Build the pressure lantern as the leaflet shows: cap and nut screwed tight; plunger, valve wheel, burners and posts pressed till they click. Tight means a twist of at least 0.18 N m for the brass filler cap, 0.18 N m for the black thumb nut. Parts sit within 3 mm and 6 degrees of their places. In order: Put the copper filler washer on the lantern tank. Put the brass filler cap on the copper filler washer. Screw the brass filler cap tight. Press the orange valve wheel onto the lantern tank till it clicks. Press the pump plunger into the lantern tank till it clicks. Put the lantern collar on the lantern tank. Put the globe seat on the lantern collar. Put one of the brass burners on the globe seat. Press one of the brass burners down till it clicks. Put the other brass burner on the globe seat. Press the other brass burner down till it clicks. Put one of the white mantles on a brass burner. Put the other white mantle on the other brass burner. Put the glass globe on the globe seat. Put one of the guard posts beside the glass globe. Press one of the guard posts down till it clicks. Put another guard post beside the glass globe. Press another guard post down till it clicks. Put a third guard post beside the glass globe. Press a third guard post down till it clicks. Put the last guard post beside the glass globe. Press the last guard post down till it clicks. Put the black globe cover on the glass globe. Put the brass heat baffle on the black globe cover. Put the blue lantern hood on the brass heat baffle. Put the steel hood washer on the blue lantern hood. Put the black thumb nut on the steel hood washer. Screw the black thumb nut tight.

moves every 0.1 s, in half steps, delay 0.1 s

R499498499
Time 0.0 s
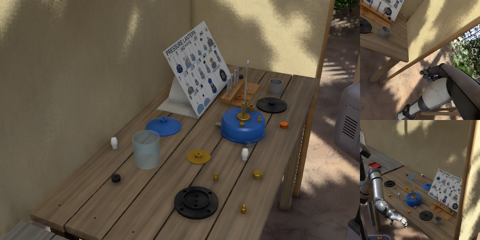C532 R704634604500600500458500591080t513490603i518589604m503590605r489590602e661575538

R497498500
R491502502499496499500
R480508505496488498500
R465514509492480497500e504502504
R451520514489470497500e508504506
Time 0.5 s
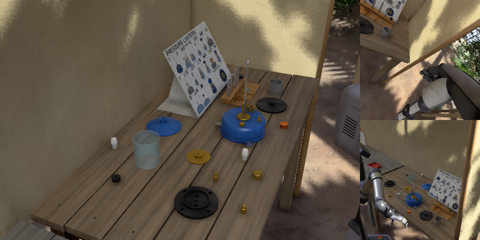C532 R703635604501600498455502589080t513490603i518589604m503590605r489590602e660575539

R438526518488460495500e509504508
R425528521486452494500e509508510
R411530523486442491500e509508513
R398528524486436491500e509510513
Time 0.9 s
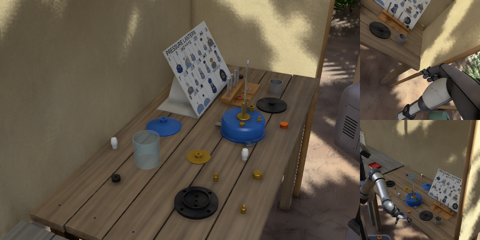C532 R693639607505600492437510577080t513490603i518589604m503590605r489590602e661575540

R390526523488428489500e510510515
R383524522489424491500e512512519
R379520517491422492500e513514521
R376518514492424494500e516518524
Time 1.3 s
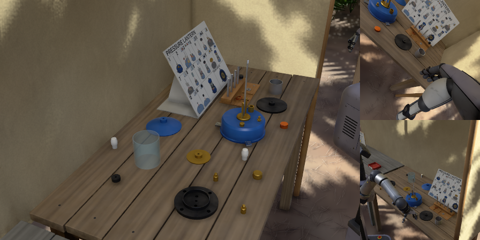C532 R675644611515598488412519544080t513490603i518589604m503590605r489590602e663577542

R375514510493428495500e520522525
R376510506495432497500e524524527
R384502502497438500500e527528530
R391494501499444501500e529530530
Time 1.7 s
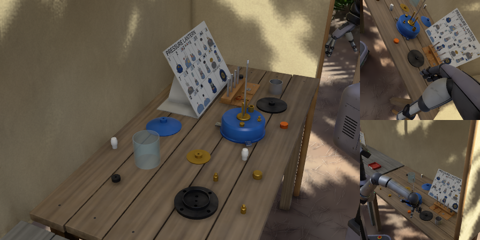C532 R655647613522597492403523504080t513490603i518589604m503590605r489590602e665580547

R401484503504452504500e532532530
R413472505505460506500e535534530
R427462509509470508500e538536528
R444454512512478511500e540536526
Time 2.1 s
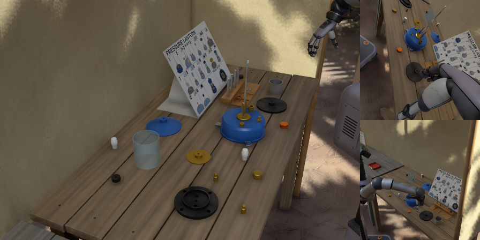C532 R639644614522598499405521478080t513490603i518589604m503590605r489590602e670585552

R461448516513488512500e541538522
R478444517513496515500e543536518
R495442521512506516500e543538518
R509442525512512516500e543536515
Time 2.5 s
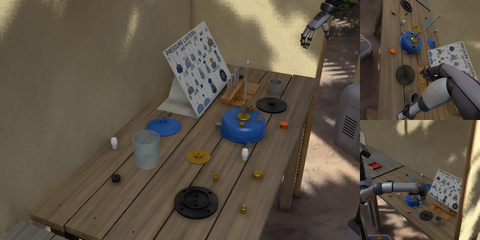C532 R633636617515599507405517473080t513490603i518589604m503590605r489590602e676591556

R521442527510516515500e540536512
R532444527510518515500e538532509
R540448524508522515500e536530508
R544454522506522513500e534530502
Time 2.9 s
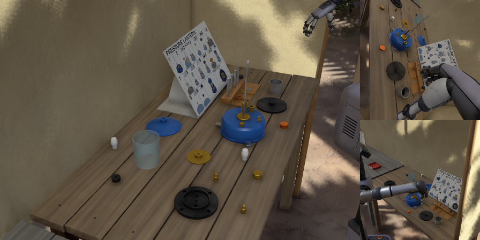C532 R636627622507599512402510482080t513490603i518589604m503590605r489590602e683597558

R547460520506522513500e531524502
R544466517505520512500e527520500
R539472514505518509500e524516500
R531478510503514506500e516512499
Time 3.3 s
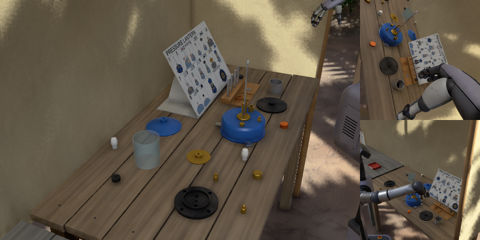C532 R644621626502599515400503495080t513490603i518589604m503590605r489590602e688601558

R521484505501510504500e511508501
R513490502
hold
hold
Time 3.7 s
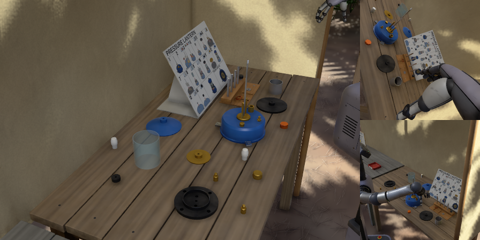C532 R648619627500599515400500500080t513490603i518589604m503590605r489590602e690603558

hold
hold
hold
R497498497
R496496496
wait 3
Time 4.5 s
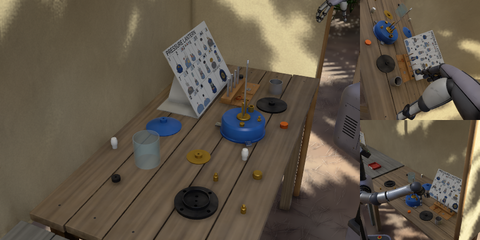C532 R647618627500599515400500500080t513490603i518589604m503590605r489590602e691603558

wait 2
Ri498500500m500490501r500495501
Ri497500500m500463490r500472498
Ri496500500m501451469r501448478
Ri497500500m502464462r502454460
Rm501484472r500476459
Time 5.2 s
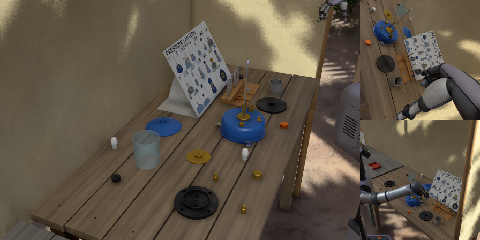C532 R647618627500599515400500500068t513490603i515589604m504552594r491558598e691603558

Rm501496488r501494475
Rm500498494
Rm500500496r501500496
Rm500500497 B500499502
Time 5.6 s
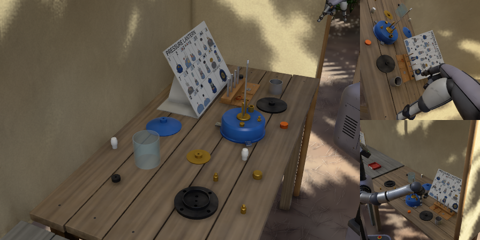C532 R647618627500599515400500500060t513489603i513589604m505537565r491533557e691603558

B500495507
B499489516
B498483525
B498476535
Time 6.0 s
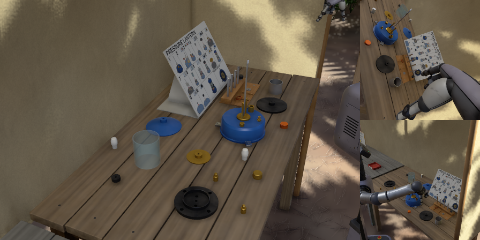C532 R646618628500599515400500498061t513489603i513589604m505537563r492534555e691603560

B498470543
B498465552
B498461559
B498456566
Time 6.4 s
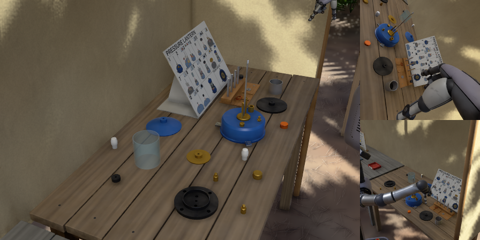C532 R638618632498599515401500486061t513489603i513589604m505537562r492534555e690603570

B497452571
B497448576
B498445580
B499443584
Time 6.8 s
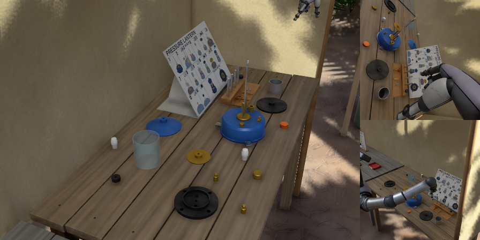C532 R623618637495599515406500467061t513489603i513589604m505537562r492534555e686603586

B499442586
B498441587
B498441587
B498442587
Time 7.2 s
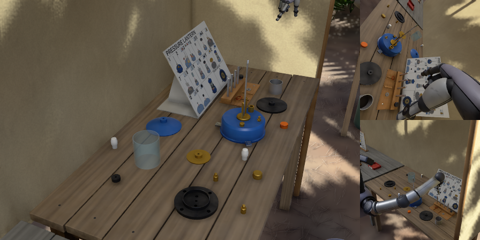C532 R604618640492599513416500445061t513489603i513589604m505537562r492534555e678603606

B498443585
B498445581
B498448577
B498452572
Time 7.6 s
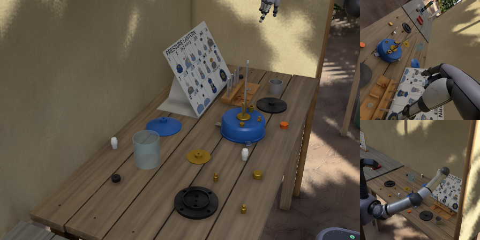C532 R585618637489599510432500427061t513489603i513589604m505537562r492534555e665603622

B498455567
B498460560
B498464552
B498470544
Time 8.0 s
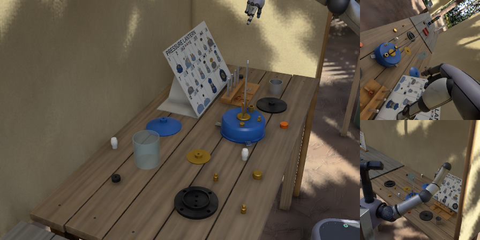C532 R571618632487599508447500415061t513489603i513589604m505537562r492534555e652603632

B498476536
B498482527
B499488518
B499494509
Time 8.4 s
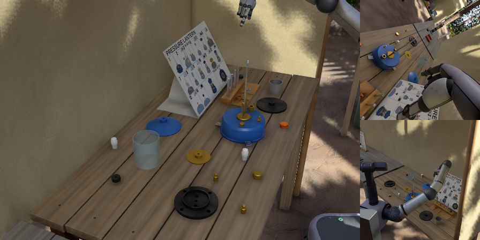C532 R563618628486599507457500410061t513489603i513589604m505537562r492534555e644603637

hold
hold
R503498497
hold
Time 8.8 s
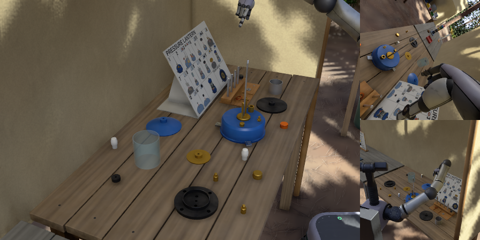C532 R562618627486599506458500409061t513489603i513589604m505537562r492534555e643603637

hold
hold
hold
R504526495t500506501i500494501
R504556495t500512501i500489501
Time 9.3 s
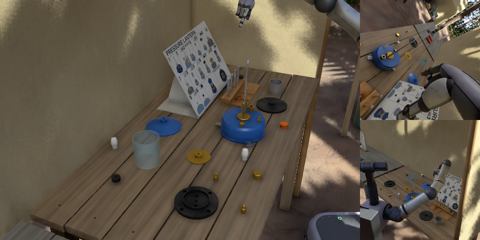C532 R562618627486599506458500409061t513489603i513589604m505537562r492534555e643603637

R508598497t500513501i500486501
R509626495t500512500i500487500
R510646491t500512500i500488500
R510652491t500507500i500493500
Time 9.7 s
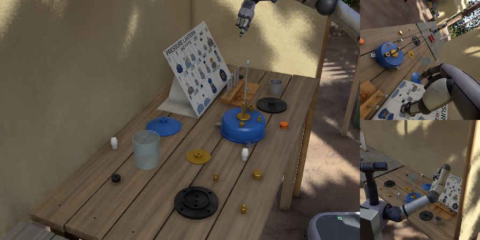C532 R563631627486599507458500409039t513503605i513573605m505537562r492534555e647608643

R510656491t502525496i502476496m500500498r500500498
R512656492t500503500i500496500m501500500r499500500e518558528
R512656492t501521495i501482495m500500499r500500499e513554521
R510654491t499491501i498511501m500500501r500500501e504556515
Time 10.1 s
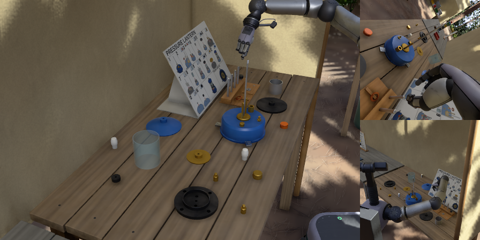C532 R564654626486599507458500409013t514520604i514556604m505537561r492534554e651617649

R508650492e495546507
R502642496e489542500
R490618502e474536491
R479588508
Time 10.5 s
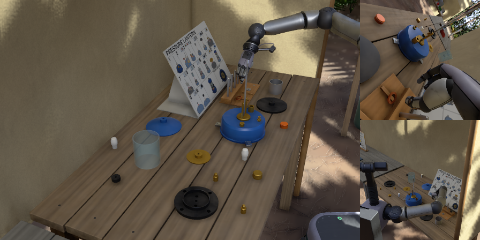C532 R565682625486599506458500409024t513514604i512565605m505537562r492534555e651625651

R480550506
R488522503
hold
hold
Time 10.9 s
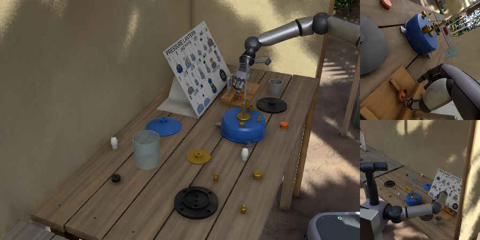C532 R562694626486599506458500409026t513512604i512566605m505537562r492534555e646629649

hold
hold
hold
R500498500
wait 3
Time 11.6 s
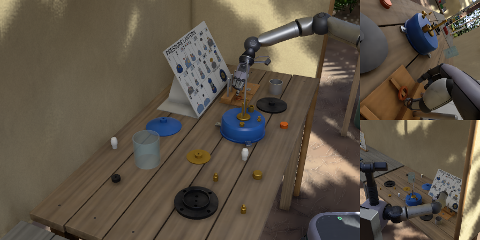C532 R562694626486599506458500409026t513512604i512566605m505537562r492534555e646629649

R503514503
R506532507502502501500
R505544509
R504542506t500505500i500496500
R504528502t500506500i500495500
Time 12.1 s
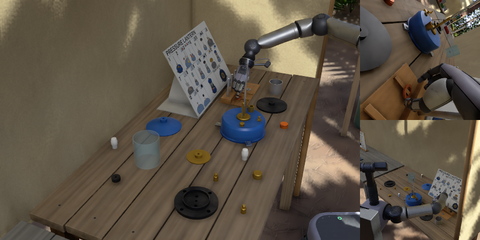C532 R563697627486599507458500409026t513512604i512566605m505537562r492534555e646630649

R503514499499502502500
Rt500504500i500496500
Rt500504500i500496500
Rt500504500i500496500
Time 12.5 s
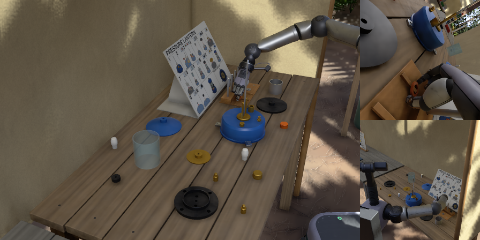C532 R563702628485599507457500410018t513518604i512561605m505537562r492534555e646632649

Rt500504500i500498500
Rt501503500i501498500
Rt501507499i501493499m500500498r500500498
Rt501508498i501492498m500500497
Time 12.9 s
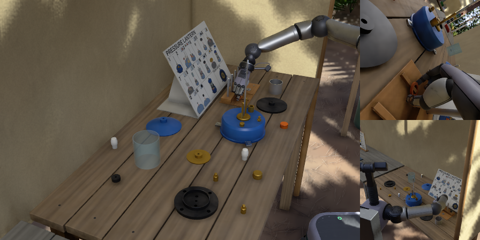C532 R563702628485599507457500410016t512519605i513559605m505536562r492534555e646632649

Rt501510498i501491498r500500497
Ri501491498m500500497
Rr500500498
R501492498m500500497r500500498
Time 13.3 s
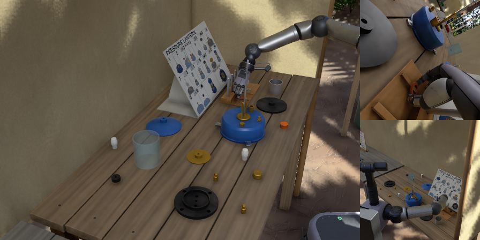C532 R563702628485599507457500410014t513520605i513558605m505537558r492534552e646632649

R501482498r500500498
R501476498
Rm500500498r500501498
hold
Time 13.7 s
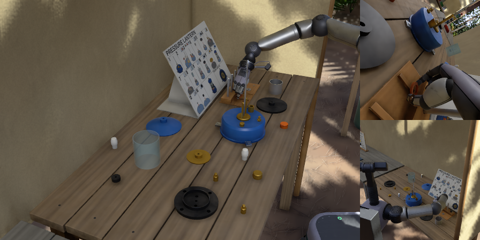C532 R563699628485599507457500410014t513521605i513558605m505537556r492534550e646631649

hold
Rm500501498r500501498
hold
hold
Re501510503
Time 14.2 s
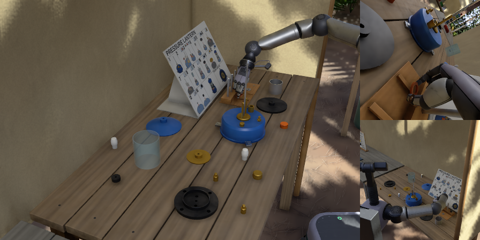C532 R563699628485599507457500410014t513521605i513558605m505538553r492536547e647631649

Re505518504
R501498498
hold
hold
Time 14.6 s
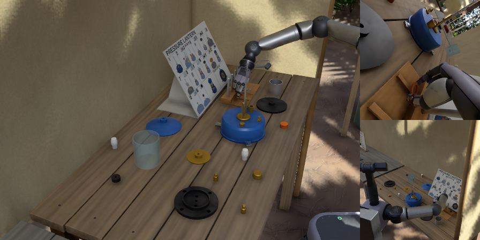C532 R563699628485599507457500410014t513521605i513558605m505538553r492536547e647633649

hold
hold
R519480486502504501500
R538460468503508503500
R559440436505514509500
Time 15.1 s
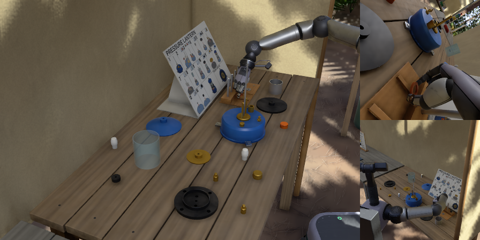C532 R564698627485599507456500410014t513521605i513558605m505538553r492536547e648633650

R568432405506518511500
R563442375508520512500
R553454355506522511500e519480506
R540466343506522511500
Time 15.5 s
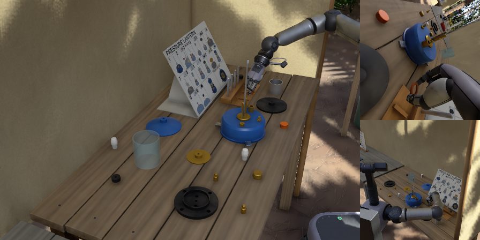C532 R574688612480597513447501415014t513521605i513558605m505538553r492536547e658628655

R533472340506522511500
R519472338508522512500
R505472339508522512500e397454431
R481470339508522512500e380456406
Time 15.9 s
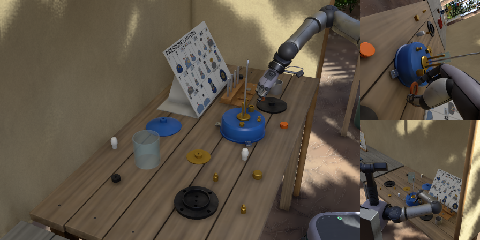C532 R579683587476595520437501422014t513521605i513558605m505538553r492536547e653622651

R461470343508522512500e376462385
R439468349509522510500e380464365
R426474361509522510500e394474353
R416490387510522511500e414492362
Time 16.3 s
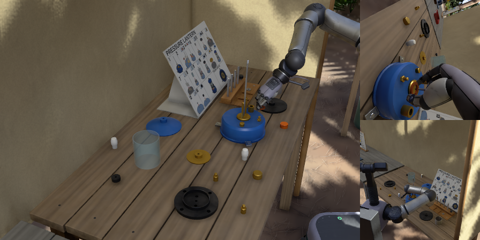C532 R572678562474592529428501431014t513521605i513558605m505538553r492536547e633615634

R415514419510524511500
R426532465509520508500
R444544499508516508500
R467536516
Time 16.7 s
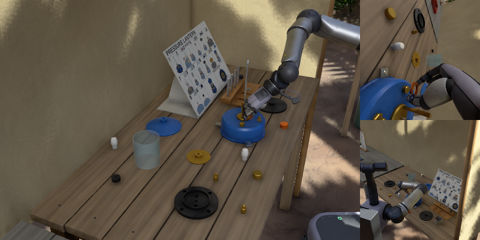C532 R560679549473589536421501439014t513521605i513558605m505538553r492536547e620615613

R485520513503506503500
hold
hold
hold
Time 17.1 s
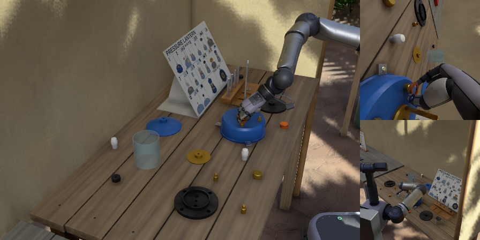C532 R556684552473588539418500443014t513521605i513558605m505538553r492536547e619618611

R500504500500500504500
R498512499499500506500
R498516499
R498516499
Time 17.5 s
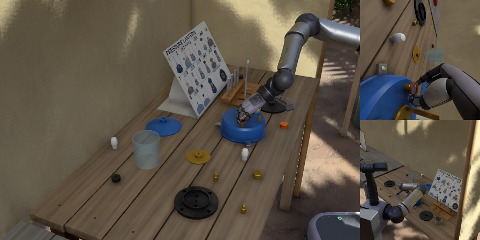C532 R555685552471587539418498443014t513521605i513558605m505538553r492536547e619618610

R500516500
R503516499
R503512499
hold
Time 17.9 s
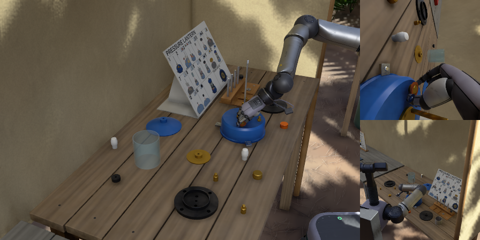C532 R555688552471587539418498443014t513521605i513558605m505538553r492536547e618620610

hold
hold
Rt501505499i501496499
R500500500499502502500t501500500i500499500
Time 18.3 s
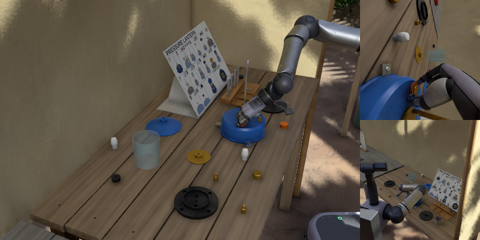C532 R555688552471587539418498443014t512521605i513558605m505538553r492536547e618620610

Rt500498500i500501500
Rt500497500i500502500
Rt500496500i500503500
Rt501493500i500505500m500499502r500499502
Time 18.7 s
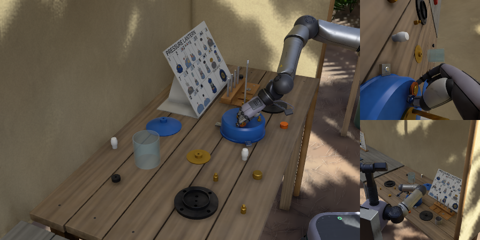C532 R555688552470587539417497444017t512519604i513560605m505538553r492536547e618620610

R503488499t501493500m500500505r500499504
R503478499t502493500m500500505r500499504
R501478498t501496500m500500505r500499505
Rt501500500m500500504r500499505
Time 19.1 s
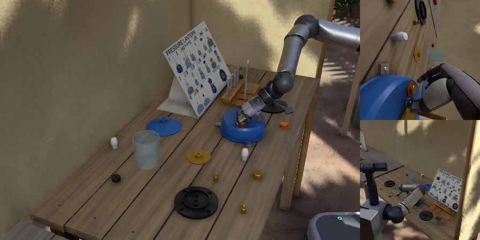C532 R555687552470587539417497444026t513512604i513565605m505537558r492534551e618619610

R501494498t500502500m500499504
hold
Rm500500501
hold
Ri500501500m500500501
Rt499495501i501507501m499501510
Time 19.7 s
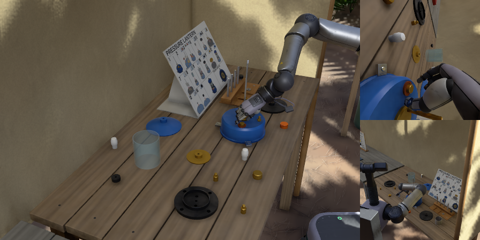C532 R555685552470587539417497444025t513513604i513565605m505537562r492533555e619618610

Rt499486501i504516501m499510528
Rt500480499i505520499m499535539
Rt500482498i504515498m500547530
Ri504509498m501541513
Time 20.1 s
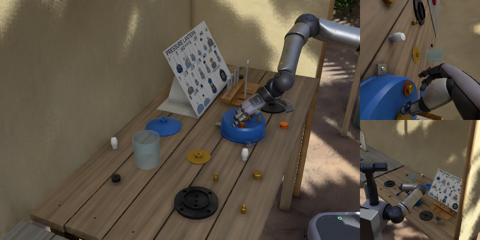C532 R555685552470587539417497444060t512497605i517583606m504557599r492533555e619618610

Rt500495499m501523502
hold
hold
R511486481498496499500t500508501i500492501m500490500
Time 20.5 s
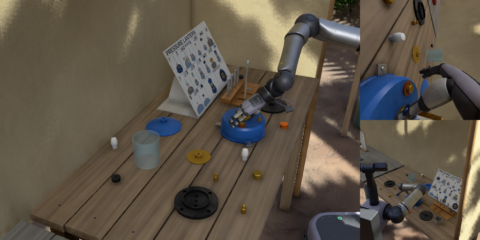C532 R555685552470587539417497444080t512489603i520590604m505589605r492533555e619618610

R519476456497492497500t500512501i500488501m500489500e497494486
R523478416494486493500t500514501i500487501m500489500e489498460
R522492385494484493500t500512500i500488500m500488500e482508436
R518508364492482492500t500511500i500489500m500489500e478518412
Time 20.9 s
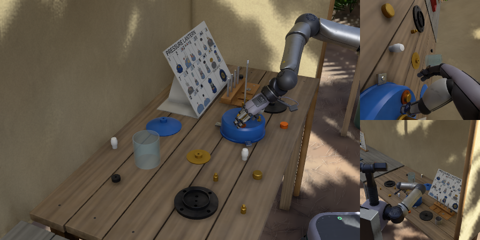C532 R558683544471588536420498440061t513503605i520576606m505577606r492533555e618618608

R516518354492482492500t500505500i500498500m500498500e479528399
R513520351492482492500t500503500i500499500m500497500
R512524352493480490500t500502500i500499500
R512526357493480490500t500506499i500495499m500495499r500501499
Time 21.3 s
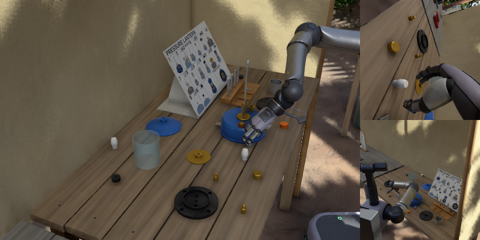C532 R560686520471591530426499432047t512510605i520570606m505569606r492533555e615621593

R511532370492482492500t500501500i500500499m500499500r500500501e504550397
R510542402494484493500t500505500i500498500m500497500r500500499
R508548438493488495500t500499500i500500501m501500500r500500501
R504538471497492497500m500501500
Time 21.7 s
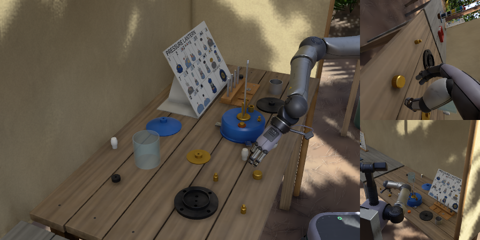C532 R561692500474593524434501425040t513514604i520567605m505566605r492534555e615628575

R502522490m500501500
hold
hold
hold
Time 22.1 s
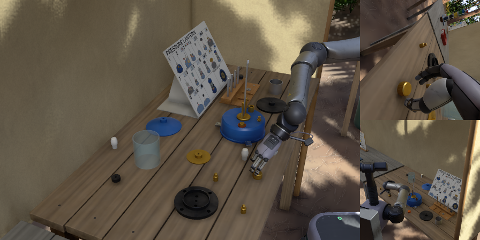C532 R562696498474594523435500424042t512512604i520567606m505567605r492534556e616632572

hold
hold
hold
R501500503
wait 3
R500512500
R498526499t500504500i500495499m500496500
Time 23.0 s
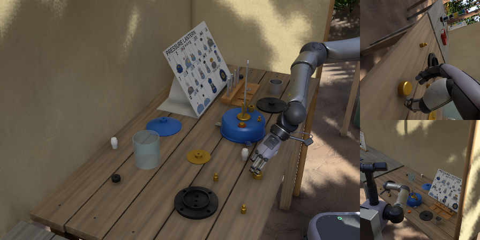C532 R562696498474594522435500424042t512512604i520567606m505567605r492534556e616632573

R498538499t500505500m500495500
R501538498i500494500m500495500
R501526498t500504500i500496500m500495500
Rt500504500i500496500m500495500
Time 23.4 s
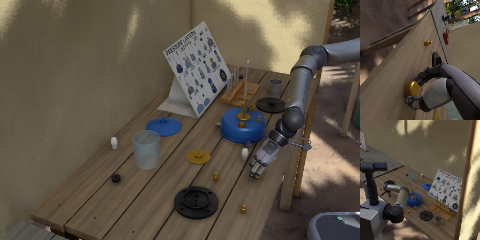C532 R561702498474594523435500424032t512517604i520561605m505562605r492534556e616635571

Ri500495500m500495500
R502500501t500504500m500495500
Rt500499500i500495500m500500499
R502500501500498500500m500501500
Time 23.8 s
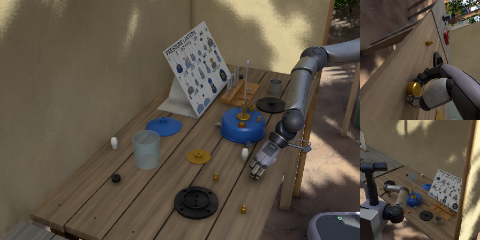C532 R561702498474594522435500424026t513519605i520557606m505557606r492534556e616636571

Rt501511498i500495499m500494498r500500499
Rt502523494i499491497m500489496r500500497
R502500501500500500500t503529489i498487495m499486494
Rt502524492i498489496m499488495r500500498
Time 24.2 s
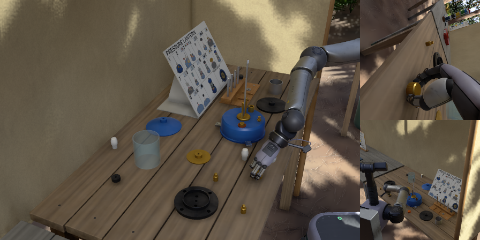C532 R561703498474594522436500423022t513521604i520555605m506556605r492534554e616636571

Rt501518495i499491498m500490497r500500498
Rr500500498
R502484501r500500498
R501458503t502521493i498489497m499489496r500500498
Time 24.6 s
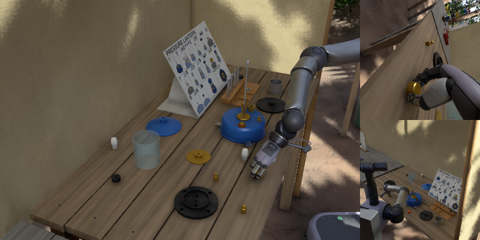C532 R561702498474594522436500423022t513521604i520556605m505556605r492534552e616636571

R499436528t501519494i498490497m499490496r500500498e491464540
R497428571t501518495i498491497r500500498e488450582
R496432614r500501498e490446622
R495440642e499444642
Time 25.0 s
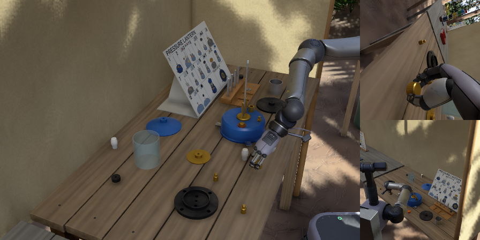C532 R561694504474594522436500423022t513521604i520556605m504556605r492534549e615631577

R494444653t502521493i498489496m500489495r500501499e510454646
R495446655t502524492i498488496m500488495r500501499
R496450653t502527490i498487496m500487495
R493454650
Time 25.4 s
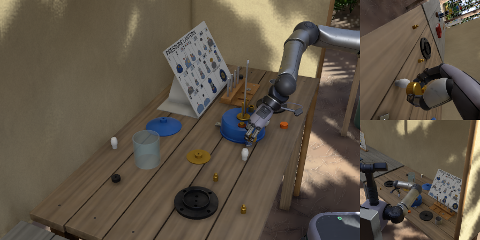C532 R559684529473594522436500423022t513521604i520555605m504555605r492536547e615622600

R489472630t502526490e541484605
R479496602e529506574
R478512565t501518494i498490497m501490496
R483514534t501517495
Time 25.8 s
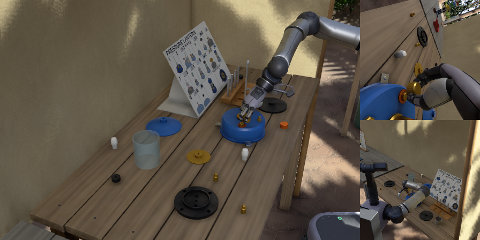C532 R557681550473594522436500423021t513522604i520556605m504556605r492536547e621619618

hold
hold
hold
hold
hold
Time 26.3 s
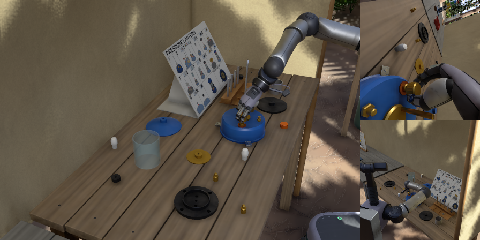C532 R555682552474594522436500423022t512521604i520556605m505556605r492536547e622620620

R502498496
hold
R502498496
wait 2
R499506497496500505500t501516496i499492498m500492497
R500512496492500509500t501511497i499495498m500494498
R502520496t500504499i500498499m500498499
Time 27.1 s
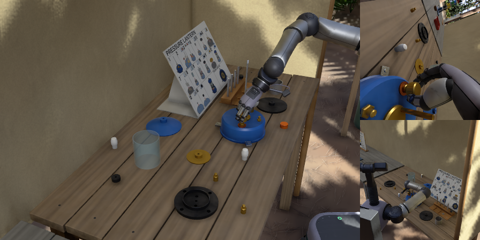C532 R555682552473594522436499423022t512521604i520556605m505556605r492536547e622621620

R502520496494508504500t500501500i499500500m500499500
R499514497499546502500t500501500i500499500m500499500
R498506495500592500500t501505499m500498499r500498508
R495502496502630501500t501511498i500495499m500495498r500498506e461510404
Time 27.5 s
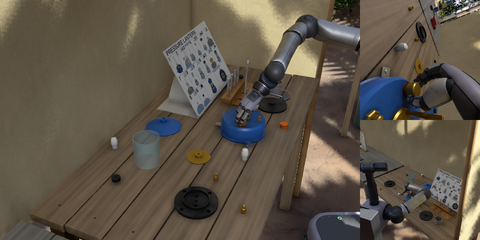C532 R555685552472594520431495427025t512519604i520557605m505557606r492536547e622623620

R493498495501648503500t502516496i499493498m500492497r500500502
R493498497501654503500r500500498
R494498499501654503500t502512497i499495498m499495498e473530346
R496498500502642501500t501505500i500499500m500498500r500500501
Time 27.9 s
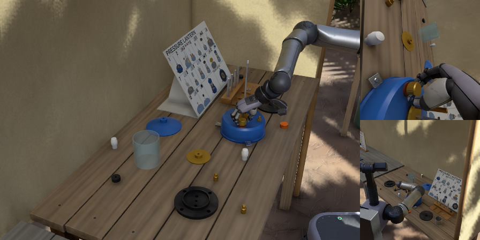C532 R554686552494594534400495495023t512520604i520556605m506556605r492534551e616624603

R497498501502626501500t500499500i500502500m500501500r500500502
R499498502502606501500t500499500i500503501m500503500
R502498501502546501500t501498500i500504501m500504500e503524443
R503498497500480500500t501497500i500505500m500505500
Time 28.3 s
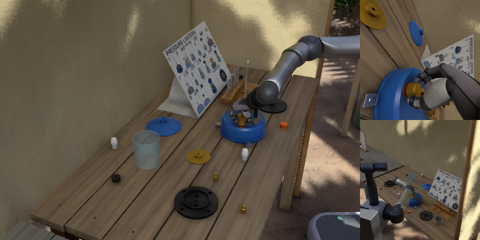C532 R554686552518594530424494564027t510517605i520557605m506557605r492534553e614630580

R505498498500426500500t501498500
R509500500500390500500t501499500i500503500m500503500r500500501e498460626
R514502497500368500500i500502500r500500502e509460644
R516502498498352499500e521468656
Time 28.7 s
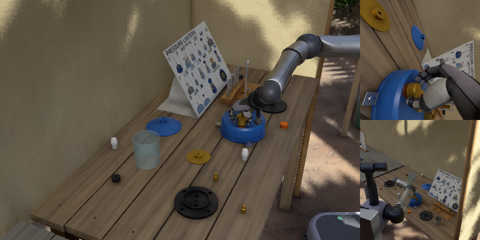C532 R554686552511593534411494545034t512515605i520562605m506562605r492534553e614628587

R516500498498346499500t501505500i500496500m500497500r500500502e534478652
R514500502498344499500t501506500i500495500m500495500e544488644
R512498503500354500500i500495500m500495500e545486616
R506498501499430502500i500499500m500499500e523484552
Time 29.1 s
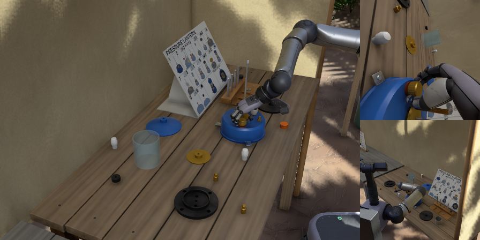C532 R555687552483594530407495463028t513519605i520560605m506560605r492534555e618624612

R500496496499524502500t500505499i499497499m500498499r500500499
R497498492499604502500t501510497i499494498m499495498r500500497
R493496490499642502500t501512496i499493498m499494497
R492496494501654503500t502512497m500494498r500500498
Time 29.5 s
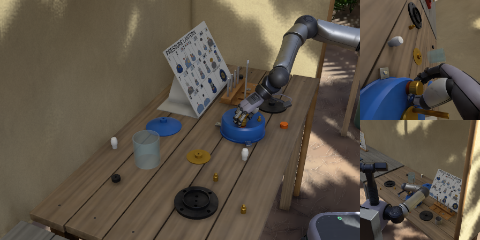C532 R555687552479594528413495452024t512522604i520558605m505559605r492534554e619622614

R493494497501656503500r500500498e472530344
R495494498502644501500t501505499i500498500m500498500r500500499e484544351
R496496498502628501500t500501500i500501500m500502500r500500501
R496496500502610501500t500499500i500503500m500503500
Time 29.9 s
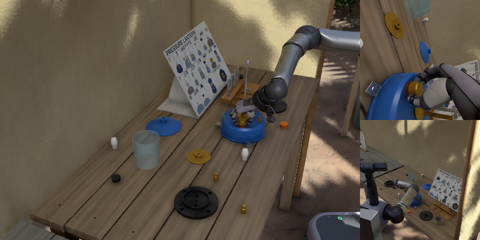C532 R555687552504594535403495524024t512521604i520557605m505557605r492534552e614625590

R500496500501560503500t500498500i500504500m500504500
R505498498501496503500e499496506
R507498499500438500500t501498500e493470576
R509498500500400500500t501498500i500501500m500501500r500500501
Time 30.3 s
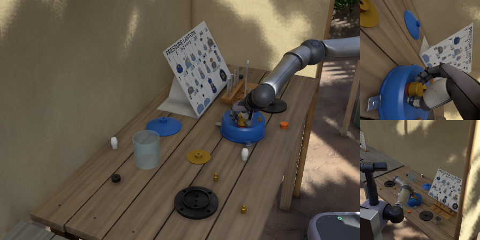C532 R554687551520594529428494569030t511518604i520561605m505562605r492534553e615630577

R509496500500374500500i500501500r500500502e505456638
R512498499500358500500t500498500e518458650
R513498499498348499500t500501500e529470653
R514500502498346499500t500505500i500496500m500496500e541480647
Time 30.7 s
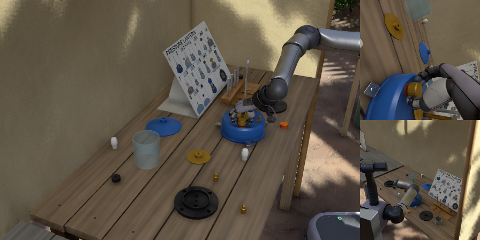C532 R554686552499593536401494512033t512517604i520562605m505562605r492534555e615623597

R514500504498344499500
R509498504499374502500t500504500m500496500
R506496501499422502500t500499500i500501500m500501500
Rt500504499i499498500m500498499
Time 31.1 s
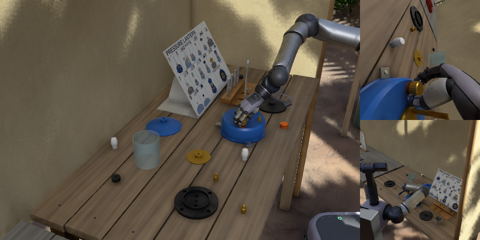C532 R555687552473594523426495433026t513521604i520559605m505560605r492534555e621620618

Rt501510497i499496499m500495498r500500498
R501498498t501513497i499494499m500493498
Rr500500498
R501498498500510500500t501513497i500494499r500500498
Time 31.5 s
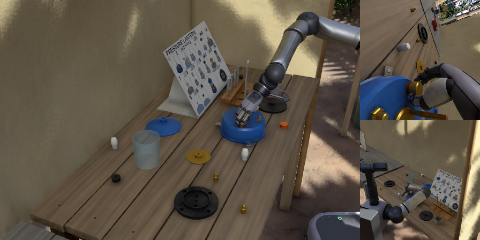C532 R555687552470594518436494423024t513522604i520558605m505559605r492534554e622620620

R500498496500552500500m499493498r500500498
R497498492500596500500r500500498
R494498493500632500500r500500498
R492498494501648503500
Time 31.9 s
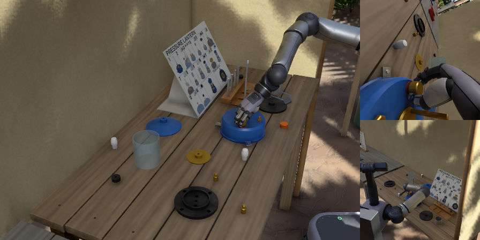C532 R555687552475594524421495439023t512523604i520558605m505559605r492534551e621620616

R491496496501654503500m500494498r500500498e464526353
R493498497501654503500t501510498i499496499m500496499e473542346
R494498499502640501500t500504499i500499500m500499500r500501500e486552357
R496498500502622501500t500500499i500502500m500501500r500500501
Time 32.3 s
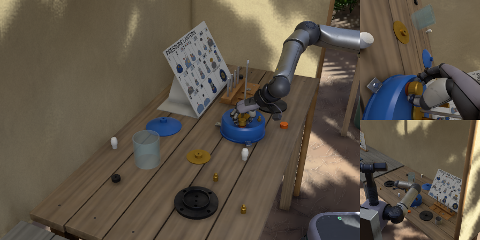C532 R555687552498594535400495508023t512521604i520557605m505558605r492534549e615623594

R497498503502602501500t501499500i500503500m500503500
R502498501502544501500t501498500i500505500m500504500
R504498500500482500500t501498500i500503500e499488523
R507498499500428500500t500497500i500502500r500500501
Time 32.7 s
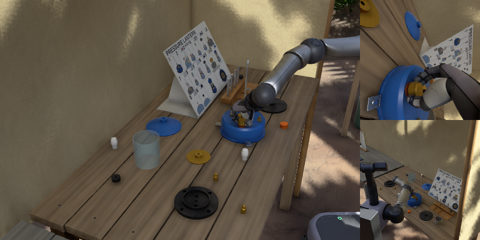C532 R554687552521594529430494571028t512519604i520560605m505561605r492534550e615630575

R508496501500394500500i500501500r500500503e497452621
R511498500500370500500t500498500r500500504e507452638
R511498500500354500500r500500504e519460650
R513498501498348499500t500502500i500499500m500498500e532470652
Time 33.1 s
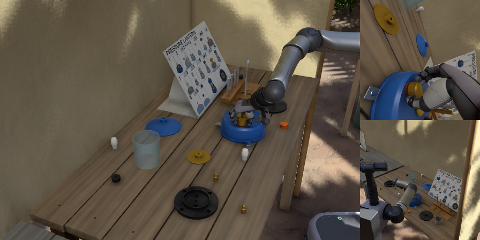C532 R554687552505593535404494529033t512517604i520562605m505562605r492534553e614623591

R514498502498344499500t500505500i500496500m500495500e540482642
R513498501498350499500e544484620
R508498501499422502500t500504500i500496500m500496500e525482557
R502498496499516502500t501500500i499500500m500499500e497484481
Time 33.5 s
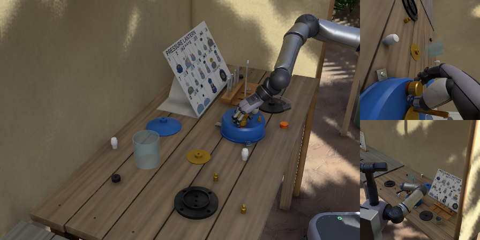C532 R555687552477594527416495446026t512520604i520560605m505559605r492534555e620619614

R497498492500598500500t501505499i499498500m500496499r500500499
R493498490500638500500t501510498i499495499m500494498r500500497
R493496495501652503500t501512497i499494499m500493498e465522360
R493496497501654503500t502511497i499496499m500496498e472540350
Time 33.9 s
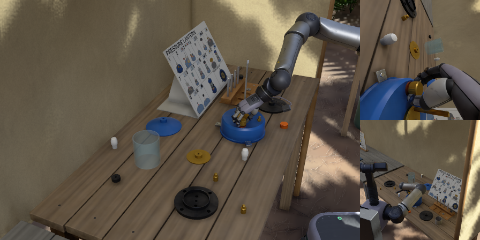C532 R555687552485594531405495469024t512521604i520558605m505558605r492534554e618617607

R495496498501644503500t501505499i500499500m500499500r500500501e484550358
R496496498502628501500t500499500i500501500m500501500
R496496500502612501500t500498500i500503500m500503500
R500498500500566500500t501497500i500504500m500504500
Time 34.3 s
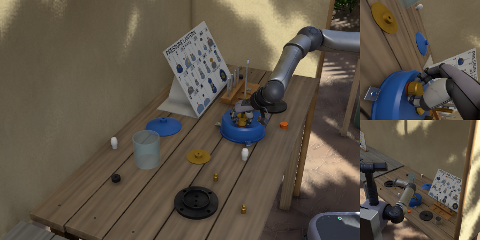C532 R554687552512594533413494548025t511520604i520558605m505558605r492534553e615624584

R503498497500502500500t501498500m500504500e500504500
R507498499500444500500i500502500m500503500r500500501e495466567
R509498500500402500500m500502500
R511498500499376502500t501499500i500501500r500500501e504444631
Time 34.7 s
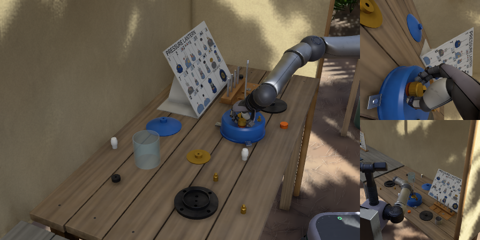C532 R554687552518593531422494562032t512517604i520562605m505562605r492534554e615627578

R512498499500358500500r500500501e517446645
R513498499498348499500e526464649
R514498502498348499500t500505500i500496500m500495500e536476642
R514498504498352499500t500504500e541488627
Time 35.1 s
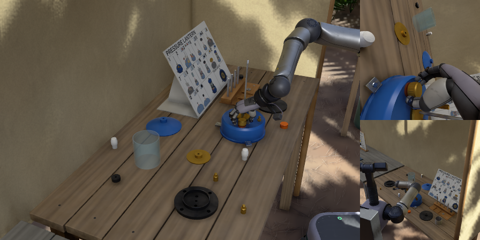C532 R554687552492593535400494493034t513517604i520563605m505563605r492534555e616618600

R510498502499390502500t500504500i500496500m500495500e531496588
R503498499499474502500t500499500i500501500m501500500
R498498495500562500500t500504499i500498500m500497499
R495498491500622500500t501510498i499495499m500495498r500500497
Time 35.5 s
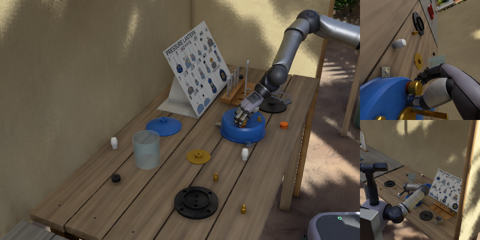C532 R555687552473594522425494434027t513520604i520560605m505559606r492534555e621616616

R493498490500648500500t501513497i499493499m500493498e462520368
R493498495501654503500i499495499e467534355
R495496498502652501500t501509498i500497499m500496499e477550353
R496498498502636501500t500502500i501500500m499500500r500500501
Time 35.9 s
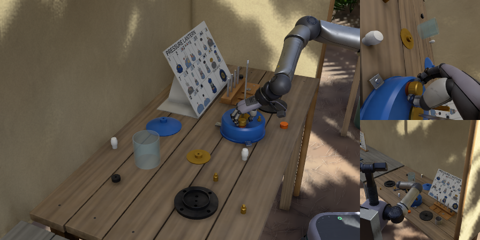C532 R555687552495594534400495501024t512521604i519557605m506558605r492534552e616619598

R496498500502620501500t500499500i500502500m500502500
R498498499502592501500t501498500i500504500m500503500
R503498499502532501500t501498500i499504500m500503500
R505498498500470500500e497482536
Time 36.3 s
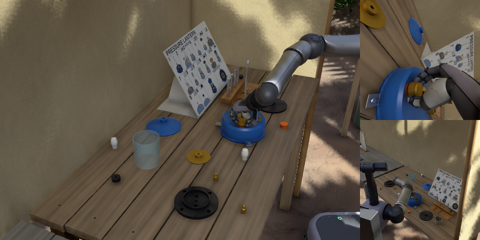C532 R554687552519594530425494566028t512519604i520559605m505560605r492534553e615628577

R506496501499422502500i500501500m500502500r500500501
R508496501499388502500t500499500e499444622
R511496500500366500500t500498500i500501500r500500501e510446637
R513498499500352500500r500500501e521456647
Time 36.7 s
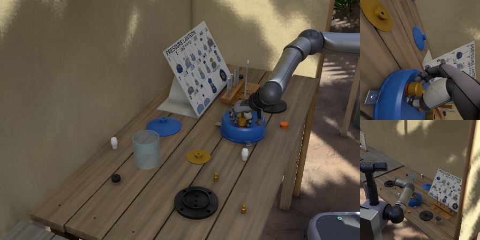C532 R554687552510594534410494543031t512518604i520562605m505562605r492534554e615623585

R513498501498348499500t500501500i500497500m500496500r500500501e532470647
R514500502498348499500t500501500m500495500e538484637
R512498503498356499500t501500500i500496500m500495500e540490613
R507498503499392502500t500499500i500496500m500497500e531494575
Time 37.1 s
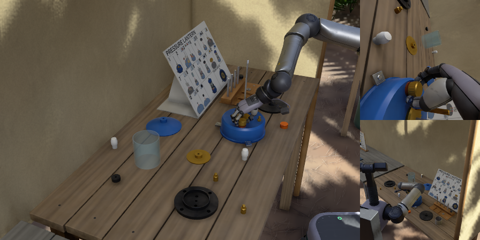C532 R555687552482594530408495462030t512517604i520560605m505560605r492534555e619617609

R504496502499438502500t500503500i500499500m500498499e517500540
R503496499499474502500t500509498i500497499m500496498r500500499
Rt501513498i499495499m500494498r500500497
Rt501512497i499495499m500493498
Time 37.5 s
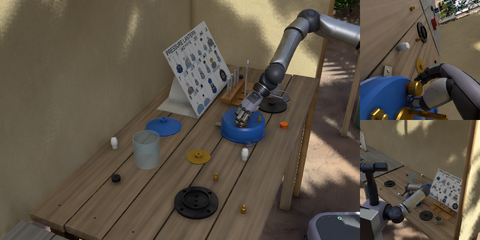C532 R555687552470594518436494424026t513520604i520559605m505559605r492534555e622616619

Rt501511498i499494499m500492498r500500498
R502498496500518500500t501511497i500493498m500491497r500500498
R501498494501562498500t500507499i500495499m500493498r500500498
R497498492501606498500m500494498r500500498
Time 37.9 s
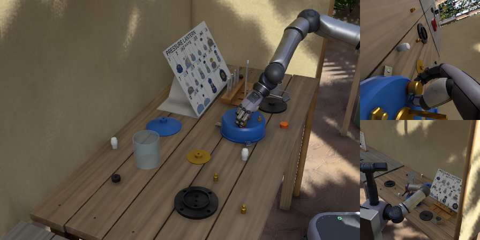C532 R555687552470594518435494424023t513522604i520558605m505558606r492534552e622617619

R494498493500638500500t501508498m500493497r500500498
R493498495501652503500t502510497i499495499r500500498e462518368
R493498497503656503500t503512497i499495499m500493498r500501498e468532353
R495498498504652502500t502509498i499497499m500495499r500500499e478550351
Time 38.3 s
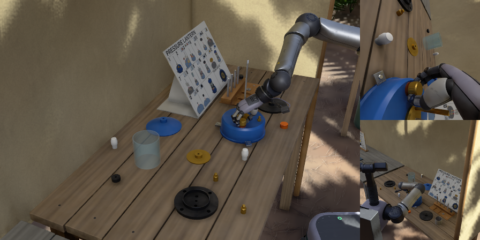C532 R555687552489594532402495479023t512521604i520557605m505557605r492534549e617617604

R496498498502634501500t500502500i500499500m500499500r500500501
R498498499502618501500t499499500i500502500m500502500
R500498500502592501500t500498500i500503500m500503500
R503498499502532501500t500497500i500504500m500504500
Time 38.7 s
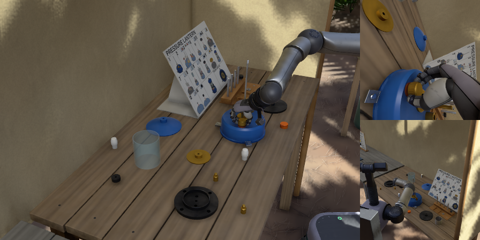C532 R554687552515594532417495556025t511520604i520558605m506558605r492535549e615625581

R505498498500470500500i500504500e496484535
R506498501499420502500t500498500i500501500
R508496501499388502500t501498500m500501500r500499502
R509498500499366502500i500500501r500499504e510446637
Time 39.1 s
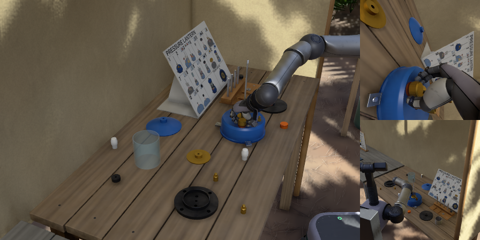C532 R555687551518593531422494562032t511517604i520562605m506562605r492535549e615626581

R512498499500352500500i500501500m500501500r500500504e521456647
R513498501499348497500t501505500i500497500m500495500r500500504e533470650
R514498504499348497500i500495500e538484637
R512498503498358499500t500505500m500495500
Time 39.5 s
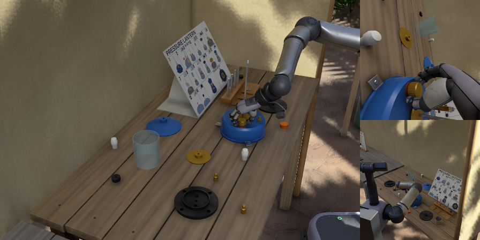C532 R555687552489594534402494482032t512517604i520561605m506562606r492534554e617618603

R506498501499430502500t500501500i499500500m500499499
R502498496499520502500t500506499i499498499m500496498r500500499
R497498492499600502500t501511497i499494498m499494497r500500497
R495496491499638502500t501512497i499493499m499492498e462516383
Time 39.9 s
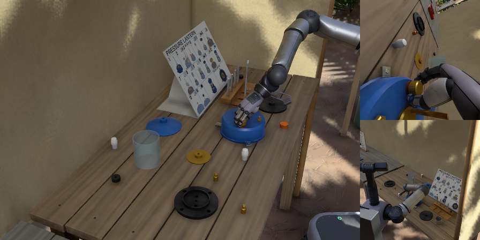C532 R555687552475594524422495437025t513521604i520560605m506559605r492534555e621616615

R492496494501654503500t502512497r500500498e464530362
R493496497501656503500t502511497r500500498e472542350
R495496498502646501500t501505499i500498499m500498499r500500499e483550353
R496496498502630501500t500501500i500501500m500502500r500500501
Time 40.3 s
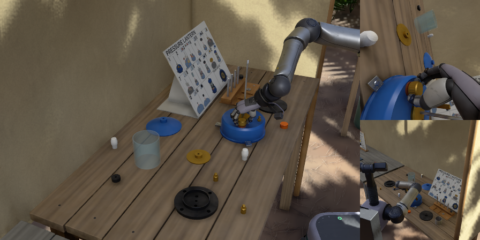C532 R555687552499594535401495511023t512521604i519557605m505556605r492534552e615620595

R498496499502614501500t500499500i500503500m500503500
R500496500502566501500t500498500i500504500m500504500
R503498497502502501500m500504500e501504498
R507498499500444500500e495466567
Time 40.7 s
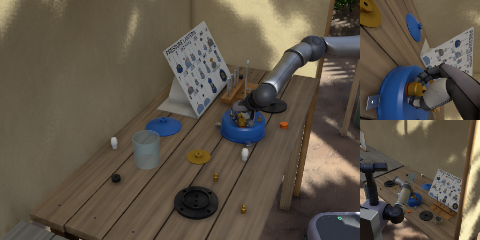C532 R554687552521594529429494570028t511519604i520560605m505560605r492534553e615629575

R509498500499402502500t501498500i500501500r500500501
R511496500497376501500i500501500r500500502e504440631
R512498499500358500500t501498500i500501500r500500502e517446645
R513498499499350497500m500501500e526464649
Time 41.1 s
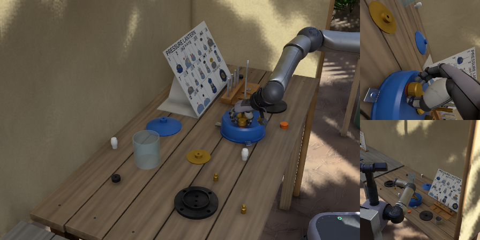C532 R554687552506594535406494534032t512517604i520562605m505562605r492534554e615622588

R514500502500348500500t501505500i500496500m500495500r500500501e536478642
R512498503498350499500e539492626
R510498502499388502500t500505500i500496500
R503498499499476502500t500501500i500501500m500499500
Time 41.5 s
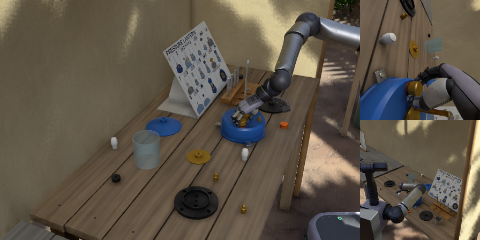C532 R555687552479594528412495452027t513520604i520559605m505559605r492534555e619617611

R498498495500562500500t500505499i500498500m500497499r500500499
R495498491500624500500t501510497i499495499m500495498r500500497
R493498490500648500500t501513497i499494499m500493498e463518370
R493498495501656503500t502513497m500494498r500500498e467534355
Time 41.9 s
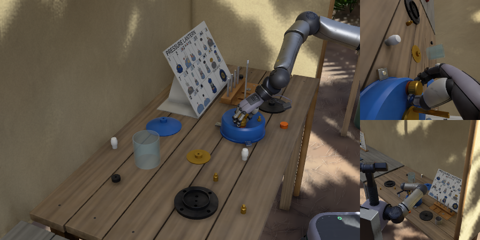C532 R555687552482594530409495459025t512521604i520559605m505558605r492534554e619617610

R493496497501652503500t501509498i500496499m500496499e477548353
R495496498502636501500t501503500i500499500m500500499r500500501e489554360
R496496498502620501500t500499500i500502500m500502500
R498498499502594501500t501499500i500504500m500503500
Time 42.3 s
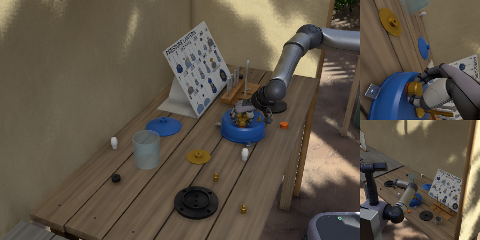C532 R554687552509594534409495540025t511520604i520557605m505557605r492534552e614623587

R503498499502534501500t501498499i500505500m500504500
R507498499500472500500i500503500e496482533
R509498500500422500500t500498500r500500501
R511498500500388500500m500501500e499446622
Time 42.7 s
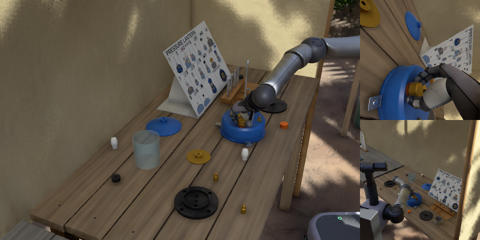C532 R554687551519593530425494566031t512518604i520562605m505562605r492534553e615628576

R511498500500366500500t500498500i500501500r500500502e510446637
R512498499498352499500t501499500e522456649
R513498499498348499500t501504500i500497500m500497500e532468647
R514498502498350499500i500496500m500496500e538484637
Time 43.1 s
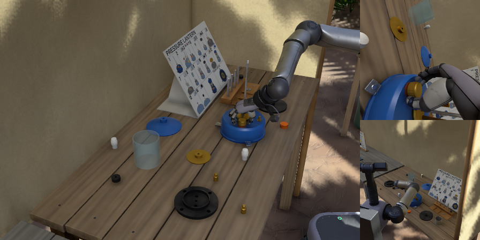C532 R554687552496593536400494503034t512516604i520563605m505562605r492534555e616619597

R512498503498356499500m500496500
R507498503499392502500t500503500i500496500m500496500
Ri500499500m500499500
R503498499499476502500t500507499i500497500m500497499r500500498
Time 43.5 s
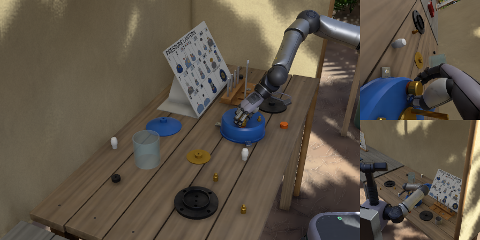C532 R555687552473594522428495431026t513520604i520559605m505559605r492534555e621616617

Rt501512497i499495499m500495498
R501498498m500494498r500500497
Rt500513497i499493499m500492498
Rt500512497r500500498
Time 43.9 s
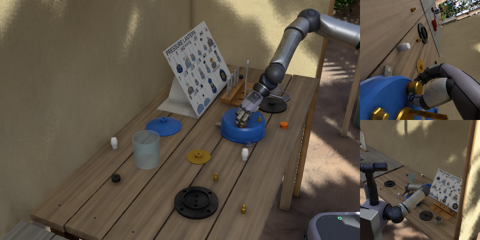C532 R555687552470594518436494423023t513523604i519558605m505559605r492534553e622616618

R502498496500518500500r500500498
R500500496500560500500i500494498r500500498
R496500494500604500500
R494498493500636500500r500500498
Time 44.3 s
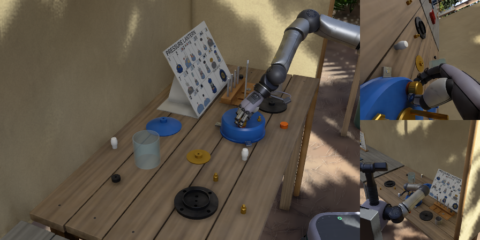C532 R555687552474594523424495435023t512522604i520557605m505558605r492534550e622616617

R493498495501650503500e462520368
R493498497501656503500e467536355
R494498499502652501500t501509498i499497500m500496499e479548353
R496498500502636501500t500503500i500499500m500499500
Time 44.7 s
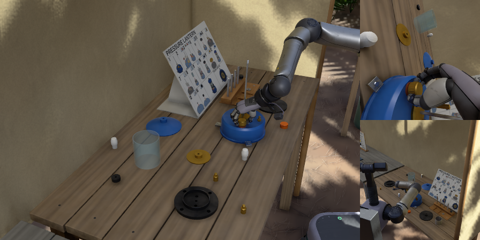C532 R555687552499594535401494513023t512521604i520556605m505557605r492534549e616619598

R497498501502618501500t500499500i500502500m500502500r500500501
R499498502502590501500t500498500i500503500m500503500
R502498501500532500500t501497500i500504500m500504500e502524466
R504498500500470500500t501497500i500504500m500503500
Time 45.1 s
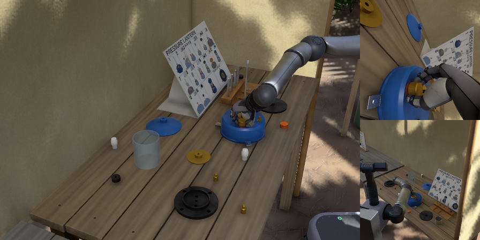C532 R554687552521594529429494570028t512519605i520559605m505560606r492534550e615628576

R507498499500420500500
R508496501499388502500t500498500i500501500r500500501e500440620
R511498500500366500500r500500503e510446637
R511498500498352499500r500500504e521458651
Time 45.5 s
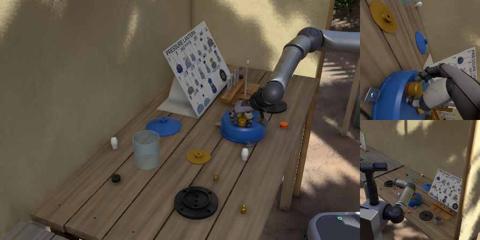C532 R554687552507593535406494534033t513517605i520562605m505563606r492534550e615623585

R513498501500348500500t500505500i500496500m500495500r500500505e532470647
R513498501498350499500m500494500r500500503e538486637
R512498503500358500500t500505500i500495500m500494500
R506498501499430502500i499499500m500498499
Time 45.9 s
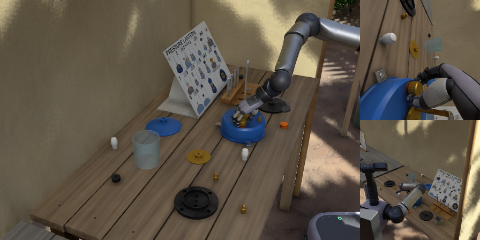C532 R555687552479594528412495452026t513520605i520559605m505559606r492534555e618617609

R502498496499520502500t500507498i499497499m500496498r500500499
R497498492499600502500t501511497i499494499m500493497r500500497
R495498491500638500500t501508498i499495499m500494498
R493496495499654502500t501510498m499493498r500500498e464526362
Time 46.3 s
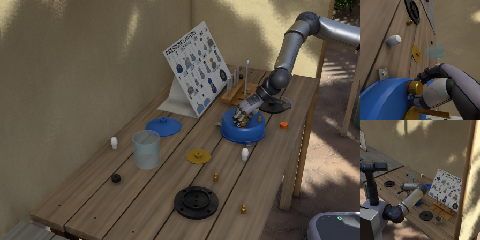C532 R555687552481594530409495459024t512522604i520558605m506558605r492534553e619617612

R493496497501656503500m499494498r500500498e473542353
R495496498502646501500t501505499i500498500m500498499r500500499e486552358
R496496498502628501500t500501500i500501500m501501500r500500501
R497496501502612501500t500499500i500502500m501503500
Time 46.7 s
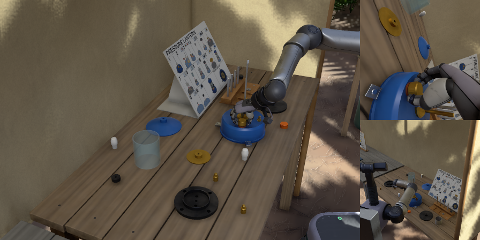C532 R554687552510594534409495541024t512520605i520557605m505558605r492534551e615622589

R500498500502564501500t500498500i500504500m500504500
R505498498502500501500t501497500i500504500m500504500e501502503
R507498499499442502500e493466571
R507496499499402502500r500500501
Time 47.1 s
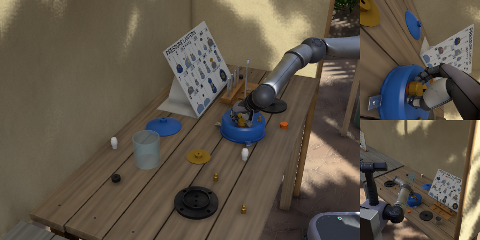C532 R554687551519593530425494566031t512518605i520562605m506562605r492534553e615629575

R508496501499376502500t500498500i500501500r500500502e504442631
R511498500500358500500e516448642
R513498499499348497500e527464649
R515500500499348497500t500506500i500496500m500495500r500500501e536478642
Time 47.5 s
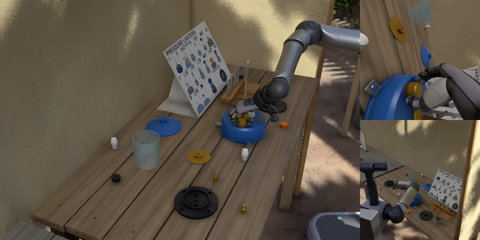C532 R554687552495593535400494504034t512516605i520563605m506563605r492534555e615620594

R513498501498352499500e541488627
R510498502499388502500i500496500m500495500
R503498499499474502500t500501500i500501500m500499500
R498498495500562500500t501506499i500498500m500497499r500500499
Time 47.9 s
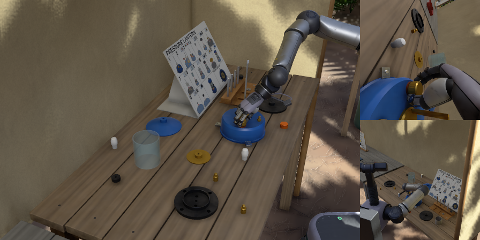C532 R555687552473594523425494434026t512521605i520560605m506560606r492534555e621617615

R495498491500624500500t501511497i499495499m499494498r500500497e465510400
R492498492499648502500t501513496i499493498m499493497e461522369
R493496495501656503500t502513496i499495499r500500498e467534355
R493496497501652503500t502509498i500497500m500497499e478544351
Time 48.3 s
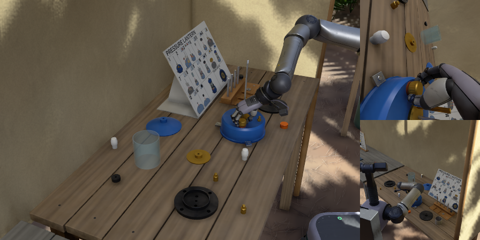C532 R555687552492594534401495490023t511522604i520558605m505557605r492534553e617618604

R495496498502638501500t501502500i500500501m500500501r500500501e489556360
R496496498502620501500t500499500i500502500m500502501
R498496499502594501500t501499500i500504500m500503500
R503498499502534501500t501498500i500505500m500505500
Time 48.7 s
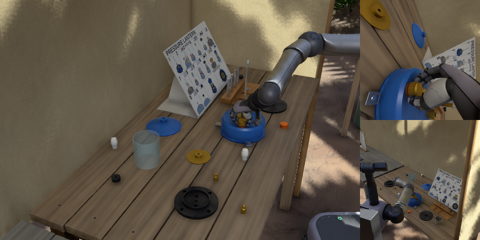C532 R554687552515594532417495555026t510520605i520558605m505558605r492534553e614626582

R505498498500472500500t501498500i500503500
R507498499500422500500t501497500e494456589
R510498502500390500500r500500501
R512498499500368500500r500500502
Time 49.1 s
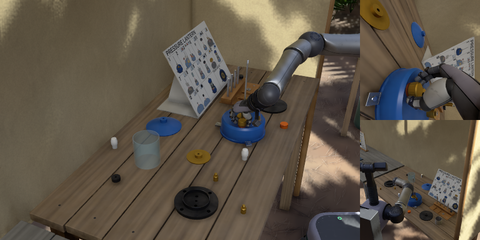C532 R554687552513593533414494550033t512517605i520562605m505563605r492534553e615626581

R513498499498354499500e521454647
R515498500498348499500t501505500i500496500m500496500e531472649
R514498502498350499500i500495500m500495500e538488639
R512498503498356499500t500505500i500495500m500495500
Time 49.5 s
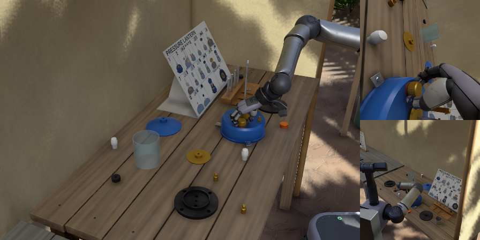C532 R555687552485594532404495472029t512518605i520560605m505561605r492534555e617618603

R508498501499392502500i500499500m500499500
R504498500499438502500t500507498i500497499m500497498r500500499
Rt501512496i499494498m500494497r500500497
Rt501508498i499495499m500495498
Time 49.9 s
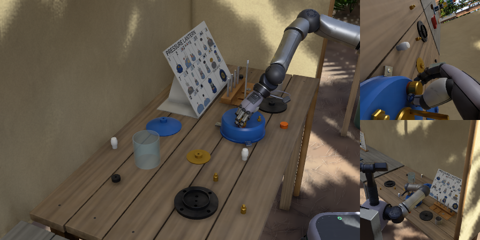C532 R555687552470593519435494424024t513522604i520559605m505559605r492534555e622616618

R502496496498498499500m500496499r500500498
Rt501508498r500500498
Rt500507498m500497499r500500498
Rt500508498r500500498
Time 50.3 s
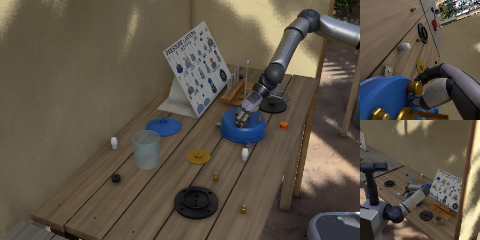C532 R555687552470594518436494423024t513522604i520558605m505558605r492534552e622616618

R502498496502518501500r500500498
R500498496502560501500r500500498
R499498493502604501500t500509498i500495499m500496499r500501498
R494498493500636500500e462512396
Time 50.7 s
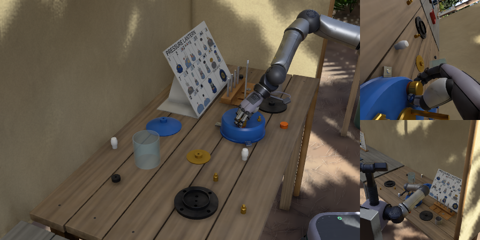C532 R555687552474594523424495435024t512522604i520558605m505558605r492534549e622616617

R493496495501650503500t502510498m500495499r500501499e461522369
R493496495501656503500t502512498i499494499m500494499r500501499e467536355
R495496498502652501500t501508498i499497499m500497499e478546351
R496498498502636501500t500502500i500499500m500500499r500499500
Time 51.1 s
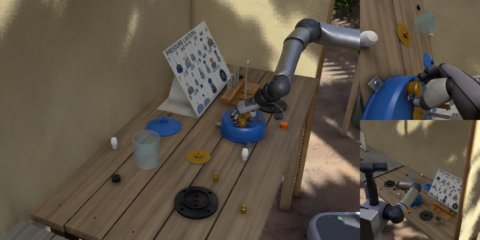C532 R555687552499594535401495512023t512521604i520557605m505557605r492535548e616619598

R497498501502620501500t500500499i500502500m500502500r500499501
R500498500502592501500t500498500i500503500m500503500
R503498499500532500500t501497500i500505500m500504500
R503498497500470500500e497484536
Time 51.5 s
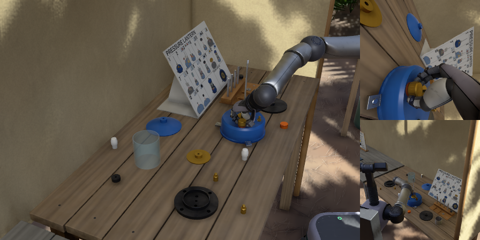C532 R555687552521594529429494570028t511519604i520559605m505560605r492534548e615628577

R507498499500420500500i500502500
R508496501499388502500m500501500r500500502e499444622
R511498500500366500500t501499500r500499504e511444640
R511498500498352499500i500501500r500499505e520458649
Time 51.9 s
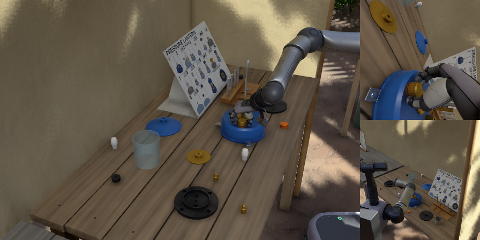C532 R554687552507593535406494534033t512517604i520562605m505562605r492534550e614623585

R513498499498348499500t501504500i500496500m500496500r500500505e532470647
R514498502498350499500t500505500e538484637
R512498503500358500500i500495500m500495500
R506498501499430502500t500501500i499500500m500499500
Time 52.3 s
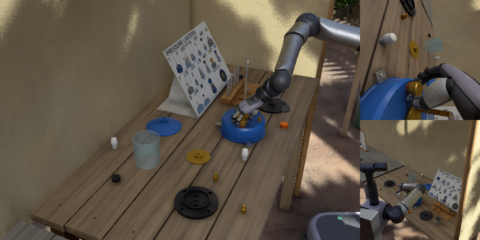C532 R555687552479594528412495452027t513520604i520559605m505559605r492534555e618617609

R501498498499520502500t500505499i499498500m500497499r500500499
R497498492500600500500t501511497i499495499m500495498r500500497
R493498490500638500500t501509498e462518383
R492498494501652503500t501509498i500495499r500500498e464530362
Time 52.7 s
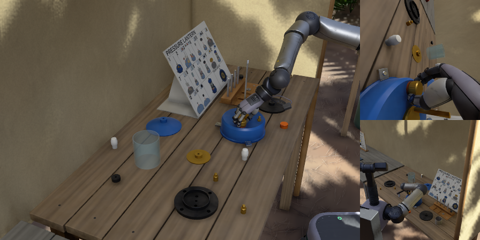C532 R555687552482594530409495459024t512522604i520558605m505558605r492534553e619617612

R493498497501656503500r500500498e473544353
R495498498502646501500t501505499i500499500m500499500r500500499e484552356
R496498498502628501500t500501500i500501500m500501500r500500501
R497498501502612501500t500499500i499503500m500503500
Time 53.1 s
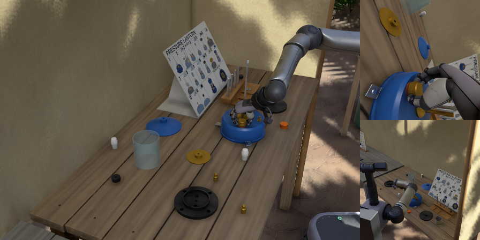C532 R555687552510594534409495541025t512520604i520558605m505558605r492534551e615623589

R500498500500564500500t501498500i499504500m500504500
R503498499500500500500t501498500i500504500
R507498499500442500500t501498500e493464565
R508496501500404500500t500498500m500501500r500500502
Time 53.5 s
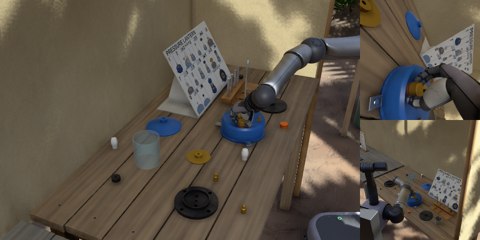C532 R554687551519594530425494566031t512518604i519562605m505562605r492534553e615629575

R511498500500376500500t500498500e504446631
R512498499500358500500r500500502e515450644
R513498499498348499500e526462649
R513498499498348499500t500505500i500496500m500496500e536476642
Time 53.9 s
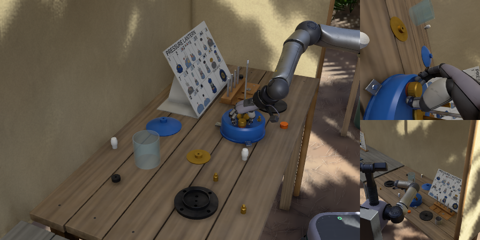C532 R554687552496593535400494503034t512516604i520563605m505563605r492534555e615620594

R513498501498352499500e541488627
R510498502499390502500t500505500i500496500m500496500
R504498500499476502500t500501500i501500500m500499500
R498498495499562502500t501505499i500498500m500498499r500500499
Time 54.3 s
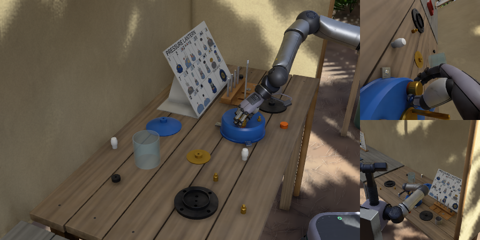C532 R555687552473594523425495434026t512521604i520559605m505560605r492534555e621617615

R495498491500622500500t501510497i499495499m500495498r500500497
R492498492500648500500t501512497i499494499m500493498e463520370
R493496497501656503500e469532356
R493496497502652501500t501509498m500496499e479550353
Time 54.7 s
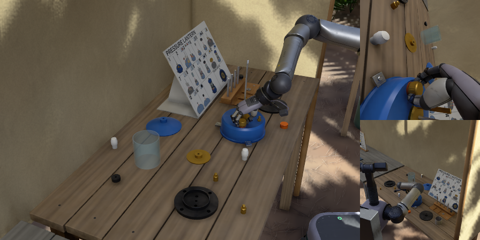C532 R555687552492594534401495490023t512522604i520558605m505558605r492534552e617618604

R496498500502636501500t500502500i500499500m500499500r500500501e488556362
R496498500502620501500t500499500i500502500m500502500
R499498502502592501500t500498500i500504500m500503500
R503498499502532501500t501498500i500504500m500504500
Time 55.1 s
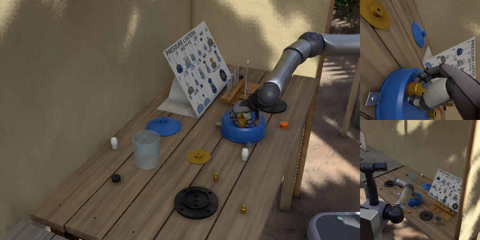C532 R554687552518594531422495562027t511519605i520558605m505559605r492534553e614626581

R505498498500470500500i500503500m500502500e497480536
R507496499499420502500t501498500i500502500m500501500r500500501
R508498501499388502500t500498500e499444622
R511498500500366500500t500498500m500501500r500500502e510446637
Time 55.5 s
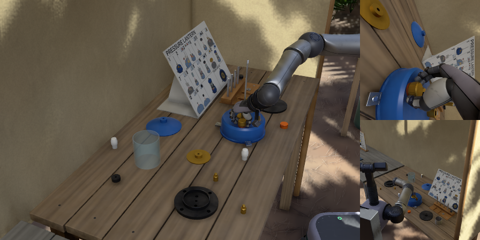C532 R554687552513593533414494550032t513518604i520562605m506562605r492534554e615626581

R513498499498352499500e519460646
R513498499499348497500t500505500i500496500m500496500e532470647
R514498502498350499500i500495500e538484637
R512498503500356500500t500505500i500495500m500495500
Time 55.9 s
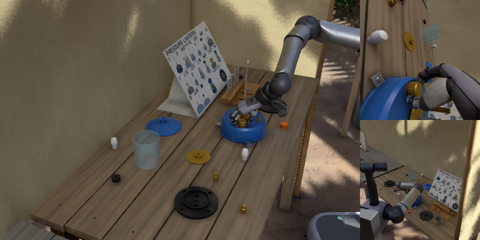C532 R555687552485594532404495471029t512519604i520561605m506561605r492534555e617618603

R507496503499392502500t500501500i499500500m499500500
Rt500505498i499498499m500498499r500500499
R503498499497476501500t501511497i499495499m500495498r500500497
R502498496t501512497i500493499m500494498
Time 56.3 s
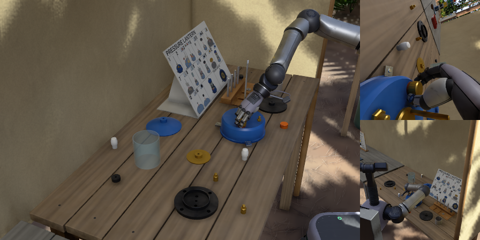C532 R555687552470594519435495424025t513522604i520560605m505559605r492534555e622616618

Rt501512497i500493499m500493498r500500498
Rr500500498
R502498496500516500500t501513497i499493498r500500498
R501498494502560501500r500500498
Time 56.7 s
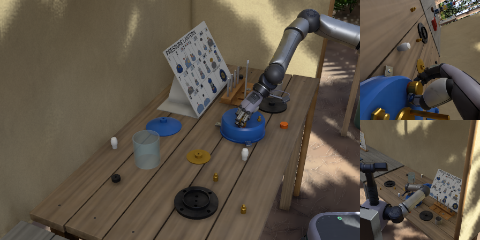C532 R555687552470594518436494424023t513522604i520558605m505558605r492534552e622616618

R499498493502604501500
R494498493502636501500r500500498e461514394
R492498494501650503500e462524372
R493498497501654503500e468534357
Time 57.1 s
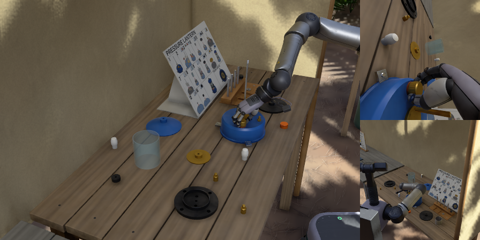C532 R555687552485594531405495469023t512522604i520558605m505558605r492534549e619617609

R495498498501650503500t502509498i499496499m500496499e477546353
R496498498502636501500t500502500i500499500m500499500
R496498500502622501500t500499500i500501500m500502500r500500501
R499498502502590501500t500498500i500503500m500503500
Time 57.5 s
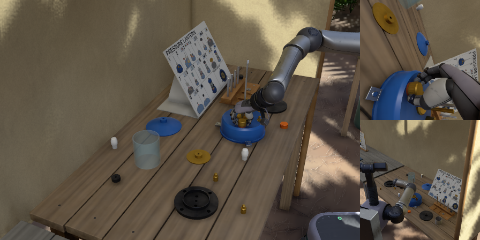C532 R554687552512594533412494548025t511521605i520558605m505558605r492534549e614624587

R503498499500526500500t501498500i500504500m500504500
R505496498500462500500t501498500i500504500m500504500e496478544
R506496501500414500500t501497500i500502500m500502500r500500501
R509496500499384502500r500500503e502446625
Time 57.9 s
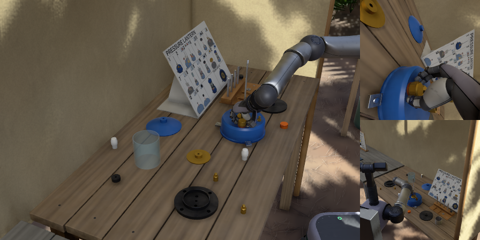C532 R554687552517593532420494559031t512518605i520562605m505563605r492534550e615627578

R511498500499364502500r500500504e513448641
R513498499498352499500i500501500r500500504e523460647
R513498501498348499500t500506500i500496500m500495500r500500503e533470643
R513498501500350500500e539486631
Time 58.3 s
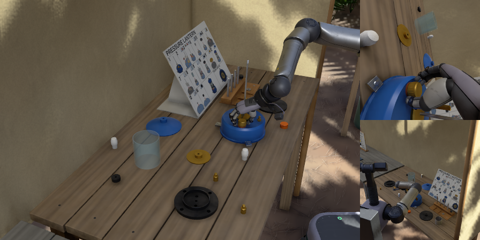C532 R555687552491594534401494488033t512516605i520562605m505563605r492534554e616619599

R510498502500370500500m500495500
R506498501499448502500t500501500i499501500m499500500
R499498497500538500500t500506499i499499500m500498499
R497500492500610500500t501510497i499496499m500495498r500500497
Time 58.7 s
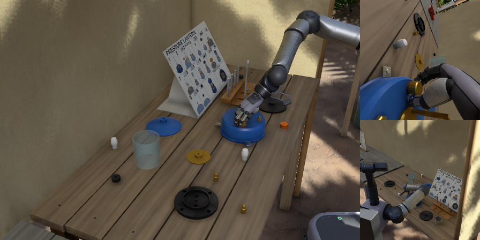C532 R555687552473594523424494435026t513521605i520560605m505560605r492534555e621617616

R493498490500642500500t501510497i500495499e463514379
R492498492501652503500t502511497i500495499m500495498e467528361
R493496497501654503500t502510498i500496500m500496499r500500498e475544354
R495496498501642503500t501504499i499499500m500499500r500500501e484554358
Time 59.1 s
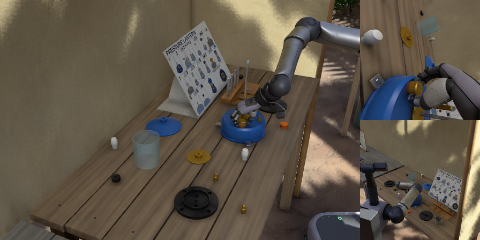C532 R555688552497594535400495504023t511522604i520558605m505558604r492534552e616619600

R495496498502626501500t501500500i500502500m500502500
R496498498502606501500t500499500i500503500m500503500
R501498498502548501500t501498500i500505500m500504500
R505498498500484500500i500502500e499490522
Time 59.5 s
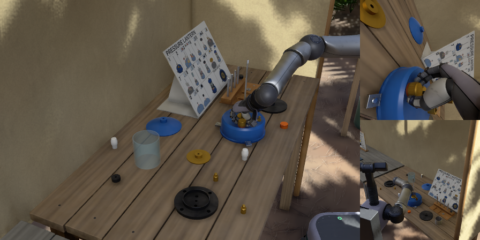C532 R554687552520594529426494567028t511519605i520560605m505560605r492534553e615627578

R509498500500428500500t500497500
R510498502500392500500t500498500i500501500m500501500r500500501e499446617
R511498500499368502500t501498500e509446635
R512498499498354499500r500500502e519458646
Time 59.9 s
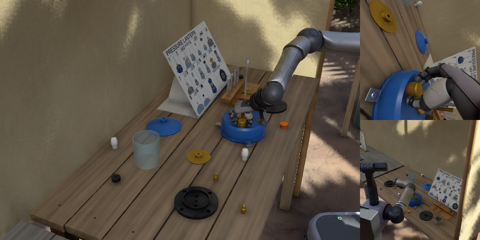C532 R554687552507593535407494535033t512517604i520562605m505562605r492534554e614624585

R513498499498348499500t501504500i500498500m500497500e530470646
R514498502498350499500t500505500i500496500m500496500e538482637
R512498503500358500500t500505500m500496500e540488613
R508498501499422502500i500496500m500496500
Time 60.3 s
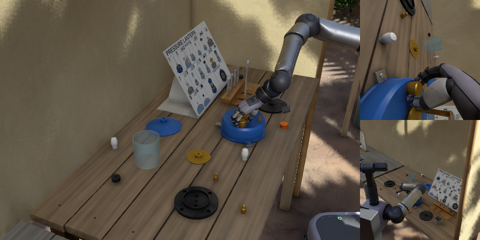C532 R555688552480594528412495453027t513520604i520560605m505560605r492534555e618618609

R502498496499512502500i500501500m500499500
R497498492500592500500t500506499i500498500m500497499r500500499
R495498491500636500500t501512497i499495499m500495498r500500497
R492498494501650503500t502513497i499494499m500493498e465522365
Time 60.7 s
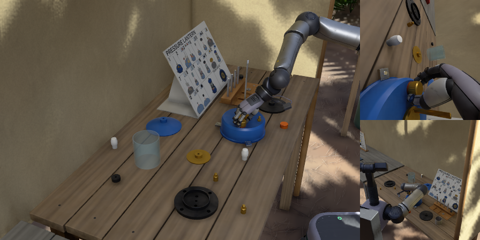C532 R555688552481594529410495457025t512521604i520559605m505559605r492534555e620617612

R493496497501654503500t502514497i499494499m500493498r500500498e472540355
R495498498502646501500t501506498i500498499m500497499r500500501e484552358
R496498500502632501500t499500500i500501500m500501500
R497498501502616501500t500499500i500503500m500503500
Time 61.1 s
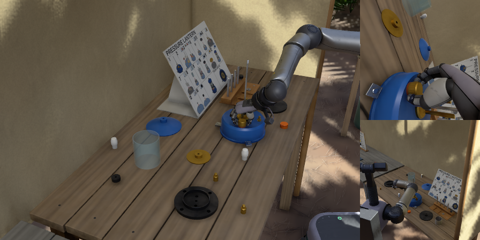C532 R555688552509594534408495539024t512521604i520557605m506558605r492534553e615622590

R500498500502566501500t500498500i500504500m500504500
R505498498500500500500t501497500i500504500m500504500e499502502
R507498499500440500500i500502500m500502500e493470571
R506496501499400502500t501497500i500501500r500500501
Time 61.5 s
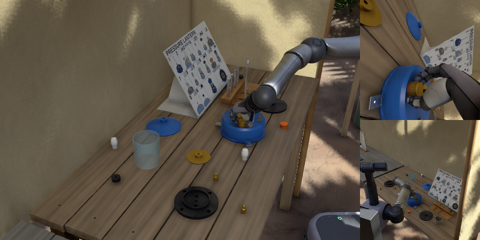C532 R555688551519593530424494565031t512518605i520562605m506563605r492534554e615629575

R509496500499374502500
R512498499498358499500i500501500e518446643
R513498499499348497500t500502500r500500501e528464650
R514500502499348497500t500506500i500496500m499495500e536480642
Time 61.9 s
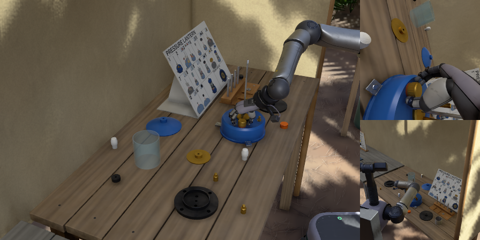C532 R554687552495594535400494501034t513516605i520563605m506563605r492534555e615620595

R512498503500352500500e540492624
R510498502499376502500t500504500m500495500e535492590
R505496502498420504500i500496500m500499500
R503496499t500504499i500499500m500498499r500500499
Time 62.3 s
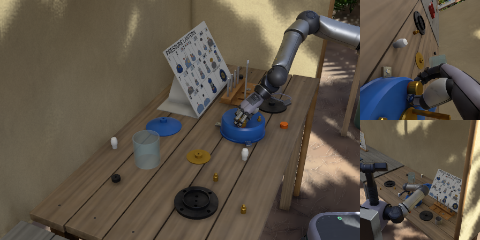C532 R555688552474594524424495435026t513521605i520560605m505559605r492534556e621617616

Rt501510497i499497499m500495498r500500497
hold
Ri500497500m500494499r500500498
Rt500509498i500497500r500500498
Rm500494498r500500498
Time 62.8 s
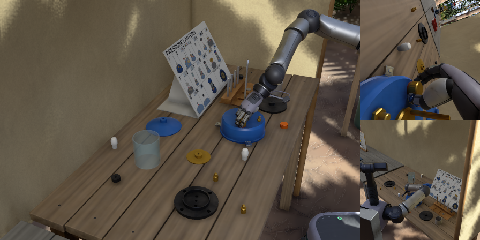C532 R555687552469593518436494423023t513522604i520558605m505559606r492534552e622617618

Rr500500498
hold
R502496496m500495498r500500498
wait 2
R501496498500502500500t500512497i499497499r500501498
R502496496500512500500t500513497i499496499m500494498
R500498496501552498500t500514497m500493498
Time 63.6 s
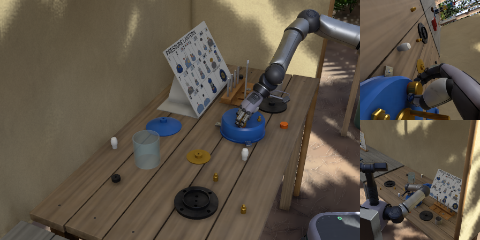C532 R555687552470594518436494424023t513522604i520558605m505558605r492535548e622617618

R498498495501598498500i500495499r500501499
R494496493500634500500t501515496m499492497e463508399
R494496493501646503500t501514496e462518377
R495496496501626503500t501515496i499495499e471522387
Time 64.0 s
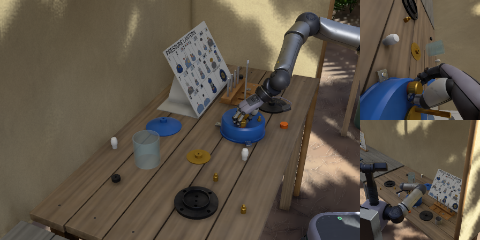C532 R555687552484594531406495466023t512522605i520557605m505558605r492536547e619617610

R497496497501598503500t502517495i499494499m500491497
R498496499502576501500t502519494m500490497
R500496500502566501500t503520493i499493498
R500496500502562501500t505520493
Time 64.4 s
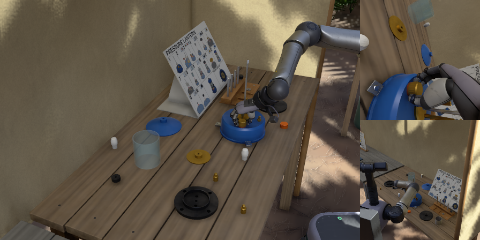C532 R555687551503594535403494522022t510523604i521556605m505558605r492536547e615621593

R499496502502558501500t505515496i498495499m500492497e497530442
R502496501500544500500t502505499i499498500m500497499
R502496501500528500500t500499500i500501500m500501500
R502496501500510500500t500498500i500502500m500502500
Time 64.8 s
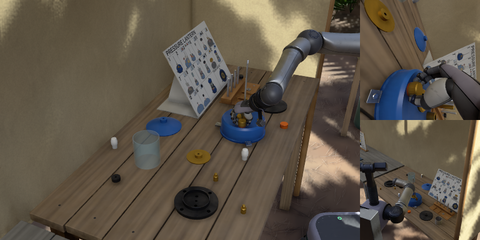C532 R555687552513594533414494550023t509522604i521557605m505559606r492536547e614625584

R503498499t500497500i500503500m500503500
Rt500496500i500504500m500504500
R503500499500496500500t502494500i499505500m500505500r500499504
R503498499500472500500t503495500i499503500m500502500r500498505
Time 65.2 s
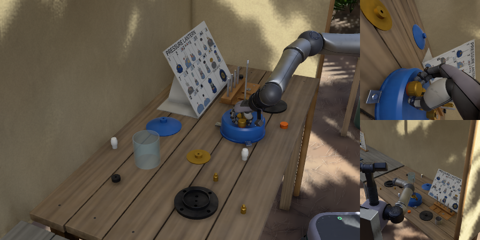C532 R555687552514594533415494552031t509518604i521561605m505563606r492536547e614625583

R504498500500442500500t503506500i499495500m500494500r500498508
R506496501500418500500t502506500i499490500m500489500e505464583
R509498500500414500500t501506500i500495500m500494500
R507498499500438500500t501500500i500499500
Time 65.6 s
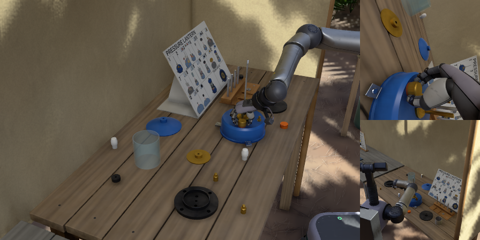C532 R555687552503593535403494524025t512520605i520558606m505558606r492533555e615622590

Rt500508498i499497499m500496498r500500499
Rt500515496i499492498m500492497r500500498
Rt501520494i499489497m500490495r500500497
hold
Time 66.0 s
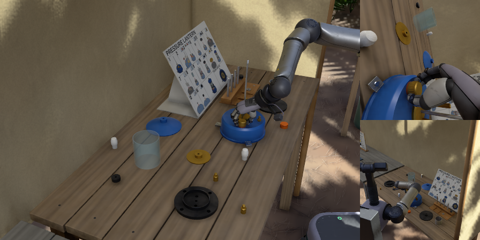C532 R555687552496593535400494503023t513522604i520557605m505558606r492534554e616619597

R501498498500504500500t500519494m500489496r500500498
R502498496500520500500r500500498
R501498498500538500500r500500498
R499498497500552500500e493522451
R499498497500558500500t501513497i499493498m499492497r500500498
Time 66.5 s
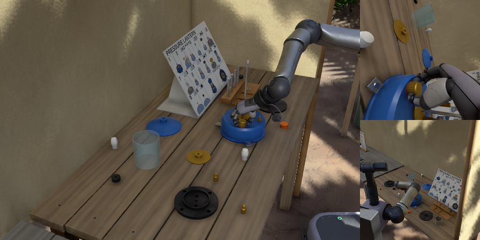C532 R555687552499594535401494512022t512522604i520557605m506558606r492534551e615620595

R500498500500558500500m499491497r500500498
R502498501500556500500t505516495i498493498m499490496r500501498
R502498501500540500500t506519495m499489496
R504496500502524501500t507519494i498492498r500501499
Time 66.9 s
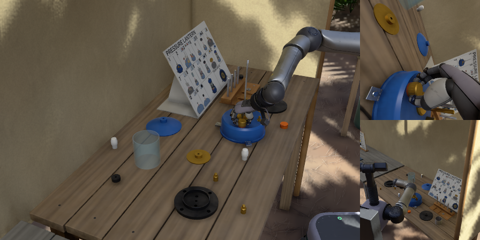C532 R554687552509594534408494539022t508522604i521555605m506558606r492534549e614624586

Rt508519494m499488495
Rt509519494r500501499
hold
R504496502
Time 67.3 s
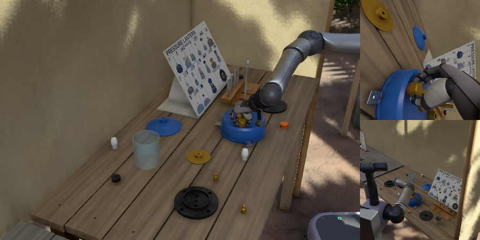C532 R554687551513594533414494551021t508523604i521555605m505558606r492535548e615625582

hold
R504496502500502500500t505509498i498496499m500494498
R502496501500504500500t500501500i500500501m500500501
Rt500499500i500502500m500501500
R502498501500500500500t500497500i500503500m500502500
Rt500496500i500503500m500503499
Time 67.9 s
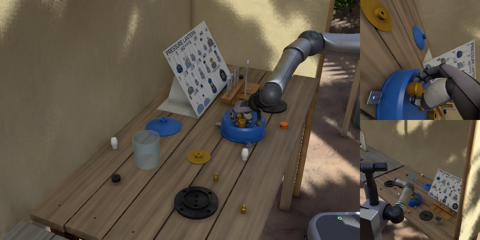C532 R555687551513594532415494552024t508522604i522557605m505560607r492536547e615625582

R502498501500500500500t501493500i500506500m500505499r500499502
R503498499500488500500t503495500i499505500m500503499r500499504
R505498498500462500500t503497500r500499505e499484541
R504498500500434500500t503506500i498495500m500490500r500499506
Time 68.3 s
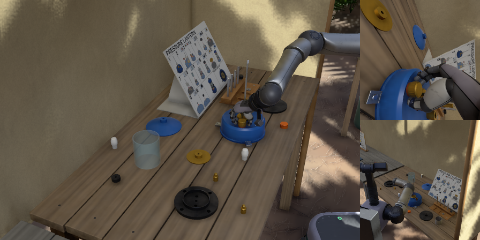C532 R555687551513594533414494551035t509516604i521563605m505564605r492535549e615625582

R506498501500418500500t502506500i499489500m500489500
R506496501500428500500i499495500m500495500
Rt501499500i500495500m500501499
Rt500508499i499496499m500495498
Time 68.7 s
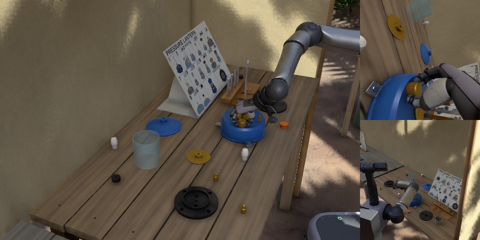C532 R554687552500594535401494515025t513519604i520557606m505557606r492534555e615620594

Rt501518495i499491497m500489496r500500498
R503498497t502526491i498487495m500485494
Rt502522493i499489496m500487495r500500497
R503498497500510500500t501516496i499492498m499490497e498510495
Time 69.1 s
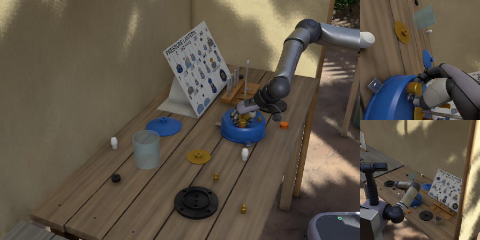C532 R555687552497594535400494507022t513522604i520556605m506557605r492534554e616619596

R501498498500526500500r500500498
R501498498500542500500t502519494i499490497m499488495r500500498
R499498497500552500500t503521493i499489497m500487495r500500498
R501498498502556501500t504524491i498488496m500486494r500500498
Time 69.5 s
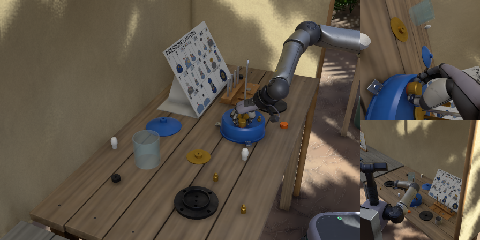C532 R555687552501594535402495518022t512522604i520556605m505557606r492534551e615621593

R501498498502556501500r500500498
R502498501502546501500t507524491i498490497m498485494r500501498
R504496502500530500500
hold
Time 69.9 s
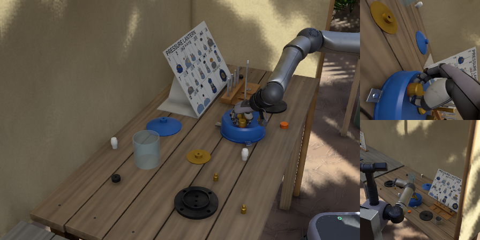C532 R554687551511593534411494546021t508522604i520554604m506558605r492534548e615624584

Rt510524491r499501499
hold
hold
R504496502500504500500t506512497i498495499m500492497
Rt499500500i500499500m500499500r501500500
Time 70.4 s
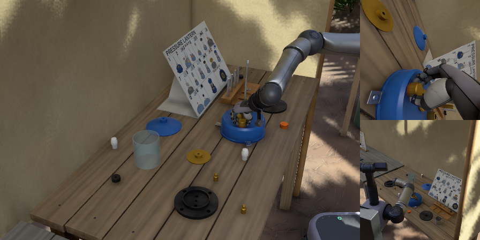C532 R554687551513594532414494551021t509523604i521555605m504558606r491535547e615624582

Rt499498500i500501500m500501500
R504498502500500500500t500498500i500503500m500502500
R504498502500500500500t500497500i500504500m500503500
R502498501500498500500t501493500i499506500m500506499r500499502
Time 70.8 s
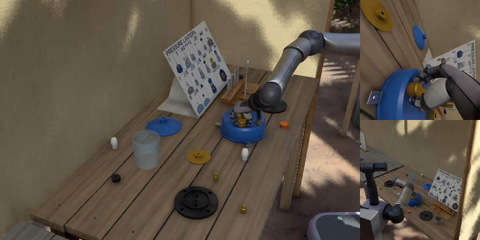C532 R555687551514594532415495552025t508521604i522557605m504560606r492536547e615624582

R503498499502476501500t503494500i499507500m500504499r500499504e501494529
R503498499502448501500t504505500i498496500m501494499r500499508
R504498500500424500500t503506500i499496500m501488500
R506498501500418500500i499493500e507470584
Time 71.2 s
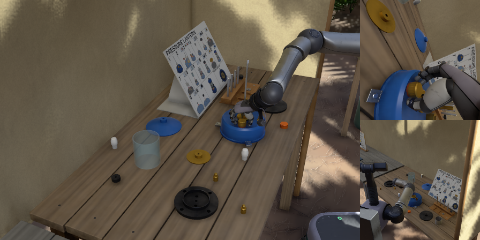C532 R555687551510593534410494543034t511516604i520562605m505563605r492534552e615624585

R507498499500440500500t501499500i500496500m500501500
R505498498500470500500i500496500
Rt500506499i500498499m500494498
Rt501518495i499492497m500487496r500500498
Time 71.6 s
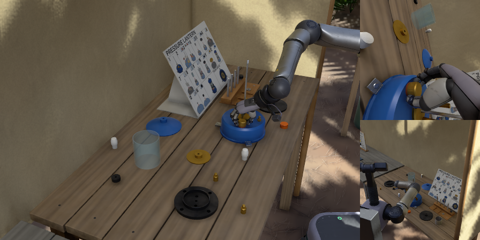C532 R555687552497593535400494507027t513519604i520557606m505559606r492534555e615620596

Rt502524493i498489496m499485495
R503498499500504500500t502522493r500500497
R503498499500518500500
R501498498500534500500r500500498
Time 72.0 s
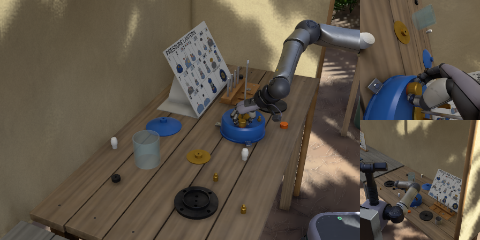C532 R555687551498594535400495508022t513521604i519555605m505557606r492534553e615620596

R500498500500548500500t502524492i499488497m500485494r500500498
R500498500499554502500t504527489i499487496m500483492r500500498
R502496501499556502500t506530488i499486496m499481492r500500498
R502496501502554501500i498488496r500500498e500528450
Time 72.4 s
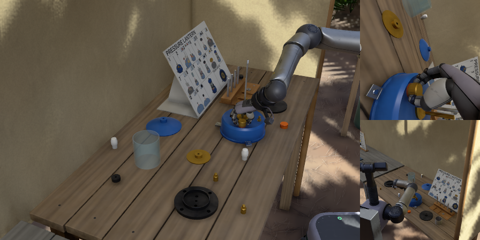C532 R554687551506594534406495533021t509522604i520554604m506557606r492534550e615622589

R504498502502540501500t509530487m499481491r500500498
Rt510531487
hold
R506496501t512530487r499501499
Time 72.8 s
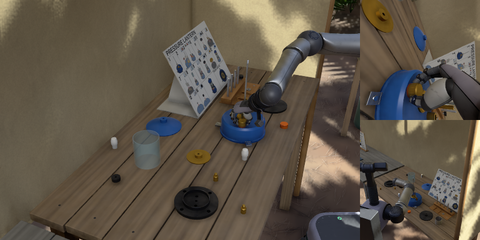C532 R554687551513594533414494551020t507522604i520553604m508557606r492534548e614625583

hold
Rt512528489i498490497
Rt506515496i499495499m497490497
Rt499500500i499500500m500499500r501499500
R504498502500504500500t499498500i499501500m500501500
Rt499497500i500502500m501502500
R503484497500500500500t500497499i500503499m500502499
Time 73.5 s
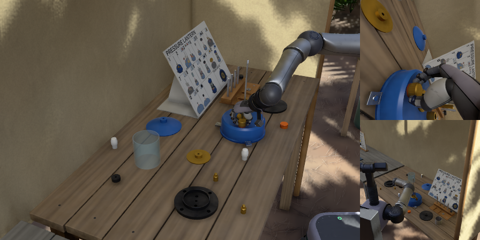C532 R554687551513594533415494552024t508521604i521555605m509560606r492534547e614625582

R499460488498494499500t501493500i500507500m500505499r500500502
R496430479496478500500t502493500i499510500m499507499r500500504
R499408473490454502500t503494501i499509501m497506500r500499505
R519416486488432503500t503497501i499504501m497502500r500499505e515432596
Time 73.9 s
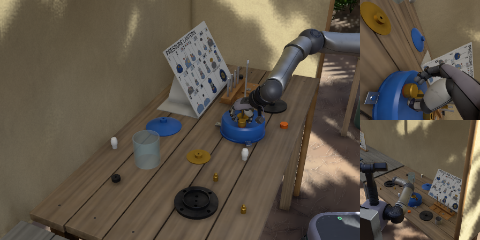C532 R554682550512594532413494549036t509514604i521562605m509565605r492534549e615623582

R553446512483420504500e524442646
R589484541482414501500t502500500r500500502e539462681
R615512561481412498500e558484696
R630526572481412494500r500501501e580504696
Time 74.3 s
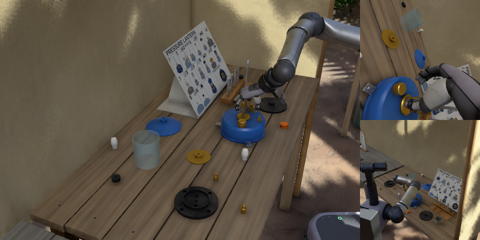C532 R559672550498596527401495511043t512512605i520566606m506567605r492533554e618613602

R636532575482412492500e598528689
R634536574483412488500
R631540570484410486500
R617550562485410485500
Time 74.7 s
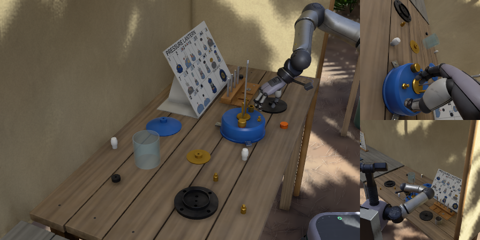C532 R580677562491599514407497462042t512512604i520566606m506567605r492534555e632615633

R596564551488410484500
R567578536489418486500
R538586523490428487500
R519572512493448490500
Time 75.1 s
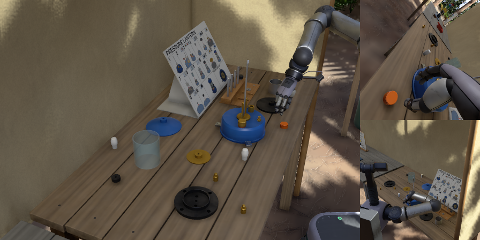C532 R597687571496600503438500422042t512512604i520566606m506567605r492534555e649623650

R507544505496468494500
hold
R501504498
hold
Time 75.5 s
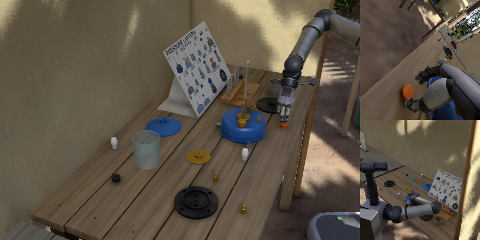C532 R599696573500600499457499410042t512512604i520566606m506567605r492534555e649626650

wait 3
R500500500
R502502501
hold
hold
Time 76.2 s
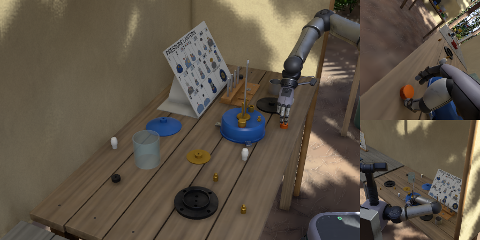C532 R599696573500600499458499409042t512512604i520566606m506567605r492534555e649626650

hold
R499512497
R499526497t500504500i500495500m500496500
R499536497503500499500t500505500m500495500e487514494
R501536498t500505500i500494500m500495500
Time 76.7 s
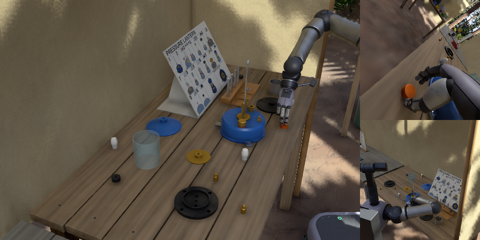C532 R599698573500600499458499409040t512512604i520565606m506566605r492534555e649627650

R501526498t500504500i500494500m500495500
Rt500504500i500494500m500495500
Rt500504500i500494500m500495500
Rt500504500i500494500m500495500
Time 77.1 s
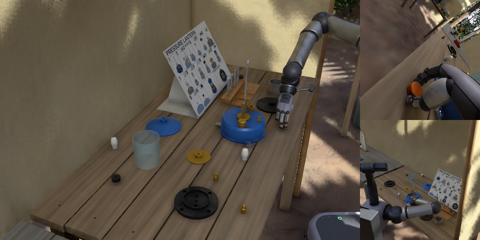C532 R599703573500600500458500409028t513518604i520557606m506559605r492534555e647628649

Rt500499500m500495500
Rt500506499i499496499m500497499
Rt502520494i498490496m499493496r500500498
Rt504533487i498485494m499488494
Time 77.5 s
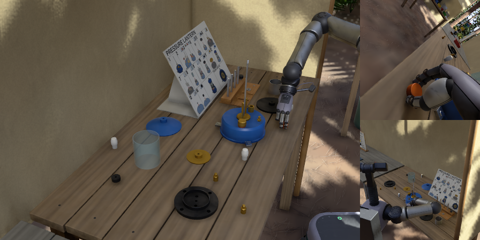C532 R599703573500600500458500409023t512518605i520553606m506555606r492534555e647629649

R500486500t504535485i498483493m499486493r500500497
R500462500m499484493
R484436491i496483493r499500498
R458420477m500484493r499500498
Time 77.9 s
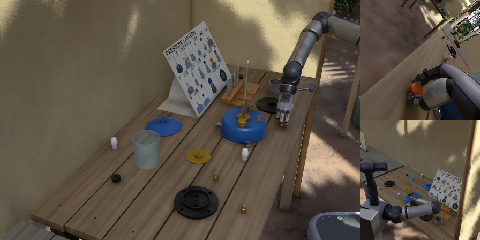C532 R599701573500600500458501409019t513522604i521552605m504555605r492534552e648628649

R426412463r500500498
R404412454
R395416450r500501498e435470443
R393420449e432480435
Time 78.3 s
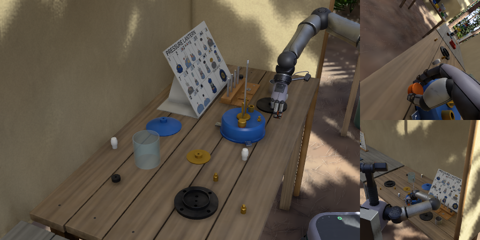C532 R590688569500600501458501409019t513522604i519553605m505555605r492534550e642622645

R411446454
R435484465t503532486r500501498
R461512479
R481516489499500502500
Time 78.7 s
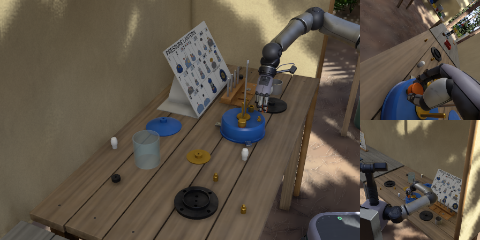C532 R574678561501600501458501409019t513522604i519553605m505555605r491535548e632620635

hold
hold
hold
R505508498496500498500
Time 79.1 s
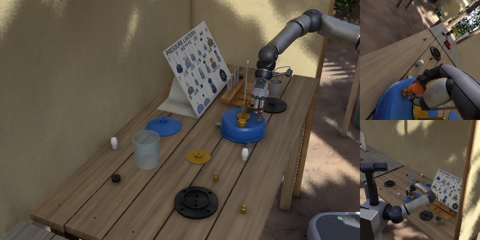C532 R572680560500600500458500409019t512522604i519553605m505555605r491536547e630621633

R506516496493500495500
R506520496
R503518497
R503516499
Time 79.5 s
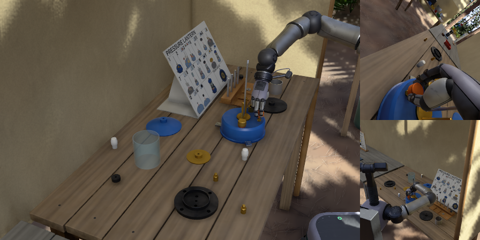C532 R572683560502600497458498409019t512522604i519553605m505555605r491536547e630623633

R503518499
hold
hold
hold
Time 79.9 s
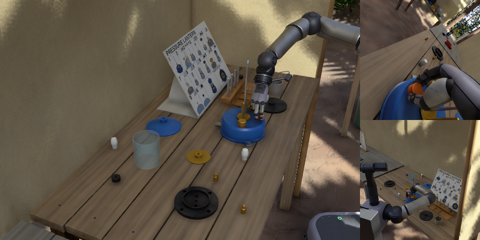C532 R572686560502600497458498409019t512522604i519553605m505555605r491536547e630624633

hold
R501506498t504537482i498480491m500481491
R501514498t506545472i497475487m499476487
R501520498t507546471i497474487
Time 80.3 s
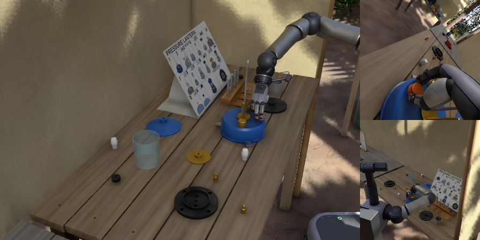C532 R572686560502600497458498409019t511522604i519552605m507555605r491536547e630624633

R503524499i496476488
R501532498t510546470m497475486
R501536498t511546470
R500536500i496476488m498475487
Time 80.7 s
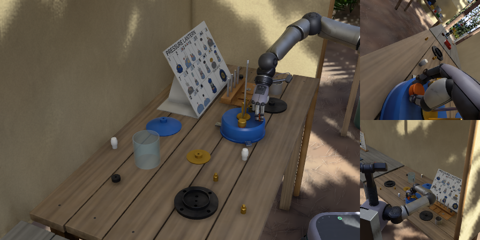C532 R573687559501600497458497409018t508522603i520550604m506556604r491536547e630624633

hold
R498526499
R497516501
R497508501
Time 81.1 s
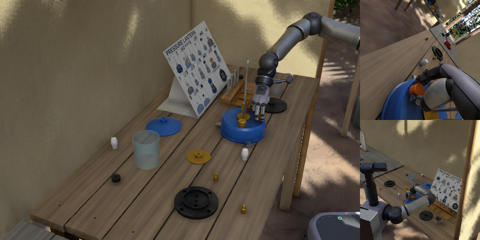C532 R573687559501600497458497409017t507522603i519549604m504555604r491536547e630624633

R497500501
R497500501
hold
hold
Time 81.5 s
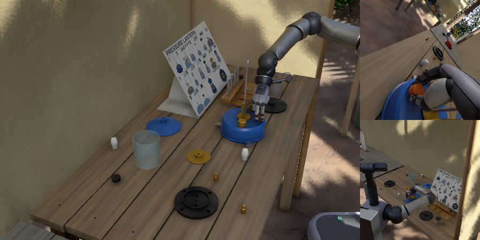C532 R573686559502600497458498409018t508522603i519550605m504556605r491536547e630624633

R497498501t511544473i497478488m500477488
R497494501t509539480i497481491m500480490r500501499
Rt508533486i498485494m500483493
R498494499t506526491i497489496m501487495r500501498
Rt505518495i496494498m501491497
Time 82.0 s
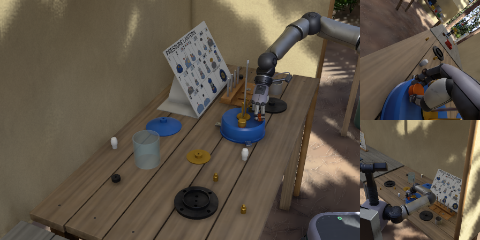C532 R573686559502600497458498409018t509522604i522549605m504556605r491537546e630624633

Rt504511498i498496499m500494498
Rt503508499i498497499m500495499r500500501
Rt503507499i499498499m500496499
Rt503506499r500499502
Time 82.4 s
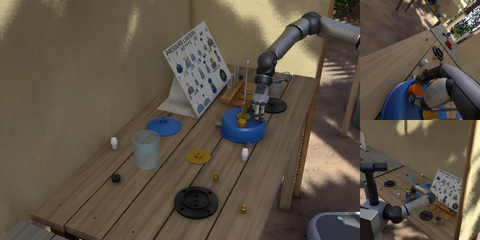C532 R573686559503600497458498409021t509521604i520551605m505557605r491537546e630624633

Rt502505499i499498499m500497499r500499502
Rt501503500i500499500m500498500r500500501
R500496500500502500500t499500500i500499500m500499500r500501499
Rt500499500i500501500m500501500
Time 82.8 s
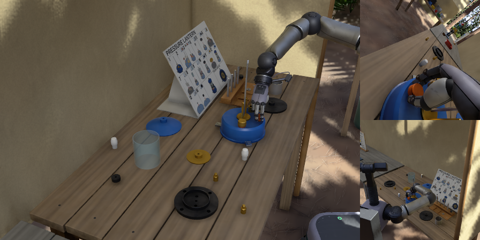C532 R573686559502600497458498409022t510520605i521552606m505557606r491536547e630624633

Rt500498500i500502500m500503500
R500484500500502500500t500496500i499504500m500504500
R501458498t501493500i500511500m500507500r500499502e504488502
R509422500500504500500i499511499m500506499r500498503e514472508
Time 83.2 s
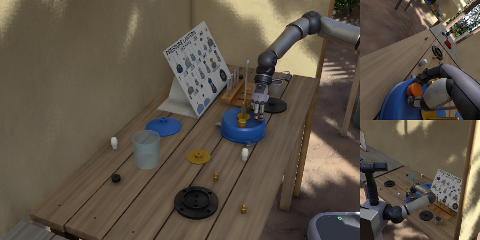C532 R572685560502600497457498410029t510517605i520556606m505561606r491537546e630623633

R523388503500506500500t502498500m500502499r500497505e526456516
R541364507502508501500t502501500i500502500r500498505e542444525
R556350511502510501500r500499505e553440530
R566344514500510500500i500499500r500500504e558444532
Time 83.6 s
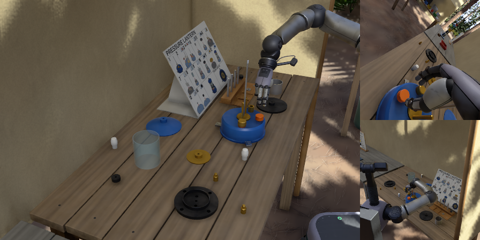C532 R576667561502600497454498411038t512514605i520565605m505564605r492534552e634617636

R569342517500510500500i500499500e560448528
R552344525501512498500e549452517
R521348537503514499500e536458507
R472372553503514499500
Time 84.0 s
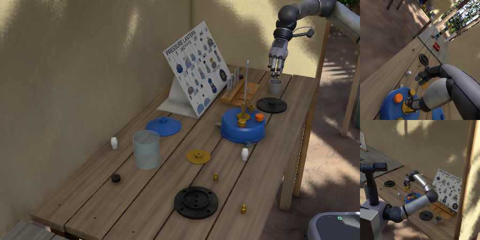C532 R586641564502600497448498414037t512514605i520564605m505564605r492534555e643608641

R419410565500514500500
R382466571500514500500
R366518568500514500500
R381572557502514501500
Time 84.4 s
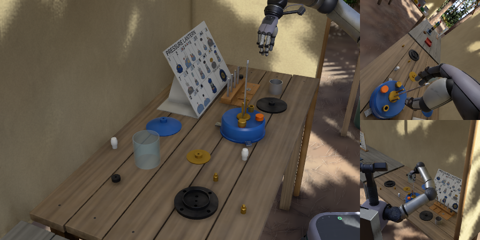C532 R573628575502600497441499419037t512514605i520564605m505564605r492534555e643604638

R417618540502514501500e467546495
R453650523502514501500e484556512
R480664511501512503500e492560523
R495654502501510503500e497552521
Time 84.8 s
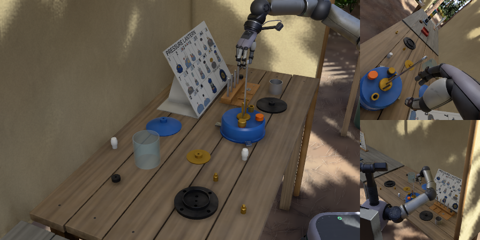C532 R559646582502600497435499424037t512514605i520564605m505564605r492534555e637610636

R501630498501508503500
R503592497
R503550497
R503520497500502500500
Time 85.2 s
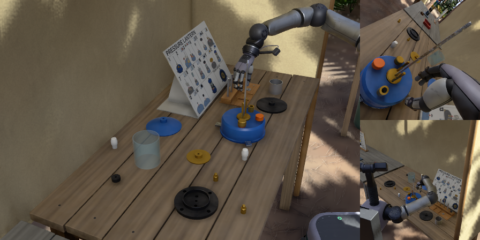C532 R559667582501600498432499427037t512514605i520564605m505564605r492534555e636617638

hold
R501498498
hold
B500500499
B501503491
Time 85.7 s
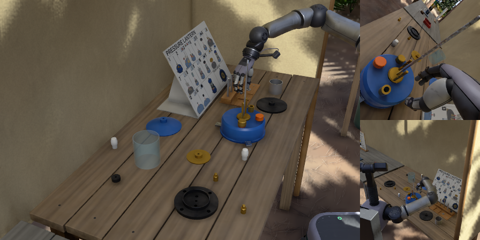C532 R559668582501600498432499427037t512514605i520564605m505564605r492534555e636618639

B502508477
B504514460
B506519446
B507523435
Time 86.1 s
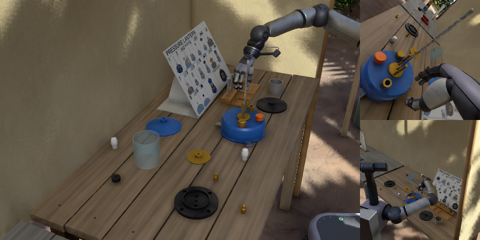C532 R560669588501600498427499431037t512514605i520564605m505564605r492534555e641618639

B508525428
B508525426
B508524428
B507522434
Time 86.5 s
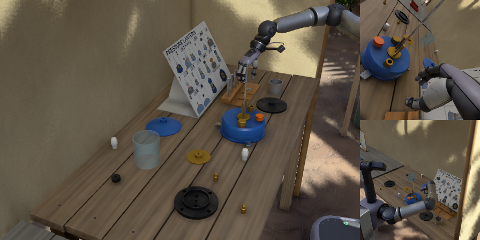C532 R567668604500600498415499447037t512514605i520564605m505564605r492534555e656618640

B506519444
B504514458
B502508475
hold
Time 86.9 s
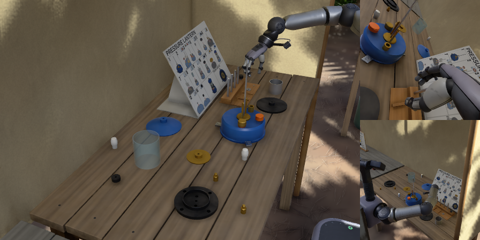C532 R574668617500600497408499460037t512514605i520564605m505564605r492534555e669618638

hold
hold
hold
hold
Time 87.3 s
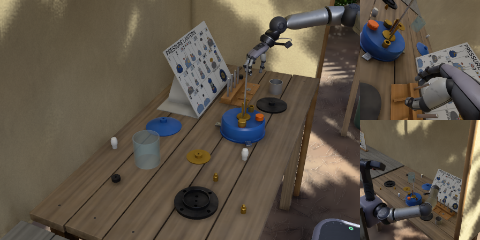C532 R576668619500600497407499463037t512514605i520564605m505564605r492534555e670618638

R511502526500506500500
R521508560500514500500
R534516603502524500500
R543520631502532500500
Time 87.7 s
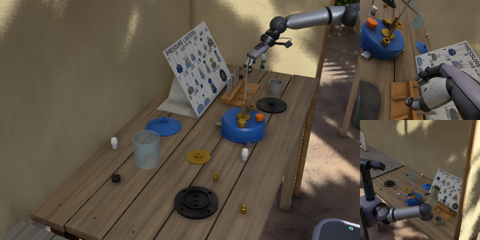C532 R577669623500600497406499465037t512514605i520564605m505564605r492534555e672618639

R543522649502536500500
R533522653502538500500e526524511
R489518644502540500500e474522499
R445520627504542498500
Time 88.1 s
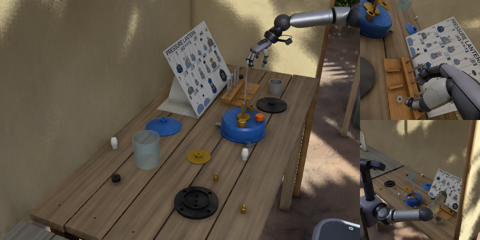C532 R583672646499600498401499483037t512514605i520564605m505564605r492534555e679621641

R416534594504540498500
R415554562504538498500
R441570533502532500500
R468574515502524502500
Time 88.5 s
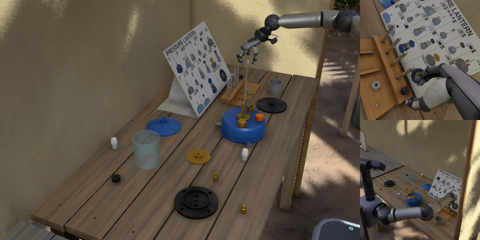C532 R573678664500600499400501506037t512514605i520564605m505564605r492534555e665625637

R488554502502516502500
R498530498
R500508496
hold
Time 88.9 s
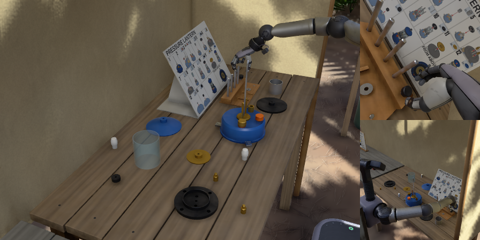C532 R569688666500600500402500517037t512514605i520564605m505564605r492534555e659628635

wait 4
R500496496
hold
hold
hold
R502510498
R502524498t501505500i500496500m500496500
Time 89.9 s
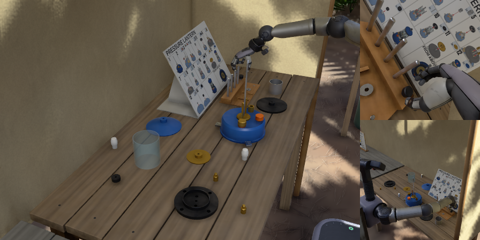C532 R569688666500600500402500517037t512514605i520564605m505564605r492534555e659628635

R502536498i500495500m500495500
R502536498t500505500i500495500
R502524498t500505500i500495500m500495500
Rt500505500i500495500m500495500
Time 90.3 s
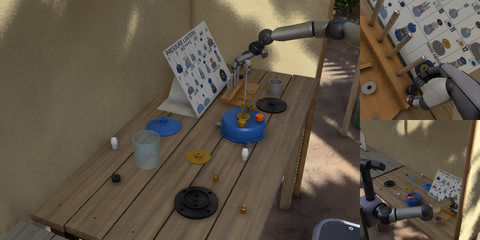C532 R569693666500600500402500517028t513519605i520560605m505560605r492534555e659631635

Rt500505500i500495500m500495500
Rt500505500i500494500m500495500
Rt500501500i500499500m500499500
Rt501511497i499495498m500496498r500500499
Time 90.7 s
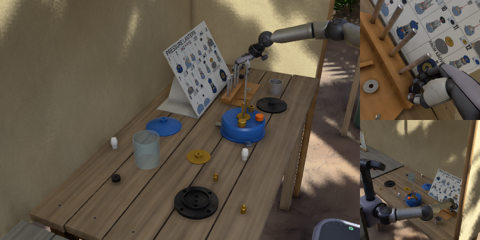C532 R569695666500600500402500517019t513523605i520555606m505555605r492534555e659631635

Rt502521492i498490496m500491496r500500497
Rt503528488i498486495m499487494
R500484498t503526489
R500462498t503526489i497485495m500486494r500500498
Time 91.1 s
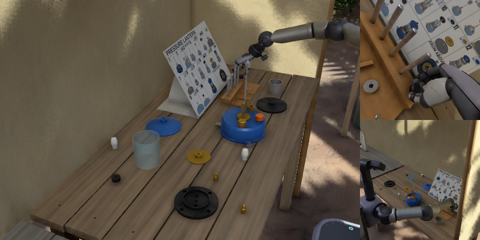C532 R570695666500600500402500517016t513526604i520554605m505555605r492534553e659631635

R506436494m500486494r500500498
R520422486r500500498e538456513
R545426467e571448524
R581448440r500501498e607450534
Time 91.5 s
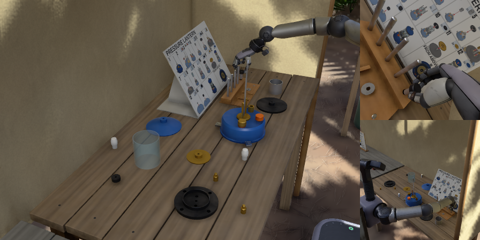C532 R570687665500600500402500517016t513526604i520554605m504554605r492534551e661627636

R590470408
R569478376
R531478353t502526489r500501498
R493474344
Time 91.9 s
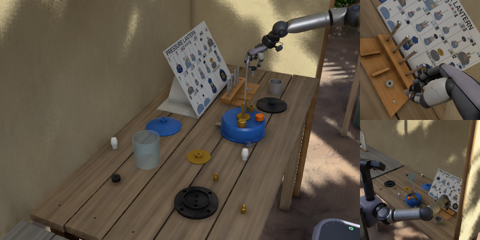C532 R583680654499600501402499518016t513526604i519554605m504554605r492535549e677619640

R472474341e463456477
R463472343e445460471
R461472343
R461470345
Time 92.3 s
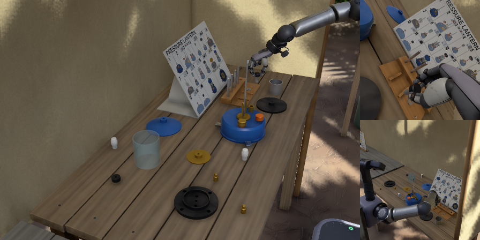C532 R580676628500600501402500517016t513526604i519554605m504554605r492536547e674611637

R459470345
R459470345e419462440
R459472345e418468434
R461476347e420474428
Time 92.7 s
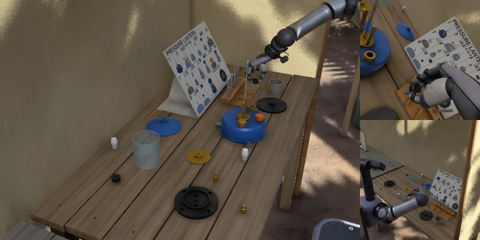C532 R573671603500600501402500518016t513526604i519554605m504554605r492536547e662603629

R467492369
R476518403
R487532442
R495528474
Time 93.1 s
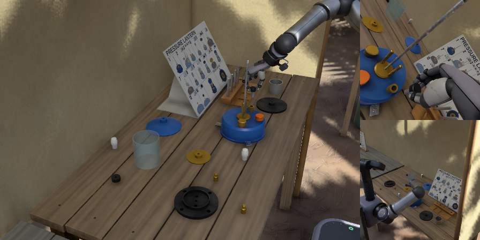C532 R568669581500600501402500518016t513526604i519554605m504554605r492536547e650600618

hold
hold
hold
hold
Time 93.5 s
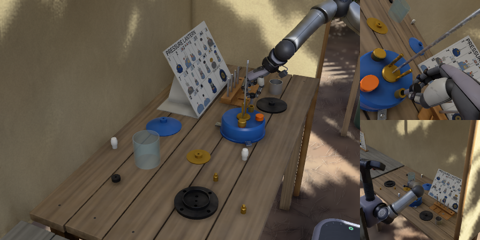C532 R567673578500600500402500518016t513526604i519554605m504554605r492536547e647601616

Rt501525489r500501500
R500500500
hold
R500500500
hold
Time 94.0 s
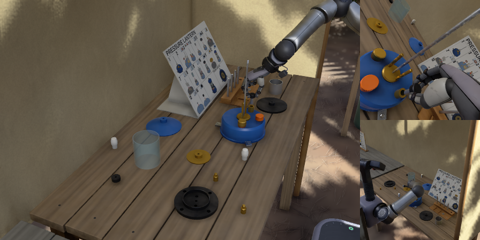C532 R567673578500600500402500517016t511526604i519553605m504554605r492537547e647601616

hold
R500504496498500500500
R502510494
R502516494
R502518496
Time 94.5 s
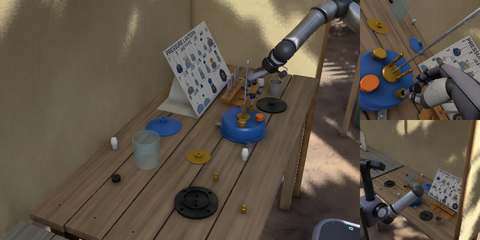C532 R567674578500600500402500517015t511525604i519553605m504554605r492537547e647601616

R500520496
R500522498
R500522498
R502522498
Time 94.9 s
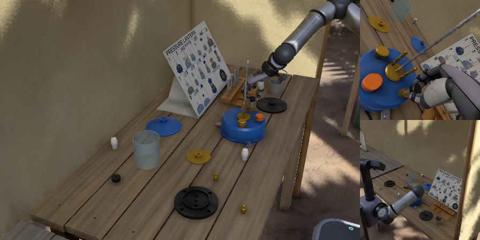C532 R567677578500600499402500517016t511525604i519553605m504554605r492537547e646603615

R502516498
hold
hold
hold
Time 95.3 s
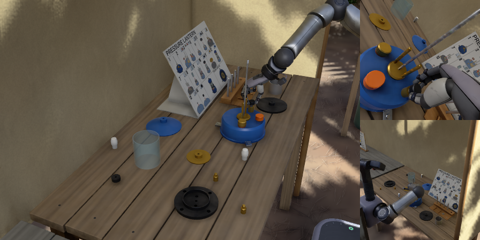C532 R567680578500600499402500517016t511525604i519553605m504554605r492537547e645604615

hold
R500506498t506537480i497479491m500480490
R500512498t508544471i497474487m500475486
R500518498t509545469i498473486m500475485
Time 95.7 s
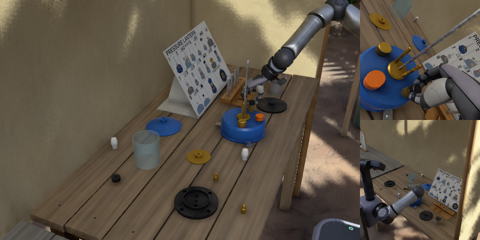C532 R567681578500600499402500517016t511525604i516554605m504554605r492537547e645604615

R502522500e494518506
R502530500t508545469m500475485e492520506
R502534500
Rt508545468i495475488m500476486
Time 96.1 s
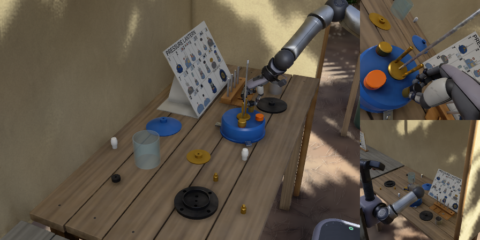C532 R567682578498600499402498518014t512526604i521552605m504554605r492537547e644605616

hold
R500524498
R498514500
R498506500
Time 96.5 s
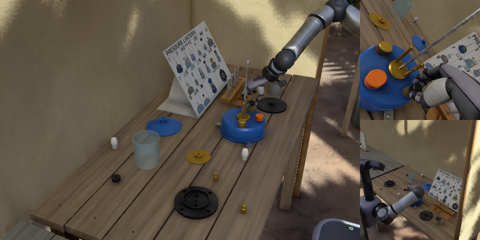C532 R567682578498600499402498518013t512527603i521553605m504554605r492537547e644606616

R498500500
R500498498
hold
hold
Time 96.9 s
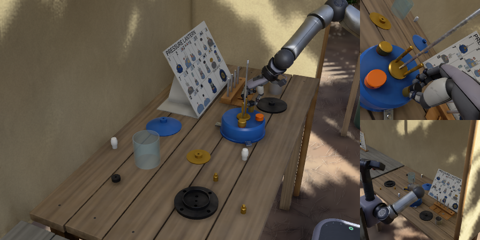C532 R567681578500600499402500518014t512527603i521553605m504555605r492537547e645605616

hold
R498496498t507540475i496477489m500478488r500500499
R498492498t505534482i496481492m500481491
Rt504528487i498484494m500485493
Rt503521492i499488496m502488495r500501499
R500494500t502513496i500493498m503493497
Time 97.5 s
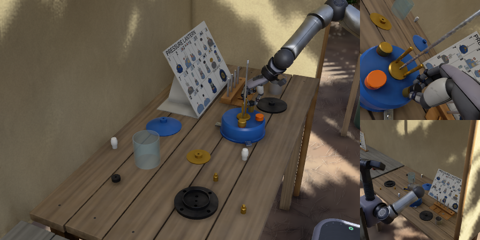C532 R567681577500600499401500517014t511526604i519553605m502554605r492537546e645605616

Rt501509497i499496498m502495498
Rt500508498i499497499m500496499r500499500
Rt500507498i499497499m500497499r500499501
Rt500506499i499497500m500497499r500499502
Rt500505499i500498500r500499503
Rt500503499i500499499m500499499r500500501
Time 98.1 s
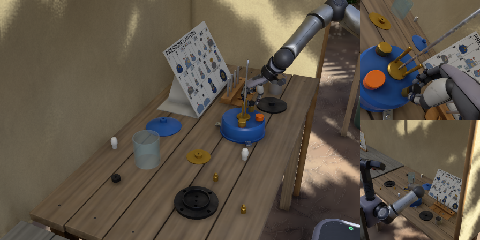C532 R567681578500600499402500518018t512524604i520554606m505555606r492536547e645605616

R502496498500502500500t500501500i500500499m500499500r500501498
Rt500499500i500502500m500501500
Rt500498500i500503500m500503500
R502484498498498500500t500496500i500504500m500504500
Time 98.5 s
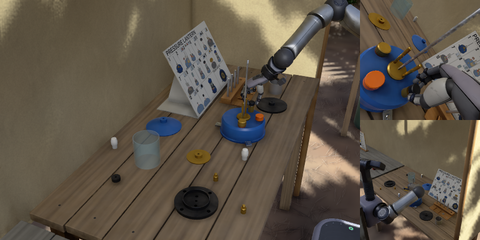C532 R567681578500600499402500518021t512522605i521555605m505556606r492537546e645604616

R502458500496496500500t500493500i500507500m500507500r500499502
R514446522490490502500t500493500i500507500m500506500r500498505
R535456561484484502500t500487500i499513500m500513500r500497506e578502568
R558480601480478502500t500481500i499519500m500518500r500498506e608528598
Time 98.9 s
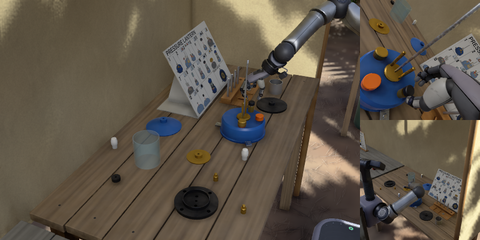C532 R568675579499600496401500515035t512515605i521563605m505564606r492535549e647602617

R573500630476474503500t500482500i500518500m501518500r500499505e626552607
R577512640476472501500m501511499r500500503e632570599
R579518640476472501500e632584583
R577520640478472500500
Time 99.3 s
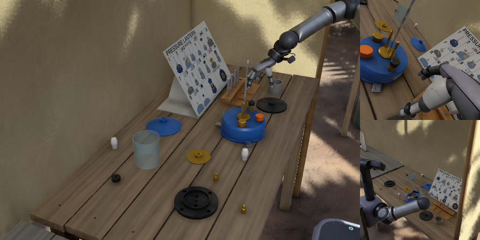C532 R579674599500598483400500501074t512496605i520583606m506583606r492533555e666609633

R579522640478472498500
R579520642478472498500
R579520640476472497500
R577520638476472497500
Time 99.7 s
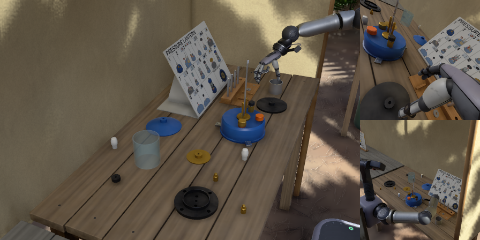C532 R592678623505595470401500486075t512495605i520583605m506583605r492534555e684622642

R575524634478472496500
R563532613480474496500
R544546579482476496500
R523546544488482496500
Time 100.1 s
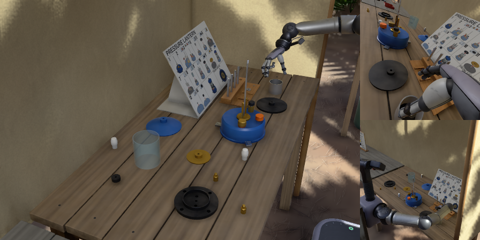C532 R604682644512590459404500472075t512495605i520583605m506583605r492534555e688629643

R508534518
hold
hold
hold
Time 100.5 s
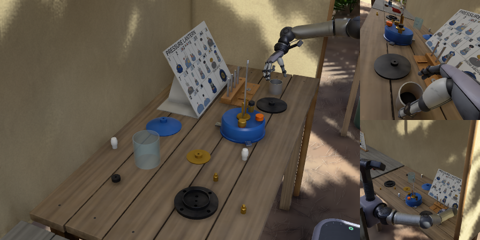C532 R606688648516588456406500466075t512495605i520583605m506583605r492534555e683632643

R502514496
R502530496t501503500i500496500m500496500
R502542496t501504500m500495500
R500540496i500496500m500495500
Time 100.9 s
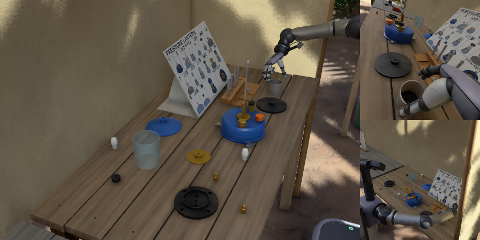C532 R606691647516588456406500466071t512497605i520580606m506581605r492534555e683633643

R500528498t500503500i500496500m500495500
Rt500503500i500496500m500495500e498512498
Rt500503500i500496500m500495500
Rt500503500i500496500m500495500
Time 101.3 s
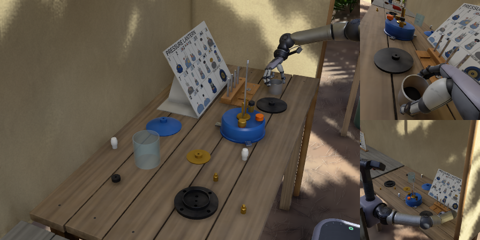C532 R606695647516589456406500466061t513501605i520575606m506575605r492534555e681635643

Rt500503500i500496500m500495500
Rt500503500i500496500m500495500
Rt500498500i500496500m499500500
Ri500496500m500501500
Rt500503500i500499500m500498500
Rt500511500i499498500m500495499r500500499
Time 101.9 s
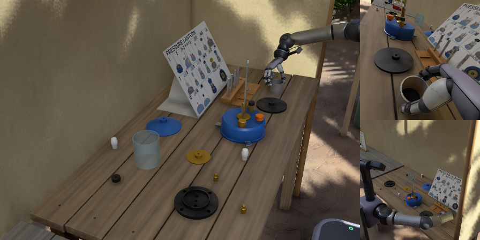C532 R606695647516588456406500466057t513501605i520569606m505571605r492534555e682635643

R500482496500502500500t501518499i499494499m500492498r500500497
R498452494t501518499i499492499m500491498
R485420476500504500500t501518499i499491499m500490499
R467398445500506500500r500500498
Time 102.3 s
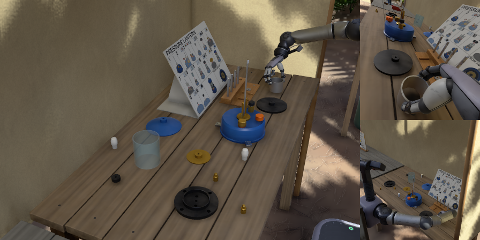C532 R606692647516588456406500466052t513505605i520570605m505570605r492534552e682635643

R446390413500510500500r500500498
R436390393500510500500r500500498e496458496
R431390387500510500500e482462494
R429392386498510500500t500518499r500501498e470460491
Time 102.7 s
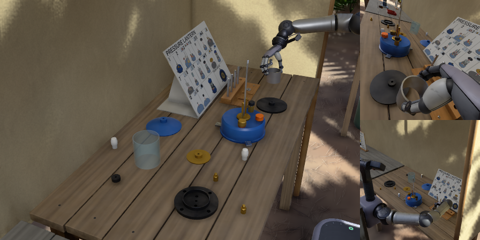C532 R597674634514589456404500471052t513505605i520569605m505570605r492534550e684628643

R429392386498510500500
R429392384500510500500
R429390384500510500500r500501499
R429392384500510500500
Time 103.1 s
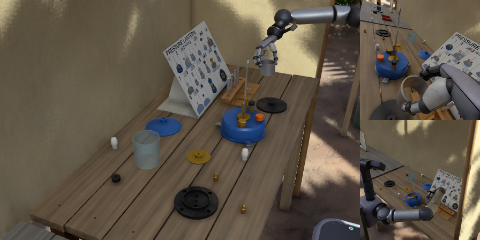C532 R585657615512588455403501476052t513504605i520569605m505570605r492535548e678620641

R429392386500510500500
R429392386500510502500r500501499
R429392386500510502500
R431392384500510502500e428440432
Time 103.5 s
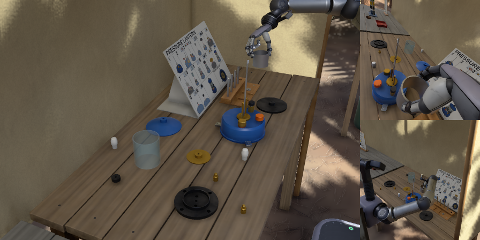C532 R574639597509588454402501482052t513505605i520569605m505570605r492536547e667609634

R431392386500512500500e426444422
R431396386500512500500
R442420391500510500500
R460458401498508502500
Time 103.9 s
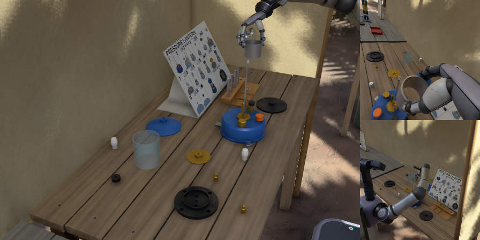C532 R562622579506588454401501488052t513505605i520569605m505570605r492536547e655599621

R480492426
R493504458500504502500
hold
hold
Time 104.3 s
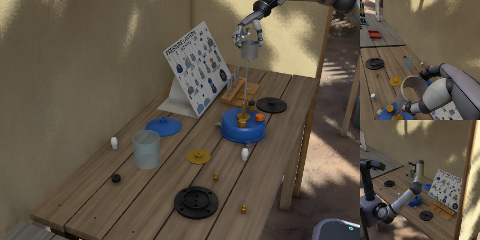C532 R558619567505588453400500491052t513505605i520569605m505570605r492536547e650595613

R502500496500500500500
hold
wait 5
R498530496506500500500
R496562496510500502500
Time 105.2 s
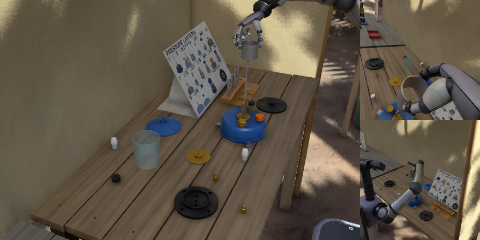C532 R558620567504588453400500491052t513505605i520569605m505570605r492536547e650594613

R496600496510500502500
R498622498e494530522
R500634498e491540524
R502638498e486544522
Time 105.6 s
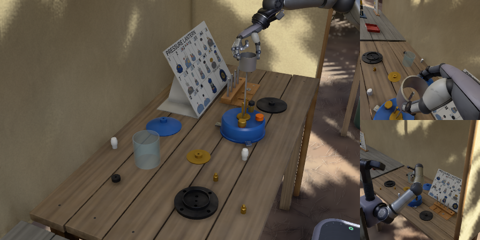C532 R557633567503590458400500491052t513505605i520569605m505570605r492536547e649597614

R502630498e484540516
R502614498e484536510
R502590498e486530506
R502572498
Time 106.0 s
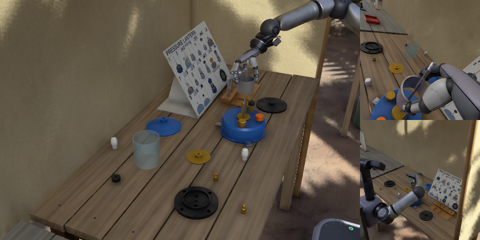C532 R557655567503590458400500491052t513505605i520569605m505570605r492536547e647603617

R502570498
R502580498
R502582498
R502574498
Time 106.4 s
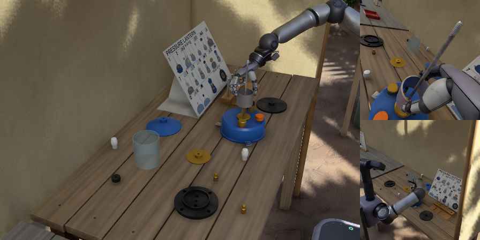C532 R558668567503590457400500491052t513505605i520569605m505570605r492536547e645608618

R502558498
R502542498
R502526498
hold
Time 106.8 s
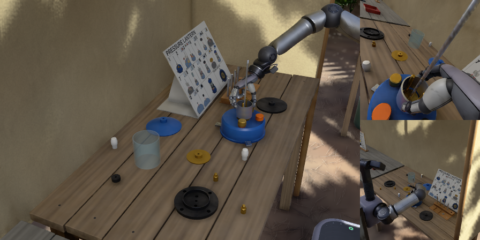C532 R558679567504590457400500491052t513505605i520569605m505570605r492536547e642612617

hold
hold
Rt500513500i500494500m500492499
R500498498502502498500t500505500i500498500m500497500
Rt500499500i500501500m500501500
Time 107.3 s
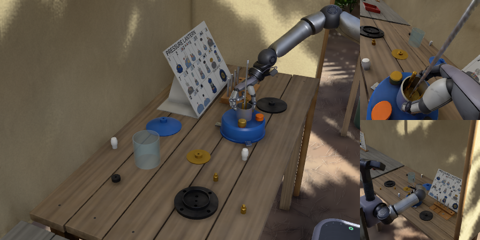C532 R558680567503590458400500491053t513504605i520570605m505570606r492536547e642613617

R500494500t500498500i500502500m500502500
R500480516t500497500i500503500m500503500
R499460536t500496500i500504500m500504500
R496444574t500494500i500509500m500509500r500499504
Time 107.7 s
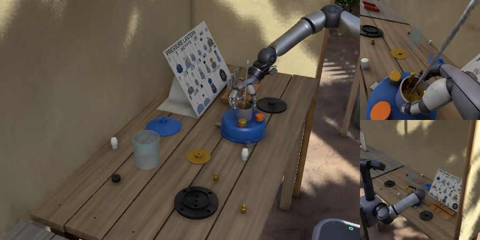C532 R557679568504591458400501492059t512501605i520572605m505573606r492536547e642612617

R498436598t500498500e541520549
R520422576r500499504
R551414529r500499504
R589436468r500499504
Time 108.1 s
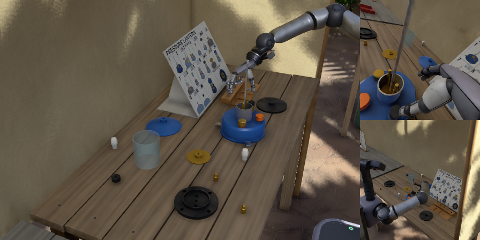C532 R558668581504591458400501492070t512498605i520580605m505581606r492535551e648613624

R616476427r500499503
R618526397
R603558384500500500500r500500501
R583576378
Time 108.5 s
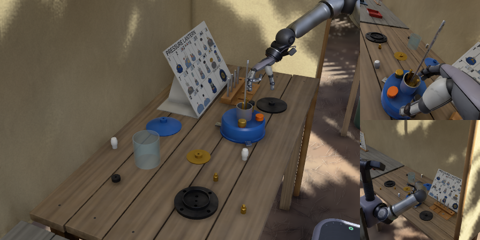C532 R575665570503591458400500493070t512498605i520581605m505581606r492534555e658601625

R567578384500498498500
R552574403
R534566421
R519550448500502500500
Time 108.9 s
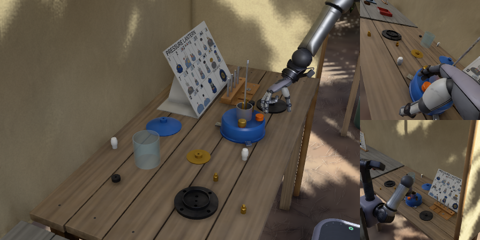C532 R586677552504591458400501492070t512498605i520581605m505581606r492534555e652582598

R507530470
hold
hold
hold
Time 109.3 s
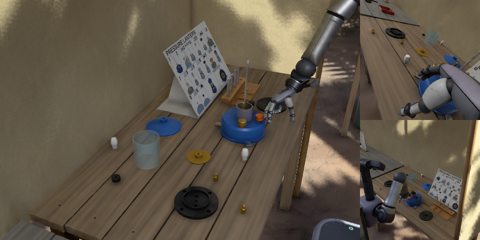C532 R588683547504591458400501493070t512498605i520581605m505581606r492534555e647581581

hold
Rt500499500m500498499
Rt500497500i497503500m499485496
Rt500495499i495506499m499466483
Rt500493499i494507499m500463468
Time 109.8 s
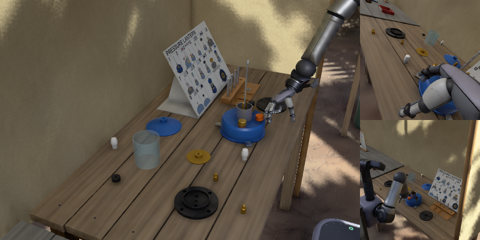C532 R588683547504591458400501492068t512496605i518583605m505570603r492534555e647581581

Rt500494499i495505499m500474467
hold
hold
Rm501499494
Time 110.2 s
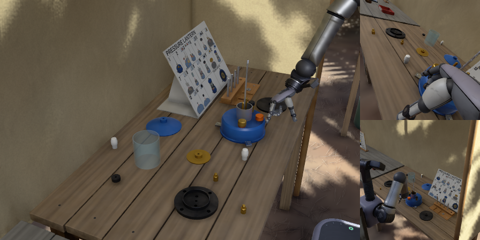C532 R588683547504591458400501492060t512490603i513588604m505537568r492534555e647581581

hold
Rm500500496
B499505500
B498513500
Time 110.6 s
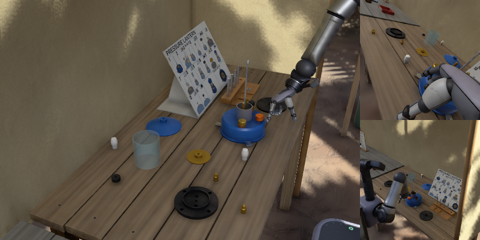C532 R588683547504591458400501492060t512489603i512588604m505537563r492534555e647581581

B496525500
B494536501
B491546501
B490554501
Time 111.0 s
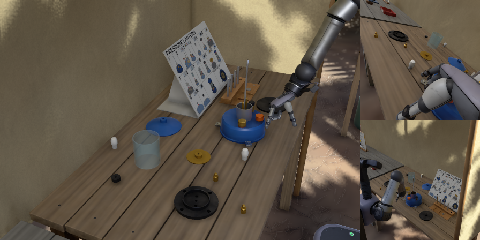C532 R585683536504591458400501492060t512489603i512588604m505537562r492534555e645581572

B489560501
B489566502
B488569502
B487571502
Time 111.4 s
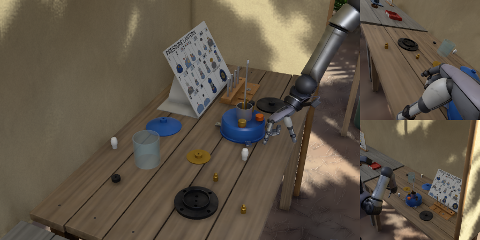C532 R578682511504591458400500492060t512489603i512588604m505537562r492534555e639581549

B487570501
B488568501
B489564501
B490558501
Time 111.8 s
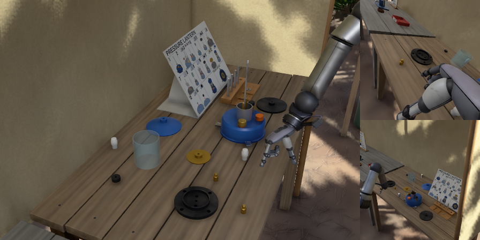C532 R571682482504591459400501492060t512489603i512588604m505537562r492534555e631581520

B491551501
B493543501
B494533501
B496522501
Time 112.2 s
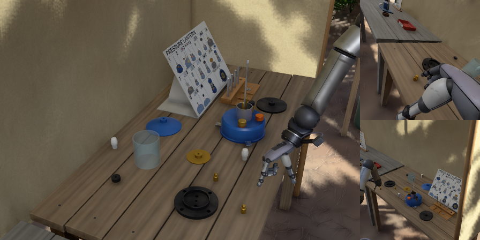C532 R566682462504591459400501491060t512489603i512588604m505537562r492534555e625581499

B498511500
hold
hold
hold
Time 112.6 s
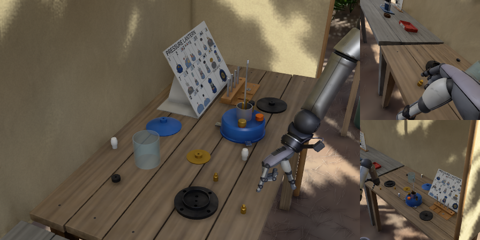C532 R565683458504591459400501491060t512489603i512588604m505537562r492534555e624581493

hold
hold
hold
hold
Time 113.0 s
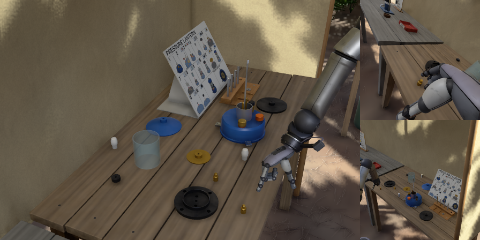C532 R565683458504591459400501491060t512489603i512588604m505537562r492534555e624581493

hold
R476502504
R448506509
R410510515
R384512519
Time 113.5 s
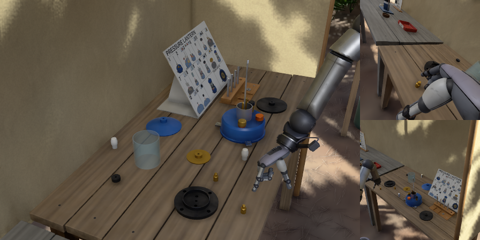C532 R560683459504591459400501491060t512489603i512588604m505537562r492534555e622583495

R366514523
R356514531502502502500
R352514535
R354516537
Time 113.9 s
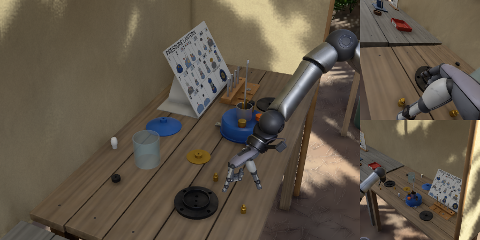C532 R539685462504591459400501491060t512489603i512588604m505537562r492534555e614602514

R360520531
R374526525
R408538515
R442546507
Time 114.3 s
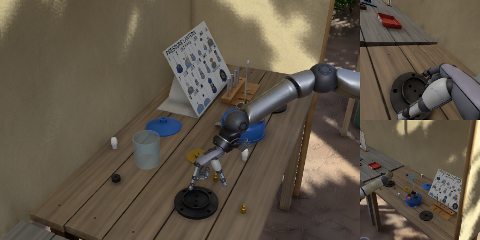C532 R516689468504591459400501492060t512489603i512588604m505537562r492534555e606627516

R474536498
R490520496
hold
hold
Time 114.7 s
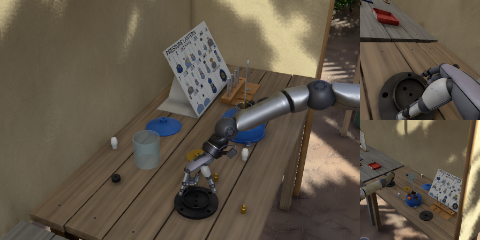C532 R511695469504591459400501491060t512489603i512588604m505537562r492534555e602638508

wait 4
R500496500
hold
hold
hold
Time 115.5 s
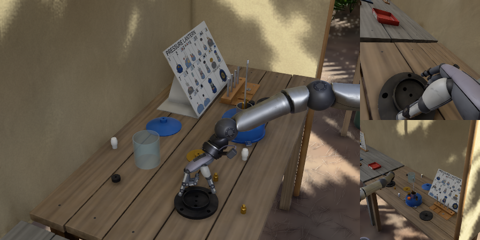C532 R511695469504591459400500491060t512489603i512588604m505537562r492534555e602638508

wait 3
R500512498
R500524498
R500534498
R500534498t500508501i500496501
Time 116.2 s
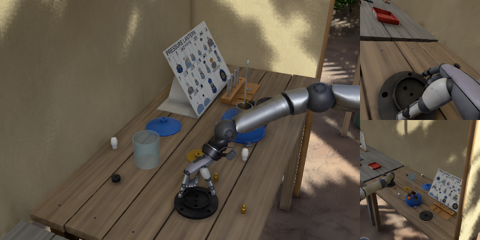C532 R510697469504591459400500491060t512489603i512588604m505537562r492534555e602639507

R500524498502502500500t500509501i500495501
Rt500508501i500495501
Rt500505501i500498500
Rt500510502i500492502m500500499r500500499
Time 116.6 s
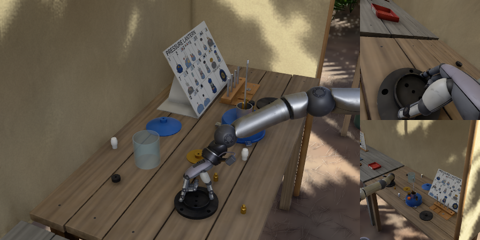C532 R510701469503591460400500492054t513494604i513584605m505537562r492534555e602642505

Rt500516503i500486503m500500497r500500497
Rt500518502i500486502
Rm500500497r500500498
Rm501500497r500500498
Ri500486502r500500498
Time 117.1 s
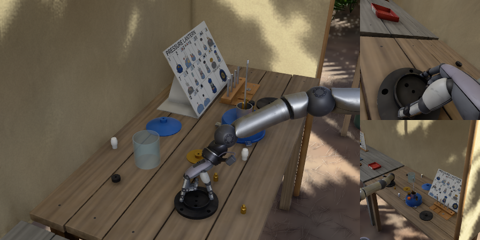C532 R510701469503592460400500492052t513495604i513583606m505537559r492534552e602642505

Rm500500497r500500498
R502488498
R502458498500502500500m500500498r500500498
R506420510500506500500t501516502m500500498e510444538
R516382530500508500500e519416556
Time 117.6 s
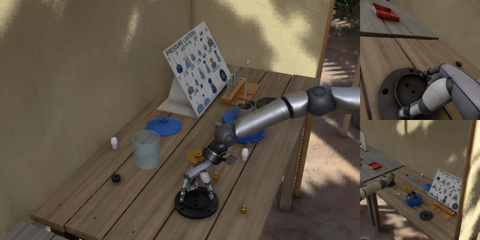C532 R510699469504591460400501492052t512495604i513583606m505537555r492534550e602640506

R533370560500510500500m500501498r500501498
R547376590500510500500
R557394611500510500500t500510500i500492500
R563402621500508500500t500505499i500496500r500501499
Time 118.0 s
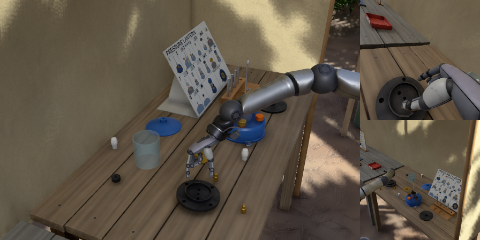C532 R514680476501592460400500498033t513509606i513571608m505538553r492535548e607626517

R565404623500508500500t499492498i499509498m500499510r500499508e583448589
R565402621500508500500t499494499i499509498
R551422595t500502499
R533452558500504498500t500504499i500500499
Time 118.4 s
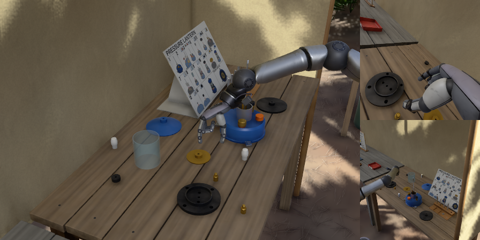C532 R524665497499592460400500503035t513507605i512574606m505536560r492534553e620615532

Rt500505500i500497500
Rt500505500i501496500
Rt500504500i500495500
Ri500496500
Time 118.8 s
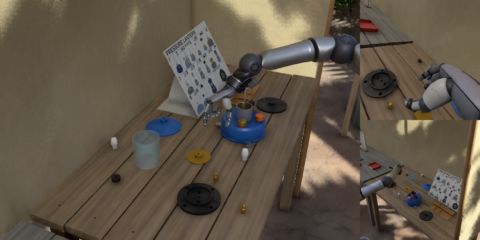C532 R528659504499591460400500505029t513513605i512573605m505537562r492534555e625613536

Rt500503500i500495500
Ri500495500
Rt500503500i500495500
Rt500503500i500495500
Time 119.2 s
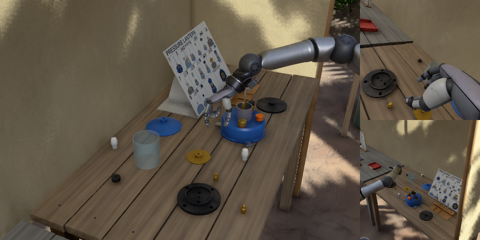C532 R528659504499591460400501505023t513517604i513567605m505537562r492534555e625613536

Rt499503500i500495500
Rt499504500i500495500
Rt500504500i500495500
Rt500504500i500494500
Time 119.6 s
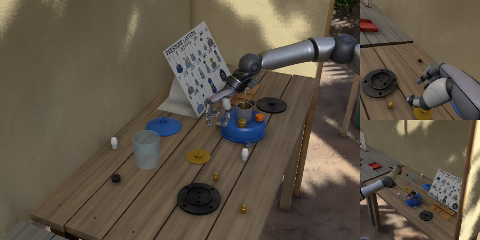C532 R528659504499592460400501505016t512520605i513561605m505537562r492534555e625613536

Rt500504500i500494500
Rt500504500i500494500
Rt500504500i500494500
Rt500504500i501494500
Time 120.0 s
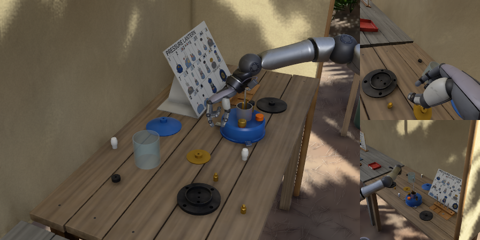C532 R528659504499592460400501505008t513525605i513554606m505537562r492534555e625613536

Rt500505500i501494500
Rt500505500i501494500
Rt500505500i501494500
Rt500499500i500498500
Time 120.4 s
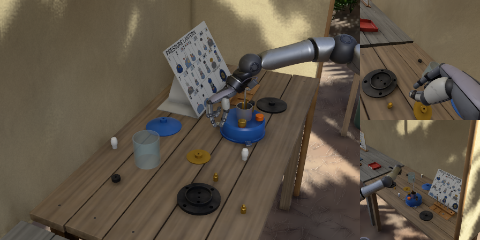C532 R528659504499592460400501505000t513530605i514547606m505537562r492534555e625613536

R494514484500498500500t500489500i499513499
R484534466500496500500t500480500i499522500
R467564442500494500500t500475500i499528500
R455586422500492500500t500473500i500528500
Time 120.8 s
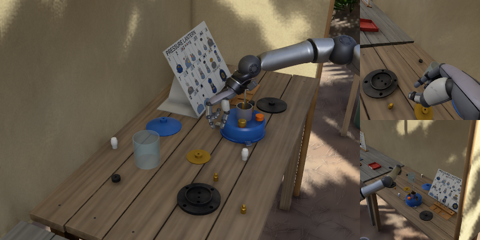C532 R527661503499591460400501504011t513522605i513556606m505537562r492534555e623614535

R449602411500490502500t500475498i500524497
R447610405500488502500
R449608405500488502500
R453604406500490500500
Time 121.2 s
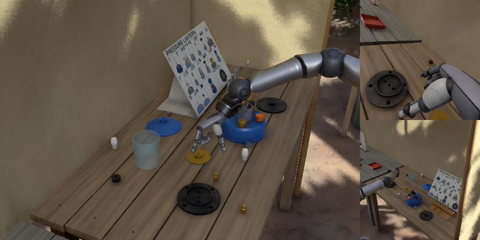C532 R519676490501591460400500498056t513492604i513586605m505537562r492534555e613622527

R467590416500492502500
R481572430500494502500
R494546452500496502500
hold
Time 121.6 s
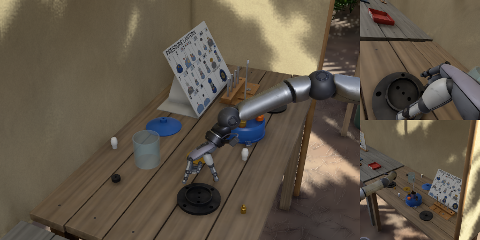C532 R513692476503591459400500493059t513489603i513586605m505537562r492534555e605634514

hold
R500500498
hold
hold
hold
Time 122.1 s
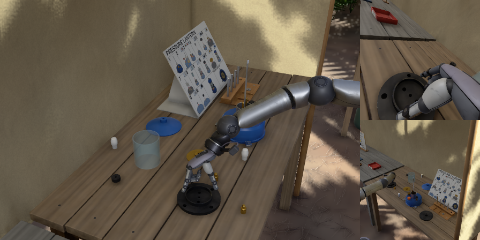C532 R512695473503591460400500492059t513489603i513586605m505537562r492534555e604636512

hold
R502500498
R500512498500498500500
R500524498
R500534498
R500534498t500509501i500496500
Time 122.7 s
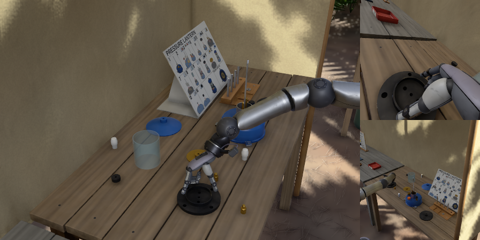C532 R512697473504591459400500491059t513489603i513586605m505537562r492534555e604637511

R500524498i500495500
R502512498500502498500t500508501i500499500
Ri500498501
R502506500t499511502i499491502m500500498r500500498
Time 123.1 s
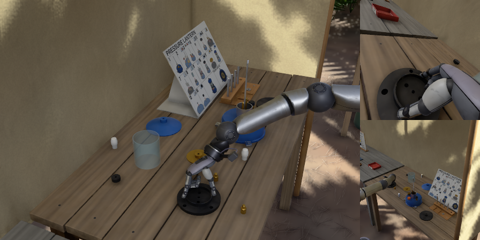C532 R512701473503591459400500491054t513494604i513584605m505537562r492534555e603640510

Rt499516503i499485503m500500497
R500504500502500500500i499484502r500500497
Rt499516502i500485502m500500497
Rr500500498
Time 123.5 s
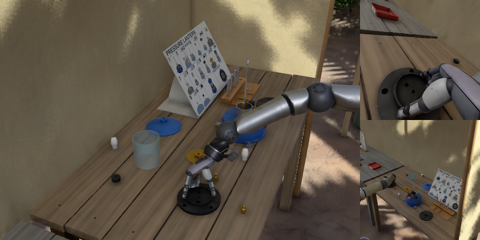C532 R512701473504591459400500492053t513494604i513583606m505537560r492534553e603640510

Rt499517502m500500497r500500498
hold
R502488498t498516502m500500497r500500498e504494508
R502460498500502500500e504478516
R506422508500504500500m500500498r500501498
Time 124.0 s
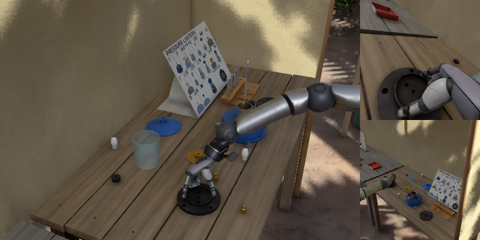C532 R512700473504591460400501492052t513495605i513583606m505537555r492534550e603640510

R514384526500508500500
R531370554500510500500t501516502m500501498r500501498
R545378584500510500500
R555390607500510500500
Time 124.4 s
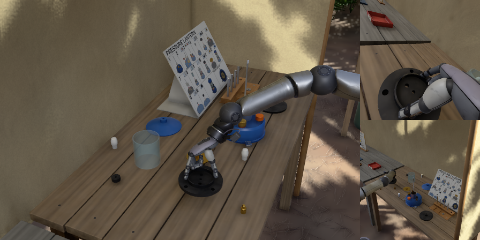C532 R515683478502591460400501496053t511495604i513583606m505538553r492535548e606629516

R559400617500510500500
R561400619500508500500e581450581
R563402617500508500500e583462575
R563402619500508500500
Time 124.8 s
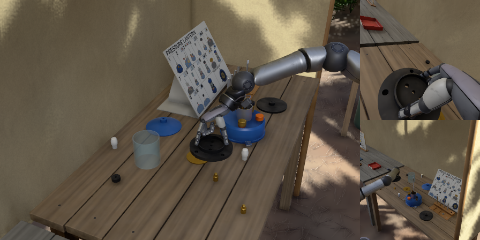C532 R524667497500591460400500502053t511495604i513583606m505538553r492535547e618617530

R563402619500510500500
R561402619500510500500
R561402617500510500500t502516502r500501500
R561402617500510500500
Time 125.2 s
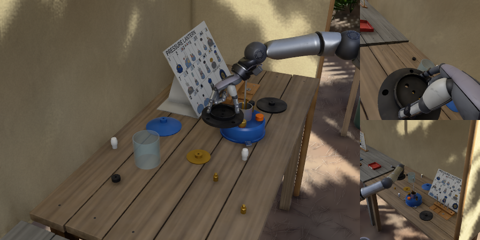C532 R534651517497591459400500507053t512495604i513583606m505538553r492535547e631612540

R561402617500510500500e554488525
R561402617500510498500
R561402617500510498500
R561402617502508500500
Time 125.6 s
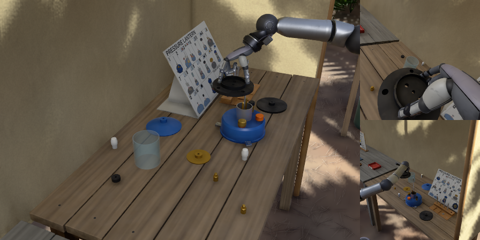C532 R543635537495591459401500513053t512495604i513583606m505538553r492536547e641609545

R561402617502508500500
R559418615502510500500
R557446609500512500500
R547488588500512500500
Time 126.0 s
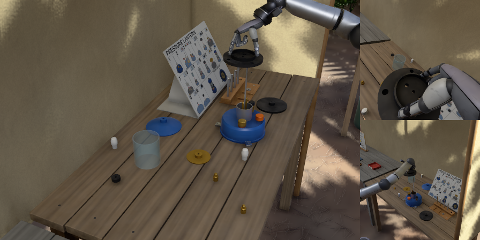C532 R552622555493591460402500518053t512495604i513583606m505538553r492536547e644606545

R531528558500510500500
R516544528
R506536508
hold
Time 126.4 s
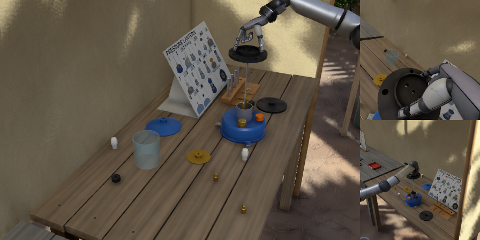C532 R558624567491591460403500523053t512495604i513583606m505538553r492536547e647607547

hold
hold
hold
E492501
E468503
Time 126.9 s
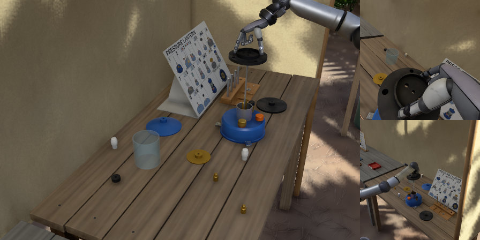C532 R558626567491591460403500524053t512495604i513583606m505538553r492536547e648608547

E434507
E401510
E380512
E377512
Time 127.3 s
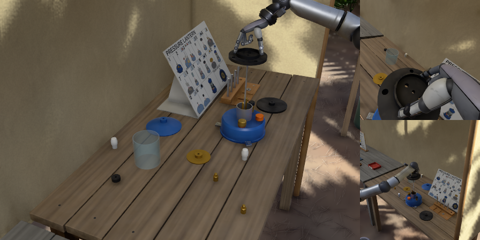C532 R558626567491591460403500524053t512495604i513583606m505538553r492536547e648608547

E394511
E427508
hold
hold
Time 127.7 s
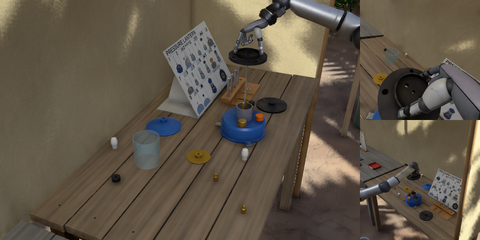C532 R558626567491591460403500524053t512495604i513583606m505538553r492536547e648608547

hold
hold
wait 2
R502502496499500499500
R503506495497500497500
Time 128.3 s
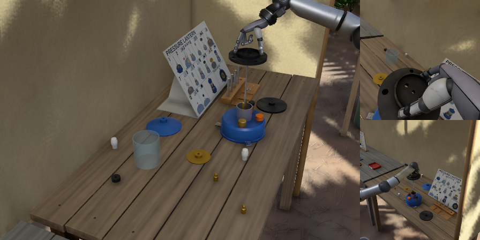C532 R558626567491591460403500524053t512495604i513583606m505538553r492536547e648608547

R503510495
R502512496
R500514497
R500514497e504514507
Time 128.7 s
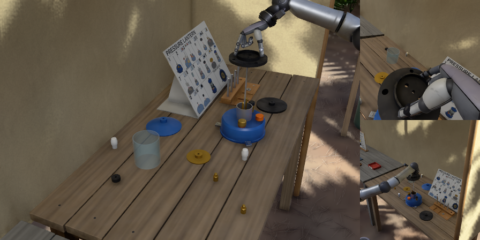C532 R558628567492591459403502524053t512495604i513583606m505538553r492536547e648608548

R502510496
hold
hold
Rt502515502i500485503
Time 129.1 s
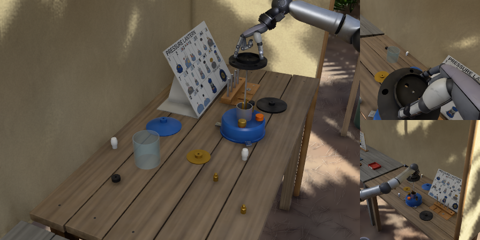C532 R558630567492591459403502524053t512495604i513583606m505538553r492536547e649610549

hold
R500498497
hold
hold
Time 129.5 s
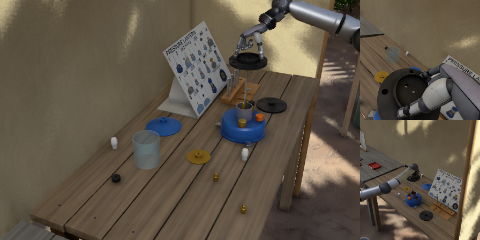C532 R558630567492591459403502524053t514495605i512583606m505538553r492536547e649610549

hold
R500498494
Rt500515502
hold
hold
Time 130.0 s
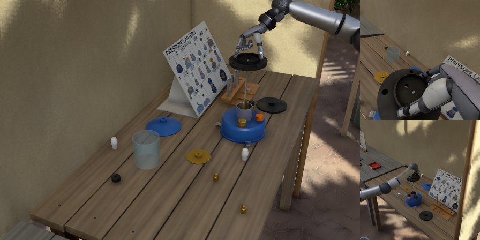C532 R558630567492591459403502524053t514495604i512583606m505538553r492536547e649610549

R501522499
R501550499
R501578499t499515502
R500594497
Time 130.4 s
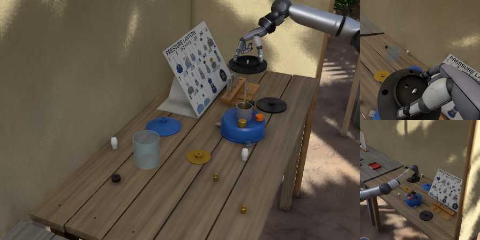C532 R558635567492591459403502524053t513494604i512583606m505538553r492536547e650611549

R503598497
R502602496
R502602496
R503600497
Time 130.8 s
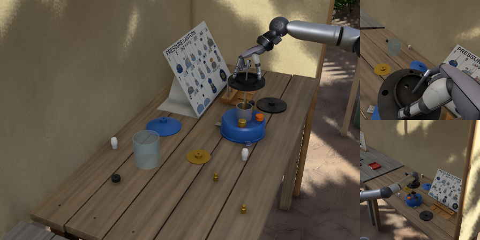C532 R558651567492591459403502523053t512494604i512583606m505538553r492536547e653617552

R500586497
R501570499
R500552497e501528504
R503542497e501522504
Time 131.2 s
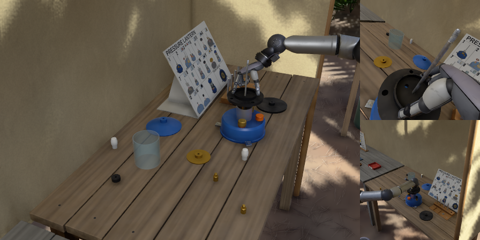C532 R558666567492591459403502523053t512494604i512583606m505538553r492536547e654622553

R503536497e498520504
R503532497
R502522496
hold
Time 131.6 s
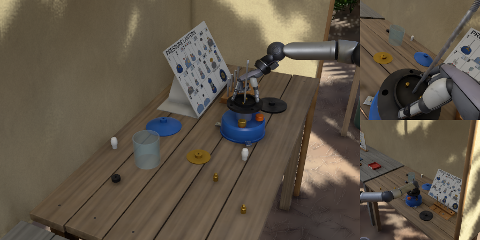C532 R558672567492591459403502524053t512494604i512583606m505538553r492536547e654625554

hold
R501500499501500499500
R501500499
hold
Rt500508501i500492501
Rt500499500i499500500
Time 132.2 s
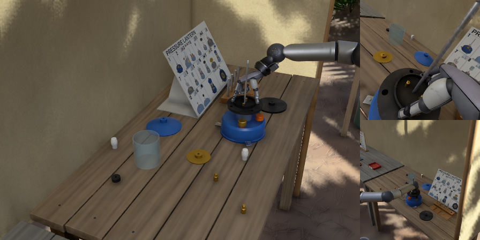C532 R558673567492591460403502524053t512494604i513583606m505538553r492536547e654626554

R500500497499502499500t500498500i500501500
Rt500498500i500502500
Rt500497499i500501499
Ri500501500
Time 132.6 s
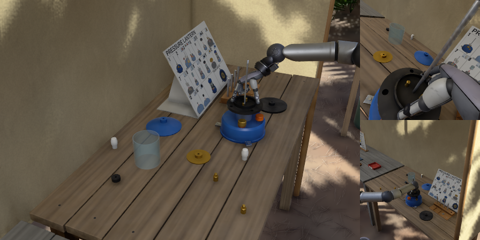C532 R558673567492591459403502524057t512492604i512585605m505538553r492536547e654626554

R503484506
R506464522503500500500i500502500m500499503r500499503
R522440534t501512501i500489501m500499510r500498508
R547426538507498499500t501516501r500498508
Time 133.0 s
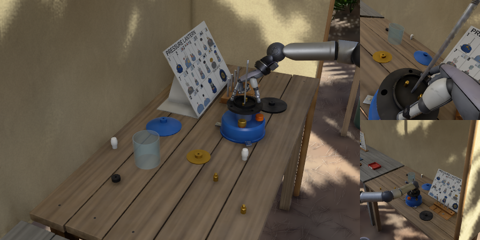C532 R558671568492591459403503525060t512490603i512587604m505538553r492536548e653625554

R581434516507498499500t500514501i500488500
R612458478509498498500t500512500i500491499
R627486435507498499500t500513500i500490500
R626502403507496499500t500512500i500488500
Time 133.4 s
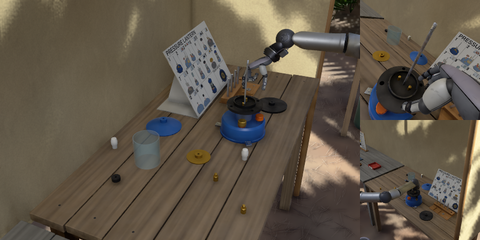C532 R569662572493593463403502524035t512507605i512572605m505537562r492534556e663622555

R597516378507496499500t500502500i500497500
R554526360509496498500t501506499i501492499m500500498r500500498
R508536350509496498500t500503500i500497500m500499500r499500500
R469540348507496499500t500501500i500499500r500500501
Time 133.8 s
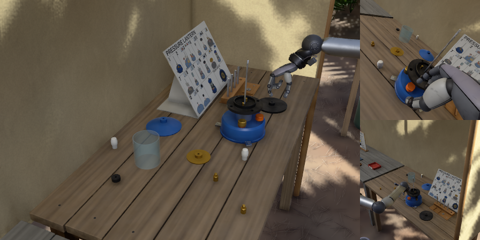C532 R586663555494594467403501523021t513516604i513562605m505537562r492534555e685629554

R444544351507498499500t500504499i500495499m499500500r500500501e439472509
R432544355506498497500t500499500i500499500m500501500e410462511
R427544356504498499500t500505499i500495499r500500499
R427544356506498500500t500499501i500502501r500500499
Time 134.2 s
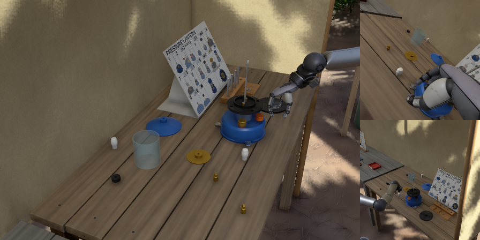C532 R580670531495596472402501521015t513520604i513558605m505536562r492534556e678626555

R427544356506498500500r500499500
R427544356506498500500r500500501e350470471
R427544356506498500500e347482458
R427544356506498500500e342498440
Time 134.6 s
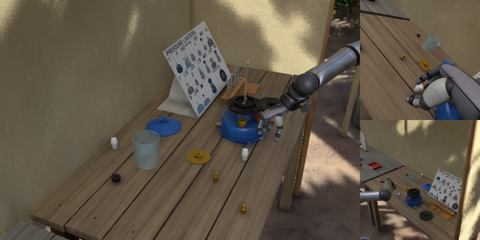C532 R568678508496597475402501520017t513519605i513560606m505537562r492533555e655618553

R427544356506498500500
R427544356506498500500
R429544357506498500500
R433542362507498502500
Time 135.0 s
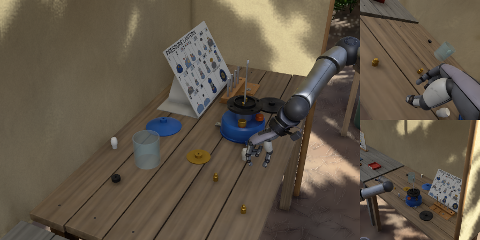C532 R556685485497598479402501519017t513519605i513560606m505537562r492534556e630618542

R445536372506498500500e401528398
R459530392506498500500e427530415
R476520422e452522438
R488510457
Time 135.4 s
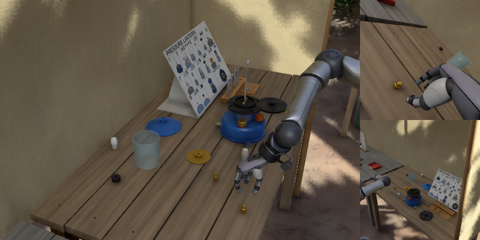C532 R546692464498598482402501518017t513519605i513560606m505537562r492534556e612622525

hold
hold
hold
hold
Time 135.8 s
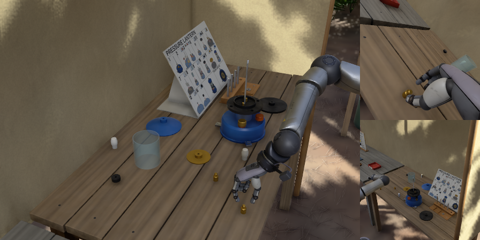C532 R544693458497598483402501518017t513519605i513560606m505537562r492534556e609623521

hold
hold
R501498501
hold
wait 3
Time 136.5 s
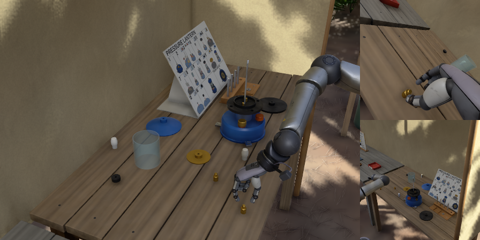C532 R545693459497598483402500517017t513519605i513560606m505537562r492534556e609623521

R500516497
R500534497501500501500t500506500i500494500
R500548497t500507500
R499548499t500507500i500493500
R499534499t500506500i500493500
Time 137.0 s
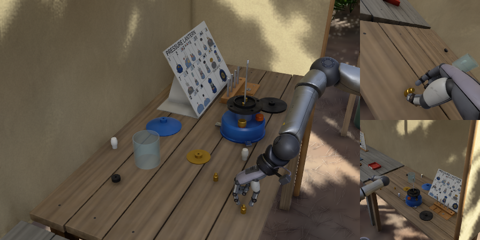C532 R544697459497599483402500518011t513523605i513556606m505537562r492534556e608625520

Rt500506500i501493500
R501506499t500504499i501495499r500500499
Rt501510496i502489496m500500498r500500498
Rt501517494i502484493m500500497r500500497
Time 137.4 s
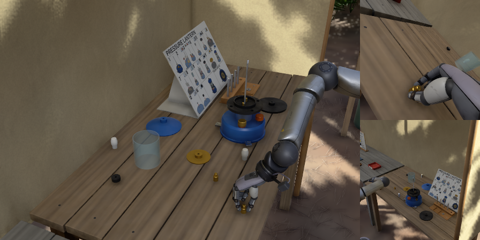C532 R544702459497599483402500517004t513527605i513551607m505537562r492534556e608628520

Rt500511496i501490496
Rt500508497i501493497m500500497r500500498
Rr500500498
R504490510t501508498m500500497r500500498
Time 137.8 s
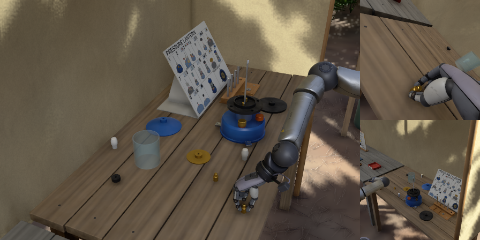C532 R544702459497599483402500517003t513528604i513550605m506537559r492534553e608628520

R507478532r500500498
R518464568e539476556
R531454604m500500498r500500498e565464581
R542448631e589462600
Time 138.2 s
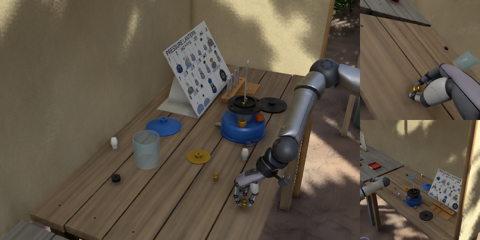C532 R545699463497599483402500518003t513528604i513550605m506537556r492534550e610626523

R550446646e608462602
R554444647m500500498r500501498
R556446649t501509497i501491497
R554444647t502511497i502489497
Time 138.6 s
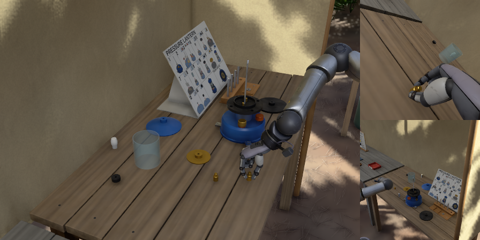C532 R552691486497599483402500518003t513528604i513550605m506537554r492534549e626620540

R553444649t502513496i502488496r500501499e634486560
R553444649t502514495i503486495e632498548
R553446649t502516494i503484494e625510538
R553446649t502517494i503482493r500501500e619516528
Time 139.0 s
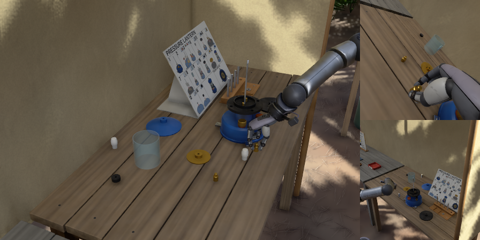C532 R561682511497598483402500518002t513528604i514550605m506537553r492536547e648617551

R553446649e609524520
R553444649e594528512
R553444649t504516494
R543446650
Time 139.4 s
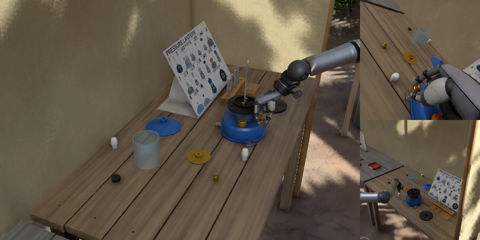C532 R569673536497598483402500518000t511530604i520548605m506537553r492536547e667620555

R527448650t504515494i497485493
R491456643t503510496m500501499
R445468627t501495503i495505503m500499509r500497509
R416490589t502496503i495504503
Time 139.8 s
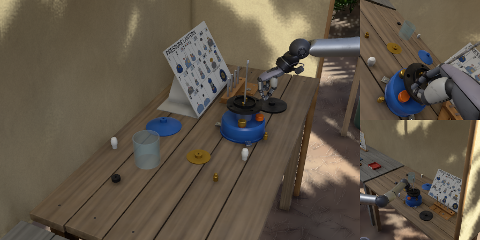C532 R574665561497598483402500518000t511538601i518540602m506538553r492536547e673622555

R416516541t502499502i496501501
R439526507t502503501i499497500r500500502
R469520493t502504499i501495498
Rt502511496i502487495m500500498r500500498
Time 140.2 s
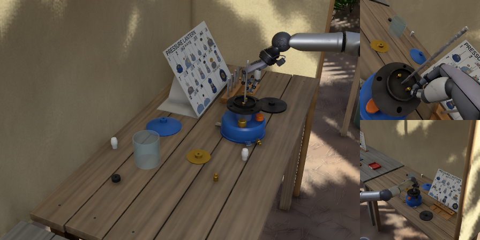C532 R563665572497598482402500517000t511534604i514544605m506536562r492533556e657619553

Rt501504498i501494498m500500497
R500498497t501504499r500500498
R514494506504496499500t501501499i500498499
R533488519513492499500t501495500i499506501m500500501r500500501
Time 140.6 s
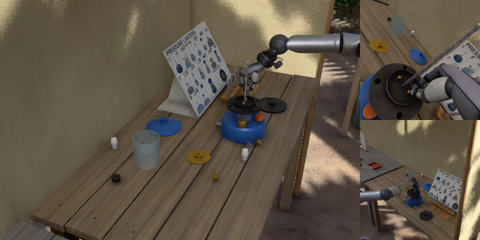C532 R561667571497599483402500517000t511534604i514543605m506536559r492534554e656620553

R565488504529480496500t501489500i499513501m500500503r500500502
R594492467547468495500t501488500i499514500
R595502417561458496500i499509499
R570510378571454501500t500496500
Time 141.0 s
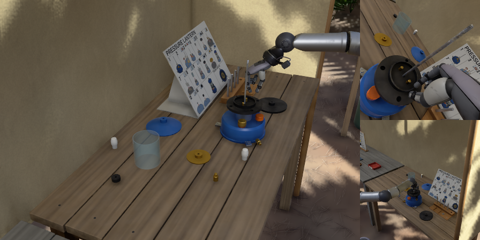C532 R569666573500600496400500509007t512525604i513553606m506536562r492533555e664619554

R534520352572452505500e554516500
R501526336573450510500e510508502
R485546342566454514500e473500503
R481570359557458516500
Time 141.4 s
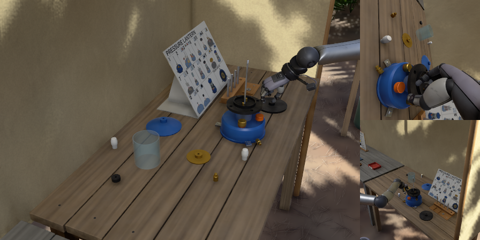C532 R577668553494594535402500482013t512521604i513557605m506536562r492534555e676621555

R481600410539470513500
R480622472521482508500
R478620523
R477600550
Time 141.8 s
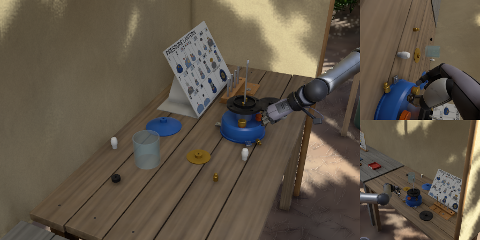C532 R574682536479580555407500464013t512521604i513557605m506536562r492534555e667622555

R482566546
hold
hold
hold
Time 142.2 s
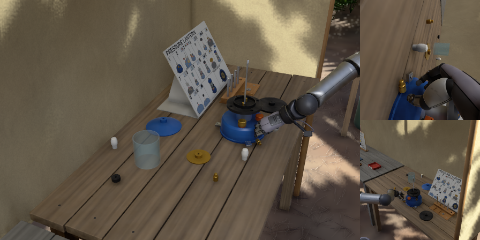C532 R571695543478580556407500463013t512521604i513557605m506536562r492534555e663626555

hold
R499518499
R497534500
R499544499
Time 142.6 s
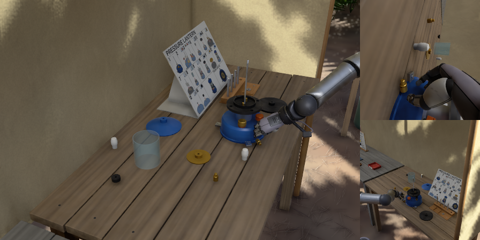C532 R570697544477580556407500463013t512521604i513557605m506536562r492534555e663626555

R499538499t500504500i500497500
R500524497t500505500
R499512499501500501500t500505500i500496500
Rt500504500i500496500
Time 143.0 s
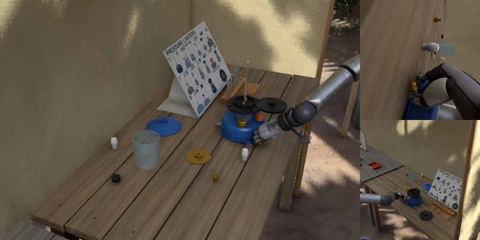C532 R570703544478580556407500463008t513525604i513555605m506536562r492534555e660629555

Rt500504500i500496500
Rt500499500i500498500
Rt500503499i500497499
Rt501508498i501493498m500500498r500500498
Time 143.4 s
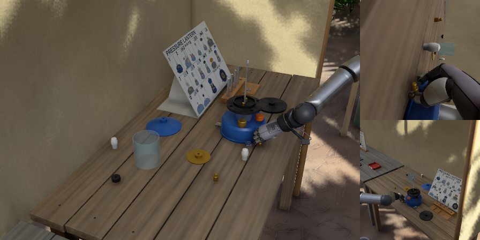C532 R570703544477580556407499463006t512526605i513553605m506536562r492534555e660630555

Rt501512497i501490497m500500497
Rr500500497
Rt501511497i502489497m500500497
Rr500500498
Rm500500497r500500498
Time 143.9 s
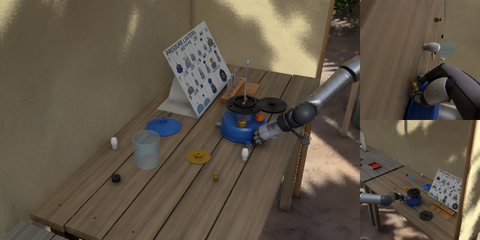C532 R570703544477580556407499463003t512528604i513552605m506536559r492534552e660630556

R502494496r500500498
R502486493
R502468493492502497500m500500497r500501498
R500448494478506493500
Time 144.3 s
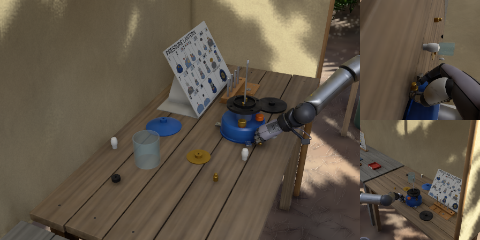C532 R570703544477580556407499463003t512528604i513551605m506537556r492534550e660629556

R498428486458510486500
R495414467440512484500t502511496m500501499r500501498
R493404447426514483500e510448491
R491404433417516483500e510464493
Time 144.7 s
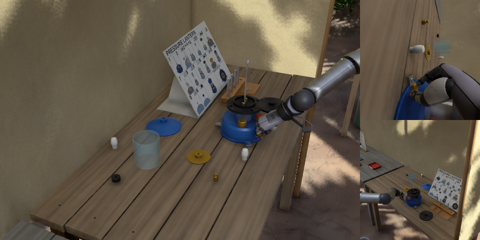C532 R570693541484590541406499467003t513528604i513551605m506537553r492535548e663623555

R492418432413516484500
R495440437413514487500
R496474450413514490500
R498508464413516492500
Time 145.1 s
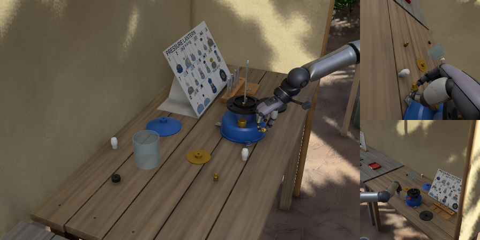C532 R570680530495600497403495477003t513528604i513551605m506538553r492535547e664619554

R497546479413516492500
R499580490412516495500
R500600500418514498500
R501604504425514503500
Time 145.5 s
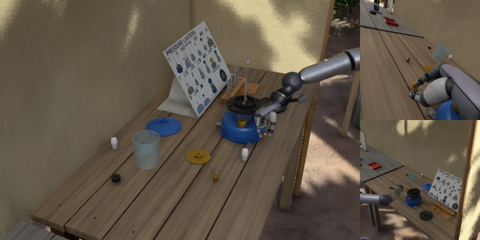C532 R569685524498587450401491489003t513528604i513551605m506538553r492535547e664628556

R501582504445512504500
R503550500466508504500
hold
hold
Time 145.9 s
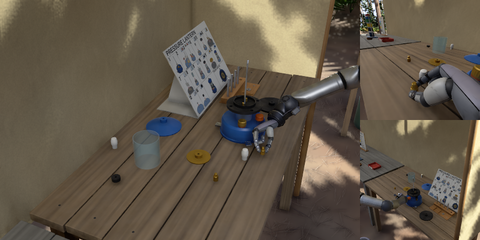C532 R569698524493564424401488499003t513528604i513551605m506538553r492535547e662643555

R500500497
hold
R500502497
R500508497
R500518497
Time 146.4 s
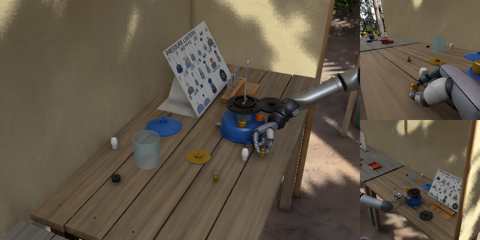C532 R569699524492562422401488500003t513528604i513551605m506538553r492535547e662644555

R500520497
R499518499
hold
hold
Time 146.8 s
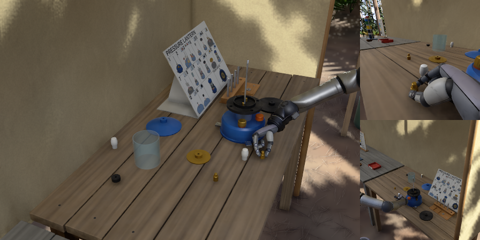C532 R569702523492563422401488500003t513528604i513551605m506538553r492535547e661645555

R501500499
hold
hold
Rt500505499i500494498
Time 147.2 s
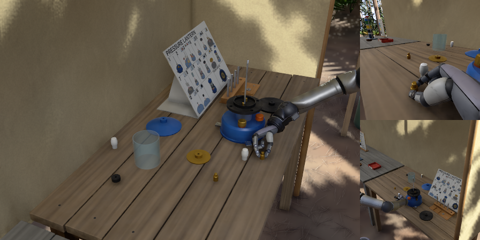C532 R569703523492563422401488500003t513528604i513551605m506538553r492535547e661645555

R500498497500502497500t499500500i500499500
Rt500498500i500502500
R500496500t500498500i500503500
R501480504t500497500i500504500
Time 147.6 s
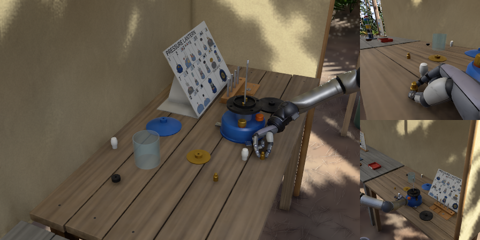C532 R569703523492563422401489501006t513527604i513553606m506538553r492535547e661645555

R502460511t500494500i500506500m500499502r500499502
R502446517t500494500m500500505r500499504
R503442519m500499506r500499506
R501458513m499500505
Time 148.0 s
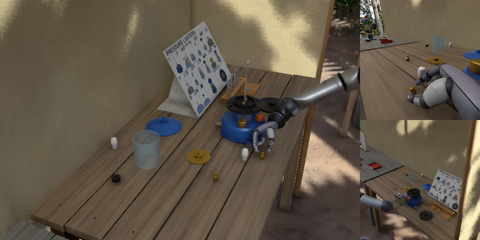C532 R570698525492563422401489501013t513522604i513559606m506537555r492534549e662643556

Rm499500504r500500504
R500492500
Rt499499500m500500502r500500502
hold
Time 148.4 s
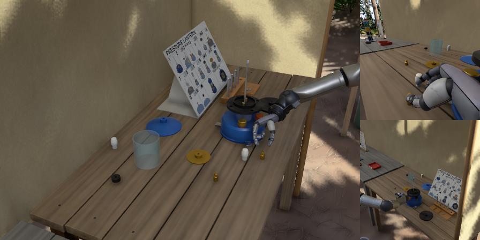C532 R570693527492563422401489501016t513520604i513560606m505537561r492534555e663640556

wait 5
R499498496e507510499
Re504520499
Re511526498
hold
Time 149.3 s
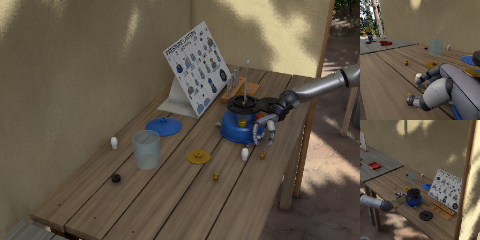C532 R570693527492563422401489501016t512519604i513560606m505536562r492534555e664642556

Re513526496
hold
hold
hold
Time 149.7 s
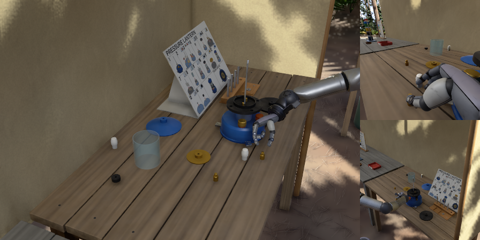C532 R570693527492563422401489501016t512519604i513560606m505536562r492534555e665646555

hold
R503500497503502500500
R523498487511506498500
R545498476523514496500
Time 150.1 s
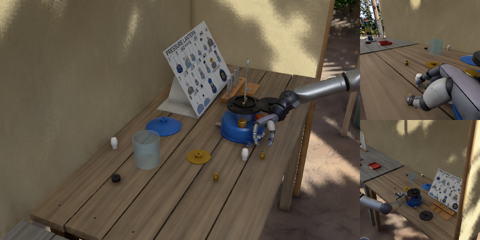C532 R570693527492563423401489501016t512519604i513560606m505536562r492534555e666646555

R561494467530520492500
R564492464535524491500
R559490464535524491500
R534486469536524489500
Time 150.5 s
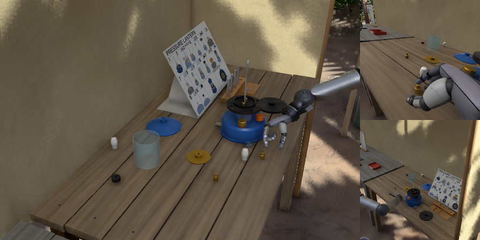C532 R578693523488574434401492509016t512519604i513560606m505536562r492534555e676640556

R508482479536524489500
R484480488539526487500
R453480502543530483500
R429482510546534480500
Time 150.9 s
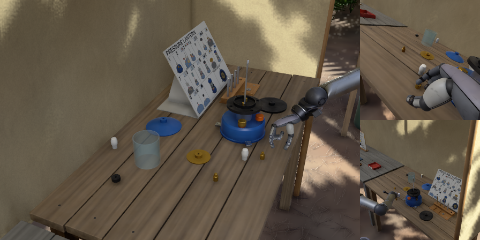C532 R581691520486588455403496522016t512519604i513560606m505536562r492534555e680636555

R426498513545534478500
R441518510541532480500
R466524504528522486500
hold
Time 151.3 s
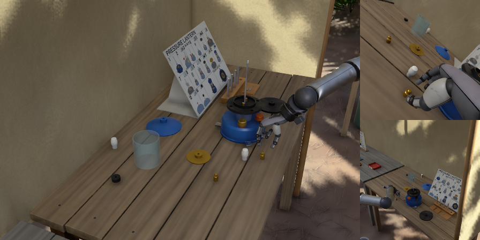C532 R570692522491598480408500539016t512519604i513560606m505536562r492534555e664633556

R496506498506504497500
hold
hold
hold
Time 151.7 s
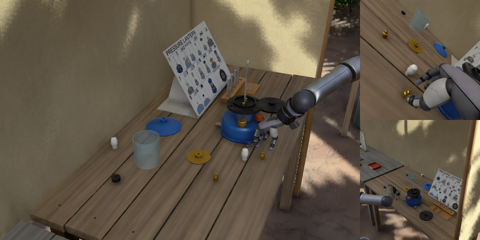C532 R569693523493598484409500542016t512519604i513560606m505536562r492534555e659633555

R500516497
R500532497t500504500i499495500
R500546497t500505500i499494500
R500546497i500494500
R500534497t500504500i501493500
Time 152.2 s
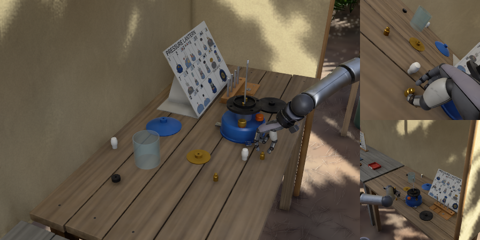C532 R569697522493598484409500542012t512522604i512556606m505536562r492534555e658634555

Rt500503500i501493500
Rt500503500i501493499
Rt500501500i500497499
Rt501508498i501492497m500500499r500500499
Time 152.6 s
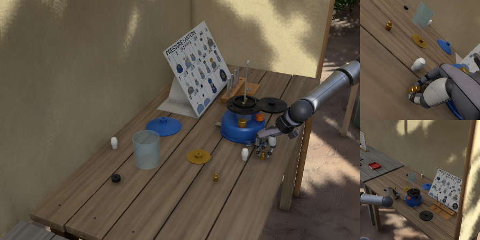C532 R569702522493598484409500542006t512525605i513550606m505537562r492534555e657636555

Rt502515495i503486494m500500497r500500497
Rt502519493i503482492
Ri503483493m500500497r500500498
R504486507m500500497r500500498
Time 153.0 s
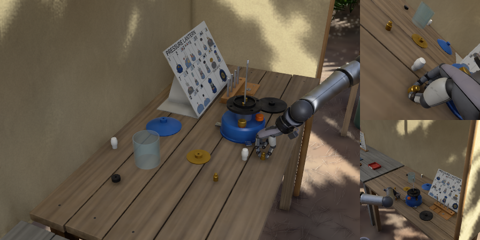C532 R569702522493598484409500542004t512526604i516548605m505537560r492534553e657636555

R512462522t504516494i497482492r500500498
R519426539t508515495i494483492m500500497r500500498
R527392554
R529372568t511515495m500500498r500500498
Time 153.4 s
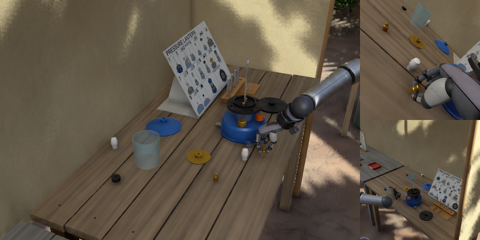C532 R571697525493598484409500542000t508529603i519548605m505537556r492534551e660634556

R527370584i500482492m500500498
R527384602
R529402625t504517494m500501498r500501498
R523418640
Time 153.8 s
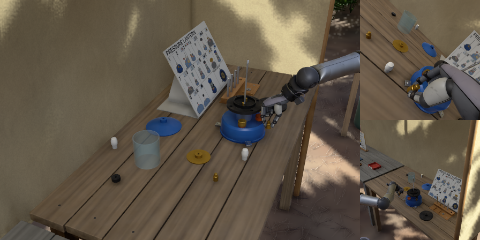C532 R575677539493598484409500542003t515527604i517548606m505537554r492534549e672629556

R509430648e513500499
R472444640
R427464619r500501499
R402490580
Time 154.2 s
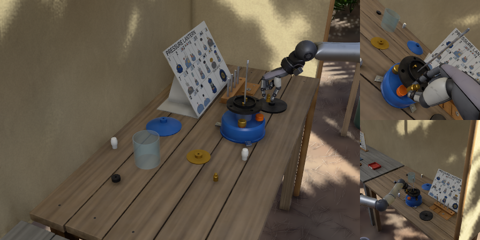C532 R578666559492598484409500542004t515527604i518548606m505538553r492535547e676628556

R403516533
R432528502
R464522490
hold
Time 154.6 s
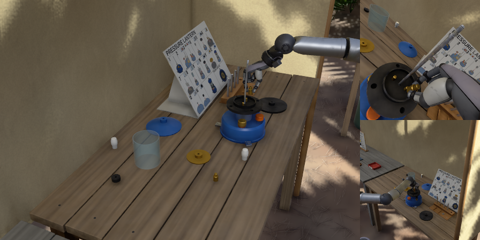C532 R562665572493598483409501542004t515527604i518548606m505538553r492536546e660626555

hold
hold
hold
R500504500515500502500t504518494
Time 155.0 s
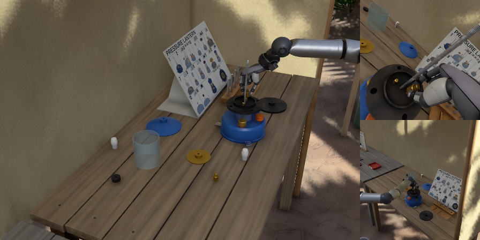C532 R560667571493598484409500542004t515527604i518548606m505538553r492536546e659626555

R500508503527500506500
R499508501527500506500
hold
R500506497
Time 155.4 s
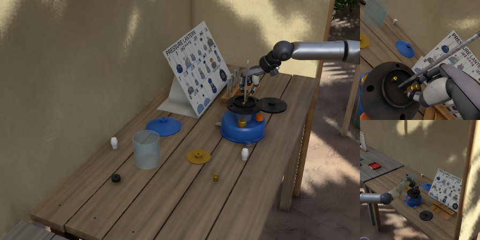C532 R560668572490599496409493542004t516526604i518548606m505538553r492536546e660626555

R500510497
R501510499
hold
hold
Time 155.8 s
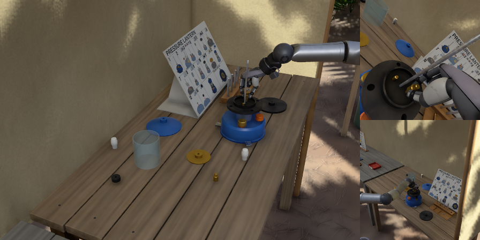C532 R560670572490599497409492542004t517526604i518548606m505538553r492536546e660626555

R500500497
hold
hold
hold
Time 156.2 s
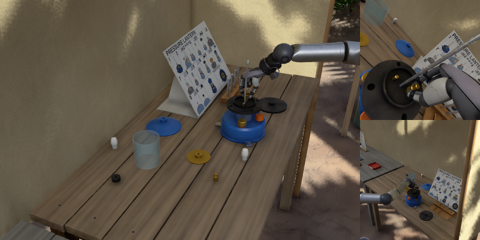C532 R560670572490599497409492542004t517526604i518548606m505538553r492536546e660626555

hold
R500504500
R500510500
R500516500
R501518501
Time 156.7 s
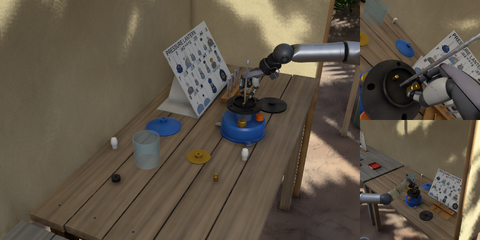C532 R560670572490599497409492542004t517526604i518548606m505538553r492536546e660626555

R501518501
hold
hold
hold
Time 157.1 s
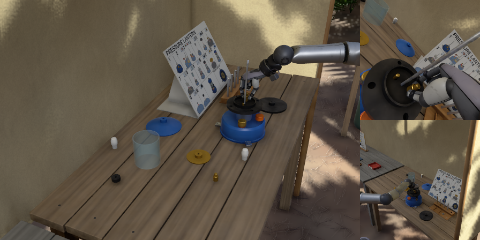C532 R560671572489599497409492542004t517527604i518548606m505538553r492536546e660627555

R499504499t501509497i498489496
R499500496t499500500i500499500
R499498496t500498500i501501500
Rt501498500i502503500
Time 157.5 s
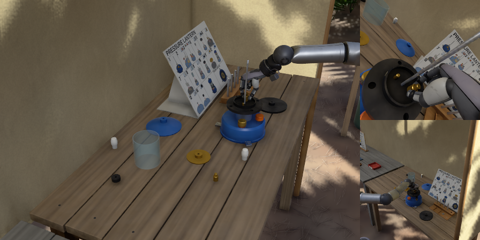C532 R560671572490599497409492542005t517526604i516549606m505538553r492536546e660627555

Rt501497500i501503500
R500494497t499494500i500509500m500499502r500499502
R500482494t497495500i497507500m500499506r500498505
R502468493t496498500m500499507r500498505
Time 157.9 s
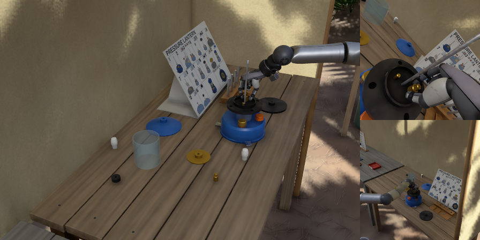C532 R560671572490599497409492542009t518523604i518552606m505538553r492536546e660627555

R505460490497500500500i497502499m500500506r500499505
R511460488493500498500t498501500i497500499m500500504r500500504
R521470487483498496500r500500503e514500501
R528482486478498496500i499500500r500500502e518508502
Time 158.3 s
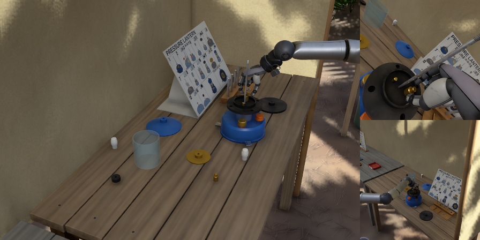C532 R561666571490599495409493542015t513520604i514558605m505536561r492534553e661625555

R525498489480498496500m500500501
R515508492
R506512495
R500516497
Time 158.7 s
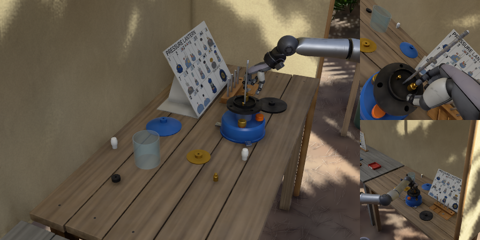C532 R565665569493599485409499541015t513520604i513559605m505536562r492534555e663626555

R500520497
R500524497
hold
Ri499502501
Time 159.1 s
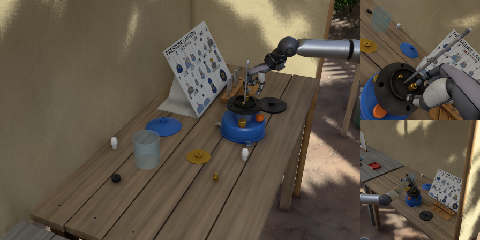C532 R565665569491598485409498541014t513520604i513557605m505536562r492534555e664627556

hold
R499522499
Ri499503501
hold
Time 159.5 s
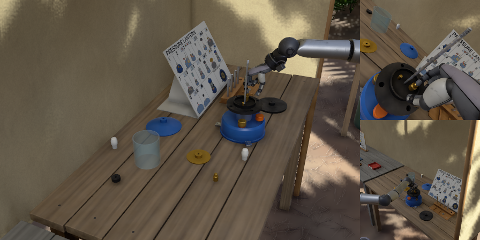C532 R565665569491598485409497541014t513520604i513557605m505536562r492534555e664627556

R500524500
R500528500i500504502
R500532500
R499538499
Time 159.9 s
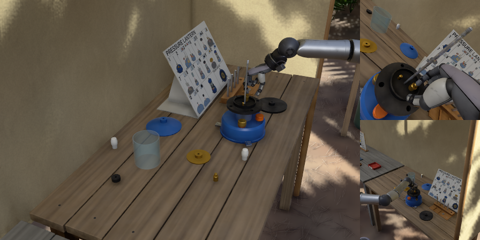C532 R565666569490598486409497541014t513520604i512557605m505536562r492534555e664627556

R499534499
hold
hold
R499534499
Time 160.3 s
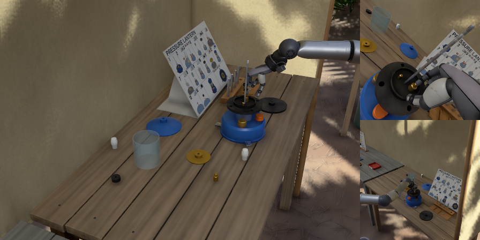C532 R565666569489598486409496541014t513520604i512558606m505536562r492534555e664627556

R499526499i500503500
R499514499
R499500499
R500486500
R499480499
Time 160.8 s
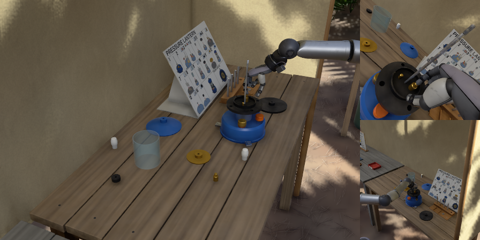C532 R565667569490598486409497541015t513520604i513559605m505536562r492534555e664627556

R499480499i500501500
Ri500498500
hold
Ri500498500
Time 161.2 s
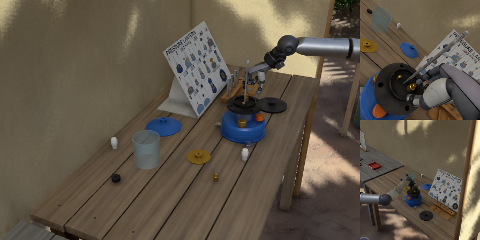C532 R565664569493599485409500541016t513520604i513561606m505536562r492534555e663626555

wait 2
R493502501
R484506506
R475510509
R474512510
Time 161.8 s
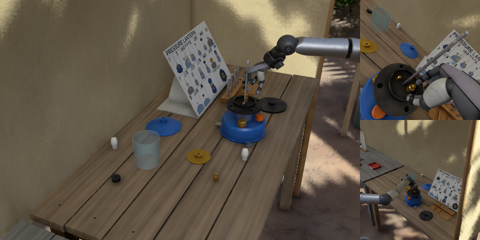C532 R564664569493599485409500541015t513520604i513559606m505536562r492534555e662626555

R481518506
R491526502t500504500i500495500
R499532499i500494500
R501532499t499504500i500494500
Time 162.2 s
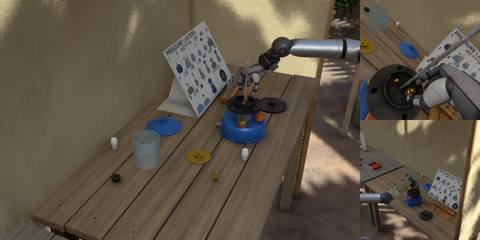C532 R560667571493599485409500541013t513521604i513558606m505536562r492534555e659626555

R501522499t499504500i500493500
Rt500504500i501493500
R500504497t500504500i500499499
Rt500501500i500498499
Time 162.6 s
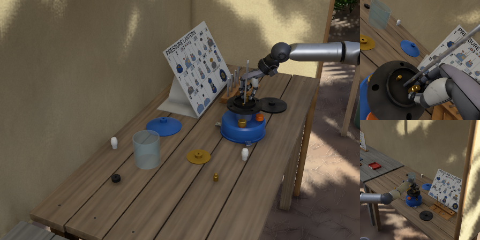C532 R560672571493599485409500541005t512526604i513552607m505536562r492534555e659627555

R500498497t500502499i501493498m500500499r500500499
R500494497m500500498
Rr500500498
Rm500500498
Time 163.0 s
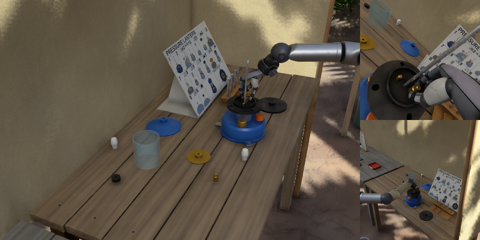C532 R560672571493599485409500541005t512526604i513551606m505536561r492534554e659627555

hold
hold
R503494497500502500500t500501500i500497500
Rt501500500i500499500m500500501
R503496497500504500500t500498500i500501500
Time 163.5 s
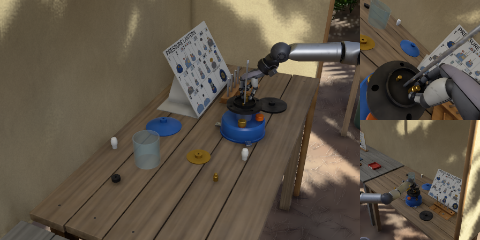C532 R560671571493599485409500542006t512526604i513552607m505537560r492534553e659627555

R503494500500502500500t500497500i500502499
R508474509501500499500t500496500i500503499
R520452517506500497500t500501500i500499500e514492501
R556450493513500494500t500494500i500508500r500500501e552496504
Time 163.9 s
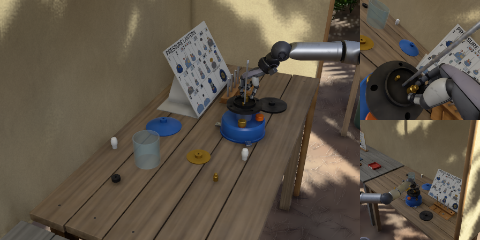C532 R561671571493599485410500543009t512523604i513554606m505537561r492534553e659626555

R587468457519500491500t500496500i500506499m500500501
R576492408525500489500i500505499r500500502
R537508373526500487500m500500501
R477520357526500487500m500500501
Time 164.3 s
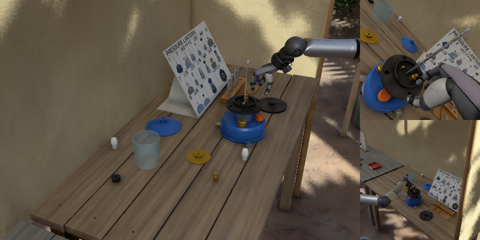C532 R573665565498600496410500543016t512519604i513560605m505537561r492534555e669626556

R431526355525500489500e397474487
R407530358525500489500e363472475
R399530360522500488500e342476459
R399528360522500488500e336478440
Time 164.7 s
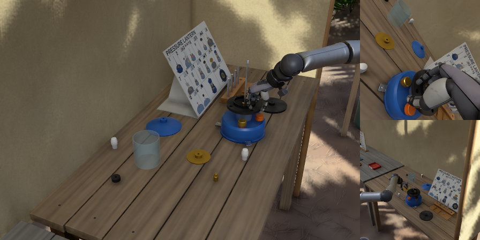C532 R563669542505599510410500543017t512519604i513560605m505537562r492534555e657622554

R399528360523500490500e337484420
R399530360523498490500e341492401
R399530360523498490500e349500383
R399532360523498490500e360510365
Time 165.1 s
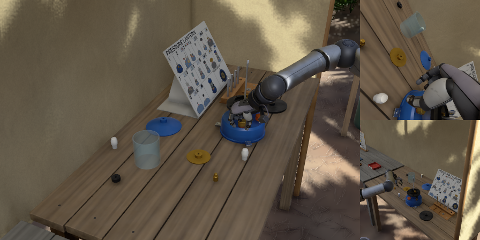C532 R546674521511597523410500543017t512519604i513560605m505537562r492534555e630619542

R404538363523500490500e375524352
R417554381523500490500e395544353
R436570404522500491500
R460582437519498494500
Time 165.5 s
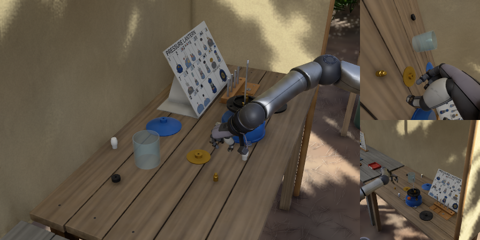C532 R531681500517592535410501543017t512519604i513560605m505537562r492534555e608622519

R478578463514498495500
R491556484
R497530494504500499500
hold
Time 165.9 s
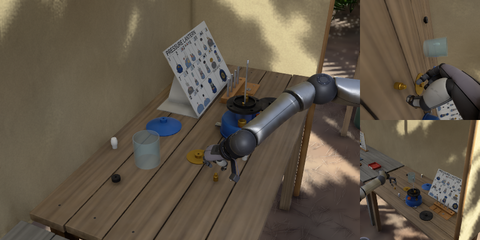C532 R527693494520588542409500542017t512519604i513560605m505537562r492534555e602631505

hold
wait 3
R503496500
hold
hold
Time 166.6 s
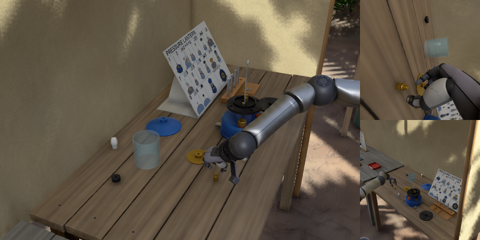C532 R527693494520588543409500542017t512519604i513560605m505537562r492534555e601632504

hold
R500516500
R497534500t501504500i500496500
R499548499t500505500i500495500
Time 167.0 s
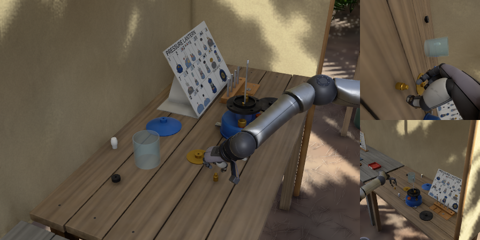C532 R527694494520588543409500543017t512519604i513560605m505537562r492534555e601632504

R499546499i500495500
R501532499t500504500i500495500
R501516499t500504500i500495500
R501506499i500495500
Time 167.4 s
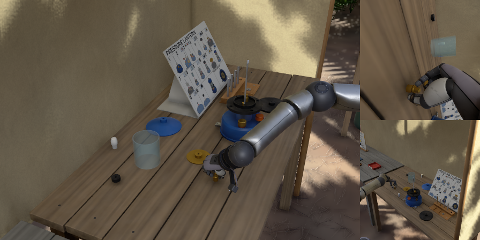C532 R527701494520588543409500542008t513525604i513554605m505537562r492534555e601636503

Rt500504500i501495500
Rt500503499i500496499
Rt501510497i502490496m500500498r500500499
Rt502516494i503484493m500500497r500500497
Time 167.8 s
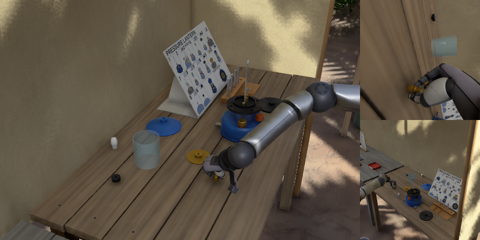C532 R527702494520588543409500542005t512526604i513551606m505537562r492534555e601636502

Rt502518493i503483493
R503480500m500500497e504494510
R504450504t502517494r500500498e506478519
R514424531m500500497r500500498
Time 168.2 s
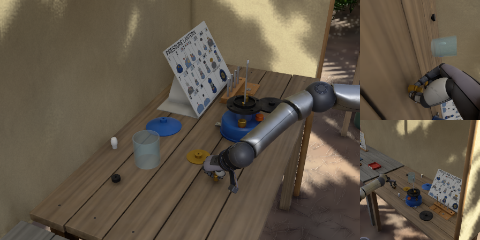C532 R527701494520588543409500542003t513528604i513550605m506537558r492534552e601636503

R533416573r500500498
R550420613e552432612
R562426638m500500498r500500498e570442626
R566428645e583450622
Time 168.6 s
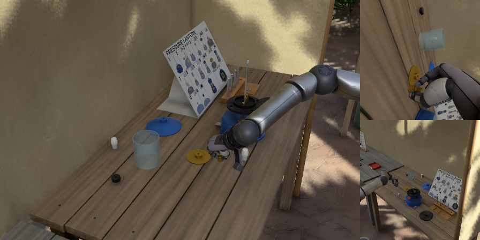C532 R532688506519588543409499542003t513528604i513550605m506537556r492534550e605628514

R566430645e590454610
R567430644501500499500m500500498r500501499e595460597
R567430644e603466588
R566432642e601476576
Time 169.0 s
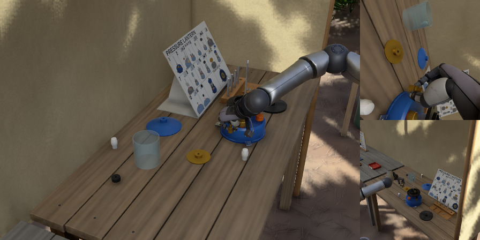C532 R542677531519588543409500542003t513528604i513550605m506537554r492534548e619620533

R564436641
R559450629m500501499r500501499
R549470609
R537488577
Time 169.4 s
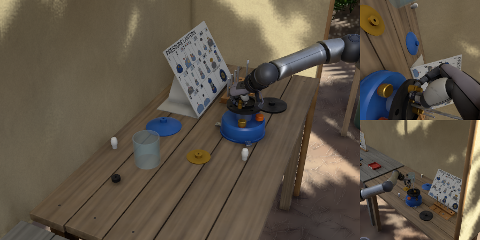C532 R552667554520588543409500542003t513528604i513550605m506537553r492535548e635616545

R522496542
hold
hold
hold
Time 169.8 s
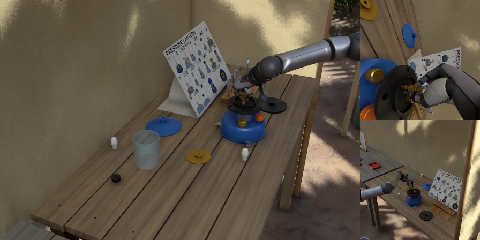C532 R556667562520588543409500542003t513528604i513550605m506538552r492536547e642616548

hold
hold
R499498496
hold
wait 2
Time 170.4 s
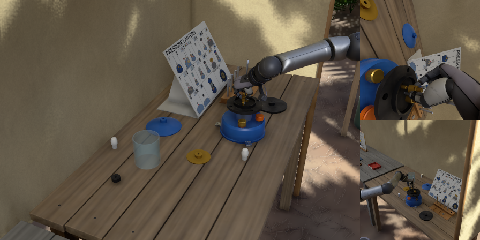C532 R556667561520588543409500542003t513528604i513550605m506538552r492536547e642616548

hold
R500504497504500504500
R502508496509500508500
R502514496509500508500
R502514496
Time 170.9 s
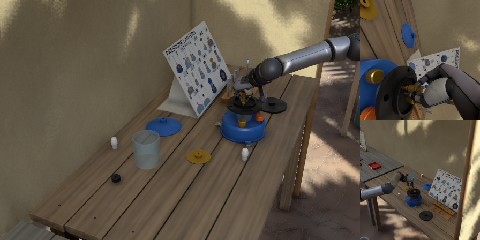C532 R556668561518587545409497542003t513528604i513550605m506538552r492536547e642616548

R500510497
R500506497
hold
hold
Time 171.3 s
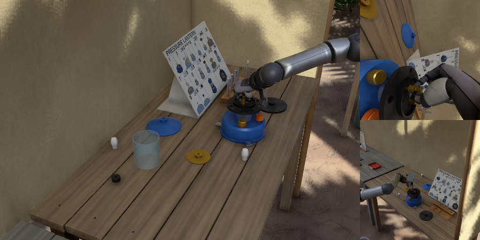C532 R556670561517587547410495542003t513528604i513550605m506538552r492536547e642617548

hold
Rt503517494
hold
R501504499
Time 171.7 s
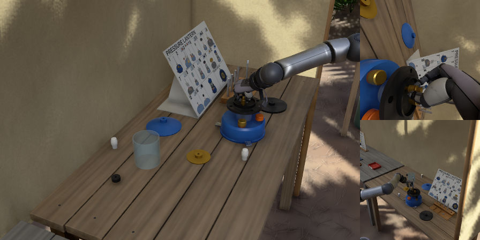C532 R556670561517587547410495542003t513528604i513550605m506538552r492536547e642617548

R501510499
R501514499e501514504
R503516500
R501516501
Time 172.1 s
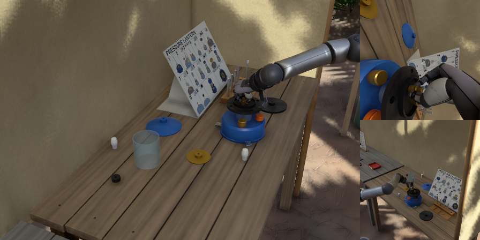C532 R556671561516587547409494542003t513528604i513550605m506538552r492536547e642617548

hold
hold
hold
R501502499t502509497i501492497
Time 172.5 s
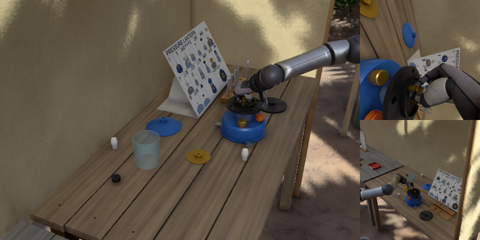C532 R556671561516587547410494542003t512528604i513550605m506538552r492536547e642619549

R500498497t501500500i500499500
R500496497t500498500i500501500
Rt500497500i500502500
Rt500497500i500503500
R500494497t501495500i500506500m500500502r500499502
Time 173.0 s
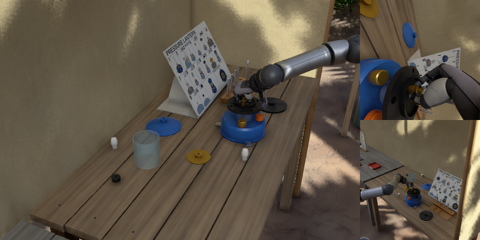C532 R556671561517587547410495542007t512525604i513553605m506538552r492536547e642618549

R500482497m500497504r500499504
R502470496m500498506r500499504
R506462495m500499506r500499505
R512462492497500497500m500501505r500499504
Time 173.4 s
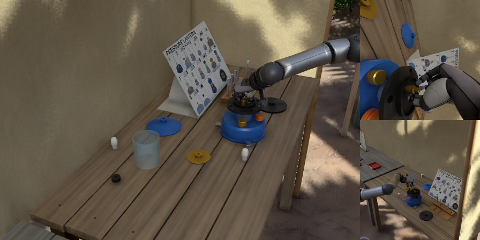C532 R556669561517587547409495542013t513521604i513558605m506536557r492534551e642617548

R522470488493500495500t500499501m499501504r500500503
R528482486491500492500m500500502r500500502
R525498489m500500501
R516512491
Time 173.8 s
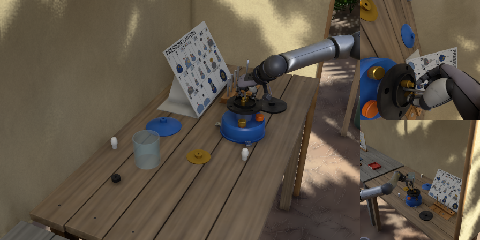C532 R559664560519588544409498542014t512520605i513558605m505536562r492534555e645615549

R509520495
R504524496
R503524497
hold
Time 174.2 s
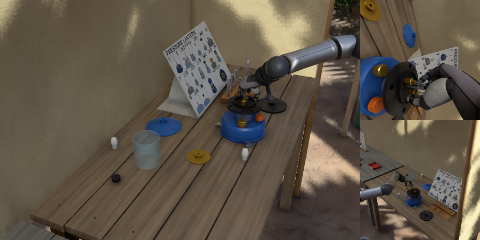C532 R561665559519588544409498542014t512520605i512558605m506536562r492534555e646615549

hold
hold
R500522503
R498526504i501500501
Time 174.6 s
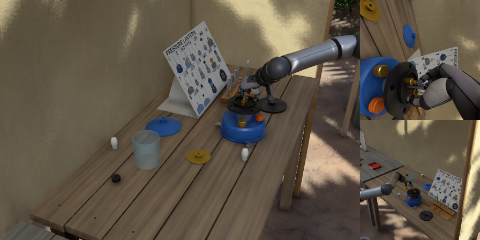C532 R561666559518588544409497542015t512520605i512559605m506536562r492534555e646615549

R498530504
R500536506
R500530503
hold
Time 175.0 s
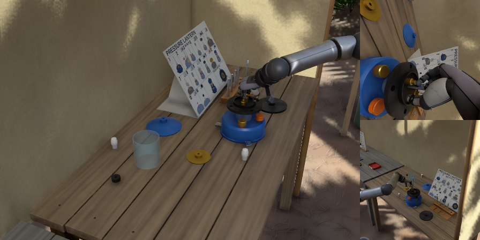C532 R560667559518588544409497542014t512520605i512558605m506536562r492534555e646616549

hold
R500528503i502500501
R500518503
R500504500
R500492500e500500500
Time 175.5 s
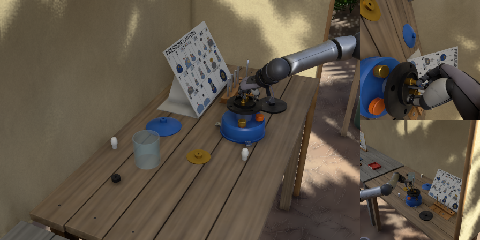C532 R560667559517588544409497542015t512520605i512559605m506536562r492534555e646616549

R499482499
R499482499
hold
Ri499500499
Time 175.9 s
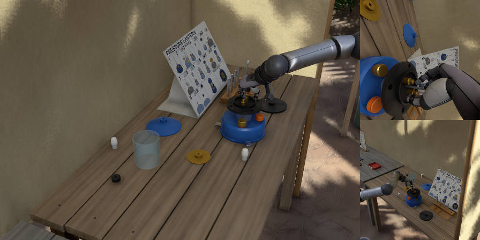C532 R560665559520588543409500542015t512520605i514559606m506536562r492534555e646616549

hold
hold
hold
R491502502
R483506505
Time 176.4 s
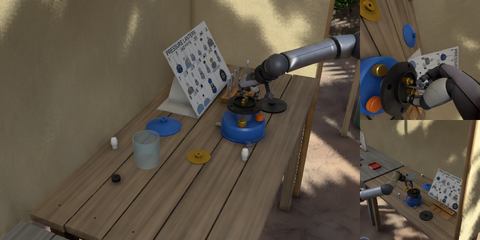C532 R560664559520588543409500542015t512520605i513559605m506536562r492534555e646615549

R475508509
R475512509
R483518508
R491526502t500506500i499497500
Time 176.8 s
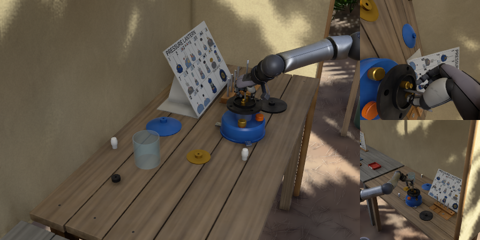C532 R557665561520588543409500542015t512520605i513559605m506536562r492534555e643616548

R497532500i499496500
R501532499t500506500i500496500
R500522497t500506500i501495500
Rt500506500i501495500
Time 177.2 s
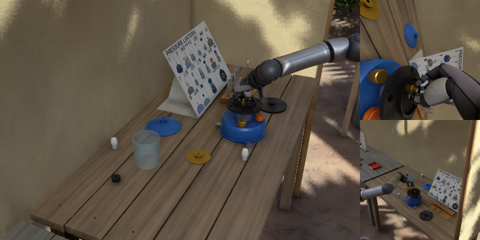C532 R556670561520588543409500542007t513526605i512555605m506536562r492534555e641617548

R500502497t500501499i500495500
Rt501504498i500498499
R500498500i500497499m500500499r500500499
R501494499t501505499m500500498r500500498
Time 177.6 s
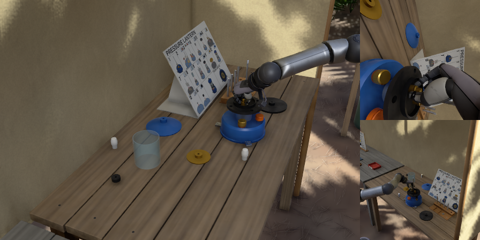C532 R556672561520588543409500542005t512527605i513553606m506536562r492534555e641618548

hold
Rm500500498r500500498
hold
hold
Rt500502500i500499500
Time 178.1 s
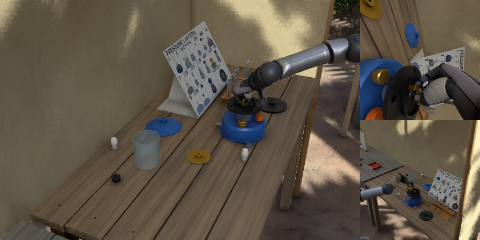C532 R556671561520588543409500542004t513528605i513553606m506536559r492534553e641617548

R500496497501502501500t499500500i500499500m500500501r500500501
Rt500499500i500501500
R497496494499502501500t500497500i500503500
R491484478494500503500t500496500i500504500
R483472457487500506500t500500499i500499500e493496495
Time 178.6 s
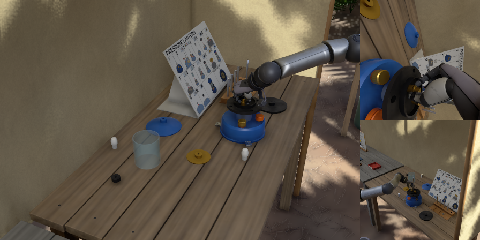C532 R556671561520588543410499543007t513526605i513554606m506536560r492534553e641617548

R476474422472500514500t500493500i500506500m500500501r500500501e492500497
R475494394458498519500t500490500i500508500
R491532382448498525500t500491500m500500501r500500501
R511568383445498525500m500500501r500500501
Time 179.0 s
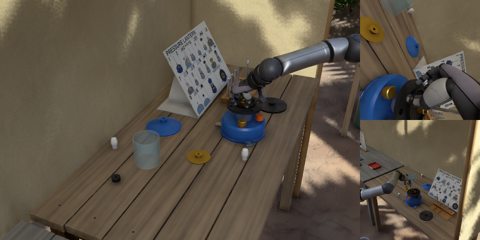C532 R552669548512595528410499543019t513518605i513562606m506536561r492534554e640617547

R526590391445500525500
R528596400448500523500e535560525
R516586413455500522500e523554517
R504568432464500516500e512548511
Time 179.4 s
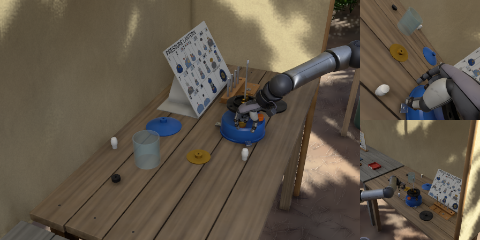C532 R555683530499600498410500543023t512515605i513564606m506536562r492534555e644623551

R497542457477500510500e504526504
R497520479
hold
hold
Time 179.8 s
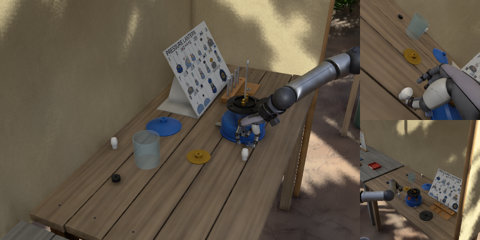C532 R554690522493599484410500543023t512515605i513564606m506536562r492534555e645629552

hold
R500516497
R499534496501498501500t500506500i500494500
R499548496t500507500
R497548497i500493500
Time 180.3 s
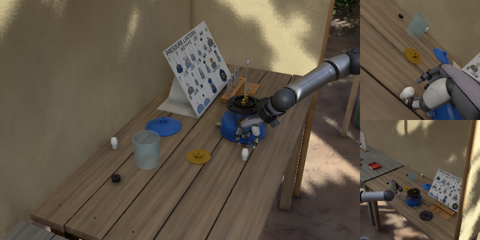C532 R554692522493598484410500543021t513516605i513563606m506536562r492534555e645630552

R500534497500500500500t500505500i500493500
Rt500505500i500493500
Rt500500499i500496500
Rt500504499i501494498m500500499r500500499
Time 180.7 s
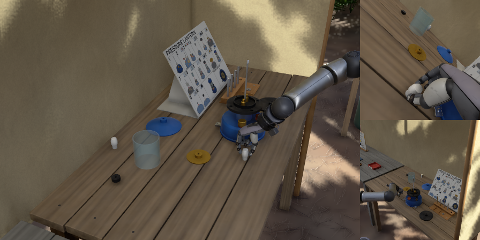C532 R554699522492598484409500542011t513522605i513555606m506536562r492534555e643633551

Rm500500498r500500498
Rt501507499i501494498m500500497
Rt500506499r500500498
Rm500500498r500500498
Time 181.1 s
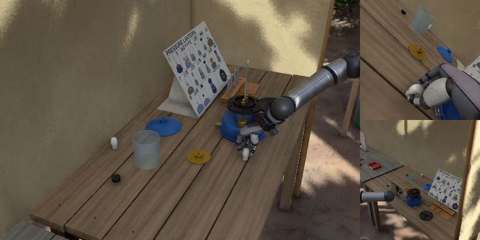C532 R554699522493598484409500542010t513522605i513553605m506537560r492534553e643633551

Rr500501498
hold
R503488506
R509466519
R516436536
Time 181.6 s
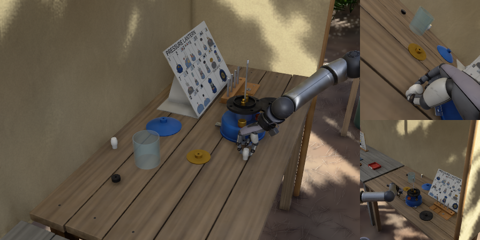C532 R554698523493598484409500542011t512522605i513553605m506537558r492535551e644633551

R527406551
R533384561e567466515
R538374563e574470514
R546380572
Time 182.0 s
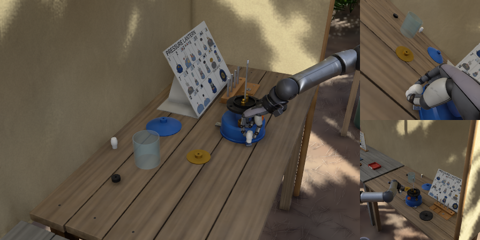C532 R558683531492598485409500542011t512522605i513553605m506537558r492535551e652628554

R559398587
R571416603
R577428613
R566432618
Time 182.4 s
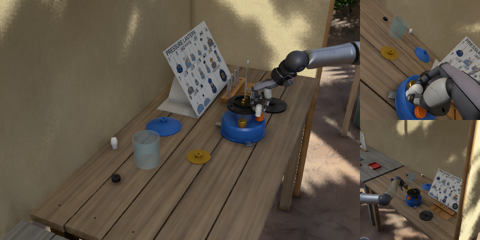C532 R568667546492598484409500542011t512522605i513553605m506537558r492535551e665625555

R544436624
R499448616
R446468599e434484498
R416492565e405486496
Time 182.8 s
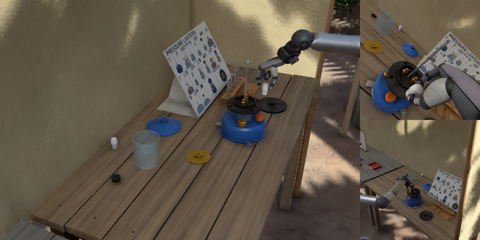C532 R574657566492598484409500542011t512522605i513553605m506537558r492535551e673625555

R415518525
R439526498
R468520488t501506499m500500499
hold
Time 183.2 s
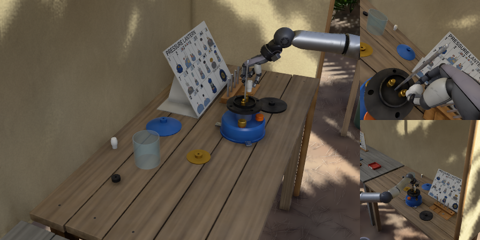C532 R562659572493598484409500542011t512522605i513553605m506537558r492535551e660623555

R499502496
hold
hold
R496502496500500497500
R493506495502500496500
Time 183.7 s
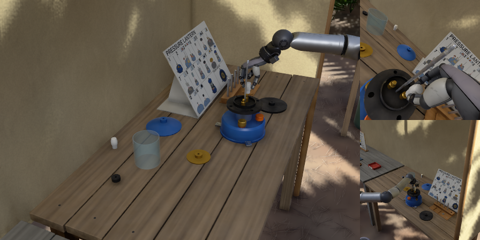C532 R560660571493598484409500542010t513522605i513553605m506537557r492535551e658623555

R493510495500500494500
R497514497
R500516497
R501518499
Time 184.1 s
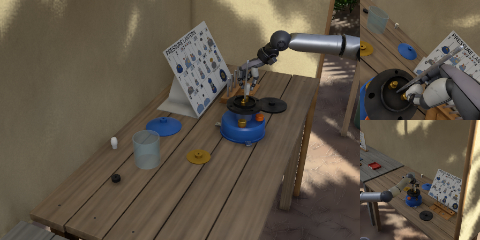C532 R559662571495599484409502542010t513522605i513553605m506537557r492535551e657623554

hold
hold
R500502497
hold
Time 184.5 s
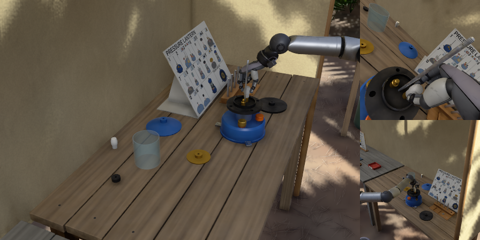C532 R560664571495599484409502542010t513522605i513553605m506537557r492535551e657624554

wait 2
Rt500503500i500498500
R500498497500502500500t500499500i500499500
Rt500498500i500501500
Rt500497500i500503500
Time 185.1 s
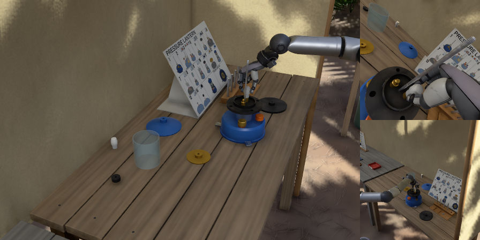C532 R560664571495599484410502543012t513521605i513554606m506537557r492535551e657624554

Rt500496500i500504500
R501494499t500495500i500507500m500500501r500500501
R503472503t500497500m500500502r500499503
R505448509504502499500t500500499i500503500m499500504r500499503
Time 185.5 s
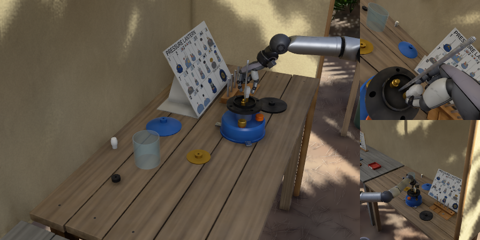C532 R560664571495599484410502543019t512516605i513560606m506537558r492535552e657624554

R507424529515510492500t500499500i500503500r500499503
R507414553529520485500
R501410582542530475500t500498500m500500501r500500501
R497414599551536470500m500500501
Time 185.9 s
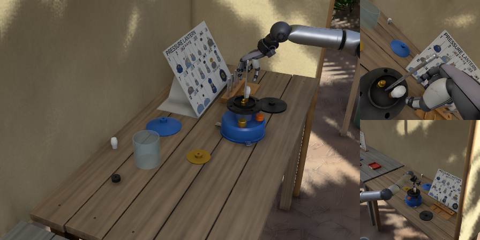C532 R561653577499600494413502549022t512515605i513563606m505537561r492533555e655620553

R506434597550536469500e428462465
R518460580543530473500
R521484551528520480500
hold
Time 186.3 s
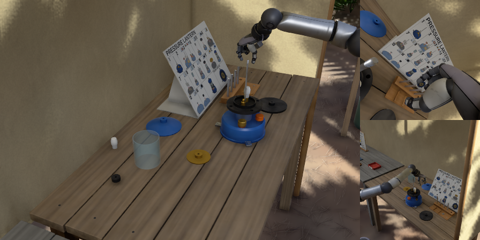C532 R562643593517597518424501565023t512514604i513564606m505536562r492534555e644612548

R507496507
hold
hold
hold
B503501502
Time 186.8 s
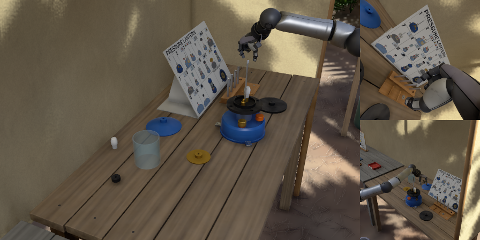C532 R564643595520596521426501567023t512514604i513564606m505536562r492534555e643612547

B511504510
B523508521
R492502497 B535512532
B545516541
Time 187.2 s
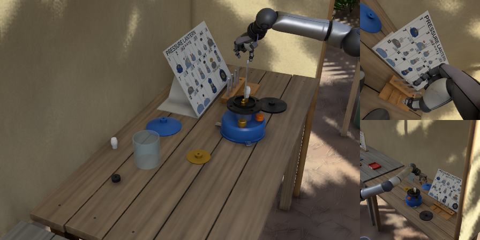C532 R557642593519596522424500565023t512514604i513564606m505536562r492534555e636612547

B554519549
B560522554
B564524558
B564525559
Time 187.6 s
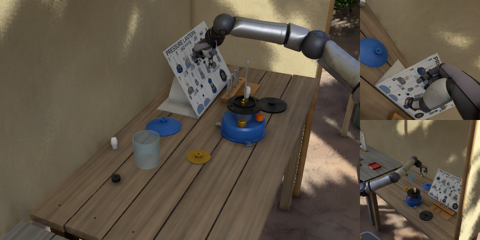C532 R515643578516596524416501554023t512514604i513564606m505536562r492534555e600612543

B563524559
B559522555
B553520549
B544516540
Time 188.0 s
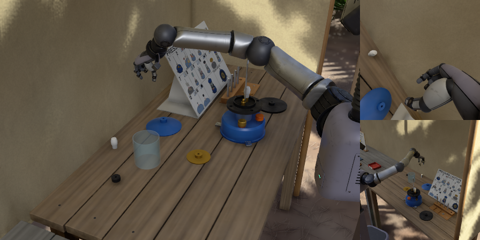C532 R466643551512596527408501540023t512514604i513564606m505536562r492534555e557612531

B534512531
B522508521
B510504510
hold
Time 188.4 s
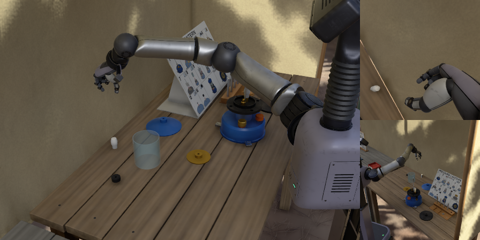C532 R441643532510596528405501531023t512514604i513564606m505536562r492534555e534612521

hold
hold
hold
hold
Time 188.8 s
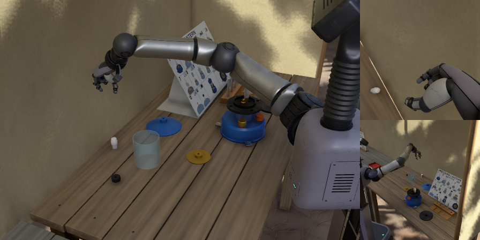C532 R441642532509596527405500530023t512514604i513564606m505536562r492534555e533612521

hold
hold
R501524504504502499500
R499552511506504498500
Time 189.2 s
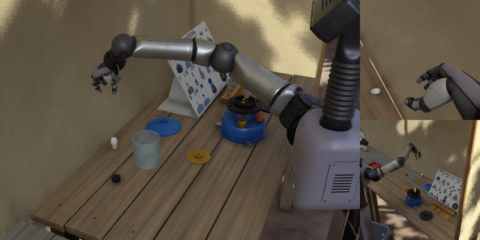C532 R441643532509596528405501530023t512514604i513564606m505536562r492534555e533612520

R498592520511508496500
R498618526513510496500
R497636530515510495500e484552503
R497644530515510495500
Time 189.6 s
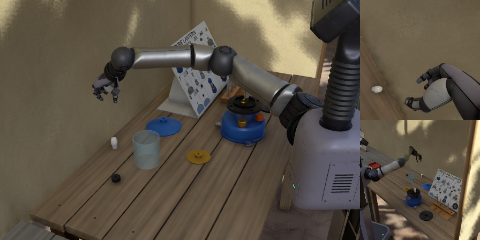C532 R440652534511594531406501533023t512514604i513564606m505536562r492534555e532615521

R497642530515510495500
R498634526515510495500
R499612517513510496500
R501588508511508496500
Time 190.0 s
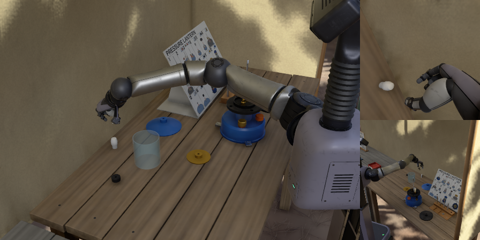C532 R439678540517591539408500539023t512514604i513564606m505536562r492534555e528625519

R503554501
R502526499
hold
hold
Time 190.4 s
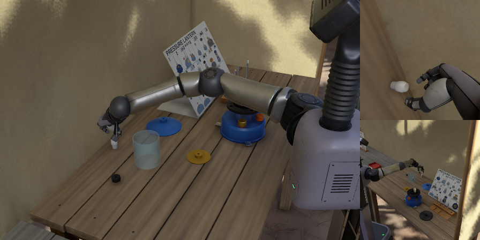C532 R439690541520588542409500542023t512514604i513564606m505536562r492534555e525630516

hold
R501516497
R501532497t500504500i500494499
R501546497t500505500
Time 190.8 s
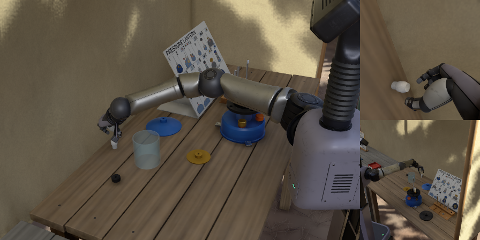C532 R439691541520588542409500543023t512514604i513564606m505536562r492534555e525630516

R499546498t500505500i500494500e494530494
R501532497t500505500i500496500
R501516497t500504500i500496500
Rt500504500i500495500
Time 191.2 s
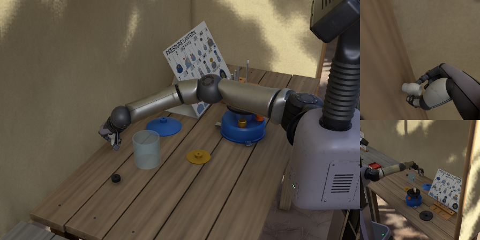C532 R439698541520588543409500542014t513520605i513557605m505536562r492534555e523634515

Rt500504500i500495500
Rt500501500i500499500
Rt500504499i500496499m500500499r500500499
Rm500500497r500500498
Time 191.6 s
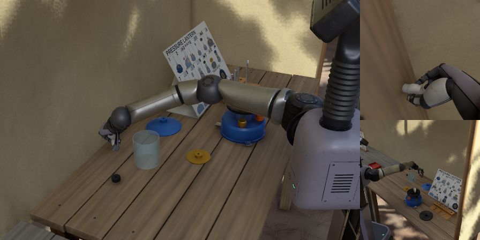C532 R439699541520588542409500542011t512522605i513555606m505536562r492534555e523635515

Rt501506499i501494499r500500497
Rm500500497
hold
R502484499i500494498r500501499
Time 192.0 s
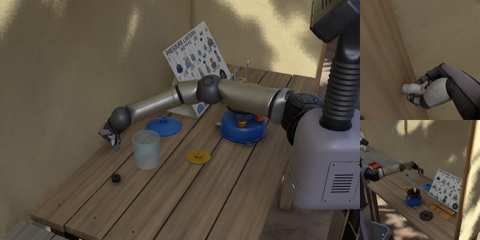C532 R439699541520588542409500542010t513523605i513555606m505537559r492534552e523635515

R501460497500498500500
R508426491500496500500
R516394476500492500500
R526374462500492500500e539432538
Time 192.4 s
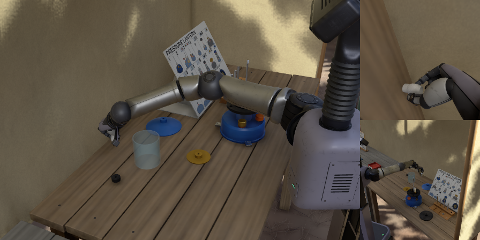C532 R439692541519588543409500541010t513522605i513554605m505537558r492535552e524632516

R531364452500490500500e543434537
R534360447500490500500e541440531
R533360445500490500500
R535362445500490500500
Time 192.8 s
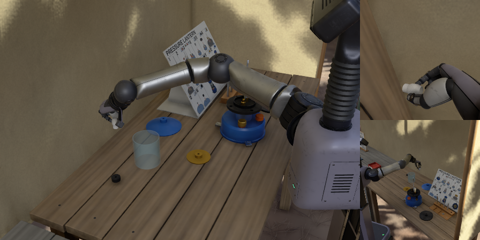C532 R444671534517588544407500536010t513522605i513554605m505537558r492535551e531621522

R536364447500490500500
R535386466501490497500
R533422498499490498500
R527458519t499506499m500500499r500500499
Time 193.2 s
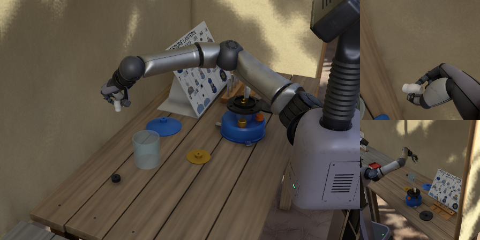C532 R449650526514588545405500530010t513522605i513554605m505537558r492535551e537612524

R515482522500496500500
hold
R502498499
hold
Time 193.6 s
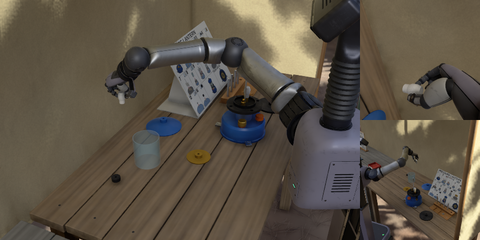C532 R452646530513588545404500528010t512522605i513554605m505537557r492535551e540610527

hold
B499500499
B495498492
B487495478
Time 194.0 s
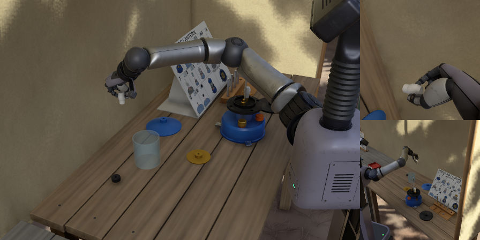C532 R452647530513588545404500528010t512522605i513554605m505537557r492535551e540610527

B477491461
B468488446
B462486435
B458485428
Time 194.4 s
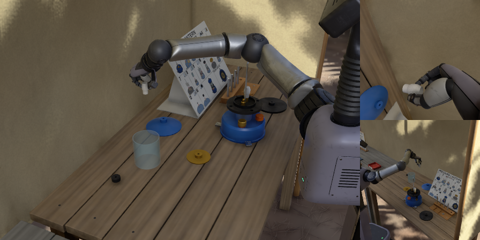C532 R474647550519588543408500539010t512522605i513554605m505537557r492535551e558610535

B456484425
B457485427
B461486433
B467488443
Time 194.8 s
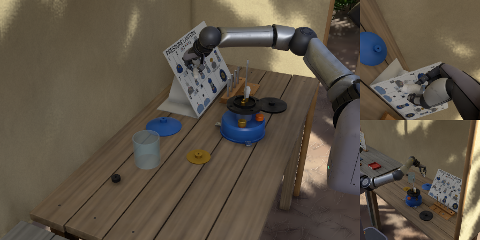C532 R519647580527588538418500558010t512522605i513554605m505537557r492535551e597610547

B475490456
B484494472
hold
hold
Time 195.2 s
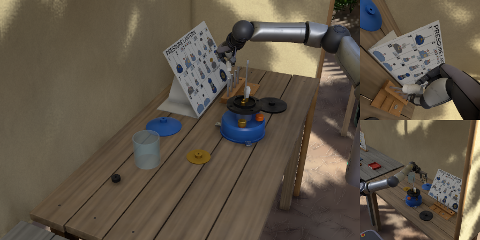C532 R545646590531588535425500566010t512522605i513554605m505537557r492535551e623610550

Rt502506499i501495499
hold
hold
hold
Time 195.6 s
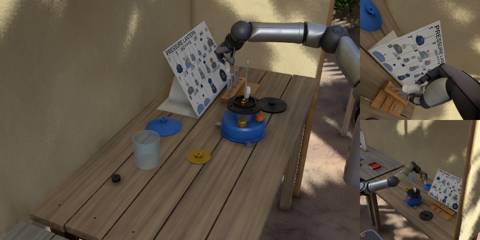C532 R544647591531588535425500566010t513523605i513554606m505537557r492535551e623610550

hold
hold
R488494478500496500500
R478490455500490500500
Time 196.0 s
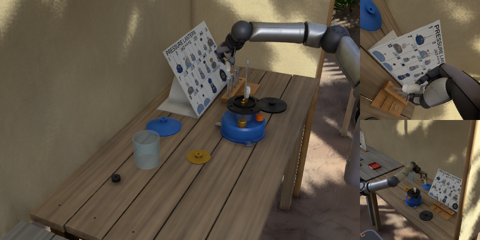C532 R544647591531588535425500566010t513523605i513555606m505537557r492535551e623610550

R476494418500484500500
R488504393500478500500
R519520382500476500500e541506511
R548536384500476500500t499506499
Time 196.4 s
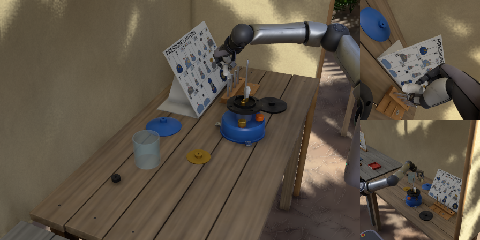C532 R541646578528588538419500559010t513523605i513555606m505537557r492535551e623609550

R569548395500476500500
R576554411500478500500
R564554443499480499500
R548550478499484499500
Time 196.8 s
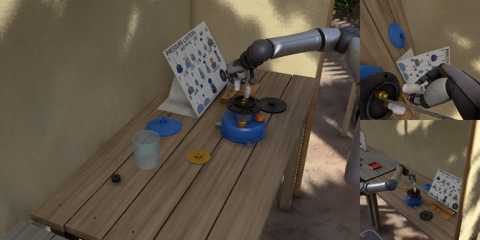C532 R551654562522588542412499548010t512523605i513555606m505537557r492535551e633612553

R527536500
hold
R503506500500498500500
R500500497
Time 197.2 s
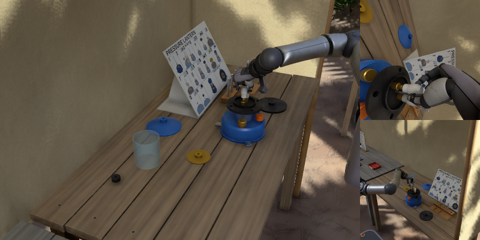C532 R556660561520588543410500543010t512523605i513555606m505537557r492535551e640617554

hold
Rt501506499
R500500500499500499500
R499504501497500497500
R497510500
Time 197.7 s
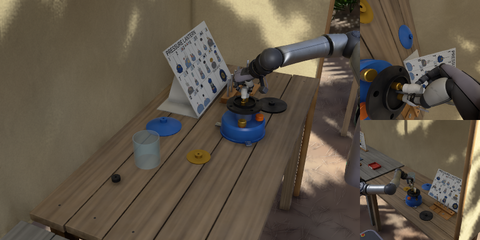C532 R556660561520588542409500542010t512523605i513555606m505537557r492535551e641617554

R497514500497500497500
R499516499
R500518500
R500516497
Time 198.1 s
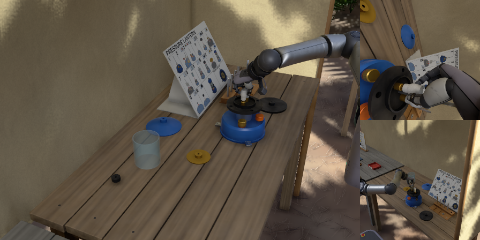C532 R555663561522589541409503542010t512523605i513555606m505537557r492535551e640617554

R500510497
hold
hold
hold
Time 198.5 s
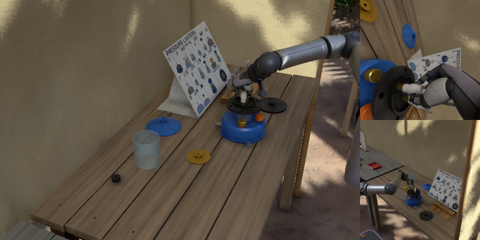C532 R556664561522589541409503542010t512523605i513555606m505537557r492535551e640617554

hold
R499500499
hold
hold
R499500499t501503499i500497499
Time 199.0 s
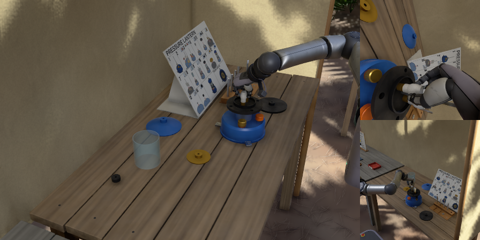C532 R555664561522589541409502542010t512523605i513555606m505537557r492535551e640617554

R499500499501502501500t501500500i500500501
Rt500499500i500502500
Rt500497500i500503500
Rt500496500i500504499
R499496499t500493500i500506500m500500501r500500501
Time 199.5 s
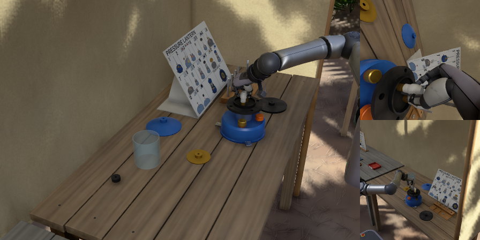C532 R555665561521589541410502543013t512521605i513557606m505537557r492535551e639617554

R497484491t501496500m500500502r500499503
R494472484m500500504r500499504
R492462480m500500504
R491462478r500500502
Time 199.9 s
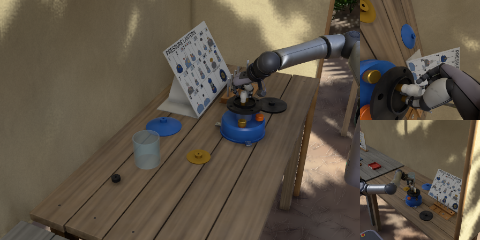C532 R555663561521589541410502543021t512516605i513562606m505536559r492534553e639617554

R493472487t500500499
hold
hold
R500498497
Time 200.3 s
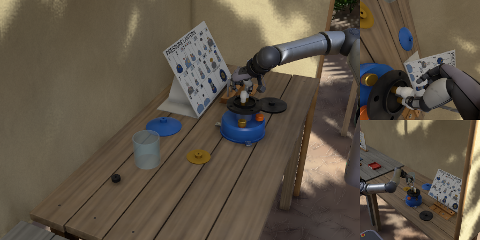C532 R554658558521589541410502543021t513516604i513563606m505536562r492534555e638614554

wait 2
R500498497
hold
Rt500495501i500507499m500501504r500500501
Rt500479501i501524497m499508519r499501513
Rt498465494i503535492m498538534r498521536
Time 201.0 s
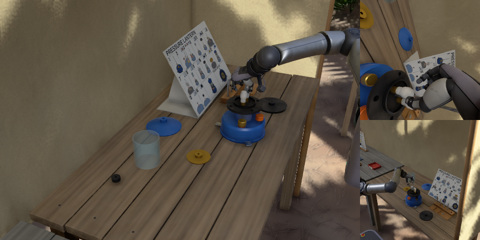C532 R554658558521589541410502543023t513515604i513564606m505537563r492534555e638614554

Rt498463486i505537485m498566525r497553539
Rt500473484i504525486m499564507r499574516
Rr500557496
Rt502494495
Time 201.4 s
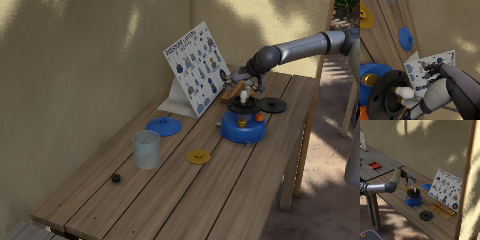C532 R554658558521589541410502543080t511478597i516602595m503585599r489567598e638614554

Rt501498498r500509495
R496500496499502501500t500502502i500496504m500496504r500496504
R474504486491506505500t500509507i500489509m500489508r500490508
R444508475483510508500t500507507i500499501m501500500r500495504e452492495
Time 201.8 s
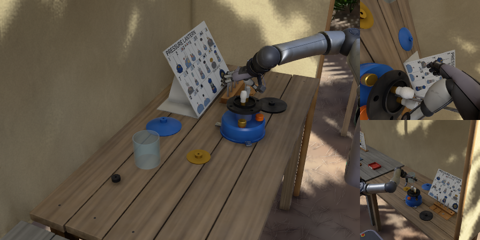C532 R554658558521589541410502543080t513469590i518609590m503609592r490609590e637614554

R407514461473516515500t500503502i500499500m500501499r500497502
R379520452465520521500i500495503m500496503r500497502
R363524444461524525500t500500499i500496504m500495504
R358526441459526530500t500502501i500496503m500495504
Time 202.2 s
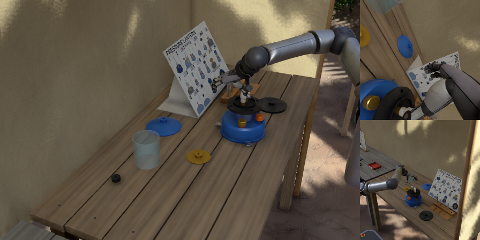C532 R541660553518594528413502550080t513475595i518604595m503605596r490602595e626612552

R355528438459526532500t500503502i500497502m500497502e391518465
R355528438461526534500t500503502e393528461
R355528438461526534500e398536455
R357528437462526535500t500502501i500497501m500498500e404540450
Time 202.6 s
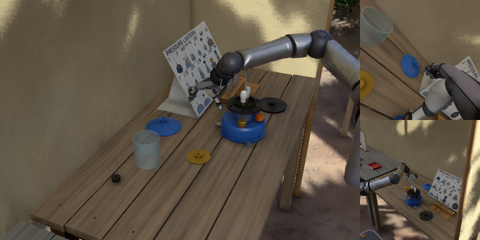C532 R518665543504600503421501562080t513478597i518599598m503599600r490600597e608613546

R357528437465526538500t500500501i501500500m501500500e406546443
R359528437466526540500t501500501i500501500m500501500
R364528438469526540500t500500501m500501500
R371528440470526538500
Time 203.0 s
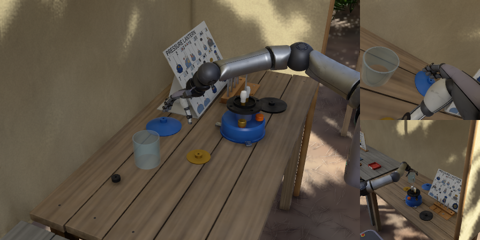C532 R493670532484597483431501572080t513479598i518598599m504599600r490600597e591620537

R392524445476522533500
R415520453482518528500t500500499
R449512468489510518500
hold
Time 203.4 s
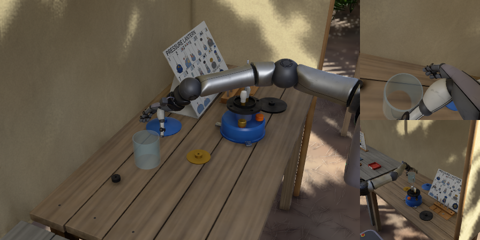C532 R475674523465590473440501580080t513480599i518599599m504599600r490600597e579628523

hold
hold
hold
hold
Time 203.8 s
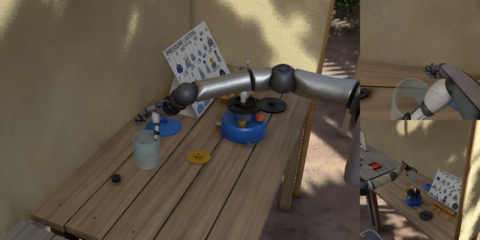C532 R470675520459587471443500582080t513480598i518599599m504599600r490600597e577630520

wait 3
R501516499
R500536497t500502502i500494504m500496503r500495503
R500552497t500504503i500493504m500495503r500494503
R500554497i500491504m500494503r500494503e496532496
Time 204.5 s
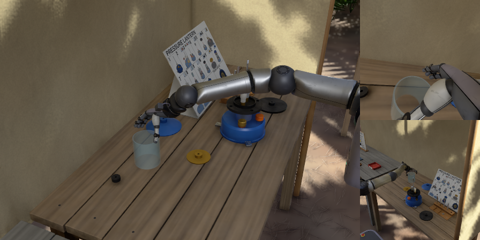C532 R470677520459587471442500582080t513480598i518598600m504599600r490599597e577631520

R500538497t500503501i500492503m500494503r500495503e499524496
Rt500504502m500495503r500496502e500516497
Rt500506503i499500500m500495502r500496502
Rt500503502m500495501r500495501
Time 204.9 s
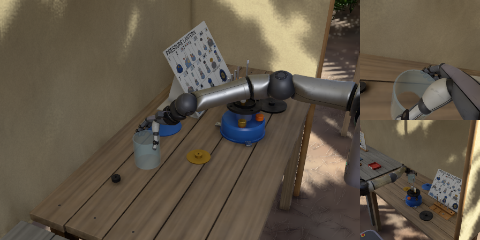C532 R470684521459586471443500582080t513484601i518591603m504590605r490591602e577635519

Rt500501500m500495500
Rt500506502i500497501m499500500r500496500
Rt500512504i500494502m500499500
Rt500513504i500494502
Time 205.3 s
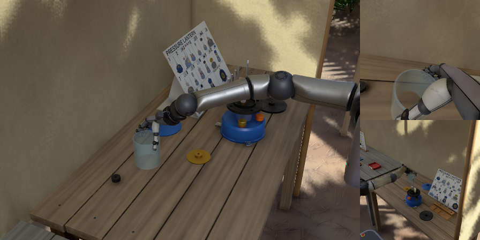C532 R470684520459586471442500582080t513484601i518593602m503588605r490586602e577635519

Rt500512504m500498501
Rt500511503r500498501
Rm500497500
Rt499511503m500497500
R499502499500502500500
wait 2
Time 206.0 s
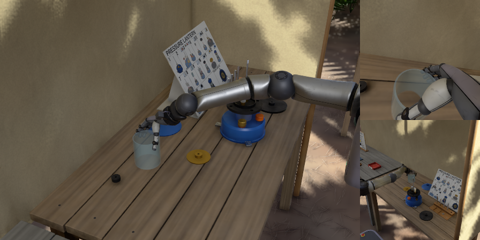C532 R470684520459586471443500582080t513487602i518592603m503588605r490586602e577635519

R499502499500502500500
hold
hold
hold
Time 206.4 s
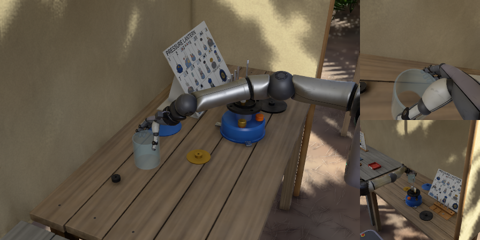C532 R470684520459586471443501582080t513487602i518592603m503589605r490586602e576635519

R514478506
R531452512
R557418515t499508502i499494502r500499500
R582390509t500509503m500496501e572426586
R599376501t500510503i499493503r500498500
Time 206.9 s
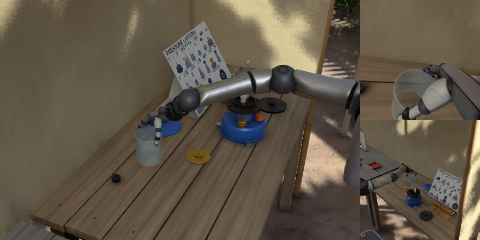C532 R474679522459586471444501583080t512488602i518592603m503589605r490586602e580630525

R602380495
R587420493t501513504i500491503m501495501
R565466494501498499500t501514504i500489503r501497500
R538496494t501516504m501496500
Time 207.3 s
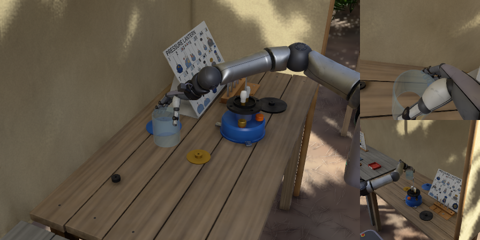C532 R489661522458586471444500583080t511486602i518592603m503588606r489586602e593618537

R519502496
hold
Rm500495501r500496501
hold
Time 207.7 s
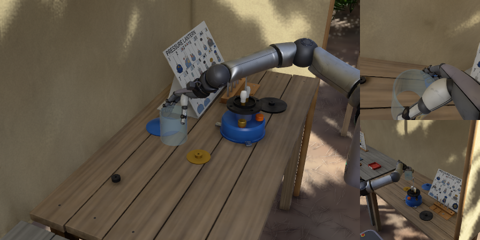C532 R494661522459587471443500582080t512488602i518590603m504588606r490585602e597617540

hold
R500492497
R500478497e501486501
R500460497e501466501
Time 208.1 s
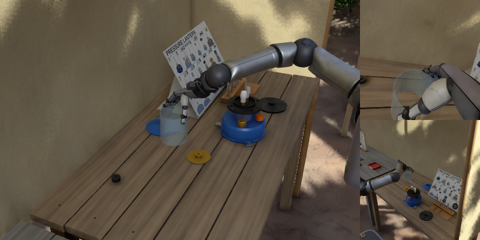C532 R494661522459587471443500582080t512488602i518590603m504588606r489585602e597617540

R503444497e501450501
R503440497e501444501
R503444497e501444501
R502460496e500458500
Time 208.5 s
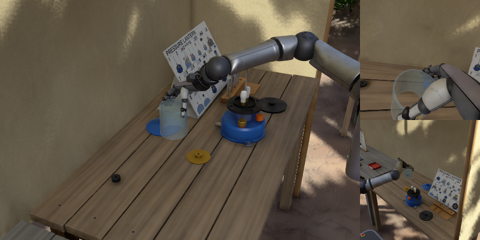C532 R494654522459587471443500582080t512488602i518590603m503588606r489585602e597610540

R500478497
hold
hold
hold
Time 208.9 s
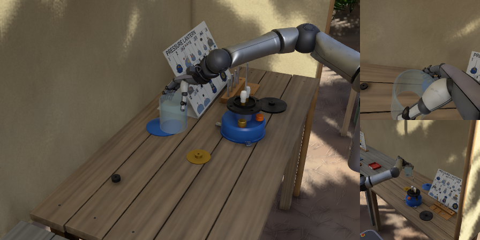C532 R494649522459587471443500582080t512488602i518590603m503588606r489585602e597605540

hold
R503496497t500513503i499493502m500495500 B500499500
B500492500
B500479500
B500463500
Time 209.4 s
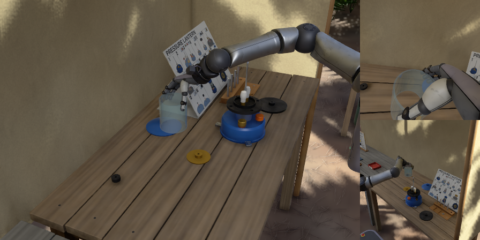C532 R494649522459587472443500582080t512487602i517590603m503587606r489585602e597605541

B499450499
B499441499
B499438499
B500440500
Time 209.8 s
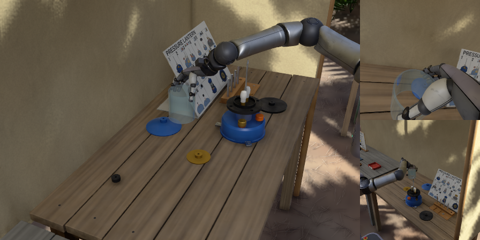C532 R502649540459587472443500582080t512488602i517590603m503588606r489585602e606605558

B500447500
B500457500
B499471500
B499487500
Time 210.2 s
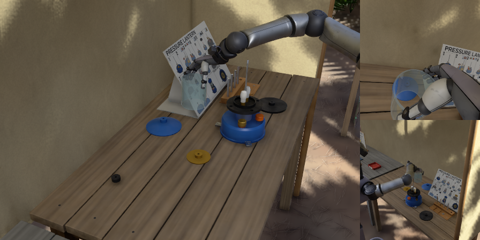C532 R512649561459587471443501582080t512488602i517590603m503588606r489585602e615605578

hold
hold
hold
hold
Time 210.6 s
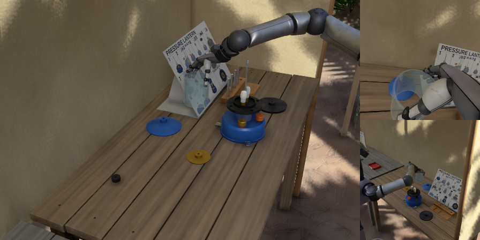C532 R513649562459587472443500582080t512488602i517590603m503588606r489585602e616605580

hold
hold
hold
R504466496
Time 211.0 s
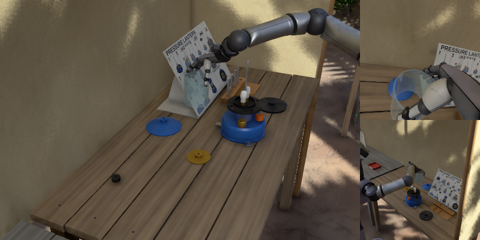C532 R514649563459587471443500582080t512488602i517590603m503588606r489585602e617605581

R509430497
R524386499
R544360500e539448507
R572354501t499512503i501493502r501496501e563450518
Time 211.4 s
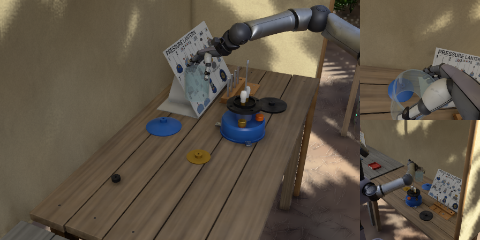C532 R515641563459587471443500582080t512488602i517590603m503588606r489585602e618602580

R599362504e580456527
R623380506e599466533
R640396506500498500500
R651410507
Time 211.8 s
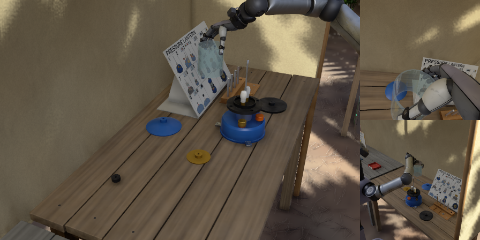C532 R528618564459586472443500583080t512487602i518589603m503587606r490585603e630594584

R648426507
R622462504
R586500502
R548518499
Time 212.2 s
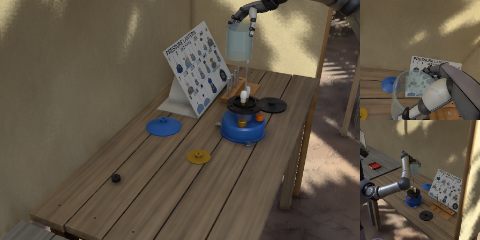C532 R552606566458586471443500582080t511487602i518589603m503587606r490585603e649593589

R521516499
Rt501513504i499495502r500497501
hold
hold
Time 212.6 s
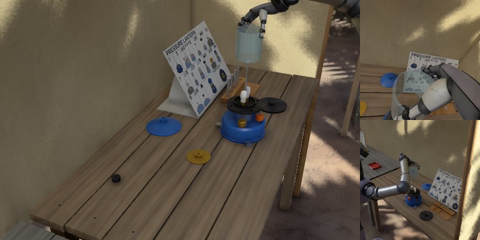C532 R558608566459586471443500582080t512487602i518590603m503587606r490585603e654595591

hold
R500522500499500501500t500513503i499493502r501498500
R501548501497500503500
R501580501e515542516
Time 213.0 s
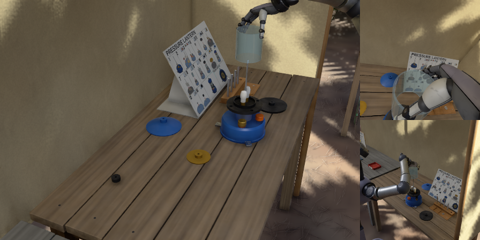C532 R558609566459586471443500582080t512487602i518591603m503588606r489585603e654595591

R501598501t500512503m500494501r501497501
R500610500
R500614497
R502616496
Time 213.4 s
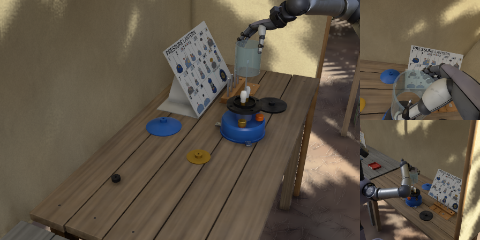C532 R558624567458586470443501582080t512488602i518590603m503587606r490585603e657602594

R502612496
R502598496
R500580497
R500550497
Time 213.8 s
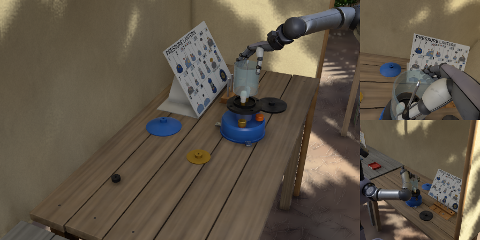C532 R558642567458586470443501582080t512488602i518590603m503587606r490585603e657608595

hold
hold
hold
hold
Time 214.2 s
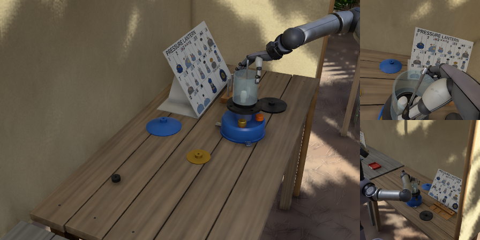C532 R558649567458586470443501582080t512488602i518590603m503587606r490585603e657610596

R501500499
R501504499503500500500
R500510497
R500514497
R500516497
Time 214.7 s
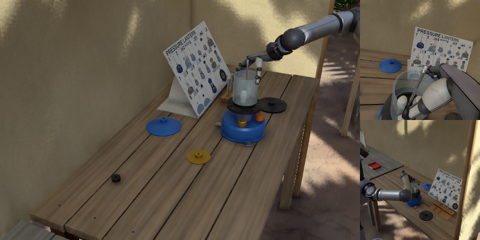C532 R558650567458586470443500582080t512488602i518590603m503587606r490585603e657610596

R500518497
hold
R500508497
hold
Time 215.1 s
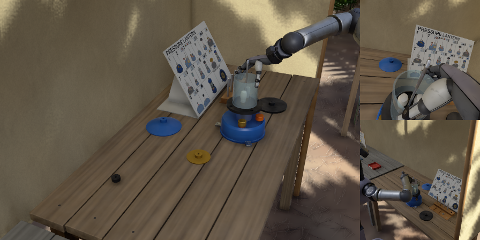C532 R558653567458586471443500582080t512488602i518590603m503587606r490585603e657611596

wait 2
Rt500506502i500497501m500497500r500499500
R501498499500502500500t499500500i500499500m500500501r499500500
Rt500499500i500502499m500502500r500502500
Rt500499499i500503498m500503498r500503500
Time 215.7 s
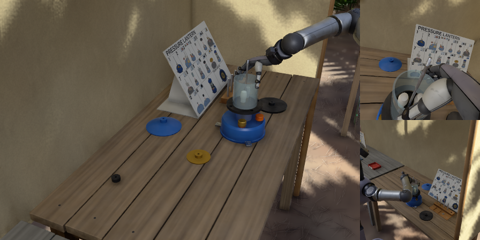C532 R558653567458586471443500582080t512486602i518590603m503588606r489585603e657611596

Rt500498499i500504497m500504497r501504499
R500496500t500495497i500508495m500508495r500508496
R507482504t500492495r500509495
R515464510t500495497i500503499r500507496
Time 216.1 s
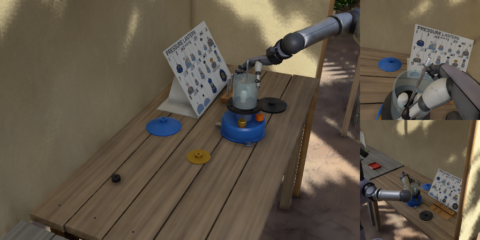C532 R558653567458586471443500582080t512481599i518597599m503595602r489592601e657611596

R524450514t500499499i500499501m501502499
R525448512t500502501r500502499
R518462508t501503501
hold
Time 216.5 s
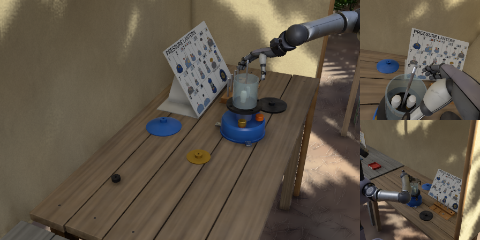C532 R562646569457586471443500582080t512479598i518598599m503598601r489598598e661610596

hold
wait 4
Rt500501500i500499501r500499500
Rt500503502i501496503m500498502r500481503
Rt500506503i502493504m501495503r501449492
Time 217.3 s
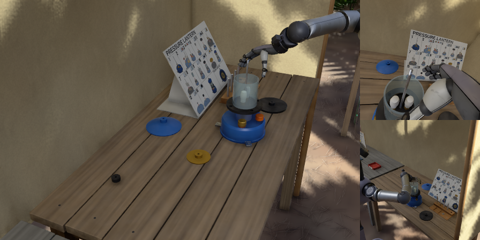C532 R562644570458586471443500582080t513482599i518597599m504598601r489598598e663610596

Rt500507504i502493504m502493504r502443471
Rm501494503r502461458
Rr502485469
Rr501497487
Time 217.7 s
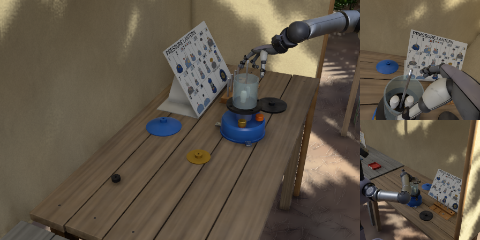C532 R562644569458586471443500582080t513488603i520591604m505591605r491537572e663610596

Rr500499495
R501496501501500499500t500504501i500496501m500496500r500500496
R509486519504500493500t500512501i500488501m500488500
R514478542508500488500i500487501m500488500r500500499
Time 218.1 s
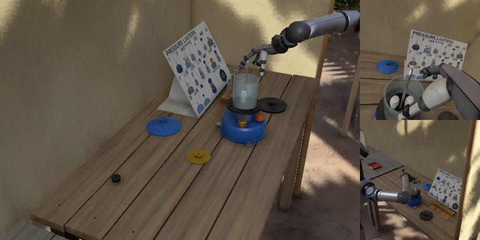C532 R562644570458586471443500582080t513490603i520588605m505589605r492534557e663610596

R504490578513500482500t500513500i500489500m500488500
R485512607515500478500t500512500i500489500m500488500e489506502
R467534629518500475500t500513500i500489500m500488500
R458546637518500475500t500513500i500489500m500488500
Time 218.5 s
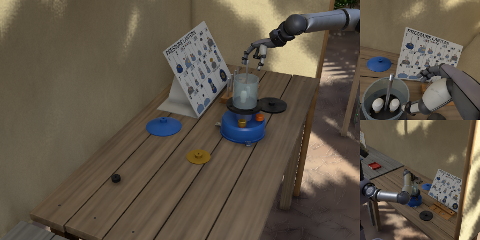C532 R563643580465591476443500582054t513506604i520572606m505573605r492534556e664610595

R455548640518500475500t500505500i500495500m500494500
R457550639518500475500t500504499m500498499r500500499
R458554634519500474500t500501500i500496500m500497500r500501500
R460560627519500474500t500503500i500495500m501495500r500501500
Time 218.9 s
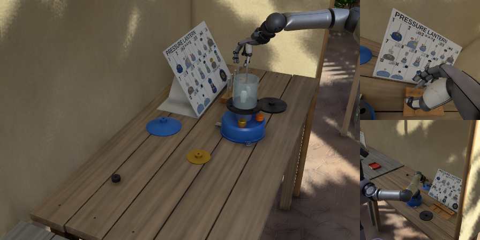C532 R558650601477596484443500582034t513516604i520563606m505563605r492534556e655610596

R465570603519500477500t500503501r500500501
R475578576518500478500t500501500m500499500r500499500
R483582543516498482500t500506499i500496499m500497499r500500499e446528492
R491574522513498485500t500502500i500499500m500499500r500500499e461524493
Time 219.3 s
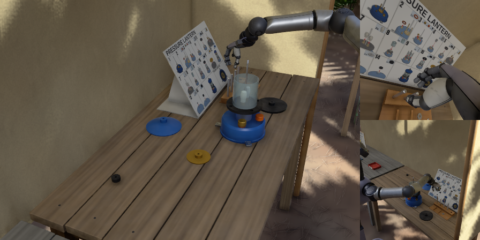C532 R551662622493600494443501582026t513519605i520558606m506558605r492534556e643610594

R497552508e473522498
Rr500500501
Ri500501500
R500498497
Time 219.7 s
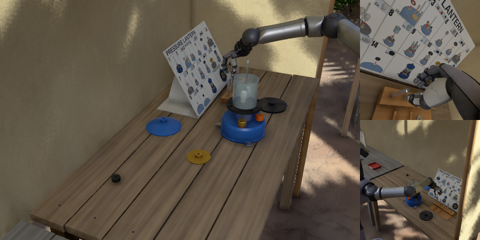C532 R550673626500600500442500582023t513521605i520557606m506557605r492534555e637613593

hold
hold
R499510496
R499524496500502500500t500505500i500495500m500496500
R499534496t500506500i500494500m500495500
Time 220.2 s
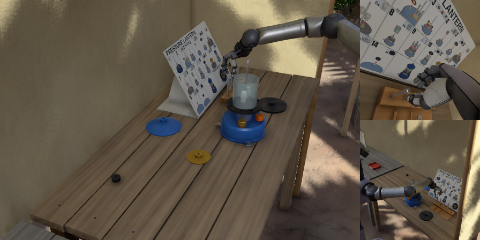C532 R550673626500600500442500582024t513521605i520558605m506557605r492534556e637614593

R500534497i500494500m500495500
R500524497t500505500i500494500m500495500
Rt500505500i500494500m500495500
Rt500505500i500494500m500495500
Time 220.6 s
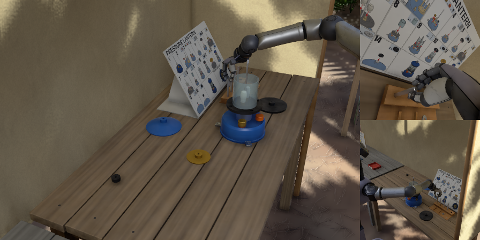C532 R550679625500600500443500582010t513528605i520550606m506551605r492534556e636615593

Rt499505500i500494500m500495500
Rt499500500i500494500m500495500
Rt500504498i499497498m500499499r500500499
Rt501510497i498497498m499498498r500500497
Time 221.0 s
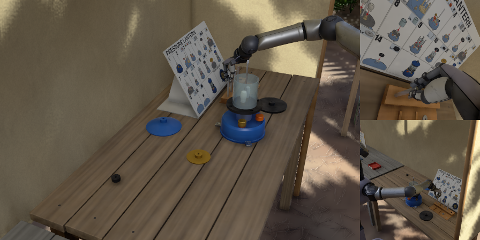C532 R550679625500600500443500582003t513529605i521544606m506546606r492534556e636615593

hold
Rt501507498i500498499r500500498
Rm500496499r500500498
Ri499496499r500500498
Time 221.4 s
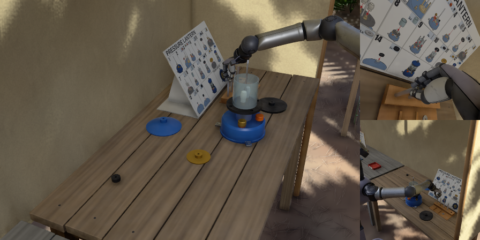C532 R550679625500600500443500582002t513532605i520545606m505548605r492534553e636615593

R500492497i499497499r500500498
R500472497
R500446494
R499416484500498500500
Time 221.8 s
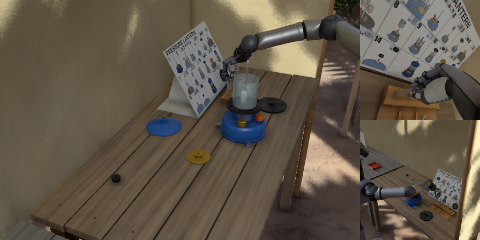C532 R550677625500600500443500582002t513531605i520544605m505547606r492534551e636615593

R497394467500496500500
R494384435e513458496
R491380405501494499500e507456493
R487382384
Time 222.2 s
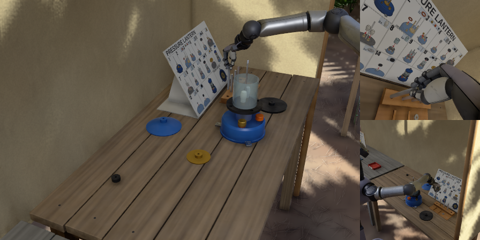C532 R549661619500600500442500581002t513532604i520544605m505547606r492534551e638609593

R486382376500494500500t501506498m500496497r500501499
R486384376500494500500t501507498i499497499m500495497
R486384376500494500500t501508498r500501499
R486384376500494500500r500501499e470446468
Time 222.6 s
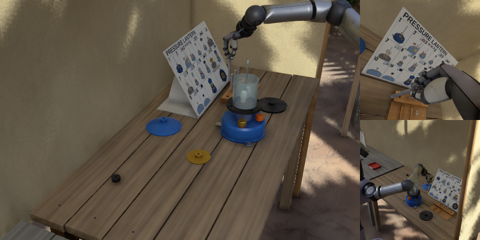C532 R547642600500600500439500579001t513532604i520544605m505547605r492535550e638601590

R486386374499494499500e467446462
R483394368499494499500r500500499e462448456
R484414365500492500500e458450452
R485472369500492500500e460470463
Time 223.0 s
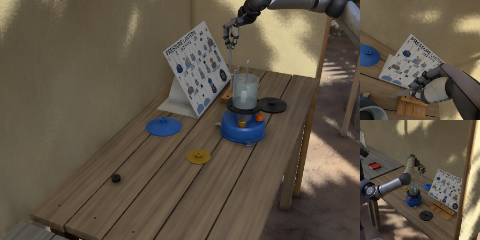C532 R544624579500600500436500577001t513532605i520545605m505547605r492536549e633592584

R489540385500490500500e464496479
R492602420500490500500e472522499
R493634454500492500500e480538511
R498630480500494500500e485544516
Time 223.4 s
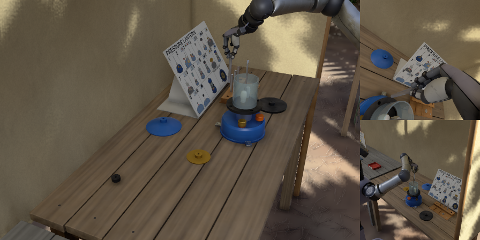C532 R543627563500600500433500574001t513532605i520545605m505547605r492536548e627589580

R500608492
R502566496
hold
hold
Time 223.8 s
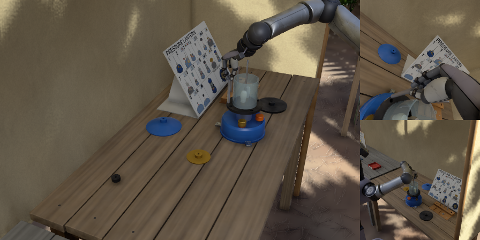C532 R542647561500600500431500572001t513532605i520545605m505547605r492536548e624595582

hold
hold
R506508500503500494500
R510516502507500490500
R510516502507500490500t499507497
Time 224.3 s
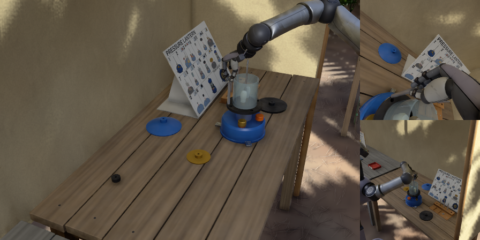C532 R543648561501600501431500572001t513532605i520545605m505547605r492536548e624596582

R507510499
R503508497503500497500
R503512497
R506512500500500506500
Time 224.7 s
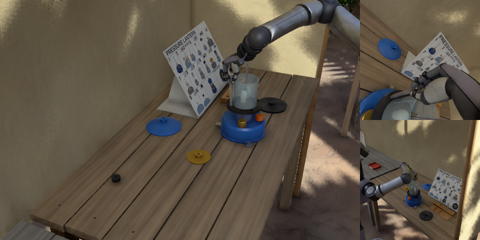C532 R544650561505600504431500572001t513532604i520544605m505547605r492536548e623596581

R510510502497500511500
R510508502
hold
hold
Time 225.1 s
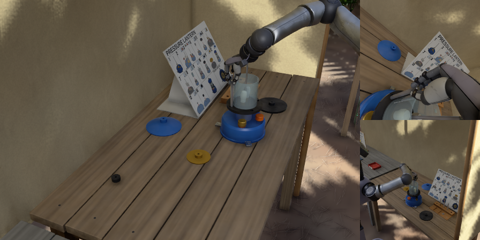C532 R545651562500600503431498572001t513532604i520544605m505547605r492536548e625596583

hold
hold
R501506499499502499500
hold
hold
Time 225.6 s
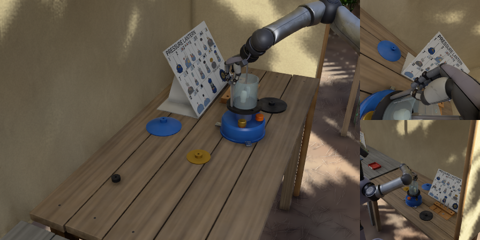C532 R545651562499600503431498572001t513532604i520544605m505547605r492536548e626596583

R500506497500500500500
R500504497500498500500
hold
hold
hold
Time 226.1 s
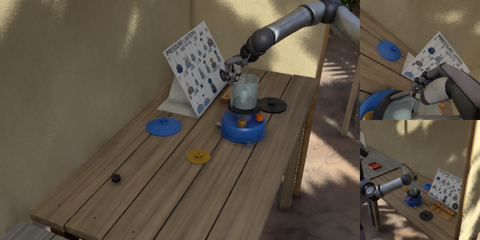C532 R545651562499600502431498572001t512532604i520544605m505547605r492536548e626596583

R501502499
R501500499
R501496499t501507498
R500492497
R500486497
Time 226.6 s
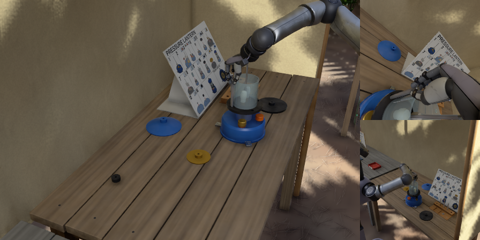C532 R545651562500600502431498572001t513532604i520544605m505547605r492536548e626596583

R500480497
R499476496
R490482493
R481490488
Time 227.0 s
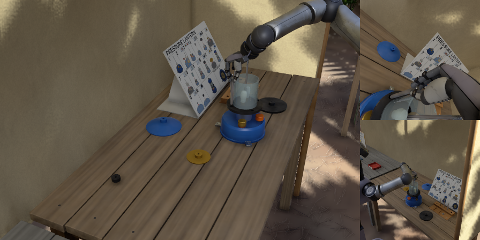C532 R545648562500600502431498572001t513532604i520544605m505547605r492536548e627595583

R481498488
hold
hold
hold
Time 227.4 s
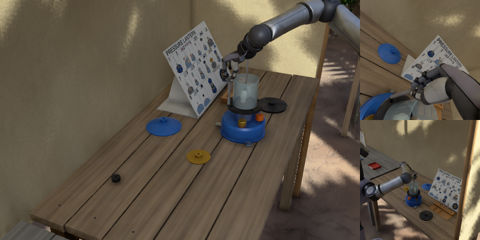C532 R542648560500600502431498572001t513532604i520544605m505547605r492536548e624594581

hold
R507508499504500496500
R511514500510500493500
R511514500510500493500
R507508499
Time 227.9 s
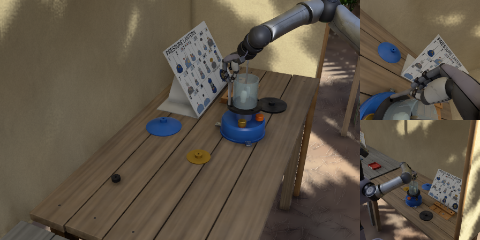C532 R543649561501600504431498572001t513532604i520544605m505547605r492536548e624594581

R503508497e497510503
R503512497
R506514500498500504500
R510512502497500508500
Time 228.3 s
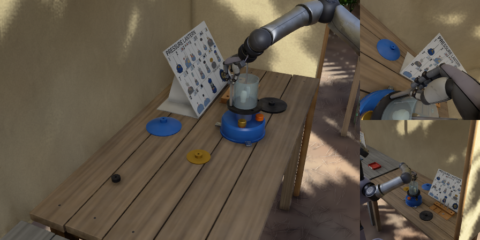C532 R544651561503600507431497572001t513532604i520544605m505547605r492536548e623595581

R510506502495500510500
hold
hold
hold
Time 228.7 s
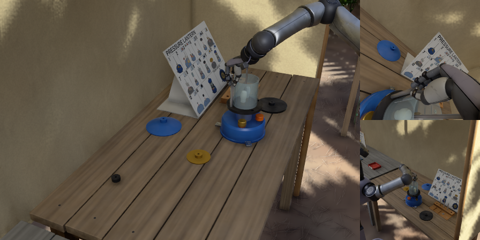C532 R545652561498600505431495572001t513532604i520544605m505547605r492536548e626597583

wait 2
Rt500505498i499498499m500496498
R501500499500502500500t500502500i500499500m500499500
Rt500499500i500501500m500501500
Rt500498500i500502500m500502500
R500500497t500497500i500504500m500503500
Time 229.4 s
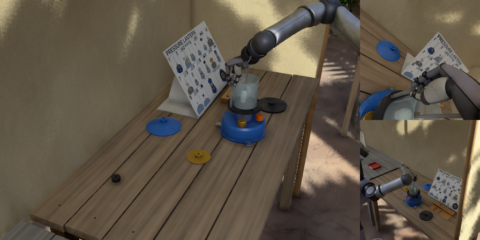C532 R545652561498600504431495573003t513531605i520545606m505548605r492536548e626597583

R500496497t500496500i500505500m500504500
R502482496t500493500i500510500m500507500r500499503
R503468494t500495500i500508500m500505500r500499504
R508468482i500505500r500499505
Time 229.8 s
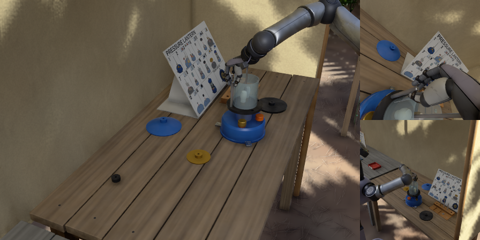C532 R545652561498600504432496573013t513526604i520551605m505553605r492535549e626596583

R510476469501498499500i500501500r500499504
R508488471
Rr500500502
R500504492
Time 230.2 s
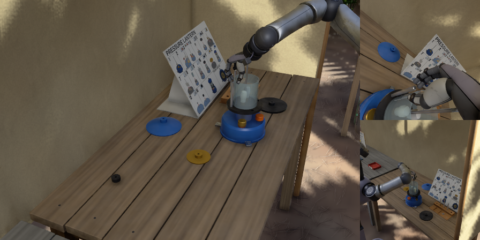C532 R546648559498600505431495572019t513523604i520556605m505556605r492534554e626594582

R499514496
R496520498
R496522498
R497520500500500500500
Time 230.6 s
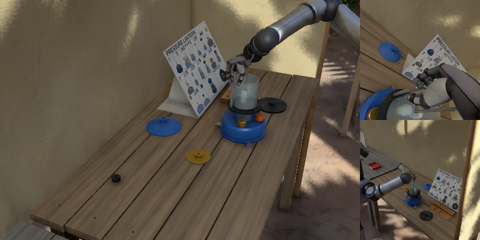C532 R546649557498600505431495572019t513523604i520556605m505555604r492534556e625594582

Rm500503502
Rm500504503
Rm500506504
hold
Rm500508505
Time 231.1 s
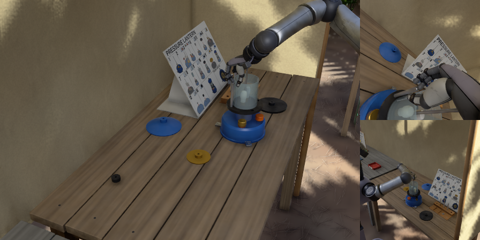C532 R546650557498600506431494572018t513523604i520556605m505552602r492534556e625594581

R501504499
R504488499m501509506
R506482497m501509505
R504486499m501507504e507500504
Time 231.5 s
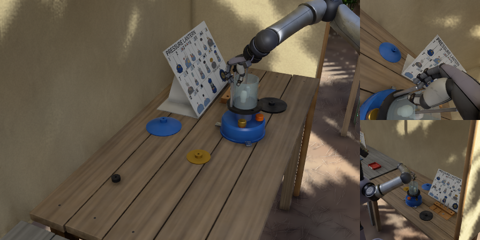C532 R546649557498600506431495572020t513523604i520556605m505556606r492534556e625594581

Rm500504501
Rm500497498
Rm499494497
hold
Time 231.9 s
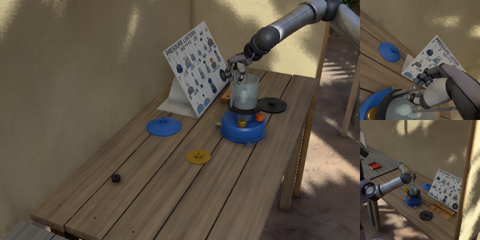C532 R547648557498600505431495572022t513523604i520556605m506559607r492534556e626594582

hold
Rm500499499
R499500501
R497502511
R495502518
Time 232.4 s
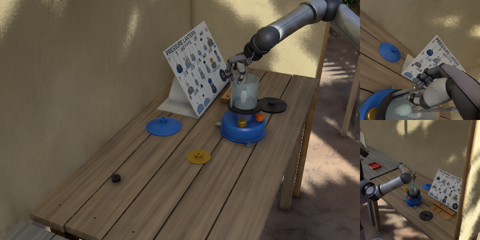C532 R547648557498600505431495572020t513523604i520556605m505556605r492534556e626594582

R494504522
R494508520
R497514511
R498518504t500505500i500495500m500496500
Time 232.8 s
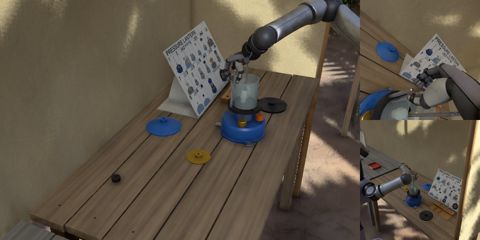C532 R546649561499600505431495572020t513523604i520556605m505556605r492534556e626595583

R499522499
R500520497t500505500i500494500m500496500
Rt500504500i500494500m500495500
Rt500504500i500494500
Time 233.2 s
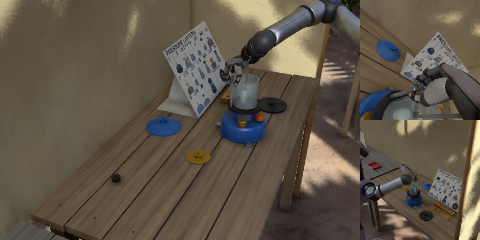C532 R545652562499600505431495572011t513528604i520551606m505552605r492534556e626596583

Rt500504500i500494500m500495500
R500496497t500499500i500494499m500495500
R500494497i499499499m500495500
R500492497t500504499i499497499m500500499
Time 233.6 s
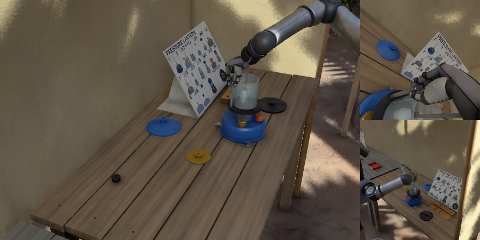C532 R545652562498600505431495572004t513529605i521545606m505546606r492534556e626596583

Rt500506499i499497499r500500499
Rr500500498
hold
Rm500499500
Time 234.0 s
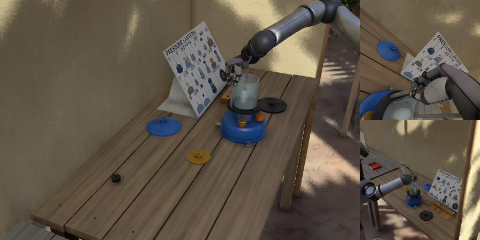C532 R545652562499600505431495572003t513530605i521545606m505547605r492534555e626596583

Rr500500499
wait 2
Rt500502500i500499500
R501498499500502500500t500499500i500501500m500500499
Rt500499500i500502500m500502500
R501494499t500497500i500503500m500503500
R500474497t500496500i500504500m500504501
R501448499500502500500t500500499i500499500m500500501e507486496
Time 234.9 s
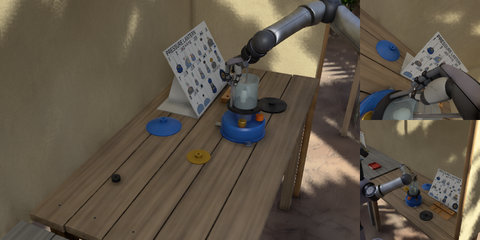C532 R545652562498600505431495573007t513528605i521547606m505549605r492534553e626596583

R501416507500508500500t500493500i500509500m500507500r500500501e512476495
R503402521500514500500i499510499m500507499r500500502e516472493
R509434560497518500500e527488508
R513486600497520500500t500498499m500503500e536512524
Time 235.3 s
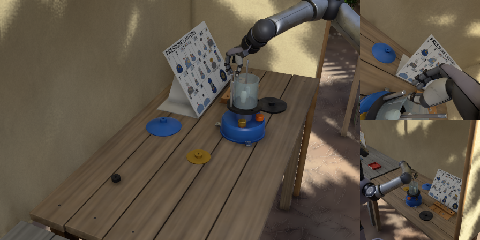C532 R546643563499600505433495574016t513524605i521552606m505553606r492534554e627592582

R518534631497520500500i500501500e543534537
R519556644499518499500e543542537
R522564644499518499500e540544534
R522564641499518499500e536544530
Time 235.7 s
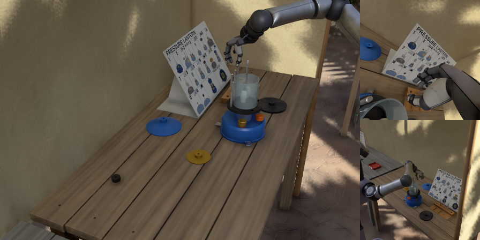C532 R548642582499600503443497582024t513521604i520558605m505557605r492534555e634596587

R522564641500518500500
R520564642499518501500
R520564642499518501500
R519564641499518501500
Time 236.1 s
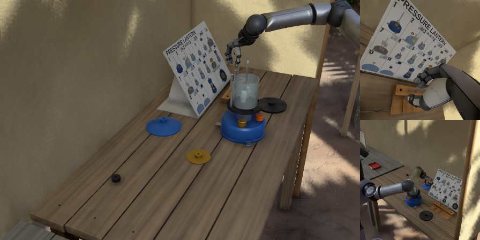C532 R551653605500600502451499587024t513521604i520558605m505557605r492534555e638603591

R519566635500518500500e490538507
R518566625500518500500e481542504
R515568593500516500500e480542502
R509564557500512500500
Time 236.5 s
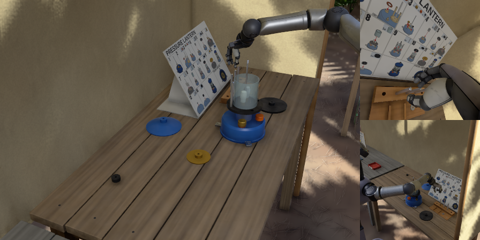C532 R554664628500600500461500592024t513521604i520558605m505557605r492534555e638608592

R503546524
hold
R500506500500502500500
hold
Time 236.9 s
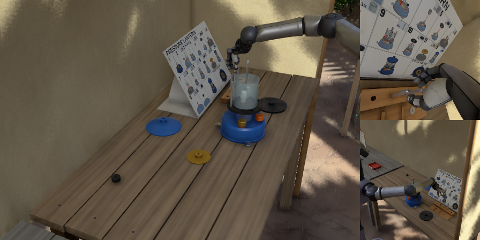C532 R555672636500600500465500594024t513521604i520558605m505557605r492534555e635613592

R501498499
hold
R502506496
R500518494
R500530494t500504500i500495500m500495500
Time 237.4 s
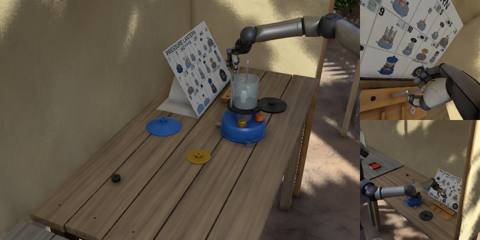C532 R555673636500600500466500594024t513521604i520558605m505557605r492534555e635613592

R499534496
R500528497t500504500i500495500m500495500
R500516497t500504500i500495500m500495500
Ri500495500m500495500
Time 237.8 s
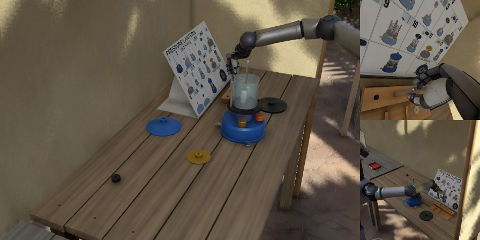C532 R555678636501600500466500594016t513524604i520553605m505553605r492534555e634615592

Rt500503500i500495500m500495500
Rt500504500i500495500m500495500
Ri500494500m500495500
Rt500504500i500494500m500495500
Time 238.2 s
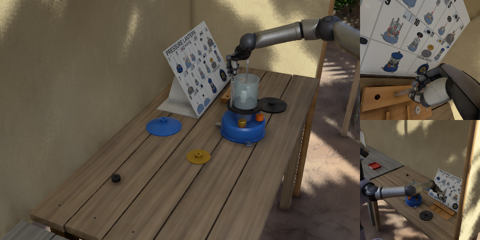C532 R555679636500600500466500594006t513528604i520547606m505547605r492534555e633615592

Rt500502499i499498499m500499499
R500498497t501507498i498498498m500498498r500500498
hold
R500494497t501508498i499496499m500496499r500500498
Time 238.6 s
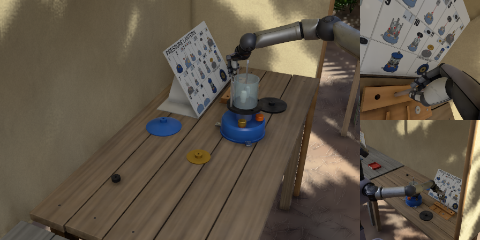C532 R555679636500600500466500594003t513529604i520545605m505545605r492534555e633615592

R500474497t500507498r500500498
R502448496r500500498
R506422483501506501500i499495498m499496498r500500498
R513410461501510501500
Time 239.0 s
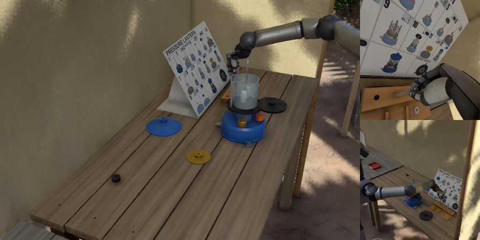C532 R555676635501600500466500594002t513530604i520545606m506544606r492534552e634614592

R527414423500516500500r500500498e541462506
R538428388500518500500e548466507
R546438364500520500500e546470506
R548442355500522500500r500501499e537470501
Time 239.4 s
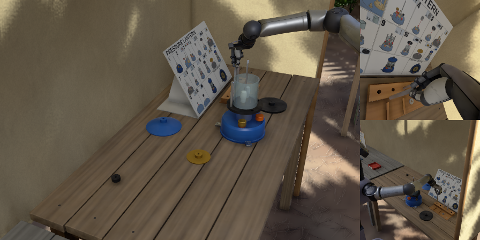C532 R558663626500600500473500596001t513530604i520544605m505543605r492534550e640608593

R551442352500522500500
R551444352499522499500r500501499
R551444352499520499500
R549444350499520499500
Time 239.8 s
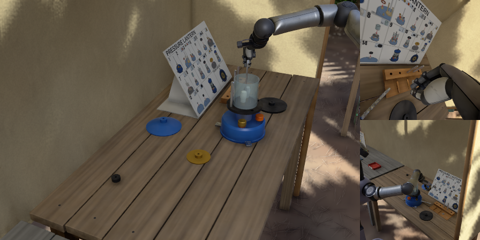C532 R566654602499600500484499599000t513534603i519542605m505541604r492535549e645603593

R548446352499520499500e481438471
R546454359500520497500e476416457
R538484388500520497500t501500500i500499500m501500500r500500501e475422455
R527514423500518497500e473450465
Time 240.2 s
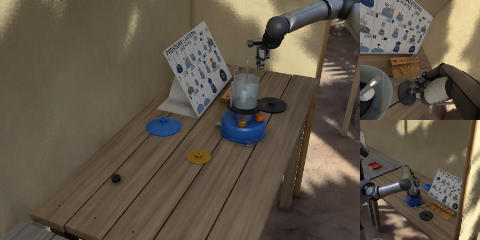C532 R574645579499600500495500600000t513534603i519542605m505541604r492535548e643593589

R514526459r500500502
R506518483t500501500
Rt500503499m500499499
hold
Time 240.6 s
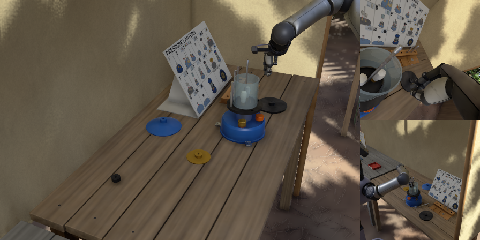C532 R577647569500600500503500600000t513533603i520542605m506542604r492535550e640587584

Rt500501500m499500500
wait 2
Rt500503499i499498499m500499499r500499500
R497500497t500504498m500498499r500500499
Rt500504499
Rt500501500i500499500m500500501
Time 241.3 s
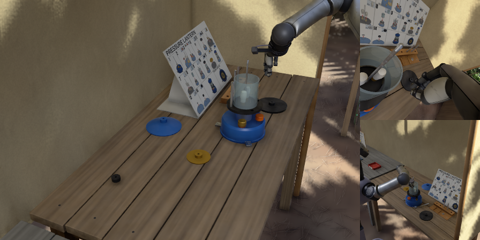C532 R578647569500600500503500600000t513534603i519542605m505541604r492535550e639587584

R499498496
Rr500500501
Rm500499500
hold
Rt500501500i500501500m500499499
Rt500491502i502512503m500495494r500499501
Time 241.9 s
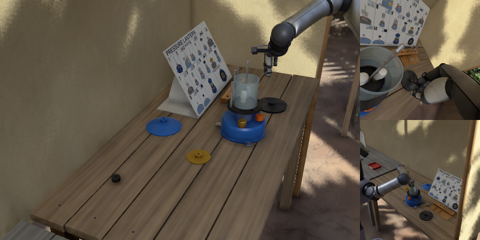C532 R577647569500600500503500600000t513533604i520542605m505541605r492535550e639587584

Rt500475503i500528503m499490479r500499502
Rt499470502i495539500m499493467r500499503
Rt500467498i493533496m500500468r500499504
Ri494521496
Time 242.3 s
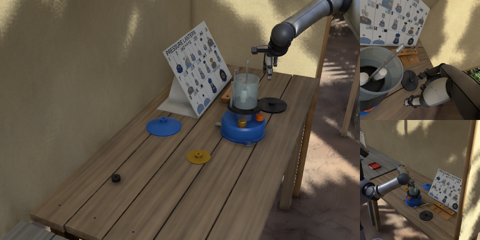C532 R577647569500600500503500600033t512508607i518575608m504531576r492534553e639587584

Rt500486497i496509497m501503494
Rt500494498m501502497
hold
R501510507500488500500t501508500i500493500
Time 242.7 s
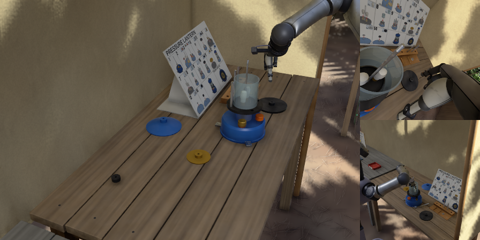C532 R577647569500600500503500600059t512490603i513588604m505536563r492533555e639587584

R501530524500464500500t500512497i500488494
R501552543500440500500t500512494i500488491
R504566557500422500500i500489488
R503570562500414500500i500490492
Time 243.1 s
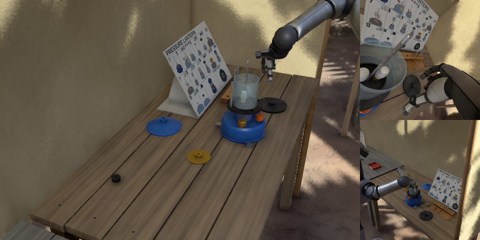C532 R577653574500600500482500598036t509507603i513574598m505536563r492533555e643590587

R503572562501410501500t504496493i501490496
R496568561501410501500t502496490i501491498e601590532
R488562558501410501500t500501489i501495500
R473550556500410500500t501508493i501495500
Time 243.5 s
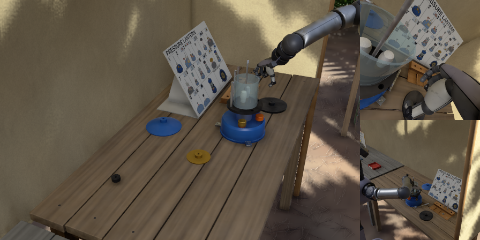C532 R577665584500600500437500578029t513507597i514561591m505536563r492533555e659602594

R457538554500410500500t501510495i501495500
R442528549500408500500t500510498i500496500
R432520544501408501500t501509499
R429522539500410503500t500499499i500498499m500500499
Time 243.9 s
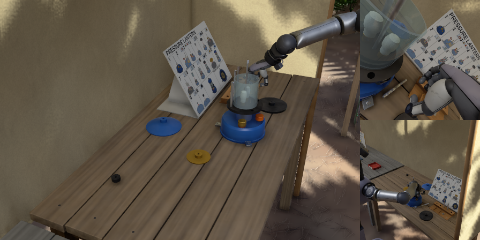C532 R572671592502600499410502543017t514516591i515556592m505536563r492533555e665609595

R437528532501410504500t500498500i500499500m500501500
R451546524501410504500t500502500
R468564513501410504500t500503500i500501500m500500501
R483580505500408503500t501505500
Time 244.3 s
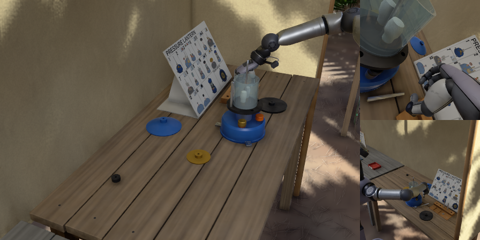C532 R561677598502600500401501487014t514520591i514555592m505537562r492533555e654609596

R492590500500408503500t500501499i500498499m500500499
R496592498500412503500t500502500i500500501m500500499
R499588496500416503500i500498500
R500570497500434503500i500501500m500500501
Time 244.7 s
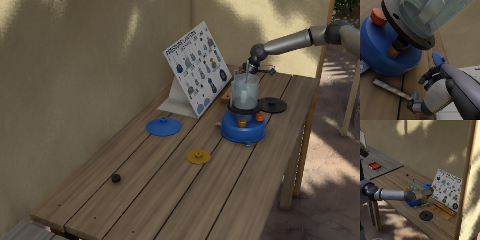C532 R559692599501600500420501441011t514522590i514555592m505537562r492533555e643620595

R502542496500458503500
hold
hold
hold
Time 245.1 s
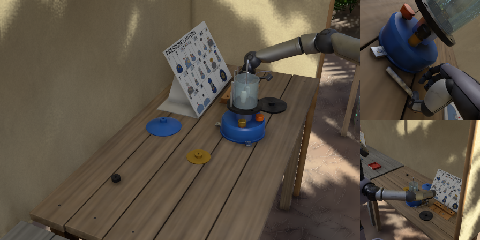C532 R559699599500600499436500423010t514523590i515556591m505537563r492533555e635627593

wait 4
R501496499
hold
hold
hold
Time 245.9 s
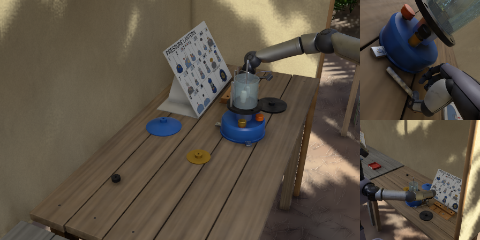C532 R559699599500600500436500423010t514523590i515556591m505537563r492533555e635627593

R500518500
R499536501500502500500
R500546500
R500542500t500504500i500496500
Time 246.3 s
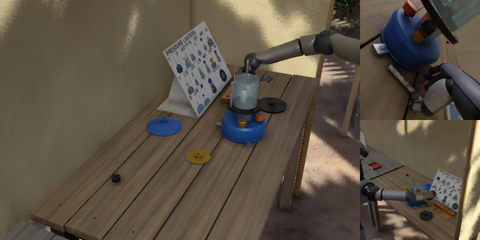C532 R559703599500600500436500423010t514523590i515556591m505537563r492533555e634629592

R501526499i500495500
R500512497500502500500
R500502497t501502500i501495500e503508500
Ri500495500e506506500
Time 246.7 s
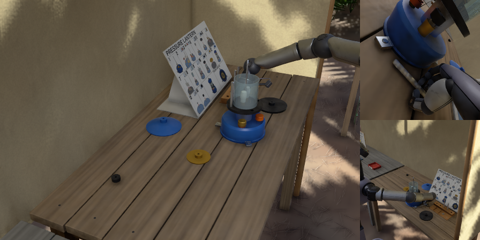C532 R559707599500600499435499424005t514527591i515552591m505537563r492533555e633632591

Rt500502500
Rt500502500i501496500
Rt500500499i500499499m500500499
Rt500502498i500497498m500500497r500501498
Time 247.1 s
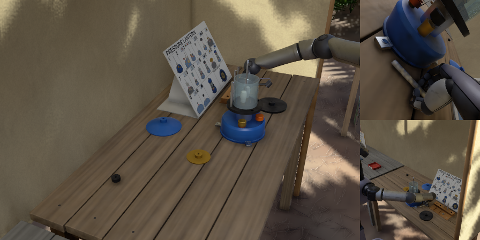C532 R559707599500600499435499424001t515528591i516548592m505537563r492533555e633632592

Rr500500497
Rt501504499i501496499m500500497
Rm500500497r500500498
Rr500500498
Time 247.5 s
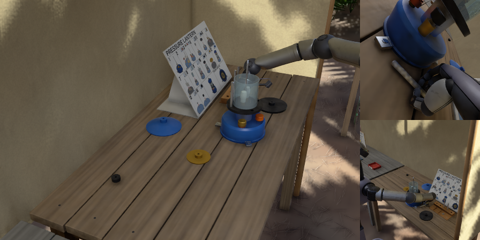C532 R559707599500600499435499424001t515528590i516547591m505537559r492534552e633632591

R501494499m500500497r500500498
R501488499r500500498
R500478500500504497500
R499468501496510493500m500501498r500501498
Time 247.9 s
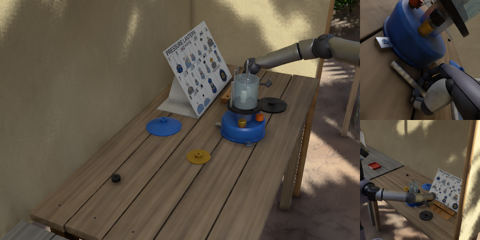C532 R559706599500600499435500424001t515529590i516547591m505537556r492534550e633632592

R497452506485522484500
R497432511470538473500
R497432514467540473500
R498452510477530481500
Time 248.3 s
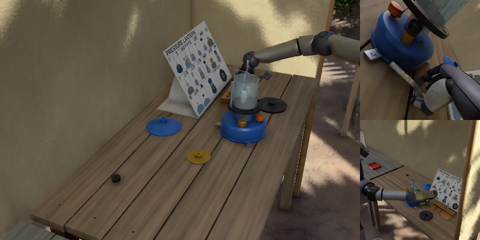C532 R559700600507599492427500431001t515529590i516547591m505538554r492535548e632629592

hold
hold
R500496497499500499500
hold
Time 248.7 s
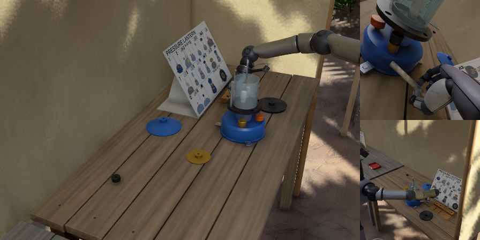C532 R559694601514597481419500442001t515529590i516547591m505538554r492535548e631628591

hold
hold
R500476503486516491500
R498452504472532482500
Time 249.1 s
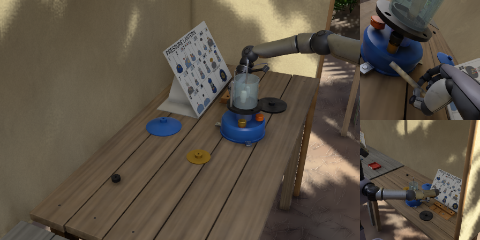C532 R559694601514597480419500441001t515529590i516547591m505538554r492535548e630628591

R497430503456544476500
R497420494447548475500
R498418480440548477500
R497418467437546479500
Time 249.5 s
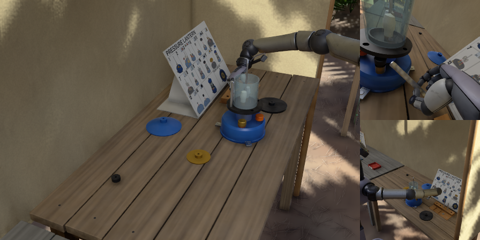C532 R558683601518587454407499462001t515529590i516547591m505538554r492535548e629627590

R496420457434544482500
R493424452431540485500
R491438449427532486500
R489456447423524487500
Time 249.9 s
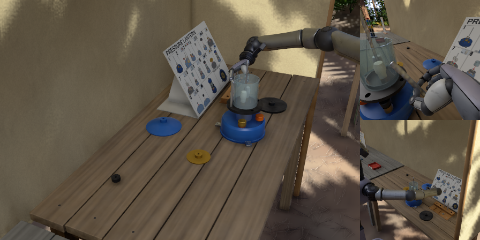C532 R557670593511562422401500487001t515529590i516547591m505538554r492535548e634625593

R485478446420512487500e490550493
R482492446420502487500e474562481
R478506447423494487500
R480512453431492488500
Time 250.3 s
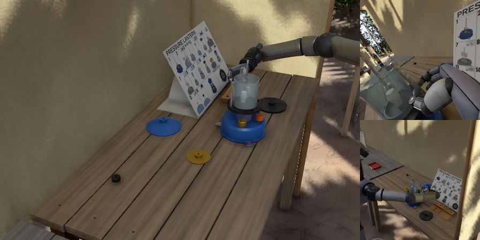C532 R555665584508521402400504493001t515529590i516547591m505538554r492535548e635631592

R486510467452492493500
R494506481475496496500
hold
hold
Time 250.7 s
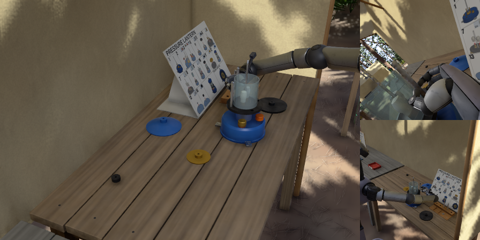C532 R552666579512494401401506488001t515529590i516547591m505538554r492535548e627640587

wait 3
R503504492503500500500
R505508490504500499500
R505510490
hold
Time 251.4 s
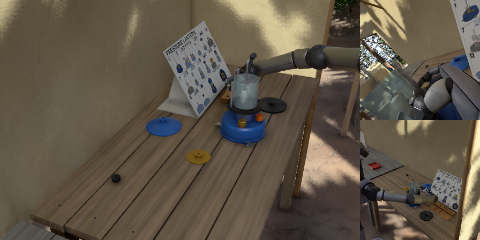C532 R553666578512495401401506488001t515529590i516547591m505538554r492535548e628640587

R502506496501500499500
R502510496503500500500
R500512494507500502500
R502510493511500503500
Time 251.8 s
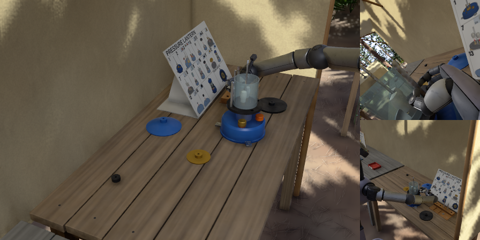C532 R553668578512496401401507488001t515529590i516547591m505538554r492535548e628641587

hold
R502500496507500502500
hold
hold
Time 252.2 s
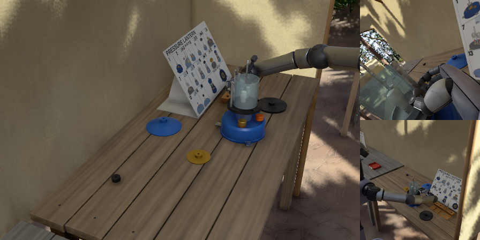C532 R553669577512500401401506488001t515529590i516547591m505538554r492535548e629640588

Rt501503499i500497499r500501500
Rt500501500i500499500r500501500
R501498499499500499500t500499500i500501500r500499500
R500498500t500498500i500502500r500499500
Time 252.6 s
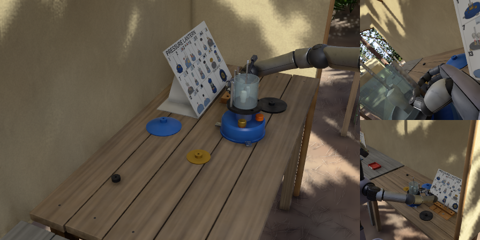C532 R553670577512501401401506488001t515528590i516547592m505538554r492535548e629640588

R500494511t500496500i500503500
R496488525t500495500i500504499
R496484537t500497500i499505500m500499504r500500503
R496484537t500499500i499504500m500499506r500499505
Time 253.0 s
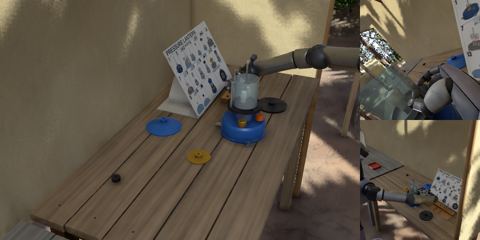C532 R553669579512501401401506488007t515525590i516550592m505538554r492535548e627640587

R498488524m500499506
Rm500500504r500500504
R501496501
hold
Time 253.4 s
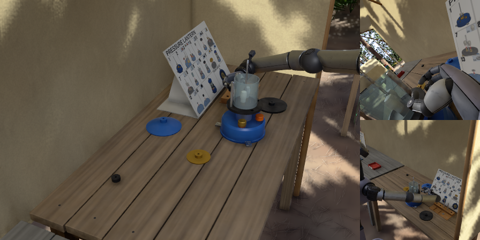C532 R552667584512501401401507488009t515524590i515554592m505536561r492534553e621642583

Rm500500501r500500501
hold
hold
Rt500499502i499503503m500500502
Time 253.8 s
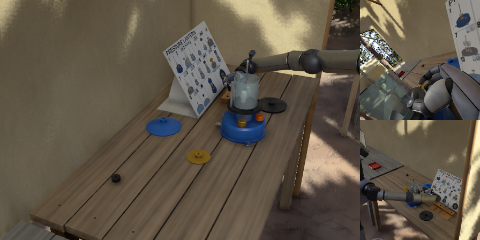C532 R552667585512500401401506488009t515524590i515554592m505537562r492534555e620643582

Rt500491509i500512511m499502515
Rt500478514i502524514m499514533
Rt499471510i504526508m500541538
Rt499476503i504518501m501551525
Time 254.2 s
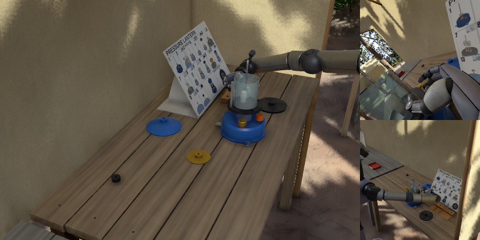C532 R552667584512500401401506488027t515514600i514568604m504538580r492534555e620643582

Rt498486499i504511498m501535508
Rm501518501
Rm500506500
hold
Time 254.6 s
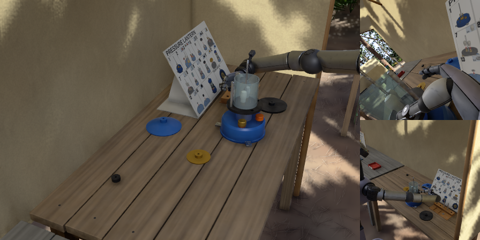C532 R552667584512500401401506488080t513490603i520589604m505587605r492534555e620643582

R501496499503500500500t500502501i500496501m500498500
R500482508520502504500t500511501i500485501m500489500
R499464523542504504500t500511501i500484501m500488500
R499446528562504508500t500511501i500487500m500488500
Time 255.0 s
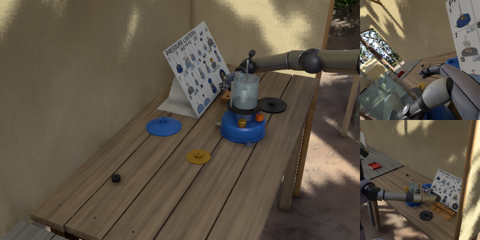C532 R552667585512503401401506488080t513492604i520583605m505585605r492534555e621642583

R500438527575504510500t500507499i500488500m500488500
R502434514580504510500t500506499i500488500m500488500
R503432503582506509500t500509499i500488500m500488500
R505432485582506509500t500511500i500495500m500488500
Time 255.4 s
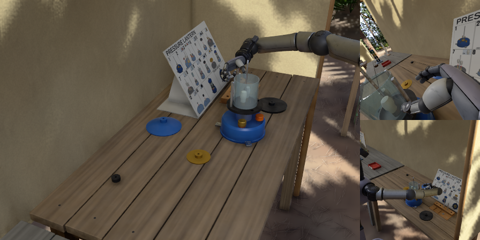C532 R552659590509540409400505493050t513505605i520565605m505569605r492534555e630626591

R505432470582506506500t500511500i500495500m500495500e584414514
R509432456582506506500t500511500i500496500m500495500e576420506
R508434446582506506500t500501500i500498500m500498500
R509446445582504506500t500504499i500496499m500494499r500500498
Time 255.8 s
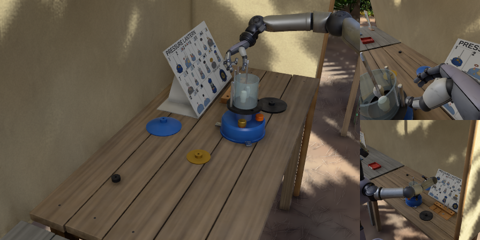C532 R552650588504577436400504498028t513517605i520557605m505559605r492534555e644610594

R508462446582504503500t500504500i500499500m500498500r500500501
R506488456578504501500t500504500i500499500m500499500r499500500
R503510468574504500500t500501500i500501500r500500501
R502518482554502499500t500502500i500499500m500499500e496458481
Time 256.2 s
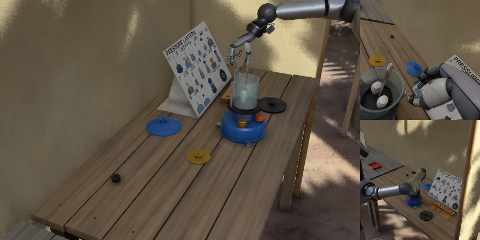C532 R553644581500597477400501502021t513521604i520555605m505555605r492534555e651597592

R500512492531502501500i500501500m500501500
Rt500501500
R501502499503500500500m500501500
hold
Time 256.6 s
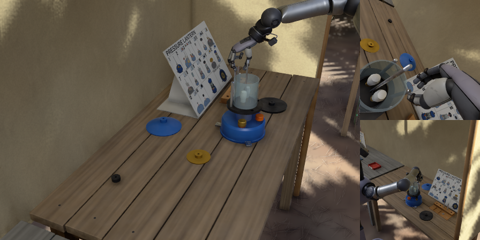C532 R554646579500600500400500504020t513523604i520556605m505556605r492534556e650592589

R500500497
hold
R501500499
R506508500
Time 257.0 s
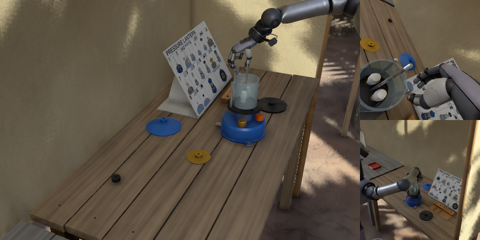C532 R554646579500600500400500504020t513523604i520556605m505556605r492534556e650592589

R514510503
R522506506
R525500507
R518498505
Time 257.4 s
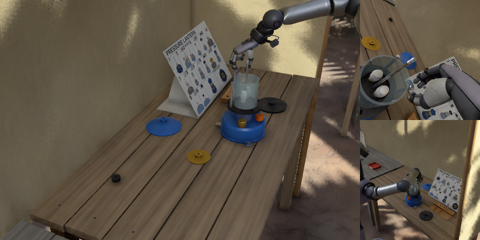C532 R556648580500600500400500504020t513523604i520556605m505556605r492534556e652593590

R510500502
R501508499
R499516499
R496522498
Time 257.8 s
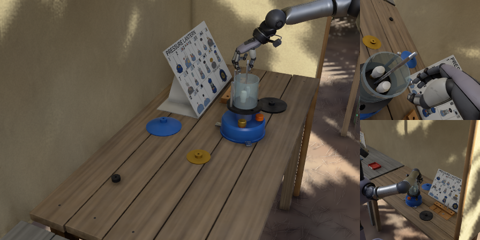C532 R558648581500600500400500504020t513523604i520556605m505556605r492534556e654594591

R496522498
Ri500501501
hold
hold
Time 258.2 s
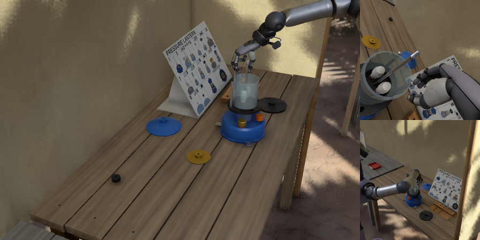C532 R557649581498600500400498504019t513523604i519552604m505556605r492534556e654594591

Ri501504502
R501518501i501505502
R501516501i501506502
R503506500
R506490497i501507502
R506486497
hold
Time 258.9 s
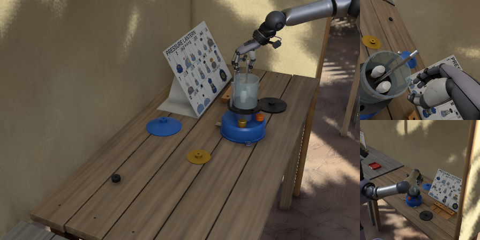C532 R557649581499600500400499504020t513523604i520556605m505556605r492534556e654594591

Ri500499500
Ri500497499
hold
Ri500498499
R496500496
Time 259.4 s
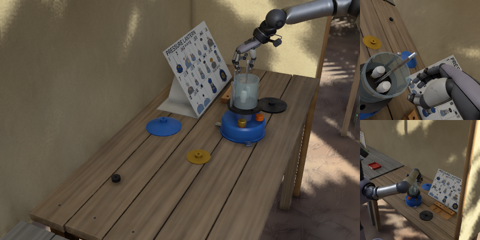C532 R558647581500600500400500504021t513523604i520557606m505556605r492534556e654594590

R489502494
R482504489
R476504489
R478506488
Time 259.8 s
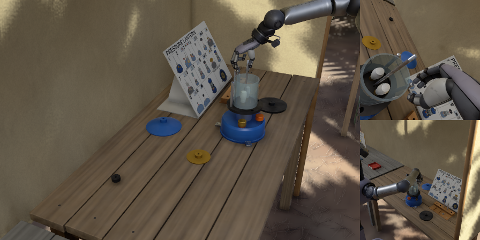C532 R556648580500600500400500504020t513523604i520556605m505556605r492534556e653593590

R485512492
R493518496t500504500i500496500m500495500
R500522497
R500520497t500504500i500496500m500495500
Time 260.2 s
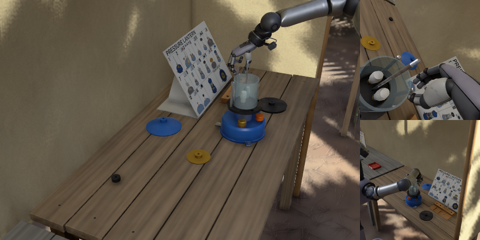C532 R554650579500600500400500504016t513525604i520554605m505554605r492534556e650592589

R500514497t500504500i500496500m500495500
Rt500504500i500496500m500495500
Rt500504500i500495500m500495500
R500498497t500504500i499495500m500495500
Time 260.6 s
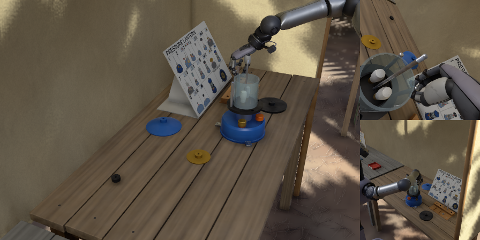C532 R554653579500600500400500504006t513529604i520549605m505548606r492534556e649593589

R500494497t500499500i499495500m500499500
R500492497t500501500i500496500m500498499
Rt500504499i500500499r500500499
Rm500498499r500500498
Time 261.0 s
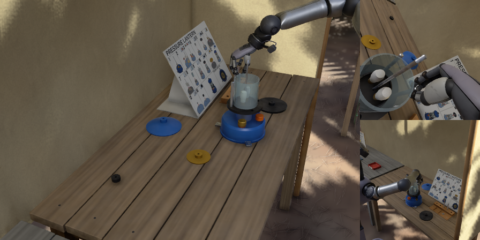C532 R554652579500600500400500504004t513529605i520545606m505546606r492534556e649593589

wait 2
Rt500503499
R500496497500502500500t500501500m500499500
Rt500499500m500501500
R500492497t500498500i500502500m500502500
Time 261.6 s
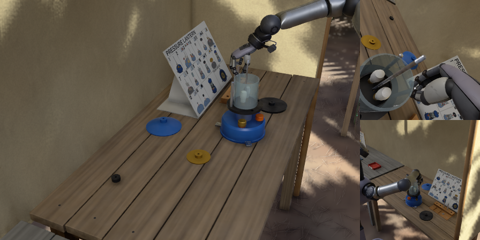C532 R554652579500600500400500504004t513529605i520547605m505546606r492534554e649593589

R500474497500502500500t500497500i500504500m500503500e506498500
R501454501500506500500t501500500i500501500m500500499e509492497
R505448523500522500500t500497500i500503500m500503500e512486495
R507458551500540500500t500493500i500508501m500510500r500500501e513484493
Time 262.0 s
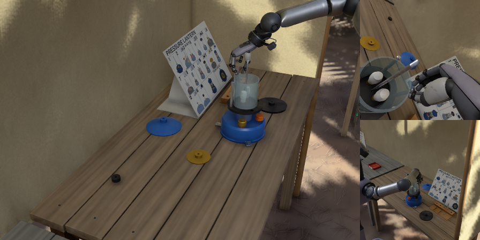C532 R553649579500600500400500505009t513527605i520549605m505548606r492534554e650592589

R510490587500554500500e509492497
R511522618501560499500i500506500r500500501e503504503
R514544635501562499500t500499500r500500501
R515554642501564499500
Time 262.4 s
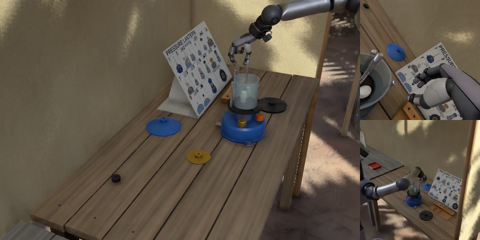C532 R555645591500600499405500530024t513521605i520557606m505558606r492534555e651590589

R515556642501564501500
R515554642501564501500
R513554643503562500500m500499499e457528504
R513554643501562499500
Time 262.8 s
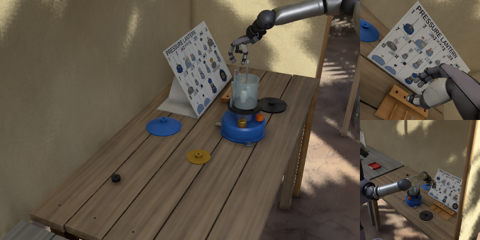C532 R557654615500600499422501562024t513521605i520558605m505558606r492534555e648593589

R513558638501562499500
R513560625501560501500
R509562592503552500500
R506562557503542500500
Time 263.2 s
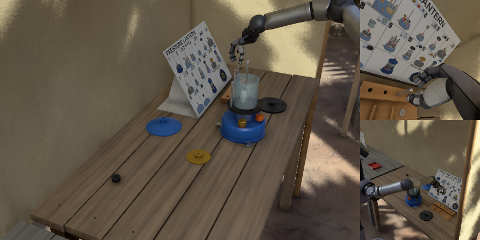C532 R559664638500600499448501586024t513521605i520558605m505557605r492534555e638599590

R502546526503528500500
R501524507
hold
R503498497500500500500
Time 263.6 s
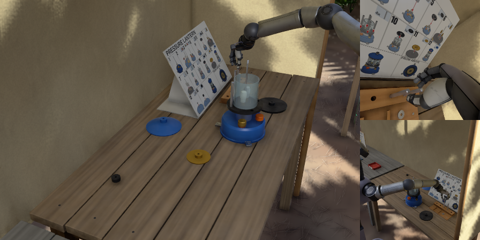C532 R560672646500600500466500594024t513521605i520558605m505557605r492534555e631604588

hold
R500498497
hold
R500506497
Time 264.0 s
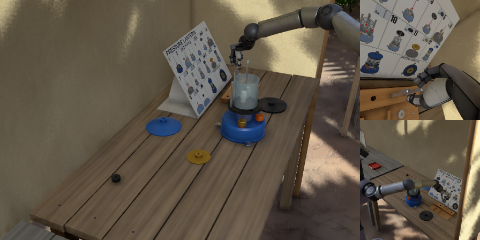C532 R560673646500600500466500594024t513521605i520558605m505557605r492534555e631604588

R499516496
R499528496t500507499i500495500m500496500
R499534496
R500530497i500495500m500496500
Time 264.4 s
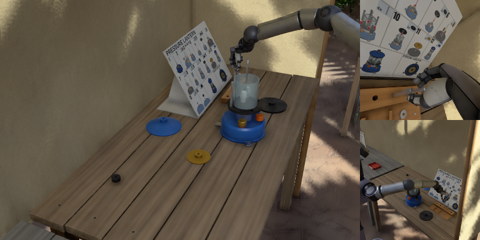C532 R560676646500600500466500594019t513524605i520555605m505555605r492534555e630605588

Rt500504500i500495500m500496500
Rt500503500i500495500m500496500
Rt500503500i500495500m500496500
Rt500504500i500495500m500496500
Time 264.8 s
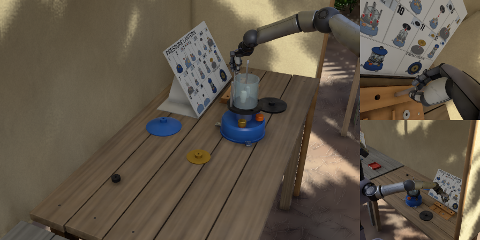C532 R560679646500600500466500594008t513529604i520549605m505550605r492534555e629607588

Rt500504500i500495500m500496500
Rt500499500i499494500m500495500
Rt500503499i499498499m500499499
Rt501508497i499498498m500498498r500500498
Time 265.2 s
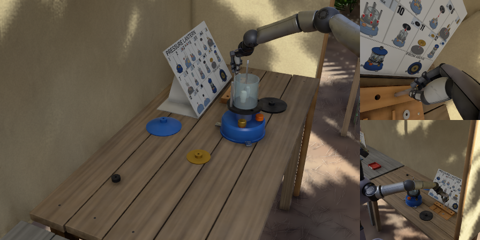C532 R560679646500600500466500594004t513529605i520545606m505546606r492534555e629607588

Rt501509497m500499499
R500494497t501508498i499498498m500497499r500500497
R500474497t500506499i499497499
R502450496i499496499r500500498e515482502
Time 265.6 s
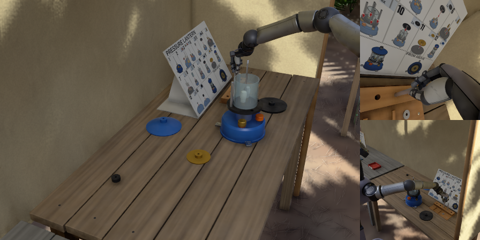C532 R560679646500600500466500594002t513532604i520546605m506548605r492534553e629607588

R505426485500504500500r500501498e524464499
R508414465500510500500e533450497
R515418426500514500500t501507498
R522432389500516500500r500500499
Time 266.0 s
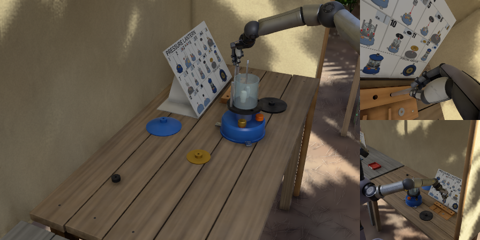C532 R560668643500600500469500595002t513531605i520545606m506547605r492535550e632602588

R529444364500518500500i499496499m499496499
R532450353500518500500t501508498
R534450351500518500500t501508497r500501499e536436472
R534452351499518499500i499495498m500496498e529442470
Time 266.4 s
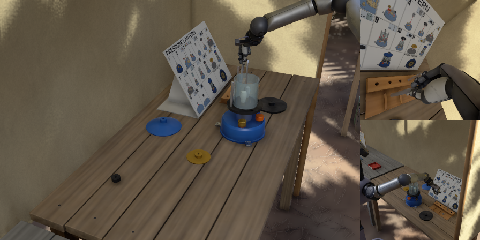C532 R564658622500600500478500598002t513532605i520545606m505547606r492535550e639589585

R534452351499518499500e521448467
R532452350499518499500e511446462
R531452348499518499500e504448458
R531452348499520499500e497448453
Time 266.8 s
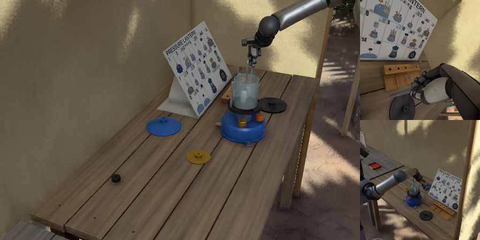C532 R570651598499600500488500599001t513532604i521545606m505547605r492536549e644579580

R531456351500520497500e491452449
R530464360499518499500
R524492388499516499500
R515518423499514499500
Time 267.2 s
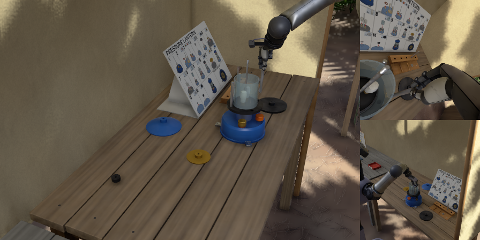C532 R575644575500600500498500600001t513532604i521545606m505547605r492536549e643571572

R509526459
R502518482
hold
hold
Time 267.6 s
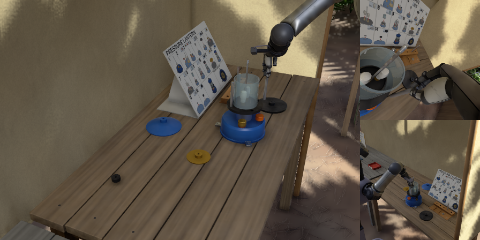C532 R577647568500600500503500600001t513532604i521545606m505547605r492536549e639569568

R500500497
hold
hold
hold
R499500499
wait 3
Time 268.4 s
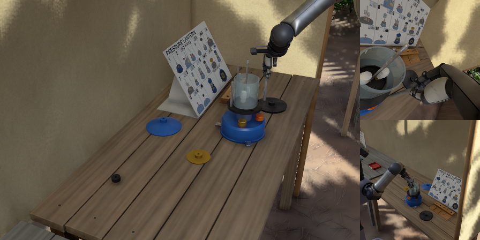C532 R577648568500600500503500600001t513532604i521545606m505547605r492536549e639569568

R491504503501500501500
R483508511504500502500
R475512518
R474512519506500503500
R483508514
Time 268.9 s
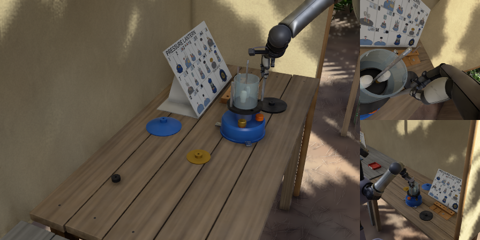C532 R574649569500600501503499600001t513532604i521545606m505547605r492536549e637570568

hold
R497506500e496506507
R500510497
R495512494503500494500
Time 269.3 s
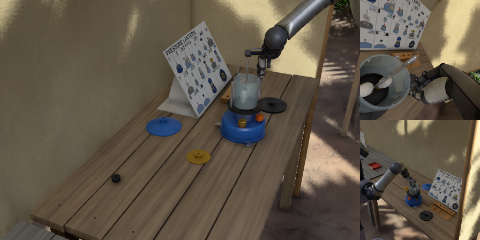C532 R572650571499600503503497600001t513532604i521545606m505547605r492536549e635570567

R490510495503500489500
R489506494
hold
hold
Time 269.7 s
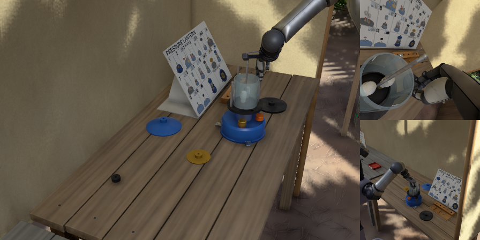C532 R571652571503600504503496600001t513532604i521545606m505547605r492536549e631571567

hold
R500500497501502499500t500505499i499497499r500500499
Rt500502500i500499500m500499500r500500499
Rt500499500i500501500m500501500r500500501
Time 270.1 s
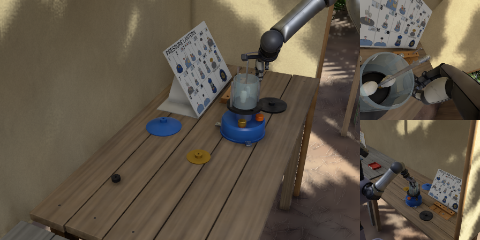C532 R571652571503600504503496600001t513532604i521545606m505547605r492536549e631572566

Rt500498500i500502500m500502500r500500501
Rt500497500i500504500m500504500
R501498499t500496500i500505500m500505500
R501484499t500493500i500509500m500507500r500499503
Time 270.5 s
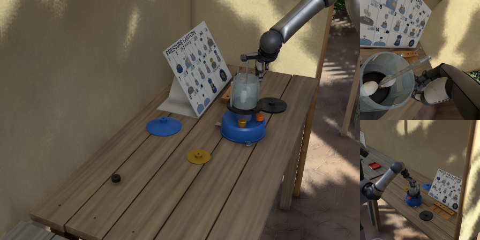C532 R571652571504600504504495600005t512530605i521547606m505548605r492536549e630572566

R503470494t500495500i499507500m500505500r500499504
R508468482r500499504
R512476472500498500500r500499503
R511488474r500499502
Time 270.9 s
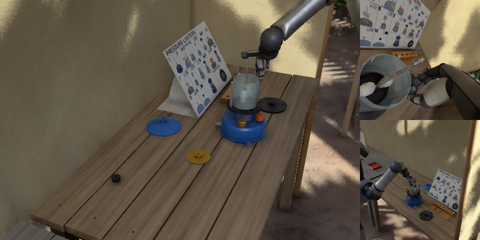C532 R571650571504600504504495600019t512524605i520555606m505555605r492535552e632570565

R506496483
R503506492r500500501
R501514499
R501522501e491510508
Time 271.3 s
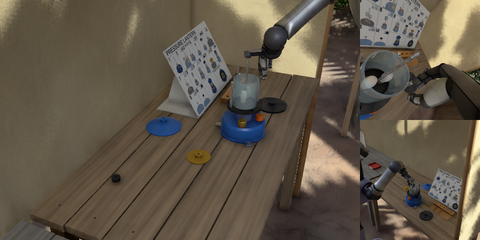C532 R573648567504600504503495600020t512523605i520556606m505556605r492534555e633569564

R501522501
R501522501
hold
R500520500
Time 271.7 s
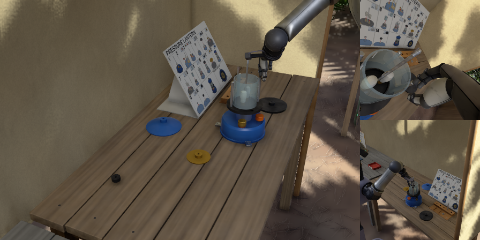C532 R573649567503600506503494600019t512523605i519554605m505556605r492534555e632570565

hold
Ri501503501
hold
R499510499
R497496494i501503501
R497488494
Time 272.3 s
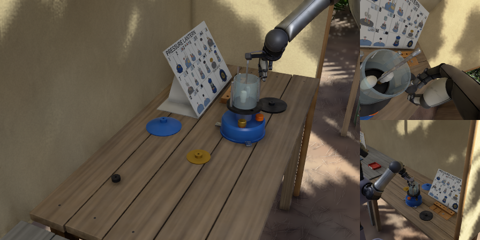C532 R573649567503600506503494600019t512523605i520555605m505556605r492534555e632570565

R497488494i501503501
Ri500501501
R500494497i499499500
hold
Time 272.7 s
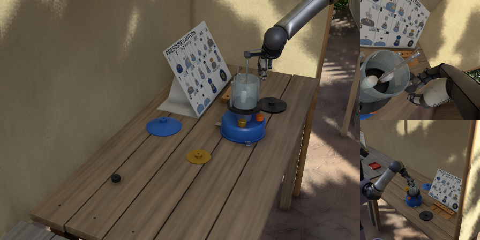C532 R573648567504600505503495600021t512523605i521558606m505556605r492534555e633569564

hold
R497500506i500499500
R494502514
R492504521
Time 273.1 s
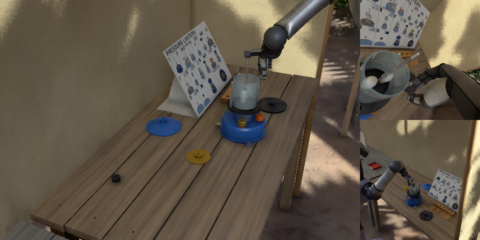C532 R572648567504600504503495600020t512523605i520556606m505556605r492534555e633569565

R491506522
R492512515
R496516507t500505500i500495500m500496500
R500522500t500506500i500494500m500495500e491512508
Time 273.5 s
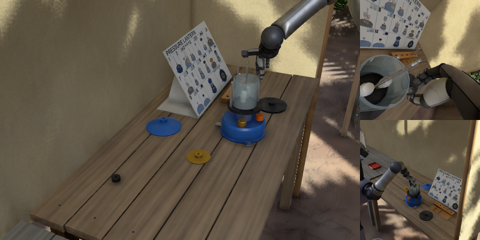C532 R571649571504600504503496600019t512523605i520555606m505556605r492534555e632570566

R500522497i500493500m500495500
R500516497t500505500i500493500m500495500
Rt500505500i500493500m500495500
R500502497t500505500i500493499m500494500
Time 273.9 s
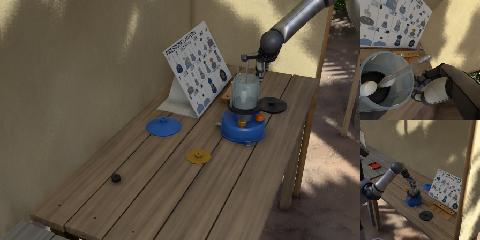C532 R571652571504600504503496600006t512530605i520547606m505549606r492534555e631572567

Rt500500499i500497499m500494500
R501496499t501504499i499496499m500499499
R500494497r500500499
R500492497r500500498
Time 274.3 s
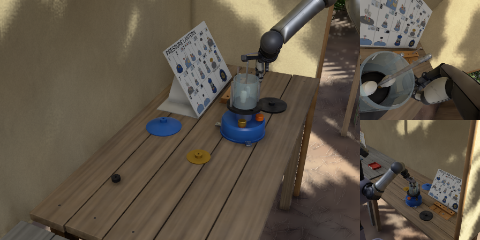C532 R571652571504600504503495600003t513530605i521545606m505546606r492534555e631572567

hold
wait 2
R500496497500502500500t500503499i499498499
Rt500501500i500499500
Rt500499500i500501500m500501500
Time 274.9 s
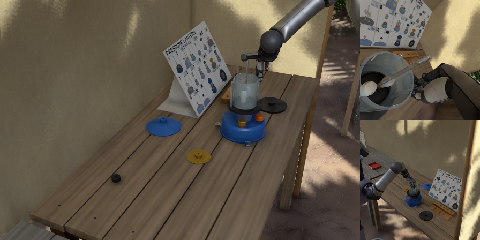C532 R571652571504600504503496600003t513530605i521544606m505547605r492534553e631572566

R500494497t500498500i500503501m500503500
R501474499t500497500i500505501m500504500
R500452503500498500500t500501500i500501501m500499500
R499446528499490501500t500497500i500506500m500504500
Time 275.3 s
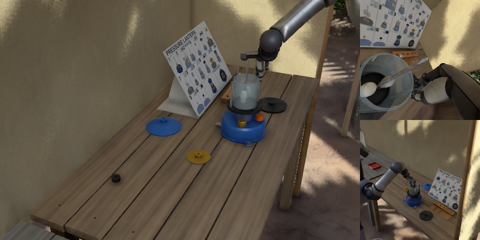C532 R571651571504600504504496600007t512528605i520545606m505550605r492534553e631571566

R496456561500480503500t500492499i500513499m500510500r500500501e550504533
R494488602499474501500t500493499i500514500m500508500r500500502e553524554
R492518633499470501500i500508499e547540565
R490538648499470501500e542550565
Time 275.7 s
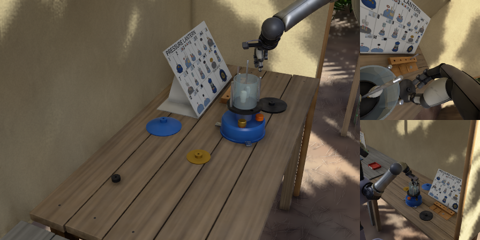C532 R570644579503600504496496600022t512522605i520556606m505557605r492534554e638571570

R489544652499470501500e535554561
R490546651499470501500e528558556
R492546653499470501500e521562552
R490548654500470503500i500499500e513562546
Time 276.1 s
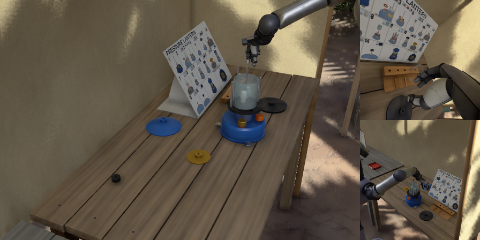C532 R568650604502600502479498598024t512521605i520558605m505558605r492534555e644580580

R490548654500470503500e503566541
R490546654500470503500e490570536
R489546652499470501500e478576532
R489546650499470501500e464586528
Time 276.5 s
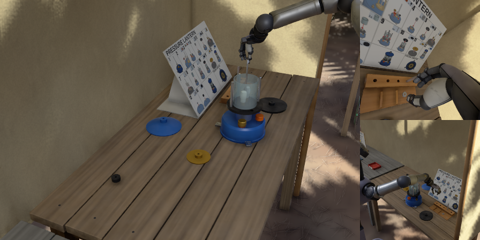C532 R566658629501600501463499593024t512521605i520557605m505558605r492534555e645590588

R489550638499470501500
R492556606500474503500
R495560568500478503500
R496544531
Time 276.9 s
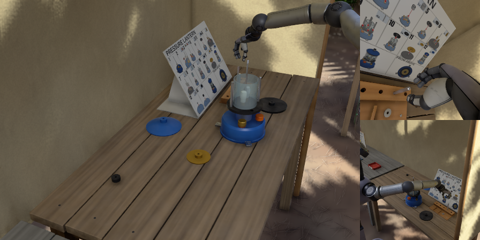C532 R565667652501600499448501585024t512521605i520557605m505558605r492534555e638604591

R498524510
hold
hold
hold
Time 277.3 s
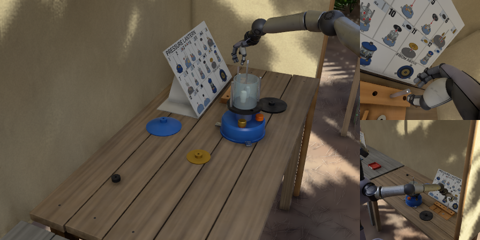C532 R564673656500600499443501582024t512521605i520557605m505558605r492534555e635610592

hold
hold
R502496496
hold
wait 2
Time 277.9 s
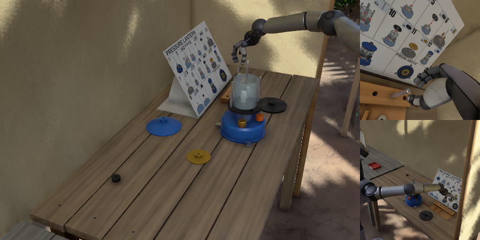C532 R564673656500600500443500582024t512521605i520557605m505558605r492534555e635610592

R502510496
R500524494t500505500i500496500m500495500
R500534494i500495500
R499534496t500505500i500495500m500494500
R500524497t500505500i500495500m500494500
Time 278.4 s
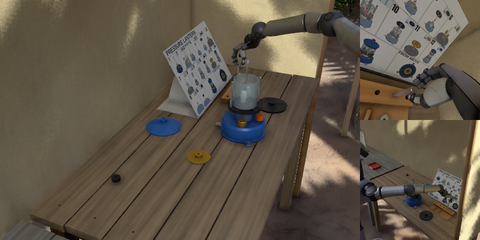C532 R564677656500600499443501582016t512525605i520554605m505553605r492534555e635611592

Rt500505500i500495500m500494500
Rt500505500i500495500m500494500
Rt500505500i500495500m500494500
Rt500505500i500495500m500494500
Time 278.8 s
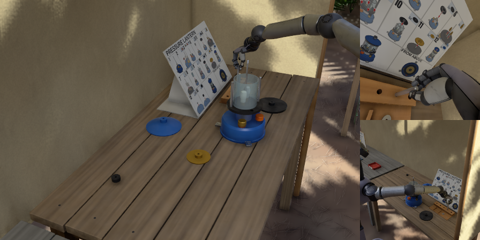C532 R564679656500600499443501582005t513530605i520548606m505547606r492534555e634613592

Rt500502499m500498499
Rt501507498i499498499m500497498
Rt501510496i499497498m499496497r500500497
hold
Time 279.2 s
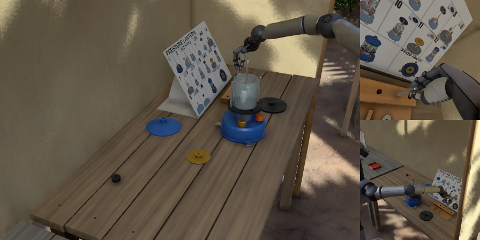C532 R564679656500600499443500582003t513530605i521546606m506545606r492534555e634613592

Ri499495498m500495498
R500482497t500505499m500498500r500500498
R500458497r500500498
R502426496503492500500r500501498
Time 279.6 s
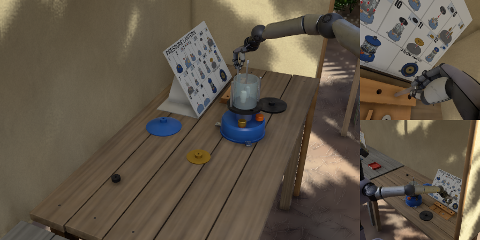C532 R564678656500600499443500582001t513531604i521547606m505543605r492534552e634613592

R503396492501476501500t501507498
R507388466500460500500
R514402421500448500500e590460512
R519428376500444500500e614468511
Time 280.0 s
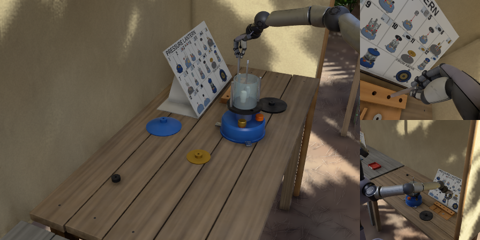C532 R565663654500600500432500574001t513531605i521546605m505543606r492535550e639607592

R524450347500442500500
R526462334500444500500t501507498
R524470330500444500500t501508497i498494498r500500499
R524474330500444500500r500501499
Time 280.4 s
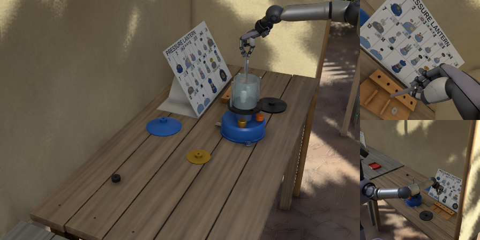C532 R568655634500600500415500552001t513531605i521546605m505543606r492535550e657603594

R526476328499444499500m500498499r500501499
R526476328499444499500
R526474328499444499500r500500499e541528500
R526474331499444499500
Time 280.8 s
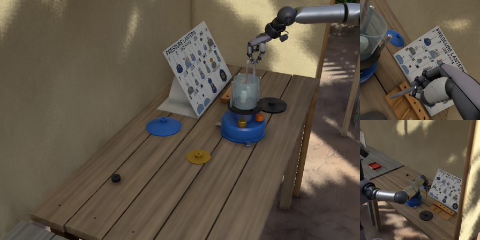C532 R573650603500600501402499519000t513532604i521547606m505543606r492536549e669605594

R526474331499444499500
R526476331499444499500
R526476331499444499500
R520474331497442500500
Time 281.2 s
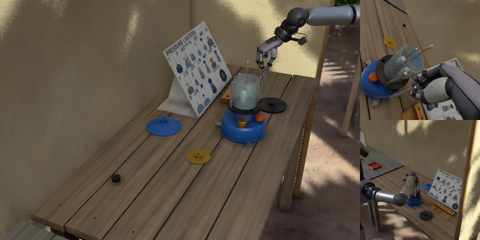C532 R577646576500600501401500487000t513532604i521547606m505543606r492536548e673607594

R512474333497440500500
R479478366499436499500
R431486423499436499500
R401506472499440499500
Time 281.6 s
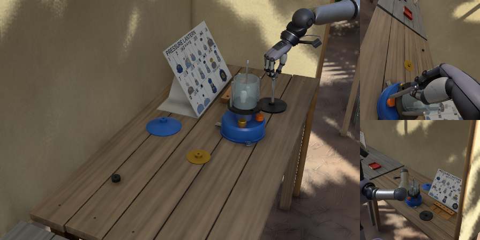C532 R578642551499600501411500455000t513532604i521547606m505543606r492536548e668600592

R407532500497450500500
R439542505497464500500
R473532503499478501500
hold
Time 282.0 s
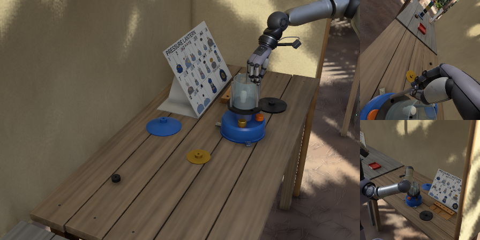C532 R564646550500600500426500432000t513532604i521547606m505543606r492536548e651595591

Rt500506498m500499499
Rt500505499r500500501
hold
R500502500
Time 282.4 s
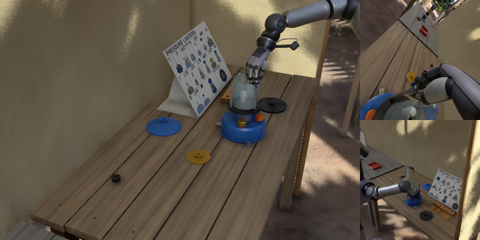C532 R564647551500600500428500430001t512531605i521546606m505543605r492536549e649596591

R500510506500500506500
R498518513502500511500
R500516511e515522510
R498510507501500507500e510516507
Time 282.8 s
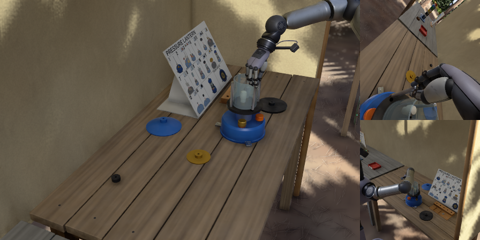C532 R564649552496600500428497430001t512531605i520546606m505543605r492536549e650597592

R500508500
R499512499
R497512503496500498500
R497510508490500498500
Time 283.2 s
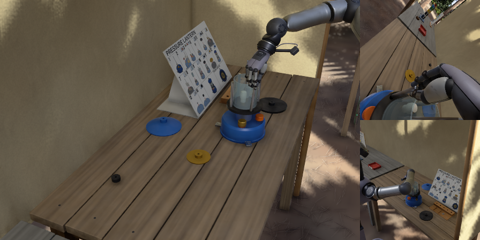C532 R563651553494600500429496430001t512531605i520546606m505543605r492536549e651599592

R497508508489500497500t501507498r500499501
Rt502508497
Rt502509497i498494498r500500499
hold
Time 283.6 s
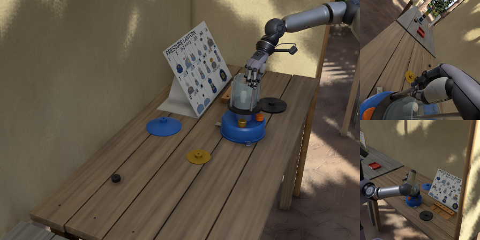C532 R563651554495600495428493430000t512532604i520546605m505543605r492535550e651601593

hold
R499506501501502499500
hold
hold
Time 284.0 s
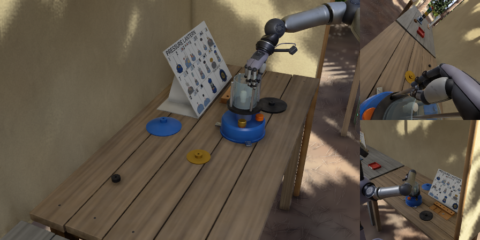C532 R563651554495600495428493431000t512532604i520546606m505543605r492535548e651601593

hold
R499504499
hold
R499502499
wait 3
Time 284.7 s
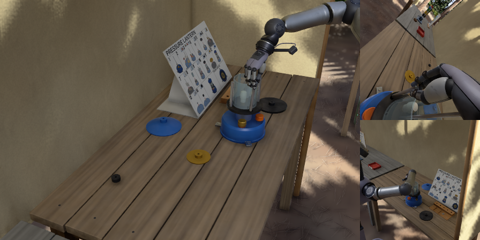C532 R563651554495600495428493431000t512532604i520546606m505543605r492535548e651601593

R501500499
R501496499
R501492499
R499486499t501507498i499494498
R499480499t501506498i499495498
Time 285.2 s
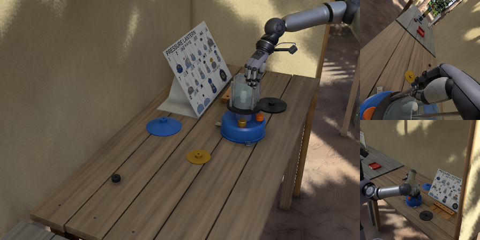C532 R563651554496600495428494431000t512532604i520547606m505543605r492535548e651601593

R500476494t501506499i499494498r500500501
R505482487500498500500
R509490478
R508498479
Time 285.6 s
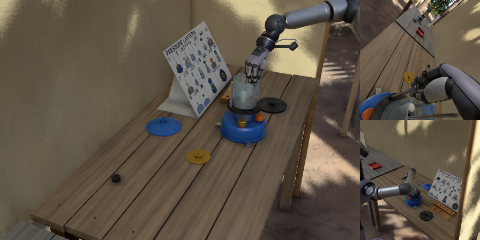C532 R563648553496600495428494431000t512532605i521546606m505543605r492535549e651599593

R506500486
hold
hold
hold
hold
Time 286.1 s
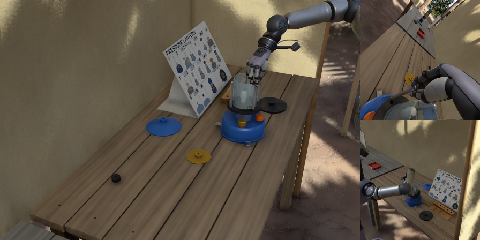C532 R564648551496600495429494430000t512532605i521546606m505543605r492535549e651599593

R493508504506500495500
R488516508510500493500
R488516508510500493500
R491510503
R497508500
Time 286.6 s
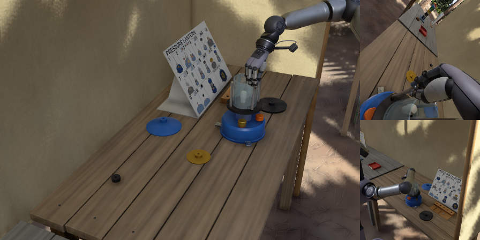C532 R563650552499600499428498430000t512532605i521546606m505543605r492535549e649598592

R500512500
R500512503494500497500
R497510508490500495500
Rt502507498r500500501
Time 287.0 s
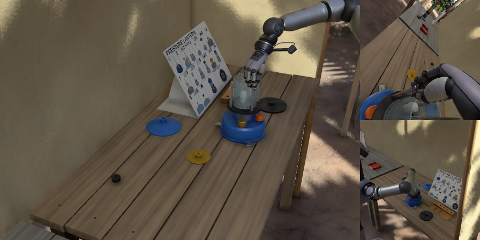C532 R563652553499600500428499430000t512532605i521546606m505543605r492535549e648598592

hold
hold
hold
hold
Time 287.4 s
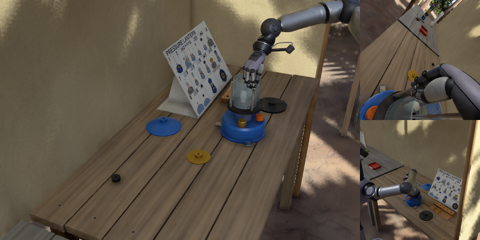C532 R562652554501600496428498430000t513532605i521546606m505543605r492535550e648599592

R499500499
R499502499
hold
hold
R500500500500502500500t501503499i499497499m500499500
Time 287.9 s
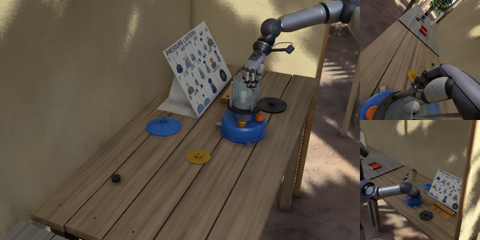C532 R562652554501600496428498430000t513532605i521546606m505543605r492535550e648600592

Rt500499500i500499500m500499500
Rt500498500i500502500m500502500
R499502499500502500500t500497500i500503500m500503500
Rt500496500i500504500m500505500
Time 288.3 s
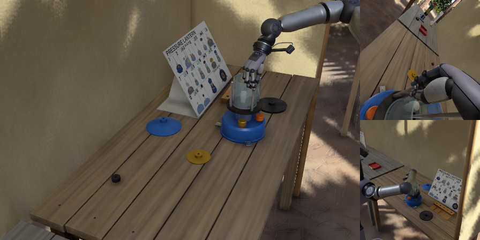C532 R562652554501600496428498431003t513530605i521548606m505544605r492535550e648600592

R499498499t499492500i500507499m500510500r500499501
R501482499t499490499i499507499m500510500r500499503
R506468497t499491499i499504499r500499504
R517466501500498500500t499494499
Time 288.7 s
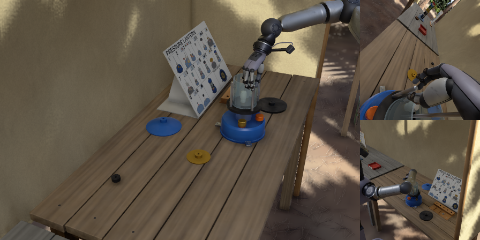C532 R562651554501600496427498431019t513523604i521555605m505554605r492534552e648599592

R528476504r500500502
R527488505t500502500
R517496503t500504500r500500501
R507506499
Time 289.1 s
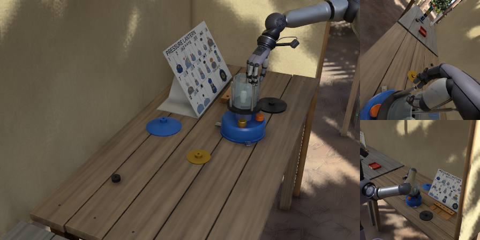C532 R566648555501600495428497431023t513520604i520556605m505556605r492534555e652599593

R500514494
R499520493
R497522494
R499520496
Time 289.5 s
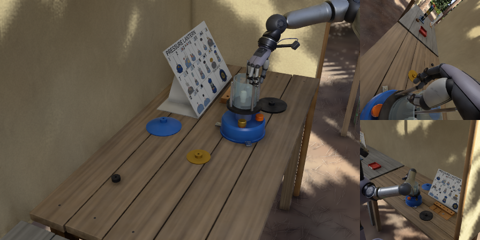C532 R566649555500600496428497431019t513523604i520556605m505553603r492534555e652599593

R500518497t500500501m501504503
Rm501507505
Rm501508505
Rm501509506
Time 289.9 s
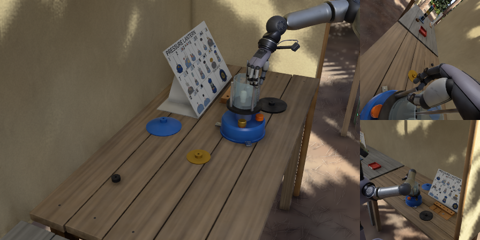C532 R566650554500600496428497431018t513522605i520556605m505550602r492534555e652600593

Rm501511506
Rm501511506
R500506500m501512506
R501490501m501513506
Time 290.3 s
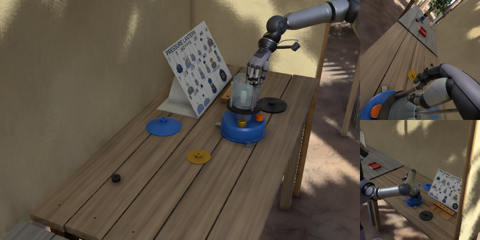C532 R566650554499600496428497431018t513523605i520556605m505552603r492534555e652600593

R501486504
R501488501m500511505
Rm500506502
Rm499496498
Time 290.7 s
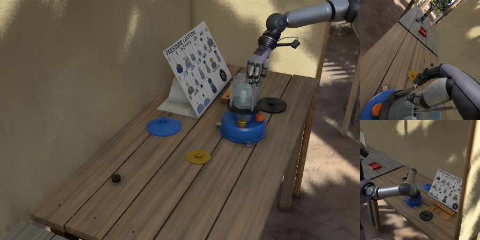C532 R566648555501600495428497431025t513523605i520556605m506564609r492534555e653599593

Rm500492496
Rm500493497
R497500497m500496498
R490502495e490506501
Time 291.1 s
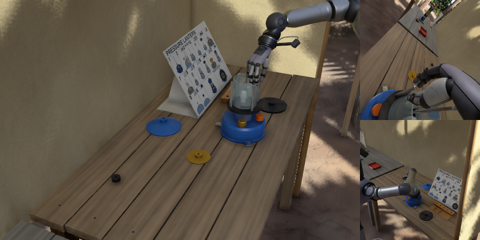C532 R567648555501600495428498431021t513522605i520556605m506557606r492534555e653599593

R482504492
R476506492
R478508491
R483512494
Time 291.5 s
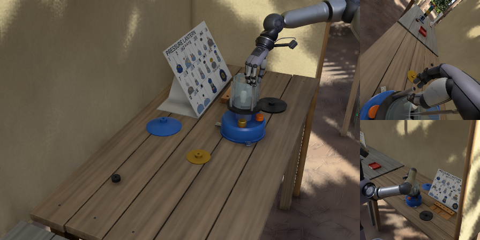C532 R564648554501600496428498431021t513522605i520556605m505556605r492534555e650599592

R492516494t500506499i500497500m500495500
R497522497
R500522497t500505500i500496500m500495500
R500516497t500503500i500496500m500495500
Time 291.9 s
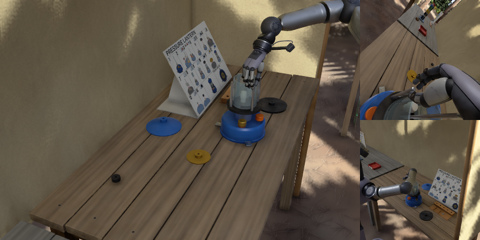C532 R562651554501600496428498431012t513527604i520553605m505552605r492534555e648599592

Rt499503500i500496500m500495500
Rt499499500i500496500m500495500
Ri500496500m500495500
R499496499i500496500m500495500
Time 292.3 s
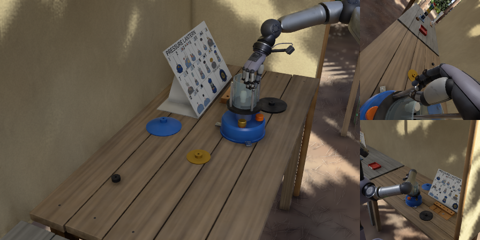C532 R562653554501600496428498431006t513529604i520548605m505546605r492534555e648600592

R499494499i500496500m500499500
Ri500495500
Rt500504499i499500500m500498499
R500496497r500500499
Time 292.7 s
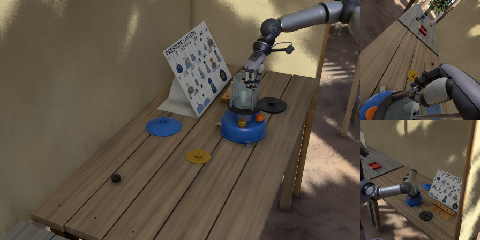C532 R562652554501600495428498431005t513527605i521544606m505544606r492534555e648600592

Ri499500499m500497499r500500498
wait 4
Rt500502500m500499500
R501498499500502500500t500501500i500499500m500499500
Rt500499500i500501500m500501500
R501494499t500497500i500503500m500503500
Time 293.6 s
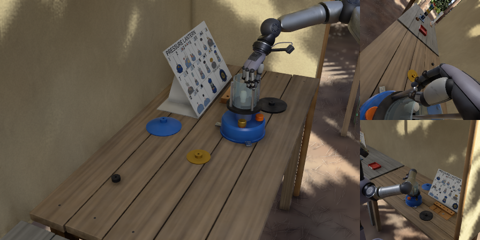C532 R562652554501600495428498431005t513527605i520546605m506544606r492534553e648600592

R500470497500500500500t500496500i500504500m500504500
R503444500500498500500t500501500i500499500m500499500
R515418508500492500500t500495500i500507500m500507500
R535418520503486500500t500487500i500515500m500518499r500500501
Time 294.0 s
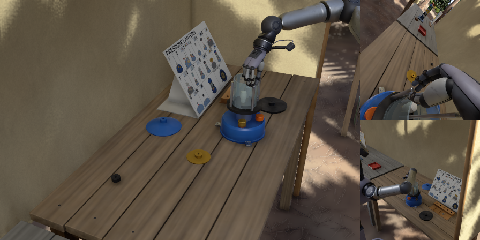C532 R562648554501600495427497431010t513525605i520548605m506547606r492534553e648599592

R565464543503484500500t500488500i500516500r500500502
R591526563503482500500t500494500i500510500
R608576577503484500500m499504500
R610596583501482501500
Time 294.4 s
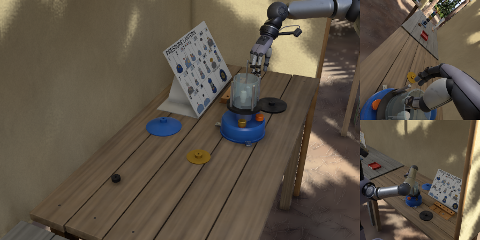C532 R571641560501600497433498426037t513514605i520564605m506563605r492534555e657600593

R602602589503482500500
R589604595503482500500
R570606607503482500500
R554608619503484500500
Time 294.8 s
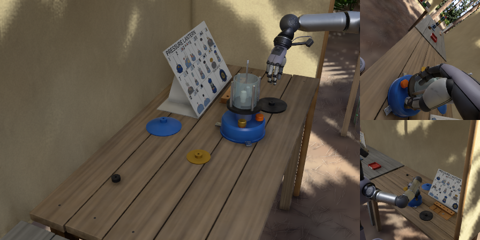C532 R586655573500600497440498420037t513514605i520564605m505565605r492534555e672614595

R535608629503484500500
R521606634503484500500
R508604632503484500500e423498514
R504602625503484500500
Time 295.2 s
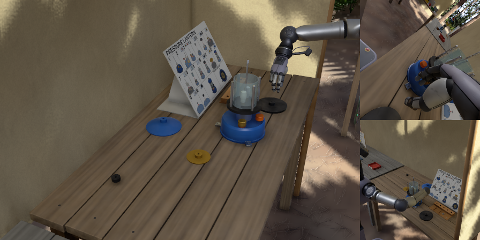C532 R595673593500600498448498415037t513514605i520564605m505565605r492534555e673618595

R501598592504486502500
R499586558504488502500
R499558525
hold
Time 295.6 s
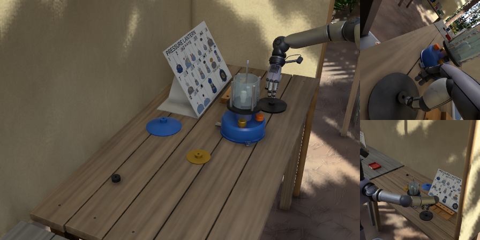C532 R596692613500600499456499410037t513514605i520564605m505565605r492534555e659619597

hold
R500500500
hold
hold
hold
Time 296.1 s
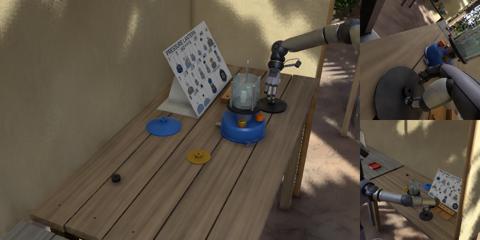C532 R595695614500600500457500410037t513514605i520564605m505565605r492534555e656621597

hold
hold
R500496497
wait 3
R501510499
R503524497t500506500i500496500m500496500
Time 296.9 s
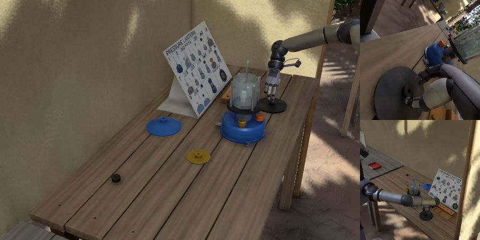C532 R595695614500600500457500410037t513514605i520564605m505565605r492534555e656620597

R503534497t500507500i500495500m500495500
R500534497t500507500i500495500m500495500
R500522497t500506500i500495500m500495500
Rt500505500i500495500m500495500
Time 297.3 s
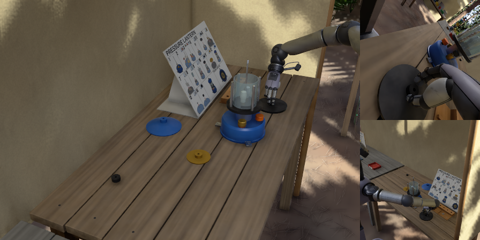C532 R596700614500600500457500410027t513521605i520560605m505560605r492534555e655622597

R500502497t500502500i500495500m500495500
Rt500499500i500494500m500499500
Rt500509497i499497499m500497498
Rt501518494i499495498m500494497r500500497
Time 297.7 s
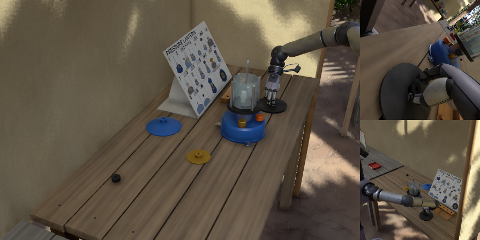C532 R596701614500600500457500410021t513522605i520555606m505556606r492534555e654623597

Rt502524491i498492497m500491496
Ri499490497
R499482499t502520493m500490496r500500498
R499452499500502500500t501517495i499492498m500491497r500500498
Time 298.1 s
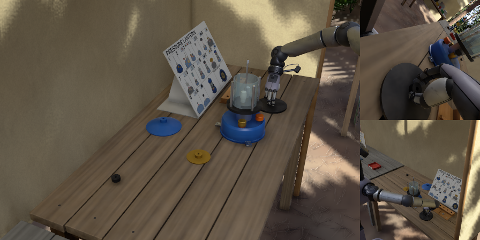C532 R596701614500600500457500410017t513526604i520555605m505556605r492534553e654623597

R499408499500508500500t501514496i498494498m500493498r500500498
R501368499500512500500r500500498
R500342492500518500500t501516495i499493498m499491497r500500498
R498330483500518500500t502518493i499491497m499490496r500500498
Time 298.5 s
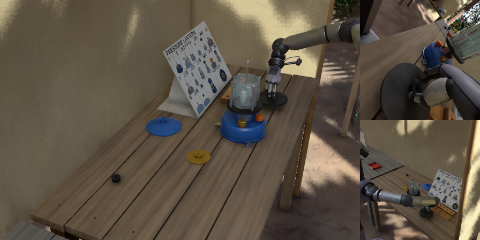C532 R595690614500600500454500411018t513525604i520555605m505556605r492534550e659619597

R490332463500520500500t502520493i499490497r500501498
R481340441500520500500m500490496
R472356414500522500500
R464372391500520500500r500501499e523492495
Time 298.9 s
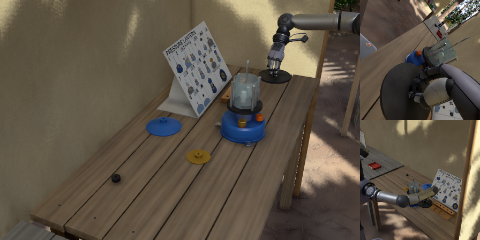C532 R594663610500600500445500417017t513526604i520555605m505556605r492535548e669613595

R459386374499520499500e514486495
R457396365499520499500
R454400363499520499500
R455402361500520500500
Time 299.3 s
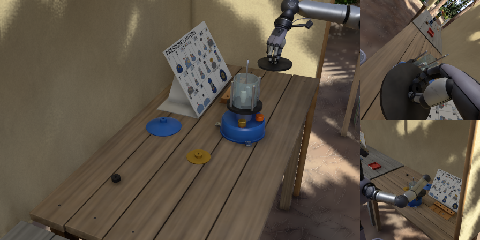C532 R588643591500600500436500424017t513526604i520555605m505556605r492536547e671611595

R448404365499520501500
R437406373499520501500
R413420406497522500500
R384442458500522500500
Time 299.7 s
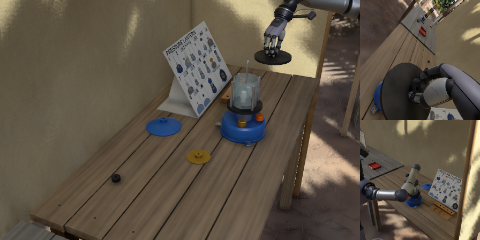C532 R580627570500600501427500431017t513526604i520555605m505556605r492536547e666601593

R378480499500520500500e402452477
R402520518500516500500
R440538518499512501500
R473532512
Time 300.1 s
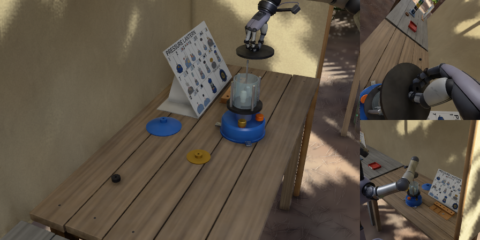C532 R562622565501600500420501440017t513526604i520555605m505556605r492536547e651590589

hold
hold
hold
R503506497503500503500
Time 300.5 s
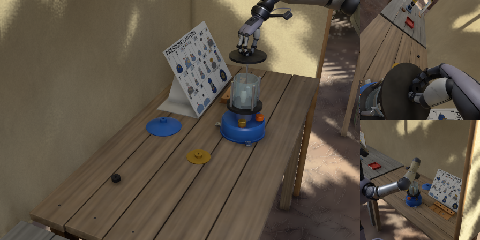C532 R558626566500600500418500443017t513526604i520555605m505556605r492536547e649591589

R504512496504500504500
R504516496
R503516497
R500516497
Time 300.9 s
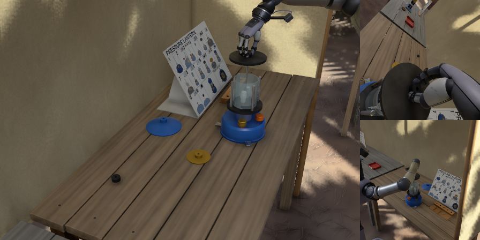C532 R559628566498600501418499443017t513526604i520555605m505556605r492536547e650592589

R500516497
R500512497
hold
hold
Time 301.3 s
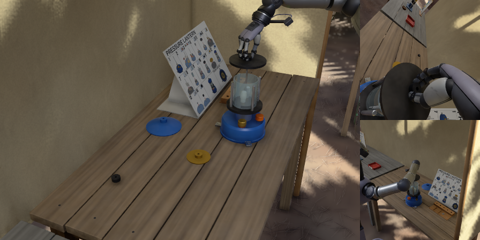C532 R559630566498600501418499443017t513526604i520555605m505556605r492536547e650593590

hold
R500520497
R500544497
R501568499
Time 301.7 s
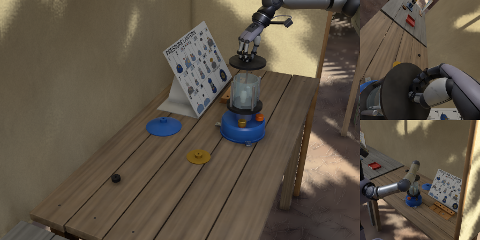C532 R559632566498600501418499443017t513526604i520555605m505556605r492536547e650593590

R501576499
R500566497
R502548496
R502526496
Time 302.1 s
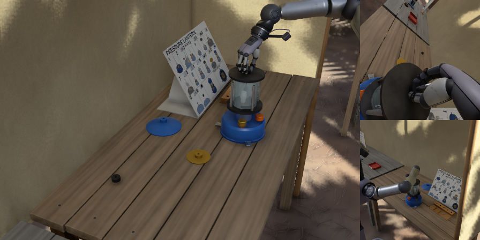C532 R559643567498600501418499443017t513526604i520555605m505556605r492536547e650596591

hold
hold
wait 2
R499498499t501510497i499495499m500495498
R499498499500502500500t500499500i500499500m500499500
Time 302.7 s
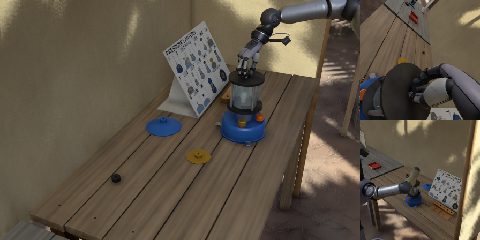C532 R559646566498600501418499443017t513526604i520555605m505556605r492536547e650597592

Rt500499500i500501500m500501500
R500494497t500498500i500503500m500503500
R500470497501506499500t500497500i500504500m500504500
R502442493500514500500t500501500i500500499m500500499
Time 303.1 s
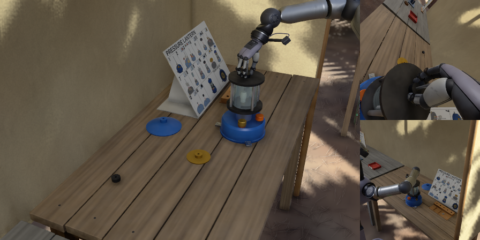C532 R559646566498600501418499443022t513523604i520557605m505559605r492536547e650597592

R508426471500532500500t500492500i500507500m500506500r500499502e519464485
R516432441500548500500i500506500m500505500r500499504e526452478
R526476405500556500500r500500505
R530524379500558500500r500499505
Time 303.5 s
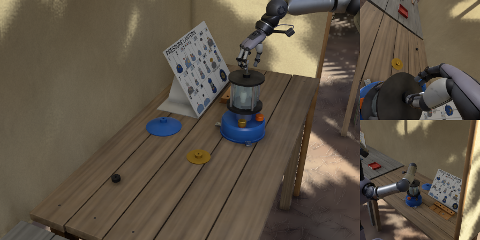C532 R560637563499600502410500456033t513517605i521562605m505563605r492535549e652592590

R522564365499560499500r500499504e468410437
R505580364497562500500i499501500r500499503e428400411
R468586380497566500500e378410387
R426586400497568500500e343442376
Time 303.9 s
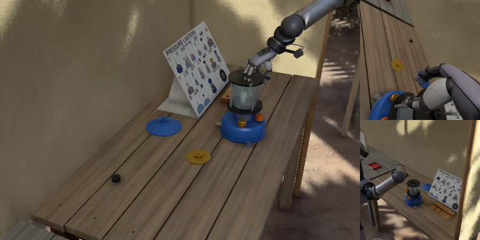C532 R563645541500600503400500492037t513515604i520564605m505565605r492534555e649578580

R387580428496566501500e327486382
R359572451497562503500e333526394
R348570469497560503500
R348574478499560501500
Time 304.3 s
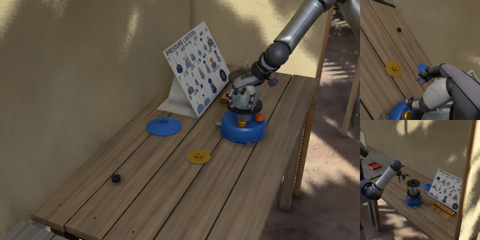C532 R549656530501600502403501524037t513514604i520565605m505565605r492534555e623572561

R361590482499562501500
R375608486499564501500
R400628489498564504500e398640417
R427640492498564504500e419650425
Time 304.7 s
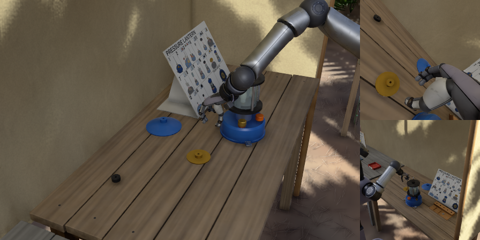C532 R523673526502600501419501559037t513514604i520565605m505565605r492534555e601587545

R455630496500554503500e443640439
R477610499500544503500e465618456
R493570501499528501500e484576480
hold
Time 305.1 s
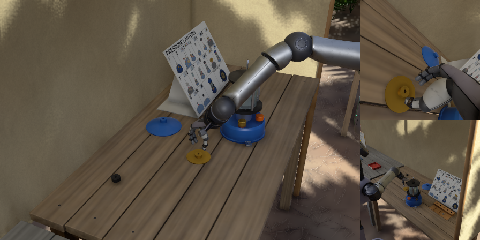C532 R515694525501600500440500580037t513514604i520565605m505565605r492534555e590609534

R501510501
hold
hold
hold
hold
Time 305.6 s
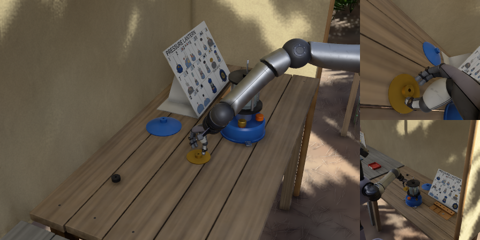C532 R515697525500600499443501582037t513514604i520565605m505565605r492534555e589615533

hold
R501498501
hold
R501500501
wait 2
R501510499
R499522499503500500500t500504500i500496500m500496500
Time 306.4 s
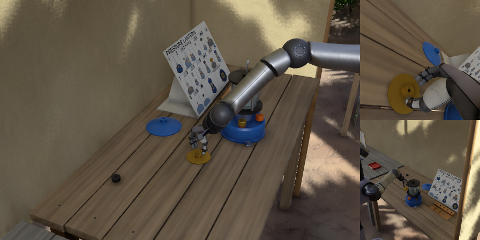C532 R515697526500600499443501582037t513514604i520565605m505565605r492534555e589615533

R500532497t500505500m500495500
R500534497t500505500i500496500m500495500e499534499
R500522500t500504500i500496500m500495500
Rt500504500i500496500m500495500
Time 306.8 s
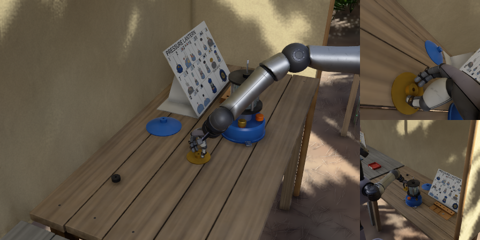C532 R514701526500600500443500582029t513519604i520561605m505560605r492534555e588618532

R500502500t500504500i500496500m500495500
Rt500505500i500496500m500495500
Rt500505500i500496500m501500500
Rt499500500i500496500m500501500
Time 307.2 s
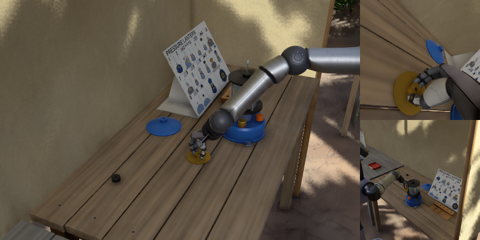C532 R514702526500600500443500582021t513522605i520555605m505555606r492534555e588620532

Rt500505499i500499500m500496499
R501502499t501513496i499495498m499491497r500500498
R501486499500496500500t502521493i499492497m499489496
R501458499500492500500t502521492i499491497m500489495r500500497
R500418500500484500500t501518494i499492498m500490496
R503380500500476500500t501514496i499494499m500491497r500500498
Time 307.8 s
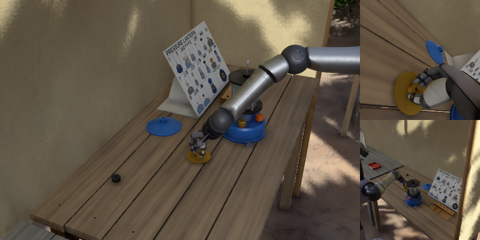C532 R514701526500600500442500581017t513524604i520554605m505555605r492534553e588618533

R503354500500468500500t501515495i499493498m500490496r500500498e530390544
R504340499500464500500t501517495i499492498m500489496r500500498e539392548
R507336502500462500500t501519493i499491497m500488495r500500498e546400553
R512336508500460500500t501520493m499488495r500500498e555406556
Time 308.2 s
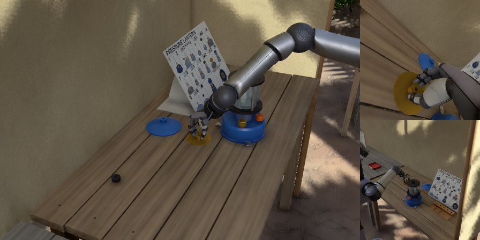C532 R514680526500600500430500571017t513524604i520554605m506555606r492534550e592602539

R525340521500458500500r500501498e567412566
R541348535500456500500
R559362552500454500500
R575378566500454500500
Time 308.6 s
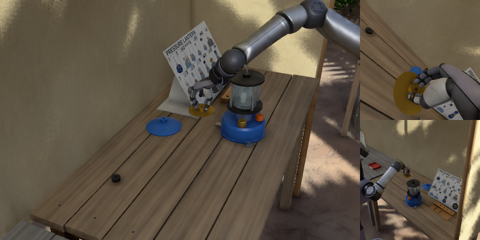C532 R517654529500600501415500553017t513524604i520553605m505554605r492535548e602587549

R591396580500456500500r500501499e618464612
R600414590500458500500e626484615
R608428596499460499500e632506612
R612438600499462499500e634522602
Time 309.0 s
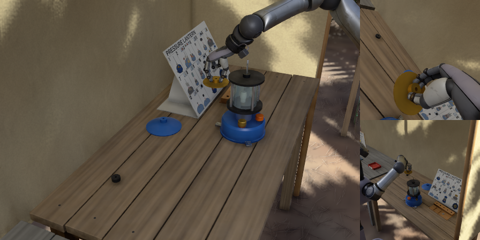C532 R531635541499600500404499530017t513524604i520553605m505554605r492536547e621579567

R612442600500462497500e633538592
R611446599501462499500
R596468586501464499500
R570502563500468500500
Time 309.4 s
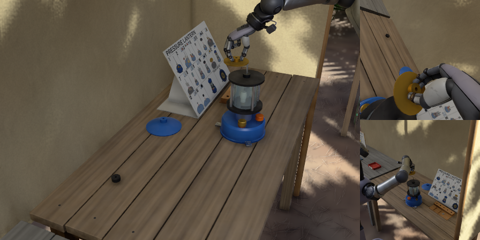C532 R549625558499600500400499508017t513524604i520553605m505554605r492536547e643583583

R543524537500474497500
R519524518
hold
Rt500514496i499495499m500491497
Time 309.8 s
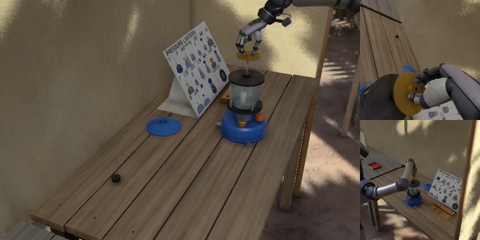C532 R558627566500600500400500492017t513524604i520553605m505554605r492536547e653591589

Ri499495498
hold
Rm500491496
hold
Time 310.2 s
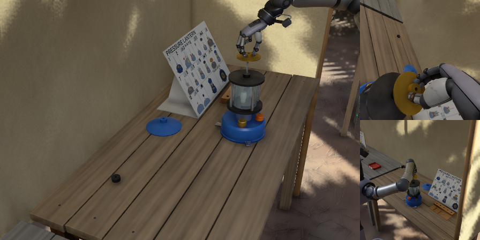C532 R559627567500600500400500491018t513524604i520554605m505554606r492536547e653591589

R499498496
R497498494
hold
hold
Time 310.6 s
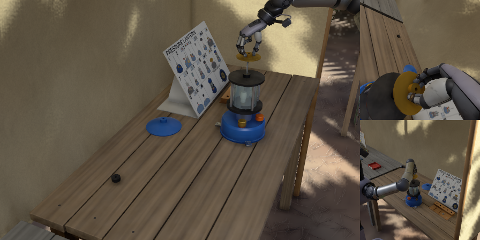C532 R558627567500600500400500491018t513524604i520553605m505554605r492536547e653591589

hold
hold
R500506497503500500500
R499512496506500500500
R499516496
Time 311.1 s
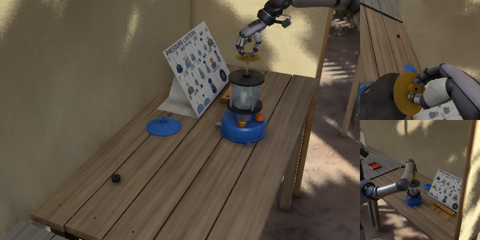C532 R558628566500600501400500491018t513524604i520553605m505554605r492536547e653591589

R499516496
R500518497
R500518497
hold
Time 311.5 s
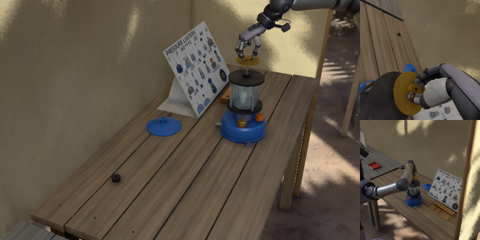C532 R558631566500600503400500491018t513524604i520553605m505554605r492536547e652591589

hold
hold
hold
R501526499
R501552499
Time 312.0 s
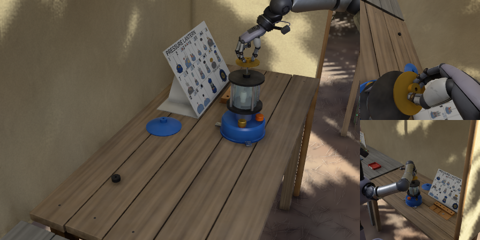C532 R558632566500600503400500491018t513524604i520553605m505554605r492536547e652591589

R501564499
R500554497e497520508
R499532499
R500516497
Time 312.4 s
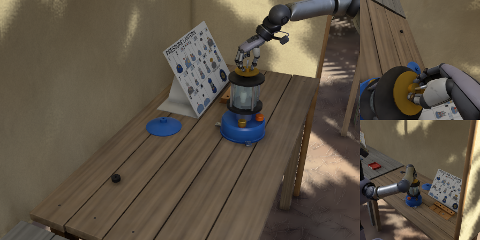C532 R558641566500600503400500491018t513524604i520553605m505554605r492536547e652593590

R500504497
hold
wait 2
R499500499501502499500t500508498i499497499m500496498
Rt499500500i500499500m500499500
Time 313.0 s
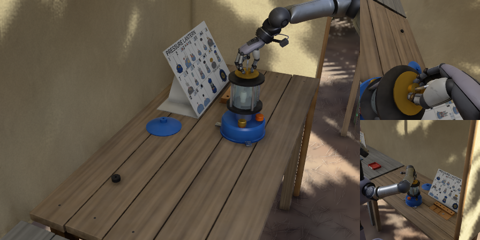C532 R558643566500600503400500491018t513524604i520553605m505554605r492536547e652595591

Rt500498500i500501500m500501500
R500496497500502500500t500497500i500503500m500503500
R500478497t500497500i500504500m500504500
R499452499500504500500t500501500i500501500m500501500
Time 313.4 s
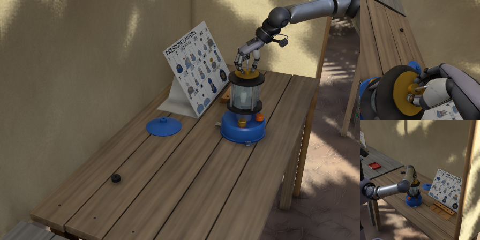C532 R558642566501600503400501493023t513520605i520556605m505557605r492536547e652594591

R494420505500508500500t500493500i500508501m500508500r500499503
R487406515500514500500m500508500r500499504
R465426538499518501500i500507500r500499504
R450464558499518501500r500499505e464492490
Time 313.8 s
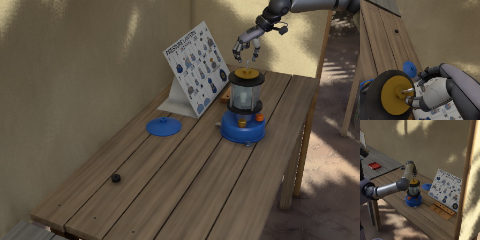C532 R557632567501600503400501496034t513516605i520562606m505563606r492535549e652591589

R451508556499516501500r500499504
R465534541500512500500r500500503
R482532519500508500500r500500502
hold
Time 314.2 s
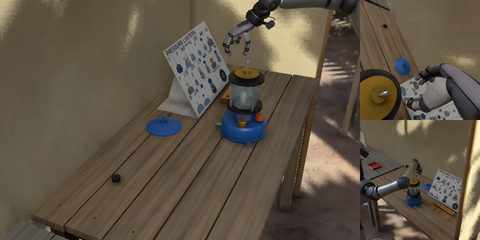C532 R549631577501600502400501506040t513513605i520565605m505566606r492534555e646590588

hold
hold
hold
B500500501
B503495508
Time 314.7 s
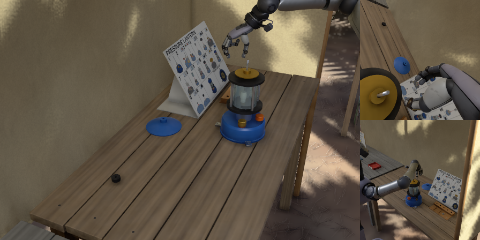C532 R549633577501600501400501508040t513513605i520565605m505566606r492534555e646590588

B509485523
B517474540
B523464554
B528458565
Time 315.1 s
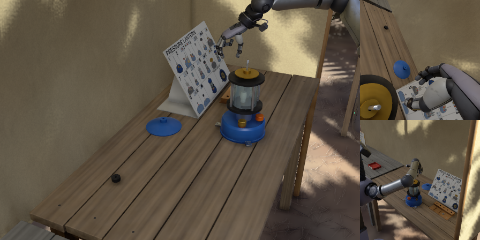C532 R541632576500600502400500500040t513513605i520565605m505566606r492534555e639590593

B531454572
B532454574
B530455571
R500500496 B527460564
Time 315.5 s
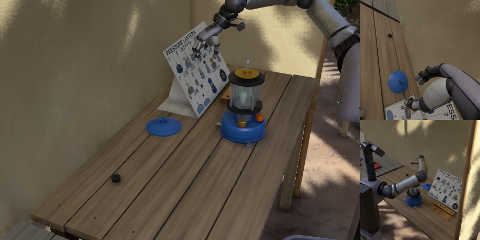C532 R520633573500600502402501480040t513513605i520565605m505566606r492534555e614590609

B522467553
B515476538
B508486521
hold
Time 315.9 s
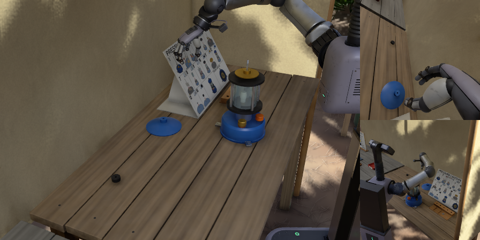C532 R507633569500600502406501467040t513513605i520565605m505566606r492534555e592590617

hold
hold
hold
hold
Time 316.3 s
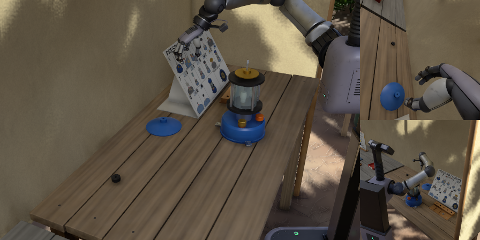C532 R507632568500600502406501466040t513513605i520565605m505566606r492534555e590590618

hold
hold
hold
R490524501500504500500
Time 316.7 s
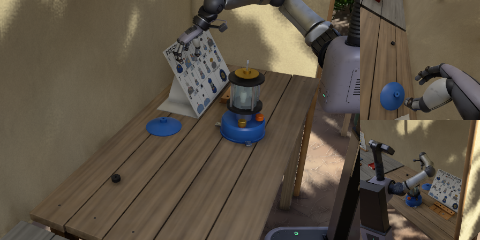C532 R507633568500600502406501466040t513513605i520565605m505566606r492534555e590591618

R477552506500506500500
R458590514500512500500
R446614516500514500500
R439632521498518501500e449542481
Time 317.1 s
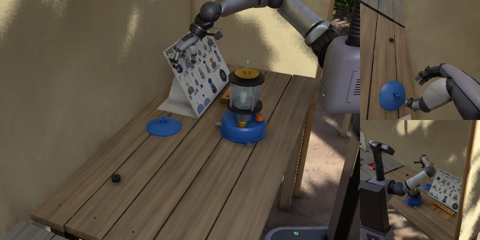C532 R502642570500600502405501470040t513513605i520565605m505566606r492534555e588592617

R437638519498518501500e443548475
R438640521498518501500e441552469
R437640519501518502500e438558462
R441638518501518502500
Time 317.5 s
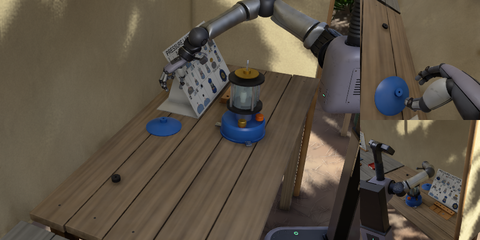C532 R492664573501600500402501480040t513513605i520565605m505566606r492534555e579599613

R448632515501518502500
R463612510499514503500
R479590507499512503500
R490554501
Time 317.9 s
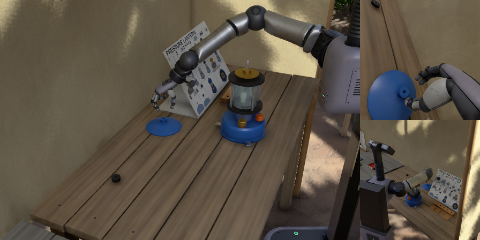C532 R484684576501600501401501488040t513513605i520565605m505566606r492534555e570609606

R497526499
hold
hold
hold
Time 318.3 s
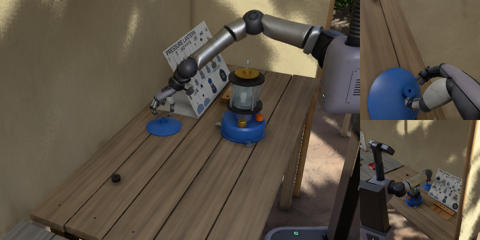C532 R483691576500600500400500491040t513513605i520565605m505566606r492534555e568612603

hold
hold
R502496499
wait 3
R502510499
R501524497t500505500i500496500m500495500
R501534497i500495500m500494500
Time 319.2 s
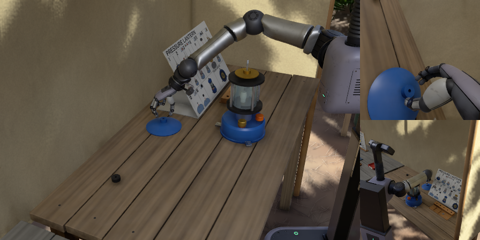C532 R483692576500600500400500491040t513513605i520565605m505566606r492534555e568612604

R501534497t500505500m500494500
R502524499t500505500i500496500m500494500
Rt500505500i500496500m500494500
Rt500505500i500496500m500494500
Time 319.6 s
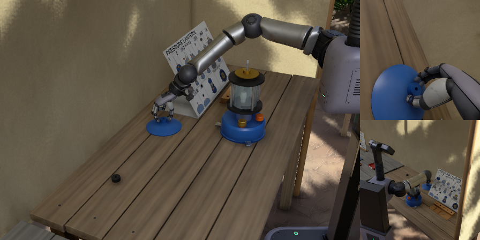C532 R483697576500600500400500491026t513520605i520559605m505558606r492534555e567615602

Rt500505499i500496500m500500499
Rt500500499i500496500m500501499
Ri500496500
Rt500505499i499499500m500495499
Rt501515497i499496499m500492498r500500498
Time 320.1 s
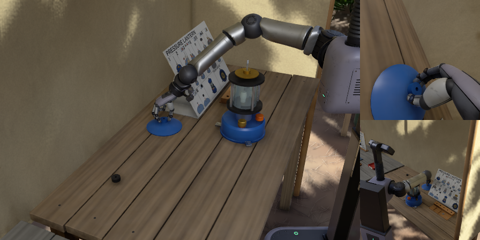C532 R483697576500600500400500491023t513520604i520555605m505557605r492534555e566615602

R501482497500502500500t501514497e502498506
R501456497500504500500t501515496i499495498r500500497e508482510
R509420497500508500500i499494498m500492497e519456519
R524386496500514500500r500500498e532432527
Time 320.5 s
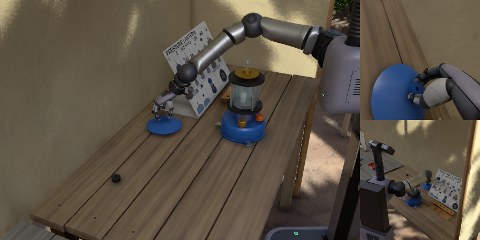C532 R483694576500600500400500493020t513523604i520555605m505556605r492534553e567615603

R539364495502518499500t501515496m499491497r500500498
R549354494500520500500t501517495i499493498m499490496r500500498
R554350492500520500500t501519494i499492498m499489496r500500498
R556350491500522500500t502520493i499491497r500500498e560426526
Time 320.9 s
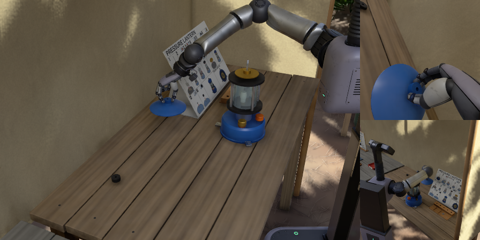C532 R488673576500600500400500502019t513523604i520555605m505556605r492534550e573602607

R556350491500522500500m500489495r500500498
R556350491501522497500t501520493r500501498
R556350491501520497500
R556350491501520497500e552444503
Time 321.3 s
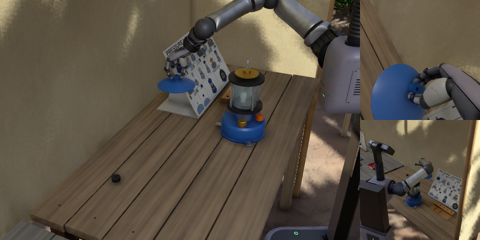C532 R497649575500600500401500515019t513524604i520554605m505556605r492535548e582590611

R554352492500520500500e549450500
R554354492500522500500r499501499e545454495
R548380492500520500500
R540428493500520500500
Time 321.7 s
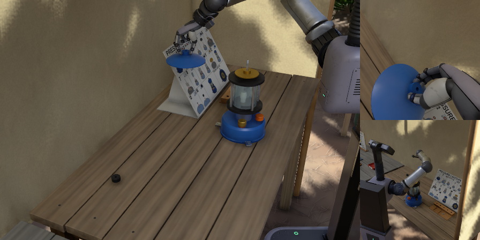C532 R505628574500600500403499525019t513524604i520554605m505556605r492535547e591582611

R528472495499516498500
hold
hold
hold
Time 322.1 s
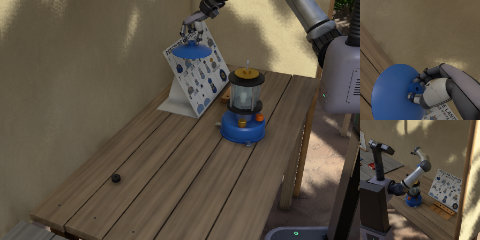C532 R510619574500600500406500534019t513524604i520554605m505556605r491536547e594578610

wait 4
R501500496
hold
hold
hold
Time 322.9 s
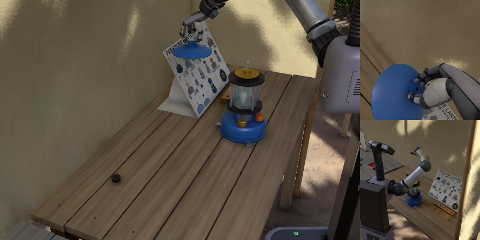C532 R510619574500600500406500534019t513524604i520554605m505556605r491536547e594578610

hold
B499503496
B495513485
B491526469
B486540452
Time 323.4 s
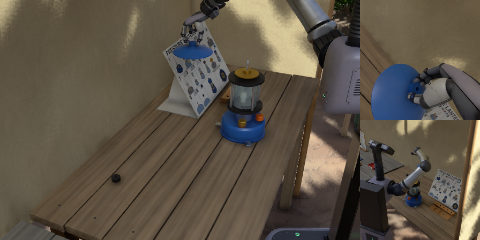C532 R512620575501600499407501537019t513524604i520554605m505556605r491536547e596578609

R508492488 B483551439
B481559431
B481562427
B481561427
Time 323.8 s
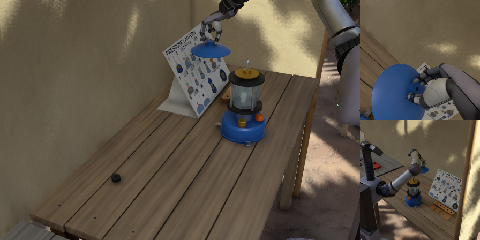C532 R529619574500600500415500552019t513524604i520554605m505556605r491536547e615578596

B483556432
B485549441
B488538454
B491525470
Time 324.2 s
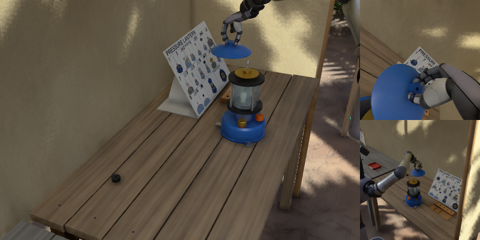C532 R545619572500600500426500567019t513524604i520554605m505556605r491536547e635578577

B496510486
hold
hold
hold
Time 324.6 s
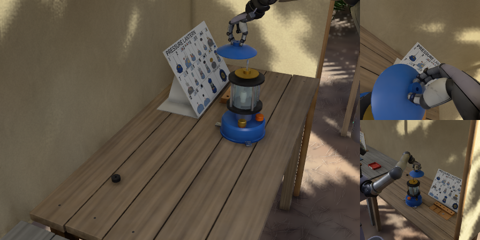C532 R549619572500600500429500570019t513524604i520554605m505556605r491536547e640578571

hold
hold
hold
hold
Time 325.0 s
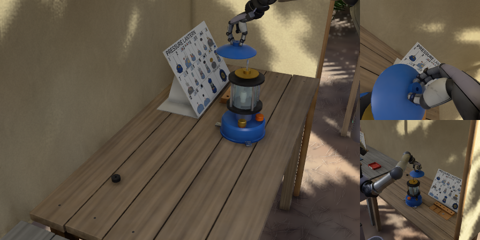C532 R548619572500600500428500570019t513524604i520554605m505556605r491536547e640578571

R526492484500510500500
R549488468500520500500
R561504460501528501500
R554524464501530501500
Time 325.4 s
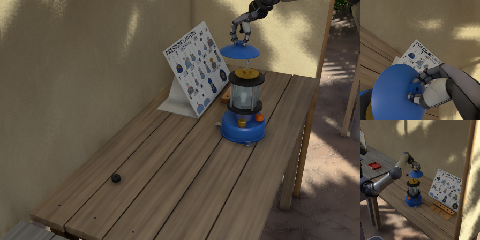C532 R553618570500600500433500574019t513524604i520554605m505556605r491536547e642577570

R532528478500524500500
R515518489
hold
hold
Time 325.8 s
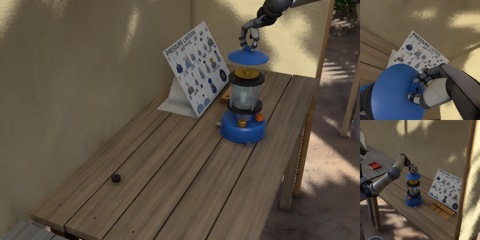C532 R558622566499600500443500582019t513524604i520554605m505556605r491536547e645575569

Rt500519494m500488495
hold
R499510499501500499500
R496530498504500496500e487506504
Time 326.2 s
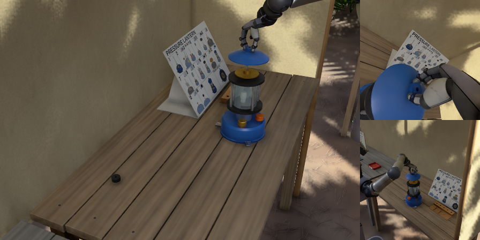C532 R558622566500600500443500582019t513523604i520554605m506556605r491536547e645575569

R494540497e483508505
R496536496
R497526497501500499500
R500518497
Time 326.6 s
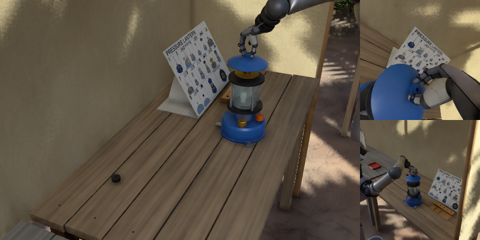C532 R558628566502600501443500582019t512523604i520554605m506555605r491536547e643576570

R500514497
Rt502520493i498493498
hold
hold
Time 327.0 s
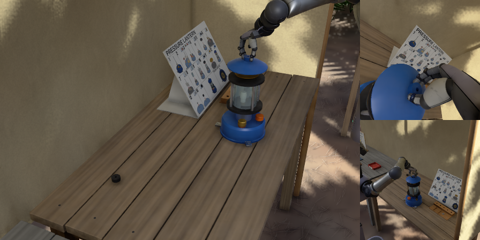C532 R558630566502600502443500582019t512523604i520554605m506555605r491536547e642576570

hold
R500516497
R500534497
R500542497
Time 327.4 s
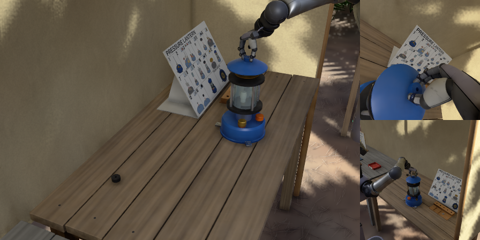C532 R558632566502600502443500582019t513523604i520554605m506556605r491536547e642576570

R500536497
R502520496
hold
hold
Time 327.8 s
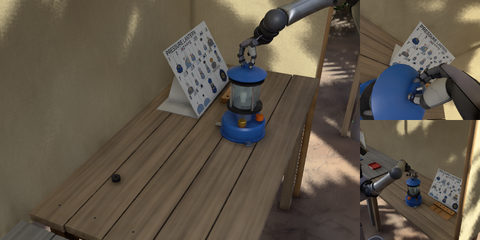C532 R558638566502600502443500582019t513523604i520554605m506556605r491536547e641577570

R501500499
hold
hold
hold
Rt501515496i499494498m499490496
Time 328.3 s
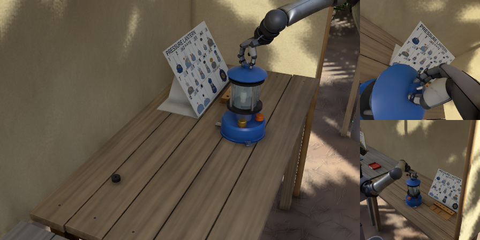C532 R558638566502600502443500582019t513523604i520554605m506556605r491536547e641577571

R499500499500502500500t500505499i500498500m500497499
Rt500499500i500501500m500501500
R500498497t500498500i500502500m500502500
R500488497t500497500i500503500m500503500
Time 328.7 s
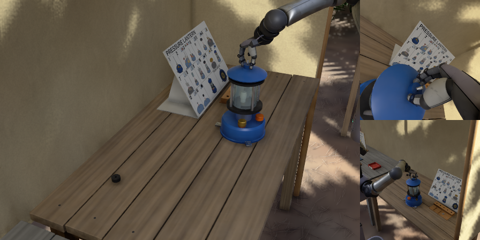C532 R558638566502600502444500583022t513522605i520555605m506557605r491536547e641577571

R500478497t500496500i500504500m500504500
R499478496t500493500i500508500m500507500r500499504
Ri500506500m500505500r501498505
R499494496i500504500r501498506
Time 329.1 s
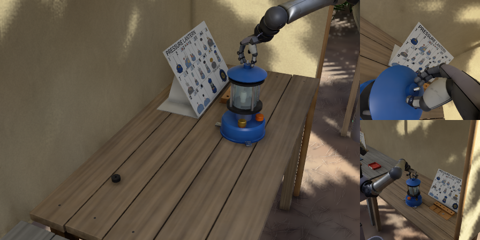C532 R558635566502600502444500583034t512516605i520562605m506563605r491535549e641577570

Rt500499500r500499505
hold
hold
Rr500500501
hold
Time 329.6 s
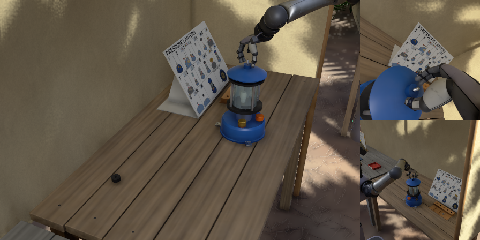C532 R558635566502600502444500583037t512514605i520564605m506564605r491533555e641576570

Rt500497500i499504501m499497498
Rt500490501i497512501m499485490
Rt500482500i495519500m499475474
Rt501480499i495519498m500477467
Rt501485498i496513498m501488473
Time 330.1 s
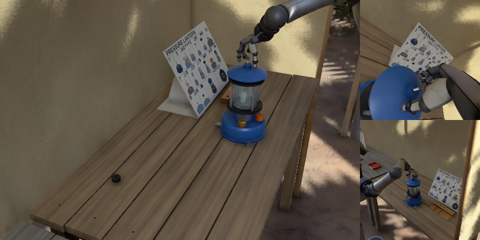C532 R558635566502600502444500583048t512501605i516580606m504543586r491533555e641576570

Rt500492498m501499485
Rm500500492
hold
hold
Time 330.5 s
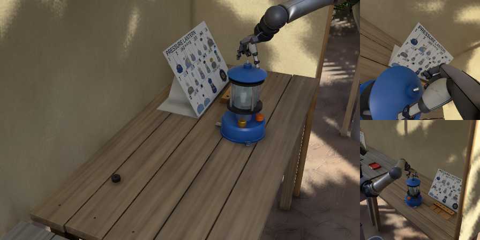C532 R558635566502600502444500583060t513490603i513588604m505537564r491533555e641576570

Rm500500499
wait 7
R514482512499502499500e517508509
R529474531496506496500e535514517
R557492561493508496500e564534533
R581526586492510497500e585556547
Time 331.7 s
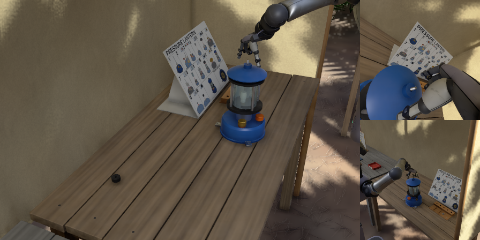C532 R559633568503600501445501583060t513489603i513588604m505537563r491533555e644577571

R596556605490510495500e600594563
R597568615490510495500e597626565
R584574624490510495500e586634554
R568574634492510494500e564616536
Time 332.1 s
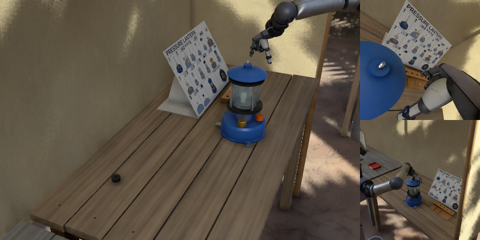C532 R573639584505600495449507586060t513489603i513588604m505537563r491533555e658590580

R545574642492512494500e535578520
R526574648492512494500e505542511
R508576652490512495500
R495580650490510495500
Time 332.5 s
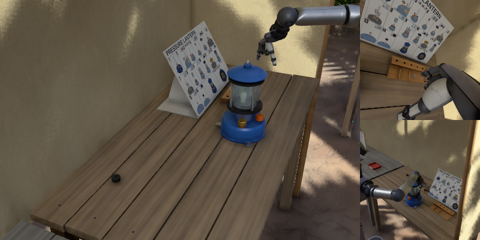C532 R582651606507599489455513588060t513489603i513588604m505537563r491533555e666606585

R488592640490510495500
R485610621492510497500
R486630593492512497500
R489642565493512498500
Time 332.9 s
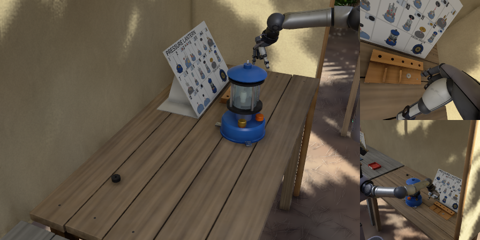C532 R582666630509598481461521590060t513489603i513588604m505537563r491533555e655605586

R492632535494510500500
R494608517496508501500
R494566503
R496532498499502501500
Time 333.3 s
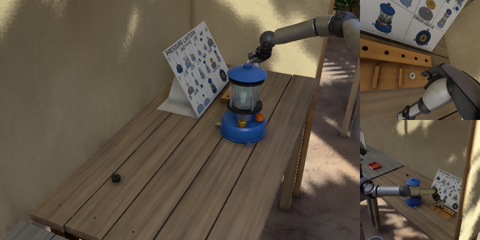C532 R581686638510597477466525591060t513489603i513588604m505537563r491533555e642611587

hold
hold
R500498497
hold
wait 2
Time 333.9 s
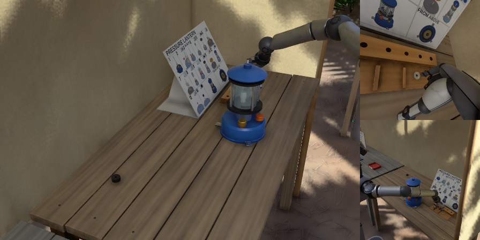C532 R580693638509597476467526591060t513489603i513588604m505537563r491533555e640613587

R501496499
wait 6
R499514499
R499528499
R500536497
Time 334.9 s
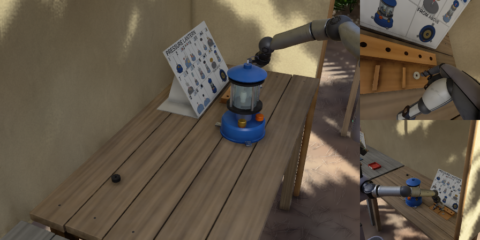C532 R580693639509597476467526591060t513489603i513588604m505537563r491533555e640613587

R500532497
R501520499
R503510497
R510502499
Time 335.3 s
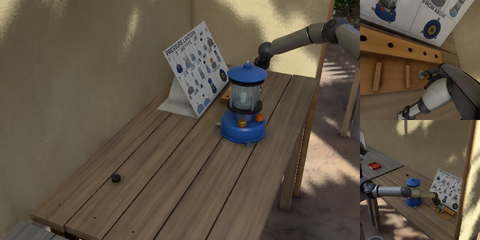C532 R580698639509597476467526591060t513489603i513588604m505537563r491533555e638616587

R520502501
R527500502i499501499e527504505
R528500504
R521500502
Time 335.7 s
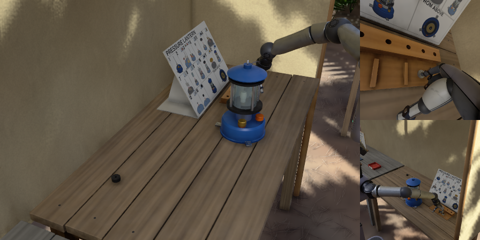C532 R583699639508597476467525591060t513489603i513588604m505537563r491533555e640616587

R513498499i499503499
R506488497
R500478503501500499500t500507501i500496500
R489472527513500505500t500511498i500488496
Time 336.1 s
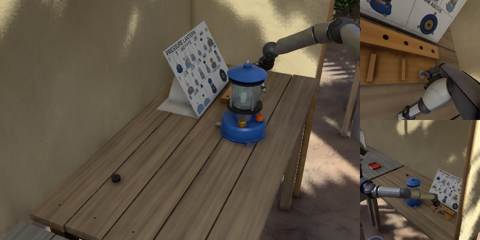C532 R585698639509597476467526591061t513490603i512589604m505537563r491533555e643616588

R480478549525500509500t500514493i500488494
R477504557536500513500t500514487i500487487
R480528549541500514500t500511489i501489490
R486530529532500511500t500510493i501490494
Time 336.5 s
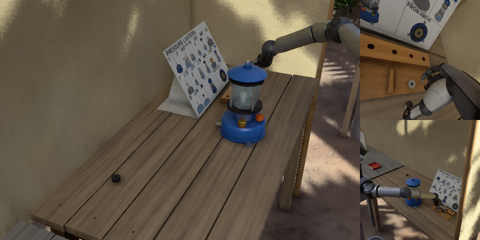C532 R582696647504599489466511593033t513508595i512570595m505537563r491533555e641616587

R491518511t500501500i500500499
Rt501506499i501494499m500500498r500500499
Rt500502499i500499500m500500499r500501500
Rt500505498i501494499m500500499r500500499
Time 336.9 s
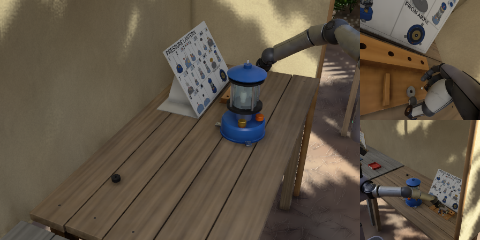C532 R580700650500600500466500594025t513513592i513565591m505537562r491533555e638617587

Rt500500499i500499500m500500501r500500501
Rt500501500i500497500
Rt501505499i501493498m500500498r500500498
R503504497t501500500i500499500m500499500r501500500
R504518499i499503501m500500501r500500501
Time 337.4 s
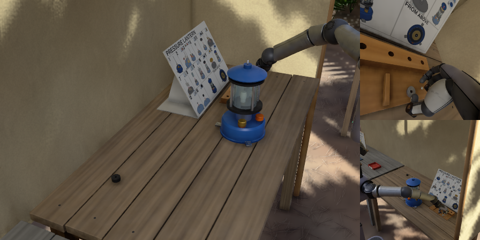C532 R580700650500600500466500594015t514519590i514557590m505537561r491534554e638617587

R506528500t500498501
R504532499
R503526497t500504500i501495500
R502514496500502500500t500505500
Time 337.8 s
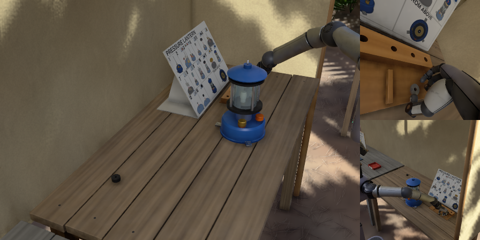C532 R581704651500600500466500594019t514517591i514561592m505537562r491534556e637619587

R500504497
Rt500503500i500495500
Ri500495500
Rt500502500i500495500
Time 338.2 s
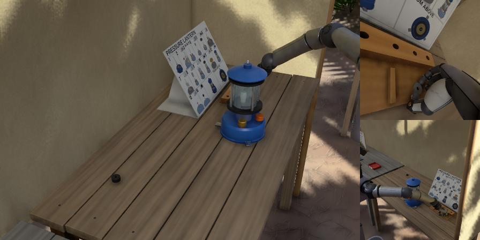C532 R581705651500600500467500594011t514522591i515555591m505537562r491534556e636620586

Rt500501500i500499500
Rt500501499i500499499m500500499r500500499
R501500499t501502498i501497498m500500497r500500497
hold
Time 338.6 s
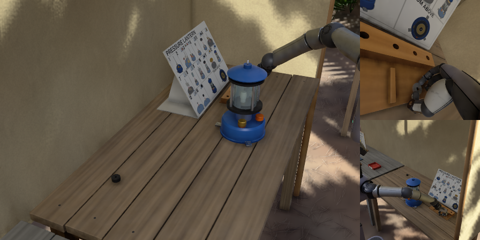C532 R581705651500600500467500594009t514523590i515553591m505537562r491534555e636620586

Rt501503499i501496499m500500497r500500497
Rm500500497
R500498497t500503499i500496499r500500498
R500492497m500500497r500500498
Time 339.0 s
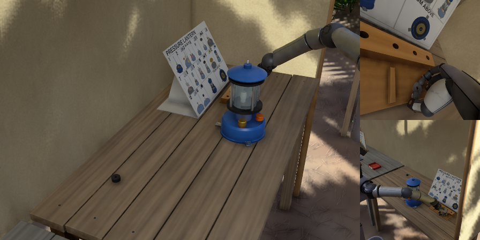C532 R581705651500600500467500594009t515524590i515553591m505537558r491534552e636620586

R500482497
R500466497500494500500m500500498r500501498
R499446496500484500500e538480506
R496414484500466500500t500503499i501495499
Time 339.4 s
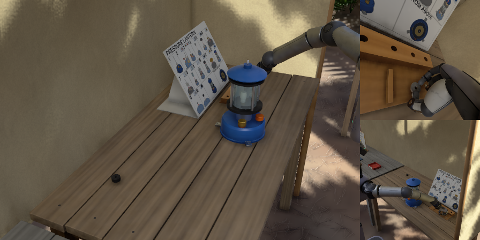C532 R581703651500600500465500594008t515524590i515553591m505537555r491534549e637618587

R491386467500450500500
R482374431500436500500
R474380399500430500500
R466388373500428500500e589490496
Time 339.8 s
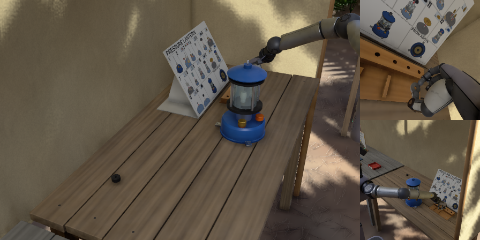C532 R580688647500600500445500584008t514524591i515552592m505537555r491535549e649612588

R462392366500428500500
R461392361500426500500
R461392361500426500500
R461394361500426500500
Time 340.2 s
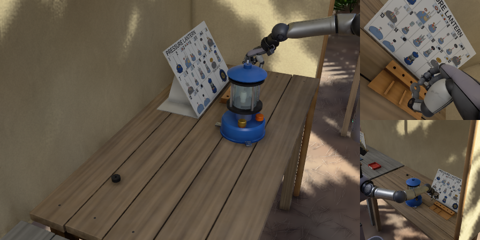C532 R574670626500600501417500555008t514524591i515552592m505537555r491535549e662611587

R462394363499428499500
R462394363499428499500
R461394361499428499500
R461394361497428500500
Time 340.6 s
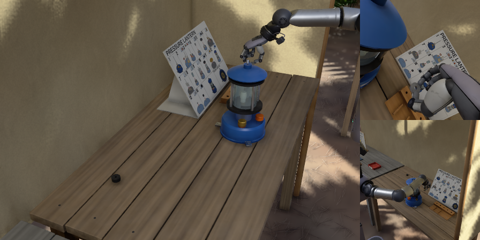C532 R568653604500600501401500517008t514524591i515552592m505537555r491535549e664607586

R461396361497428500500e456454491
R462396363497428500500
R463406370500430500500
R470444394500434500500
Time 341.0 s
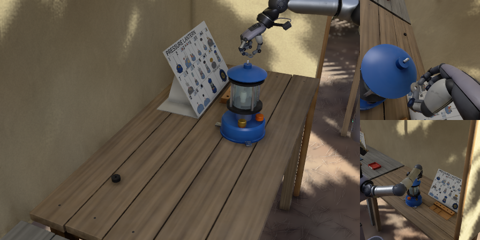C532 R561634579500600500404500472008t514524591i515552592m505537555r491535549e658599584

R479484421500442500500
R489510456497460500500
R495510480
hold
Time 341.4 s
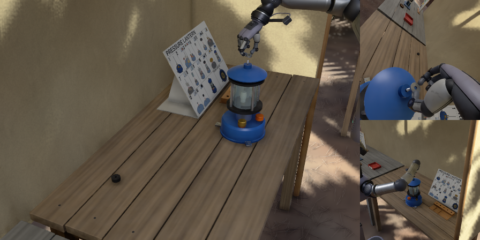C532 R558630567500600500417500444008t514524591i515552592m505537555r491535549e649595583

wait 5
R499500499
hold
hold
R500500497
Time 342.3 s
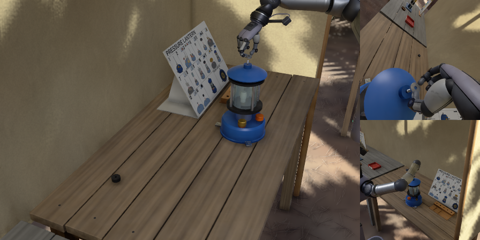C532 R558630567500600500418500443008t514524591i515552592m505537555r491535549e649595583

hold
Ri501495497m500501499r500501499
hold
R499500499496500496500
R499502501486500491500
R497506503478500485500
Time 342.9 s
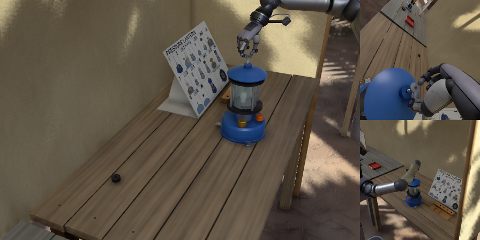C532 R558630567500600499418500443008t514524591i515552592m505538554r491536548e648595583

R496512504474500484500
R497516503478500485500
R497520500486500491500
R499522499
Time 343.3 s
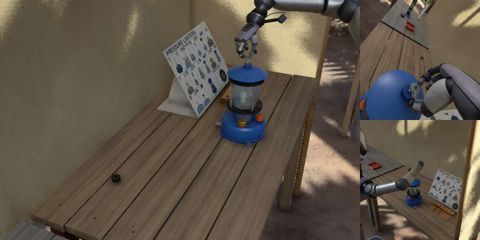C532 R557632567508599488418499443008t514524591i515552592m505538554r491536548e644596583

R500526497
R501522499
R501514499
R500506497
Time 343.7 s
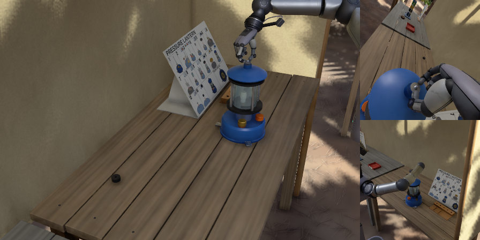C532 R557636567510598484418499443008t514524591i515552592m505538554r491536548e644598583

hold
hold
hold
Rt500502499i500498499
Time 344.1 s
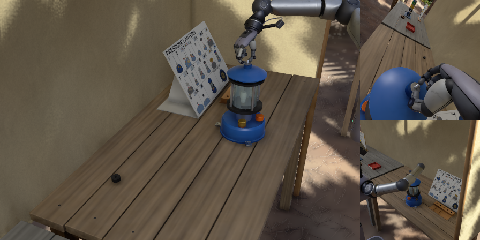C532 R557637567510598484418499443008t514524591i515552592m505538554r491536548e644598583

R500498497500502500500t501500500i500499500
Rt500498500i500502500
Rt500497500i500503500
Rt499494500i499507500m500500501r500500501
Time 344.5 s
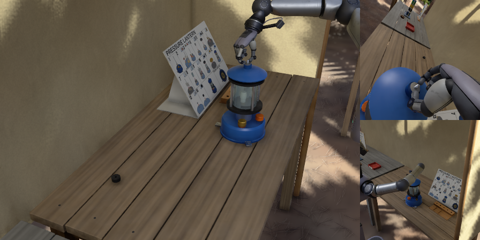C532 R557637567510598484417499444010t515523591i515553592m505538554r491536548e644598583

R500496500t499496500i499506500m500499504r500499504
R497478506501502499500t499498500m500499506r500499505
R488458514503506500500m500499506r500499504
R465440527506512503500r500499503
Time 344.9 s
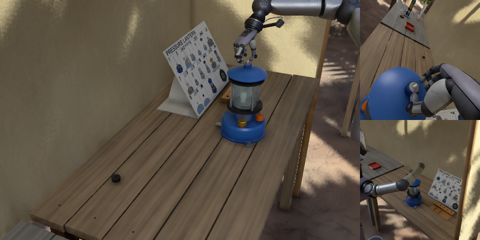C532 R557636568510598484417500444017t514518591i514559592m505537559r491535552e644598583

R446440536507518504500m500500502r500499502
R445470532510522505500m500500501r500500502
R458506523510520505500m500500501r500500501e479500495
R477522511506514503500
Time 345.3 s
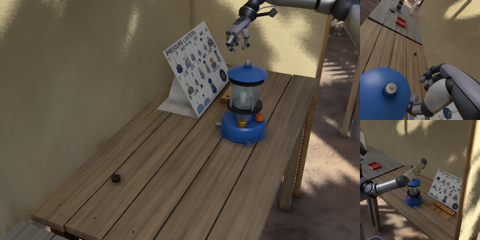C532 R549628573507599487412500452017t513518591i514559592m505536562r492534555e638593581

R491516503503508503500
hold
hold
hold
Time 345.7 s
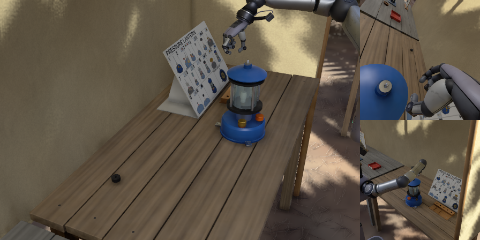C532 R547631574505599488410499457017t513518591i514559592m505536562r492534555e638595581

hold
Ri500501502m500500501
Rt501496506i500507508m500501510
Rt500485513i501518513m499510528
Rt502475512i502522510m499535539
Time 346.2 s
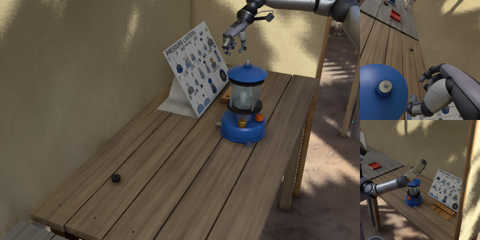C532 R547631574505599488410499457022t514516595i514565598m505536569r492534555e638595581

Rt499478506i504521503m500547530
Ri505511499m501541513
Rt498494498m501523502
Rt499497499
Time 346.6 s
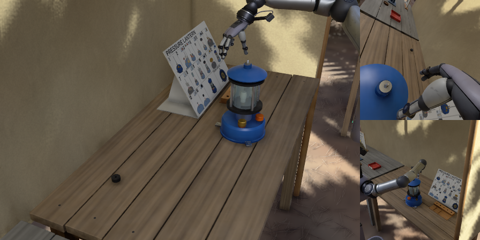C532 R547631574505599488410499457080t513492604i519588605m505584605r492534555e638595581

hold
hold
B504504506
B511512519
B521522536
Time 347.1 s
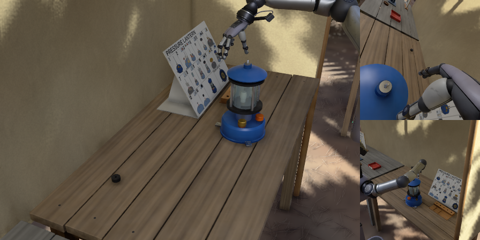C532 R547631574505599488410499457080t513489603i519585605m505589605r492534555e637595581

B529532551
B536541563
B540546571
B542548575
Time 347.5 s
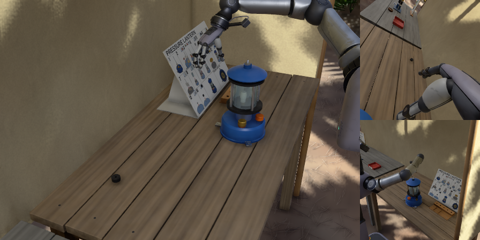C532 R520631553506599489416499445080t513489603i519585605m505589605r492534555e608594571

B541548574
B538545569
B533539560
B526530548
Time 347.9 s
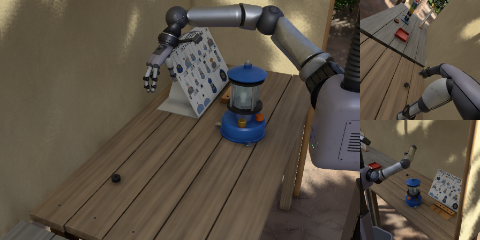C532 R483631513509599491430500429080t513489603i519585605m505589605r492534555e567595549

B518520533
B509509516
hold
hold
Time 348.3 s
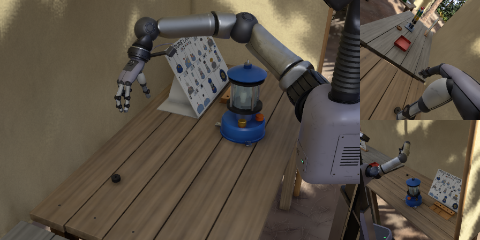C532 R469631489510599492437500422080t513490603i519585605m505589605r492534555e548595536

hold
hold
hold
hold
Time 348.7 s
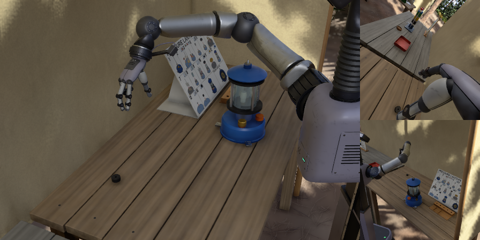C532 R470631491509599491437499422080t513490603i519585605m505589605r492534555e548595536

hold
R492526501501504502500t500506501i501500500m500498500
R480560502503508503500t500515501i500491500m500490500
R464602505506512505500t500515501i500491500m500488500
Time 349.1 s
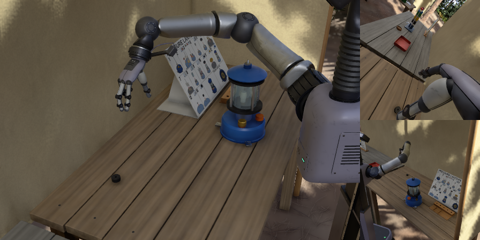C532 R469631491509599492437499422080t513490603i519585606m505589605r492534555e548595536

R452630509506516505500t500512500i500492499m500489500
R447648511506518506500t500510500i500492499m501488500
R445654511506520506500t500506500i500491500m501489500
R444656509506520506500t500505500i500499500m500499500
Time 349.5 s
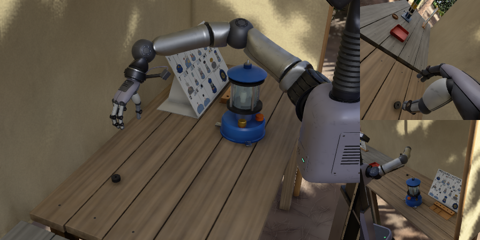C532 R463647492507600493432500427056t513506605i520575606m505576605r492534555e544600535

R444656509506520506500t500509499i500499500m500499499r500500498e451564471
R446654509508520506500t500499500i500499500m500499500r500500501e450576468
R452646509508518506500t500502500i500496500m500495500r500500499e456578466
R464626507506516506500t500497500i500497500m500497500r500500501e463568468
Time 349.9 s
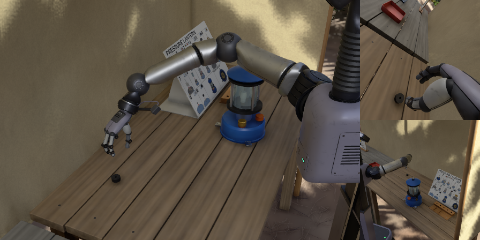C532 R453676494503600497423500436042t513515604i520569606m505569605r492534554e536610530

R480600502506512505500t500503500i500499500m500499500
R492562501504508505500t500499500i500499500m500499500
R497530499
R502508499501502502500t500498500
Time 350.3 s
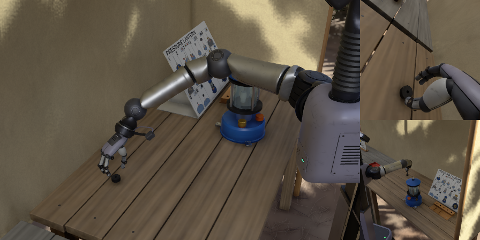C532 R448695495501600500419500442039t513514604i520567606m505567605r492534555e530619525

R501500497
hold
hold
R501510497
R500524500t500504500i500496500m500496500
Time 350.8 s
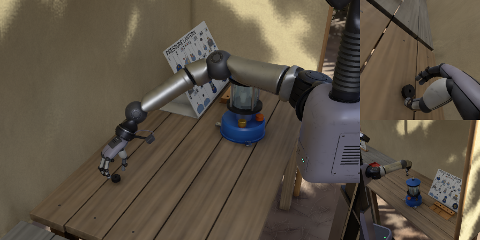C532 R447696495500600500418500443040t513513604i520566606m505566605r492534555e530620525

R500536500t500505500i500495500m500495500
R500536500i500494500m500495500
R501524497t500504500i500494500m500495500
Rt500504500i500494500m500495500
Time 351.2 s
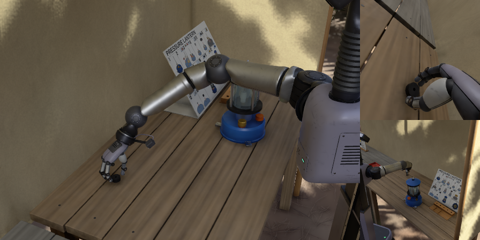C532 R447701496500600500418500442032t513517604i520561606m505561605r492534555e529623524

R503502497t500504500i500494500m500495500
Rt500501500i500494500m500495500
Rt500503499i500497499m500499499
Rt501512497i499495498m500496498r500500498
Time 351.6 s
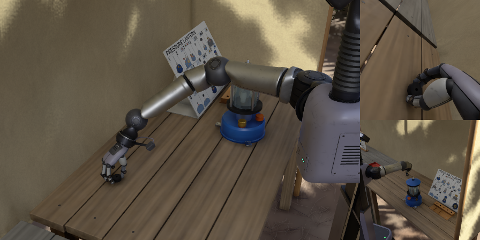C532 R447703495500600500418500443025t513519605i520556606m505557605r492534555e529624524

Rt502521494i499492497m500493497
Rt502522494i499490497m499491497r500500497
Ri499489497
Rr500500498
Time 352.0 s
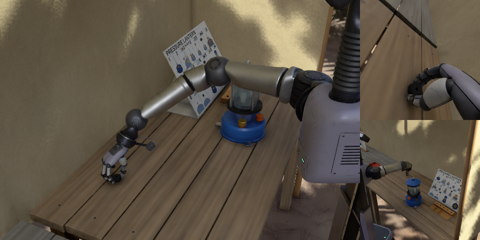C532 R447703495500600500418500443022t512521604i520555605m505555605r492534553e529624524

Rr500500498
Rt503520494i498488496r500500498
hold
Rr500501498
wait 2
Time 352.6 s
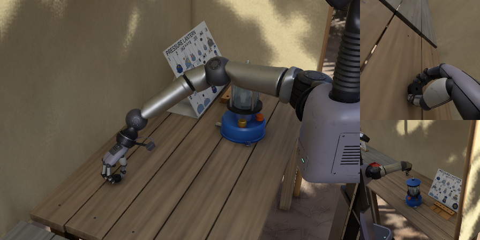C532 R447703495500600500418500443021t512521604i520555605m504555605r492535549e529624524

R504466499500492500500r500501498
R508430499500482500500
R523388501500468500500
R544362505500454500500
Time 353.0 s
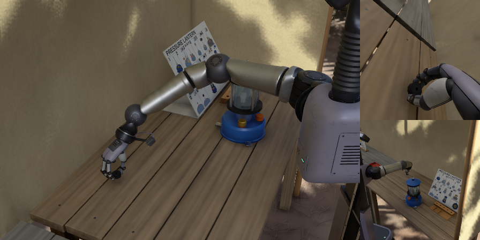C532 R448697496500600500421500438021t512521604i520555605m504555605r491536547e530622525

R561346506500446500500
R568340508500440500500e553448548
R570340509500440500500e548454539
R570340509500438500500e541460529
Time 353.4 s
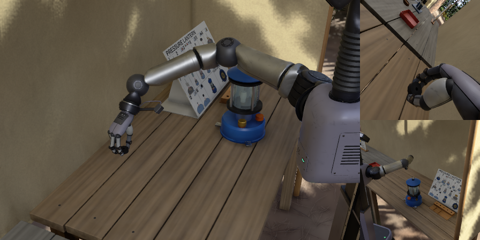C532 R457673497500600500443500418021t512521604i520555605m504555605r491536547e537613533

R572340509500440500500
R572340509499440498500
R572340509501440497500
R570340509501440497500
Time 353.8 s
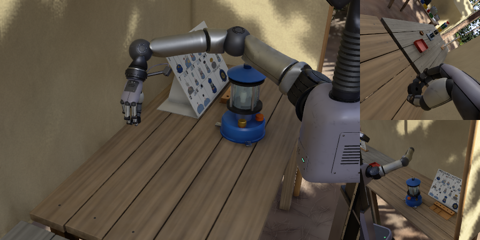C532 R468647499499600500473500404021t512521604i520555605m504555605r491536547e543606537

R569342507500440500500
R565356507500442500500
R556400505500444500500
R543450503501450497500
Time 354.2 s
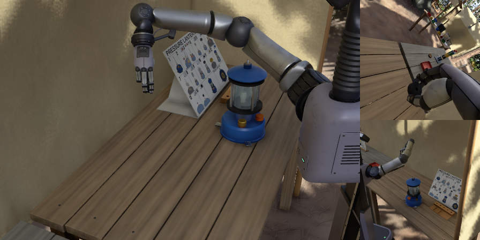C532 R479622501499600500506500400021t512521604i520555605m504555605r491536547e545597535

R525486500501464497500
hold
R504500499
hold
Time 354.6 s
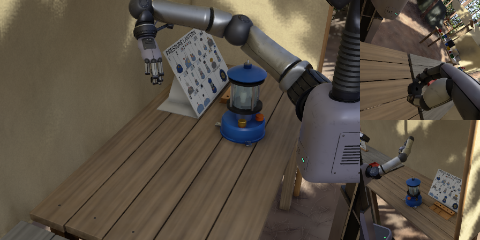C532 R483619501500600500525500403021t512521604i520555605m504555605r491536547e544595532

Rt504521493i498487496m501492497r500501500
hold
hold
hold
R501500497
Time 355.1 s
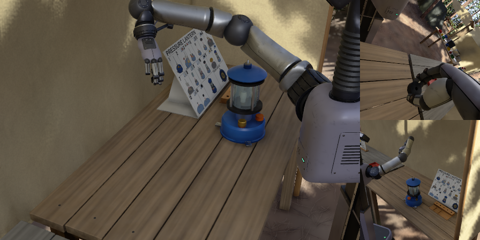C532 R483619501500600500526500403021t513521604i521555606m506555605r491537547e544595532

hold
hold
B498498496
B491494485
B481487469
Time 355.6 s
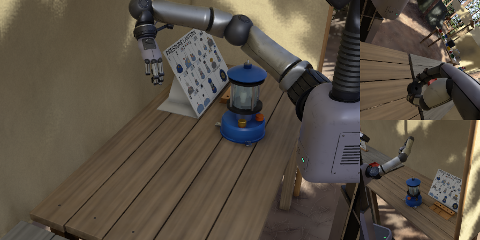C532 R483619502500600500525500403021t513521604i521555606m506555605r491537547e544595533

B471481453
R512494504499500503500 B463475439
B457472430
B455471426
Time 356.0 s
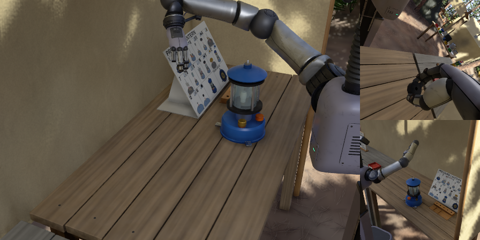C532 R505619527500600500511500401021t513521604i521555606m506555605r491537547e566595546

B455472427
B458474431
B464477440
B472481452
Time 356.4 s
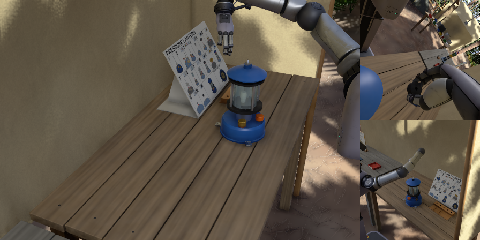C532 R542619556500600500491500400021t513521604i521555606m506555605r491537547e606595563

B482487468
B491494485
hold
hold
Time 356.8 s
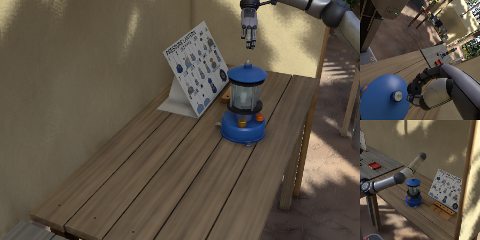C532 R559619566499600500483500401021t513521604i521555606m506555605r491537547e626595568

hold
hold
hold
hold
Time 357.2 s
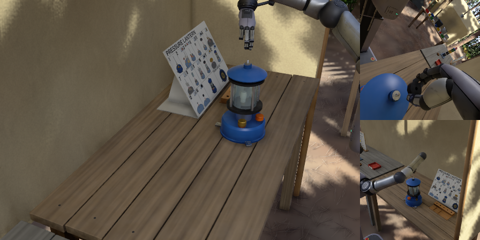C532 R557619565500600500483500401021t513521604i521555606m506555605r491537547e626595568

hold
R501514501
R505528506
R507542507
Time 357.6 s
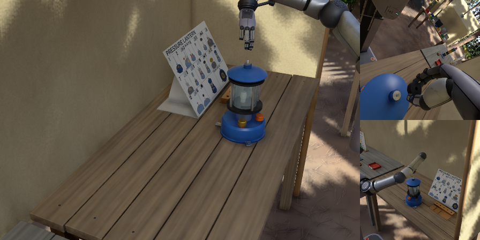C532 R557619565500600500483500401021t513521604i521555606m506555605r491537547e626596568

R504542502500502500500
R501530499
hold
hold
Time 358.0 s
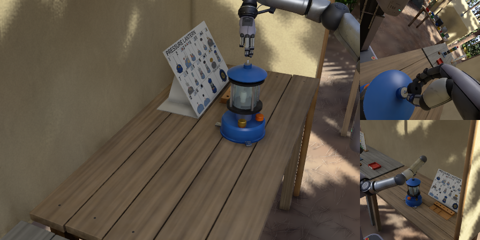C532 R558626567500600500483500402021t513521604i521555606m506555605r491537547e628598570

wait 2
R499508496501500499500t502518495i497487496m499494498
R497516494500500497500t502517495i497488496
R496520496t502516495m500495498
R497518497t501512497i499491498m500496499
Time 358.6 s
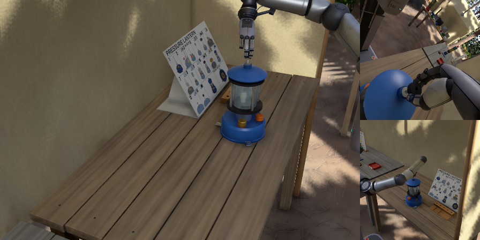C532 R558628566500600500482500402021t513521604i520555606m505555605r491537547e628599570

R499516499t500504499i500497499m500499499
R500516497500508500500t500501500i501500500m499500500
R501510499500548500500t500501500m500499500
R501506499501596499500t500503500i500498499m501500500r500497508
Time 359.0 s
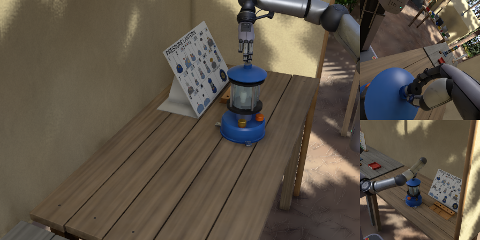C532 R558631566501600500482500402024t513520604i520556606m505556605r491537547e628600571

R503500500503632500500t500509499i499495499m500498499e615510520
R503498500501648501500t501514497i499492498m500495498r500499503
R501498499500650503500t503515496i498491497m500493497r500500498
R501498499498650504500t503512497i498491498e581508500
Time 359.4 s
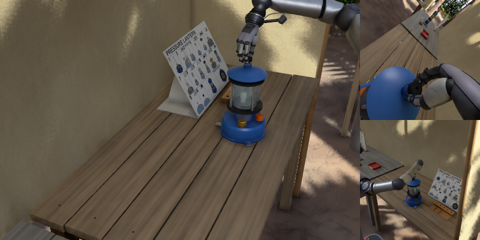C532 R558632567502600501428502430022t511522604i521557606m505556605r492534554e643600574

R501498499500648503500t504511497m500494498r500500498
R501498499500646503500t504512497m499494498r500500498
R501498499501648501500r500500498e497456484
R503498497501652501500t502510498i499493498m500495499
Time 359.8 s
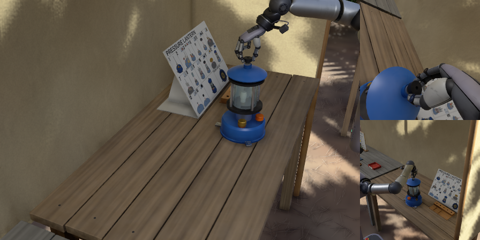C532 R558632567502600499400502507021t512522604i520556606m505555605r492534550e654600573

R503498497504654502500t501504499i500497499m500498499
R501498499504650502500t500499500i500501500m501501500r500500501e419414455
R501498499504578502500t500498500i500502500m500502500
R499498499503484500500t500497500i500503500m500503500
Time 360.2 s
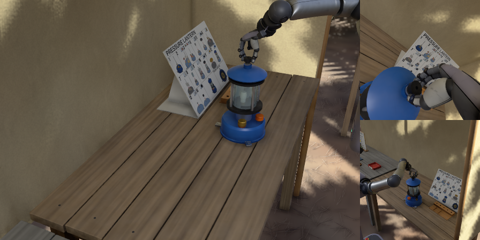C532 R558632567500600498439501579023t512521604i520557606m505556605r492534549e647588568

R499500499500400500500t501496500i500504500m500504500
R503502497500360500500t501496500i500505500m500505500r500500502
R502500496501350501500t500498500i500503500r500500504e555584534
R499498496501352501500r500500504
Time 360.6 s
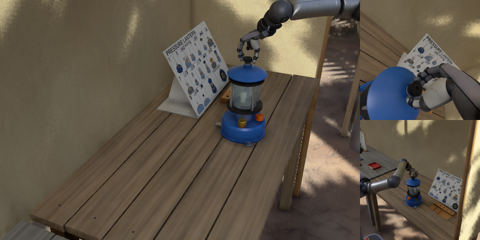C532 R559633567501600499420502560032t512517604i520562606m505561605r492534551e651593570

R497498497501352501500r500500503
R497498500500352503500
R499498501500350503500r500500501
R497498500499348501500t500501500i500497499
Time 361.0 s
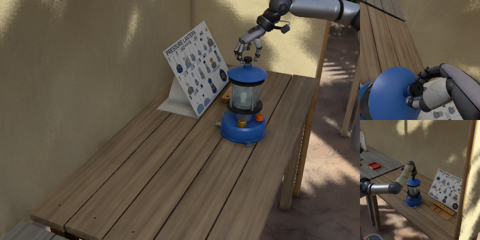C532 R559633566502600499402502481034t512516604i520563606m505563605r492534555e653601574

R497498497499346501500t500505500i500493499m500495500e390494495
R497498494499346501500i500494500
R497498494497374503500t500505500i499500500m500498500
R499498496497422503500t501500500i499500500
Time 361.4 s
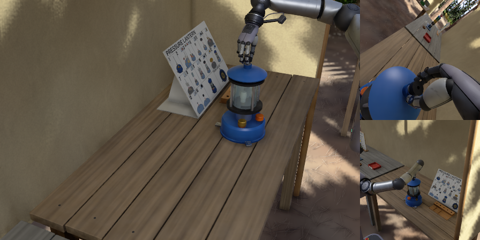C532 R558633567502600501450502413027t512519604i521559605m505560605r492534555e637600573

Rt500504499i499498499m500498499r500500499
Rt501510498i500494499m500495499r500500497
Rt501513496i500493498m500494498
hold
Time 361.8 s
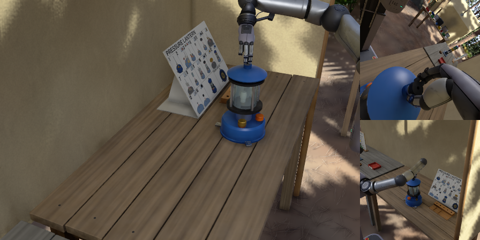C532 R558633567501600499482500402025t513520604i520558605m505558605r492534555e629600571

R502496496500512500500t501513497i499493499m500494499r500500498
R503496497501554499500m500495499r500500498
R503496497503600500500i499494499r500500498
R503498497503634500500r500500498
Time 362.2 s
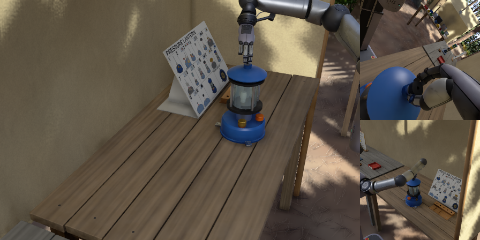C532 R558633567501600500475500403022t512522604i520557605m505557605r492534551e631600571

R503498497501648501500e617516513
R502498496500650503500t503513497i499493498m499494498r500501498
R502498496500650503500
R502498496500648503500
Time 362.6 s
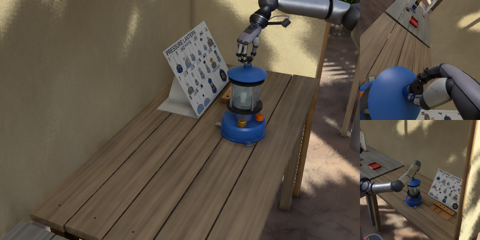C532 R558633567502600501414502449022t512522604i520557605m505558605r492534549e648601574

R499498496500648503500
R499498496500650503500r500501499e491450481
R499498496503652503500t502510497i499494498m500495498
R499498499504654502500t501504499i500498499m500498499
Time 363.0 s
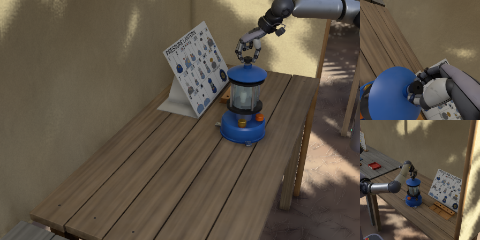C532 R558633566501600499404502529022t512522604i520557605m505557605r492535548e654597572

R499496499504644502500t500499500i500501500m500501500r500499501e417414453
R499496499504568502500t500498500i500502500m500502500
R500498500503474500500t500497500i500503500m500503500
R503500500500396500500t500497500i500504500m500504500
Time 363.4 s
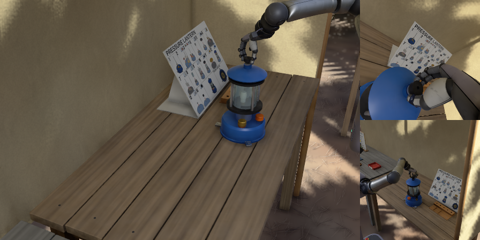C532 R558633566500600499448501585025t512521604i520559605m505559605r492535548e644585566

R504498502500360500500i500503500m500503500e572590543
R503496500499350501500t500497500m500501500r500500502
R499496499501350501500t501498500r500499504
R497498500501352501500r500499505
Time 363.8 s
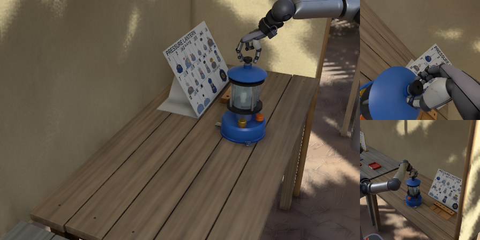C532 R559633566501600498408502540032t512517604i520562605m505563605r492535549e653596572

R497498500500352503500r500500504
R499498501500352503500m501500500r500500503
R499498499500348503500t500502500i500499500m501499500r500500502
R497498497500346503500t500505500i500496500m500496500e391494493
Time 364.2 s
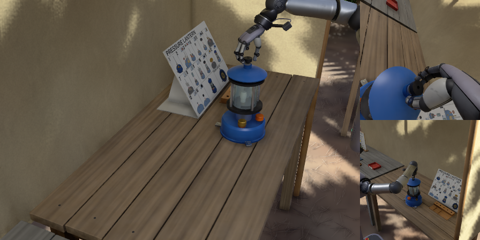C532 R559633567502600500409502459033t513516604i520563605m505562605r492534554e650601574

R497498494497346503500m500496500
R497498494497412503500t500504500i500501500m500501500
R499498496499508501500t500501500i499500500m500499500
R503496497501594501500t500506499i499497500m500496499r500500499
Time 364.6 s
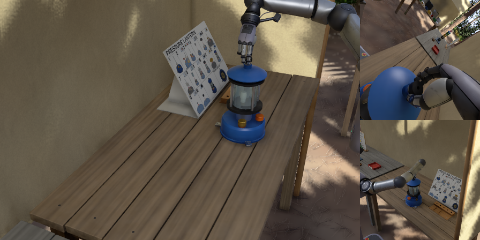C532 R558633567502600500467501406027t513521604i520560605m505560605r492534555e633599572

R506496497503638500500t500512497i499493499m500493498r500500497e613514514
R504498496501650501500t501513497i499493499m500494498
R500498494500650503500i499493499m500492498r500500498
R500498494500648503500t503511497r500500498
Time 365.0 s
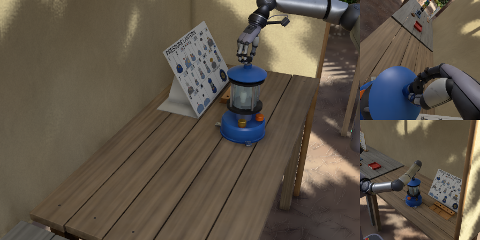C532 R558633567502600501419502442022t511524604i520559605m505559605r492534553e647601574

R499498496500646503500i499493498r500500498
R499498496501648504500r500500498e504458483
R499498496503650503500r500500498
R499498496503654503500t502506499i500497500m500497499r500500499
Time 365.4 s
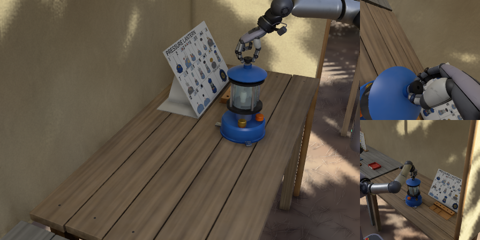C532 R558633566502600499402502521022t512524604i520558605m505558605r492534551e654597572

R499496499504656502500t500501500i500500501m500501500r500500501
R499496499504604502500t500499500i500502500m500502500e437436463
R499498499503510500500t500497500i500503500m500503500
R500500500500422500500t501497500i500504500m500504500
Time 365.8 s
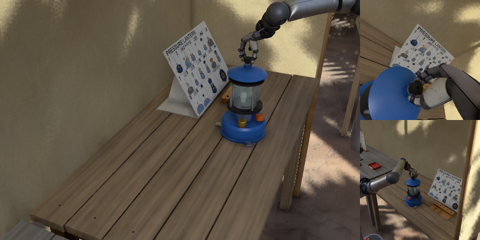C532 R558633566500600499449501586025t511522604i520560606m505560605r492534551e644584565

R503500503500370500500i500502500
R503498500501352501500t501497500m500501500r500500501
R499496499500350503500r500500502e540580532
R497496497501350501500t501497500r500500503
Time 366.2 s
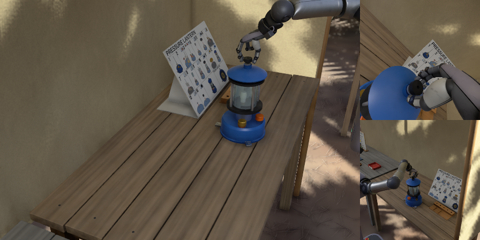C532 R559633567501600499412502548031t512519604i520563605m506563605r492534551e653593571

R497498500500352503500r500500503
R499498501500352503500
R499498499500350503500
R497498497500346503500t500504500i500495500m500495500r500500501
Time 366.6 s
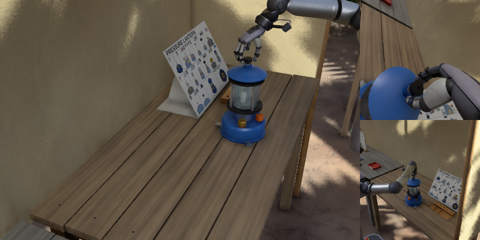C532 R559633567502600499406502467034t512517604i520563605m505563605r492534554e652601574

R496498496499344501500e377494487
R496498496497362503500t500504500i500495500m499500500
R499498496497408503500t500504500i500501500m500502500
R502498496499454501500t500501500i500498500m500498500
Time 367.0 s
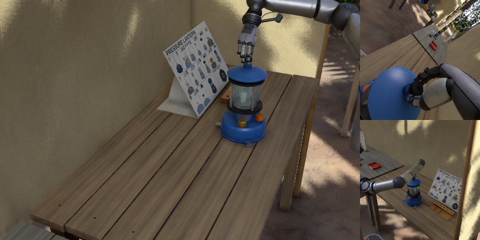C532 R558633567502600500463501407026t513520604i520559606m505560605r492534555e634599572

Rt501507499i499496499m500494499r500500498
hold
R500498497t501505499m500498499r500500497
Rt501507498i500497499m500498499
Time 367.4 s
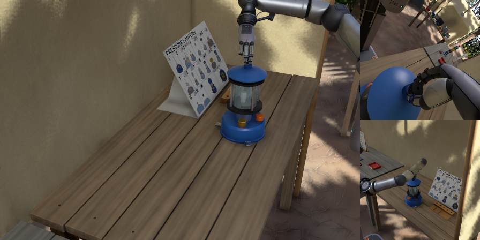C532 R558633567501600500483500402024t513521604i519557605m505558605r492534554e629599571

Rt501508498i500496499m500497499r500500498
R500498497500504500500t501508498r500500498
R500498497500540500500t501510498i500494499m500495499r500500498
R503498497500586500500r500500498
R503496497503626500500r500500498
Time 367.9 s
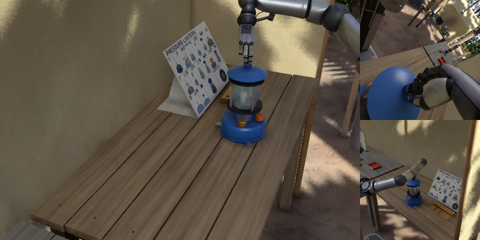C532 R558633567501600500478500402023t513521604i520557605m505557605r492534551e630599571

R503498497501646501500t501511498r500501498e621512514
R502498496501650501500t502512497i498493498m500494498
R502498496500650503500t503513497i498492498m500493498r500501499
R502498496500648503500r500501499
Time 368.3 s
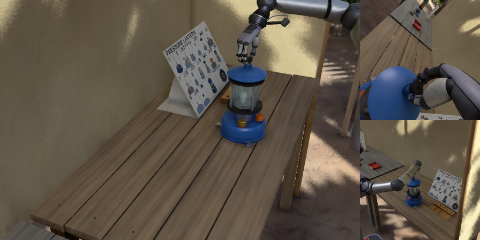C532 R558633567502600501417502444022t512522604i521557605m505557605r492535548e647600574

R500498497500648503500e530478489
R500498497500648503500r500501499
R499498496501650501500t503512497
R500498497504654502500t501506499i499496499m500497499
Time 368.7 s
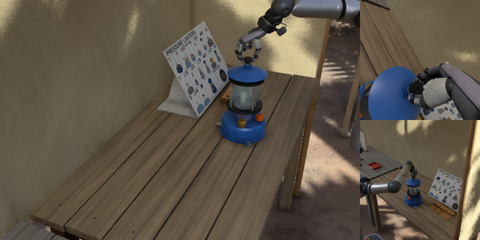C532 R558633566501600499403502523022t512523604i520557605m505557605r492536547e654597572

R500498497504656502500t500499500i500501500m500501500r500499501e415402445
R500498497504596502500t500498500i500502500m500502500
R500498500503502500500t500497500i500503500m500503500
R501498501500414500500t500497500i500503500m500503500
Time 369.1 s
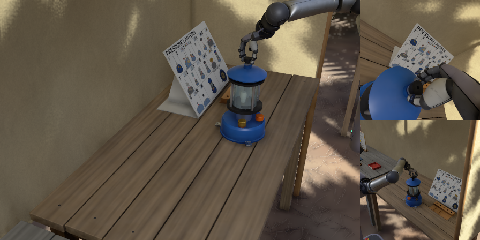C532 R558633566500600499450501587026t511521604i520559605m505559605r492535548e644583565

R504498502500366500500t500497500i500503500m500503500e573588547
R503498500501352501500t500497500r500500501
R499498499501350501500t501498500r500499504e534584534
R497498500501352501500r500499505
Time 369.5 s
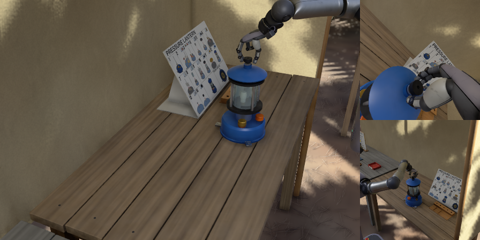C532 R559633566501600498411502545032t511518604i520562605m505563605r492535548e653593571

R497498500501352501500t501499500r500499505
R499496501500352503500
R499496499500348503500r500500502
R497496497499346501500t500505500i500495500m500495500r500500502e397496496
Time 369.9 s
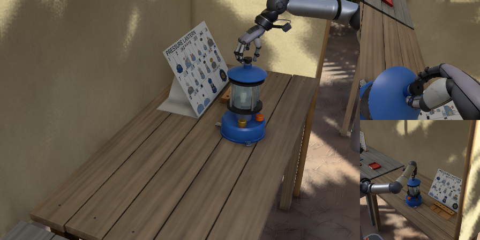C532 R559633567502600499403502475034t512516604i520562605m505563605r492534553e651600573

R496498496497344503500
R497498494497388503500i500494500m500497500
R499500496499480501500t501500500i500498500
R503498497501570501500t500504499i499498499m500498499r500500499
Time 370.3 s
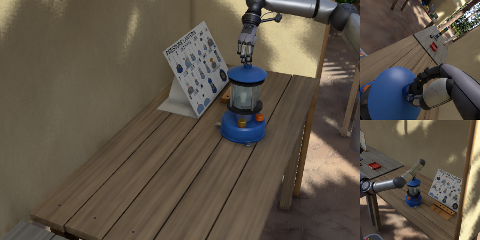C532 R558633567502600500463501407026t513520604i520558606m505559606r492534556e634599572

R504498499503628500500t500511497i499496498m500495498r500500497
R503498497501648501500t500511497i499495498e613514508
R500498497500650503500t501510498i499493499m500493498r500500497
R500498497500650503500i499493499
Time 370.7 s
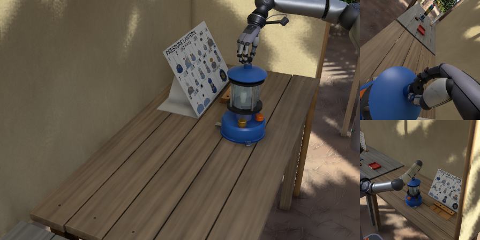C532 R559633567503600501423502437023t512523604i520558605m505559605r492534553e646600573

R500498497501648504500r500500498
R499498496501648504500r500500498e513464485
R500498497503650503500r500500498
R499498499503652503500t501506499i499496499m500495499
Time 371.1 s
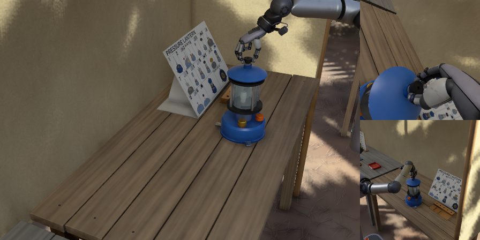C532 R558633566502600499400502505022t513523604i520558605m506559605r492534551e655598572

R499498499501654501500t500501500i500499500m500499500r500500501
R499498499503626503500t500499500i500501500m500501500
R500498500503540503500t500498500i500503500m500503500e478478488
R501498499501448501500t500497500i500504500m500504500
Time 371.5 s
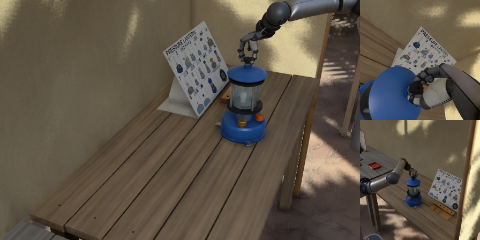C532 R558633566501600499445501583024t512522604i521558605m506560606r492534551e645584565

R503498500500380500500t500497500
R503498500499354501500t500497500m500501500
R500496500499350501500r500500502e548586535
R499496499500352503500t500498500r500500503
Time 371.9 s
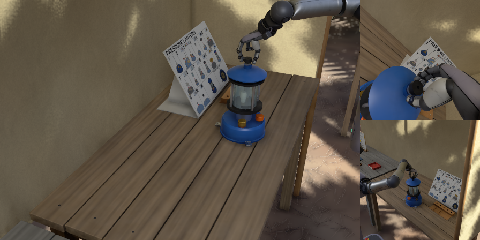C532 R559633566501600499415502553031t512519604i521562605m506563606r492534551e652592570

R497498500501352501500i499500500r500500503
R497498500500352503500r500500502
R497498500500350503500t500499500r500500502
R497498497500346503500t500504500i500495500m499495500
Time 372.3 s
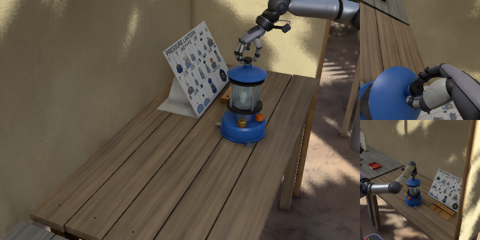C532 R559633567502600499404502473033t512517604i520562605m506563606r492534554e652600573

R496498496500344503500m499494500
R497498494497352503500t500504500i500494500m500494500e376496483
R499498496497394503500t500501500i500499499m500499499
R502498496497440503500t501503500i500497499m500498499r500500499
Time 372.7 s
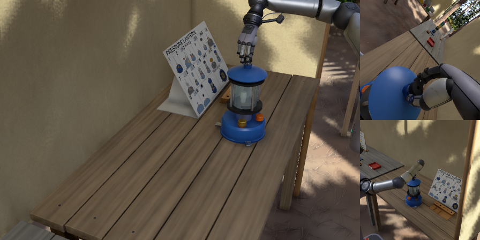C532 R558633567502600501458502409025t512520604i520559606m505558606r492534556e635598572

Rt501508498i499496499m500497498r500500498
Rt501513497i499493499m500494498r500500497
R503496497501500499500t501511497m500495498
Rt501512497r500500498
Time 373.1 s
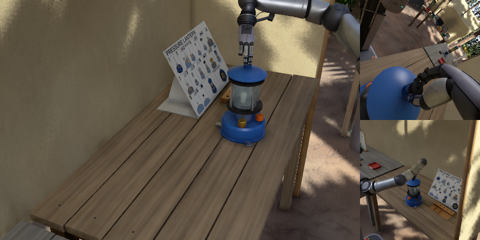C532 R558633567501600499483499401023t513522604i520558605m505557605r492534554e629599571

Rr500500498
Rr500500498
R503496497501526501500r500500498
R503498497501572501500
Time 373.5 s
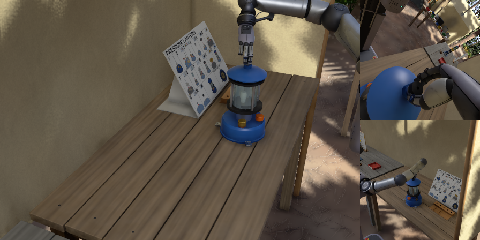C532 R558633567501600500482500402023t513522604i520558605m505557605r492534551e629599571

R504498499503616500500t500509498i500495499m500496499r500500498
R503498497500642500500t501507499m500497500r500501498e618514517
R503498497499650501500t503508498m500496499
R502498496500652503500t504509497i499494498m500494498r500501499
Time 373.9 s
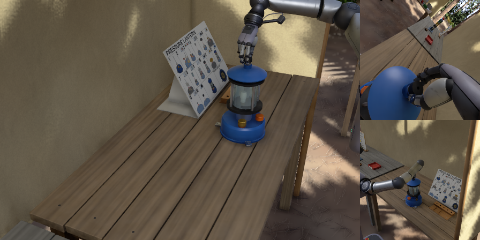C532 R558633567502600501436502423022t510523604i520558605m505558605r492534549e642599573

R502498496500650503500t504510497i498493498r500501499
R500498494500648503500
R500496494500648503500r500501499e511458482
R500496494501650501500
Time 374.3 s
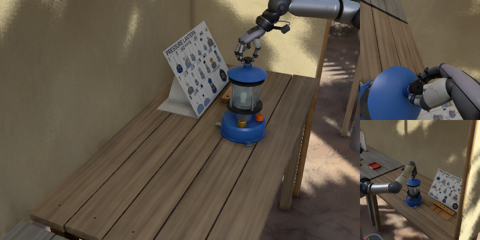C532 R558633567502600499400502497022t511523604i520558605m505557605r492535547e654599573

R500498497501652501500t502506499i500495499m500497499
R500496497504654502500t500501500i500499500m500499500e422402447
R500496497504620502500t500499500i500501500m500501500r500499501
R500498497504532502500t500498500i499503500m500503500
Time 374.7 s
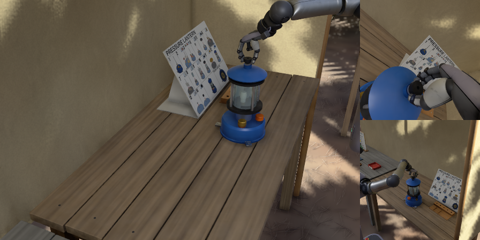C532 R558633566500600498431502572023t511522604i520558605m505558605r492536547e649586567

R500498500501440501500t501497500i500504500m500504500
R503498500500376500500i500503500e573584547
R503498500500354500500i500501500
R500498500501350501500t501498500r500499503e540598542
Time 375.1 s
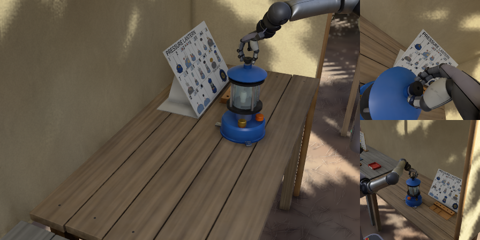C532 R558633566500600499434501575029t511520604i520562605m505561605r492535548e650588568

R497498500501352501500t501497500r500499505
R497498500501352501500
R499498501500352503500r500500504
R499498499500350503500i500501500r500500503
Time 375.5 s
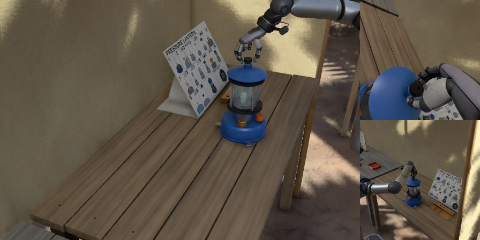C532 R558633566502600499400502491033t512517604i520562605m505562605r492534552e654600573

R497498497500346503500t500504501i500495500m500495500
R496496496499344501500
R497496494497366503500t500504500i500495500m501500500r500500501
R499498496499450501500t500501500i500499500m500499500
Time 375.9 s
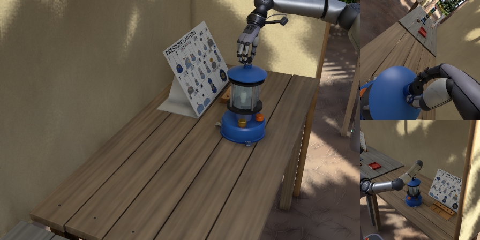C532 R558633567502600501441502419028t512519605i520560606m505560606r492534555e640599573

R503498497500546503500t501505499i500498499m500498499r500500499
R504498499501616501500t501510498i499496499m500495499r500500497e601514516
R506496497501644501500t501512497i499495499m500494498
R502498496500650503500i499494498m500494498r500500498
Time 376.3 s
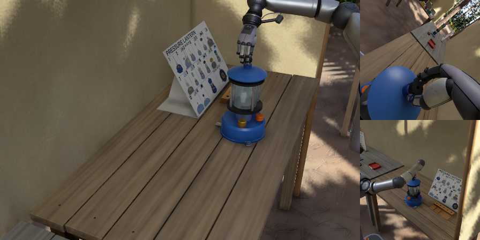C532 R558633567502600500443501418024t512522604i520558605m505559605r492534554e640599573

R499498496500650503500t502509497i499492498m500492497r500500498
R499498496500648503500r500500498
R499496496500646503500i499494499r500500498e521466484
R500496497501648501500r500500498
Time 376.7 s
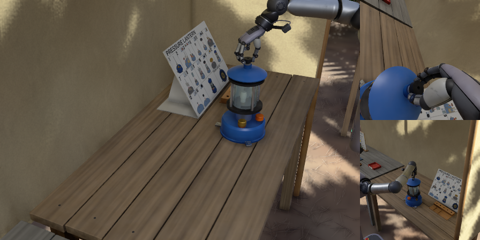C532 R558633566502600499401502488022t512523604i520558605m506558605r492534551e654599573

R500496497503652503500t501508498i499495499m500495498
R500496497504656502500t500503500i500498500m500498500r500501500e433404453
R500496497504646502500t500499500i500501500m500501500r500500501
R500496500504568502500t500498500i500502500m500502500
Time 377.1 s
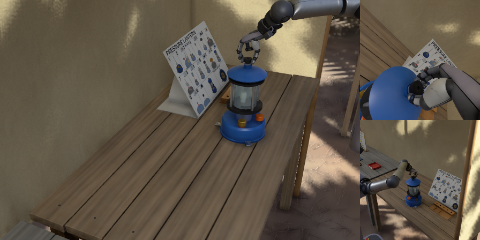C532 R558633566501600498425502566023t512522604i520558605m506559605r492534550e650588568

R500498500501472501500t500497500i500503500m500503500
R503498500501394501500e569574543
R506498500499360501500m500501500
R501498499500352503500t500498500r500500502e553606546
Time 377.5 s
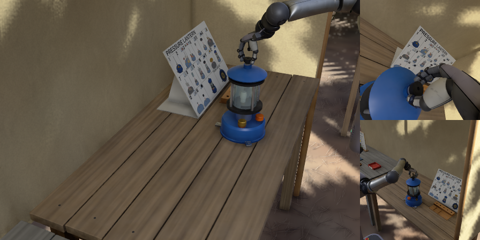C532 R558633566501600499432501574029t512520604i520561605m506562605r492534550e648586567

R497498500501350501500t500497500i499501500r500500504
R496498498501352501500
R499498501501352501500m500501500
R500498500500350503500r500500501
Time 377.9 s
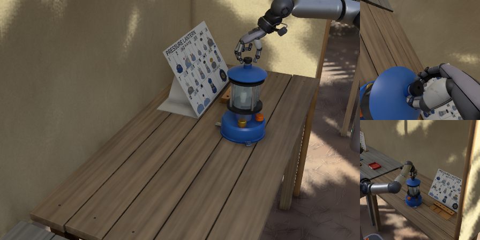C532 R558633566502600499400502499032t512517604i520562605m506562605r492534554e654600573

R499498499500348503500t501501501i500498500m500499500r500500501
R496496496497346503500t501504501i500495500m500495500
R496496496497346503500i501500500
R497498494497378503500t500505500i500501500m500498500
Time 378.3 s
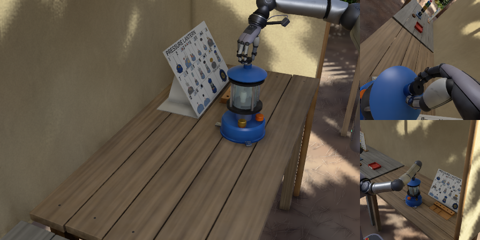C532 R559633567502600500434502425030t513518605i520561605m506561605r492534555e642599573

R499498496497426503500t500503499i500498499
Rt500507498i499494499m500497499r500500498
Rt500511497i499493499m499496498
Rt500508498i500496500m500497499r500500498
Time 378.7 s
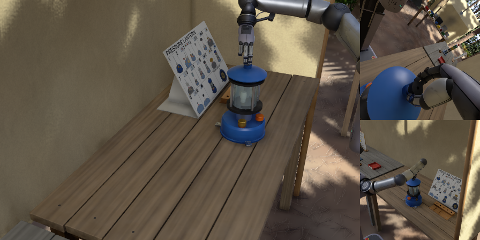C532 R558633567501600499482499402025t513521604i520559605m506559605r492534555e629598570

Rt500509498i500495499m500496499r500500498
Rr500500498
Rt500510498i499494499m500495499r500500498
Rr500500498
R500496497t501511497r500500498
Rr500500498
Rr500501498
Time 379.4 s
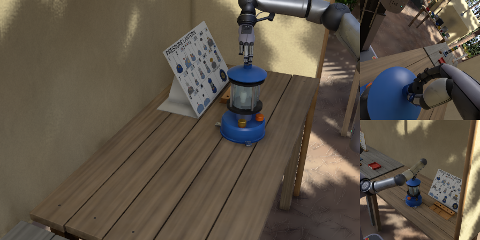C532 R558633567501600499482500402023t513522604i520557605m505558605r492534550e629598570

Rm500495498r500501498
Rt500511497
Rt500512497i499494498r500501499
R502496496503514500500m499494498
R502496496503558500500i499493498
R502496496503604500500t501513496e594508520
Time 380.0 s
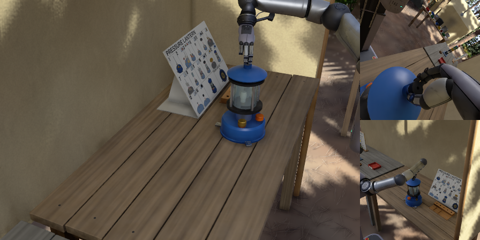C532 R558633567501600500481500402022t513522604i520557605m505558605r492536547e629598570

R501496499500638500500
R501496499499648501500m500494498
R500496497500650503500
R500496497500648503500e577498495
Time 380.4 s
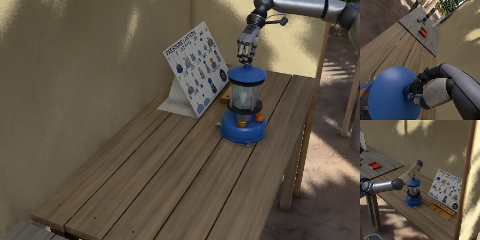C532 R558633567502600500425502434022t513523604i520557605m505558605r492536547e645599573

R499496496500648503500
R499498496500648503500e518464484
R500496497501650501500e485452481
R500496497501652501500t501509498i499495499m500495499
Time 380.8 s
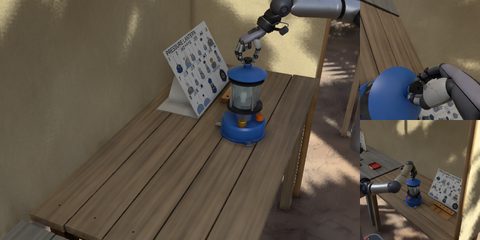C532 R558633566501600499401501511022t513523604i520557605m505558605r492536547e655597572

R499496499501654501500t500503500i500498500m500498500e427420461
R500496497503640503500t500499500i500501500m500501500
R501498499501560501500t500498500i500502500m500502500
R501498499501466501500t500497500i500503500m500503500
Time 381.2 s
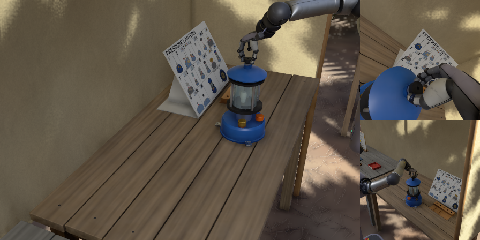C532 R558633566500600499442501581024t513522605i520558605m505559606r492536547e646585566

R503498500500390500500t501497500i500503500m500503500e567574542
R504498502500358500500t500496500m500502500r500499502
R500498500500350500500r500499504
R499498499500350503500r500499504
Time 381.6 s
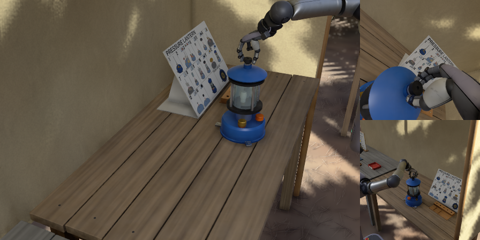C532 R559633566501600499418501557031t513518604i520562605m505563606r492536548e651592570

R497498497500352503500r500499505
R497498500500352503500t500499500r500499504
R499498501500350503500
R496498498500348503500t500503500i500497500m500497500r500500502e409500501
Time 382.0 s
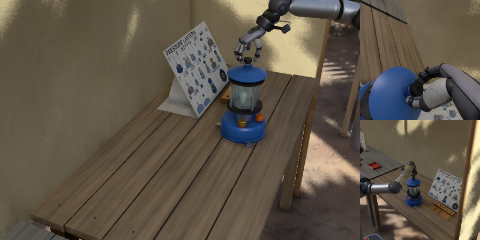C532 R559633566502600499403502477033t513517604i520562605m505563606r492534554e653600573

R496496496499346501500t500505500i500495500m500494500
R497496494499350501500i500495500
R499498496499422501500t500504500i500496500m500496500
R502498496499518501500i500498500m500498499
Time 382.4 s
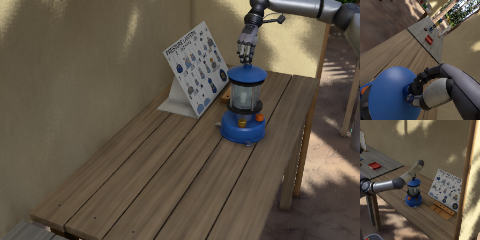C532 R558633567502600501454501411026t513520604i520559606m505558606r492534555e636599572

R504498499501600501500t500508498i499497499m500497498r500500498e589510514
R506498497501640501500
R503498497501650501500t502507498i499497499r500500497
R500498494500650503500t503506498i499495498m500494498
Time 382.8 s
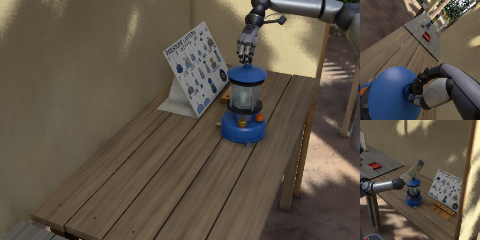C532 R558633567502600501431502427023t511523604i520558605m505558605r492534554e643600573

R500496494501648504500t503508498i499494498r500500498e561494493
R500496494501648504500t503510498i499493499m500493498r500500498
R500496494501648504500r500500498
R499496496503652503500m500494498r500500498e470428470
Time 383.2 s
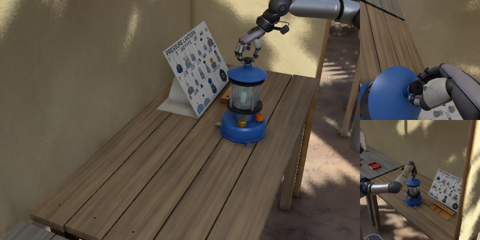C532 R558633567502600499400502502022t512523604i520558605m505557605r492534551e654599573

R499496496503654503500t501504499i500497499m500497499r500500499
R499496496503654503500t500499500i500500499m500500499r500500501
R500496497503596503500t500498500i500502500m500502500
R500496497503502503500t500497500i500503500m500503500e501500501
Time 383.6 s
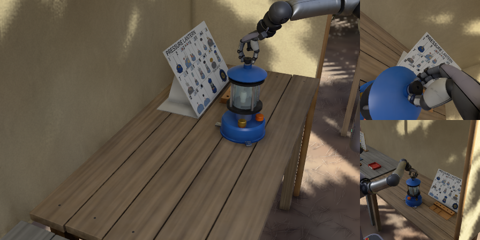C532 R558633566501600498428502570023t511522604i520558605m505558605r492534550e647586567

R501498499501414501500i500503500e555560537
R503498500500366500500i500501500
R501498501501352501500m500501500e559596544
R499496499501350501500
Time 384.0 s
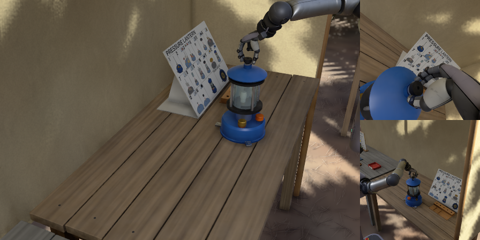C532 R558633566501600499430501571029t511519604i520561605m505561605r492534551e651589569

R497498500501352501500
R499498501501352501500t501498500i500501500r500500502
R499498501500352503500t501497500r500500503
R499498499500348503500m500501500r500500503e422504503
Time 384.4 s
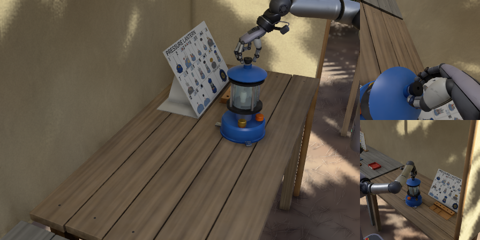C532 R559633566502600499401502485030t511519604i520561605m505562605r492534551e653600573

R497498497497346503500t501504500i500495500m500496500r500500503
R496498496497344503500t501504500i500495500
R497498494497366503500i499500500m500501500
R497496494497412503500t500503501i500502500m500502500
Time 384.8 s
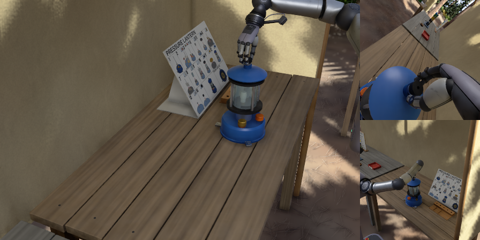C532 R558633567502600500438502422029t512519604i520560605m505561605r492534555e638599573

Rt500502500i500498500m500498500
Rt500508498i500494499m500494499r500500498
R502498496t501513496i499491498m500492498
Rr500500497
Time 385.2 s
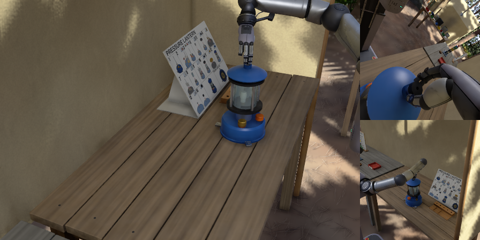C532 R558633567501600499482499402025t513521604i520558605m505558605r492534555e629599571

R502498496503506500500t501513497i499493499m500495499
R502498496503544500500r500500498
R501498499503590500500r500500498e584508518
R501498499500630500500r500500498
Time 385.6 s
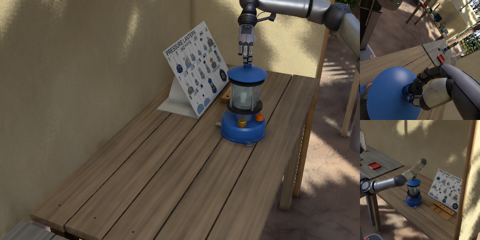C532 R558633567501600500471501404023t513521604i520556605m505556605r492534552e630599571

R503498497500648500500
R502498496500652503500m500495498r500500498
R502500496500650503500e584506500
R500500497500646503500
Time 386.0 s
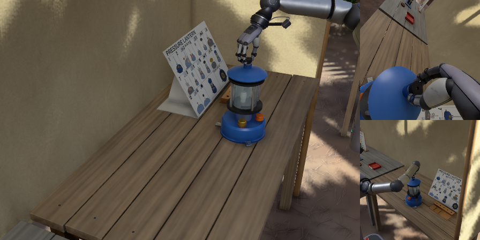C532 R558633566502600500411502455022t512522604i520557606m505557605r492534550e648600573

R500498497500646503500t503512497i499493498r500501498
R499498496501648501500
R500498497503652500500t503511497i499494498e466426469
R500498497503654500500t501505499i500497499m500497499r500500501
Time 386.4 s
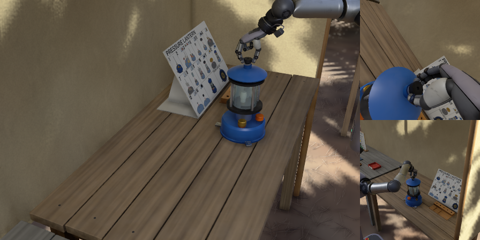C532 R558633566501600498406501535023t512522604i520557605m506558605r492535548e654596572

R500498497503652500500t500499500i500500501m500501500r500499501
R499498499504586502500t500498500i500502500m500502500
R500498500503492500500t500497500i499503500m500502500e505508506
R503500500501408499500t500496500i500504500m500503500
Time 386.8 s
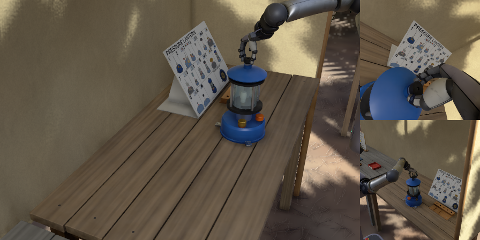C532 R558633566500600499451500587026t512520604i520559606m506560605r492534548e644582564

R506498503500364500500i500503500
R503498500501352501500i500503500r500500502e559594541
R499496499500352503500t501498500i500501500r500500504
R497498500501352501500r500500505
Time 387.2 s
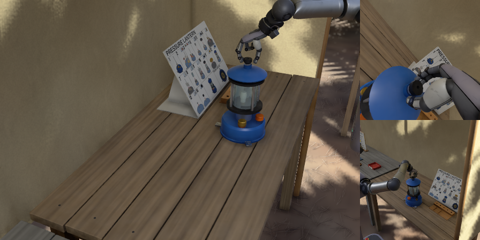C532 R559633566501600499406502534033t511517604i520563606m506563605r492534550e653594571

R499498501501352501500r500500504
R499498501500352503500r500500503
R499498499500348503500e418502504
R497498497497346503500t500504500i500494499m500495500
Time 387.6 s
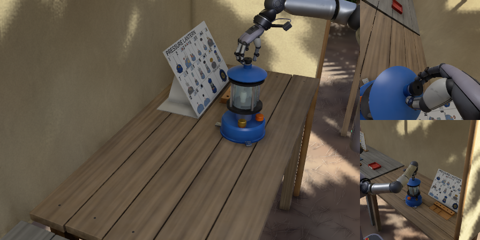C532 R559633567502600500411502454034t512516604i520563606m506563605r492534555e651600573

R496498496499344501500
R497498494497396503500t500504500i500494500m500495500
R499498496500490503500t500503500i500501500m500501500
R504498499501578501500t500503500i500502500
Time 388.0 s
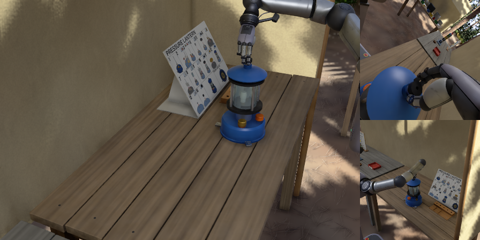C532 R557633566502600500467500406026t513519604i520558605m506558605r492534555e633599572

R507498499501632501500i500498499m500498499e610512514
R504496496501648501500t501508498i499493499m500493498r500500498
R499498493500650503500t501512497i499491499m499491498
R497498497500648503500r500500498e565498495
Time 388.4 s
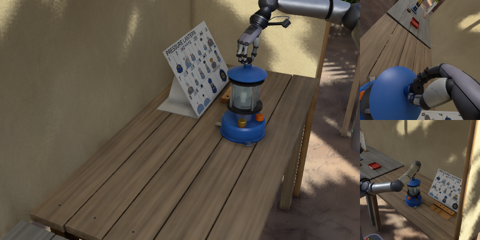C532 R559633566502600500415502447023t513523604i520558605m506559605r492534554e646600574

R499498499500646503500t501511497i499493498m499491498r500500498
R499498499500648503500r500500498
R499498499500650503500r500500498e477436475
R499498499503654503500t500507498i499496499m500495498r500500499
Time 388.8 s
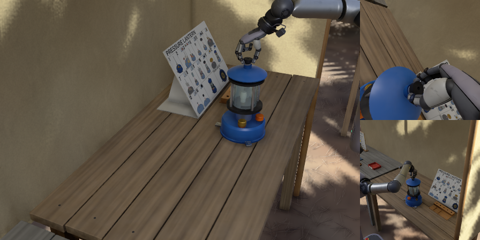C532 R558633566502600499404502527022t513523604i520557605m505558606r492534552e654597572

R500498500503656503500t500501500i500499500m500499500r500500501e422408452
R500496500503620503500t500499500i500501500m500501500
R501496499501530501500t500498500i500503500m500503500
R501498499500438500500t500497500i500504500m500504500
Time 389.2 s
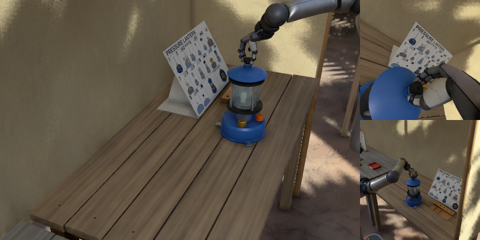C532 R558633566500600500451500587025t512521604i520558605m505559606r492534552e645584565

R503498500500376500500t500497500i500504500m500504500e573582545
R503498500499354501500i500503500m500502500r500500501
R500498500500350503500t500498500r500500502
R499498499500352503500t500498500r500500502
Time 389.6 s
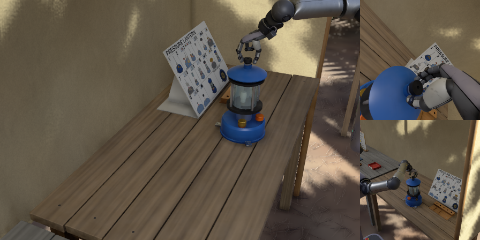C532 R559633566501600499409502542032t512518604i520562605m505563606r492534553e652592570

R497498500501352501500r500500502
R497496500501352501500
R497496500500350503500e427506506
R497498497497346503500t500504500i500495500m500494499r500500501
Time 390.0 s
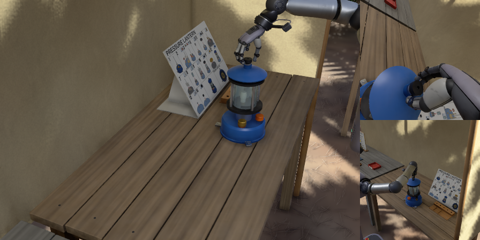C532 R559633567502600500408502461033t512517604i520563605m505563606r492534555e652600573

R496498496497344503500
R497498494497354503500i500495500m500494500
R497498494497398503500t500503500i499500500m500501500
R502498496499446501500t500499500i499499500m501500500
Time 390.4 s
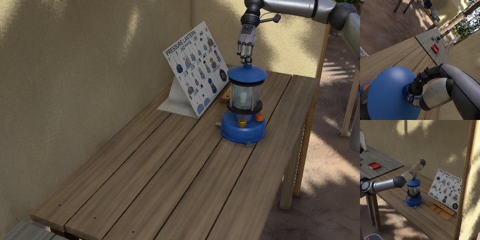C532 R558633567502600500468501405025t512520604i520559606m505557605r492534556e635599572

Rt501505499i499496499m500498499r500500499
Rt501511498i500493499m500494498r500500497
Rt500506499i500496499m500497499
R500498497t500507499i500496499m500496499r500500498
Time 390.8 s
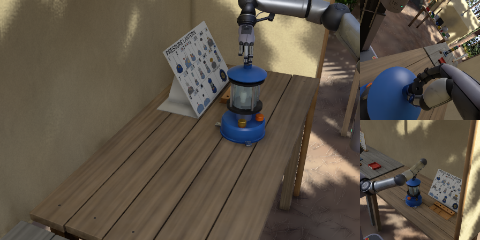C532 R558633567501600499482500402023t513521604i520557605m505557605r492534554e629599571

R500498497503530500500r500500498
R501498499503576500500t500509498i499495499m500495499r500500498e574508516
R501498499501620501500r500500498
R503498497501644501500t501509498r500500498
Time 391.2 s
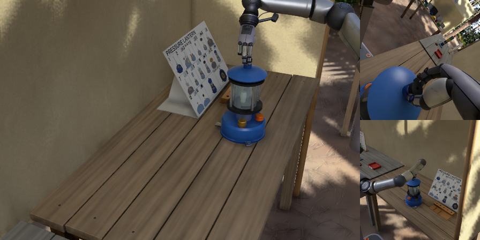C532 R558633566502600501469501405023t513521604i520557605m506557605r492534552e632598571

R501498499499652501500t502510498i499494499m499493498r500500498
R500498497499650501500t502511497i499493498r500500498e589506500
R500498497500648503500t502512497i499492498m500491497r500501498
R500498497500646503500
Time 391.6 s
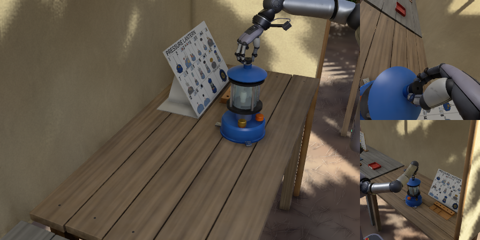C532 R558633566502600500409502458022t513522604i520557605m505558605r492534549e650600573

R500498497501648504500
R502498496503650503500r500501499e477432472
R500498497501654501500t501507498i499496499m499495498
R500498497503656500500t500501500i500499500m500499500r500499500
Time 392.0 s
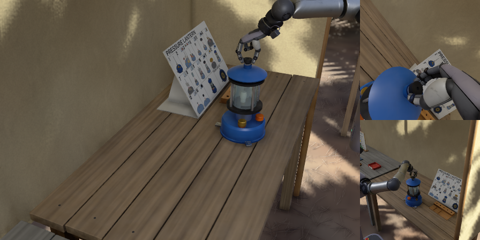C532 R558633566501600499412501548022t513522604i520557605m506557605r492535547e654594571

R500498497504612502500t500499500i500501500m500501500r500499501
R501498499504522502500t500498500i500503500m500503500e488488492
R501498499503430500500t501496500i500504500m500503500
R504498502500374500500i500504500m500503500
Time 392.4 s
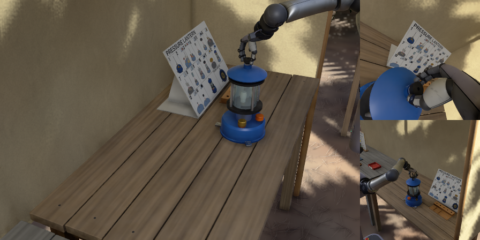C532 R558633566500600500450500587026t512521604i520559605m506560606r492535548e644582564

R503498500500354500500r500500501e563604548
R501498499500350500500t500498500r500499504
R499498499501350501500r500499505
R499498501501352501500r500499505
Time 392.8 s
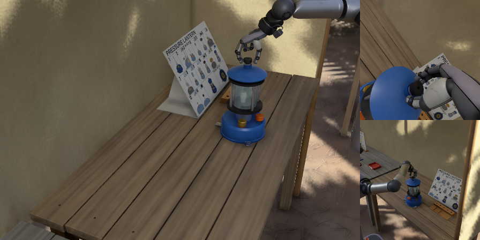C532 R559633566502600499402502520033t513517604i520563605m506563606r492534551e654596572

R499498501500352503500
R497498500500350503500r500500502
R497498497499346501500t500505500i500495500m500494500
R496498496497344503500
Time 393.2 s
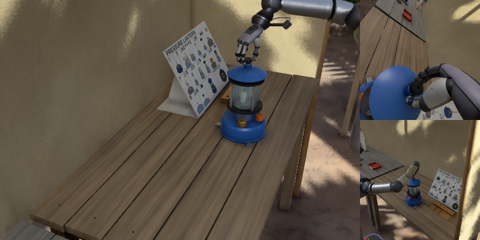C532 R559633567502600500419502441033t513517604i520562605m506563606r492533555e649600573

R497496494497372503500i500495500m500494499
R497498494497460503500t500499500i499499500m500498499
R503498497501554501500t500504499i499497499m500497499e549508509
R506496497503622500500t500509498i499496499m500496499r500500498
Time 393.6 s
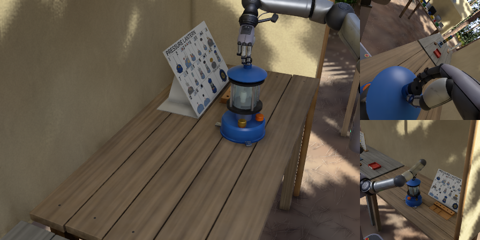C532 R557633567502600500464500407025t513519604i520558606m506557605r492533555e633598571

R506496497501646501500t501507499m500497499
R502496496500650503500t502506499i500496499m499495498r500500497
R500496494500648503500t503507499i499494499m499493498e577502498
R500496494500648503500t503509498m499493498r500500498
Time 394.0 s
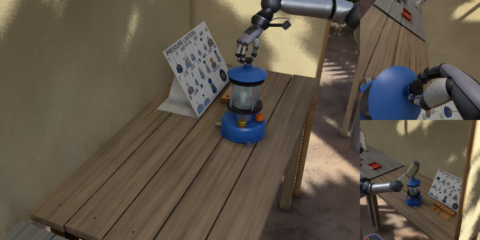C532 R558633567502600500408502460023t511522604i520558605m505557605r492534552e649599573

R500496494501648504500t504510497i499493498m500493497r500500498
R500496494503650503500r500500498
R499496496503652503500t503508498i499495499m500495498
R499496496503656503500t501503500i499499500m500498500r500500501e430404450
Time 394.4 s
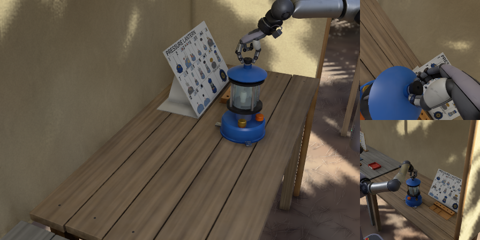C532 R558634566502600499409502541022t510522604i520557605m505557605r492534550e654595571

R500496497504642504500t501499500i500501500m500501500
R500496497504560502500t502498500i500502500m499502500
R503498500503466500500t501496500i500504500m499502500
R506498500500390500500t501496500i500504500m499502500e570576545
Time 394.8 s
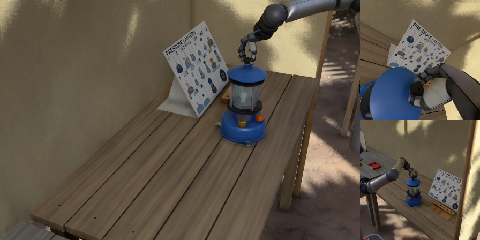C532 R558633566500600499450501586027t510520604i520559605m505561605r492534551e644581564

R506498500499358501500
R500498500500350503500m501501500r500500502e551606548
R497496500501350501500t501499501r500500503
R497498500503352503500t501499501r500500503
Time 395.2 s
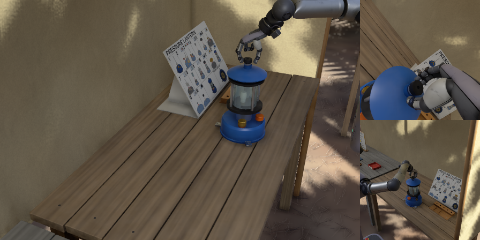C532 R559633566501600498407502538032t511517604i520562605m505562606r492534552e654594571

R499498501500352503500
R499498499500350503500r500500501
R497498497500348503500t501503500i500498500m500497500r500500501
R496496496500346503500t501506500i500495500m500494500
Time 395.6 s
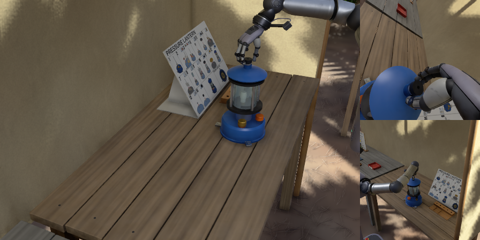C532 R559633567502600500410502457033t512516605i520563605m505562606r492533555e650600574

R496498496497348503500
R497496494497382503500t500504500i500495500m500499500
R499498496t500503499i500499500m500498499
R503498497499472501500t500509498i499497499m500496498r500500498
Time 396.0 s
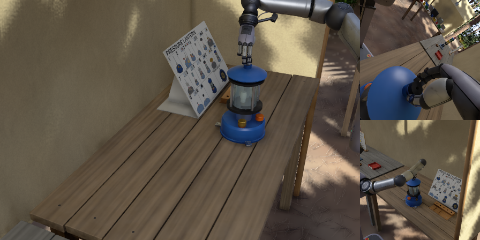C532 R558633566501600500476500403025t513520605i520558606m505558606r492533555e632598571

Rt500510497m500495498
Rm500496499r500500497
Rt500511497i500494499m500494498
R502496496501518499500t500513497i500493499m500493498r500500498
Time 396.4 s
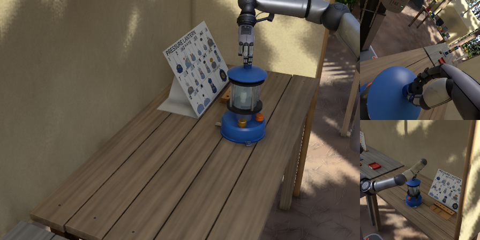C532 R558633567501600499483499402023t513522604i520558605m505557605r492534553e629598570

R503496497503564500500t500514497m500492498r500500498e557506516
R503496497503608500500m500493498r500500498
R503496497501640501500t501512497i499495498m500495498r500500498
R503498497501650501500t504511497r500500498
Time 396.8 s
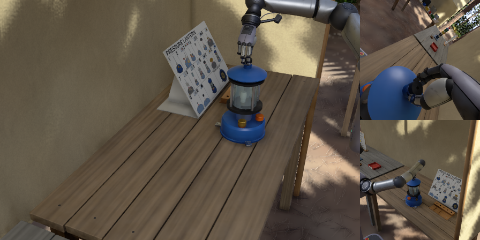C532 R558633567502600501448502414021t509523604i521557605m506557605r492534550e636599572

R502498496500650503500t507509498m499493498r500501498e596508502
R502496496500648503500t509510497m499492497
R500496494500648503500t510512497i498494499m499491497
R500496494500648503500t511512497r500501499e516460482
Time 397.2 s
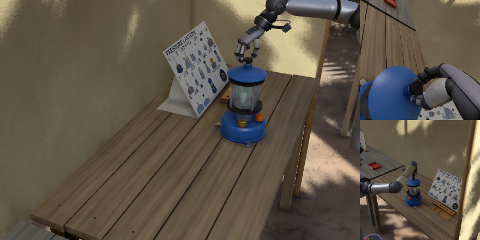C532 R558634567502600500402502481021t507524603i521557605m505558605r492534548e652600573

R500496494503652503500t512512497e485450481
R499496496503654503500t509509498i499495499m500494498
R500496497504656502500t504502500i500499500m500498500
R500496497504636502500t501499500i500501500m500501500r500499501e420420454
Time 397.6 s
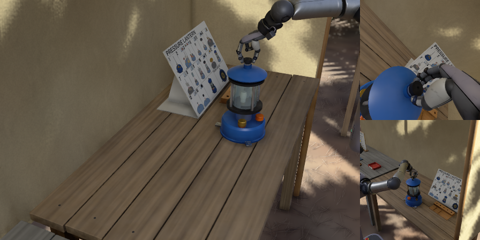C532 R558634566501600498420502561021t504524603i521557605m506558605r492535547e652592570

R499494493504552502500t502497501i500502500m500503500
R499496496503458500500t501496500i500503500m500504500
R501498501500386500500t501495500i500504500m500504500
R506500503500356500500i500502500e570592545
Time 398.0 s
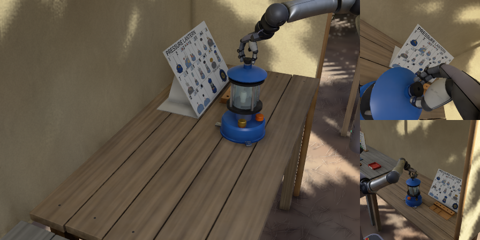C532 R558633566500600499437501577027t506521603i521560605m505561606r492534548e645585566

R501498501500350503500t502497501r500500502
R499498499501350501500t504498501i499500500r500500504
R496498498501352501500t505498501r500499505
R497498500501352501500i499501500r500500504
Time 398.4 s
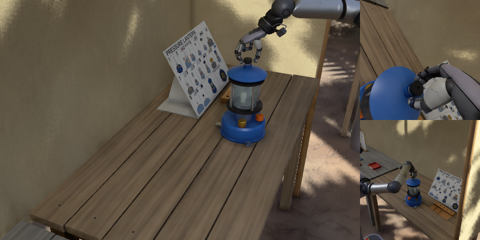C532 R559633566502600499400502505033t509517604i520562605m505563606r492534551e655598572

R497498500500352503500r500500503
R499498499499348501500t502504500i500497500m500496500r500500502e406500501
R497498497497346503500t501506500i500495500m500494500
R497498494497348503500i500495500m500494500
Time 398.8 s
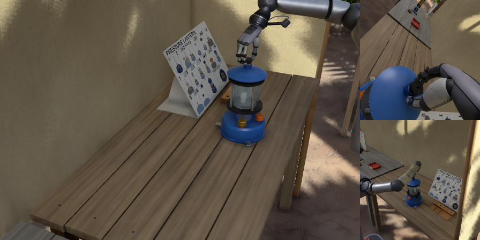C532 R559633567502600500422502438033t512517605i520562605m505562606r492534555e646600573

R497498494497388503500t501501500i500499500m500498499
R500496494499436501500t501504498i500498499m500498498
Rt500510497i499496499m500496498r500500498
Rt500514496i499495498m500495498
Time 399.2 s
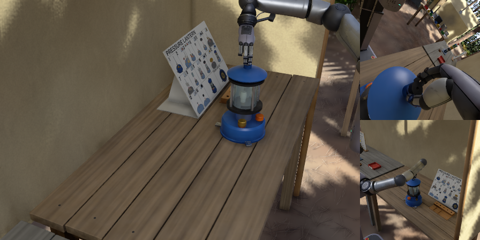C532 R558633567501600499481500402025t514520604i520558605m505558605r492534555e630599571

Ri499496499r500500497
Ri500495499m500494498
Rt500517496i500493499m500492498r500500498
R500496497501502501500t500518495r500500498
Rt500519494i499492498m499492497r500500498
R500496497500502500500r500500498
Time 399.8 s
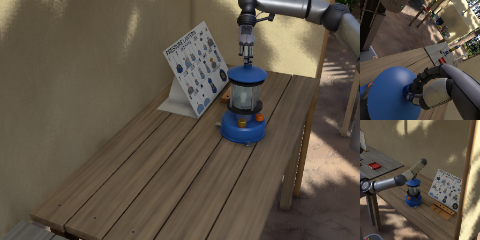C532 R558633567501600500482500402022t515522604i520556605m505557605r492534551e629599571

R500496497500502500500t499519494m500491497r500500498
R500496497500504500500r500501498
R500496497500514500500
R500496497500530500500
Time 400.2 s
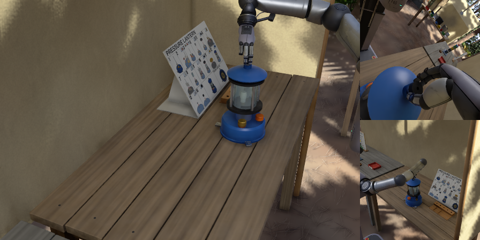C532 R558633567501600500481500402021t515522604i520556605m505557605r492534548e629599571

R500496497500546500500
R500496497500556500500r499501499
R499496496500562500500
R497496497501562501500t504518494m499490496r500501499
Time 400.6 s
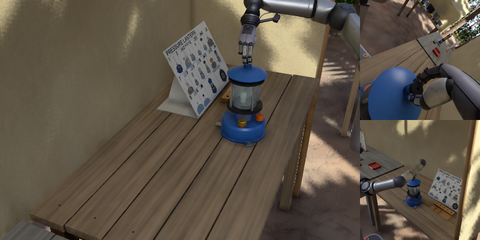C532 R558633567501600499461500408021t511523604i520556605m506557605r492535548e635599572

R497496497501554501500
R496496498501536501500t509518495m498489496
hold
Rt511518494i498495498m498488495
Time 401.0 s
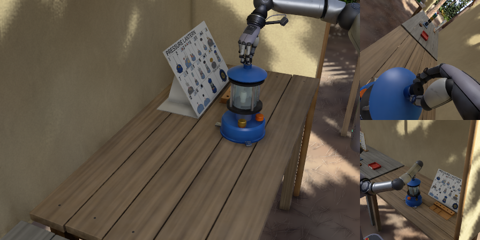C532 R559633566501600500435500424020t507523604i521554604m506558605r492536547e643599573

Rt512519494
R496498501500502500500
Rt510515496i499496499m499490497
R496498501500504500500t504506499i499499500m500496499
Rt499499500i500501500m500501500
Rt499498500i500502500m500502500
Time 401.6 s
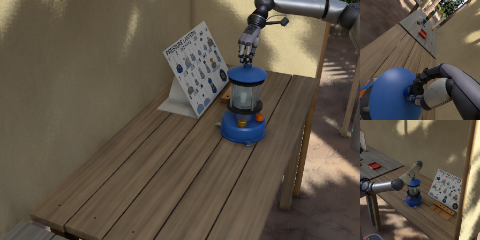C532 R559633566501600499434500425021t508522604i521554605m505559606r492536547e643599573

R496496501t500497500i500503500m500503500
R498476504t500497500i500503500m500504500e497500500
R504450510t501497500i499503500m500502500r500499502
R519440539t503489500i499512500m500509499r500499504
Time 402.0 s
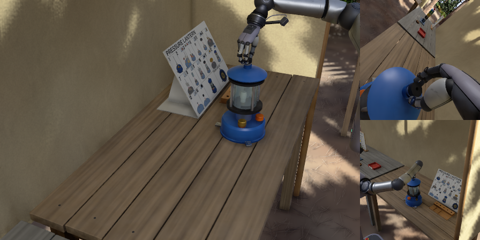C532 R558633566501600499433500426027t508520604i521558605m505561606r492536547e643599573

R536446573t504482500i499521500m500517499r500498505
R550458603t503476500i500525500m500523500r500499505
R558468620t502480499m500519500r500499505
R560474626i500509499
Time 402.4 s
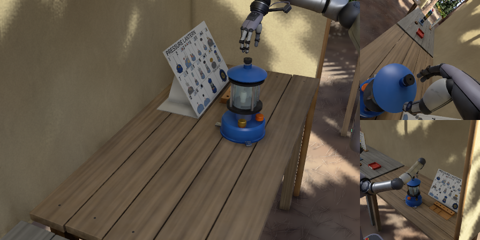C532 R562624576501600499432500426066t511501605i520580606m506579605r492534552e643598573

R560476623
R554478610
R545482594
R528488561
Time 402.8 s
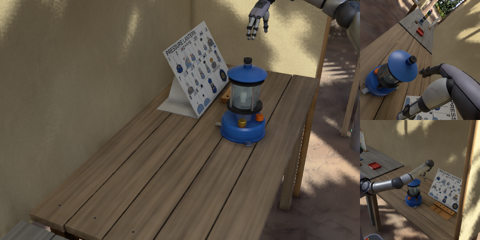C532 R572619597500600499432499426080t512490603i520588605m506590605r492533555e640597572

R514494530
hold
hold
hold
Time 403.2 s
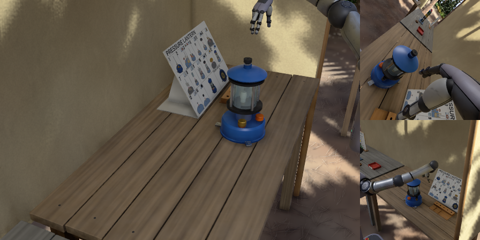C532 R576618605501600499432500426080t512490603i520588605m506590605r492533555e634597571

hold
hold
hold
hold
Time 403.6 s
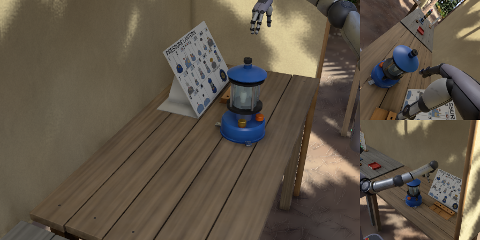C532 R576618605501600499432500426080t512490603i520588605m506590605r492533555e634597571

hold
hold
hold
hold
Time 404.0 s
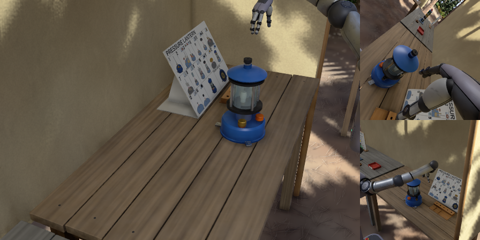C532 R576618605501600499432500426080t512490603i520588605m506590605r492533555e634597571

done
